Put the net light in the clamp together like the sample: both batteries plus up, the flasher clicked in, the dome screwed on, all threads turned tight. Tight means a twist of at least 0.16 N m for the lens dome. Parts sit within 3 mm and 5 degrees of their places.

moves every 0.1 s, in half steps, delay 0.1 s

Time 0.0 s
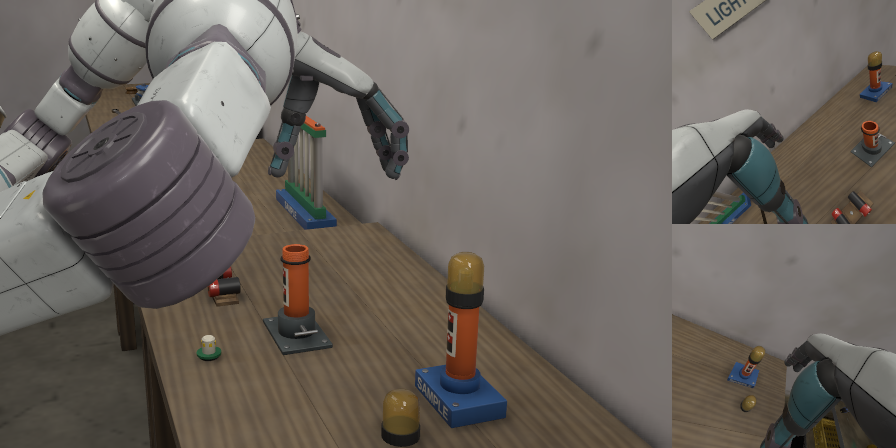C518 R499571506500600500600500508119t521486652i530630654m506630655e464549394 L452573650500600500400500491119t521514652i530370654m506370654e350601662

hold
B500502500
B498506500
B496511500
B495517500
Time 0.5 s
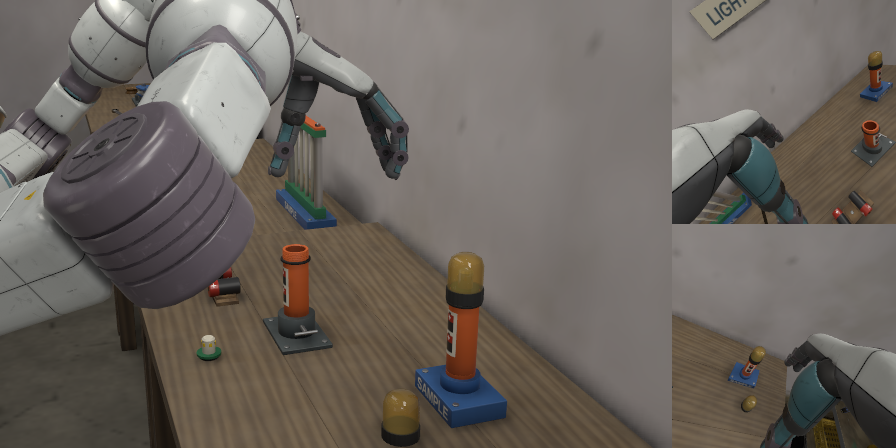C518 R499571507500600500600500508119t521486652i530630654m506630655e464549395 L451572651500600500400500491119t521514652i530370654m506370654e350601663

B493522500
B492527500
B490531499
B490534499
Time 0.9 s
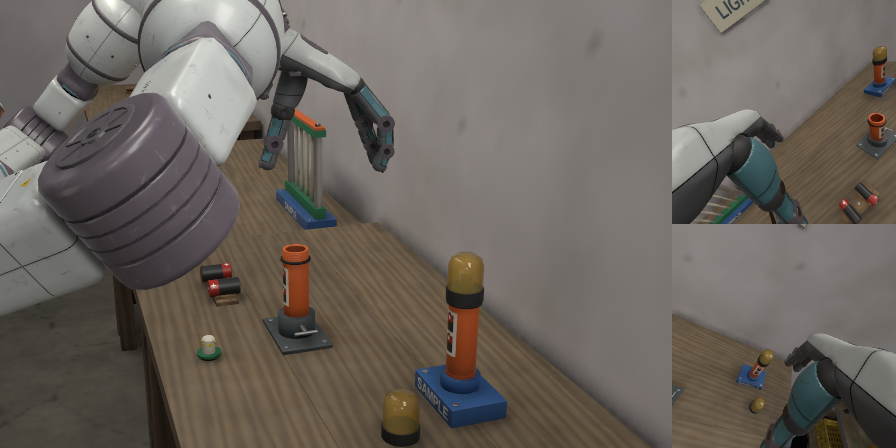C518 R495571517500600500600500508119t521486652i530630654m506630655e461549403 L447572661500600500400500491119t521514652i530370654m506370654e346601671

B489536500
B489537500
B488538500
B489537499
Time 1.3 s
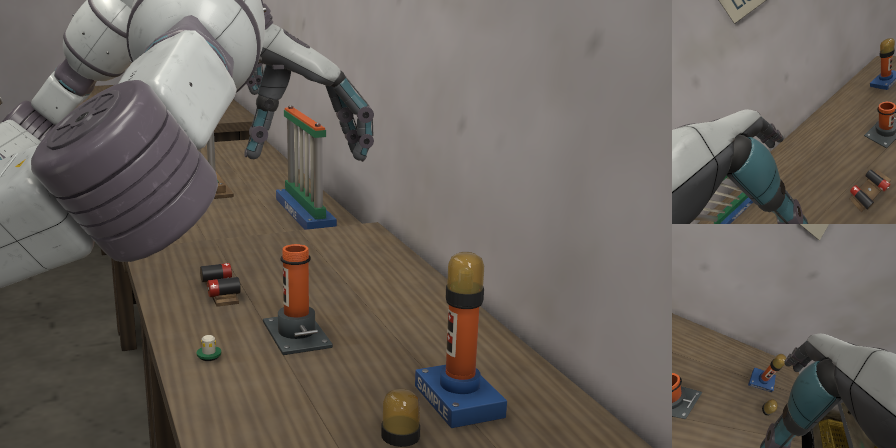C518 R489571532500600500600500508119t521486652i530630654m506630655e455549417 L442573676500600500400500491119t521514652i530370654m506370654e341601685

B489535500
B490532500
B491529500
B493525499
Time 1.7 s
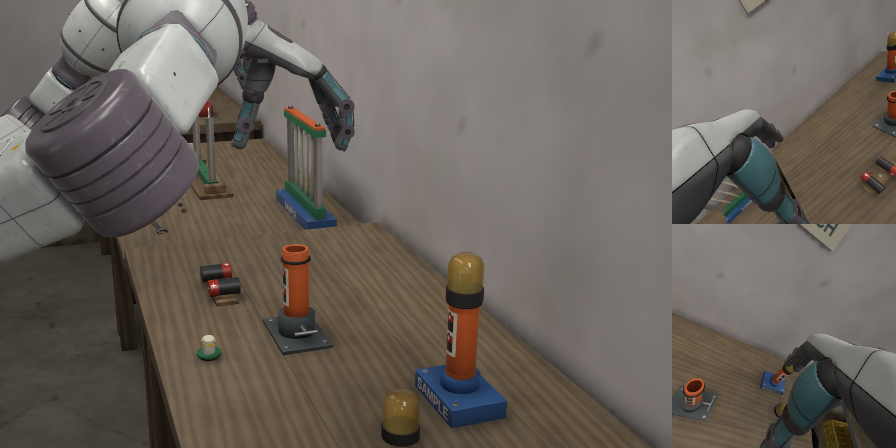C518 R483571546500600499600500508119t521486652i530630654m506630655e449549431 L436573690500600500400500491119t521514652i530370654m506370654e335601700

B494520499
B495515500
B497509500
hold
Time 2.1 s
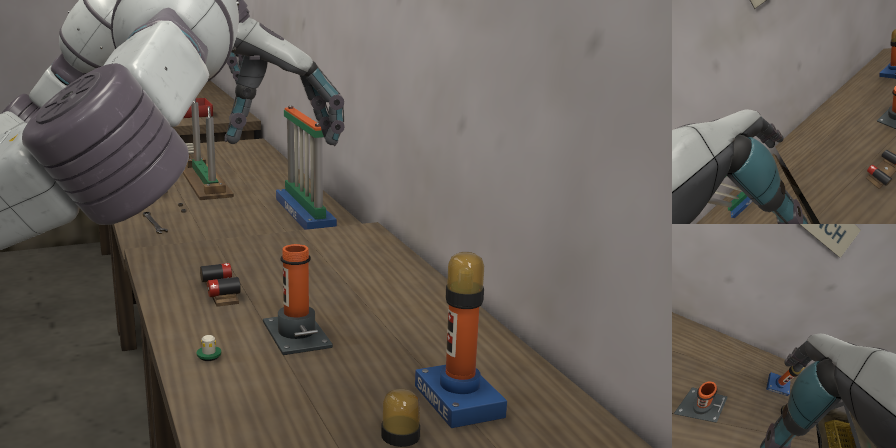C518 R480571554500600499600500508119t521486652i530630654m506630655e445549441 L433573698501600500400500491119t521514652i530370654m506370654e332601709

hold
hold
hold
hold
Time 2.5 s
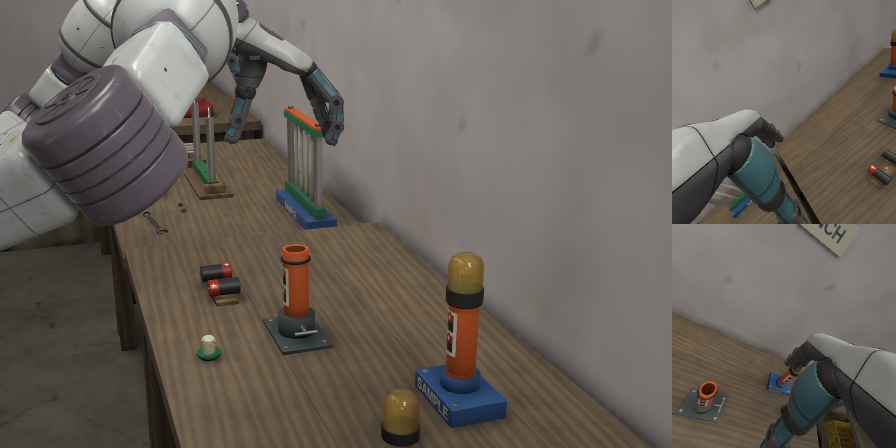C518 R480571553500600500600500508119t521486652i530630654m506630655e445549441 L433572697500600500400500491119t521514652i530370654m506370654e332601709

hold
Li499500500m500502500
Li497500500m500524498
Li494500500m500554482
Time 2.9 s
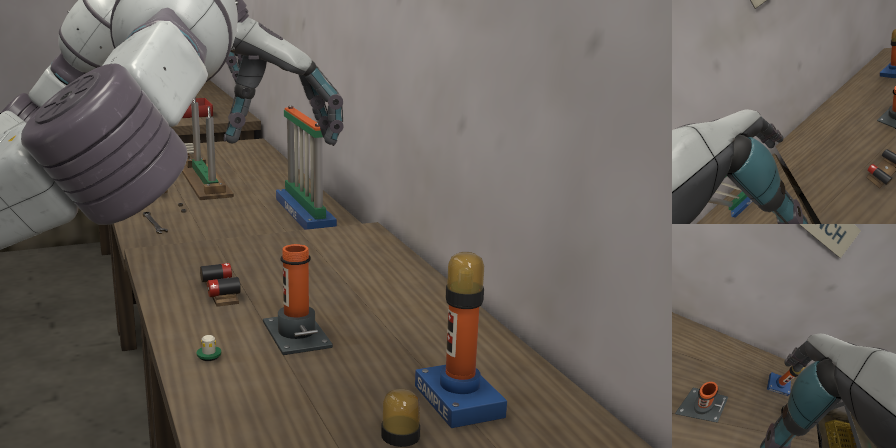C518 R480571553500600500600500508119t521486652i530630654m506630655e445549441 L433573697500600500400500491119t521514652i529370654m506377654e332601709

Li493500499m502566454
Lm503547449
Lm502520464
hold
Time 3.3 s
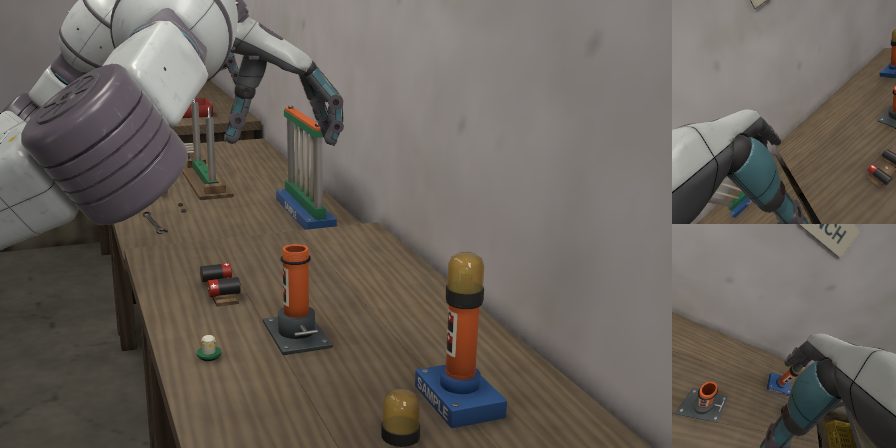C518 R480571553500600500600500508119t521486652i530630654m506630655e445549441 L433573697500600500400500491085t521514652i522374654m508444606e332601709

Lm500502492
Li499501500m500500494
L500506496500504500500t500497501i500504501
L502516490498508502500t500493501i500506500
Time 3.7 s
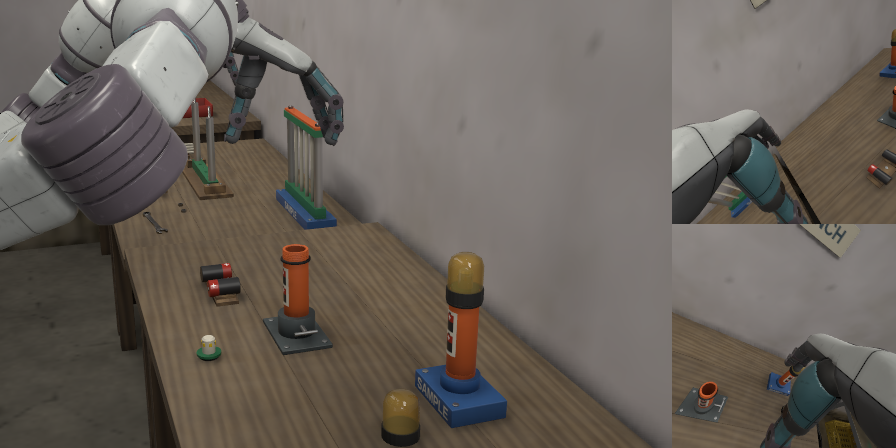C518 R480571553500600500600500508119t521486652i530630654m506630655e445549441 L433573697500600500400500491082t521514652i521377655m508446593e332601709

L506536482496516502500t500490501i500507499
L510554472494526504500t500489501i500507499
L512574462490536506500t500490500i500508499
L514590452488544508500t500490500i500509500
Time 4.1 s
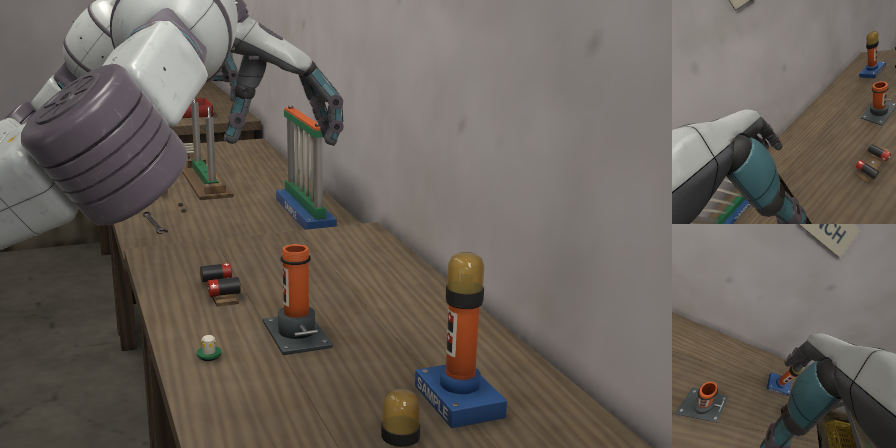C518 R480571553500600500600500508119t521486652i530630654m506630655e445549441 L434581693498600497400498506065t522502653i522387655m508446593e332606709

L517598446488548508500t500489500i500510500
L517600446488550508500t500489500i500510500
L517600444486550508500t500490500i500511500
L517602444486550508500t500490500i500505500
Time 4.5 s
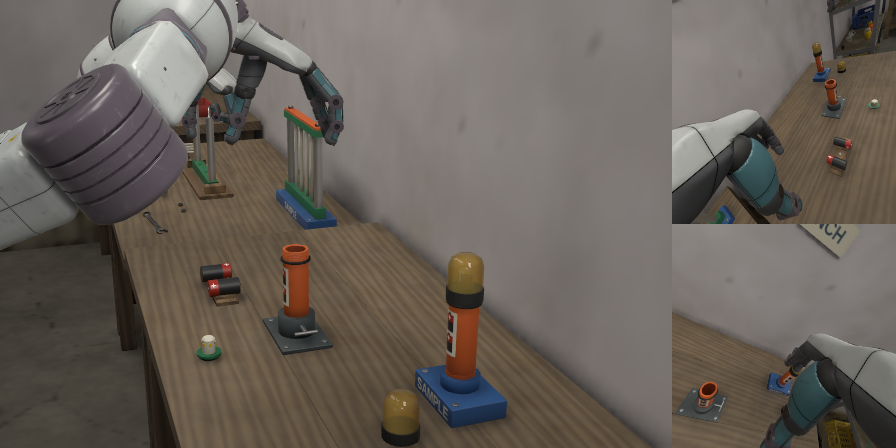C518 R480571553500600500600500508119t521486652i530630654m506630655e445549441 L437601681490599492409494540045t522488654i522400655m508446593e333615708

L519602444488550508500t500490500i500505500
L519600444488550508500t500498500i500505500
L514582454488540506500t501483497i502522496m500500497
L508556468490526504500t500500499i500502500m500500501
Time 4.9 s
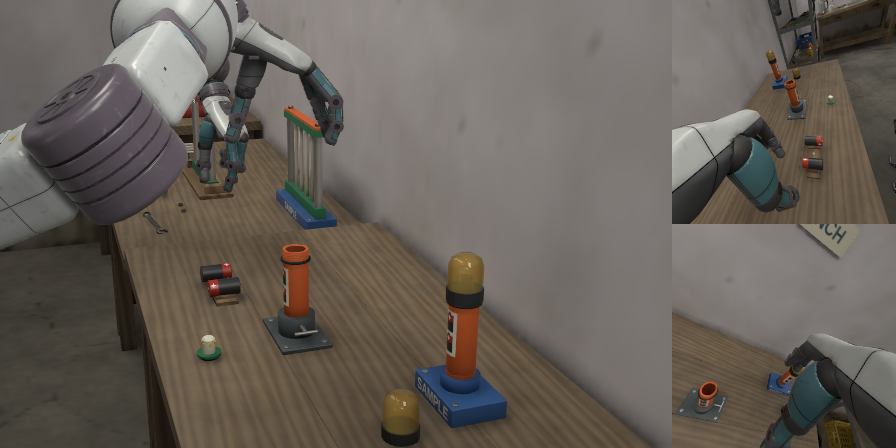C518 R480571553500600500600500508119t521486652i530630654m506630655e445549441 L440622669480597489429494570032t522479653i522408655m508446592e334615708

L506538480494518502500t499500500m500500501e502462504
L506532482496516502500t499505501e498438506
L506530482496516502500
L504532482496516502500
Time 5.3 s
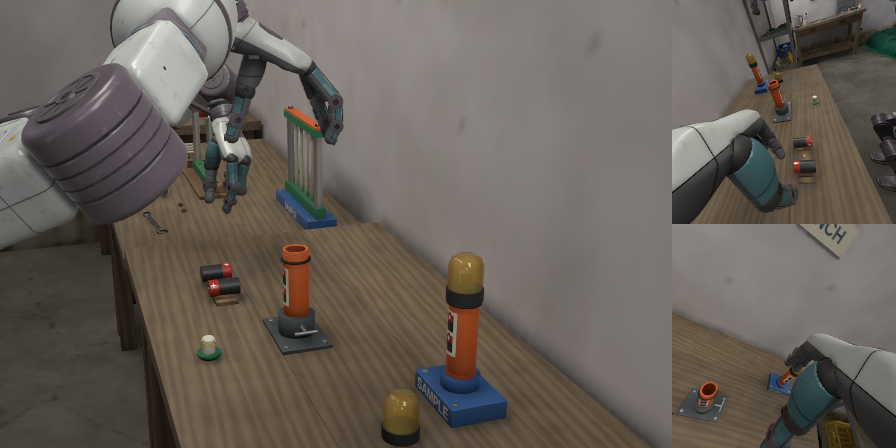C518 R480571553500600500600500508119t521486652i530630654m506630655e445549441 L441631665476596488440495580029t521477653i522408655m508446593e334605709

L506530484496516502500
L508534480496516502500
L510536476496516502500
L508536478494516502500
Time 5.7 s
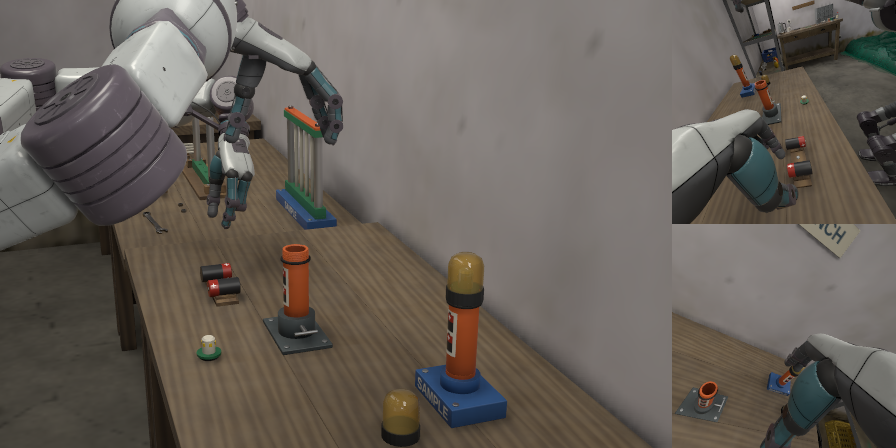C518 R480571553500600500600500508119t521486652i530630654m506630655e445549441 L442637661473596489450496586029t521477653i522408655m508446593e337580708

L506534478494516502500e540456490
L508536474494518502500e548450486
L510540464496522502500e562456485
L510540464496520502500
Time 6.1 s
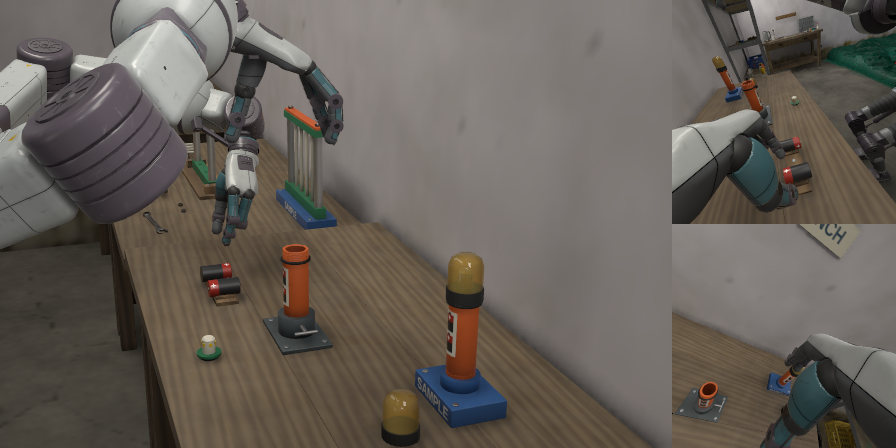C518 R480571553500600499600500508119t521486652i530630654m506630655e445549441 L444645655470595489462499592029t521477653i522408655m508446593e346570706

L508526472496514502500
L504512484e520506498
Le502510502
hold
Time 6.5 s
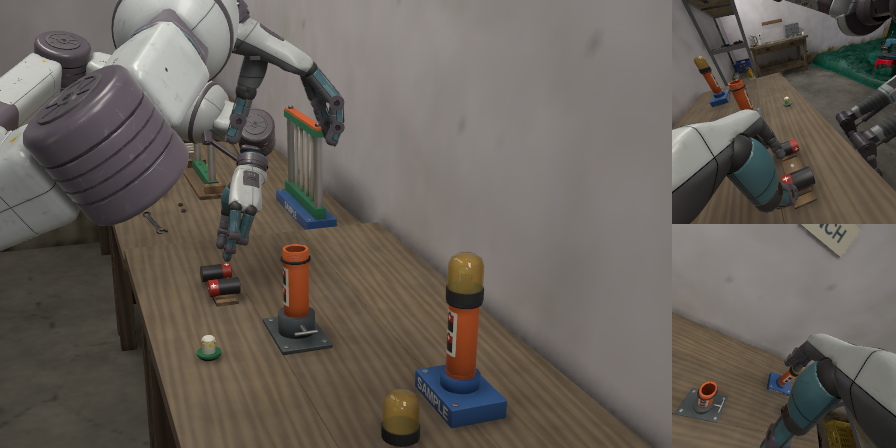C518 R480571553500600500600500508119t521486652i530630654m506630655e445549441 L445650650467594490470500595029t521477653i522408655m508446593e355567704

hold
hold
hold
L500508502t500498500i500501500
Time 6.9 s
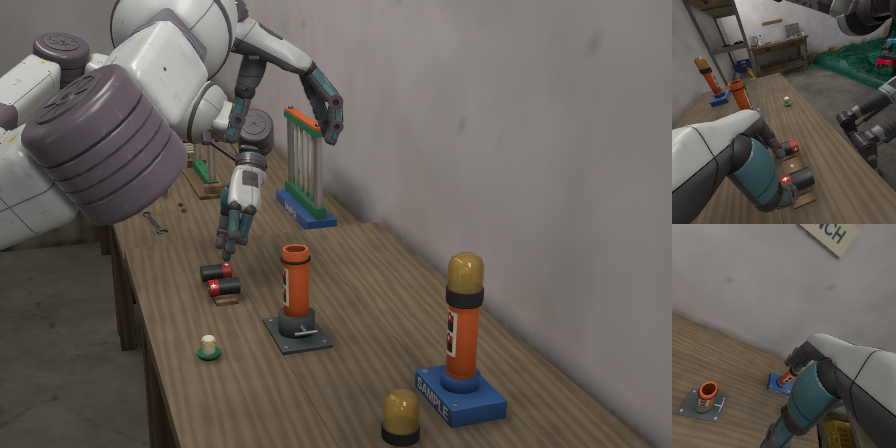C518 R480571553500600500600500508119t521486652i530630654m506630655e445549441 L445650650468594490470500595029t521477653i522408655m508446593e355567704

L500516502500502500500t500495500i500504500
L500528502t500498500i500501500
L502536500
L502540500
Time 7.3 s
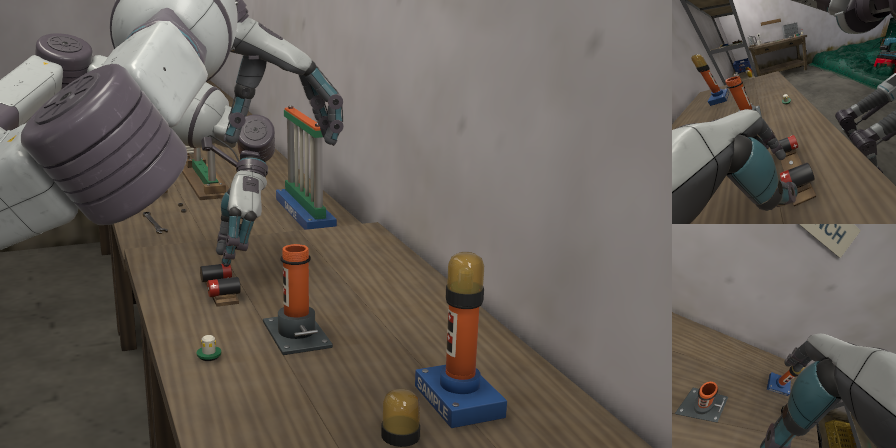C518 R480571553500600500600500508119t521486652i530630654m506630655e445549441 L445654651467594490471500596025t521474653i522410655m508446593e356568704

L500536500t500501500
L500526502
L500516500
L500506500
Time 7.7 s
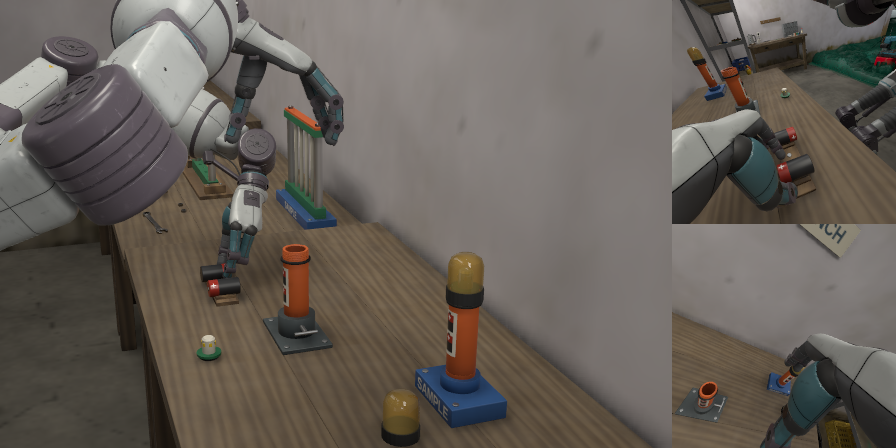C518 R480571553500600500600500508119t521486652i530630654m506630655e445549441 L446661651467594490471500596027t521475653i522409655m508446593e358570704

hold
hold
hold
L500502498t500497500i500503500
Lt500495500i500505500
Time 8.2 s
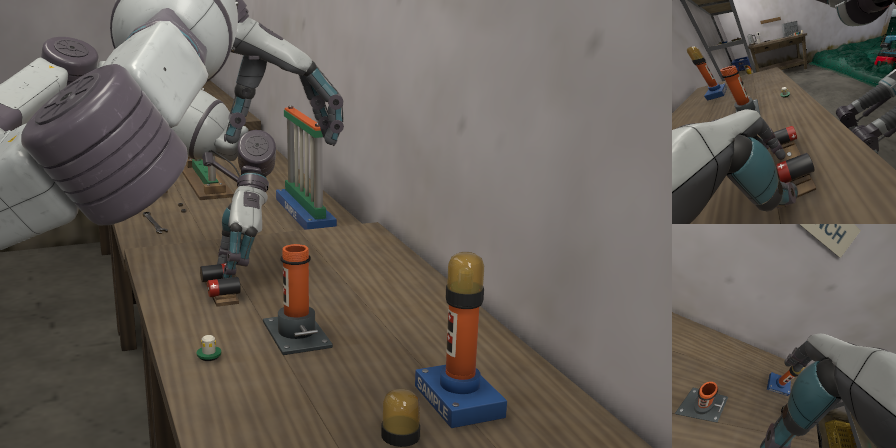C518 R480571553500600500600500508119t521486652i530630654m506630655e445549441 L445661651468594490470500596027t521475653i522409655m508446593e358570704

hold
Lt500496500i500505500
Lt500497500i501505500
Lt500496500i501505500
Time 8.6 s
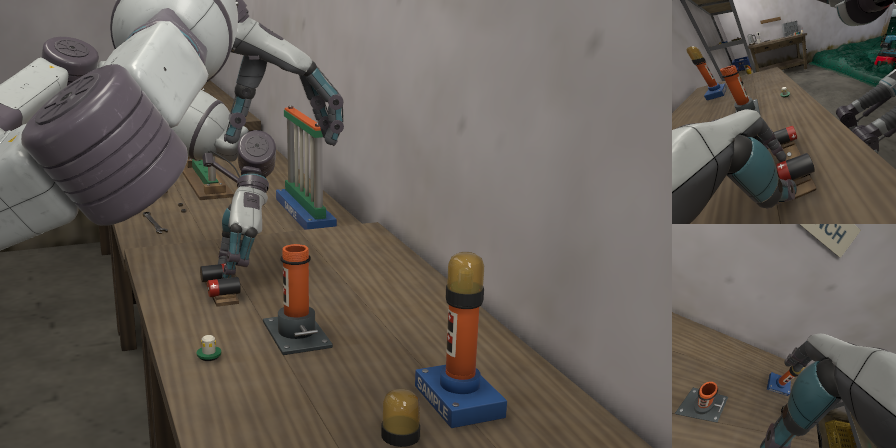C518 R480571553500600500600500508119t521486652i530630654m506630655e445549441 L445661650468594490471500596019t521469653i522415655m508446593e359570704

Lt500496500i501505500
Lt500501500i500501500
L500502500t501492498i501509498m500500498
Lt502482495i503518494m500501496
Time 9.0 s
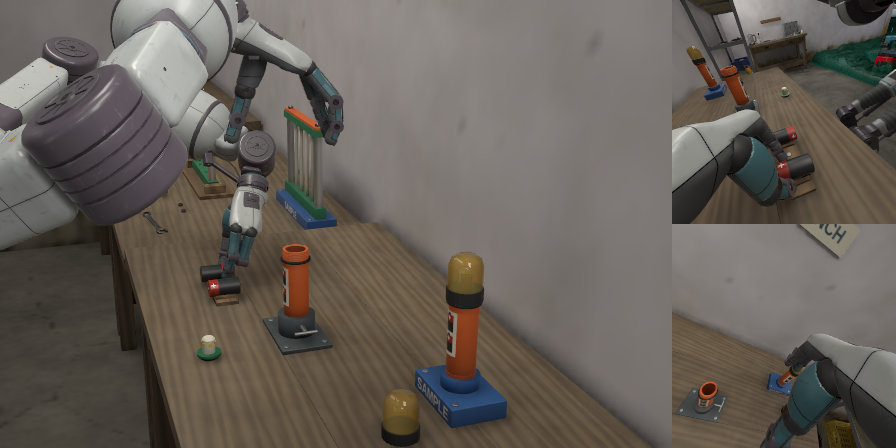C518 R480571553500600500600500508119t521486652i530630654m506630655e445549441 L445661650468594490471500596016t521468653i523418655m508446593e359570704

Lt503474493i504524492
L500500500m500500496
Lt502475492i503524492m500500496
Lm500500496
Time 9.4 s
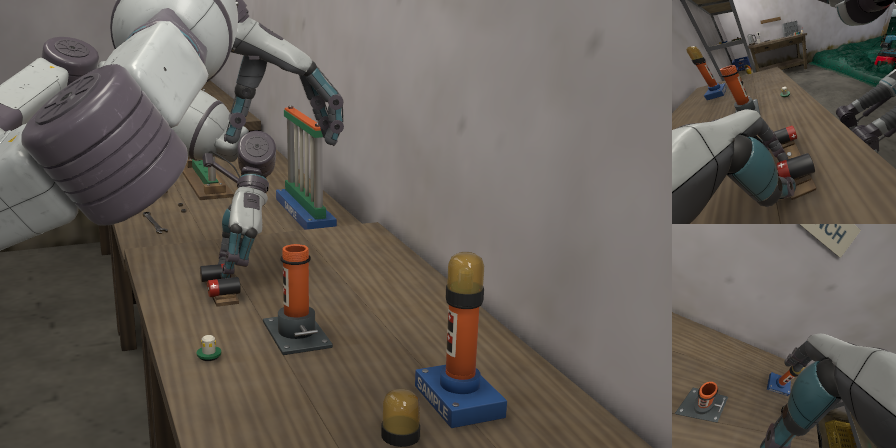C518 R480571553500600500600500508119t521486652i530630654m506630655e445549441 L445661650468594490470500596013t521466653i524420654m508446588e359570704

Lm500500496
hold
L500498500t503476493m500500496
L500492500
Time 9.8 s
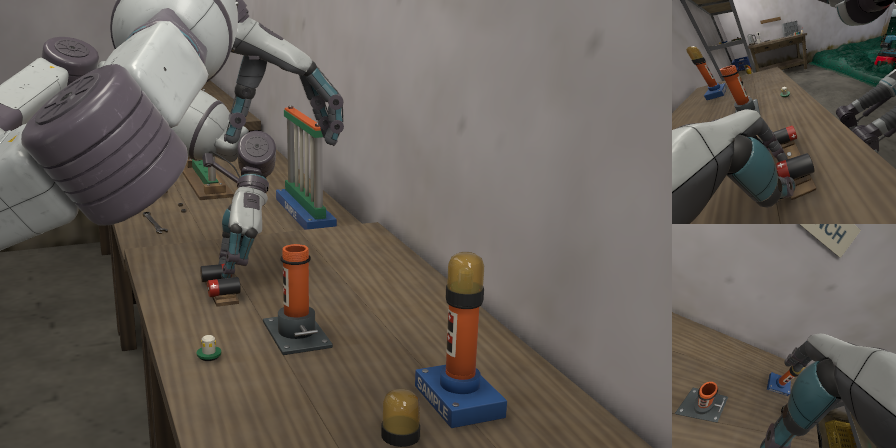C518 R480571553500600500600500508119t521486652i530630654m506630655e445549441 L445661650468594490470500596012t521466653i523420654m508446583e359570704

L500480498500500498500m500499497
L502466492500502494500
L508452482502504484500e478492502
L514440470502506474500t504476493m500499499
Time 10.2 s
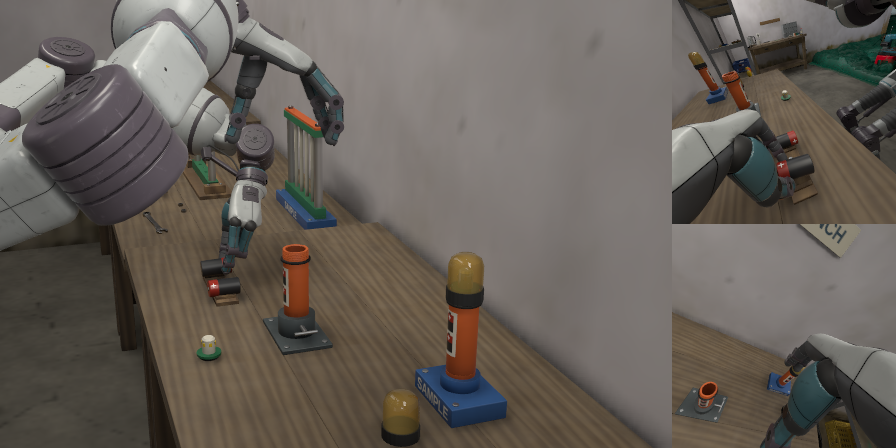C518 R480571553500600500600500508119t521486652i530630654m506630655e445549441 L446657649470595490471501596013t521466653i523420654m508445580e357570704

L520434454504508462500
L525434442504510452500
L527436436505512444500
L529436434505512442500
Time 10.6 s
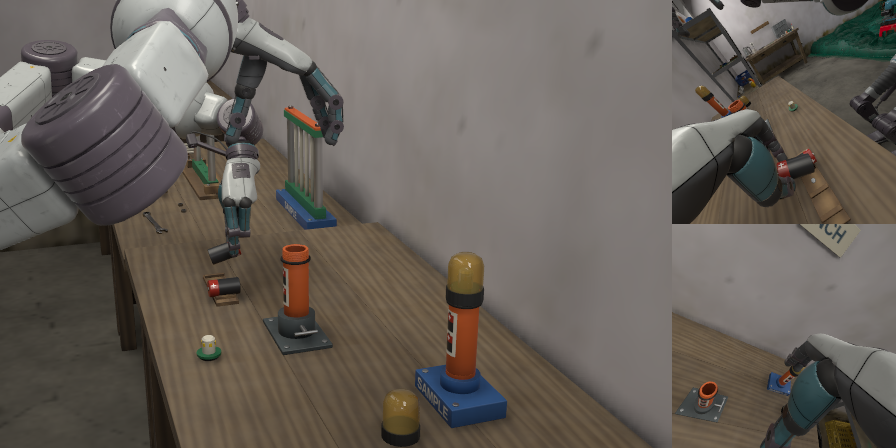C518 R480571553500600500600500508119t521486652i530630654m506630655e445549441 L452644639499600495478505598014t521466653i523420654m508444579e349571706

L529438432505512440500
L531440432505514440500
L531442432505514440500
L531442434503514440500
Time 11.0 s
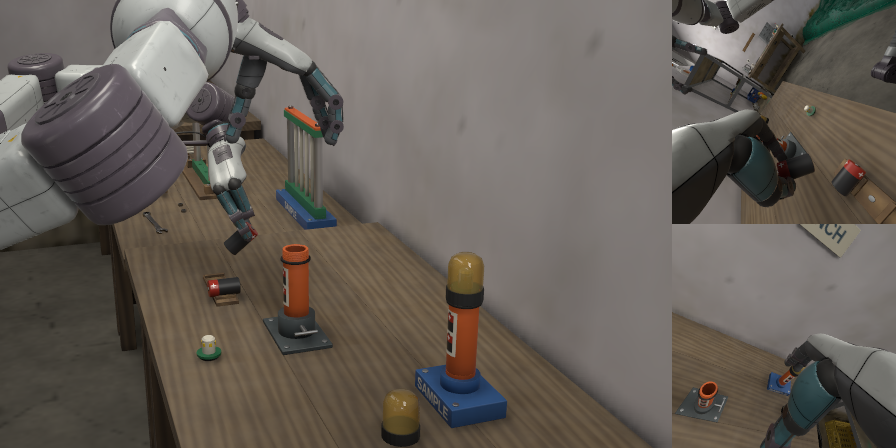C518 R480571553500600500600500508119t521486652i530630654m506630655e445549441 L460631625540592497491508599014t522466653i523420654m508444579e342577707

L531442434503514440500
L533446434505512440500
L533450434505512442500
L535456434505512446500
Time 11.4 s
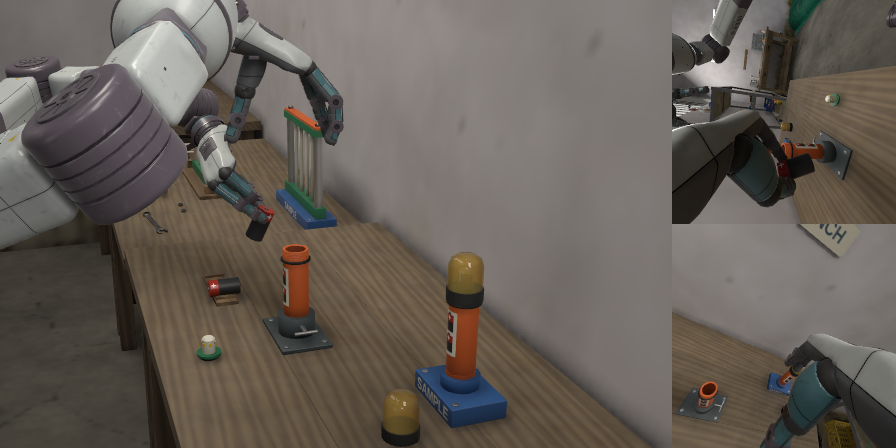C518 R480571553500600500600500508119t521486652i530630654m506630655e445549441 L467618611574567494503505600014t522466653i523420654m508444579e341579708

L539468432502510452500
L541482432502508460500
L533496440502508474500
L524504452502506484500
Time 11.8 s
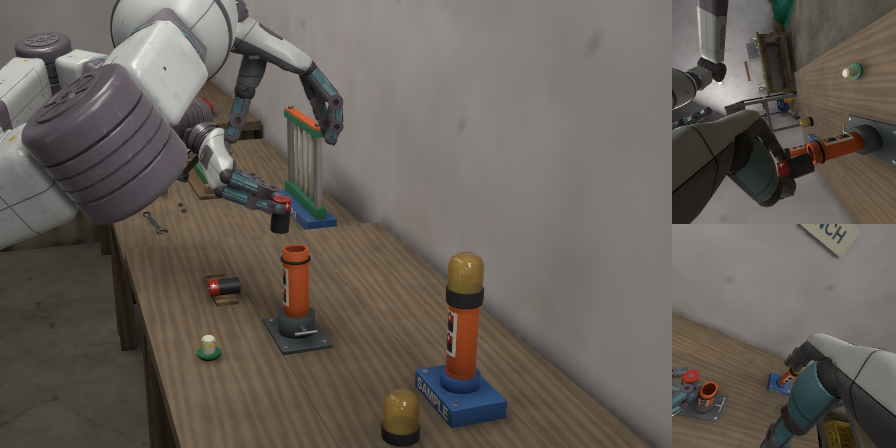C518 R480571553500600500600500508119t521486652i530630654m506630655e445549441 L476611596591541489511501599014t522466653i523420654m508444579e351561703

L520510462500504488500e555362435
L518506470500502490500e549396442
L514508480500500494500e538442460
L508502492e520470478
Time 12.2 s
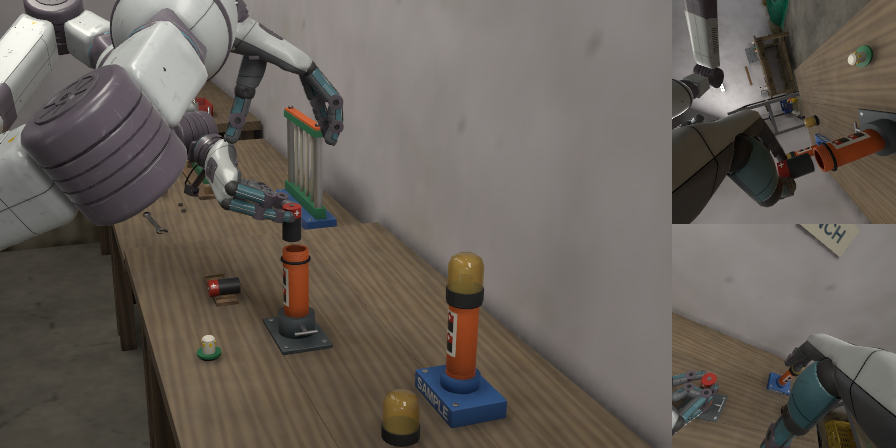C518 R480571553500600500600500508119t521486652i530630654m506630655e445549441 L480611589593535488513500599014t522466653i523420654m508444579e359542693

Le506494494
L500500500
hold
hold
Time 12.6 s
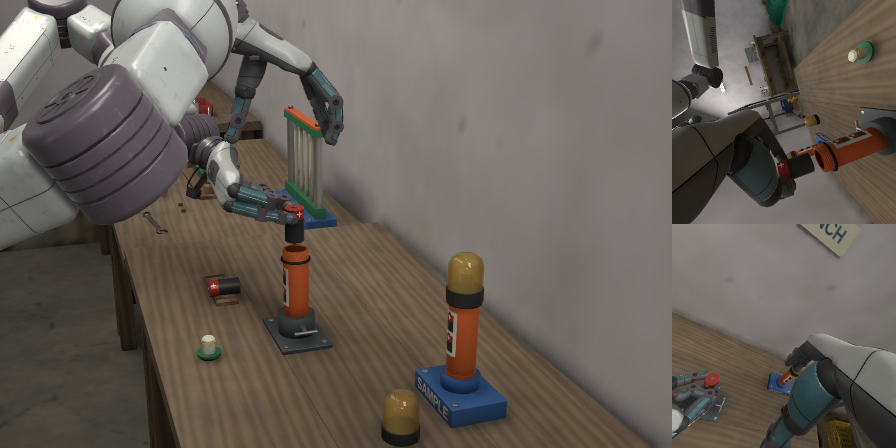C518 R480571553500600500600500508119t521486652i530630654m506630655e445549441 L480612589593534488513500599014t522466653i523420654m508444579e361538690

L500502502
L500506504
L500512504500500502500
L500516502
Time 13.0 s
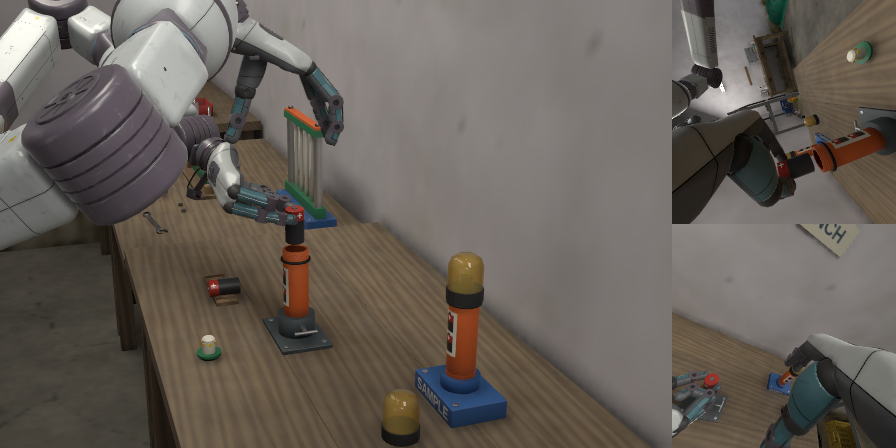C518 R480571553500600500600500508119t521486652i530630654m506630655e445549441 L481613589593535488513500599014t522466653i523420654m508444579e362539691

L502520500
L500522500e512504498
L500526500e514506500
L500528500
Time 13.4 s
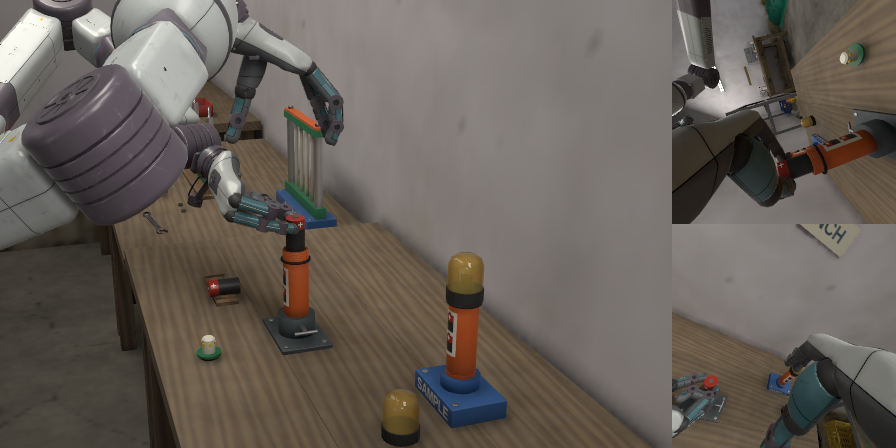C518 R480571553500600500600500508119t521486652i530630654m506630655e445549441 L481618589593535488513500599014t522466653i523420654m508444579e364539690

L500528500
L498528500
L500522500
L500516500t502476493
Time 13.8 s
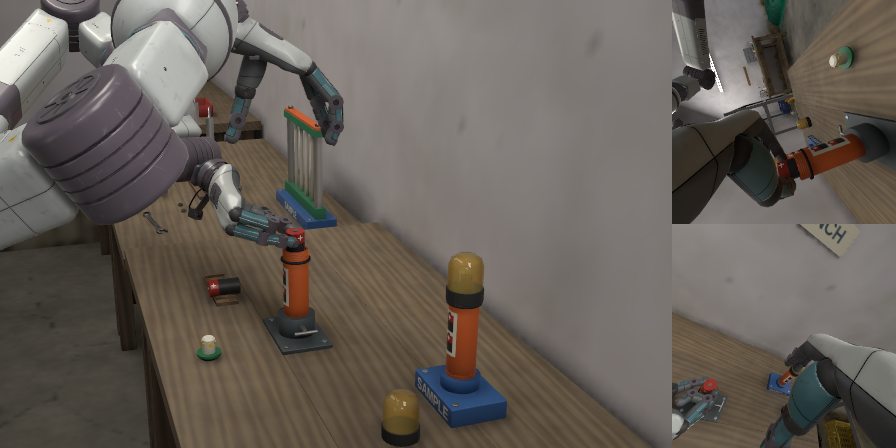C518 R480571553500600500600500508119t521486652i530630654m506630655e445549441 L481623589593535488513500599014t522466653i523420654m508444579e367539689

hold
hold
hold
hold
hold
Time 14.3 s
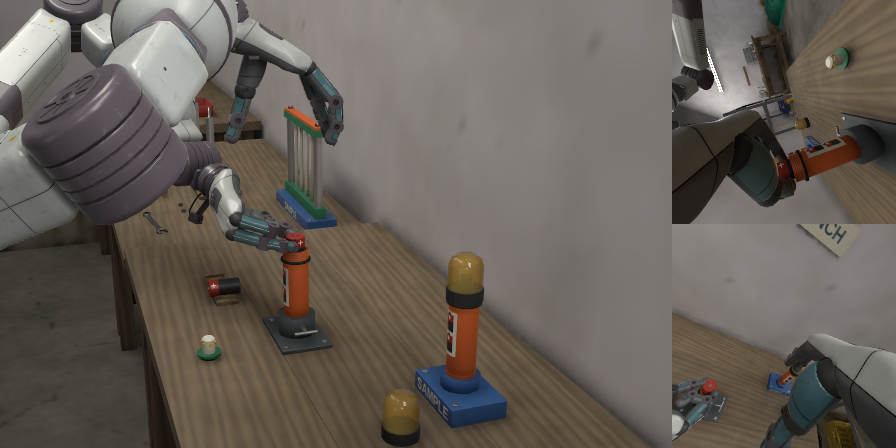C518 R480571553500600500600500508119t521486652i530630654m506630655e445549441 L481625590593535488513500599014t522466653i523420654m508444579e369539689

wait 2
Lt501488497i502512497
Lt501500500i500501500
Lt500501500i500499500
hold
Lt499500500i500499500
Lt500501500
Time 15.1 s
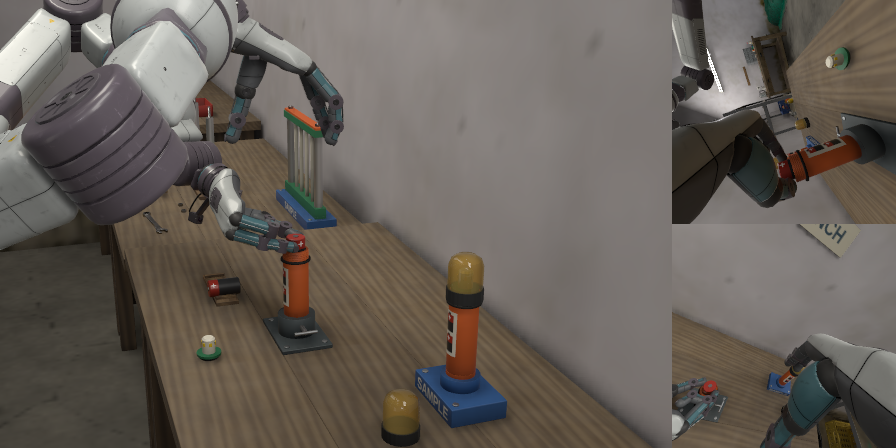C518 R480571553500600500600500508119t521486652i530630654m506630655e445549441 L481625589593535488513500599016t522468653i523418655m508444579e369539689

Lt500505500i499495500m500501506
Lt500508500i499491500m500502509
Li499492500m500502509
L500500498i499495500m500500506
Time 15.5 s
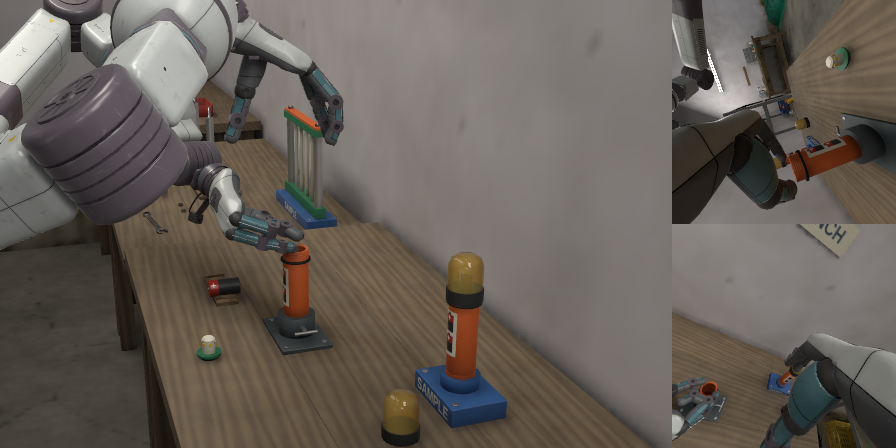C518 R480571553500600500600500508119t521486652i530630654m506630655e445549441 L481625589593535488513500599025t522474653i522411655m508446586e369539689

Lm500499505
Lm500500503
Lm500499503
hold
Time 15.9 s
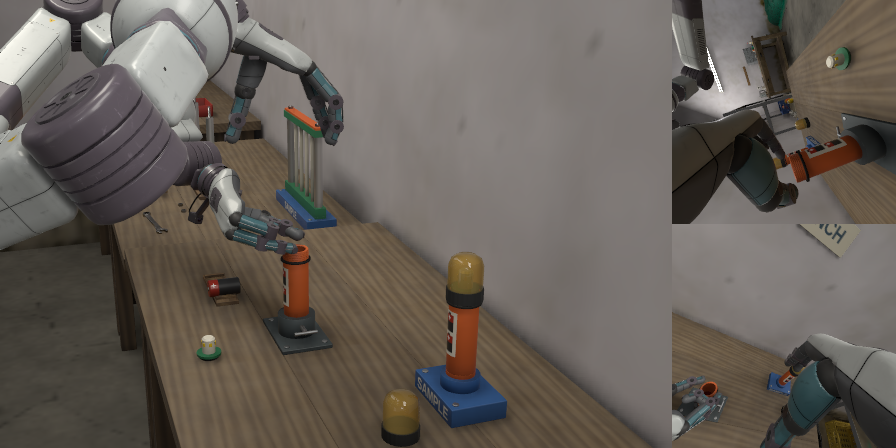C518 R480571553500600500600500508119t521486652i530630654m506630655e445549441 L481625589593535488513500599029t522476653i522408655m508446592e369539689

hold
L498498502
L496496502
L494494500
L488490502500498502500
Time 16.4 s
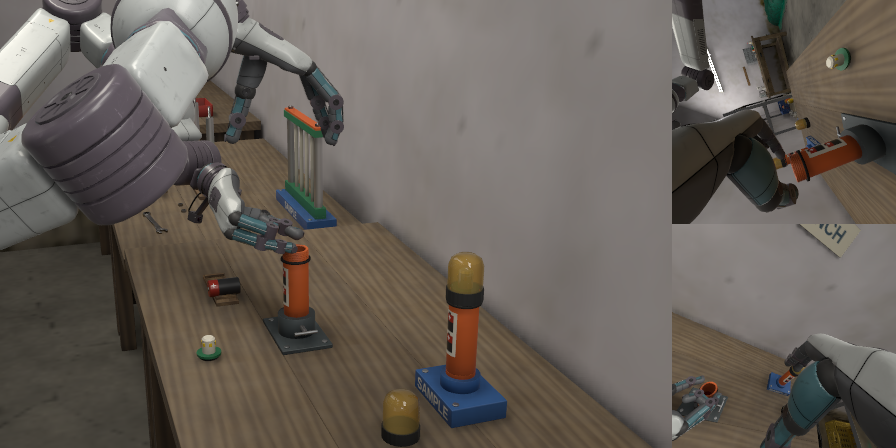C518 R480571553500600500600500508119t521486652i530630654m506630655e445549441 L480624590593535488513500599029t522476653i522408655m509445593e368539689

L478486508500498506500
L466484518500494512500
L454490532498490520500
L448500545498484530500
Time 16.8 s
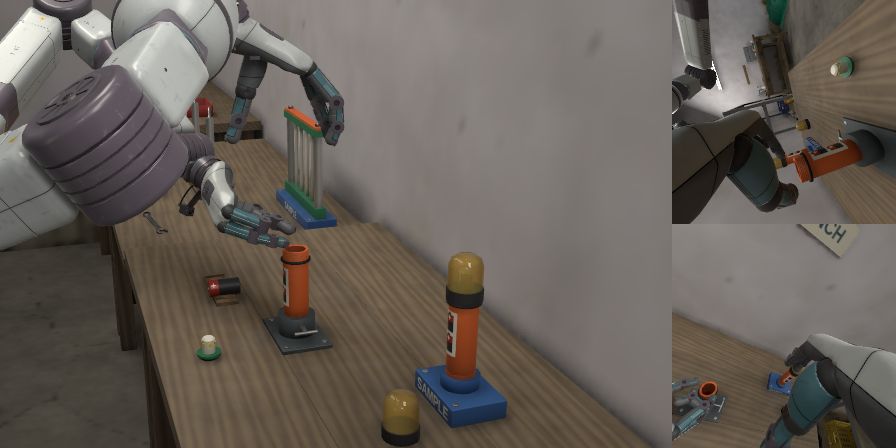C518 R480571553500600500600500508119t521486652i530630654m506630655e445549441 L475622592591541491510500599029t522476653i522408655m509445593e358537691

L443514557496480540500
L443528563496478546500
L445540565496476550500
L447550567496476550500e456500502
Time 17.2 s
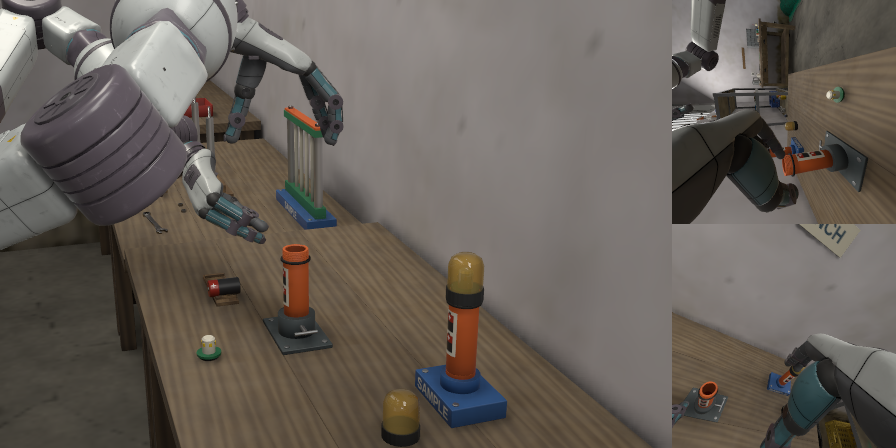C518 R480571553500600500600500508119t521486652i530630654m506630655e445549441 L462627605577564500496504600029t522476653i522408655m509445593e342540695

L449558565496476548500e468494498
L449564563496478546500e480494498
L451564564498480542500e488492496
L457558556498482536500e492494498
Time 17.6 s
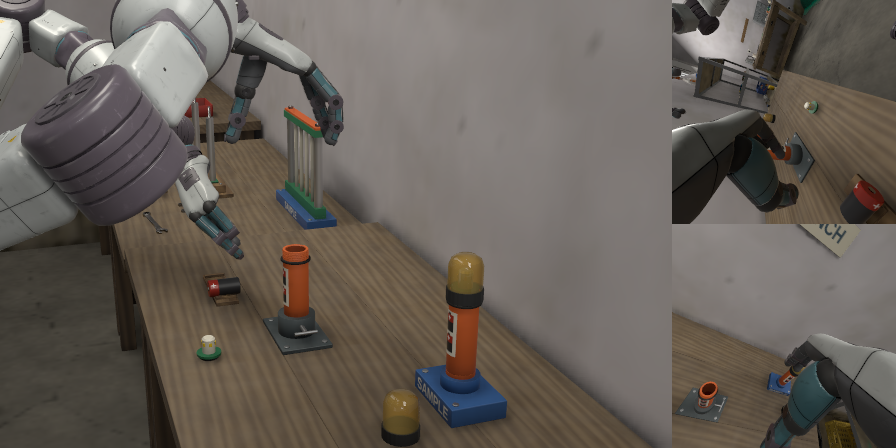C518 R480571553500600500600500508119t521486652i530630654m506630655e445549440 L451640618551586508479504598029t522476653i522408655m509445593e336541695

L464548548500486528500e494496498
L472534536500490520500e494496498
L480520522500494512500
L488510512
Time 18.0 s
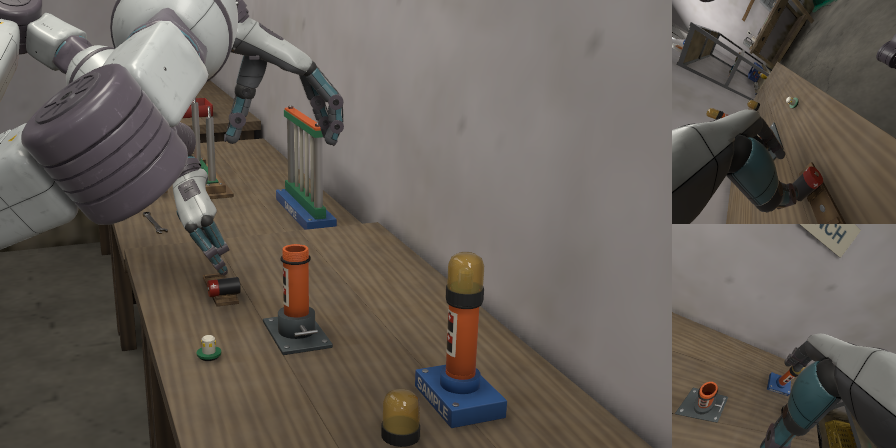C518 R480571553500600500600500508119t521486652i530630654m506630655e445549441 L444648627536593511470501595029t522476653i522408655m509445593e335542696

hold
L500500500502500502500
hold
hold
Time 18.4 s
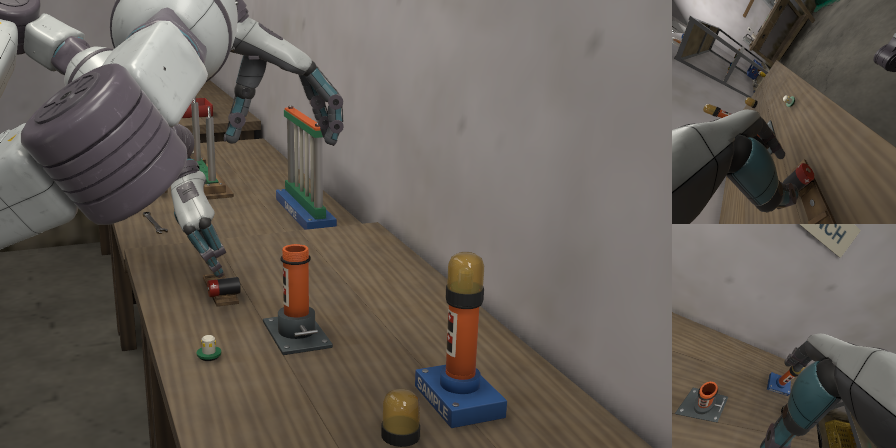C518 R480571553500600500600500508119t521486652i530630654m506630655e445549441 L442650628533594511469500595029t522476653i522408655m509445593e334541695

hold
L498508502t499498500i500503500
L498518502498500500500t500493499i501508499m500500498
L498530502t500498500i500503500m500501500
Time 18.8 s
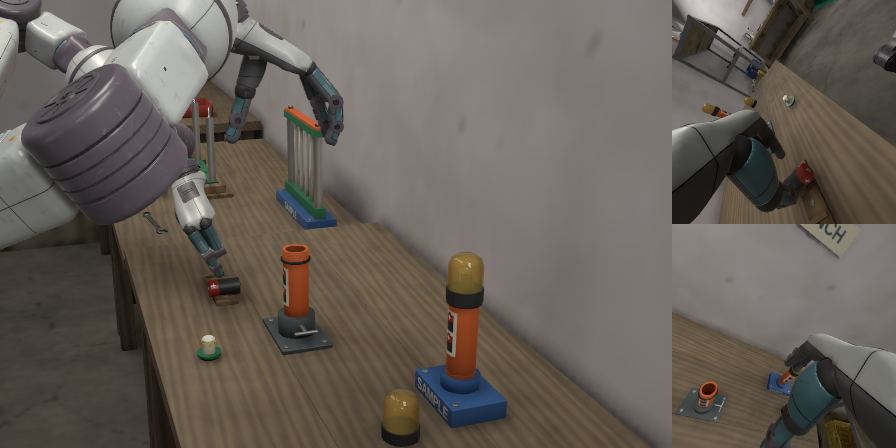C518 R480571553500600500600500508119t521486652i530630654m506630655e445549441 L442650628533594512469499595029t522476653i522408655m509445593e335541695

L500536502t500501500i500498500
L500538502m500500501
L500536500e520510504
L500528500e516506502
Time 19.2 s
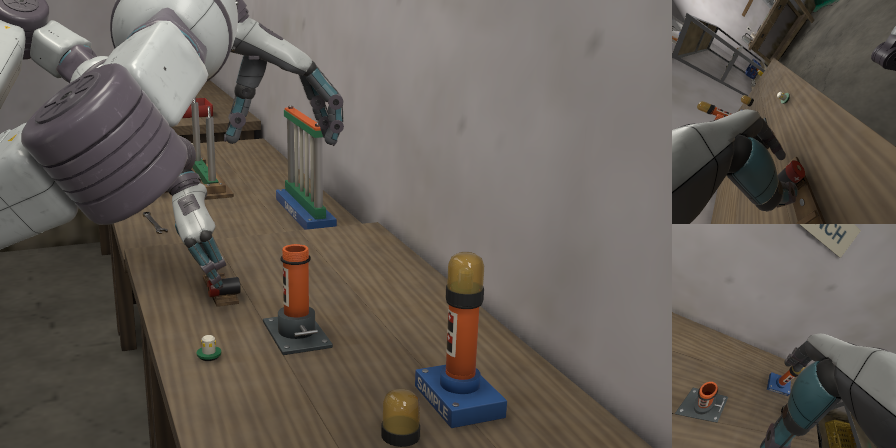C518 R480571553500600500600500508119t521486652i530630654m506630655e445549441 L442657629533594511469500595026t521474653i522410655m509446593e337545697

L500516500e510502500
L500508500e506500500
Le502500500
hold
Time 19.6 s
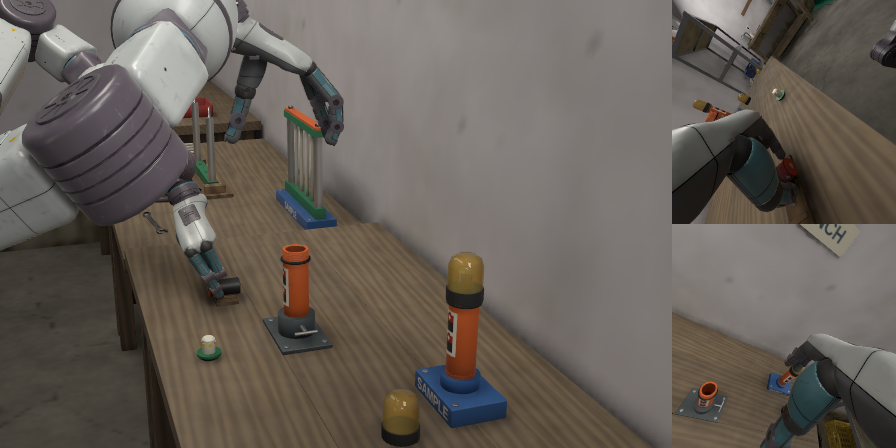C518 R480571553500600500600500508119t521486652i530630654m506630655e445549441 L442661629533594511469500595027t521475653i522409655m509446593e340546697

hold
L500498502t500498500i500502500
Lt500495500i500505500
hold
Lt500496500i500505500
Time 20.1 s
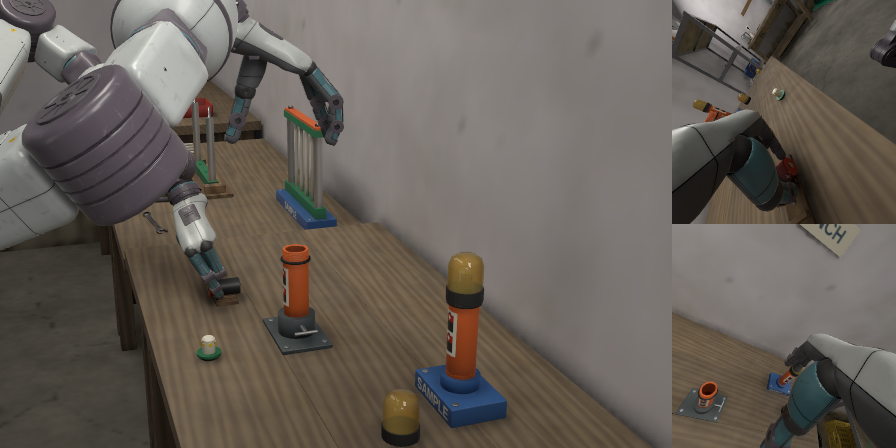C518 R480571553500600500600500508119t521486652i530630654m506630655e445549441 L442661629533594511469500595024t521473653i522411655m509446593e340546697

Lt500497500i501505500
Lt500497500i501505500
Lt500497500i501505500
Lt500497500i499500500
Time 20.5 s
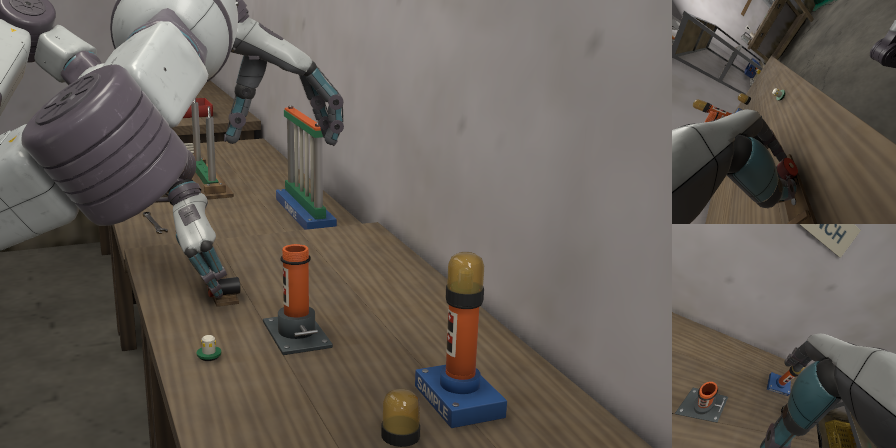C518 R480571553500600500600500508119t521486652i530630654m506630655e445549441 L442661629533594511469500595016t521468653i523417655m509446593e340546697

Lt501493499i501508498m500500499
Lt501484496i502517495m500501496
Lt502476493i504525492
Lm500500496
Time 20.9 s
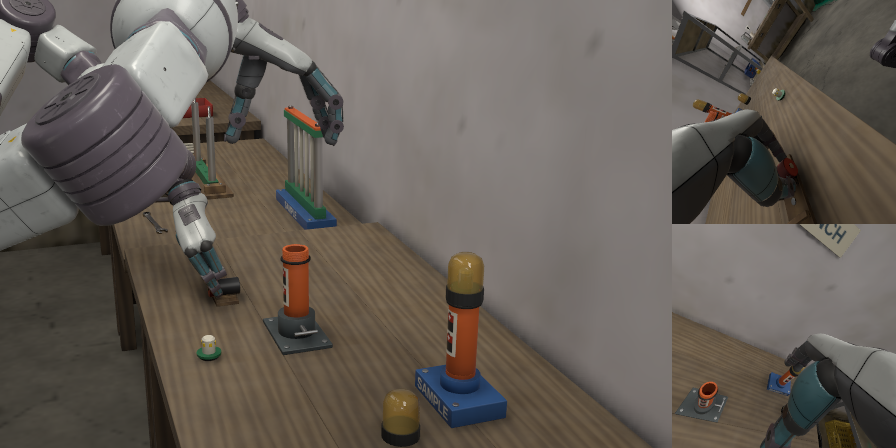C518 R480571553500600500600500508119t521486652i530630654m506630655e445549441 L442661629533594511469500595014t522467653i523419654m509446591e340546697

Lt502475493i504525492m500500496
Lm500500496
Lm500500496
L500498500
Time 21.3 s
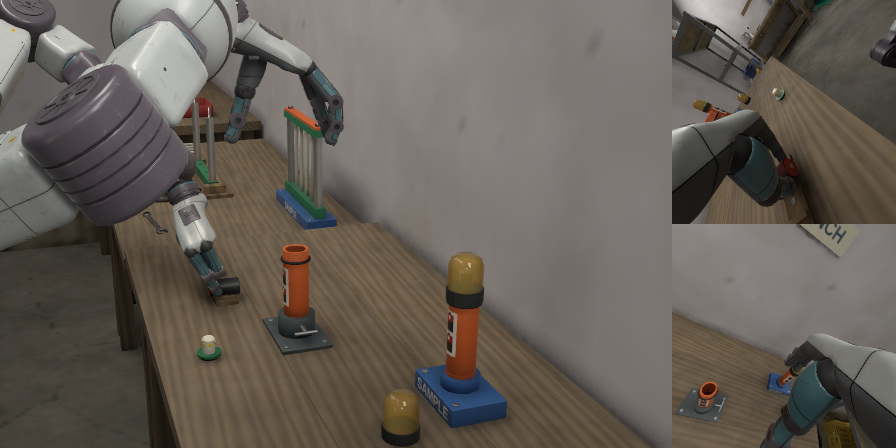C518 R480571553500600500600500508119t521486652i530630654m506630655e445549441 L442661629533594511469500595013t521466653i523420655m509446586e340546697

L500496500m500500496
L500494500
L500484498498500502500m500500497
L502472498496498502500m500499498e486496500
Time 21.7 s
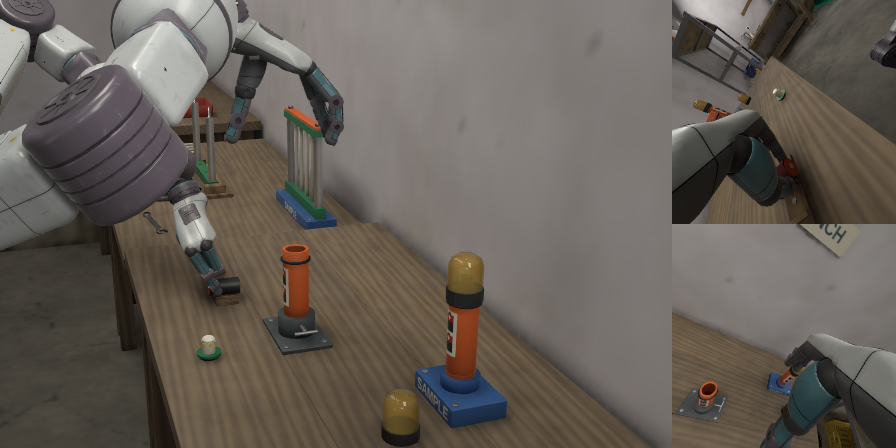C518 R480571553500600500600500508119t521486652i530630654m506630655e445549441 L442660629533594511469500595013t521466653i523420655m509446581e339546698

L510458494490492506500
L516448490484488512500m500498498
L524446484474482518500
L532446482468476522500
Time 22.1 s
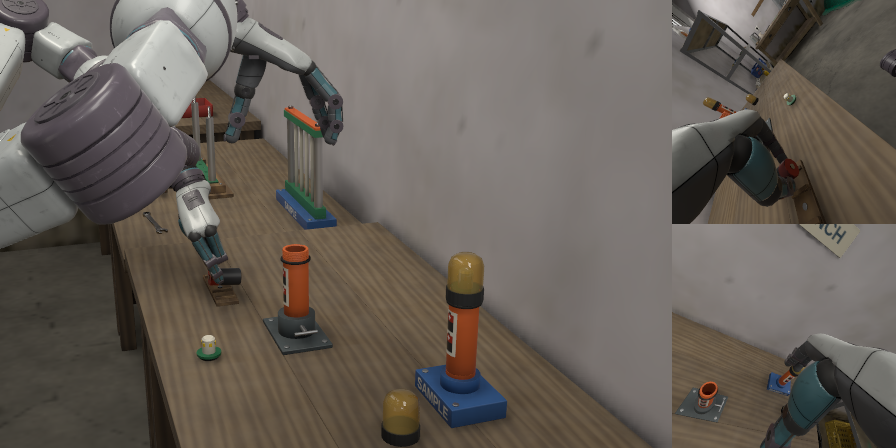C518 R480571553500600500600500508119t521486652i530630654m506630655e445549441 L443653627528596506464505593013t521466653i523421654m509445579e336547698

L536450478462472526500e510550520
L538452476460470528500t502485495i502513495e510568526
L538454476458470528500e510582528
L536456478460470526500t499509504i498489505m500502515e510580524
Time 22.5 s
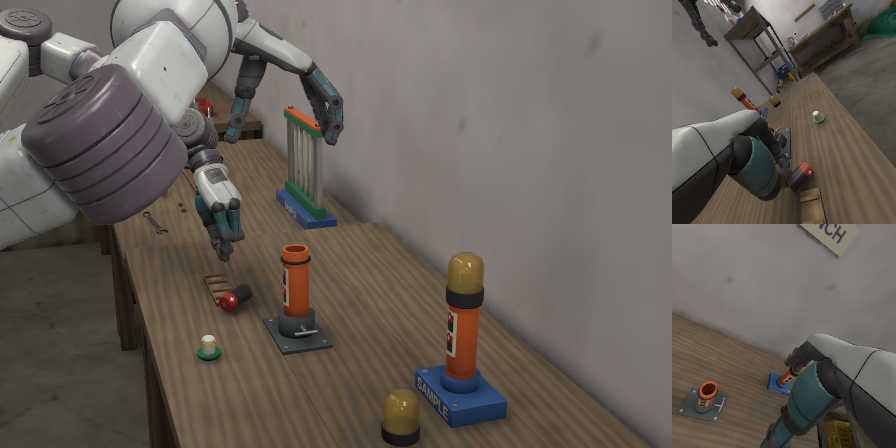C518 R480571553500600500600500508119t521486652i530630654m506630655e445549441 L450642622511598484445519582000t522451650i526436650m509444578e338557702

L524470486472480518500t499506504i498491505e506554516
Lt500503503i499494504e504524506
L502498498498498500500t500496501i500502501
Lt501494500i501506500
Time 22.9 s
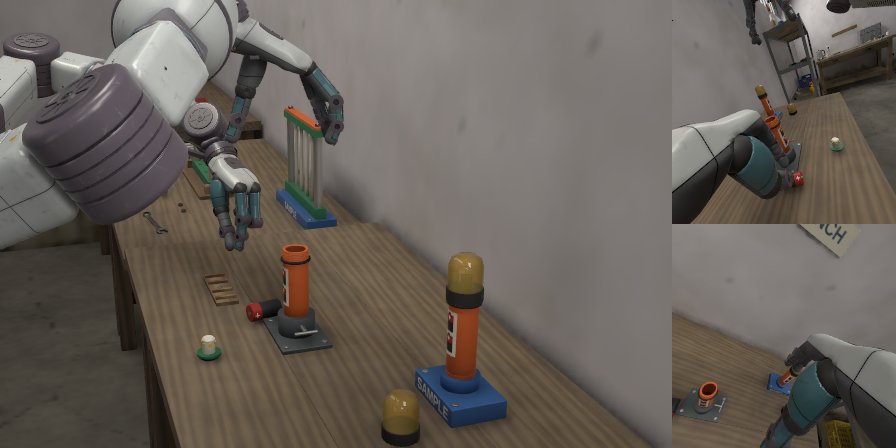C518 R480571553500600500600500508119t521486652i530630654m506630655e445549441 L454635618501594466432525568000t521456653i524427655m509446592e340567705

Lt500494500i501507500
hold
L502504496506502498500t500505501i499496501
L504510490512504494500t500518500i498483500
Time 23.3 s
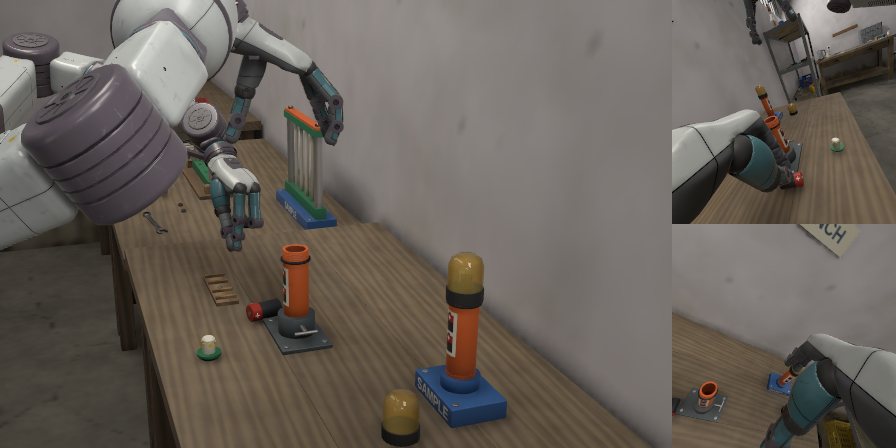C518 R480571553500600500600500508119t521486652i530630654m506630655e445549441 L454635618502594466432526568000t521451654i525433656m509446593e340567705

L508518482522506488500t500524499i497475499
L510524478528508484500t500520499i498480498
L510528474534510482500
L512530472538510480500t500504500
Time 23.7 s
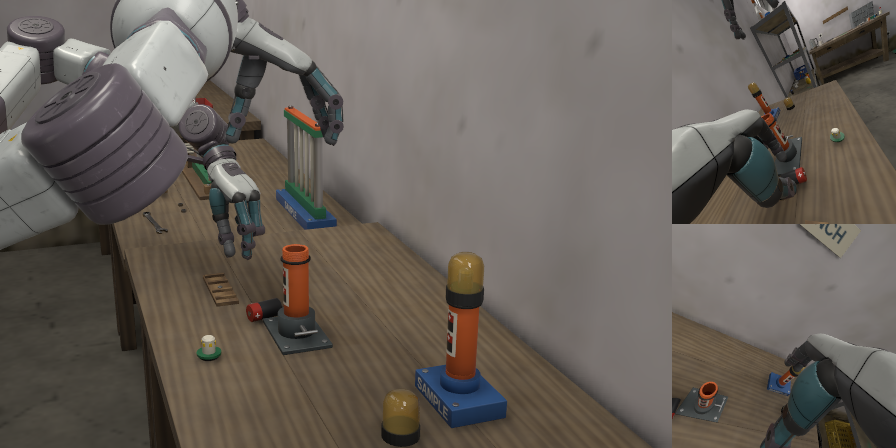C518 R480571553500600500600500508119t521486652i530630654m506630655e445549441 L456640615509598482437519575026t521474653i522409655m509446593e348551699

L512528472534510482500
L510526474528508484500
L510524478522508486500
L512520478520508488500
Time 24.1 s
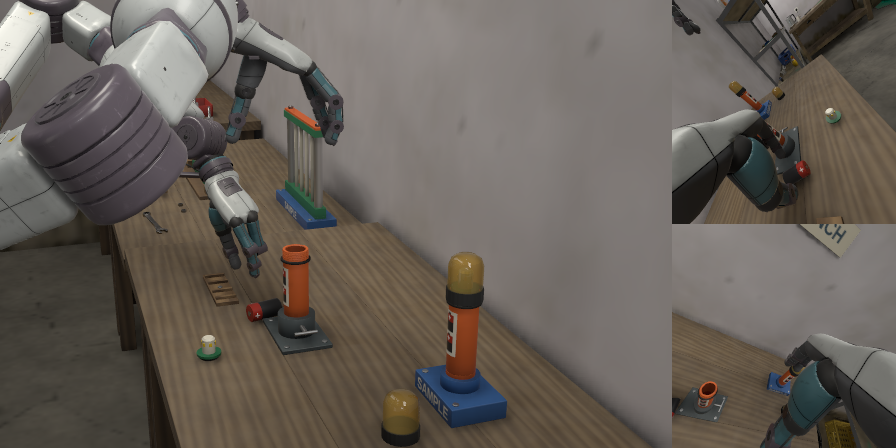C518 R480571553500600500600500508119t521486652i530630654m506630655e445549441 L459645611519598502443509582029t521476653i522408654m509446593e359532687

L512524476518506490500
L514524472518506490500e585410373
L514520474514504492500e565448411
L510514484e538484458
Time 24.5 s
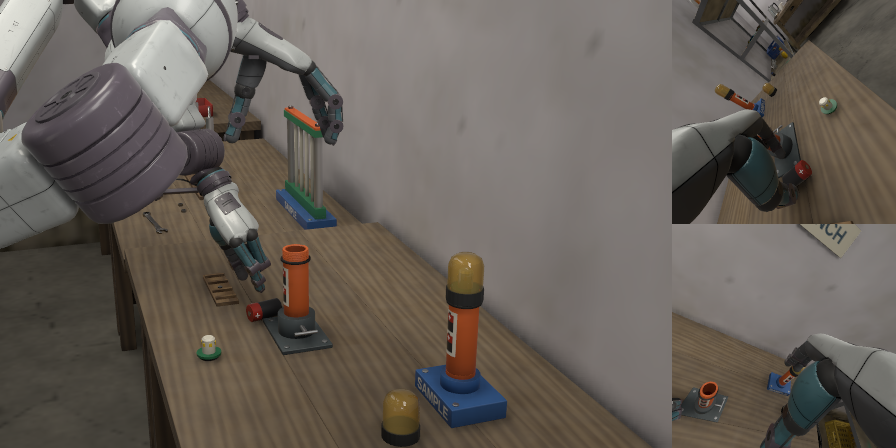C518 R480571553500600499600500508119t521486652i530630654m506630655e445549441 L462649607527595514448502585029t521476653i522408654m509446593e375512664

L506506494502500498500e516500490
hold
hold
hold
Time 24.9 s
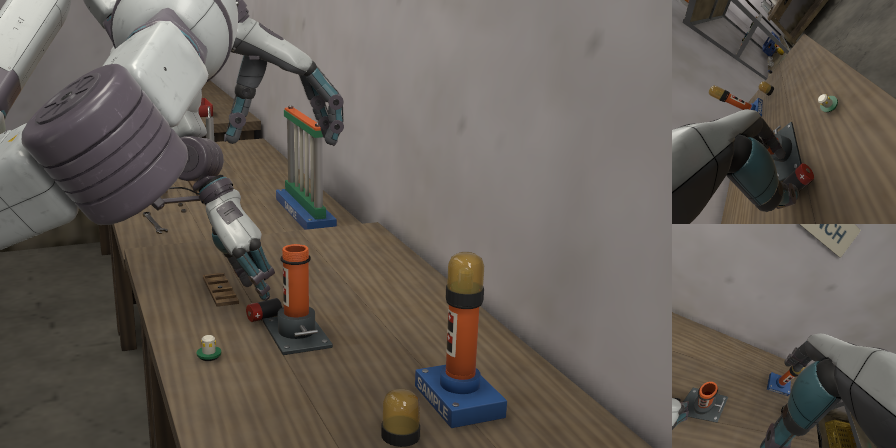C518 R480571553500600500600500508119t521486652i530630654m506630655e445549441 L464651605529594517448500586029t521476653i522408654m509446593e380510659

L500508498t500498500
L500516500t500496500i500501500
L500528502t500491499i500506500m500500498
L500534502t500499500i499500500m499500500e528518504
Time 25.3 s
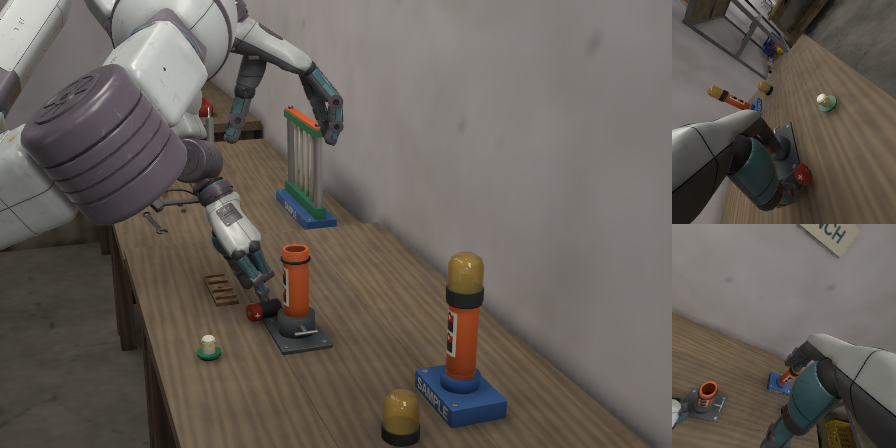C518 R480571553500600500600500508119t521486652i530630654m506630655e445549441 L464653604529594517449500586026t521474653i522408654m509446593e382512659

L500540500t500503500i500500501e530522506
L500536500i500498500m500500501e528522504
L500526500e522516502
L500514500e512508502
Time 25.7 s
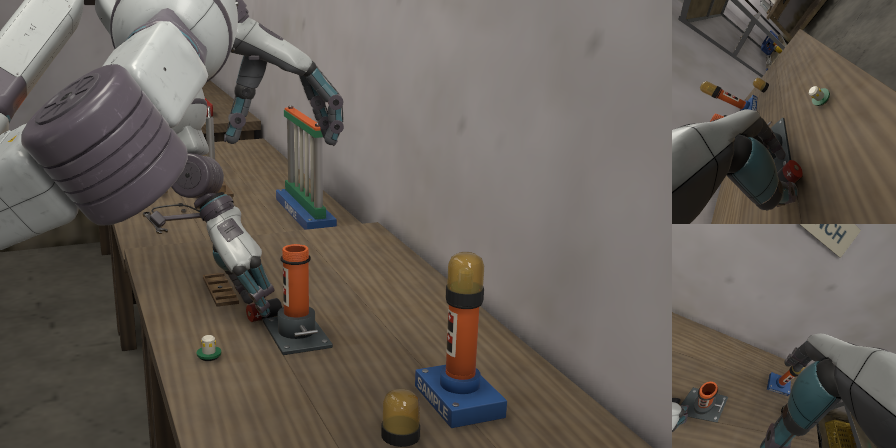C518 R480571553500600500600500508119t521486652i530630654m506630655e445549441 L464661604529594517449500586027t521475653i522409655m508446593e388516659

Le506504500
L498504500
hold
hold
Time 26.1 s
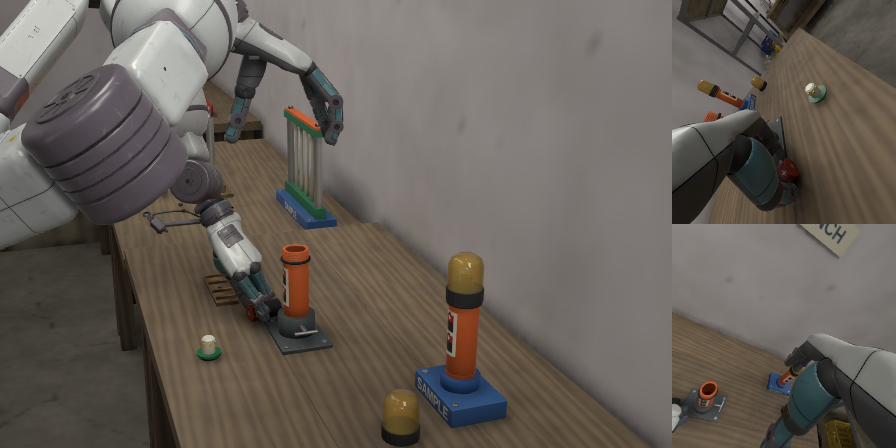C518 R480571553500600500600500508119t521486652i530630654m506630655e445549441 L464662604529594517449500586027t521475653i522409654m509446593e389516660

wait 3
Li499500500
hold
hold
L502502502t500496500i500503500
L502504504t500495500i500504500
Lt500495500
Lt500496500i500504500
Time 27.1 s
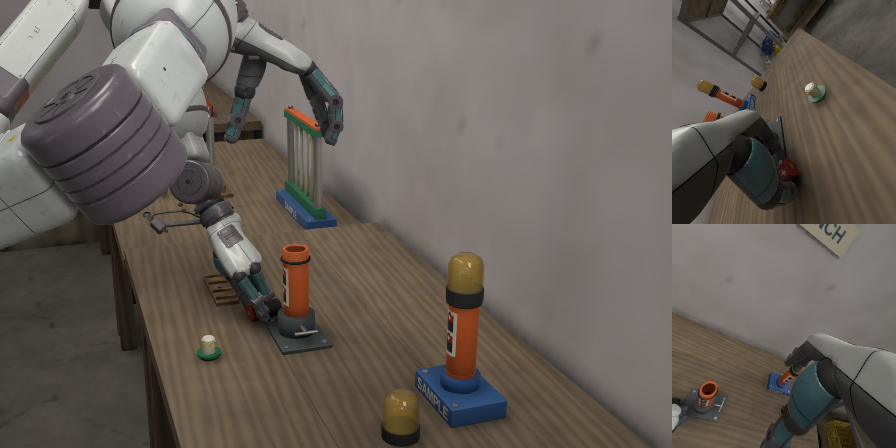C518 R480571553500600500600500508119t521486652i530630654m506630655e445549441 L464663605529594517449500586022t521471653i522411655m509446593e389517660

L502504502t500496500i501504500
Lt500496500i501505500
Lt500496500
Lt500501500i500504500
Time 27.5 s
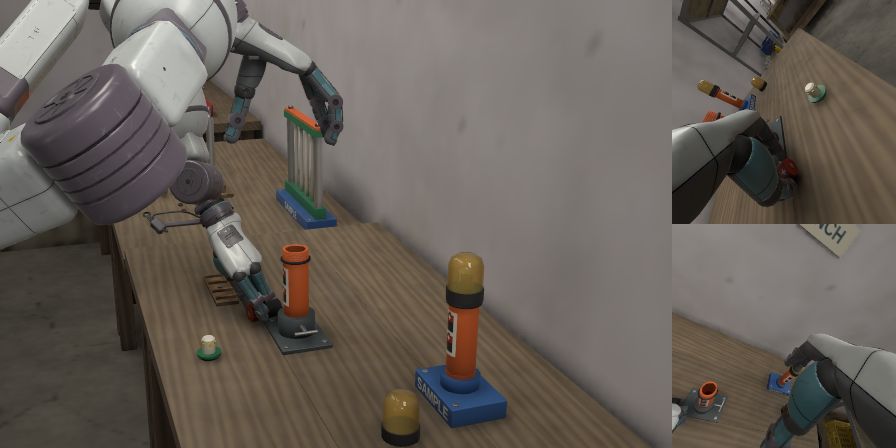C518 R480571553500600500600500508119t521486652i530630654m506630655e445549441 L464663605529594517449501586017t522468653i523414655m509446593e389517660

Li500504500
Li500504500
Lt500494499i500504499
Lt501483496i502513496m500500497
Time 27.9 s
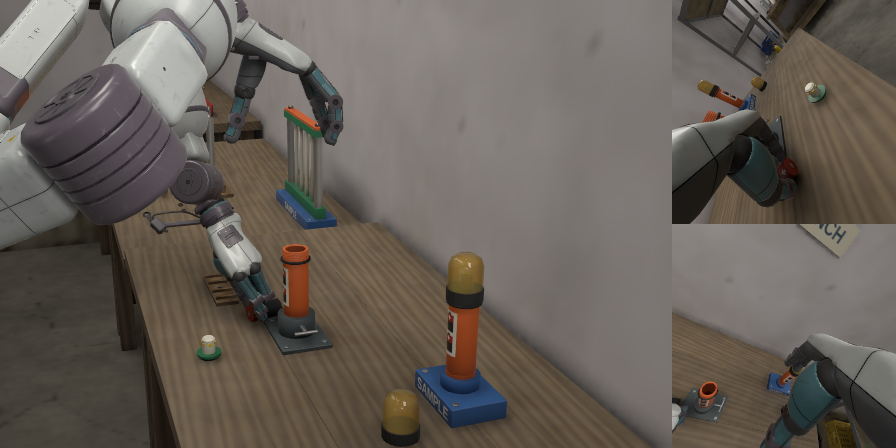C518 R480571553500600500600500508119t521486652i530630654m506630655e445549441 L464663605529594517449500586017t521469653i523418655m509446593e389517660

Lt502475493i503521493m500501496
Lt503474492i504523492
Lm500500496
Lm500500496
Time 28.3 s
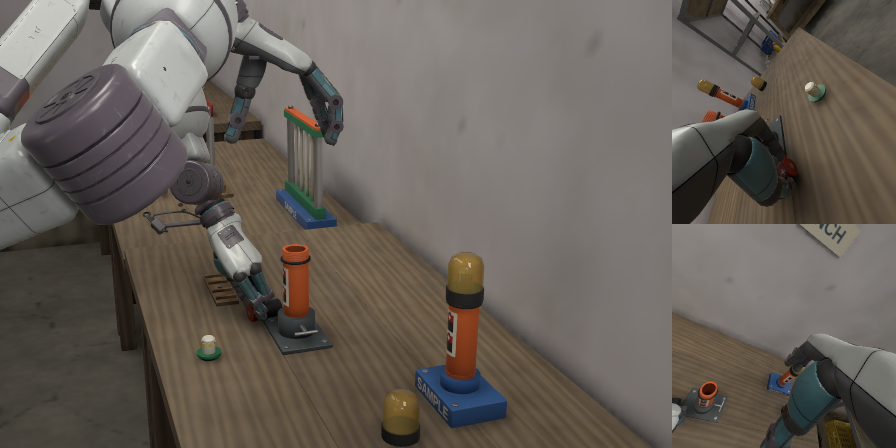C518 R480571553500600500600500508119t521486652i530630654m506630655e445549441 L464663605529594517449500586012t521465653i523419654m509447589e389517660

L500500500m500500496
L500496500m500500496
L500484500t503478494i503520494m500500496
L502470500498498502500t502485497i502514497m500500496
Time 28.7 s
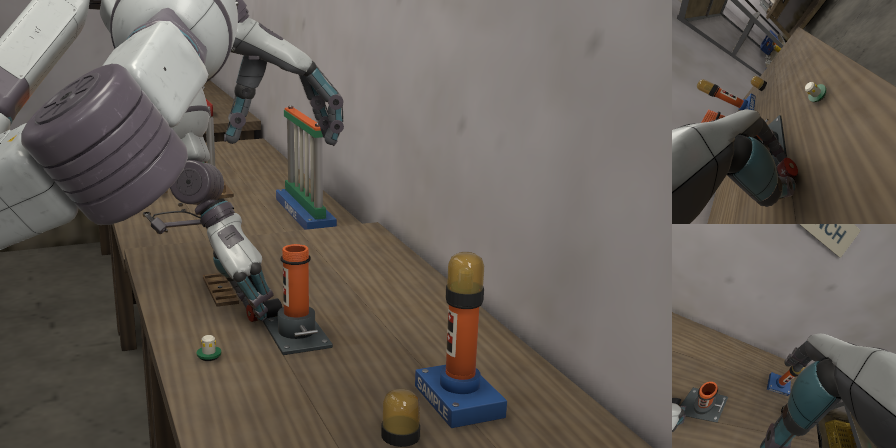C518 R480571553500600500600500508119t521486652i530630654m506630655e445549441 L464662605529594517449500586012t521465653i523419654m509446584e388516660

L504452500490494504500t502488497i501510497m500500496
L504438500482488508500t501490498i501510498m500499497
L506428502472480512500t502487497i502513497
L508426502464476514500t501484496i502515496m500498499
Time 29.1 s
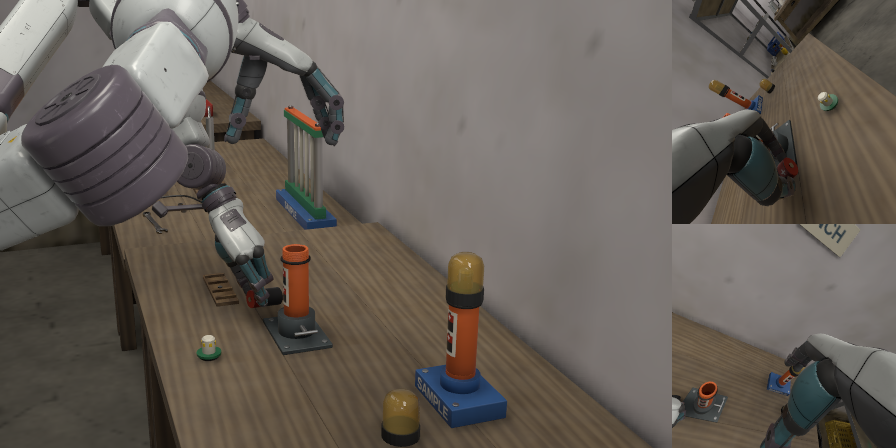C518 R480571553500600500600500508119t521486652i530630654m506630655e445549441 L464654604525596512445504583013t522466653i523418654m509446579e380516665

L510428502458472516500t502481495i503518495e419568593
L512432502456470516500t502479494i503520494e425580589
L512440504456468518500t503477493i504522493e435584579
L510446502454470518500t503475492i504524492
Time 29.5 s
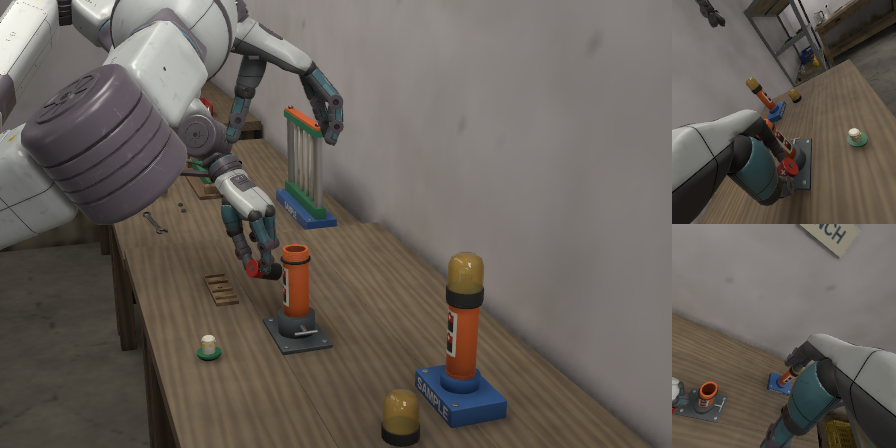C518 R480571553500600500600500508119t521486652i530630654m506630655e445549441 L466639604514598488429518568013t522465653i523419655m509444578e364527683

L510452502454470518500t503474492i504525492e453580560
L508458502454468518500e458576550
L508462504456468516500e462572542
L506462502456468516500e464568536
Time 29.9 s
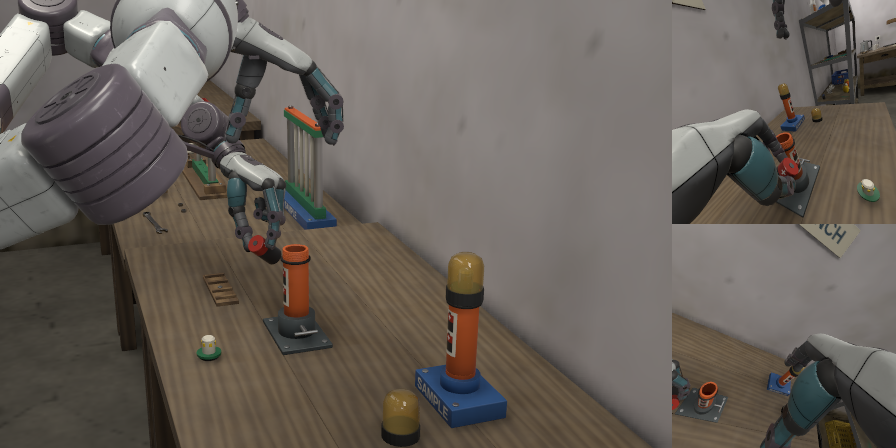C518 R480571553500600500600500508119t521486652i530630654m506630655e445549441 L467628603507591459413526542013t522465653i524419655m509444578e354544695

L506462502456470516500e466554528
L506464500454470518500e472544520
L506464500454470518500e474532514
L506464498456468518500e476518508
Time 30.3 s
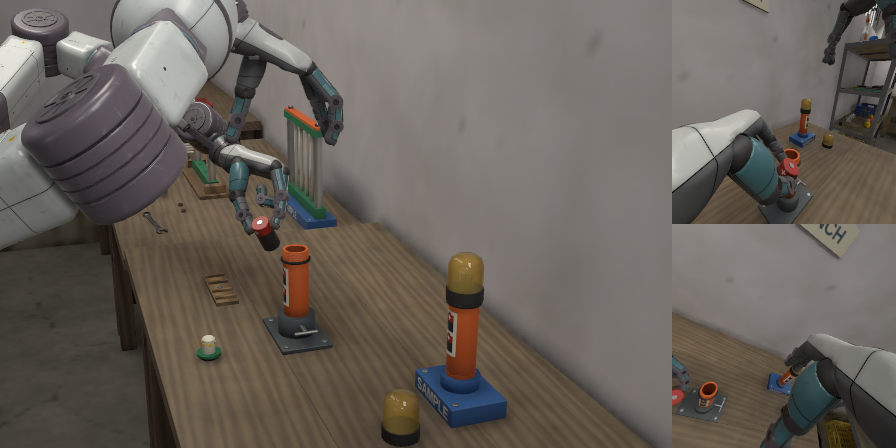C518 R480571553500600500600500508119t521486652i530630654m506630655e445549441 L469620602509574434404523513013t522465653i524419655m509444578e347556701

L508468494458470516500e486504502
L514474490460472514500
L528484482466476514500
L538496472472480512500e552468483
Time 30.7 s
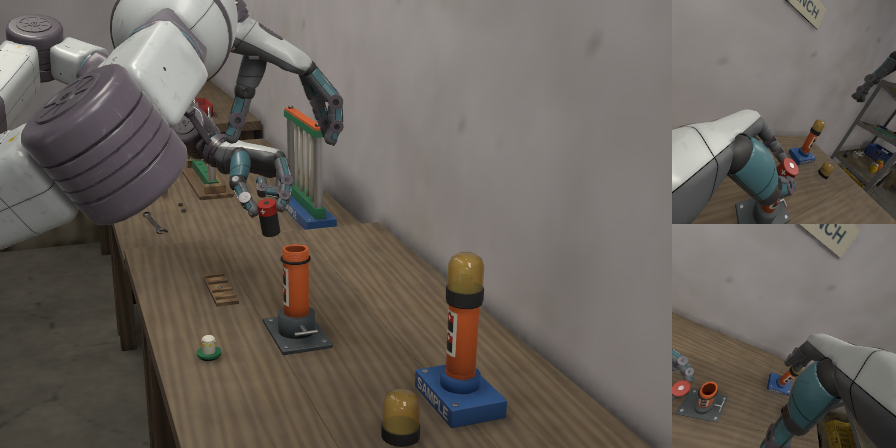C518 R480571553500600500600500508119t521486652i530630654m506630655e445549441 L472611600519550415402510484013t522465653i524419655m509444578e346556701

L546504466480486508500e568464479
L544508466486490504500
L534508474490492504500
L520506484
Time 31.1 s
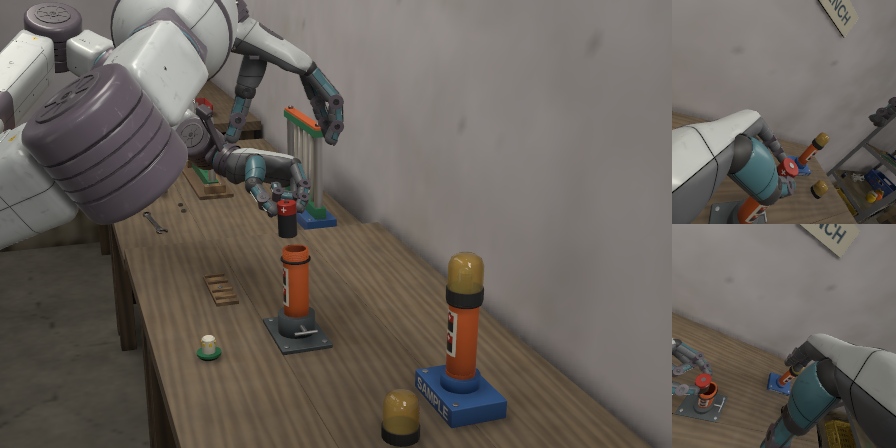C518 R480571553500600500600500508119t521486652i530630654m506630655e445549441 L480612594524540411403502475013t521465653i524419655m509444578e356551698

L508500494498498500500
hold
hold
L500500500
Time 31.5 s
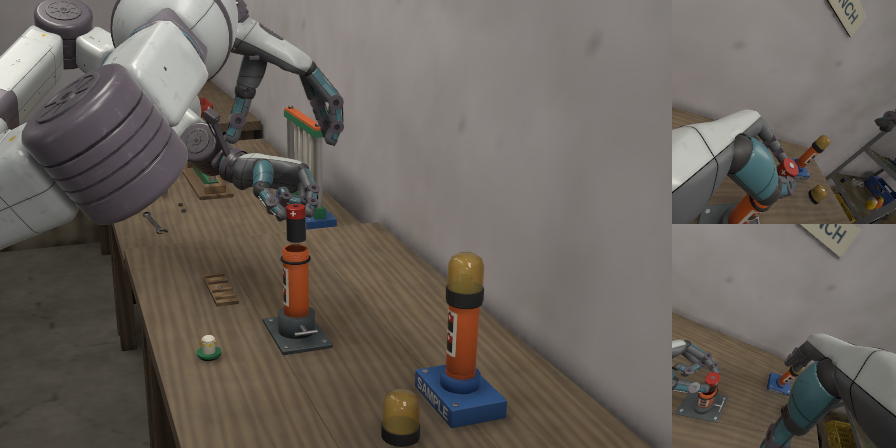C518 R480571553500600500600500508119t521486652i530630654m506630655e445549441 L483612592525538411404500473013t521465653i524419655m509444578e361549696

hold
L500502500
L500506502498500500500
L498512502
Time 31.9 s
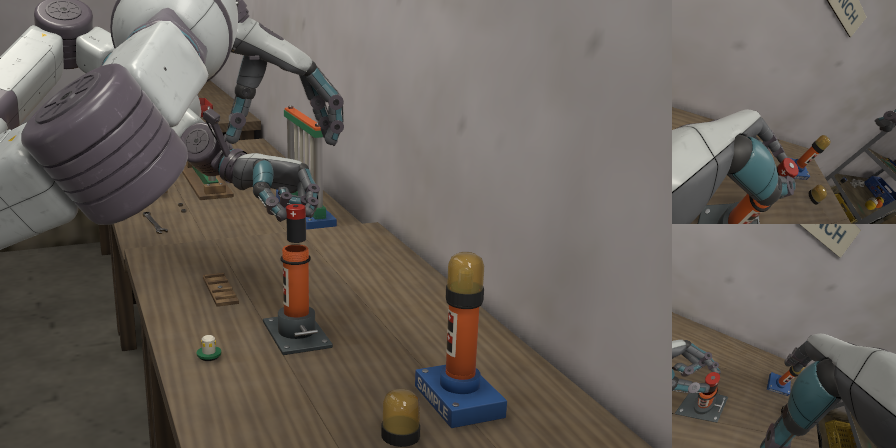C518 R480571553500600500600500508119t521486652i530630654m506630655e445549441 L483612592525538411404500473013t521465653i524419655m509444578e361549696

L498518504
L500522502
L500524500
L500526500
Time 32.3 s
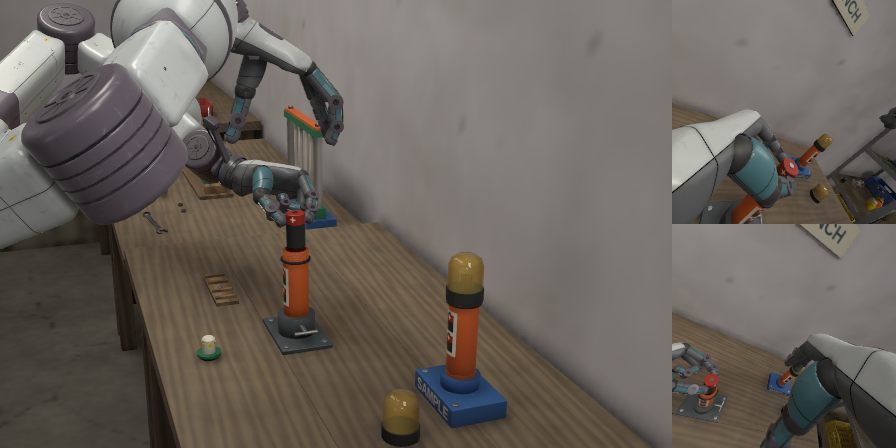C518 R480571553500600500600500508119t521486652i530630654m506630655e445549441 L483616592525537411404500473013t521465653i524419655m509444578e362553698

L500528500
L500530500
L500530500
L500524500
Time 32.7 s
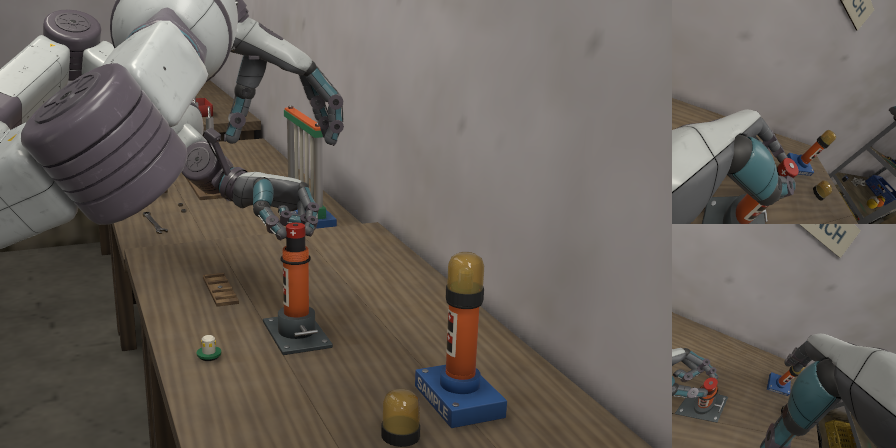C518 R480571553500600500600500508119t521486652i530630654m506630655e445549441 L482622592525537411404500473013t521465653i523419655m509444578e364556698

L500514500
L500506500
hold
hold
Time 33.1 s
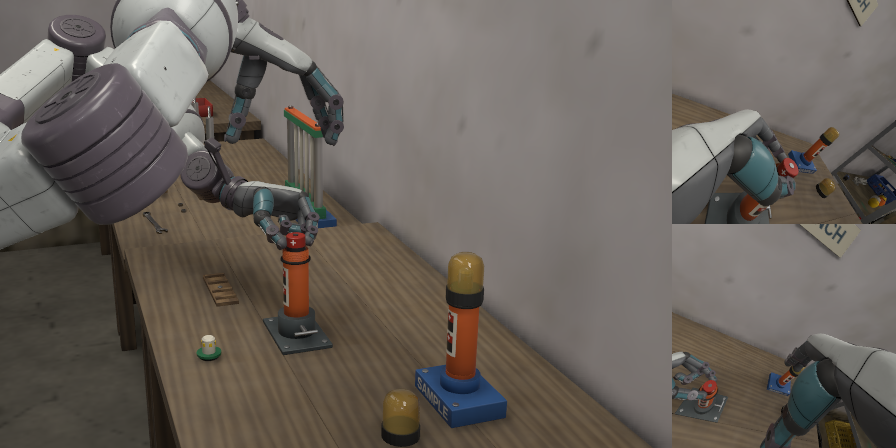C518 R480571553500600500600500508119t521486652i530630654m506630655e445549441 L482625592525537411404500473013t521465653i523419655m509444578e365558699

hold
Ri499500500m500492500
Ri496500500m500468494
Ri493500499m501439471
Ri493500499m502437446
Rm502462453
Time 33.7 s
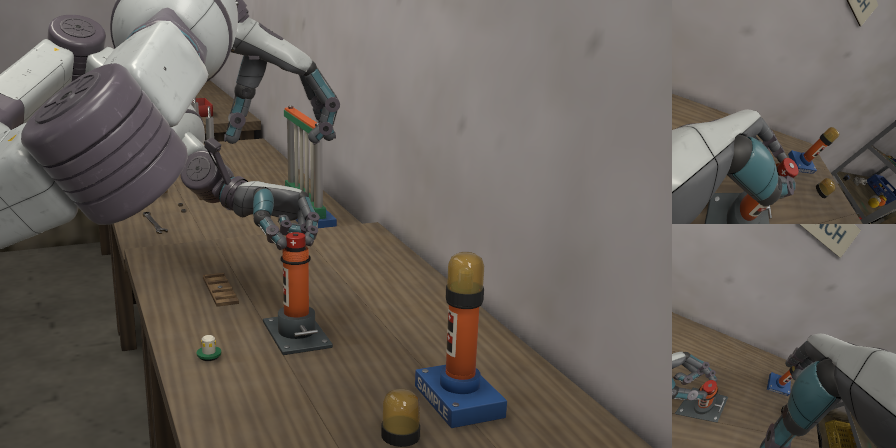C518 R480571553500600500600500508097t521486652i524629653m506578636e445549441 L483625592525537411404500473013t521465653i523419655m509444578e365558699

hold
Rm501497491
Rm501499493
hold
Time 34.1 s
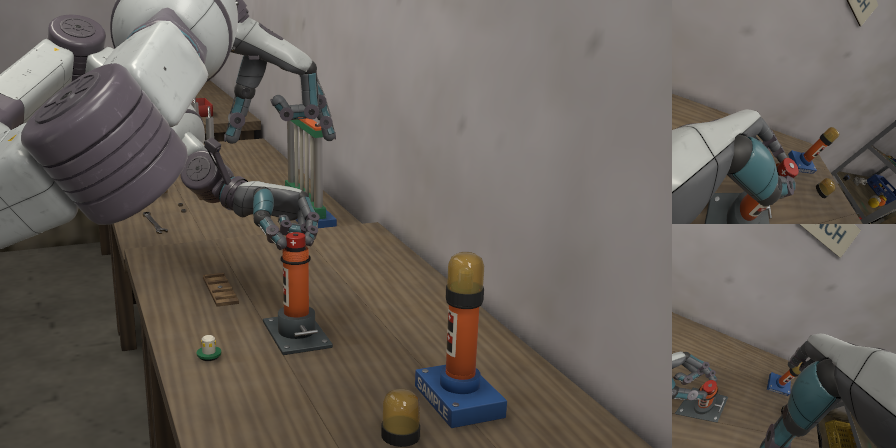C518 R480571553500600500600500508085t521486652i522629653m508554597e445549441 L483625592525537411404500473013t521465653i523419655m509444578e365558699

hold
hold
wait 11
R496510502500502500500t500501500i500495501 Lt504476493i503522493
R492524504500504500500t500504501i500489502 L500500500t501489498i501510498
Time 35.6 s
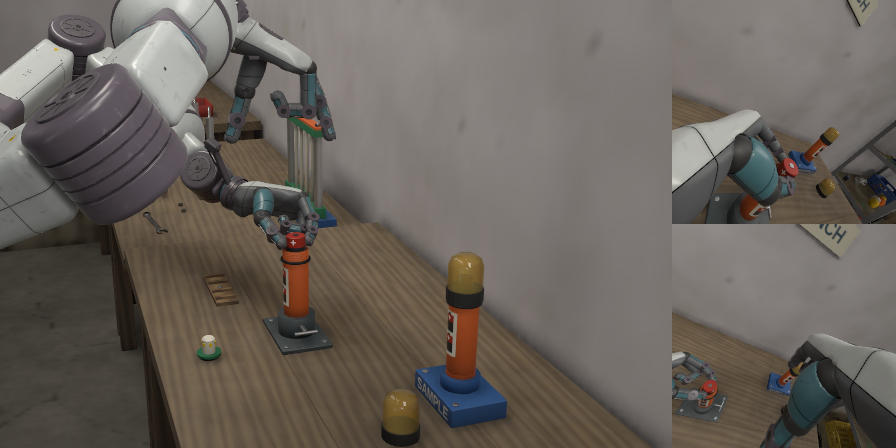C518 R480571553500600500600500507085t521486652i522629653m509554593e445549441 L483625592525537411404500473013t521465653i523419655m509444578e365558699

R484546508500508500500t500507501i500487501 Lt500501500i501500500
R478564510500512500500t500509501i500488501 Li501500500
R470584514500516500500t500510500i500489500e514520514 Li500499500
R464598518500518500500t500510500i500490500e516520518 Lt501500500
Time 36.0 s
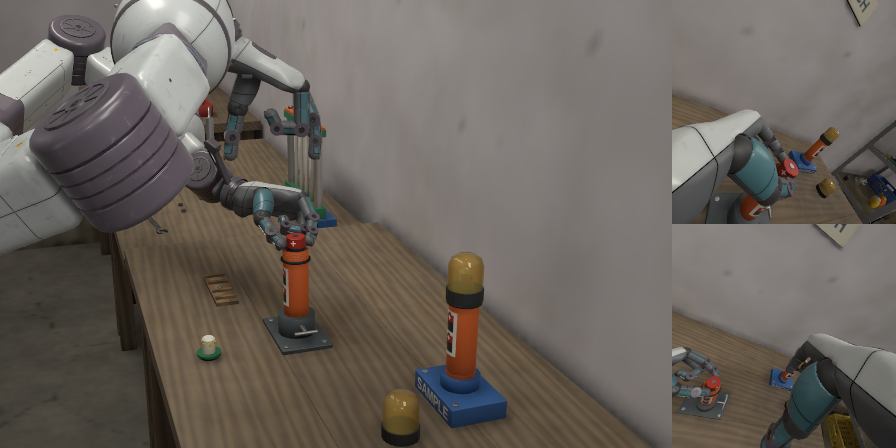C518 R476582555500600500600500501068t522495653i522613655m509554593e447553442 L483625592525537411404500473016t521467653i524418655m509444578e365558699

R462606518500518500500t500510500i500489500e520526526 Lt500501500i499498500
R462606518500518500500t500511500i500490500e524532532 Lt500505500i499495500m500501506
R462606518500518502500t500511500i500489500e516512536 Lt500508500i499492500m500502509
R462606520500518502500t499511500i500489500e510492540 L500500500m500502509
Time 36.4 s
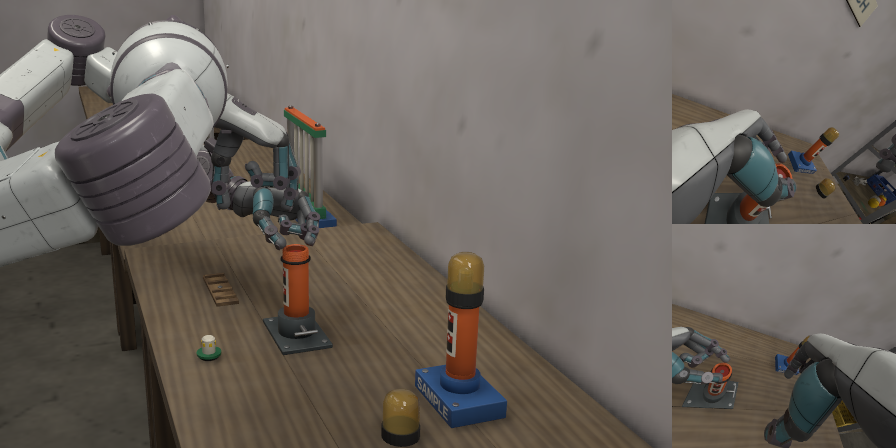C518 R469601558500600500599500489051t522507653i522601655m509554593e451557446 L482625592525537411404500473018t521469653i523415655m509444580e365558699

R462604520500520500500t500511500i500495500e516504548 L498496504m500500507
R460604520500520500500t500511500i500496500e515502556 L496490510t500501500m500500505
R462606518498518500500t500510500i500497500e513498562 L498484524m500499504
R462604518498518500500t501508499i502488498m500500499e519516564 L498478538
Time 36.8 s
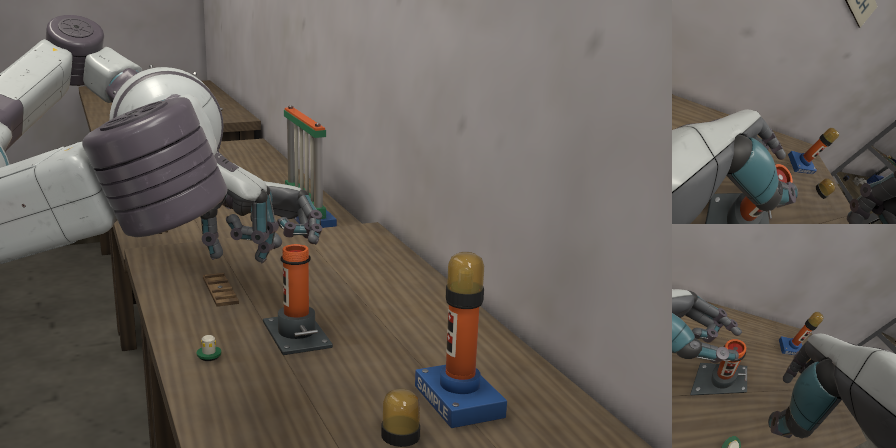C518 R461624562500600500597500475033t521520653i522592655m509554593e454557456 L482624593525537411404500473027t521475653i522409655m509446590e364559699

R458598520500518502500t500498500i500499500m500501500e517516568 L501476558
R456592520500516502500t500499500i500501500e509500574 L509478576
R460572520500512500500t500504500i500498500e507502566 L517482594
R466552518500510500500t502522496i503480496m500500497e509518554 L521486604
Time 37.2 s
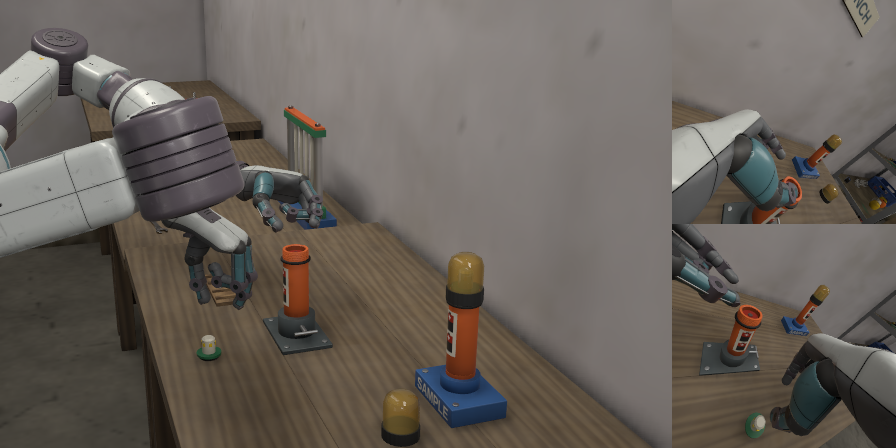C518 R453644565500600500593500463027t522524653i522588654m509555593e457559470 L483620604525537411404500473027t521475653i522409655m509445592e353567704

R476532512t500501500i500502500m500499500 L525490610
R484516506500504502500t499495501 L525492608
R492506502i498512502m500500502 L521492596
Ri499504501 L517492580500500498500
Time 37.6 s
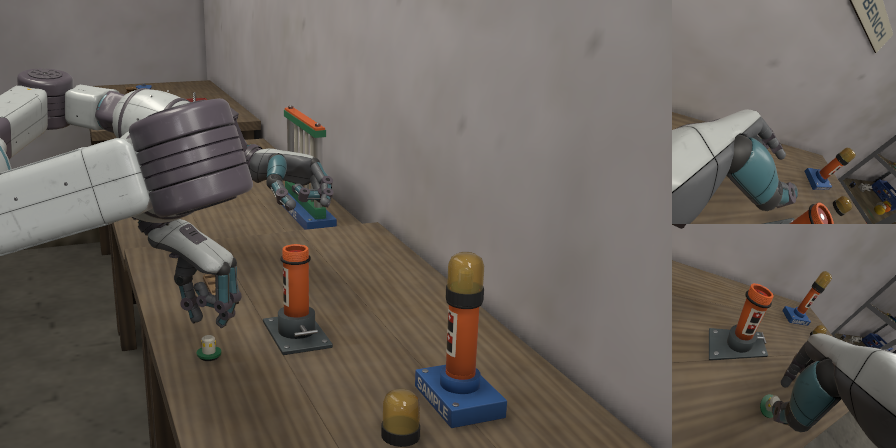C518 R447652568500600499591500458018t522531653i523585654m509554592e458562478 L488617627525537411404500473027t521475653i522409655m509445592e343587709

R500500500500500500500 L513494556
R500500500 L510498536
L506498516
hold
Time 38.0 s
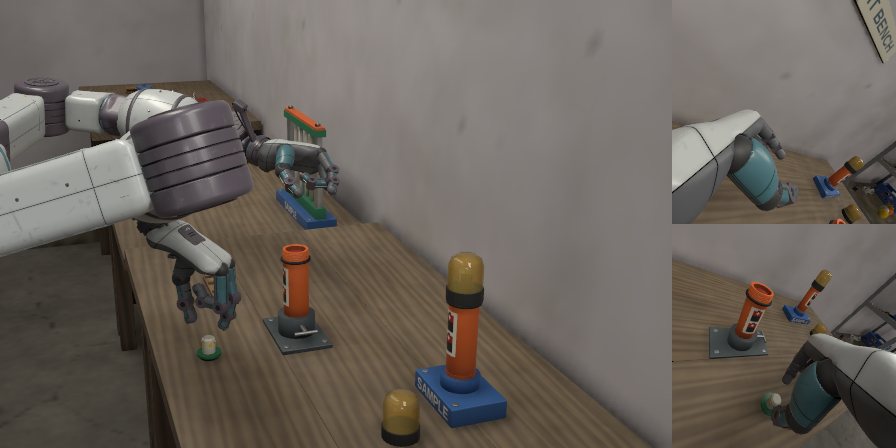C518 R447652568500600499590500457024t521527653i522589655m509554593e458562479 L491616640525537410404500473027t521475653i522409655m509445592e341590709

hold
hold
R500506500t500502500
R500516498t501508499i501493499m500500499
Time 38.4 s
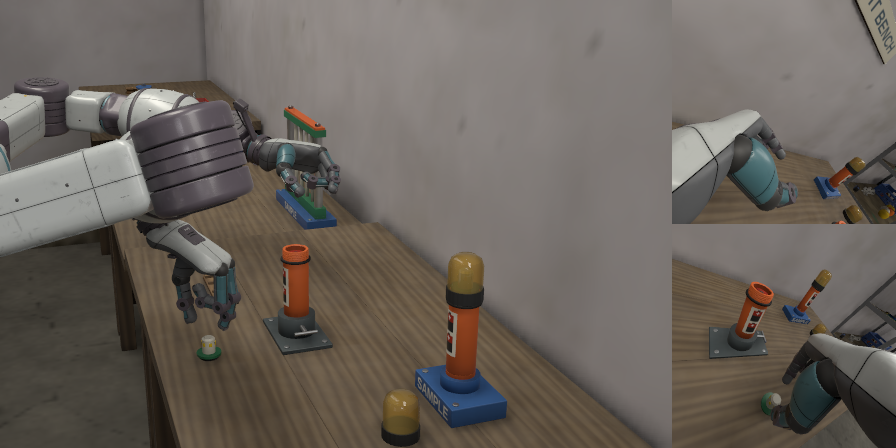C518 R447652568500600500590500457024t521527653i522589655m509554593e458562479 L491616640525537411404500473027t521475653i522409655m509445592e341590709

R500526498t500502500i500498500m499500500
R502534498t500504499i500496499
R502536498t500498500i500501500
R500534498e504514508
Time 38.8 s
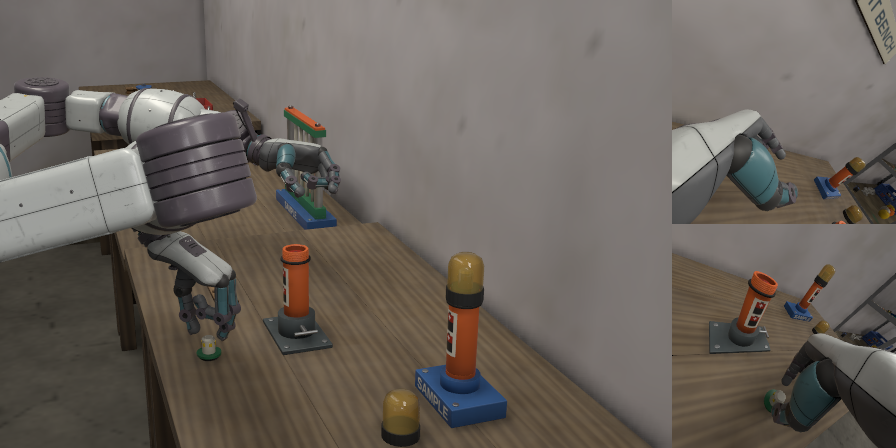C518 R447659567499600499590500457017t522532653i523585654m508554593e460567480 L491616640525537411404500473027t521475653i522409655m509445592e341590709

R498526498
R500516500
hold
hold
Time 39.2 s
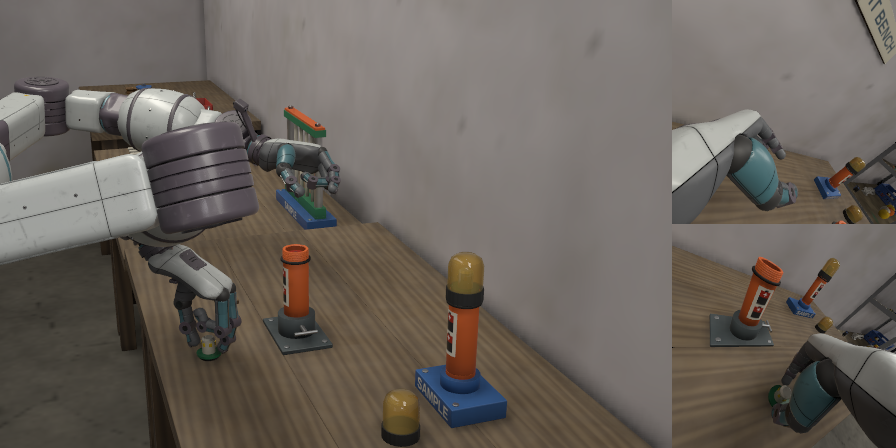C518 R447663567500600499591500457020t522530653i523586654m508554593e460568481 L491616640525537411404500473027t521475653i522409655m509445592e341590709

R500500500
hold
Rt500501500
Rt500504500i500497500
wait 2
Rt500503500i500497500
hold
Rt499503500i500497500
Rt499503500i500497500
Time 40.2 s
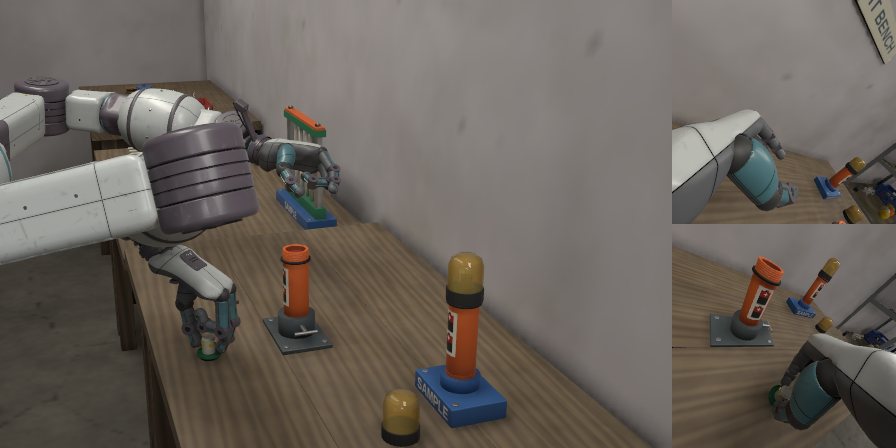C518 R447663567500600499590500457012t522536653i523582654m508554593e460568481 L491616640525537411404500473027t521475653i522409655m509445592e341590709

Ri500497500
Rt500503500i500497500
Rt500503500i500497500
Rt500499500i500501500
Rt501506498i501493498m501500498
Rt502515495i503484495m501499496
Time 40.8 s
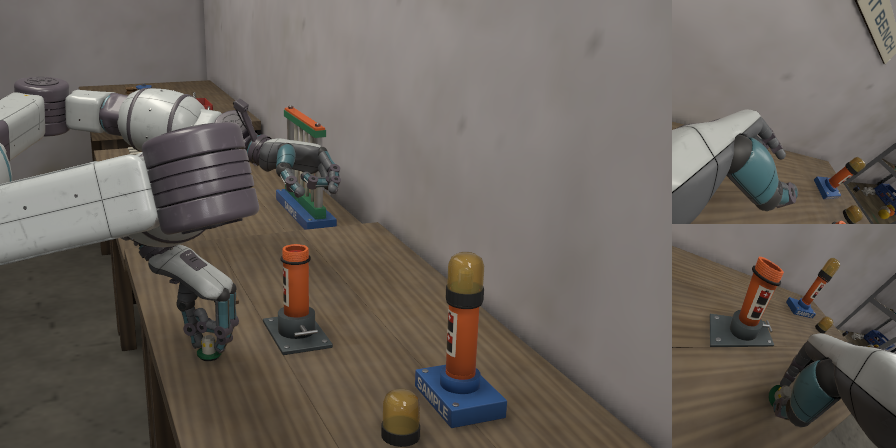C518 R447663567500600499590500457008t521538653i523579655m508554593e460568481 L491616640525537411404500473027t521475653i522409655m509445592e341590709

Rt502522493i503479493
R500498500i503480493m500500496
R500494500i503480493m500500496
R504482502m500500496
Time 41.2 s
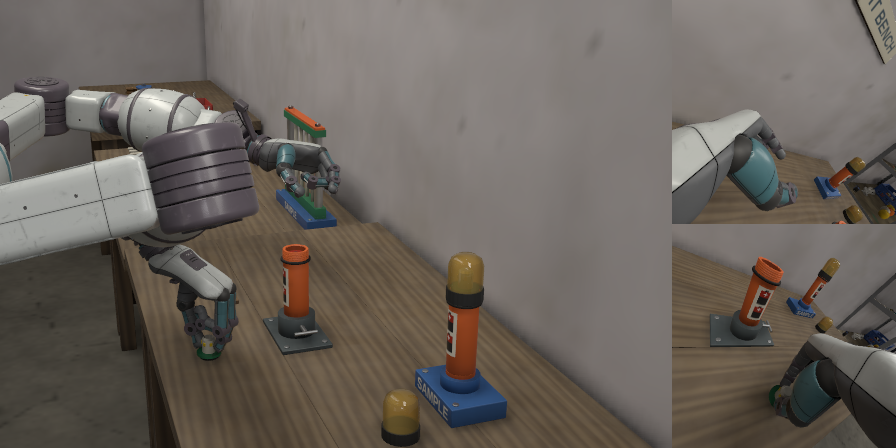C518 R447663567499600499590500457004t521541652i524577654m509554588e460568481 L491616640525537411404500473027t521475653i522409655m509445592e341590709

R508466504m500500496
R518446510m500500496
R528428516e486458494
R540414524m500500496e484450492
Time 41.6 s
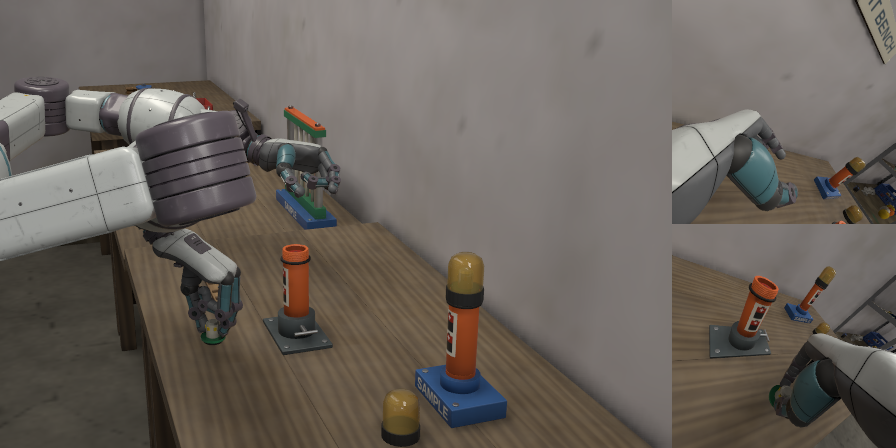C518 R451652569500600500590500457004t521541652i524577654m509554582e459562479 L491616640525537411404500473027t521475653i522409655m509445592e341590709

R550406528e482450496
R556404531e482454500
R556404533t503520493m500502499e484460502
R558408535500502498500e486464508
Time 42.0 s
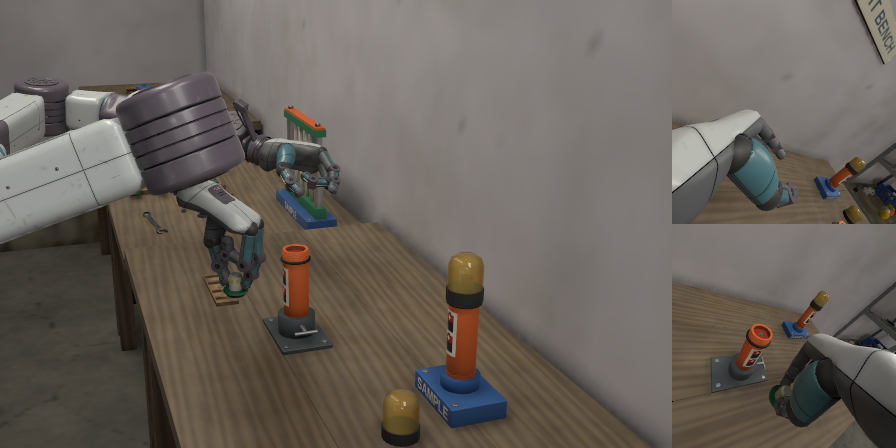C518 R462632576499600499590500457005t521541652i524577654m509555579e455553478 L491616640525537411404500473027t521475653i522409655m509445592e341590709

R558416535e486464512
R560436537e490476520
R562456537e496490524
R560482535e502504528
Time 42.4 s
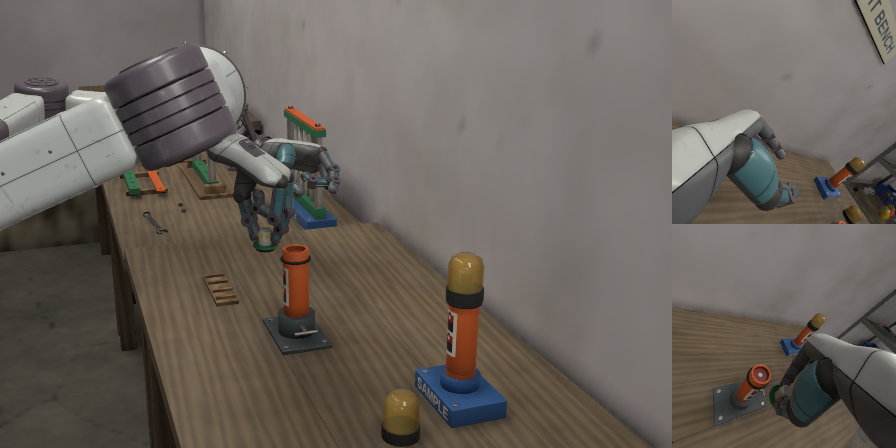C518 R474618583500600499590500456005t521541652i524577654m509556579e453548482 L491616640525537411404500473027t521475653i522409655m509445592e341590709

R552496531e504508524
R538506522e504510520
R524506514e502506512
R510504506e500500504
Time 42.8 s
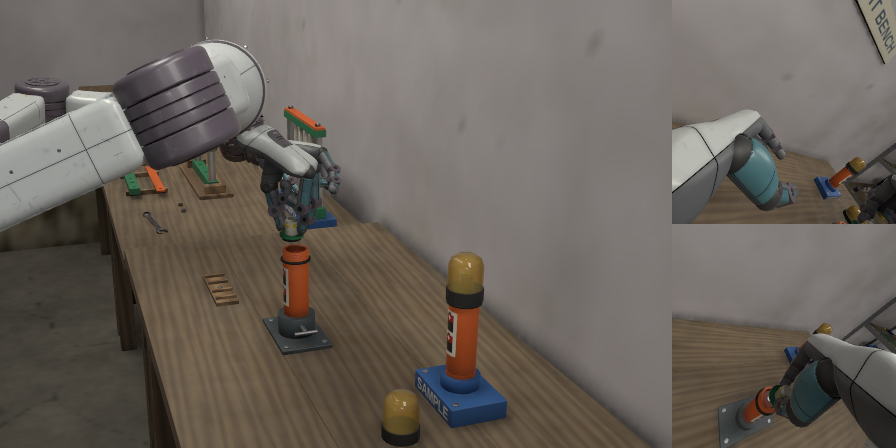C518 R483618588500600499590500456005t521541652i524577654m509556579e454549486 L491616640525537411404500473027t521475653i522409655m509445592e341590709

hold
hold
hold
R500504500
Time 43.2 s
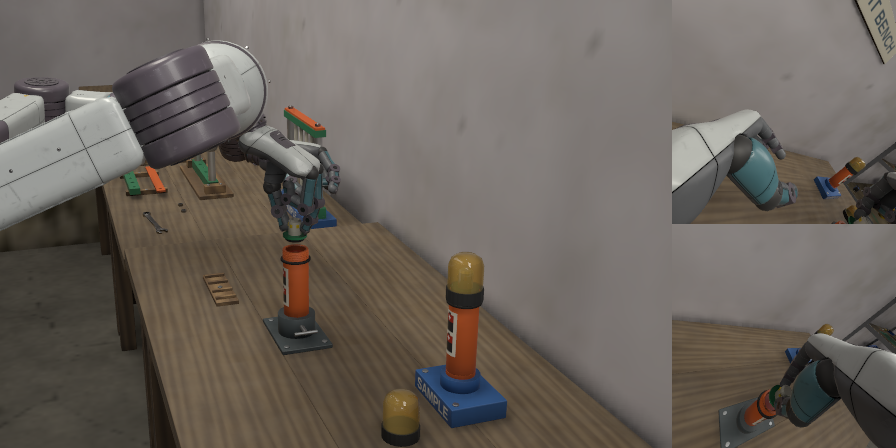C518 R483618588500600499590499457005t521541652i524577654m509556579e454549487 L491616640525537411404500473027t521475653i522409655m509445592e341590709

R500508502
R500514502500500498500
R500518502
R500520500
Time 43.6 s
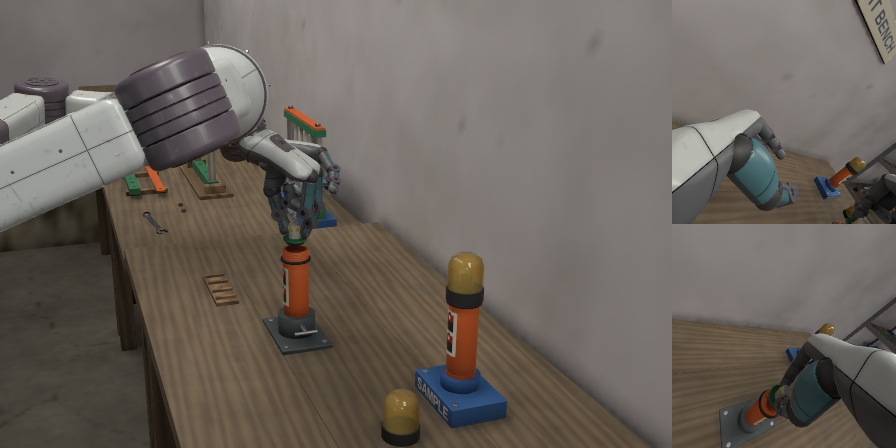C518 R483621588501600499590499457005t521541652i524577654m509556579e454550487 L491616640525537411404500473027t521475653i522409655m509445592e341590709

R500522500
R500522500
R498524500
R498526500
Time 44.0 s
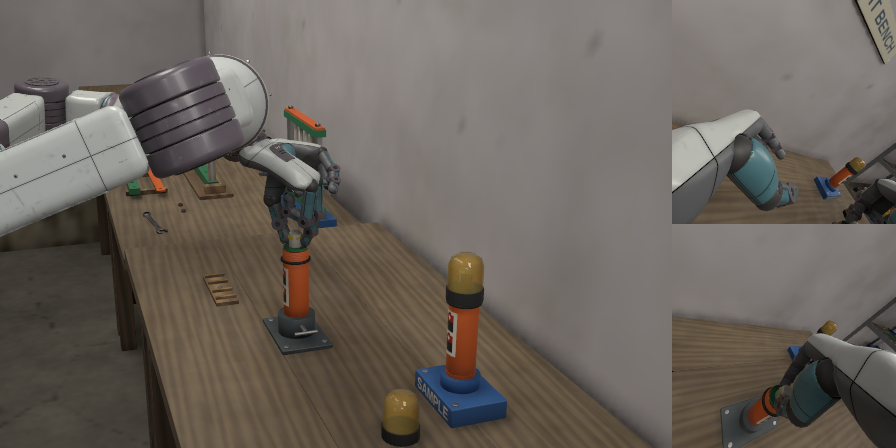C518 R483624588502600500590498456005t521541652i524577654m509556579e455552487 L491616640525537411404500473027t521475653i522409655m509445592e341590709

R500532500
R500536500
R500538502
hold
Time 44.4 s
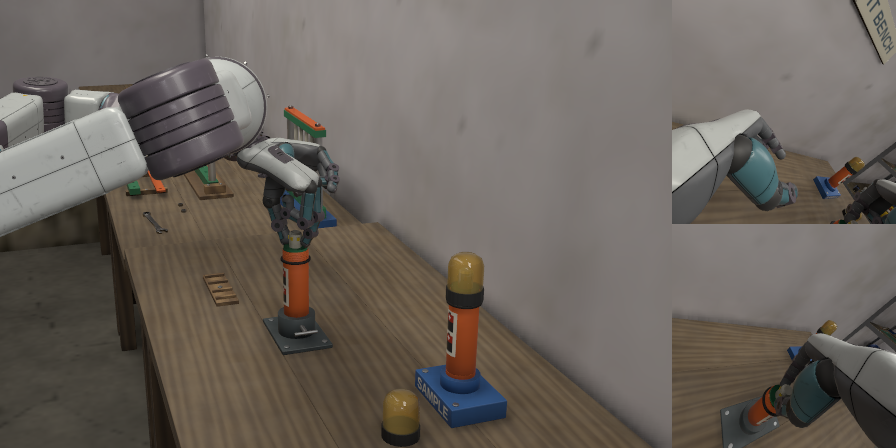C518 R483624588503600500590497456005t521542652i524577654m509556579e455553488 L491616640525537411404501473027t521475653i522409655m509445592e342590709

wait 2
R502534500
R502528500
R500518500e500500500
R500508500
R500502500
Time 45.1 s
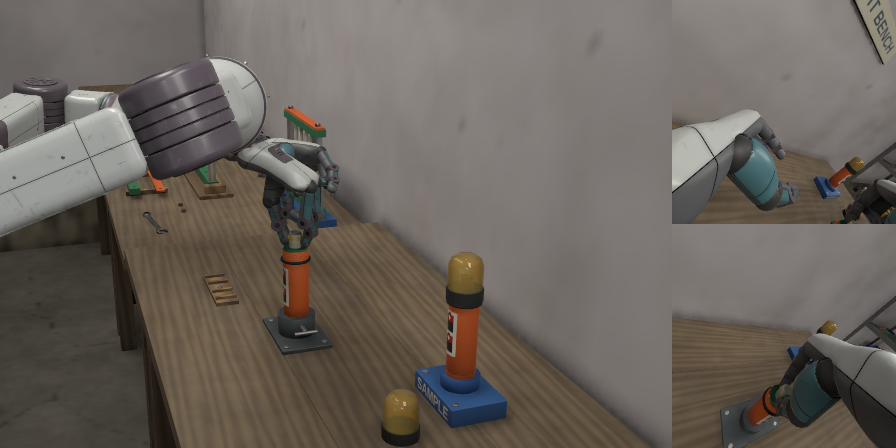C518 R483624588503600500590497456005t521541652i524577654m509556579e455552488 L491616640525537411404500473027t521475653i522409655m509445592e341590709

R500498500
R500498500
hold
hold
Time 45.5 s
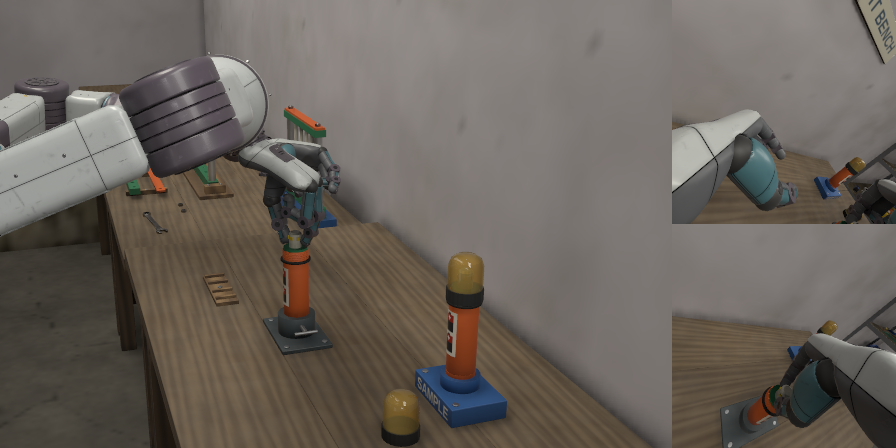C518 R483624588502600499590498457006t521541652i523577654m509556579e455552488 L491616640525537411404500473027t521475653i522409655m509445592e341590709

Rt501510497i501489497
Rt500499500i500499500
Ri500501500
hold
Rt500500499i500501500
Rt500499500
Rt500495500i499504500m500500501
Rt500490501i498510500m500499506
Ri499509500m500498509
Ri499504500m500498509
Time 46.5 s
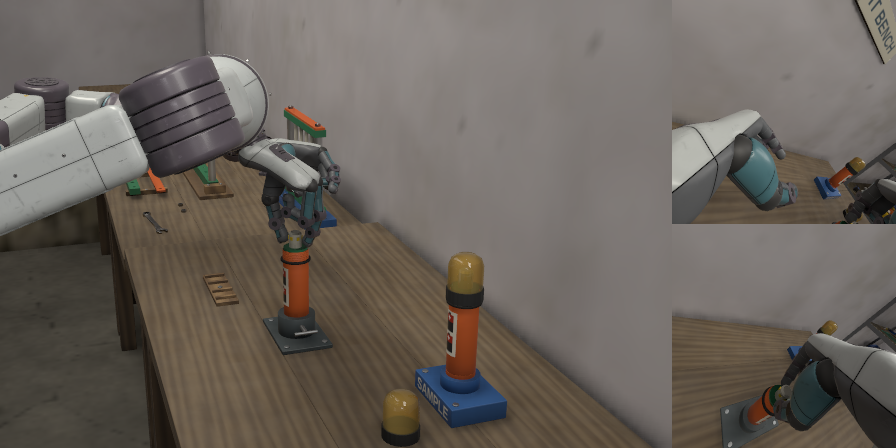C518 R483624588501600499590499457018t521532652i522586655m509555583e455552487 L491616640525537411404500473027t521475653i522409655m509445592e341590709

Rt501497501m499500507
hold
R500496500m500501503
R500488500
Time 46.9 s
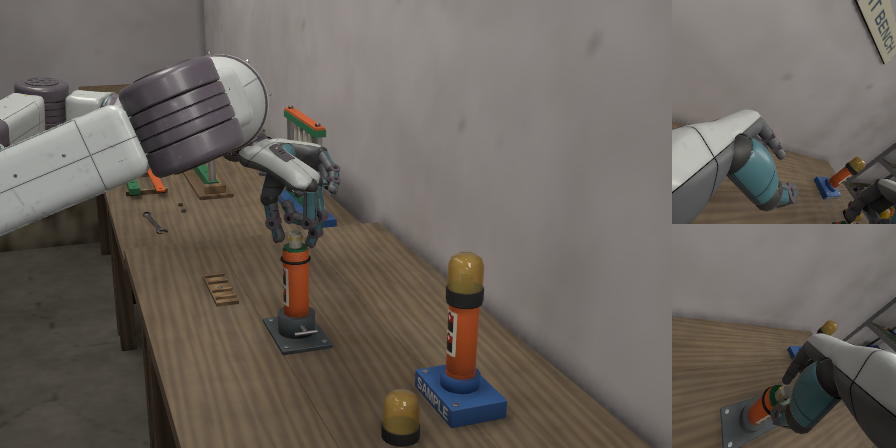C518 R483624588501600499590499457023t521528653i522588655m508554591e455552487 L491616640525537411404500473027t521475653i522409655m509445592e341590709

R502476496500496500500
R506468490500490500500
R512470474500478500500
R522480454500462500500e495494414
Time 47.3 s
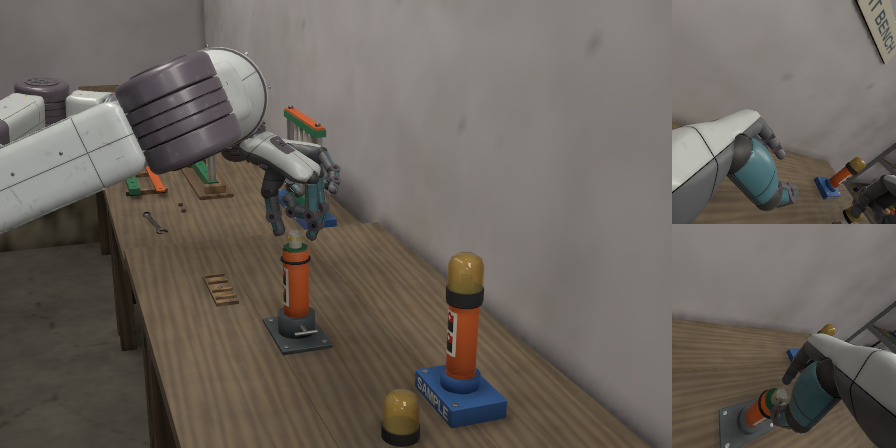C518 R484619588501600499591498460024t522528653i522588655m509555593e454550485 L491616640525537411404500473027t521475653i522409655m509445592e341590709

R537498430500444500500e495512372
R547518410502428500500e492536334
R551532397502418500500
R553538391500412500500e472574314
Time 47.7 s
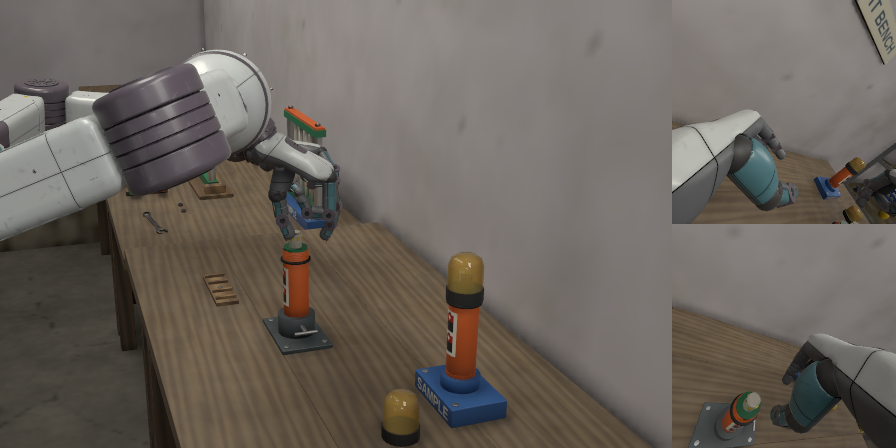C518 R490619575501600499600499496024t522528653i522588655m509555593e453552462 L491616640525537411404500473027t521475653i522409655m509445592e341590709

R551536397500416500500e460560338
R545532408502424500500e459556372
R539530420502430502500e465560398
R539532424502436502500e471560420
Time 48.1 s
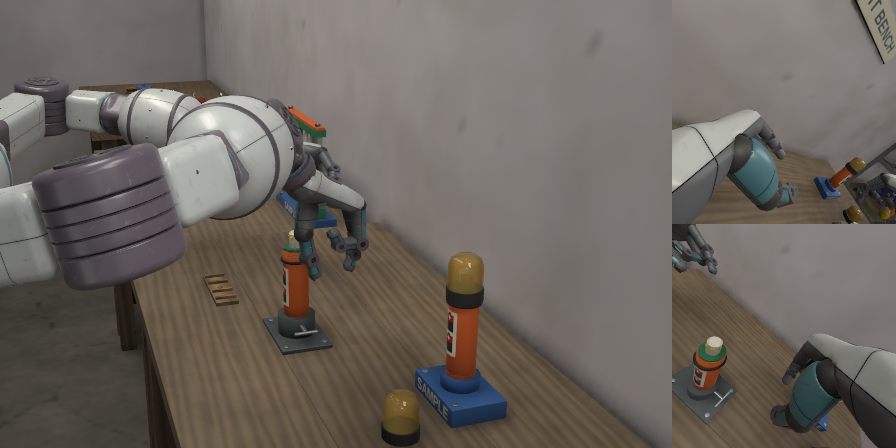C518 R499626554501600499585500553024t522528653i522588655m509555593e446565429 L491616640525537411404500473027t521475653i522409655m509445592e341590709

R539530426502440502500
R537528426502440502500e484572452
R537528426500438502500e494600466
R537530424500438502500e502618482
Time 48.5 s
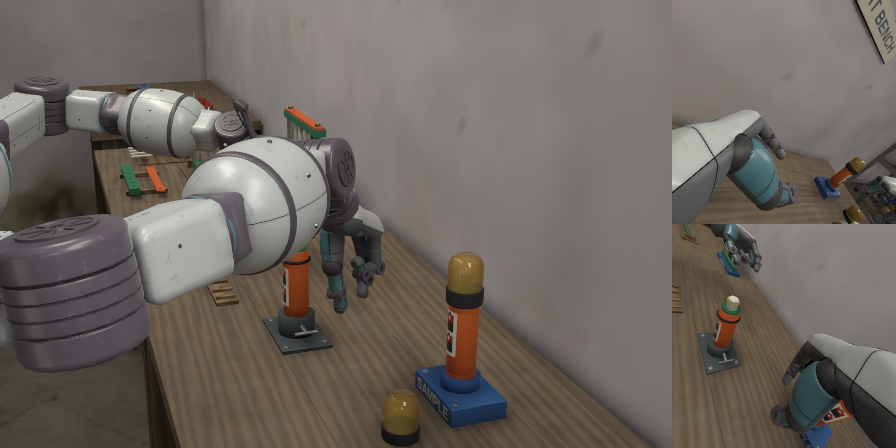C518 R506631539500600500553500585024t522528653i522588655m509555593e441578416 L491616640525537411404500473027t521475653i522409655m509445592e341590709

R539532422500436502500e508620500
R543536414500430502500e516620522
R545540408498426502500e522590536
R539540416498432504500e524548540
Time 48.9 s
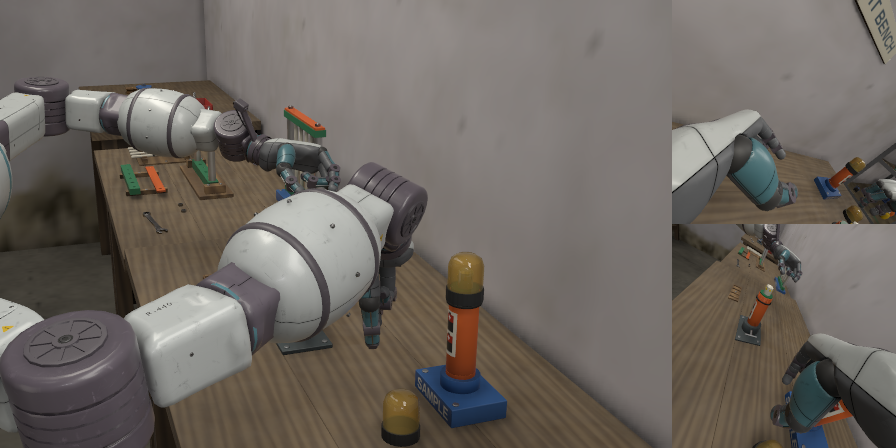C518 R514637523500600501509499600024t522528653i522588655m509555593e442602415 L491616640525537411404500473027t521475653i522409655m509445592e341590709

R531530436498444502500e524516538
R520520458498464502500
R512514476496480502500
hold
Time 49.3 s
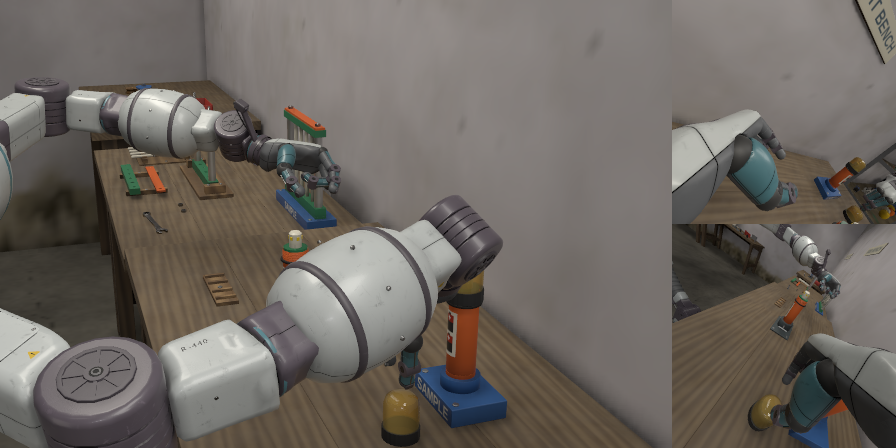C518 R521643509499600501469499595024t522528653i522588655m509555593e445609421 L491616640525537411404500473027t521475653i522409655m509445592e342590709

hold
R500500500498500500500
hold
hold
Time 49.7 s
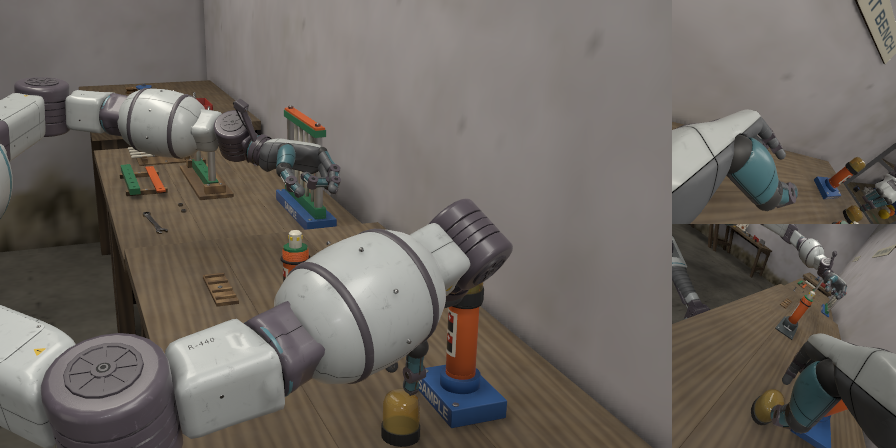C518 R521644507499600500466500594024t522528653i522588655m509555593e446609422 L491616640525537411404500473027t521475653i522409655m509445592e341590709

Rt500496500i500506501m499500505
Rt499483502i500520502m498506527
Rt500469501i504531501m497534553
Rt500467498i507531498m498565552
Rt501475496i505520497m500560531
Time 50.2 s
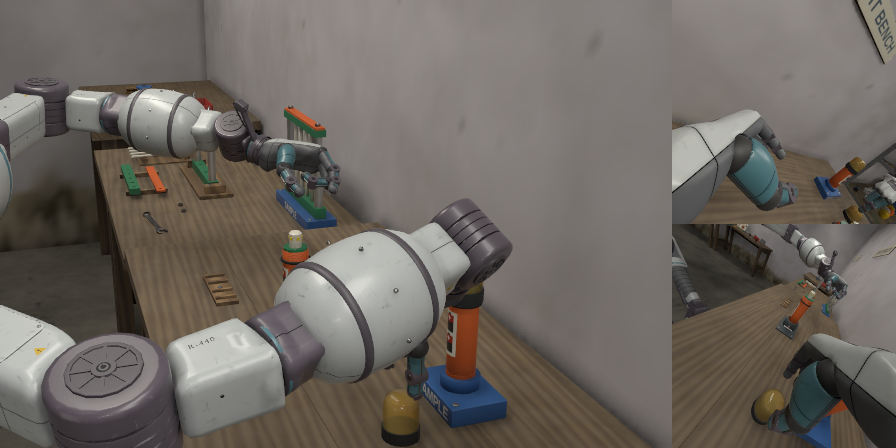C518 R521644507499600499466500594054t521511656i523609657m507562624e446609422 L491616640525537411404500473027t521475653i522409655m509445592e341590709

Rt500487497i504510498m499543508
Rm500519500
hold
hold
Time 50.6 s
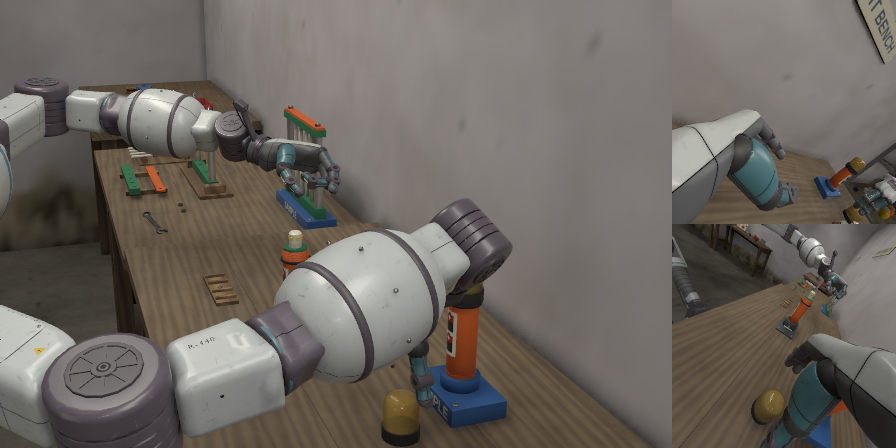C518 R521644507499600499466500594119t521486652i530629654m506628655e446609422 L491616640525537411404500473027t521475653i522409655m509445592e341590709

hold
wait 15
R500508498t500506501i500496501m500498500
R500516498t500510501i500492501m500495500
R498530498t500512501i500490501m500492500
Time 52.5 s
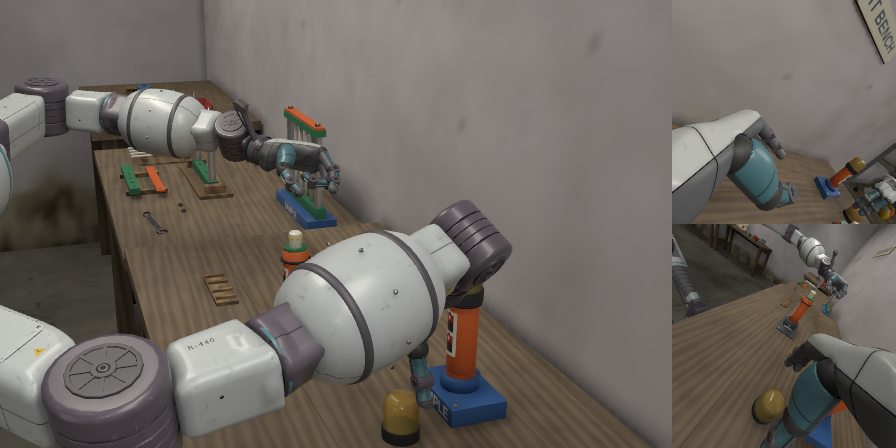C518 R521646507499600499466500594114t521492653i530625655m506628654e446609422 L491616640525537411404500473027t521475653i522409655m509445592e341590709

R498538500t500511500i500490500m500490500
R498544500500500498500t500510500i500490500m500489500
R500544500t500510500i500490500m500489500e496514496
R500544498t500511500i500490500m500489500
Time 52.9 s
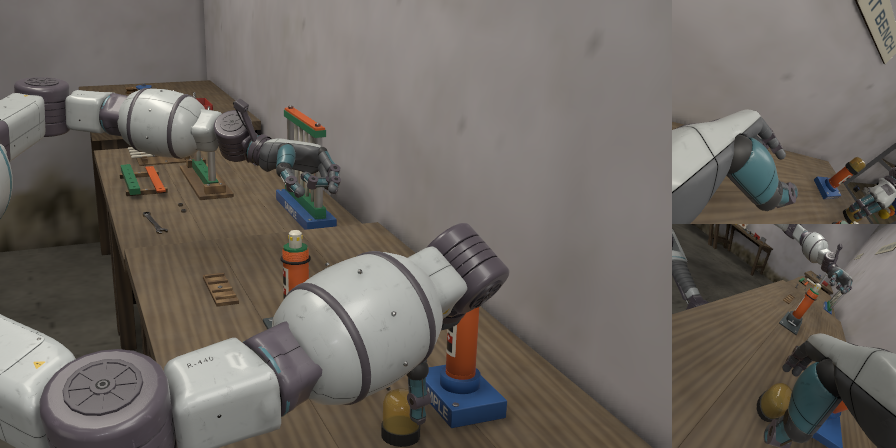C518 R521653507499600499466500594090t521504653i530613655m506616654e445613422 L491616640525537411404500473027t521475653i522409655m509445592e341590709

R500536500t500507500i500490500m500489500
R500528500t500505500i500496500m500489500
R500518500t500504500i500496500m500495500
Rt500501500i500499500m500501500
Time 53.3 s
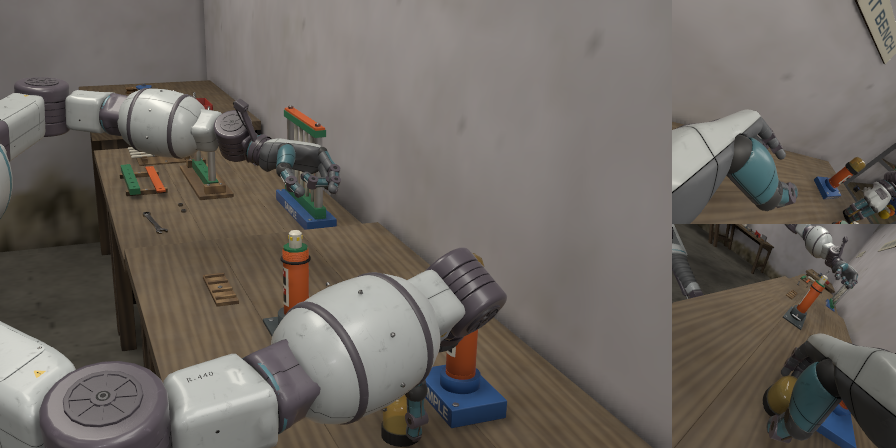C518 R521660507499600499466500594069t521513653i530603655m506602654e445616421 L491616640525537411404500473027t521475653i522409655m509445592e341590709

Rt500506500i500495500m500499500
Rt500501500i500499500
Rt500505500i500497500
Rt500501500
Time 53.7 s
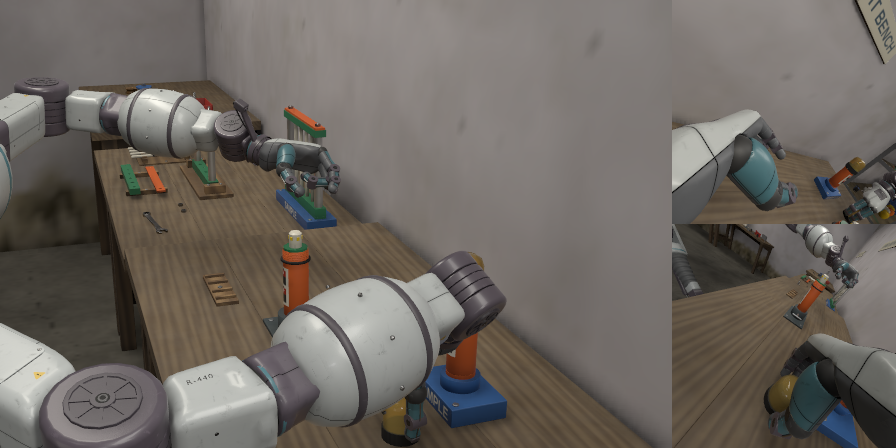C518 R521661507500600499466500594063t521517653i530600655m506601654e444616421 L491616640525537411404500473027t521475653i522409655m509445592e341590709

Rt500504500i500495500m500496500
Rt500504500i500495500m500495500
Ri500495500m500495500
Rt500503500i500494500m500495500
Rt500503500i500494500m500495500
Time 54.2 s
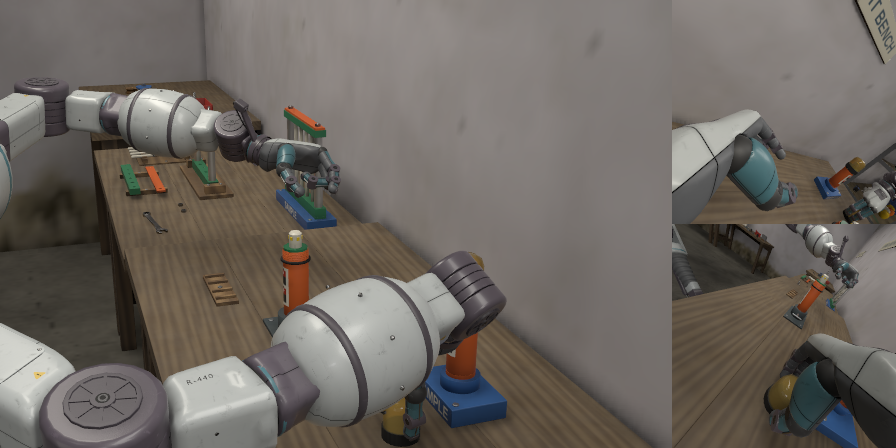C518 R521661507500600499466500594054t522521653i530594655m506596654e444616421 L491616640525537411404500473027t521475653i522409655m509445592e341590709

Rt500503500i500494500m500495500
Rt500499500i500499500m500495500
Rm500495500
Rm500495500
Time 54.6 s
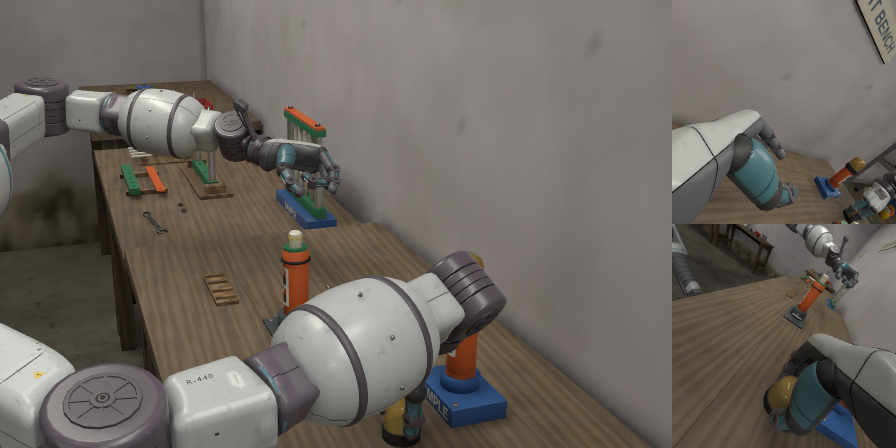C518 R521661507500600499466500594047t521522653i530589655m506590654e444616421 L491616640525537411404500473027t521475653i522409655m509445592e341590709

Rt500505500i500495499m499500500
Rt501513498i500491498m500499499
Rt501519497i500488497m500497498
Rt501519497m500495499
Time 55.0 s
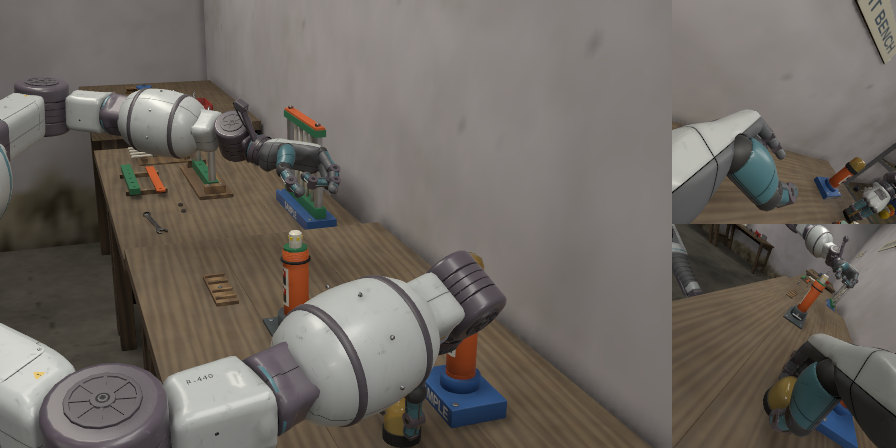C518 R521661507500600499466500594046t522523653i530588655m506589655e444616421 L491616640525537411404500473027t521475653i522409655m509445592e341590709

Ri500487498m500494499
R500498500
R500494502
R498484506500498500500
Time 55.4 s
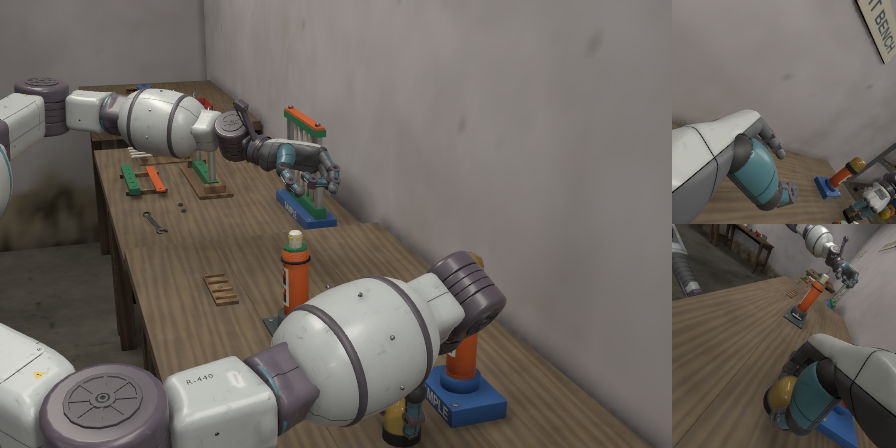C518 R521661507500600499466500594044t521524653i530587655m506588655e444616421 L491616640525537411404500473027t521475653i522409655m509445592e341590709

R494470514500494500500
R484456530500484500500
R476446548500476500500e524476534
R467438570500466500500e531468550
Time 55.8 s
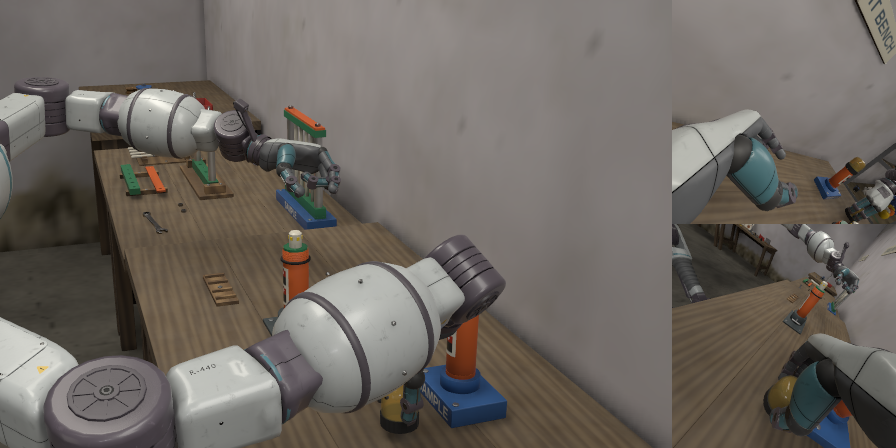C518 R520655510500600500461500592044t521524653i530587655m506588655e446614423 L491616640525537411404500473027t521475653i522409655m509445592e341590709

R463436582500460500500e537468564
R457438590500456502500e539472576
R457438592498456502500e537470582
R455436592500456500500e535468586
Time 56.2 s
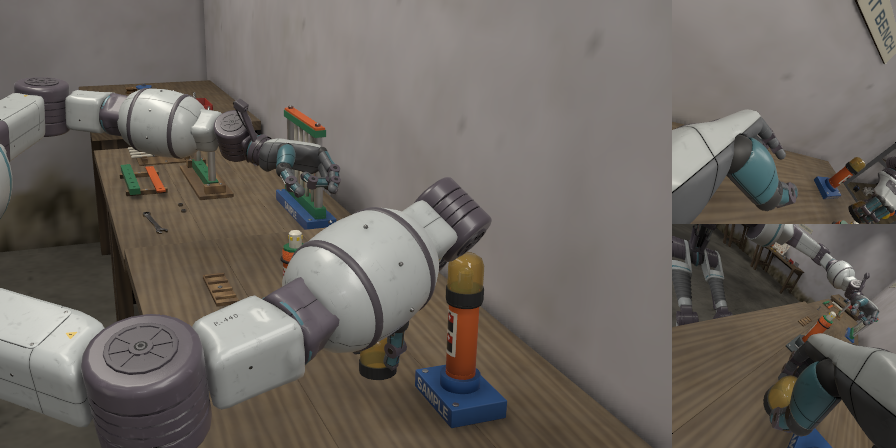C518 R512642526500600500438500578044t521524653i530587655m506588655e453608435 L491616640525537411404500473027t521475653i522409655m509445592e341590709

R455436592500456500500e533468592
R455436592500456500500e529462594
R455438594500454502500e525448598
R455436594500454502500e519430598
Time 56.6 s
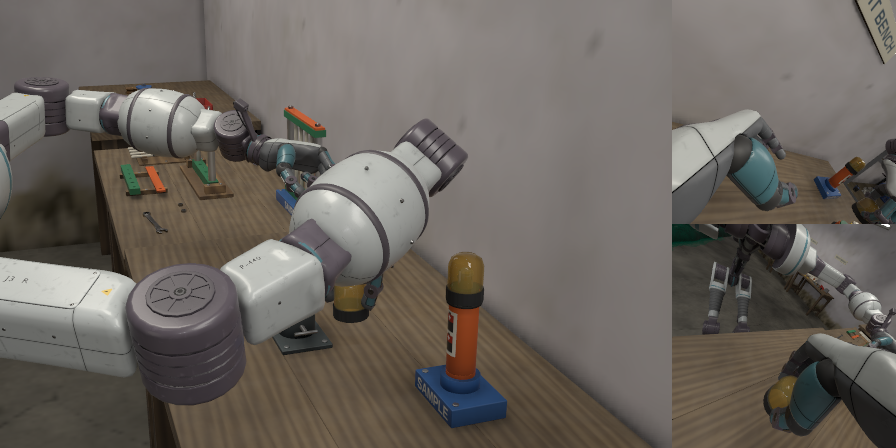C518 R503629545500600499416500554044t521524653i530587655m506588655e460601454 L491616640525537411404500473027t521475653i522409655m509445592e342590709

R455438592498456500500e513416600
R455440592498458500500e503410598
R455444590500458500500e497414600
R457458588500464500500e491424594
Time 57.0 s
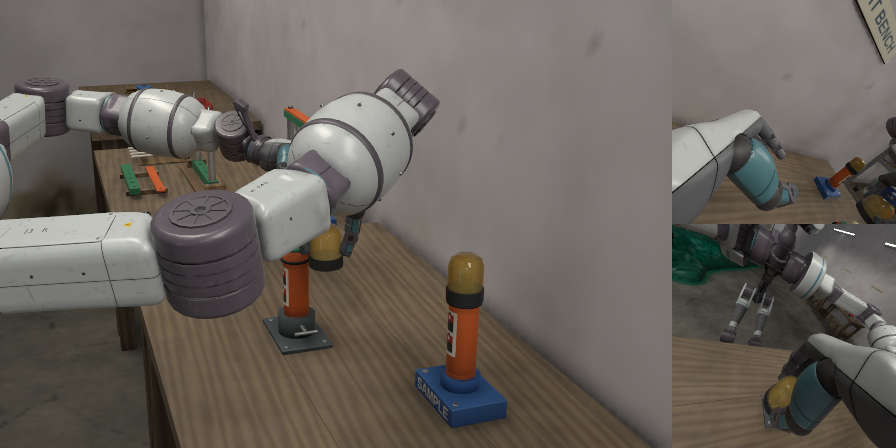C518 R494616564500600499403500525044t521524653i530587655m506588655e463585474 L491616640525537411404500473027t521475653i522409655m509445592e342590709

R459474584500470500500e489448586
R465490572500478500500e491478574
R471500558502484500500e495494558
R482504540502490500500
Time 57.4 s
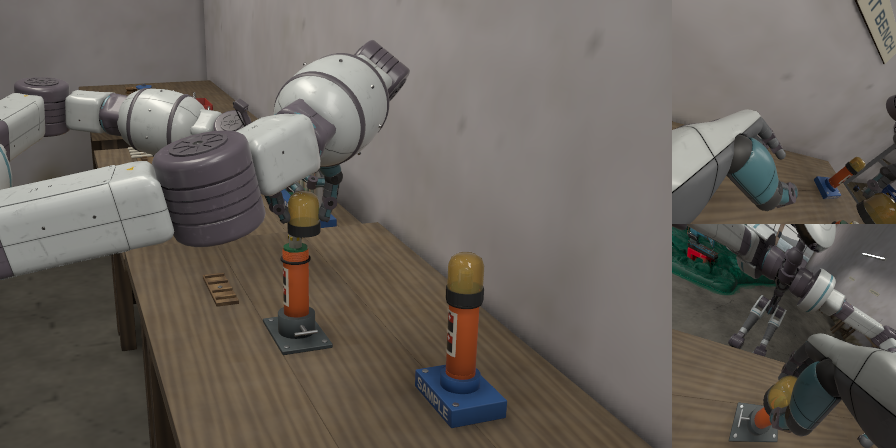C518 R486610582500600498400500502044t521524653i530587655m506588655e461574493 L491616640525537411404500473027t521475653i522409655m509445592e341590709

R488504524500494498500
R494502512
hold
hold
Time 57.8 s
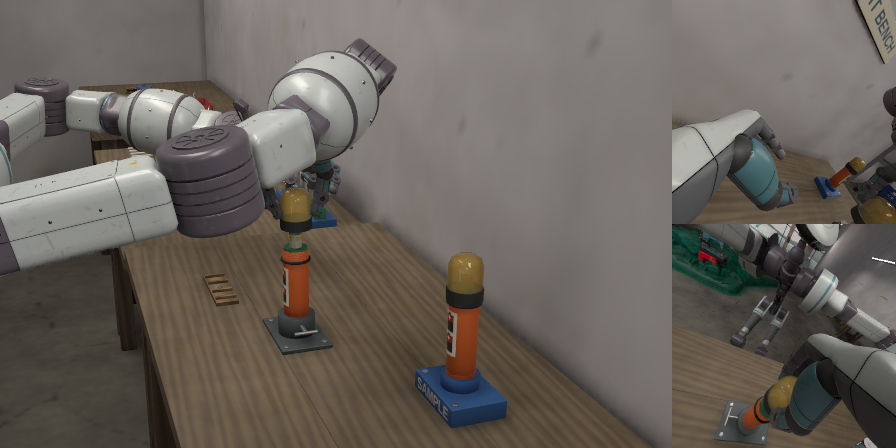C518 R483610588501600499400501497044t521524653i530587655m506588655e461574499 L491616640525537411404500473027t521475653i522409655m509445592e342590709

R500502500502500502500
hold
R500500500500500500500
R500504500
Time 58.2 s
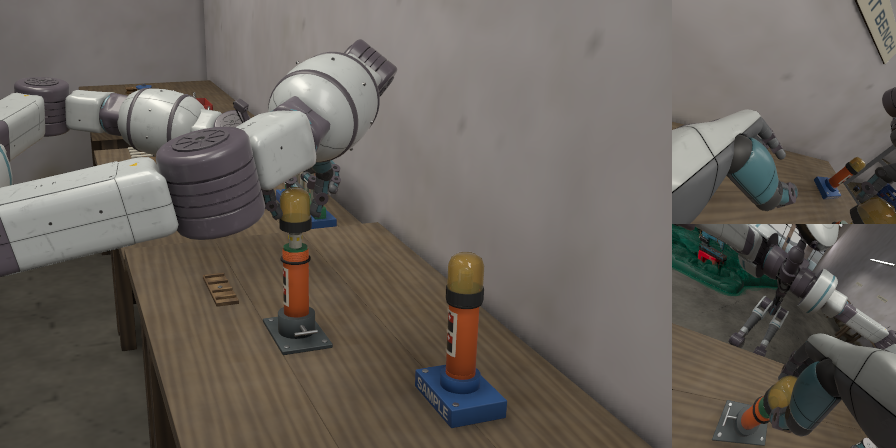C518 R483611588500600499400500497044t521524653i530587655m506588655e461574499 L491616640525537411404500473027t521475653i522409655m509445592e341590709

R500510500
R500518498498500502500
R500524500
R500526500498500502500
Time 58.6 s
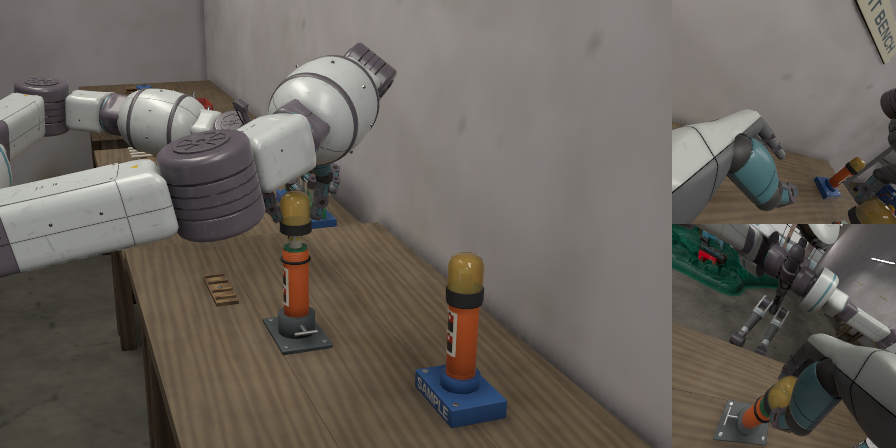C518 R483612588500600499400500497044t521524653i530587655m506588655e461575499 L491616640525537411404500473027t521475653i522409655m509445592e341590709

R498524500
R498522500e502506498
R500520500
R500518500
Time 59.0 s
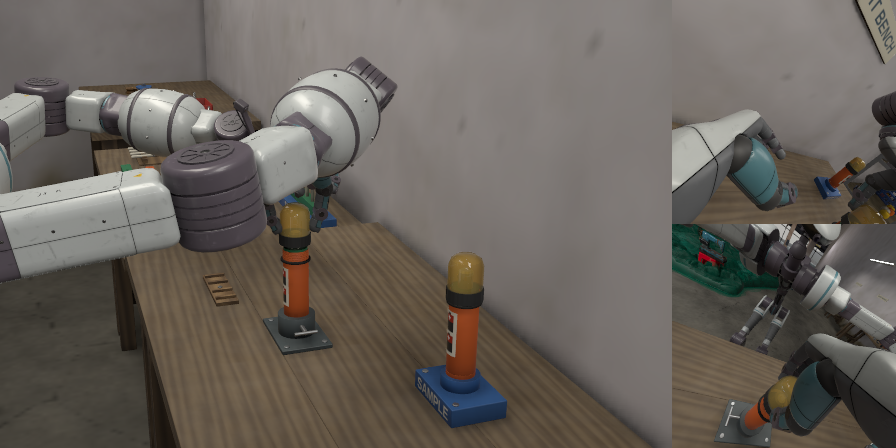C518 R483618588499600498400499497044t521524653i530587655m506588655e461578498 L491616640525537411404500473027t521475653i522409655m509445592e341590709

R500520500
R502516500
R502510500
hold
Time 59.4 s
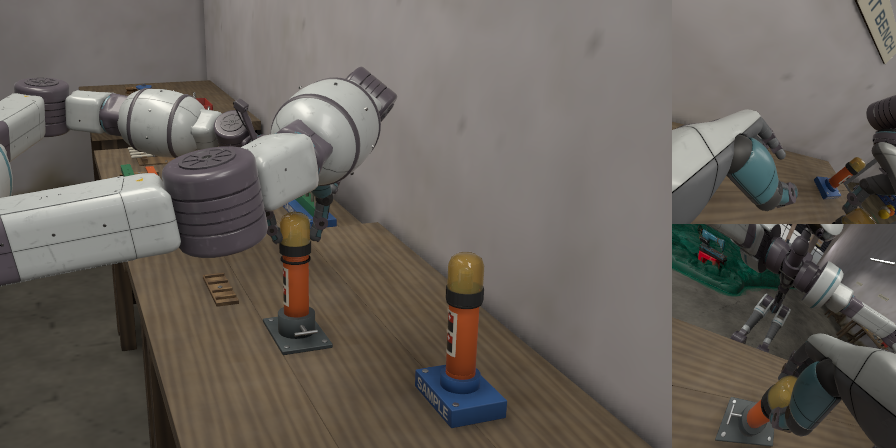C518 R483621588499600498400499497043t521524653i530587655m506588655e462580498 L491616640525537411404500473027t521475653i522409655m509445592e341590709

hold
hold
R500504500502506500500
R502502498504516500500
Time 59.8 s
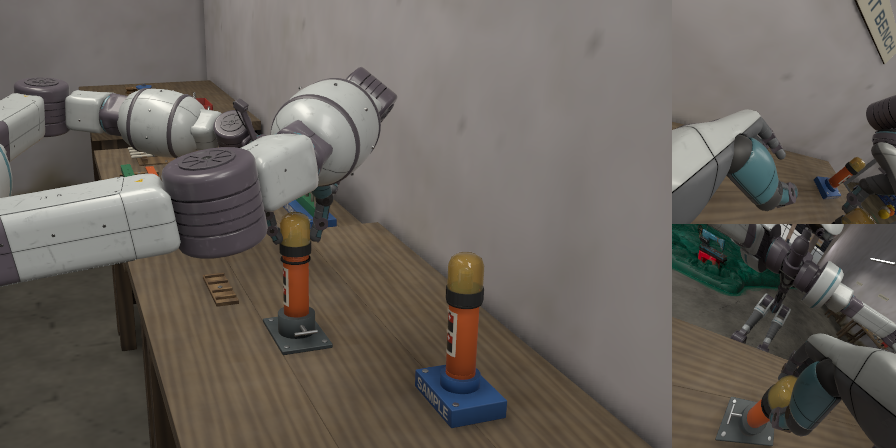C518 R483622588499600498400499497043t521524653i530587655m506588654e462580498 L491616640525537411404500473027t521475653i522409655m509445592e341590709

R502502498504530500500t501516497i498488497m501495498e504500462
R500502500502548500500
R498502502500576500500e503498414
R498504502500600500500i499488497e499490386
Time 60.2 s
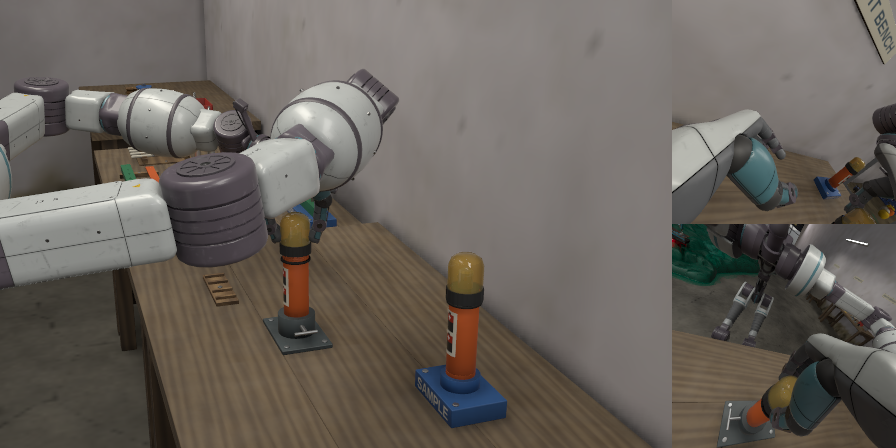C518 R483622588500600499403500524044t521524653i529587655m506588654e462580491 L491616640525537411404500473027t521475653i522409655m509445592e341590709

R498502502502612500500m501496499e493480374
R498502502502614500500e483466374
R498502504504606502500e477452394
R498502504504600500500
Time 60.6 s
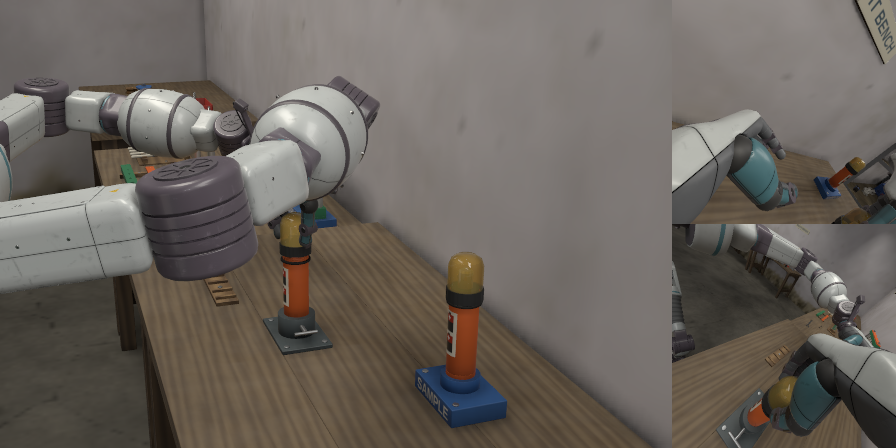C518 R482622588500600499456501590044t521523653i529587655m506588654e459572463 L491616640525537411404500473027t521475653i522409655m509445592e341590709

R498502504502590500500e465416438
R498502504502580500500
R496504504502574500500e458396484
R496504504502570500500
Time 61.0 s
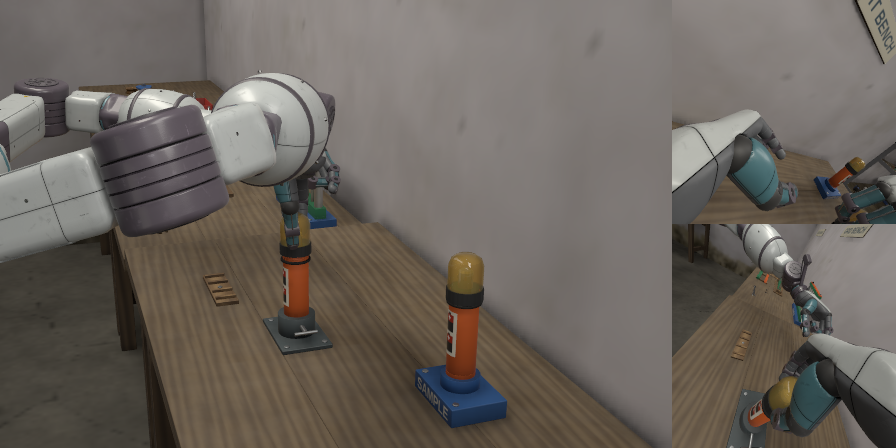C518 R482622589499600499507501600044t520523653i529586655m506588654e454559456 L491616640525537411404500473027t521475653i522409655m509445592e341590709

R496504504502566500500t504516498i500490498m500496499e448380523
R496506504500566500500
R496506506500566500500
R496506504500566500500e455418558
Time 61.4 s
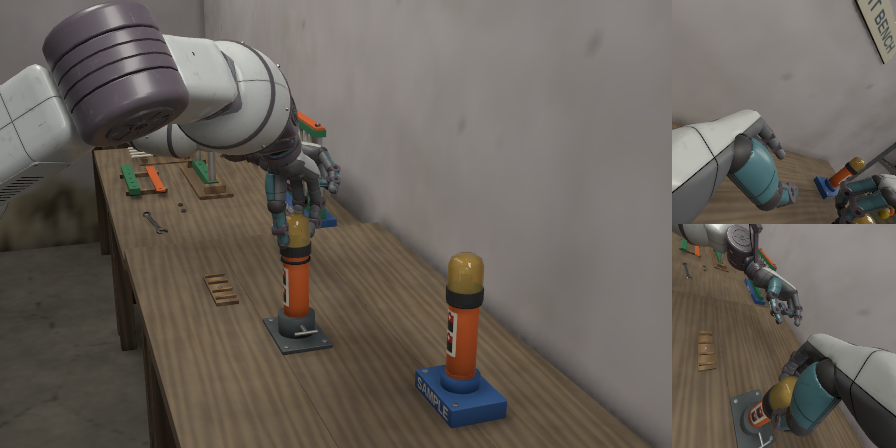C518 R483622589499600500553500585044t519523653i530586655m506589654e444536460 L491616640525537411404500473027t521475653i522409655m509445592e342590709

R496506504498564498500t506516498e482462544
R496506504498566498500e506500534
R498506504500574500500e524526534
R500506502500590502500e540550544
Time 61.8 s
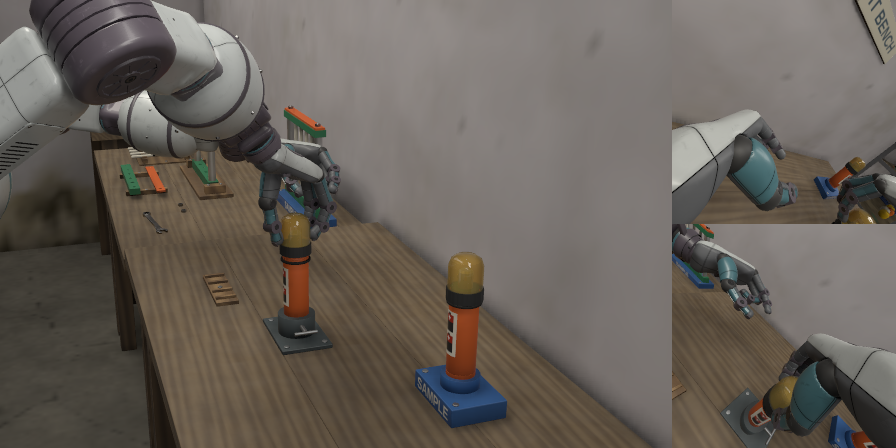C518 R483622589499600501589500545044t520524653i530587655m506589654e441528470 L491616640525537411404500473027t521475653i522409655m509445592e342590709

R500504502500602502500e553576563
R502504500498608500500e557590577
R502504500498610502500e545580594
R502504498496612502500
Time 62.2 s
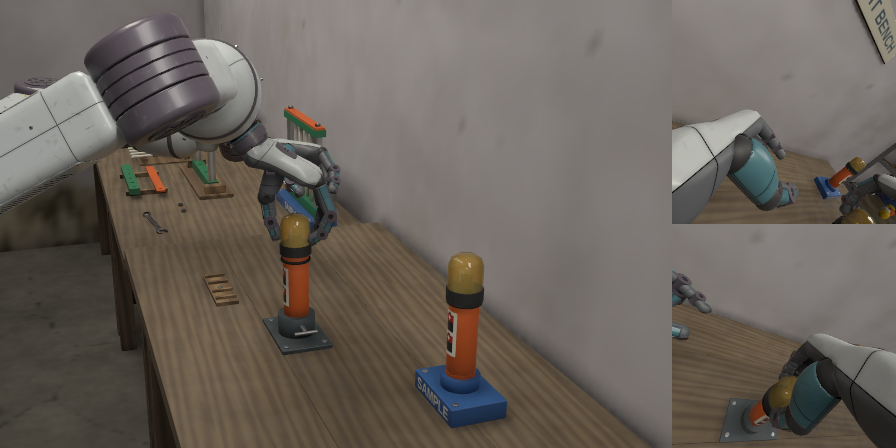C518 R484622589500600502598501482044t522524653i530588655m506589654e449540478 L491616640525537411404500473027t521475653i522409655m509445592e341590709

R502502498496614502500
R502502500496614502500e497518606
R502502498496614504500
R502502498496614504500
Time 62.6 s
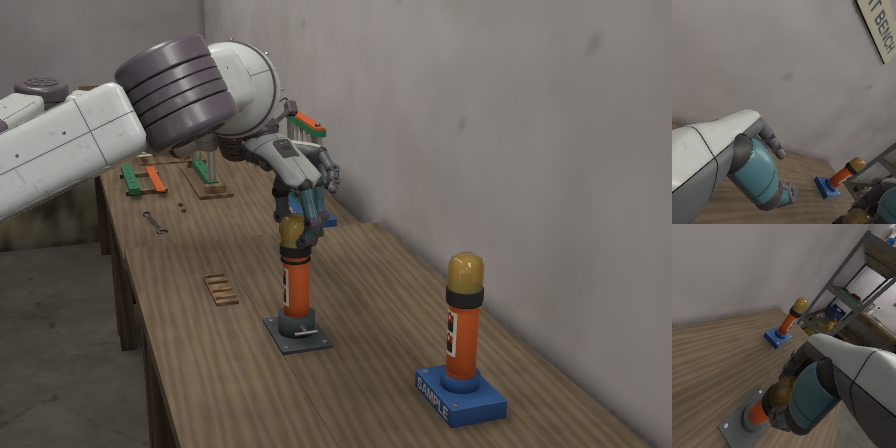C518 R485622588500600502546501411044t523524653i530588655m506588654e452549503 L491616640525537411404500473027t521475653i522409655m509445592e341590709

R502502498496606504500e491516568
R500500498496580502500e484492550
R498502500498554502500e466454546
R498504500498540502500e443424555
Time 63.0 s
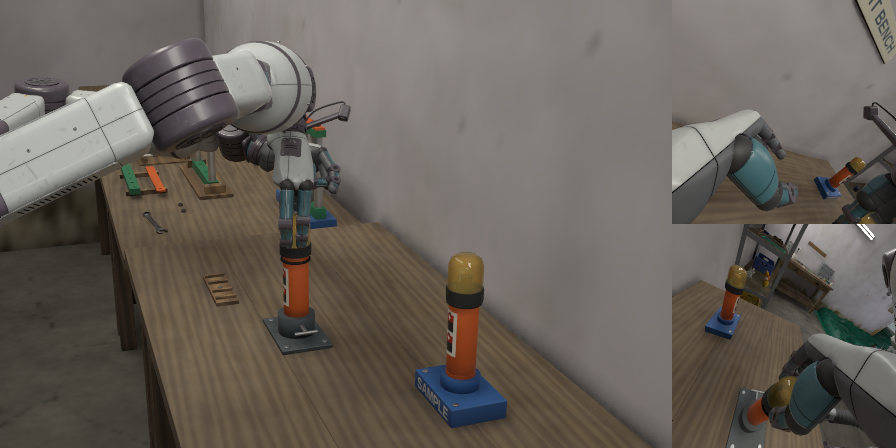C518 R485622588499600500492500400044t523524653i530587655m506588654e451550512 L491616640525537411404500473027t521475653i522409655m509445592e342590709

R500502502500526500500e452436548
Rt500516497i499488497
R502502500500502500500
hold
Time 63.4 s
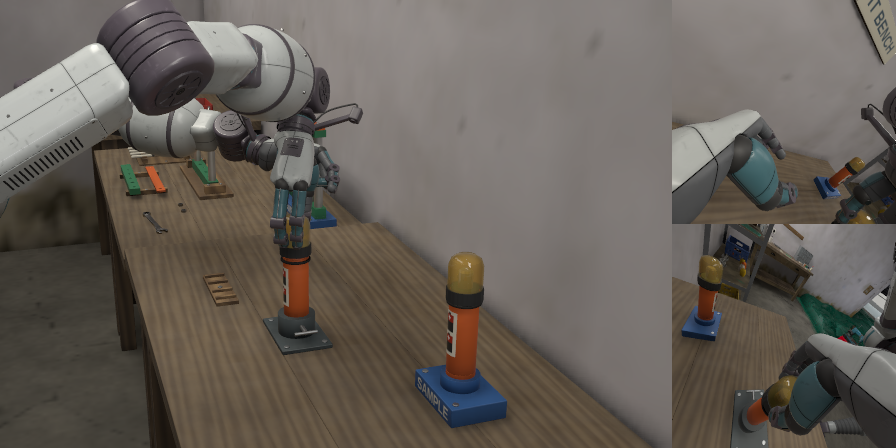C518 R485622587500600500476500403044t523524653i530588655m506588654e443539520 L491616640525537411404500473027t521475653i522409655m509445592e341590709

R500502502t500512498i500490498m501496499
R500502502500498500500t501505500i500497500m500499500
R500502502500496500500t501500500i500501500m500501500e508510494
R500502502500492500500t500499500e512514488
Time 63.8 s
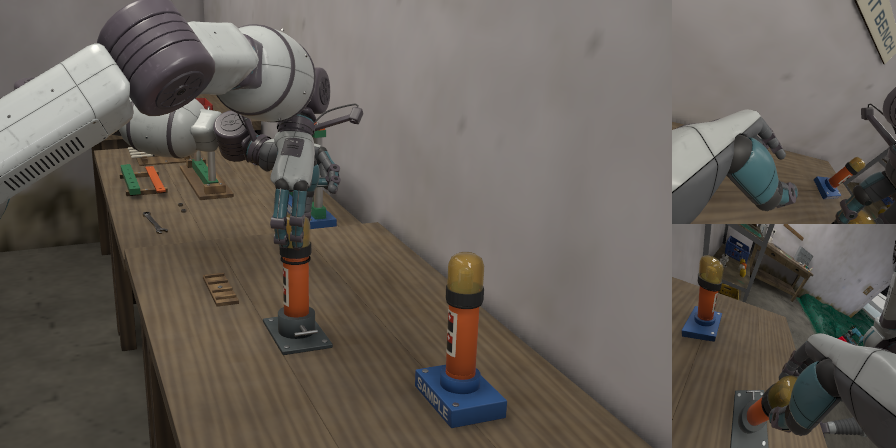C518 R485622587500600500477500403045t523523654i530588655m506589654e442539520 L491616640525537411404500473027t521475653i522409655m509445592e341590709

R502502500500488500500t500499500m500501500e514516486
R500502502500474500500t500499500i500501500m500501500e518520478
R500502502502456500500t500497500i500502500m500503500e526528462
R500500500502428500500t499494500i500508500m500507500e543550440
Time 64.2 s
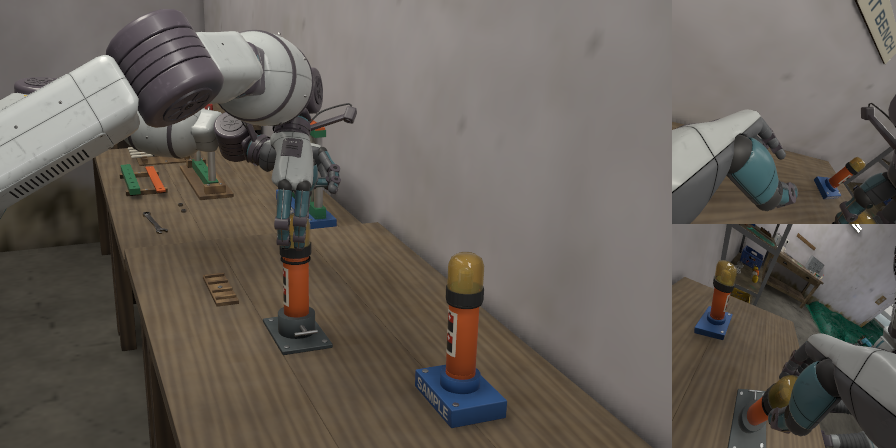C518 R485622588499600500491500400049t523522654i529591655m506591654e445542517 L491616640525537411404500473027t521475653i522409655m509445592e341590709

R500500502502404498500t499496500i500509500m500508500e539542426 L500500500
R500500502502392498500i500506500m500505500
R496498504502388496500i500501500m500501500
R494498504502386498500
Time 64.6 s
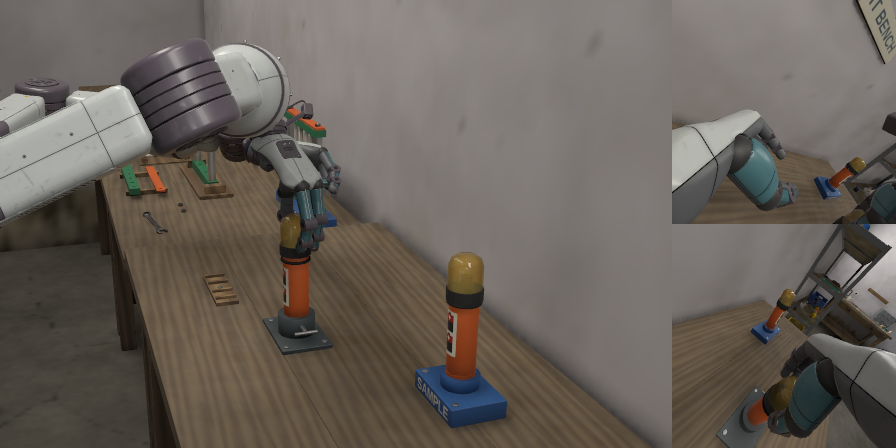C518 R485623588499600500564500423061t522518654i530599655m506599654e452548499 L491616640525537411404500473027t521475653i522409655m509445592e341590709

R494500502502386498500
R496502500504388498500t499501500
R498502500504388498500e509524378
R496500500504388500500
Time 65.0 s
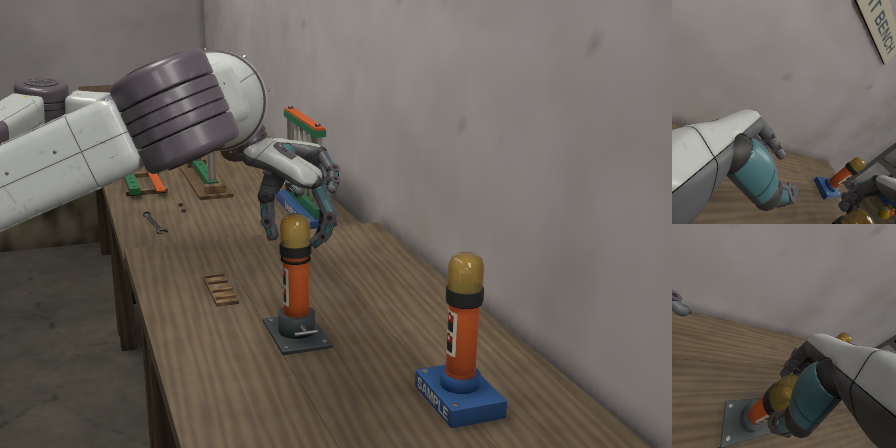C518 R484623589499600499599500484060t522518654i530598655m506598654e454549483 L491616640525537411404500473027t521475653i522409655m509445592e341590709

R494498500502390500500e505544388
R496500498502400500500
R498500498504410500500
R500502496504416502500e505558438
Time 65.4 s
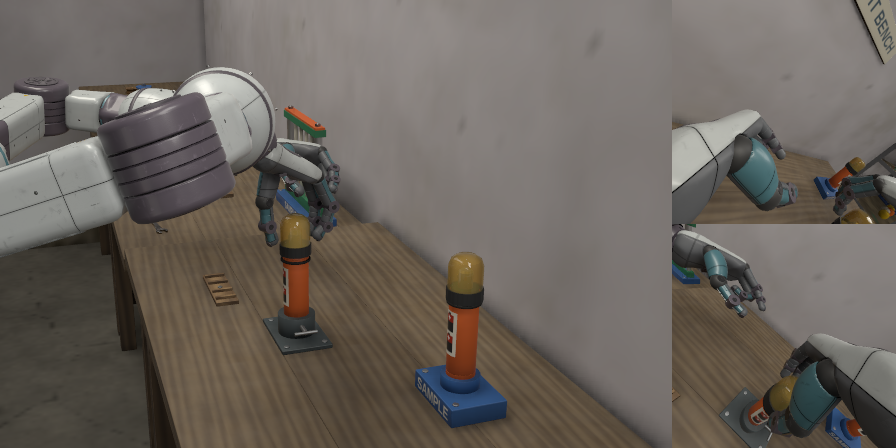C518 R482623589500600499578501563060t521518654i530598655m506598654e455561458 L491616640525537411404500473027t521475653i522409655m509445592e341590709

R502500498504420502500
R500500498502422502500
R500500498502424502500e512564488
R500500498502424502500
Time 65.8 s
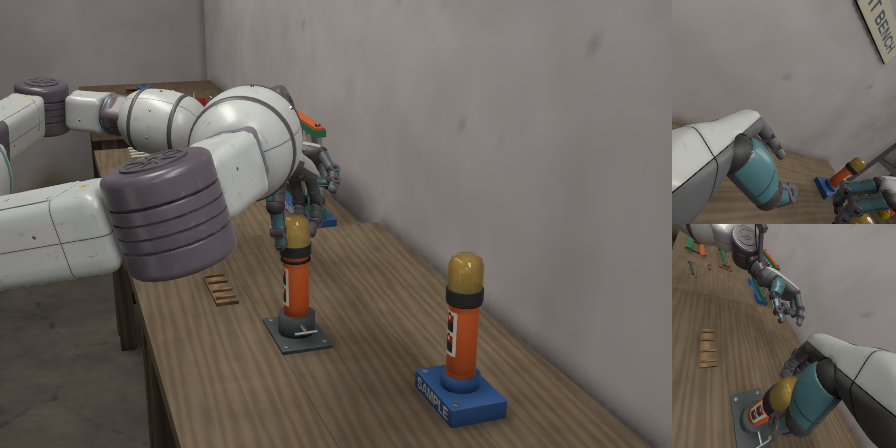C518 R482623589500600499532501595060t521518654i530598655m506598654e457572452 L491616640525537411404500473027t521475653i522409655m509445592e341590709

R502500498502426502500
R502502498502424502500e518564532
R502500498500418502500
R500500500500412502500
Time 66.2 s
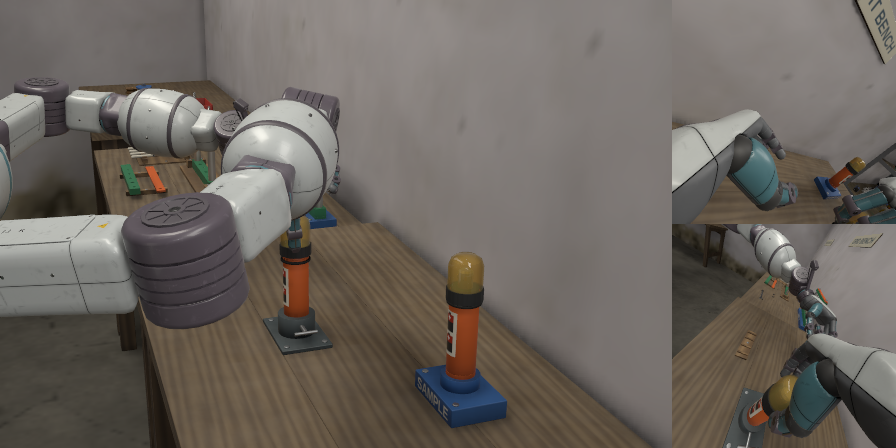C518 R482623589500600500485500599060t521518654i530598655m506598654e459583455 L491616640525537411404500473027t521475653i522409655m509445592e341590709

R500502500500404502500e519540592
R502502500498394502500
R502500500498388500500e509496622
R502500500498390500500e503482624
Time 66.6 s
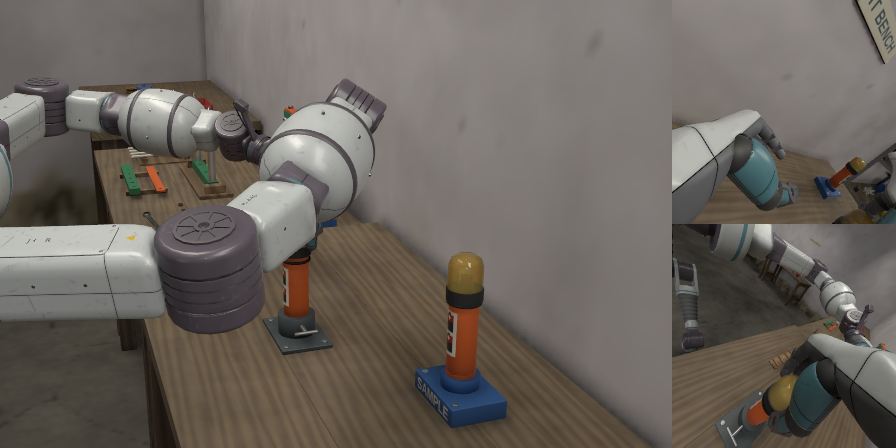C518 R483623588500600501424499565060t521518654i530598655m506598654e463592471 L491616640525537411404500473027t521475653i522409655m509445592e341590709

R502496500498400500500e495462608
R500500500498414500500e493454594
R502498500496440500500e489454562
R500498500496472500500
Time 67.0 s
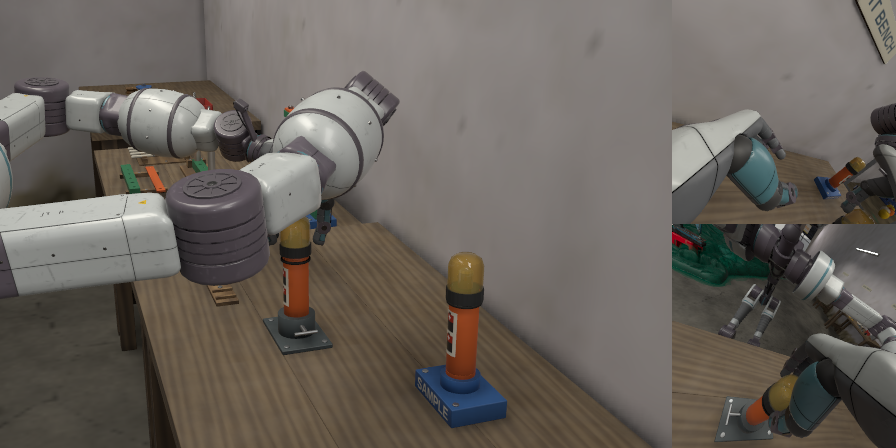C518 R483623588499600502400499503060t521518654i530598655m506598654e463586492 L491616640525537411404500473027t521475653i522409655m509445592e341590709

hold
hold
hold
Rt500504500i500496500m500496500
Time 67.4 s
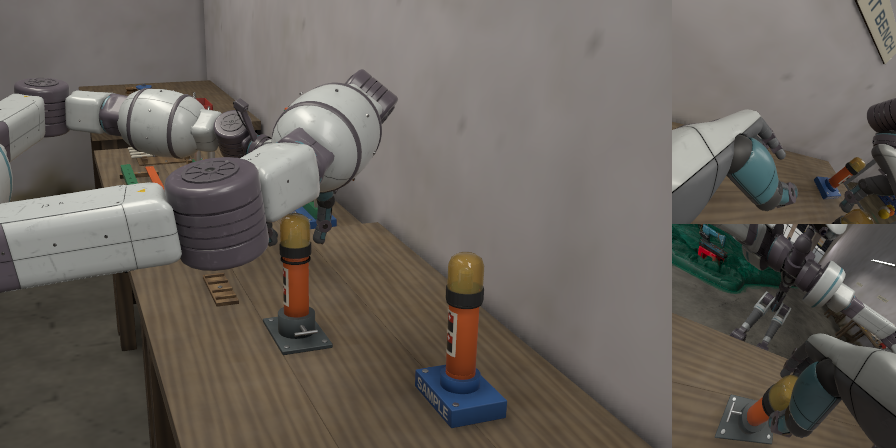C518 R483622588499600500400499497060t521518654i530598655m506598654e462583496 L491616640525537411404500473027t521475653i522409655m509445592e341590709

Rt500505500i500495500m500495500
Rt500505500i500495500m500495500
Rt500505500i500494500m500495500
Rt500499500i500494500m500495500
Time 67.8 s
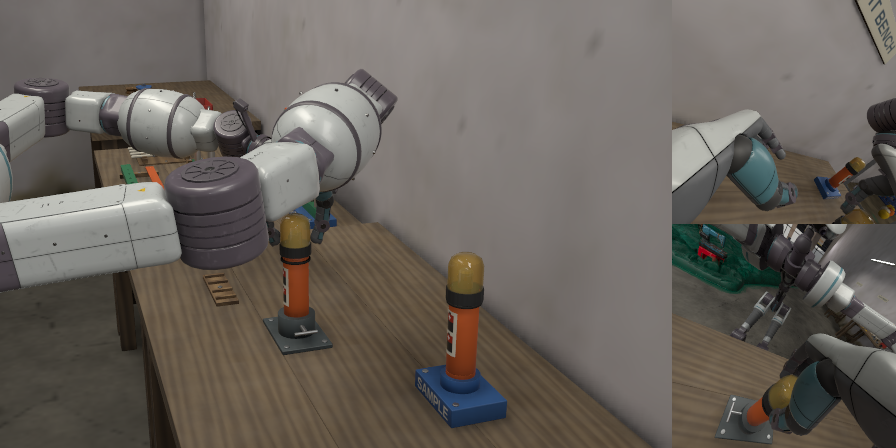C518 R483622588499600500400499497050t521523654i529593655m506593654e462583497 L491616640525537411404500473027t521475653i522409655m509445592e341590709

Ri500494500m500495500
Rt500504499i500497499m500500499
Rt501511498i500494498m500498499
Rt501516498i500491498m500497499
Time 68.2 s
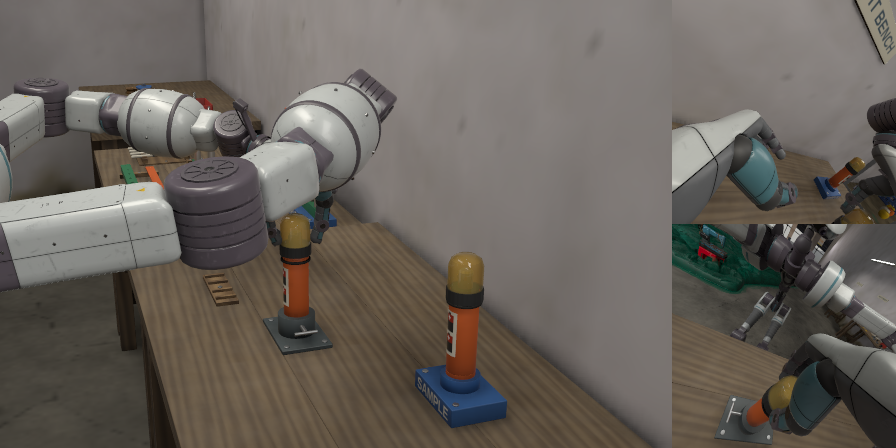C518 R483622588499600500400499497047t521523653i530589655m506590654e462583497 L491616640525537411404500473027t521475653i522409655m509445592e341590709

Rt501516497i500490498m500495499
R500500500500514500500i500489498m500494499
R498500502500540500500e504502462
R498500502500570500500e505496428
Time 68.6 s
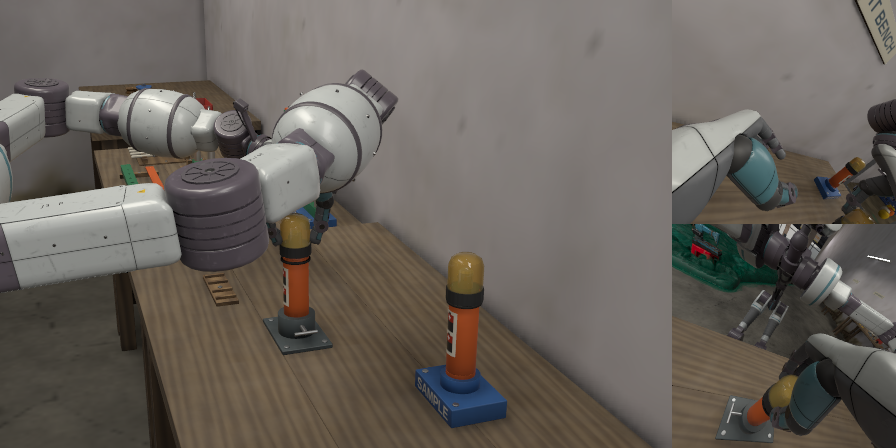C518 R483623588499600500400499504044t522525653i530589654m506590654e463583496 L491616640525537411404500473027t521475653i522409655m509445592e341590709

R496500502500596500500
R496500502502608500500e497488376
R496500502502612500500
R498500504502610502500e481462382
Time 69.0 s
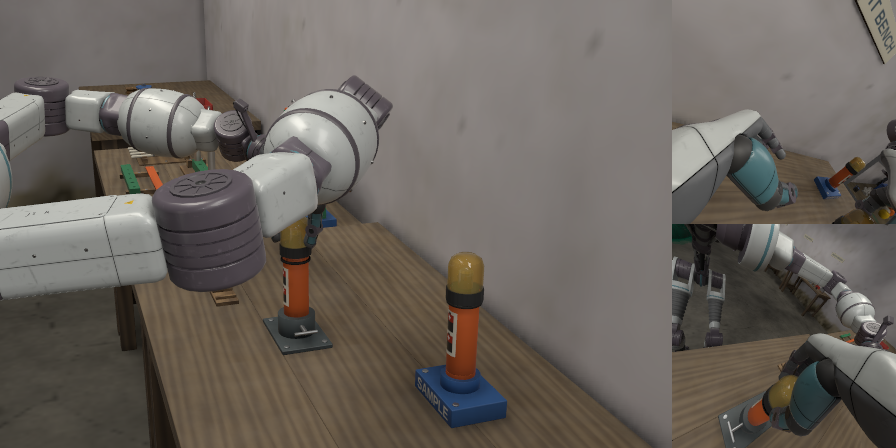C518 R482623588500600499432501573044t522524653i530588654m506589654e462580471 L491616640525537411404500473027t521475653i522409655m509445592e341590709

R498500504504602502500
R498500504504592500500e473434426
R498500504502582500500
R498500506502574500500e466408468
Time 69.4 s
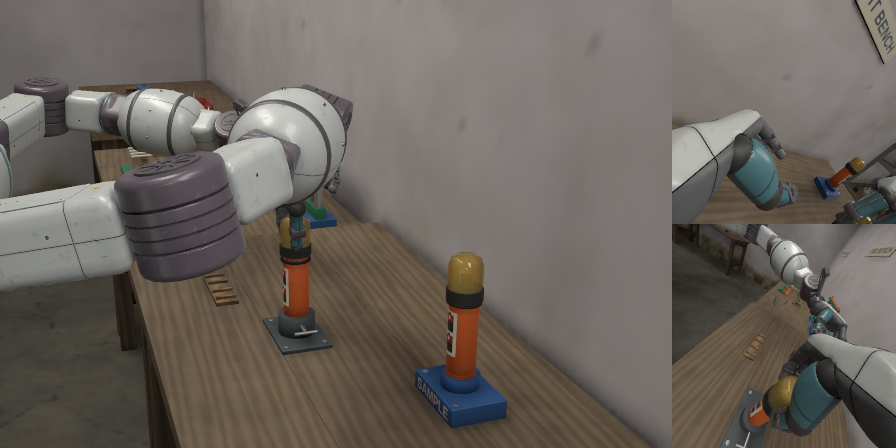C518 R482623589499600499493501600044t521524653i530588654m506589654e457567456 L491616640525537411404500473027t521475653i522409655m509445592e341590709

R498500506502572498500
R496502504500570498500
R498502504500566500500e460396522
R498502504500566500500
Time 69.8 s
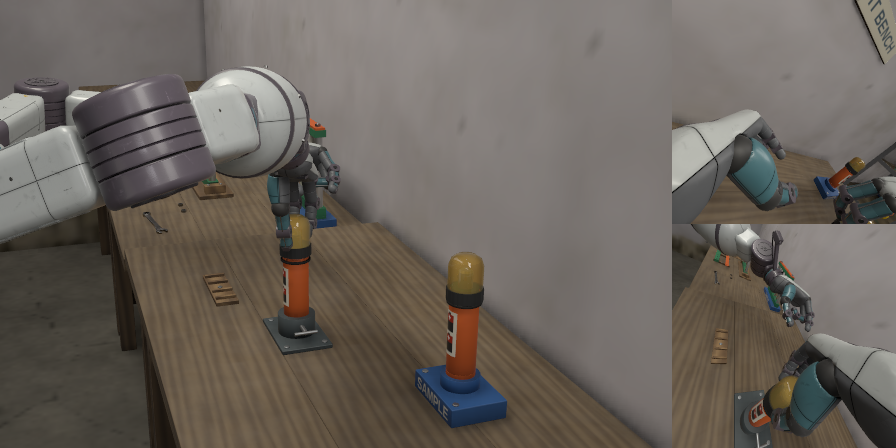C518 R482623589499600500537500593044t519524653i530587654m506589654e451552454 L491616640525537411404500473027t521475653i522409655m509445592e341590709

R498502504500568498500t504517498e476438536
R498502504498572498500e500486530
R500502502498574500500e520524532
R502502502498582500500e528536544
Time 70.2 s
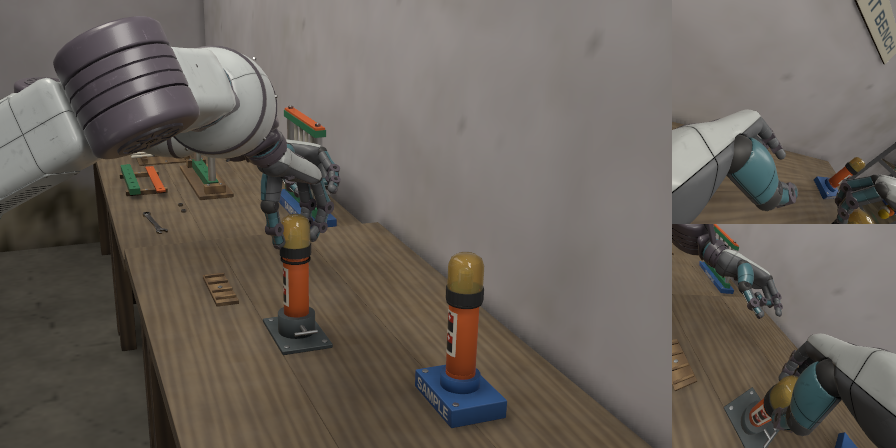C518 R483623589499600501577500564044t519525653i530588654m505590654e446539460 L491616640525537411404500473027t521475653i522409655m509445592e341590709

R502502502498594500500
R502502502498604500500
R502502502496608500500e505494610
R502502500496610500500e517526608
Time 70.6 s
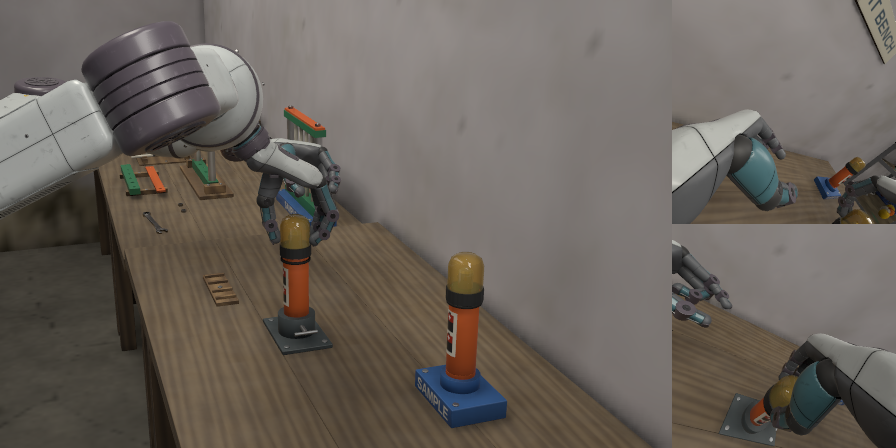C518 R484623589499600502600501491044t521525653i530588655m505590654e450542478 L491616640525537411404500473027t521475653i522409655m509445592e341590709

R504502498496612502500
R504500496496614502500e501518610
R502500496494614502500
R502500496494614502500
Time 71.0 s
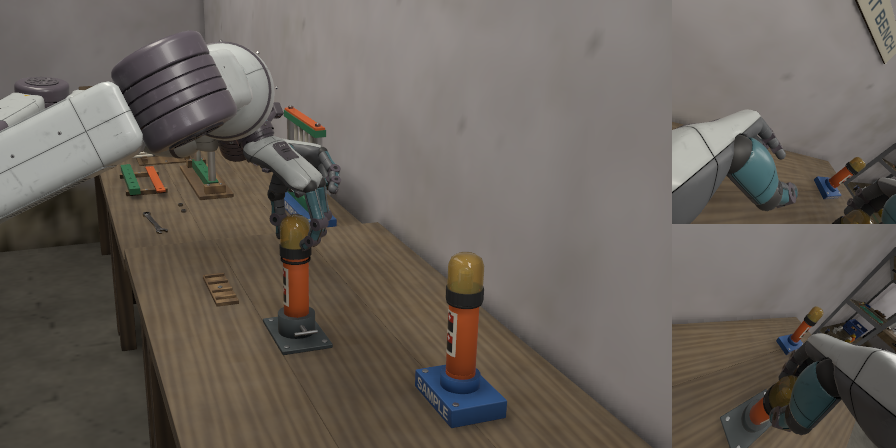C518 R485623588500600502570502429044t522524654i530588654m506589654e452546494 L491616640525537411404500473027t521475653i522409655m509445592e341590709

R502500496496614504500
R500498496496604504500e493518564
R500498496496576504500e486494548
R498500500496552502500e468458544
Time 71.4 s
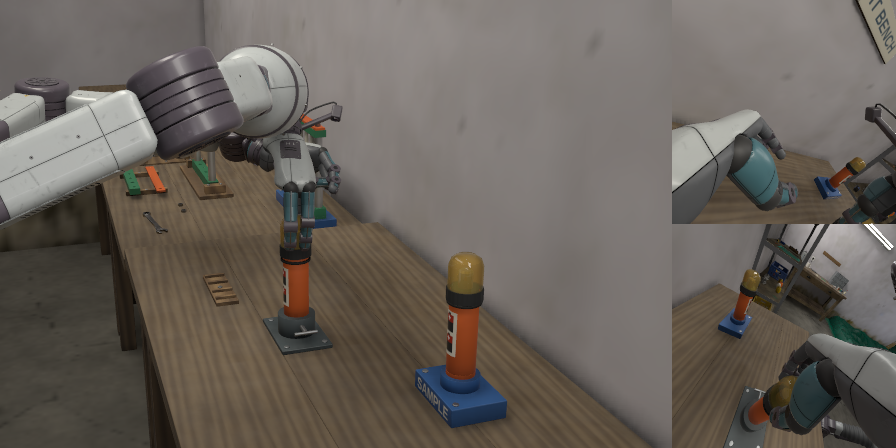C518 R485623588500600501501501400044t522524654i530588654m506589654e452552509 L491616640525537411404500473027t521475653i522409655m509445592e341590709

R496502500498540502500e443422553
R498500500500526500500e446426547
R498500500500512500500
R500500500
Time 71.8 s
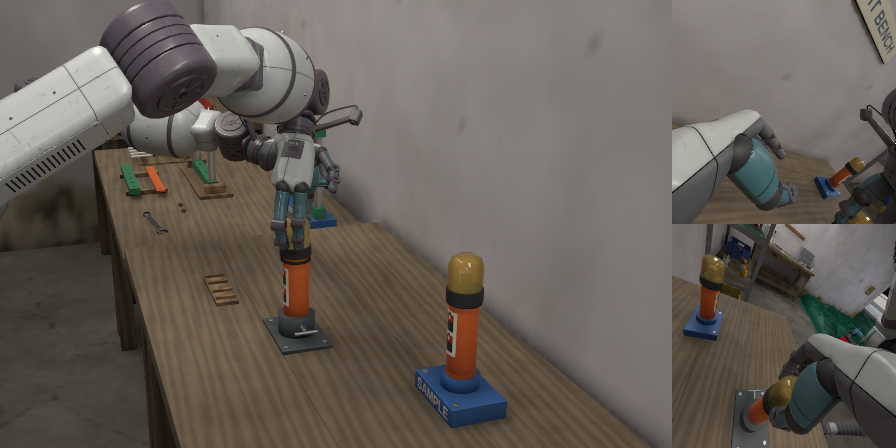C518 R485622587500600500476500403044t522525654i530588654m506589654e443540519 L491616640525537411404500473027t521475653i522409655m509445592e342590709

hold
Rt501514497i499491498
R498500500500498500500t501506499i500496499m500498499
R500500500500496500500t500499500i501500500m500501500e506506494
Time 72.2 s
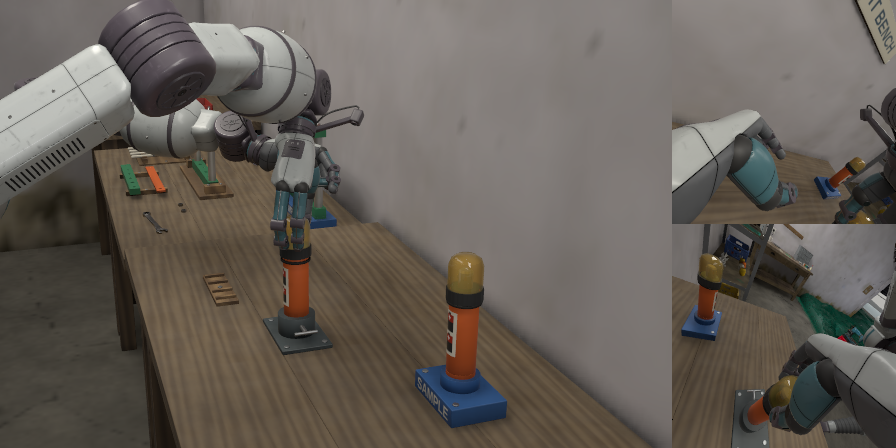C518 R485622587500600500476500403044t523524653i530588654m505589654e443539520 L491616640525537411404500473027t521475653i522409655m509445592e341590709

R500500502500492500500i500501500e510512490
R500500500500490500500m500501500e512514488
R500500500500478500500t500499500i500501500m500501500e516518480
R500500502500462500500t499498500i500502500m500502500e522524468
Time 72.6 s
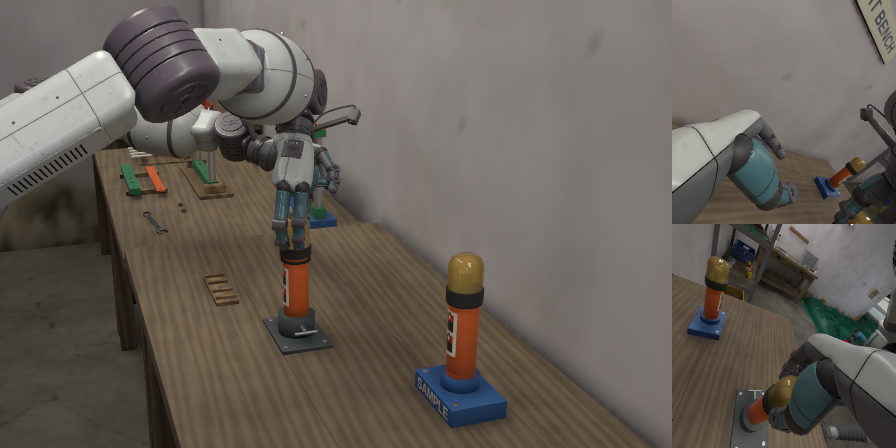C518 R485622587500600500482500402048t523523654i530590655m505591655e444541518 L491616640525537411404500473027t521475653i522409655m509445592e341590709

R500500502502434500500t499495500i500506500m500505500e539544446
R500500500502408498500t499495500i500507500m500506500e543548428
R500502500502392498500i499505500
R496500504502388496500t499499500
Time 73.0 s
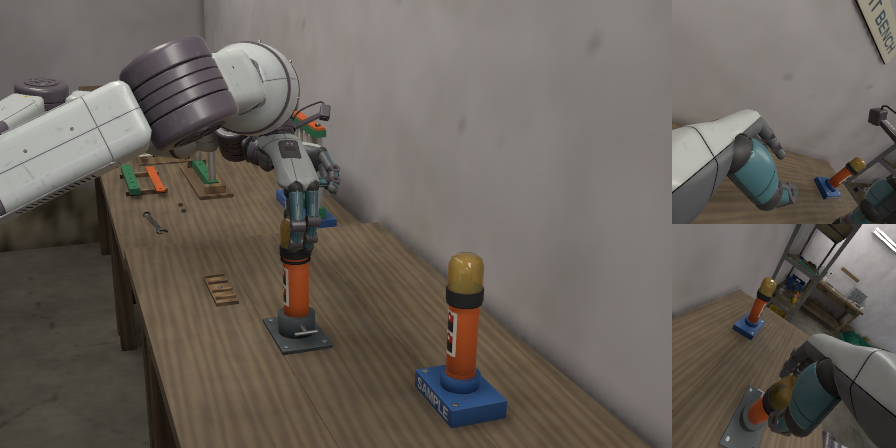C518 R485623588499600500535500406058t522518654i531596655m505596655e451549508 L491616640525537411404500473027t521475653i522409655m509445592e341590709

R494498504502388496500
R494500502502386498500
R496502500502386498500
R496502500504388500500e511526380
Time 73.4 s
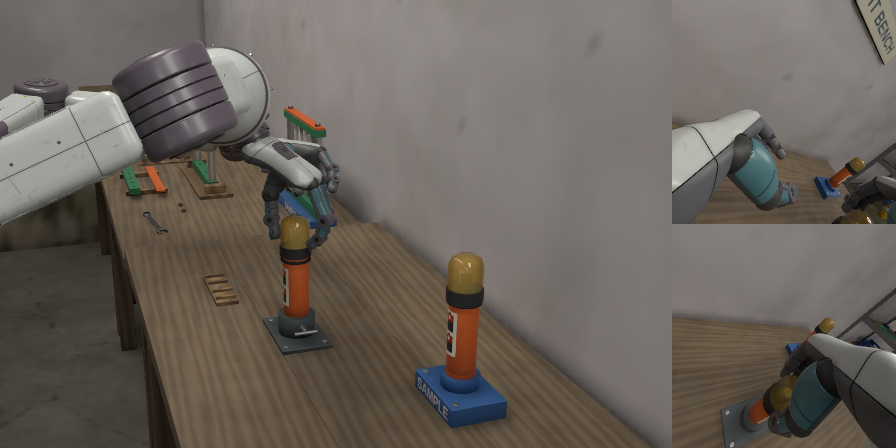C518 R484623589500600499596500471060t521517654i530597655m505598655e454549484 L491616640525537411404500473027t521475653i522409655m509445592e341590709

R496500500504388500500e507532380
R496500500504390500500
R496502498502398500500e505552398
R498502498502408500500
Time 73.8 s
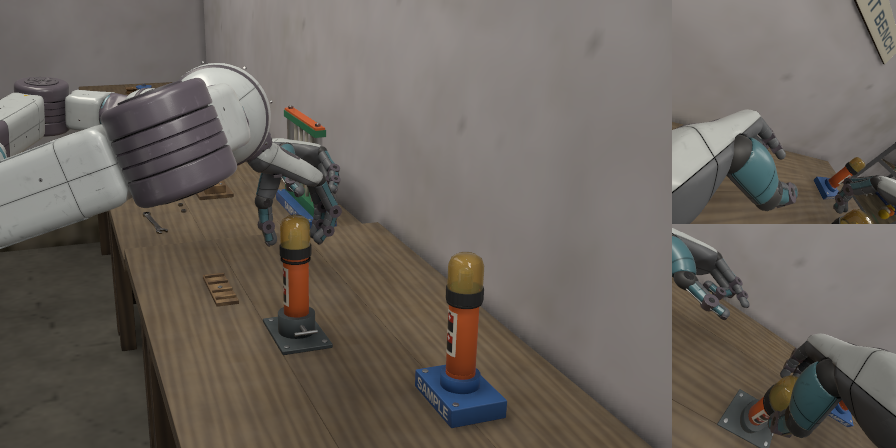C518 R482624589500600499589501546060t521517654i530597655m505598655e455557462 L491616640525537411404500473027t521475653i522409655m509445592e341590709

R500500498504414500500e503552436
R500502498504418502500
R500500498502422502500
R500500498502424502500
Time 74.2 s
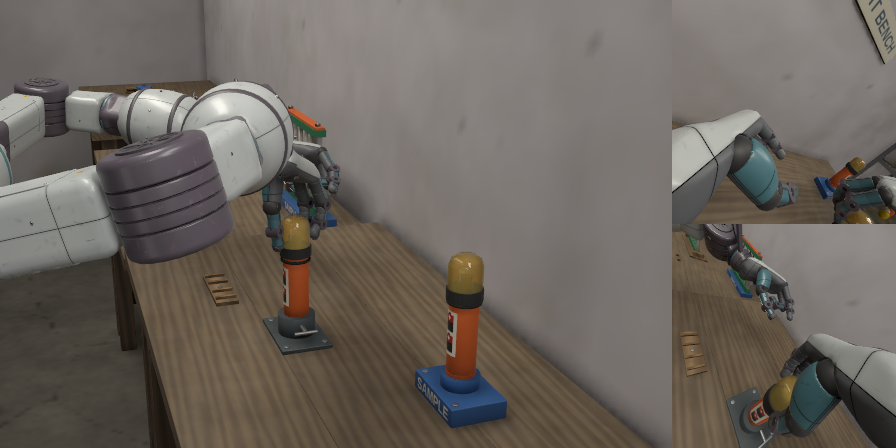C518 R482623589500600499553500585060t521518654i530597655m505598655e455565454 L491616640525537411404500473027t521475653i522409655m509445592e341590709

R500502498502424502500e514564498
R500502498502426502500
R500500500502424502500
R502502498500418502500
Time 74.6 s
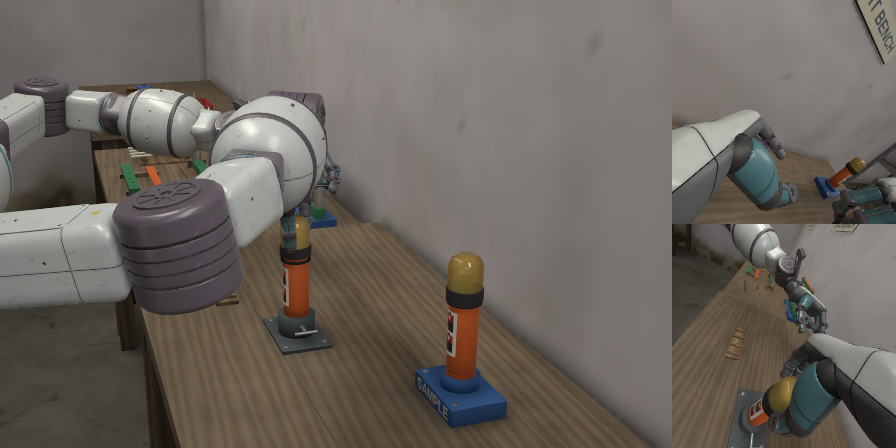C518 R482623589501600500502500600060t521518654i530597655m505598655e458578453 L491616640525537411404500473027t521475653i522409655m509445592e341590709

R502502498500412502500e519552566
R502502500498406502500
R500500500498398502500e515526604
R500502500498390502500e511506620
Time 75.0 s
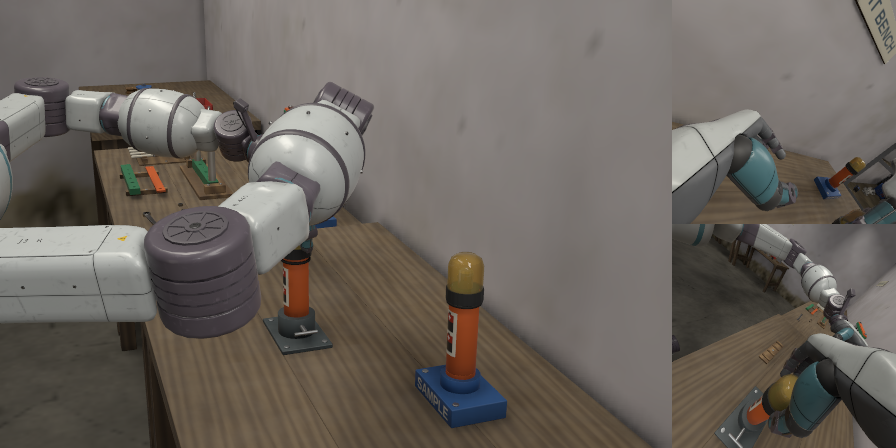C518 R482623588501600501434500575060t521518654i530597655m505598655e463591470 L491616640525537411404500473027t521475653i522409655m509445592e341590709

R502500500498388500500e503486622
R502500502498396500500e497472616
R502500502498412500500e493454598
R502500500496436500500e491450572
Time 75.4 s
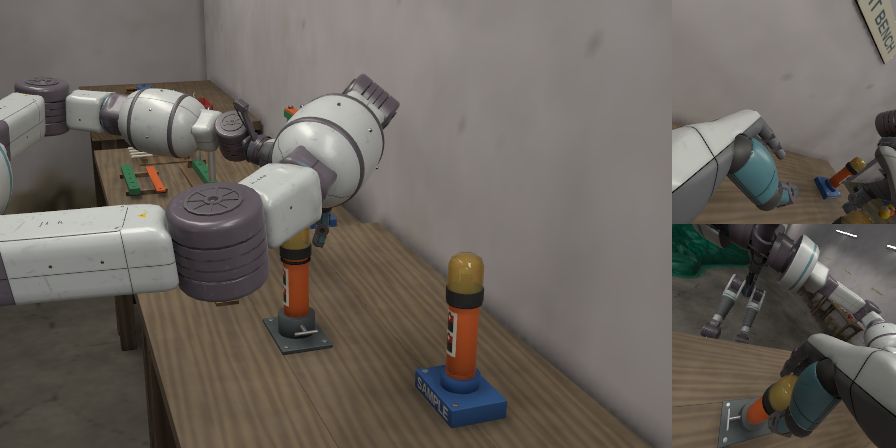C518 R483623588500600502401499512060t521518654i530597655m505598655e463587492 L491616640525537411404500473027t521475653i522409655m509445592e341590709

R500498500496466500500
hold
R500500500
hold
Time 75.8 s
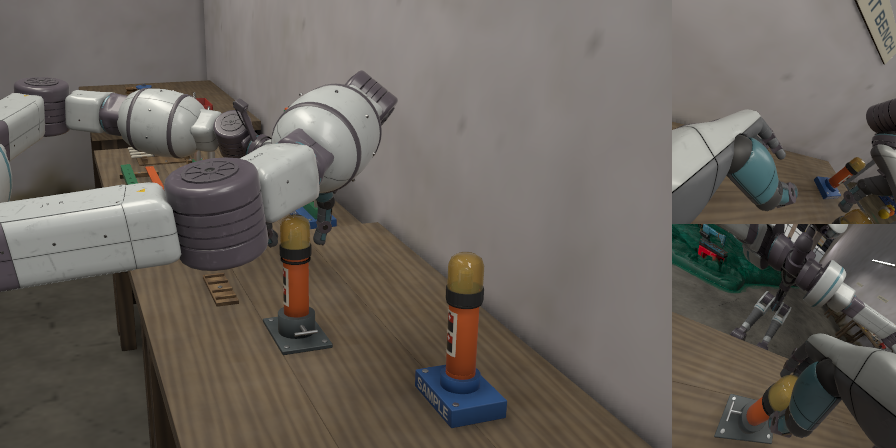C518 R483623588499600501400499497060t521518654i530597655m505598655e462583496 L491616640525537411404500473027t521475653i522409655m509445592e341590709

Rt500504500i500497500m500497500
Rt500506500i500495500m500495500
Ri500495500m500495500
Rt500505500i500495500m500495500
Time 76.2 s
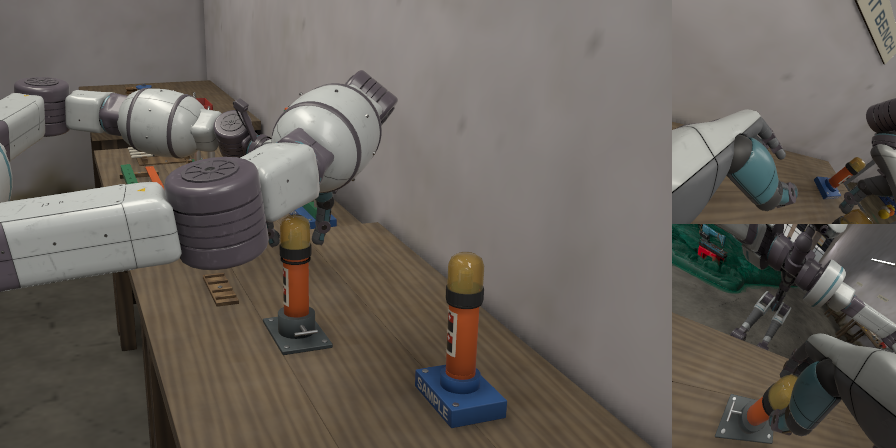C518 R483623588499600500400499497052t521522654i530594655m505594655e462583497 L491616640525537411404500473027t521475653i522409655m509445592e341590709

Rt500505500i500495500m500495500
Rt500505500i500495500m500495500
Rt500504499i500498500m500498500
Rt501510498i500495499m501497499
Rt501516497i500491498m501496498
Rt501516497m500495498
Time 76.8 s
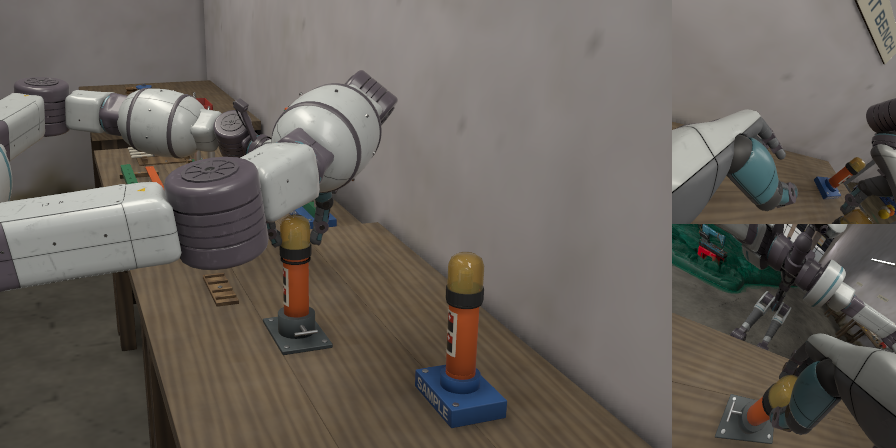C518 R483623588499600500400499497045t522525653i530590655m506590655e462583497 L491616640525537411404500473027t521475653i522409655m509445592e341590709

R500500500500510500500t501517497i500489498m500493498
R498500500500536500500e504500464
R498500500500564500500
R496500500500590500500e505496404
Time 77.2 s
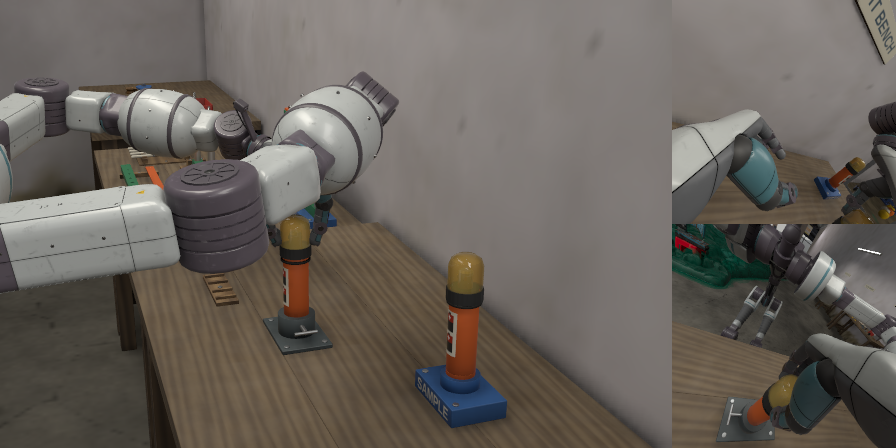C518 R483623588500600500401500514044t521525653i530589655m506590654e463583494 L491616640525537411404500473027t521475653i522409655m509445592e341590709

R496500502500606500500
R496500502502614500500e491476374
R496500504504610502500
R496500504504602502500e479450398
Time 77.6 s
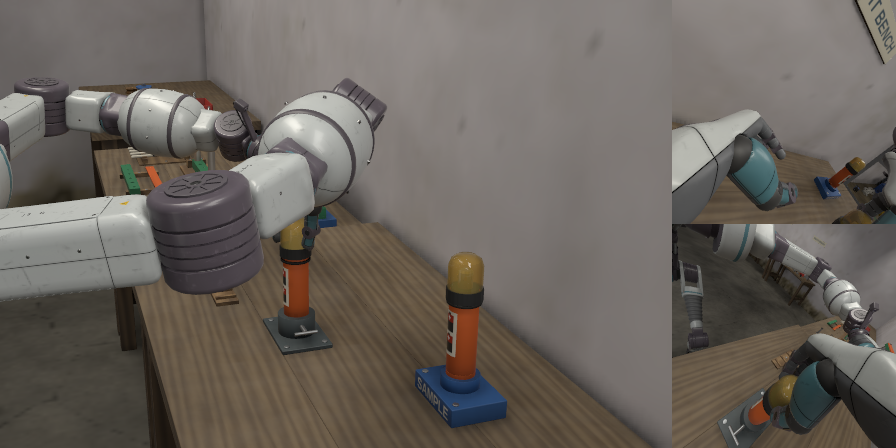C518 R482623588500600498437501578044t521525654i530589655m506589654e462581472 L491616640525537411404500473027t521475653i522409655m509445592e341590709

R496500504504594500500
R496500506502584500500e469418442
R496500506502576500500
R498500506502572500500
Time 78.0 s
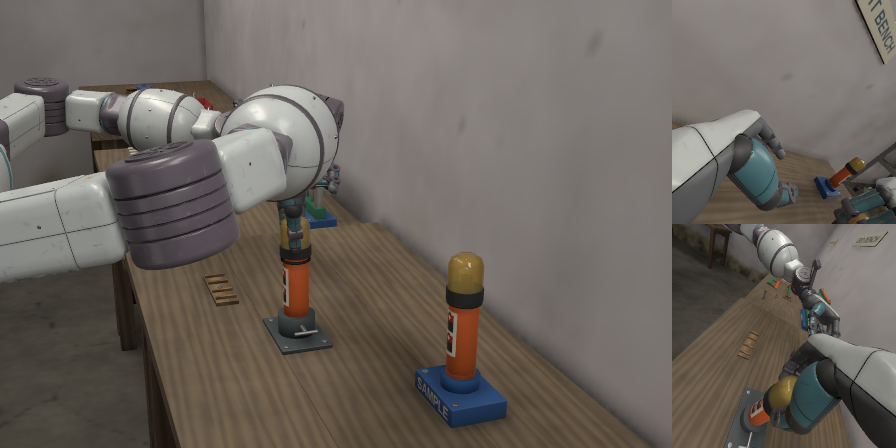C518 R482624589499600499497501600044t520524654i530588655m505589654e457568456 L491616640525537411404500473027t521475653i522409655m509445592e341590709

R498502506502570498500e462398500
R496502506500568498500
R496502506500566498500t504518497i499492498e456392536
R498502506500568500500e470426536
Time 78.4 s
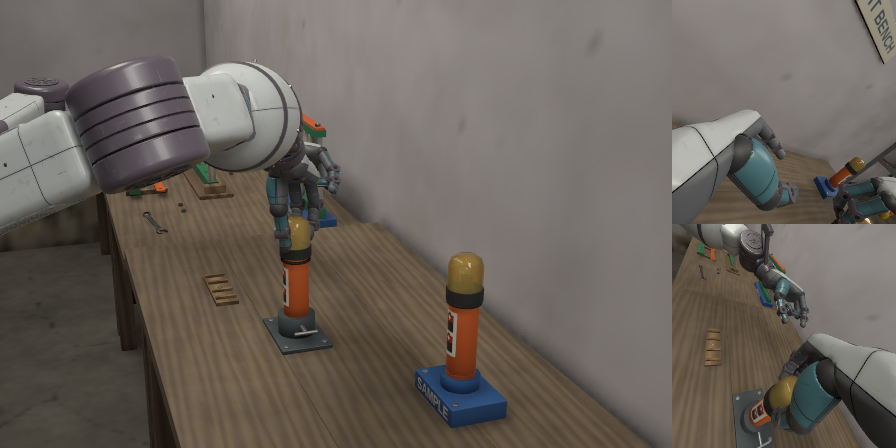C518 R482624589499600500545501589044t519525653i530588654m505589654e449547456 L491616640525537411404500473027t521475653i522409655m509445592e341590709

R498502504500570500500e494474532
R500502504500572500500e514512530
R500502504500576498500t506517497i500491498e526534538
R500502504498588500500e521522564
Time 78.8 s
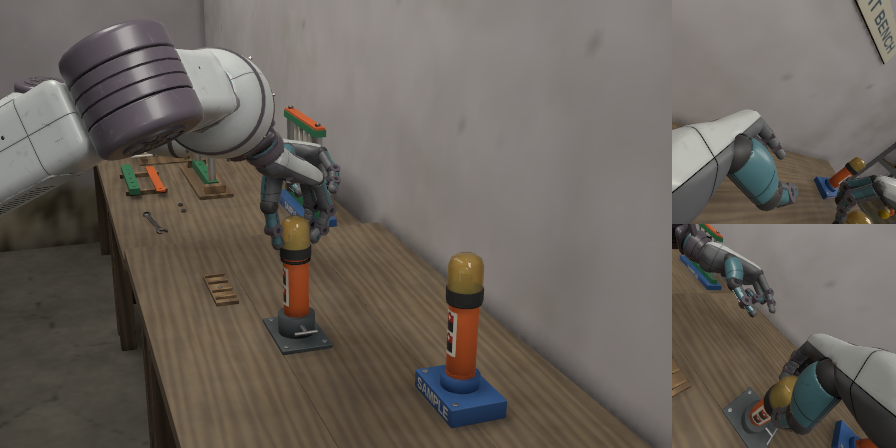C518 R483624589499600501583501556044t520525653i529589654m505590654e447540462 L491616640525537411404500473027t521475653i522409655m509445592e341590709

R502502504498602500500
R502502504498608500500e503486610
R502500502496608500500e521532606
R504500500496610502500
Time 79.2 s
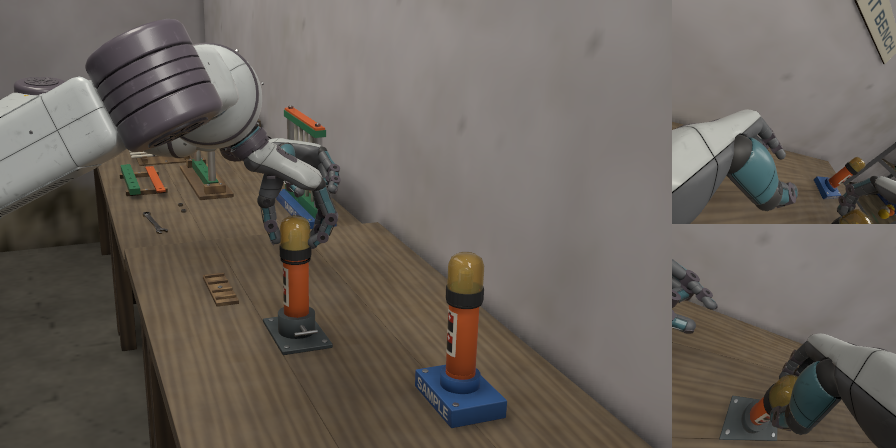C518 R484624589499600502599501487044t521525653i530589654m505590654e450541477 L491616640525537411404500473027t521475653i522409655m509445592e341590709

R504502498496612502500e503520612
R502500500496614502500e489500612
R502498498496614502500
R504498498496614502500e507550580
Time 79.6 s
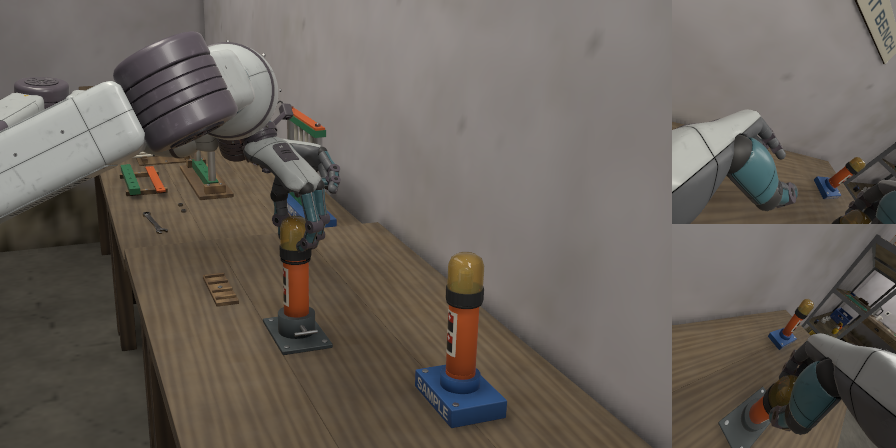C518 R485623588500600502551502414044t523525654i530589654m505589654e452547502 L491616640525537411404500473027t521475653i522409655m509445592e341590709

R504498496496610504500e499532572
R504498498496586504500e487502554
R500498500496558502500e480478542
R498500500498540502500e458440548
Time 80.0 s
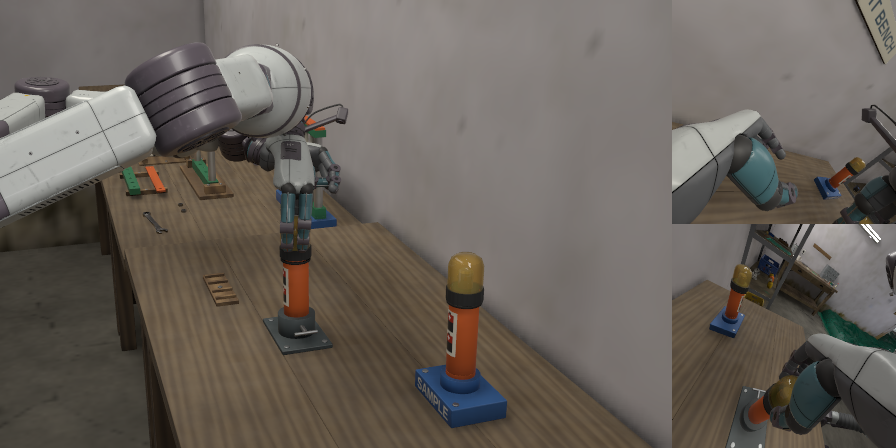C518 R485623588500600501495501400044t522525654i530589654m505589654e451551511 L491616640525537411404500473027t521475653i522409655m509445592e341590709

R500500500498532500500e441420553
R500498500500520500500t501517496m501495499e460448536
hold
hold
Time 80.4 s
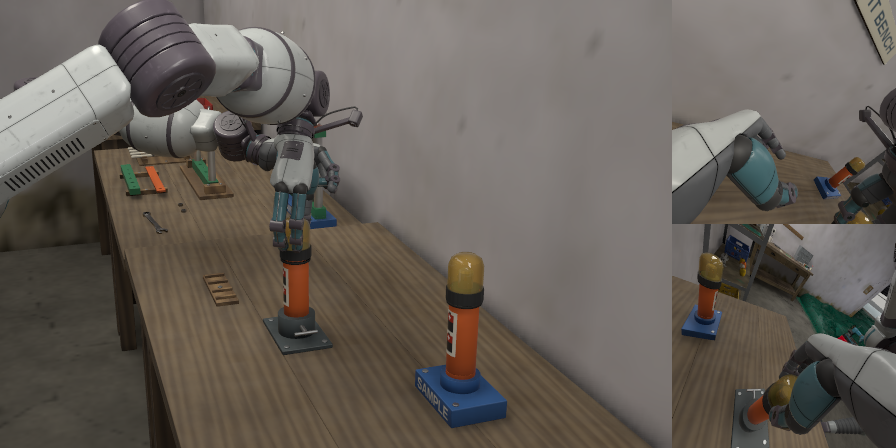C518 R485623588499600500476500403044t523525653i530589654m506589654e443540520 L491616640525537411404500473027t521475653i522409655m509445592e341590709

hold
R502498500500496500500t500511498i500493499m500496499
R502498500500494500500t500503500i500499500m500499500e508508492
R502498500500492498500t501500500i500501500m500501500e512512488
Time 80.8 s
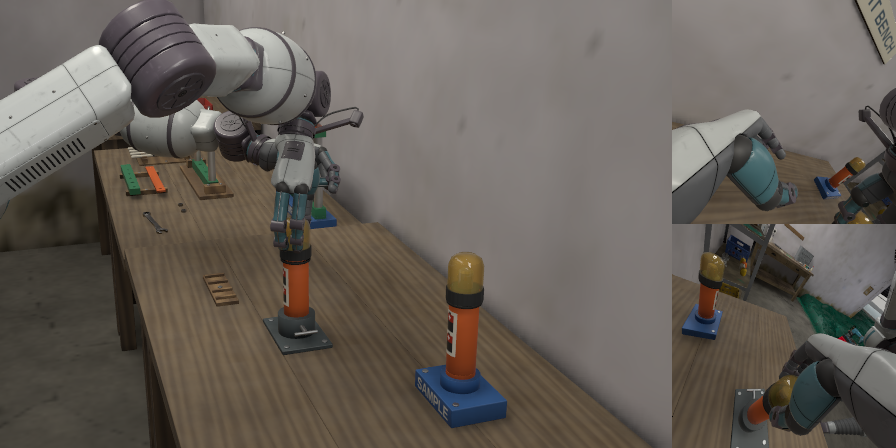C518 R485623588499600500477500403044t522525653i530589654m506590654e443540520 L491616640525537411404500473027t521475653i522409655m509445592e341590709

R502500500500488498500t500499500e514516484
R500500500500474500500i500501500m500501500e518520476
R500500500502454500500t500499500i500501500m500501500e528530462
R500500500502426500500t500497500i500504500m500504500e543550438
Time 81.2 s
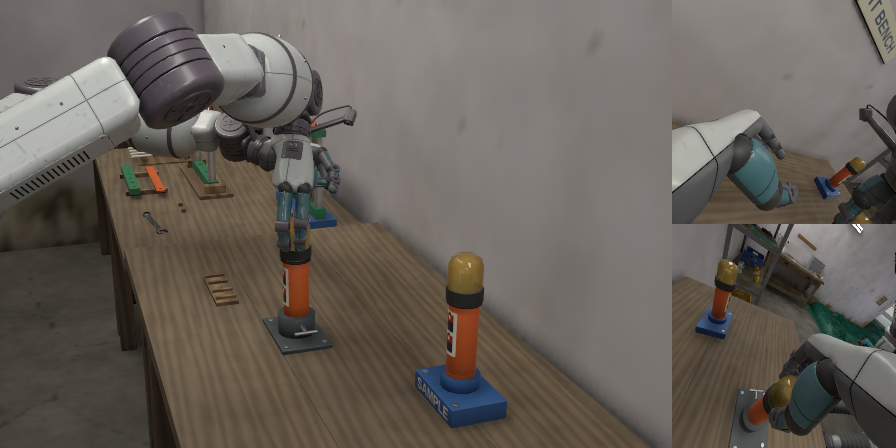C518 R485623588499600500497500400048t523523653i530591654m506591655e447544514 L491616640525537411404500473027t521475653i522409655m509445592e341590709

R498502502502402498500t499493500i500506500m500506500e537538426
R498500502502390498500t499495500
R496500504502386496500
R494498504502386498500t499500500
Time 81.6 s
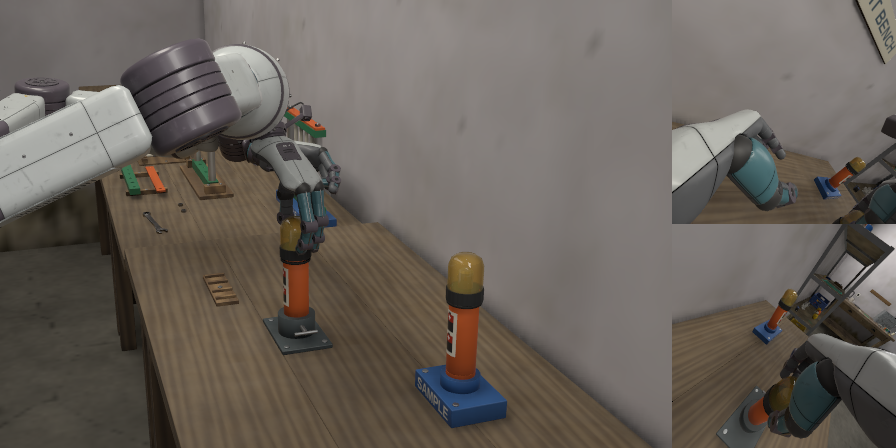C518 R485623588499600500558500418059t522518653i530597654m506597655e452549503 L491616640525537411404500473027t521475653i522409655m509445592e341590709

R494500502502386498500
R496502500504388498500
R496504500504388498500e509526378
R496502500502388500500
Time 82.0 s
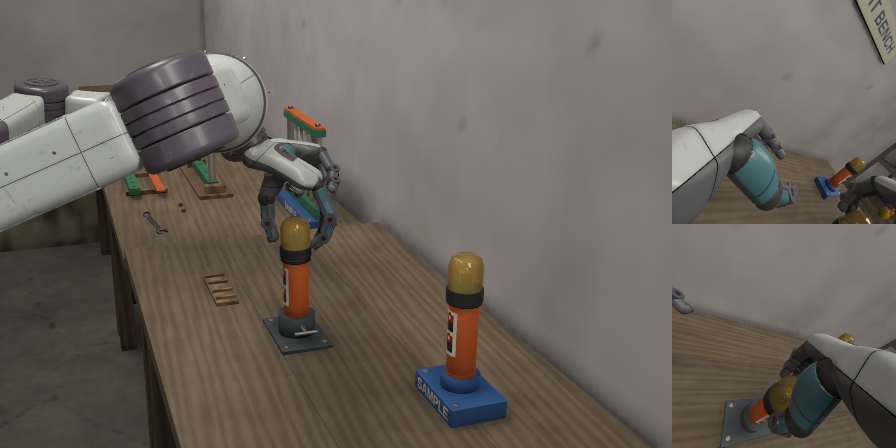C518 R484624589500600499599500486059t522518653i530597654m506597655e454550482 L491616640525537411404500473027t521475653i522409655m509445592e341590709

R494500500502390500500e505546388
R496500498504400500500
R498500498504410500500e503552422
R498502498504416500500
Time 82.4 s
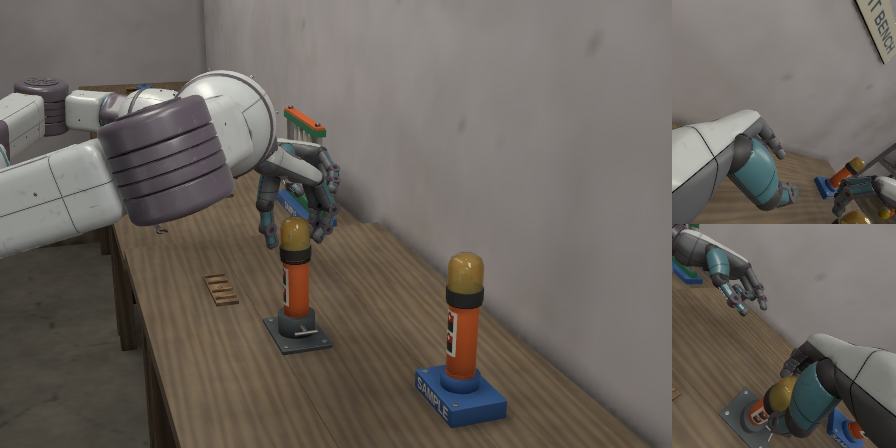C518 R482624589500600499582500558059t521518653i530597654m506597655e455558461 L491616640525537411404500473027t521475653i522409655m509445592e341590709

R498502500502420502500
R500502498502424502500
R500500498502424502500e512564490
R500502498502424502500
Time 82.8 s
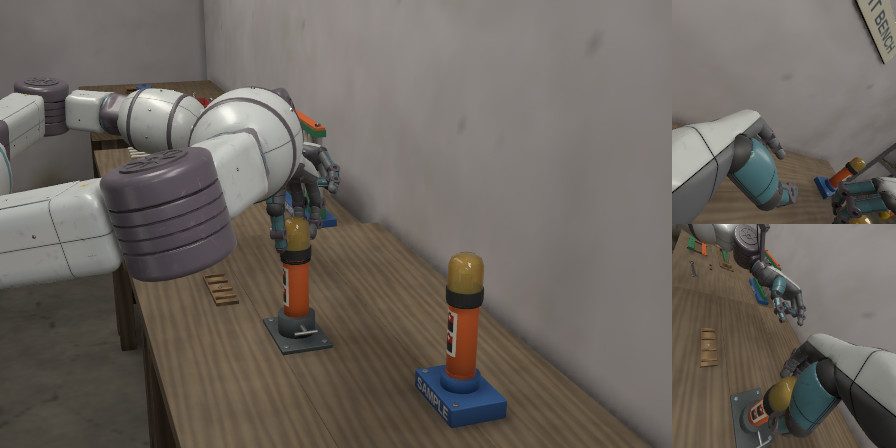C518 R482624589501600500538500593059t521518653i530597654m506597655e456569452 L491616640525537411404500473027t521475653i522409655m509445592e341590709

R500502498502424502500
R502502500500422502500e518562534
R502502500500418502500
R500500500500412502500
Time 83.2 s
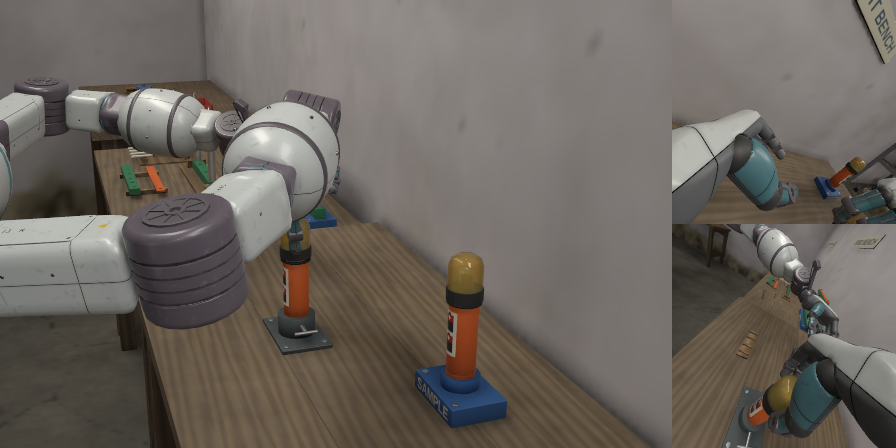C518 R482624589501600500483500599059t521518653i530597654m506597655e459583455 L491616640525537411404500473027t521475653i522409655m509445592e341590709

R500502498500402502500e517542588
R502502498498392502500
R502502500498388500500e509496622
R502502502498390500500
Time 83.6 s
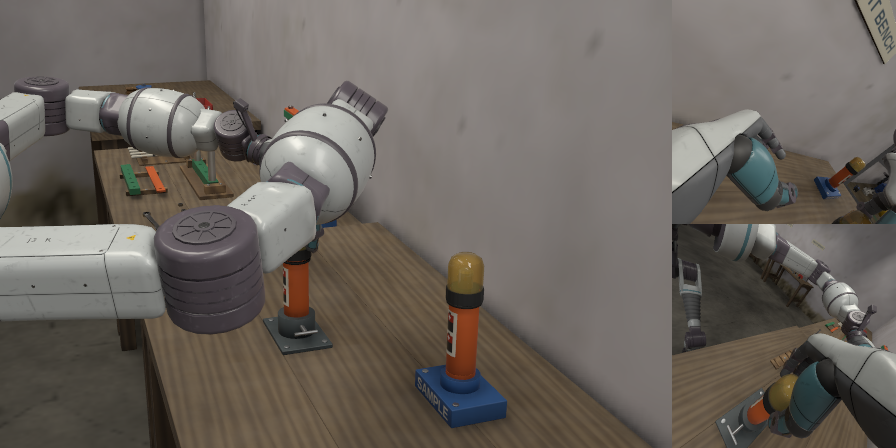C518 R483624588500600502422499563059t521518653i530597654m506597655e463592472 L491616640525537411404500473027t521475653i522409655m509445592e341590709

R502498502498402500500e497472612
R500500502496416500500e491450592
R500498500496444500500e489442558
R498496500496474500500
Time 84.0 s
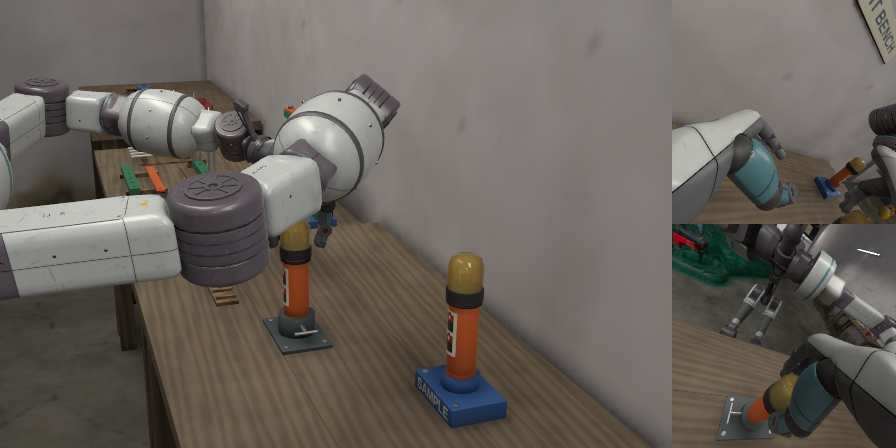C518 R484624588499600502400499502059t521518653i530597654m506597655e463587493 L491616640525537411404500473027t521475653i522409655m509445592e341590709

hold
hold
Rt500501500m500499500
R500500502t500505500i500496500m500496500
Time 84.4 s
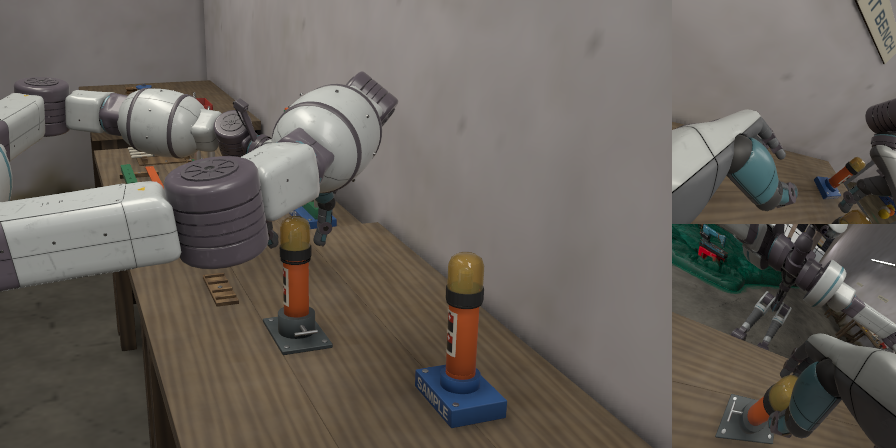C518 R483623587499600500400499497059t521518653i530597654m506597655e462583496 L491616640525537411404500473027t521475653i522409655m509445592e341590709

Rt500506500i500495500m500495500
Ri500495500m500495500
Rt500504500i500495500m500494500
Rt500504500i500495500m500494500
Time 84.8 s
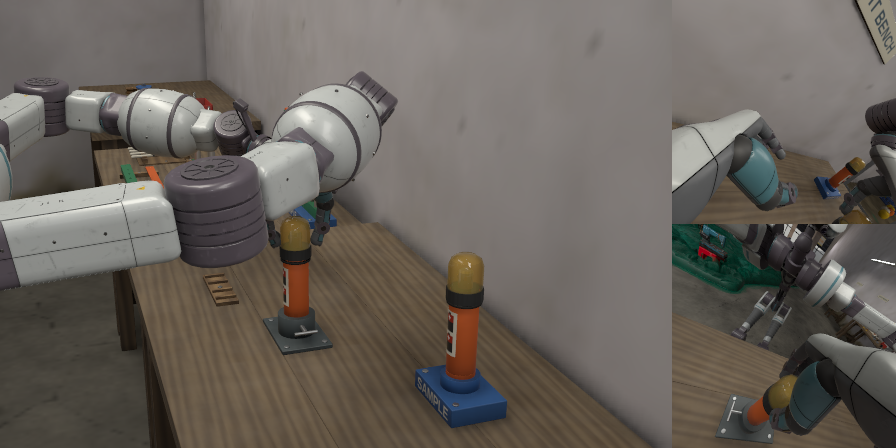C518 R483623588499600500400499497048t522523653i530591655m506591655e462583497 L491616640525537411404500473027t521475653i522409655m509445592e341590709

Rt500499500i500499500m500499500
Rt500506499i500497500m500498499
Rt501513497i500493498m500496498
Rt501518496i500489498m500494498
hold
R498500500500518500500t501517497i499489498m501492498
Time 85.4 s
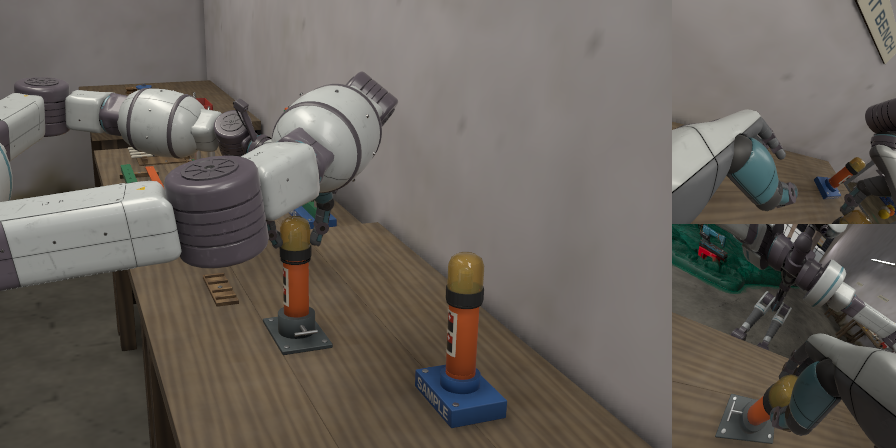C518 R483623588499600500400499497044t521526653i530589654m505590654e462583497 L491616640525537411404500473027t521475653i522409655m509445592e341590709

R498500500500544500500
R498500500500572500500e505502422
R496500502500596500500e501494390
R496500502502610500500e497486376
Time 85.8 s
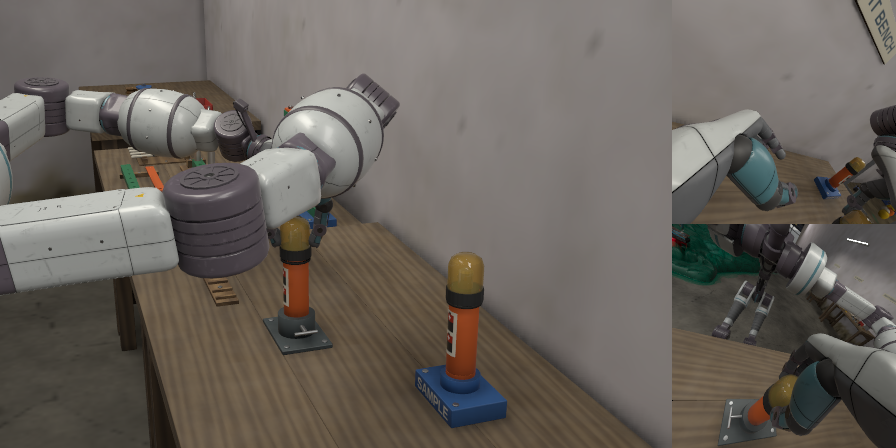C518 R483624588500600499403500525044t522526653i530589654m506590654e463583489 L491616640525537411404500473027t521475653i522409655m509445592e341590709

R496500502502614500500e489476374
R496500504502608502500e481462386
R496500504504600502500
R496500506504592500500e471430426
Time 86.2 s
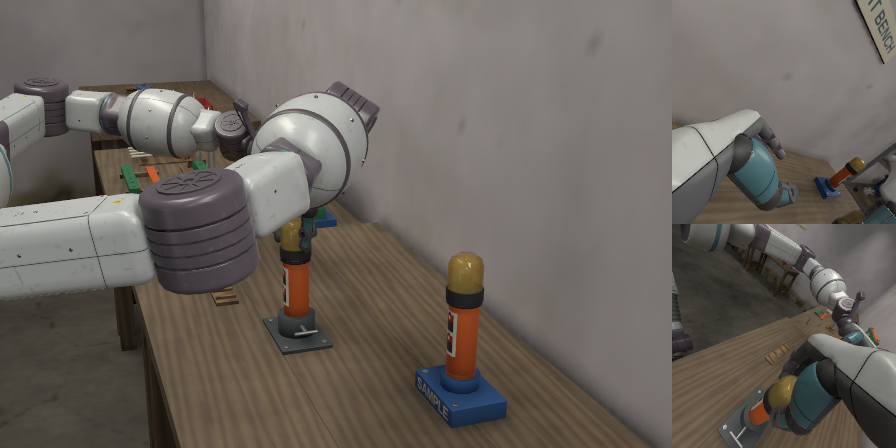C518 R482624588499600498457501590044t522525653i530588654m506589654e459575461 L491616640525537411404500473027t521475653i522409655m509445592e341590709

R496500506502582500500
R496500506502574500500e466408470
R498502506502570498500
R498502506502568498500e460392508
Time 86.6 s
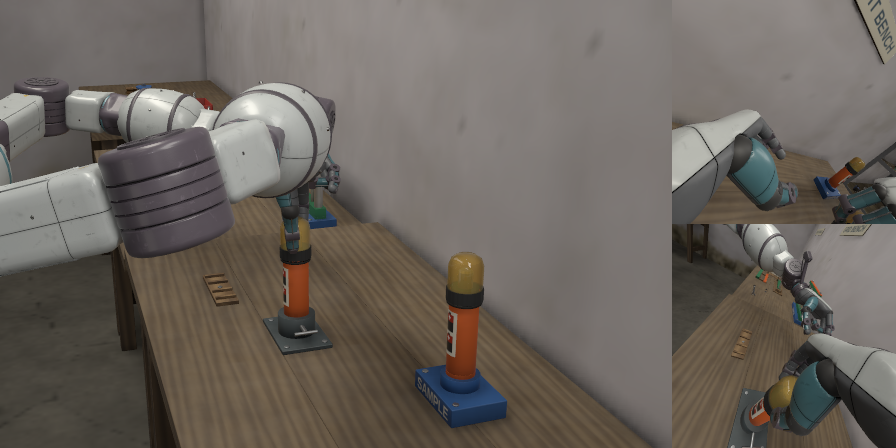C518 R482624589499600499508501600044t521524653i530588654m506589654e455562454 L491616640525537411404500473027t521475653i522409655m509445592e341590709

R496502506500566500500
R496502506500564500500t503519497m500495499
R498504506500566498500e474436536
R498502504500570498500e496482532
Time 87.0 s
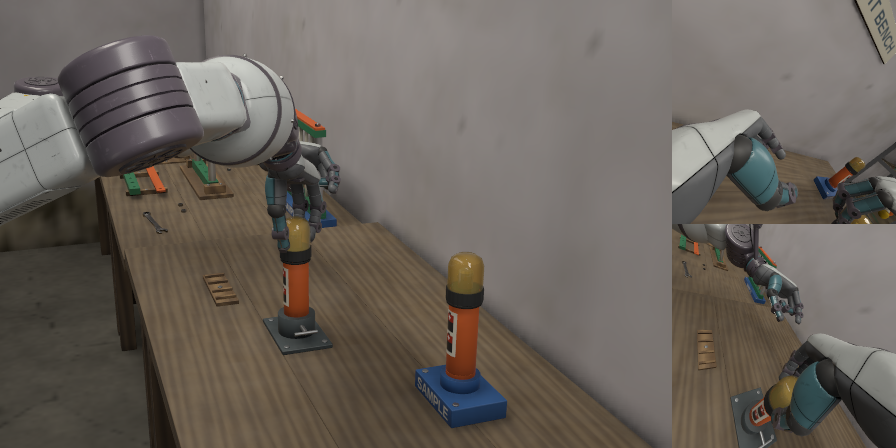C518 R483624589499600500553501585044t519524653i530588654m506589654e447541458 L491616640525537411404500473027t521475653i522409655m509445592e341590709

R500502504500572500500e518522530
R502502504500578500500e528536540
R502502504498592500500t505518496m501493498
R502502504498604500500
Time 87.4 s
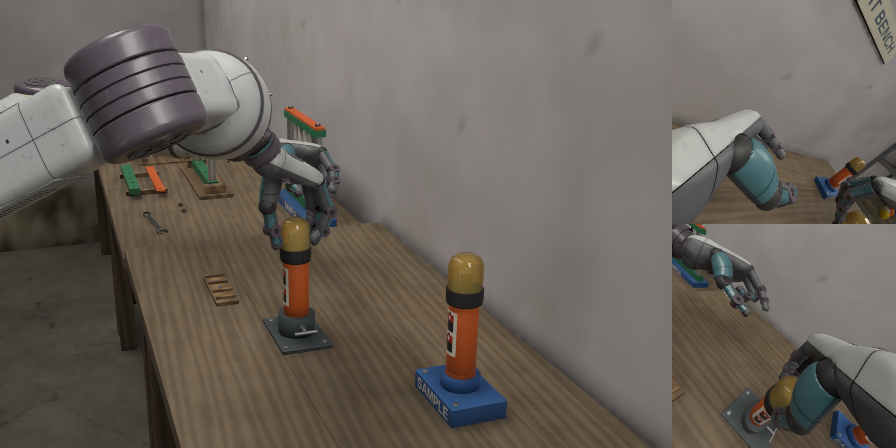C518 R483624589499600501592501540044t520525653i530588654m505589654e449542468 L491616640525537411404500473027t521475653i522409655m509445592e341590709

R502502502496608500500e507498608
R504500500496608500500e525544602
R504500498496612502500
R504500498496614502500e499514612
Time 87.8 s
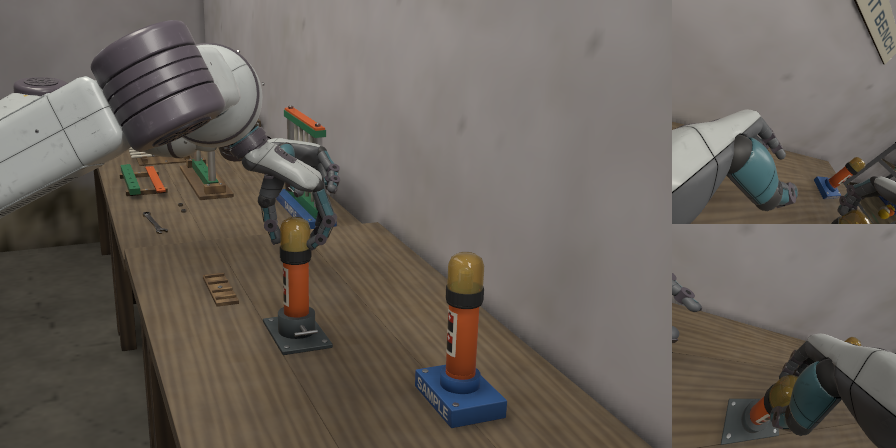C518 R484624589499600502597501474044t521526653i530589654m506590654e451544483 L491616640525537411404500473027t521475653i522409655m509445592e341590709

R502500498496614502500e489502610
R502498498496614502500e503536590
R502498494496614504500t507519497
R498500492496608506500e495524566
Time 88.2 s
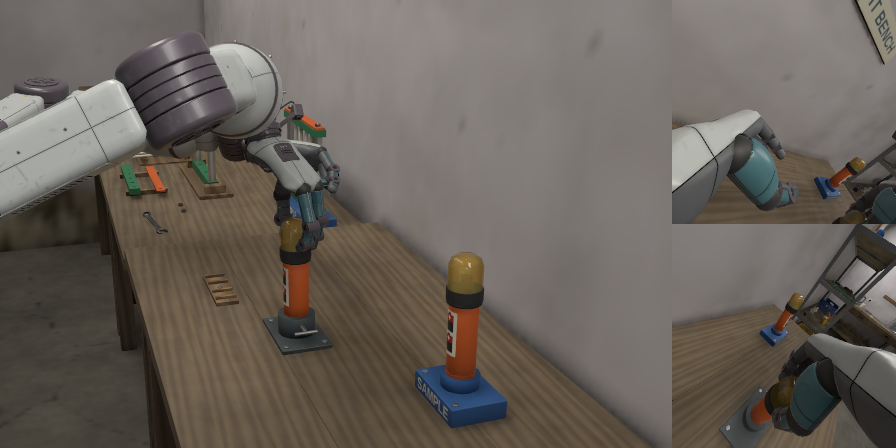C518 R485624589500600502539501408043t518526652i531587654m506592655e453552506 L491616641525537411404500473027t521475653i522409655m509445592e341590709

R498500494496584502500e484494550
R492500498496556502500t509519497i498494499e470460546
R488500500496542504500e445426555
R492498500498532502500e445428553
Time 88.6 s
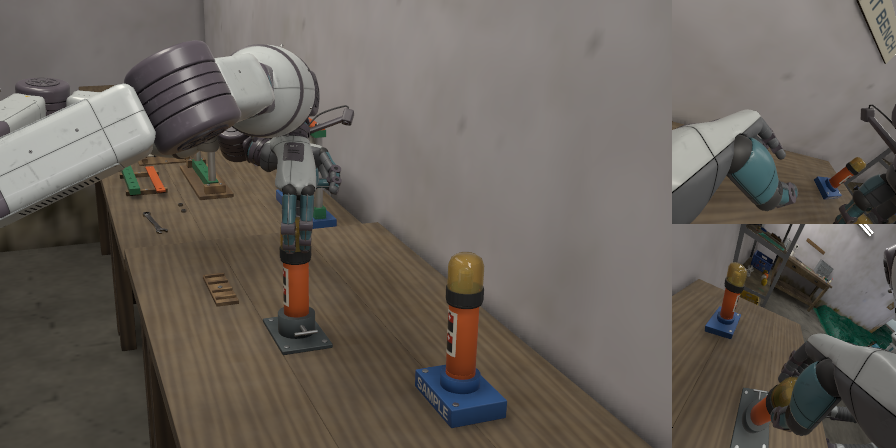C518 R486624588500600501490501400042t521525653i531585654m506590655e450549513 L492616640525537411404500473027t521475653i522409655m509445592e341590709

Re470464530
R494500500500506502500
hold
Rt507518497m499492498
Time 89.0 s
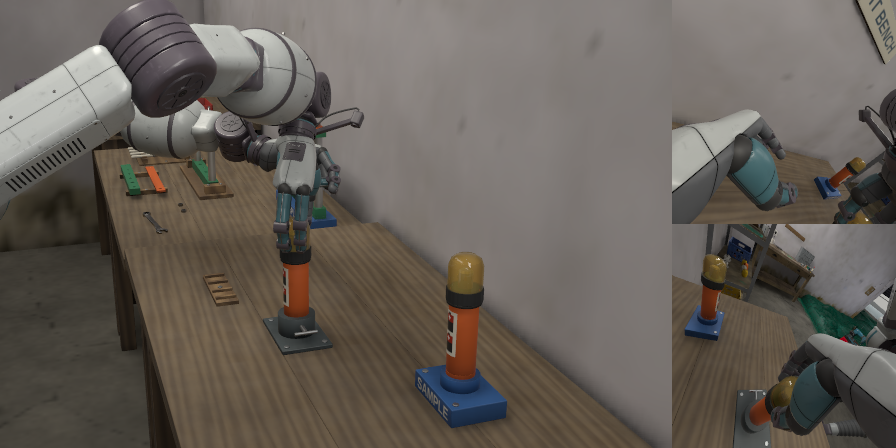C518 R486623587500600500477500403043t520525653i531586654m506590655e443540520 L491616640525537411404500473027t521475653i522409655m509445592e341590709

Rt503509499i499497499m500496499
Rt500499500i500501500m501500500
Rm500501500
Rm500501500
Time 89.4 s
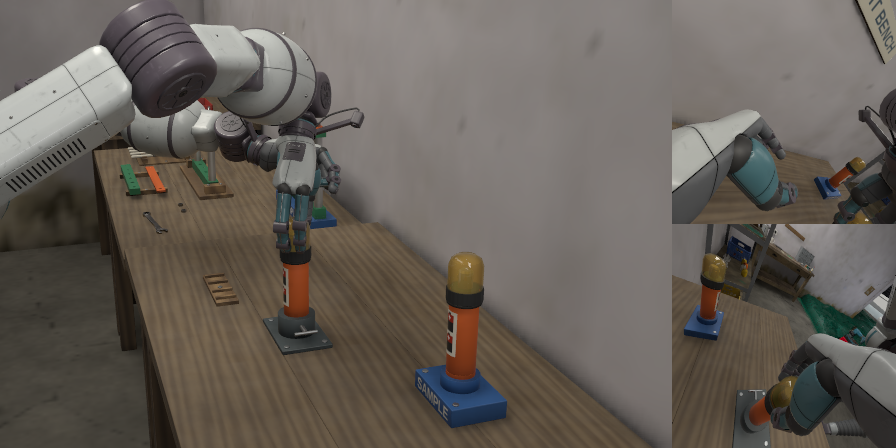C518 R486623587500600500477500403046t520523653i531587654m507591655e443540520 L491616640525537411404500473027t521475653i522409655m509445592e341590709

Rt500500499i500501500m500501500
R498500502t499499500m500502500
Rt499496500i500505500m500505500
Rt500492500i499511500m500508500
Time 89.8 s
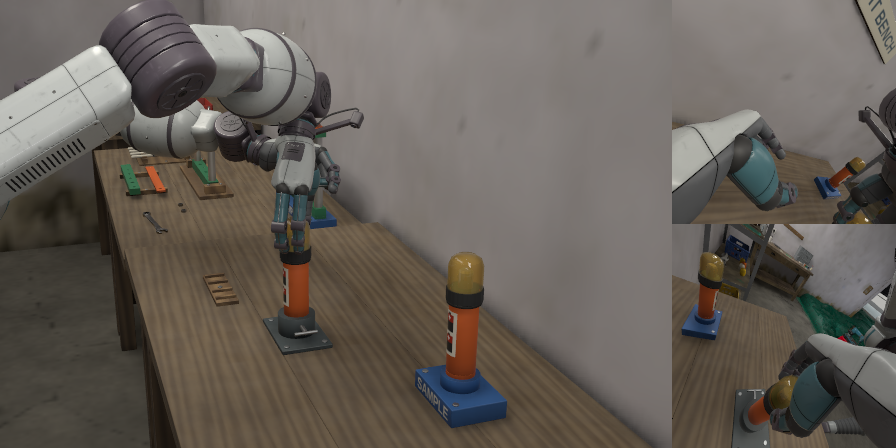C518 R485623587500600500476500403049t520522653i531590654m507593655e443540520 L491616640525537411404500473027t521475653i522409655m509445592e341590709

Ri499513500m499508500
Ri499508500
Ri499502500
Ri500499500
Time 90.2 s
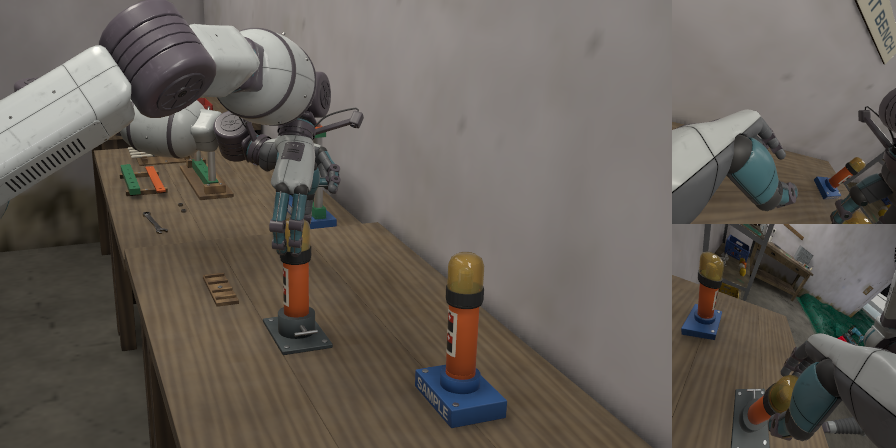C518 R485623587499600500476500403067t521515653i530602655m506602655e443540520 L491616640525537411404500473027t521475653i522409655m509445592e341590709

R500494500
R500486500
R500472500
R500458498e500494488
R500444488e502488476
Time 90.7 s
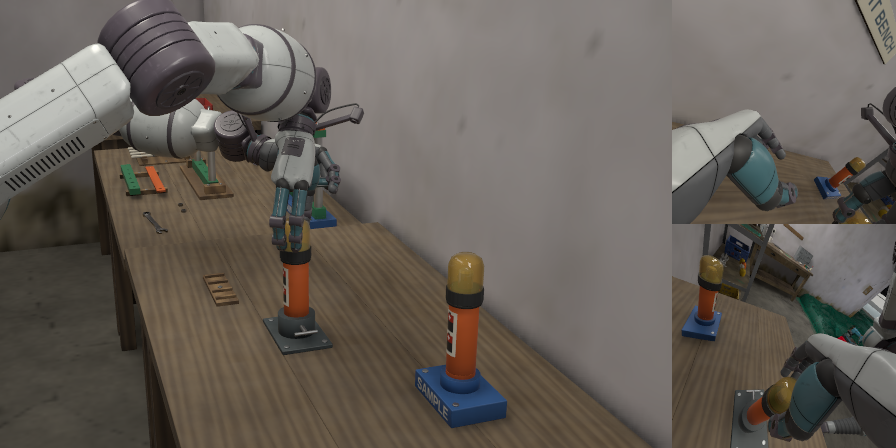C518 R485620588499600500476500403067t521514653i530601655m506602655e442539520 L491616640525537411404500473027t521475653i522409655m509445592e341590709

R498436474e500480464
R496432454
R495436432
R495442422
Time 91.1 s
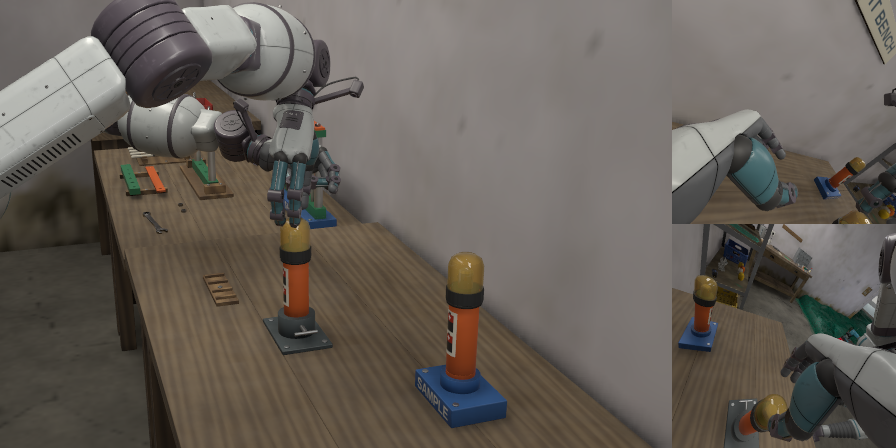C518 R484608583499600500476500403067t521514653i530601655m506602655e442534513 L491616640525537411404500473027t521475653i522409655m509445592e341590709

R493452422500500500500
R493464438
R496476458
R498488480
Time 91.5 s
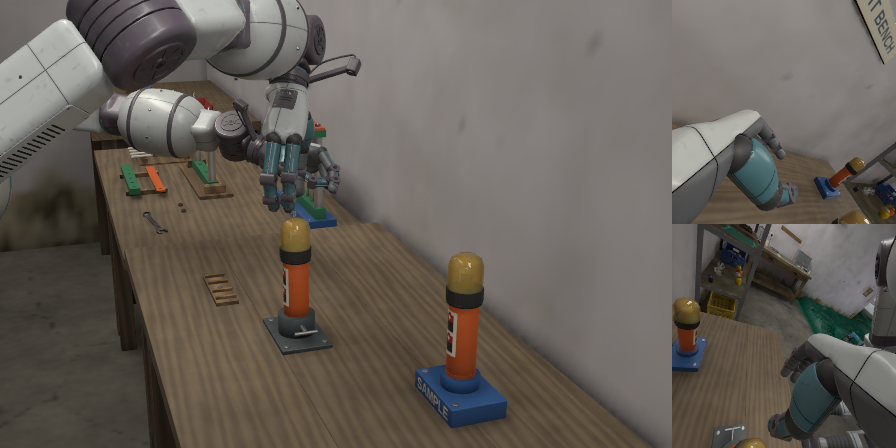C518 R483597567500600501476501403067t521514653i530601655m506602655e440527497 L491616640525537411404500473027t521475653i522409655m509445592e341590709

R500496494
hold
hold
hold
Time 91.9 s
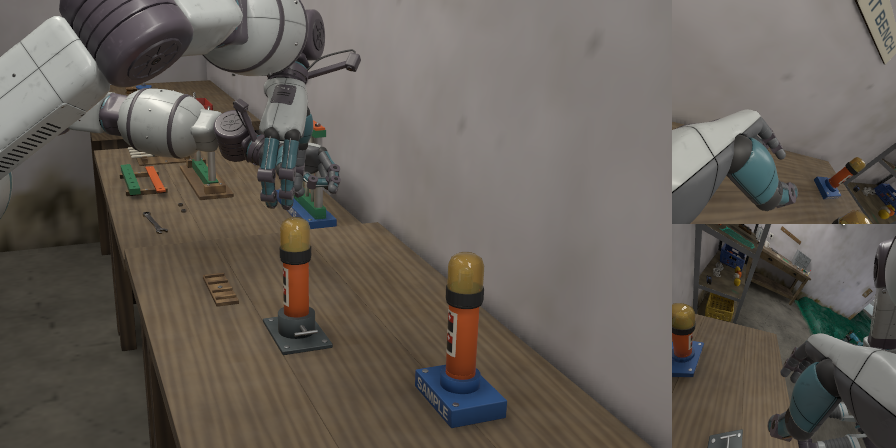C518 R482596565499600501476500403067t521514653i530601655m506602655e440526494 L491616640525537411404500473027t521475653i522409655m509445592e341590709

hold
hold
hold
hold
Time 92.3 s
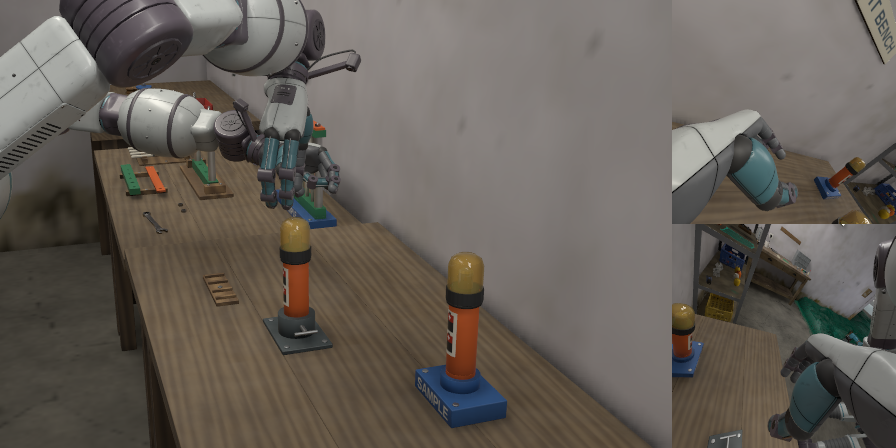C518 R482596565499600500476500403067t521514653i530601655m506602655e440526494 L491616640525537411404500473027t521475653i522409655m509445592e341590709

hold
hold
hold
hold
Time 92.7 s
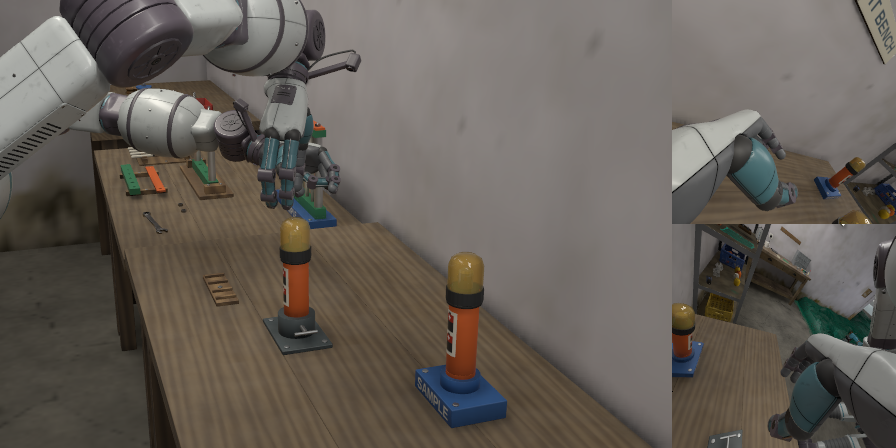C518 R482596565499600500476500403067t521514653i530601655m506602655e440526494 L491616640525537411404500473027t521475653i522409655m509445592e341590709

done
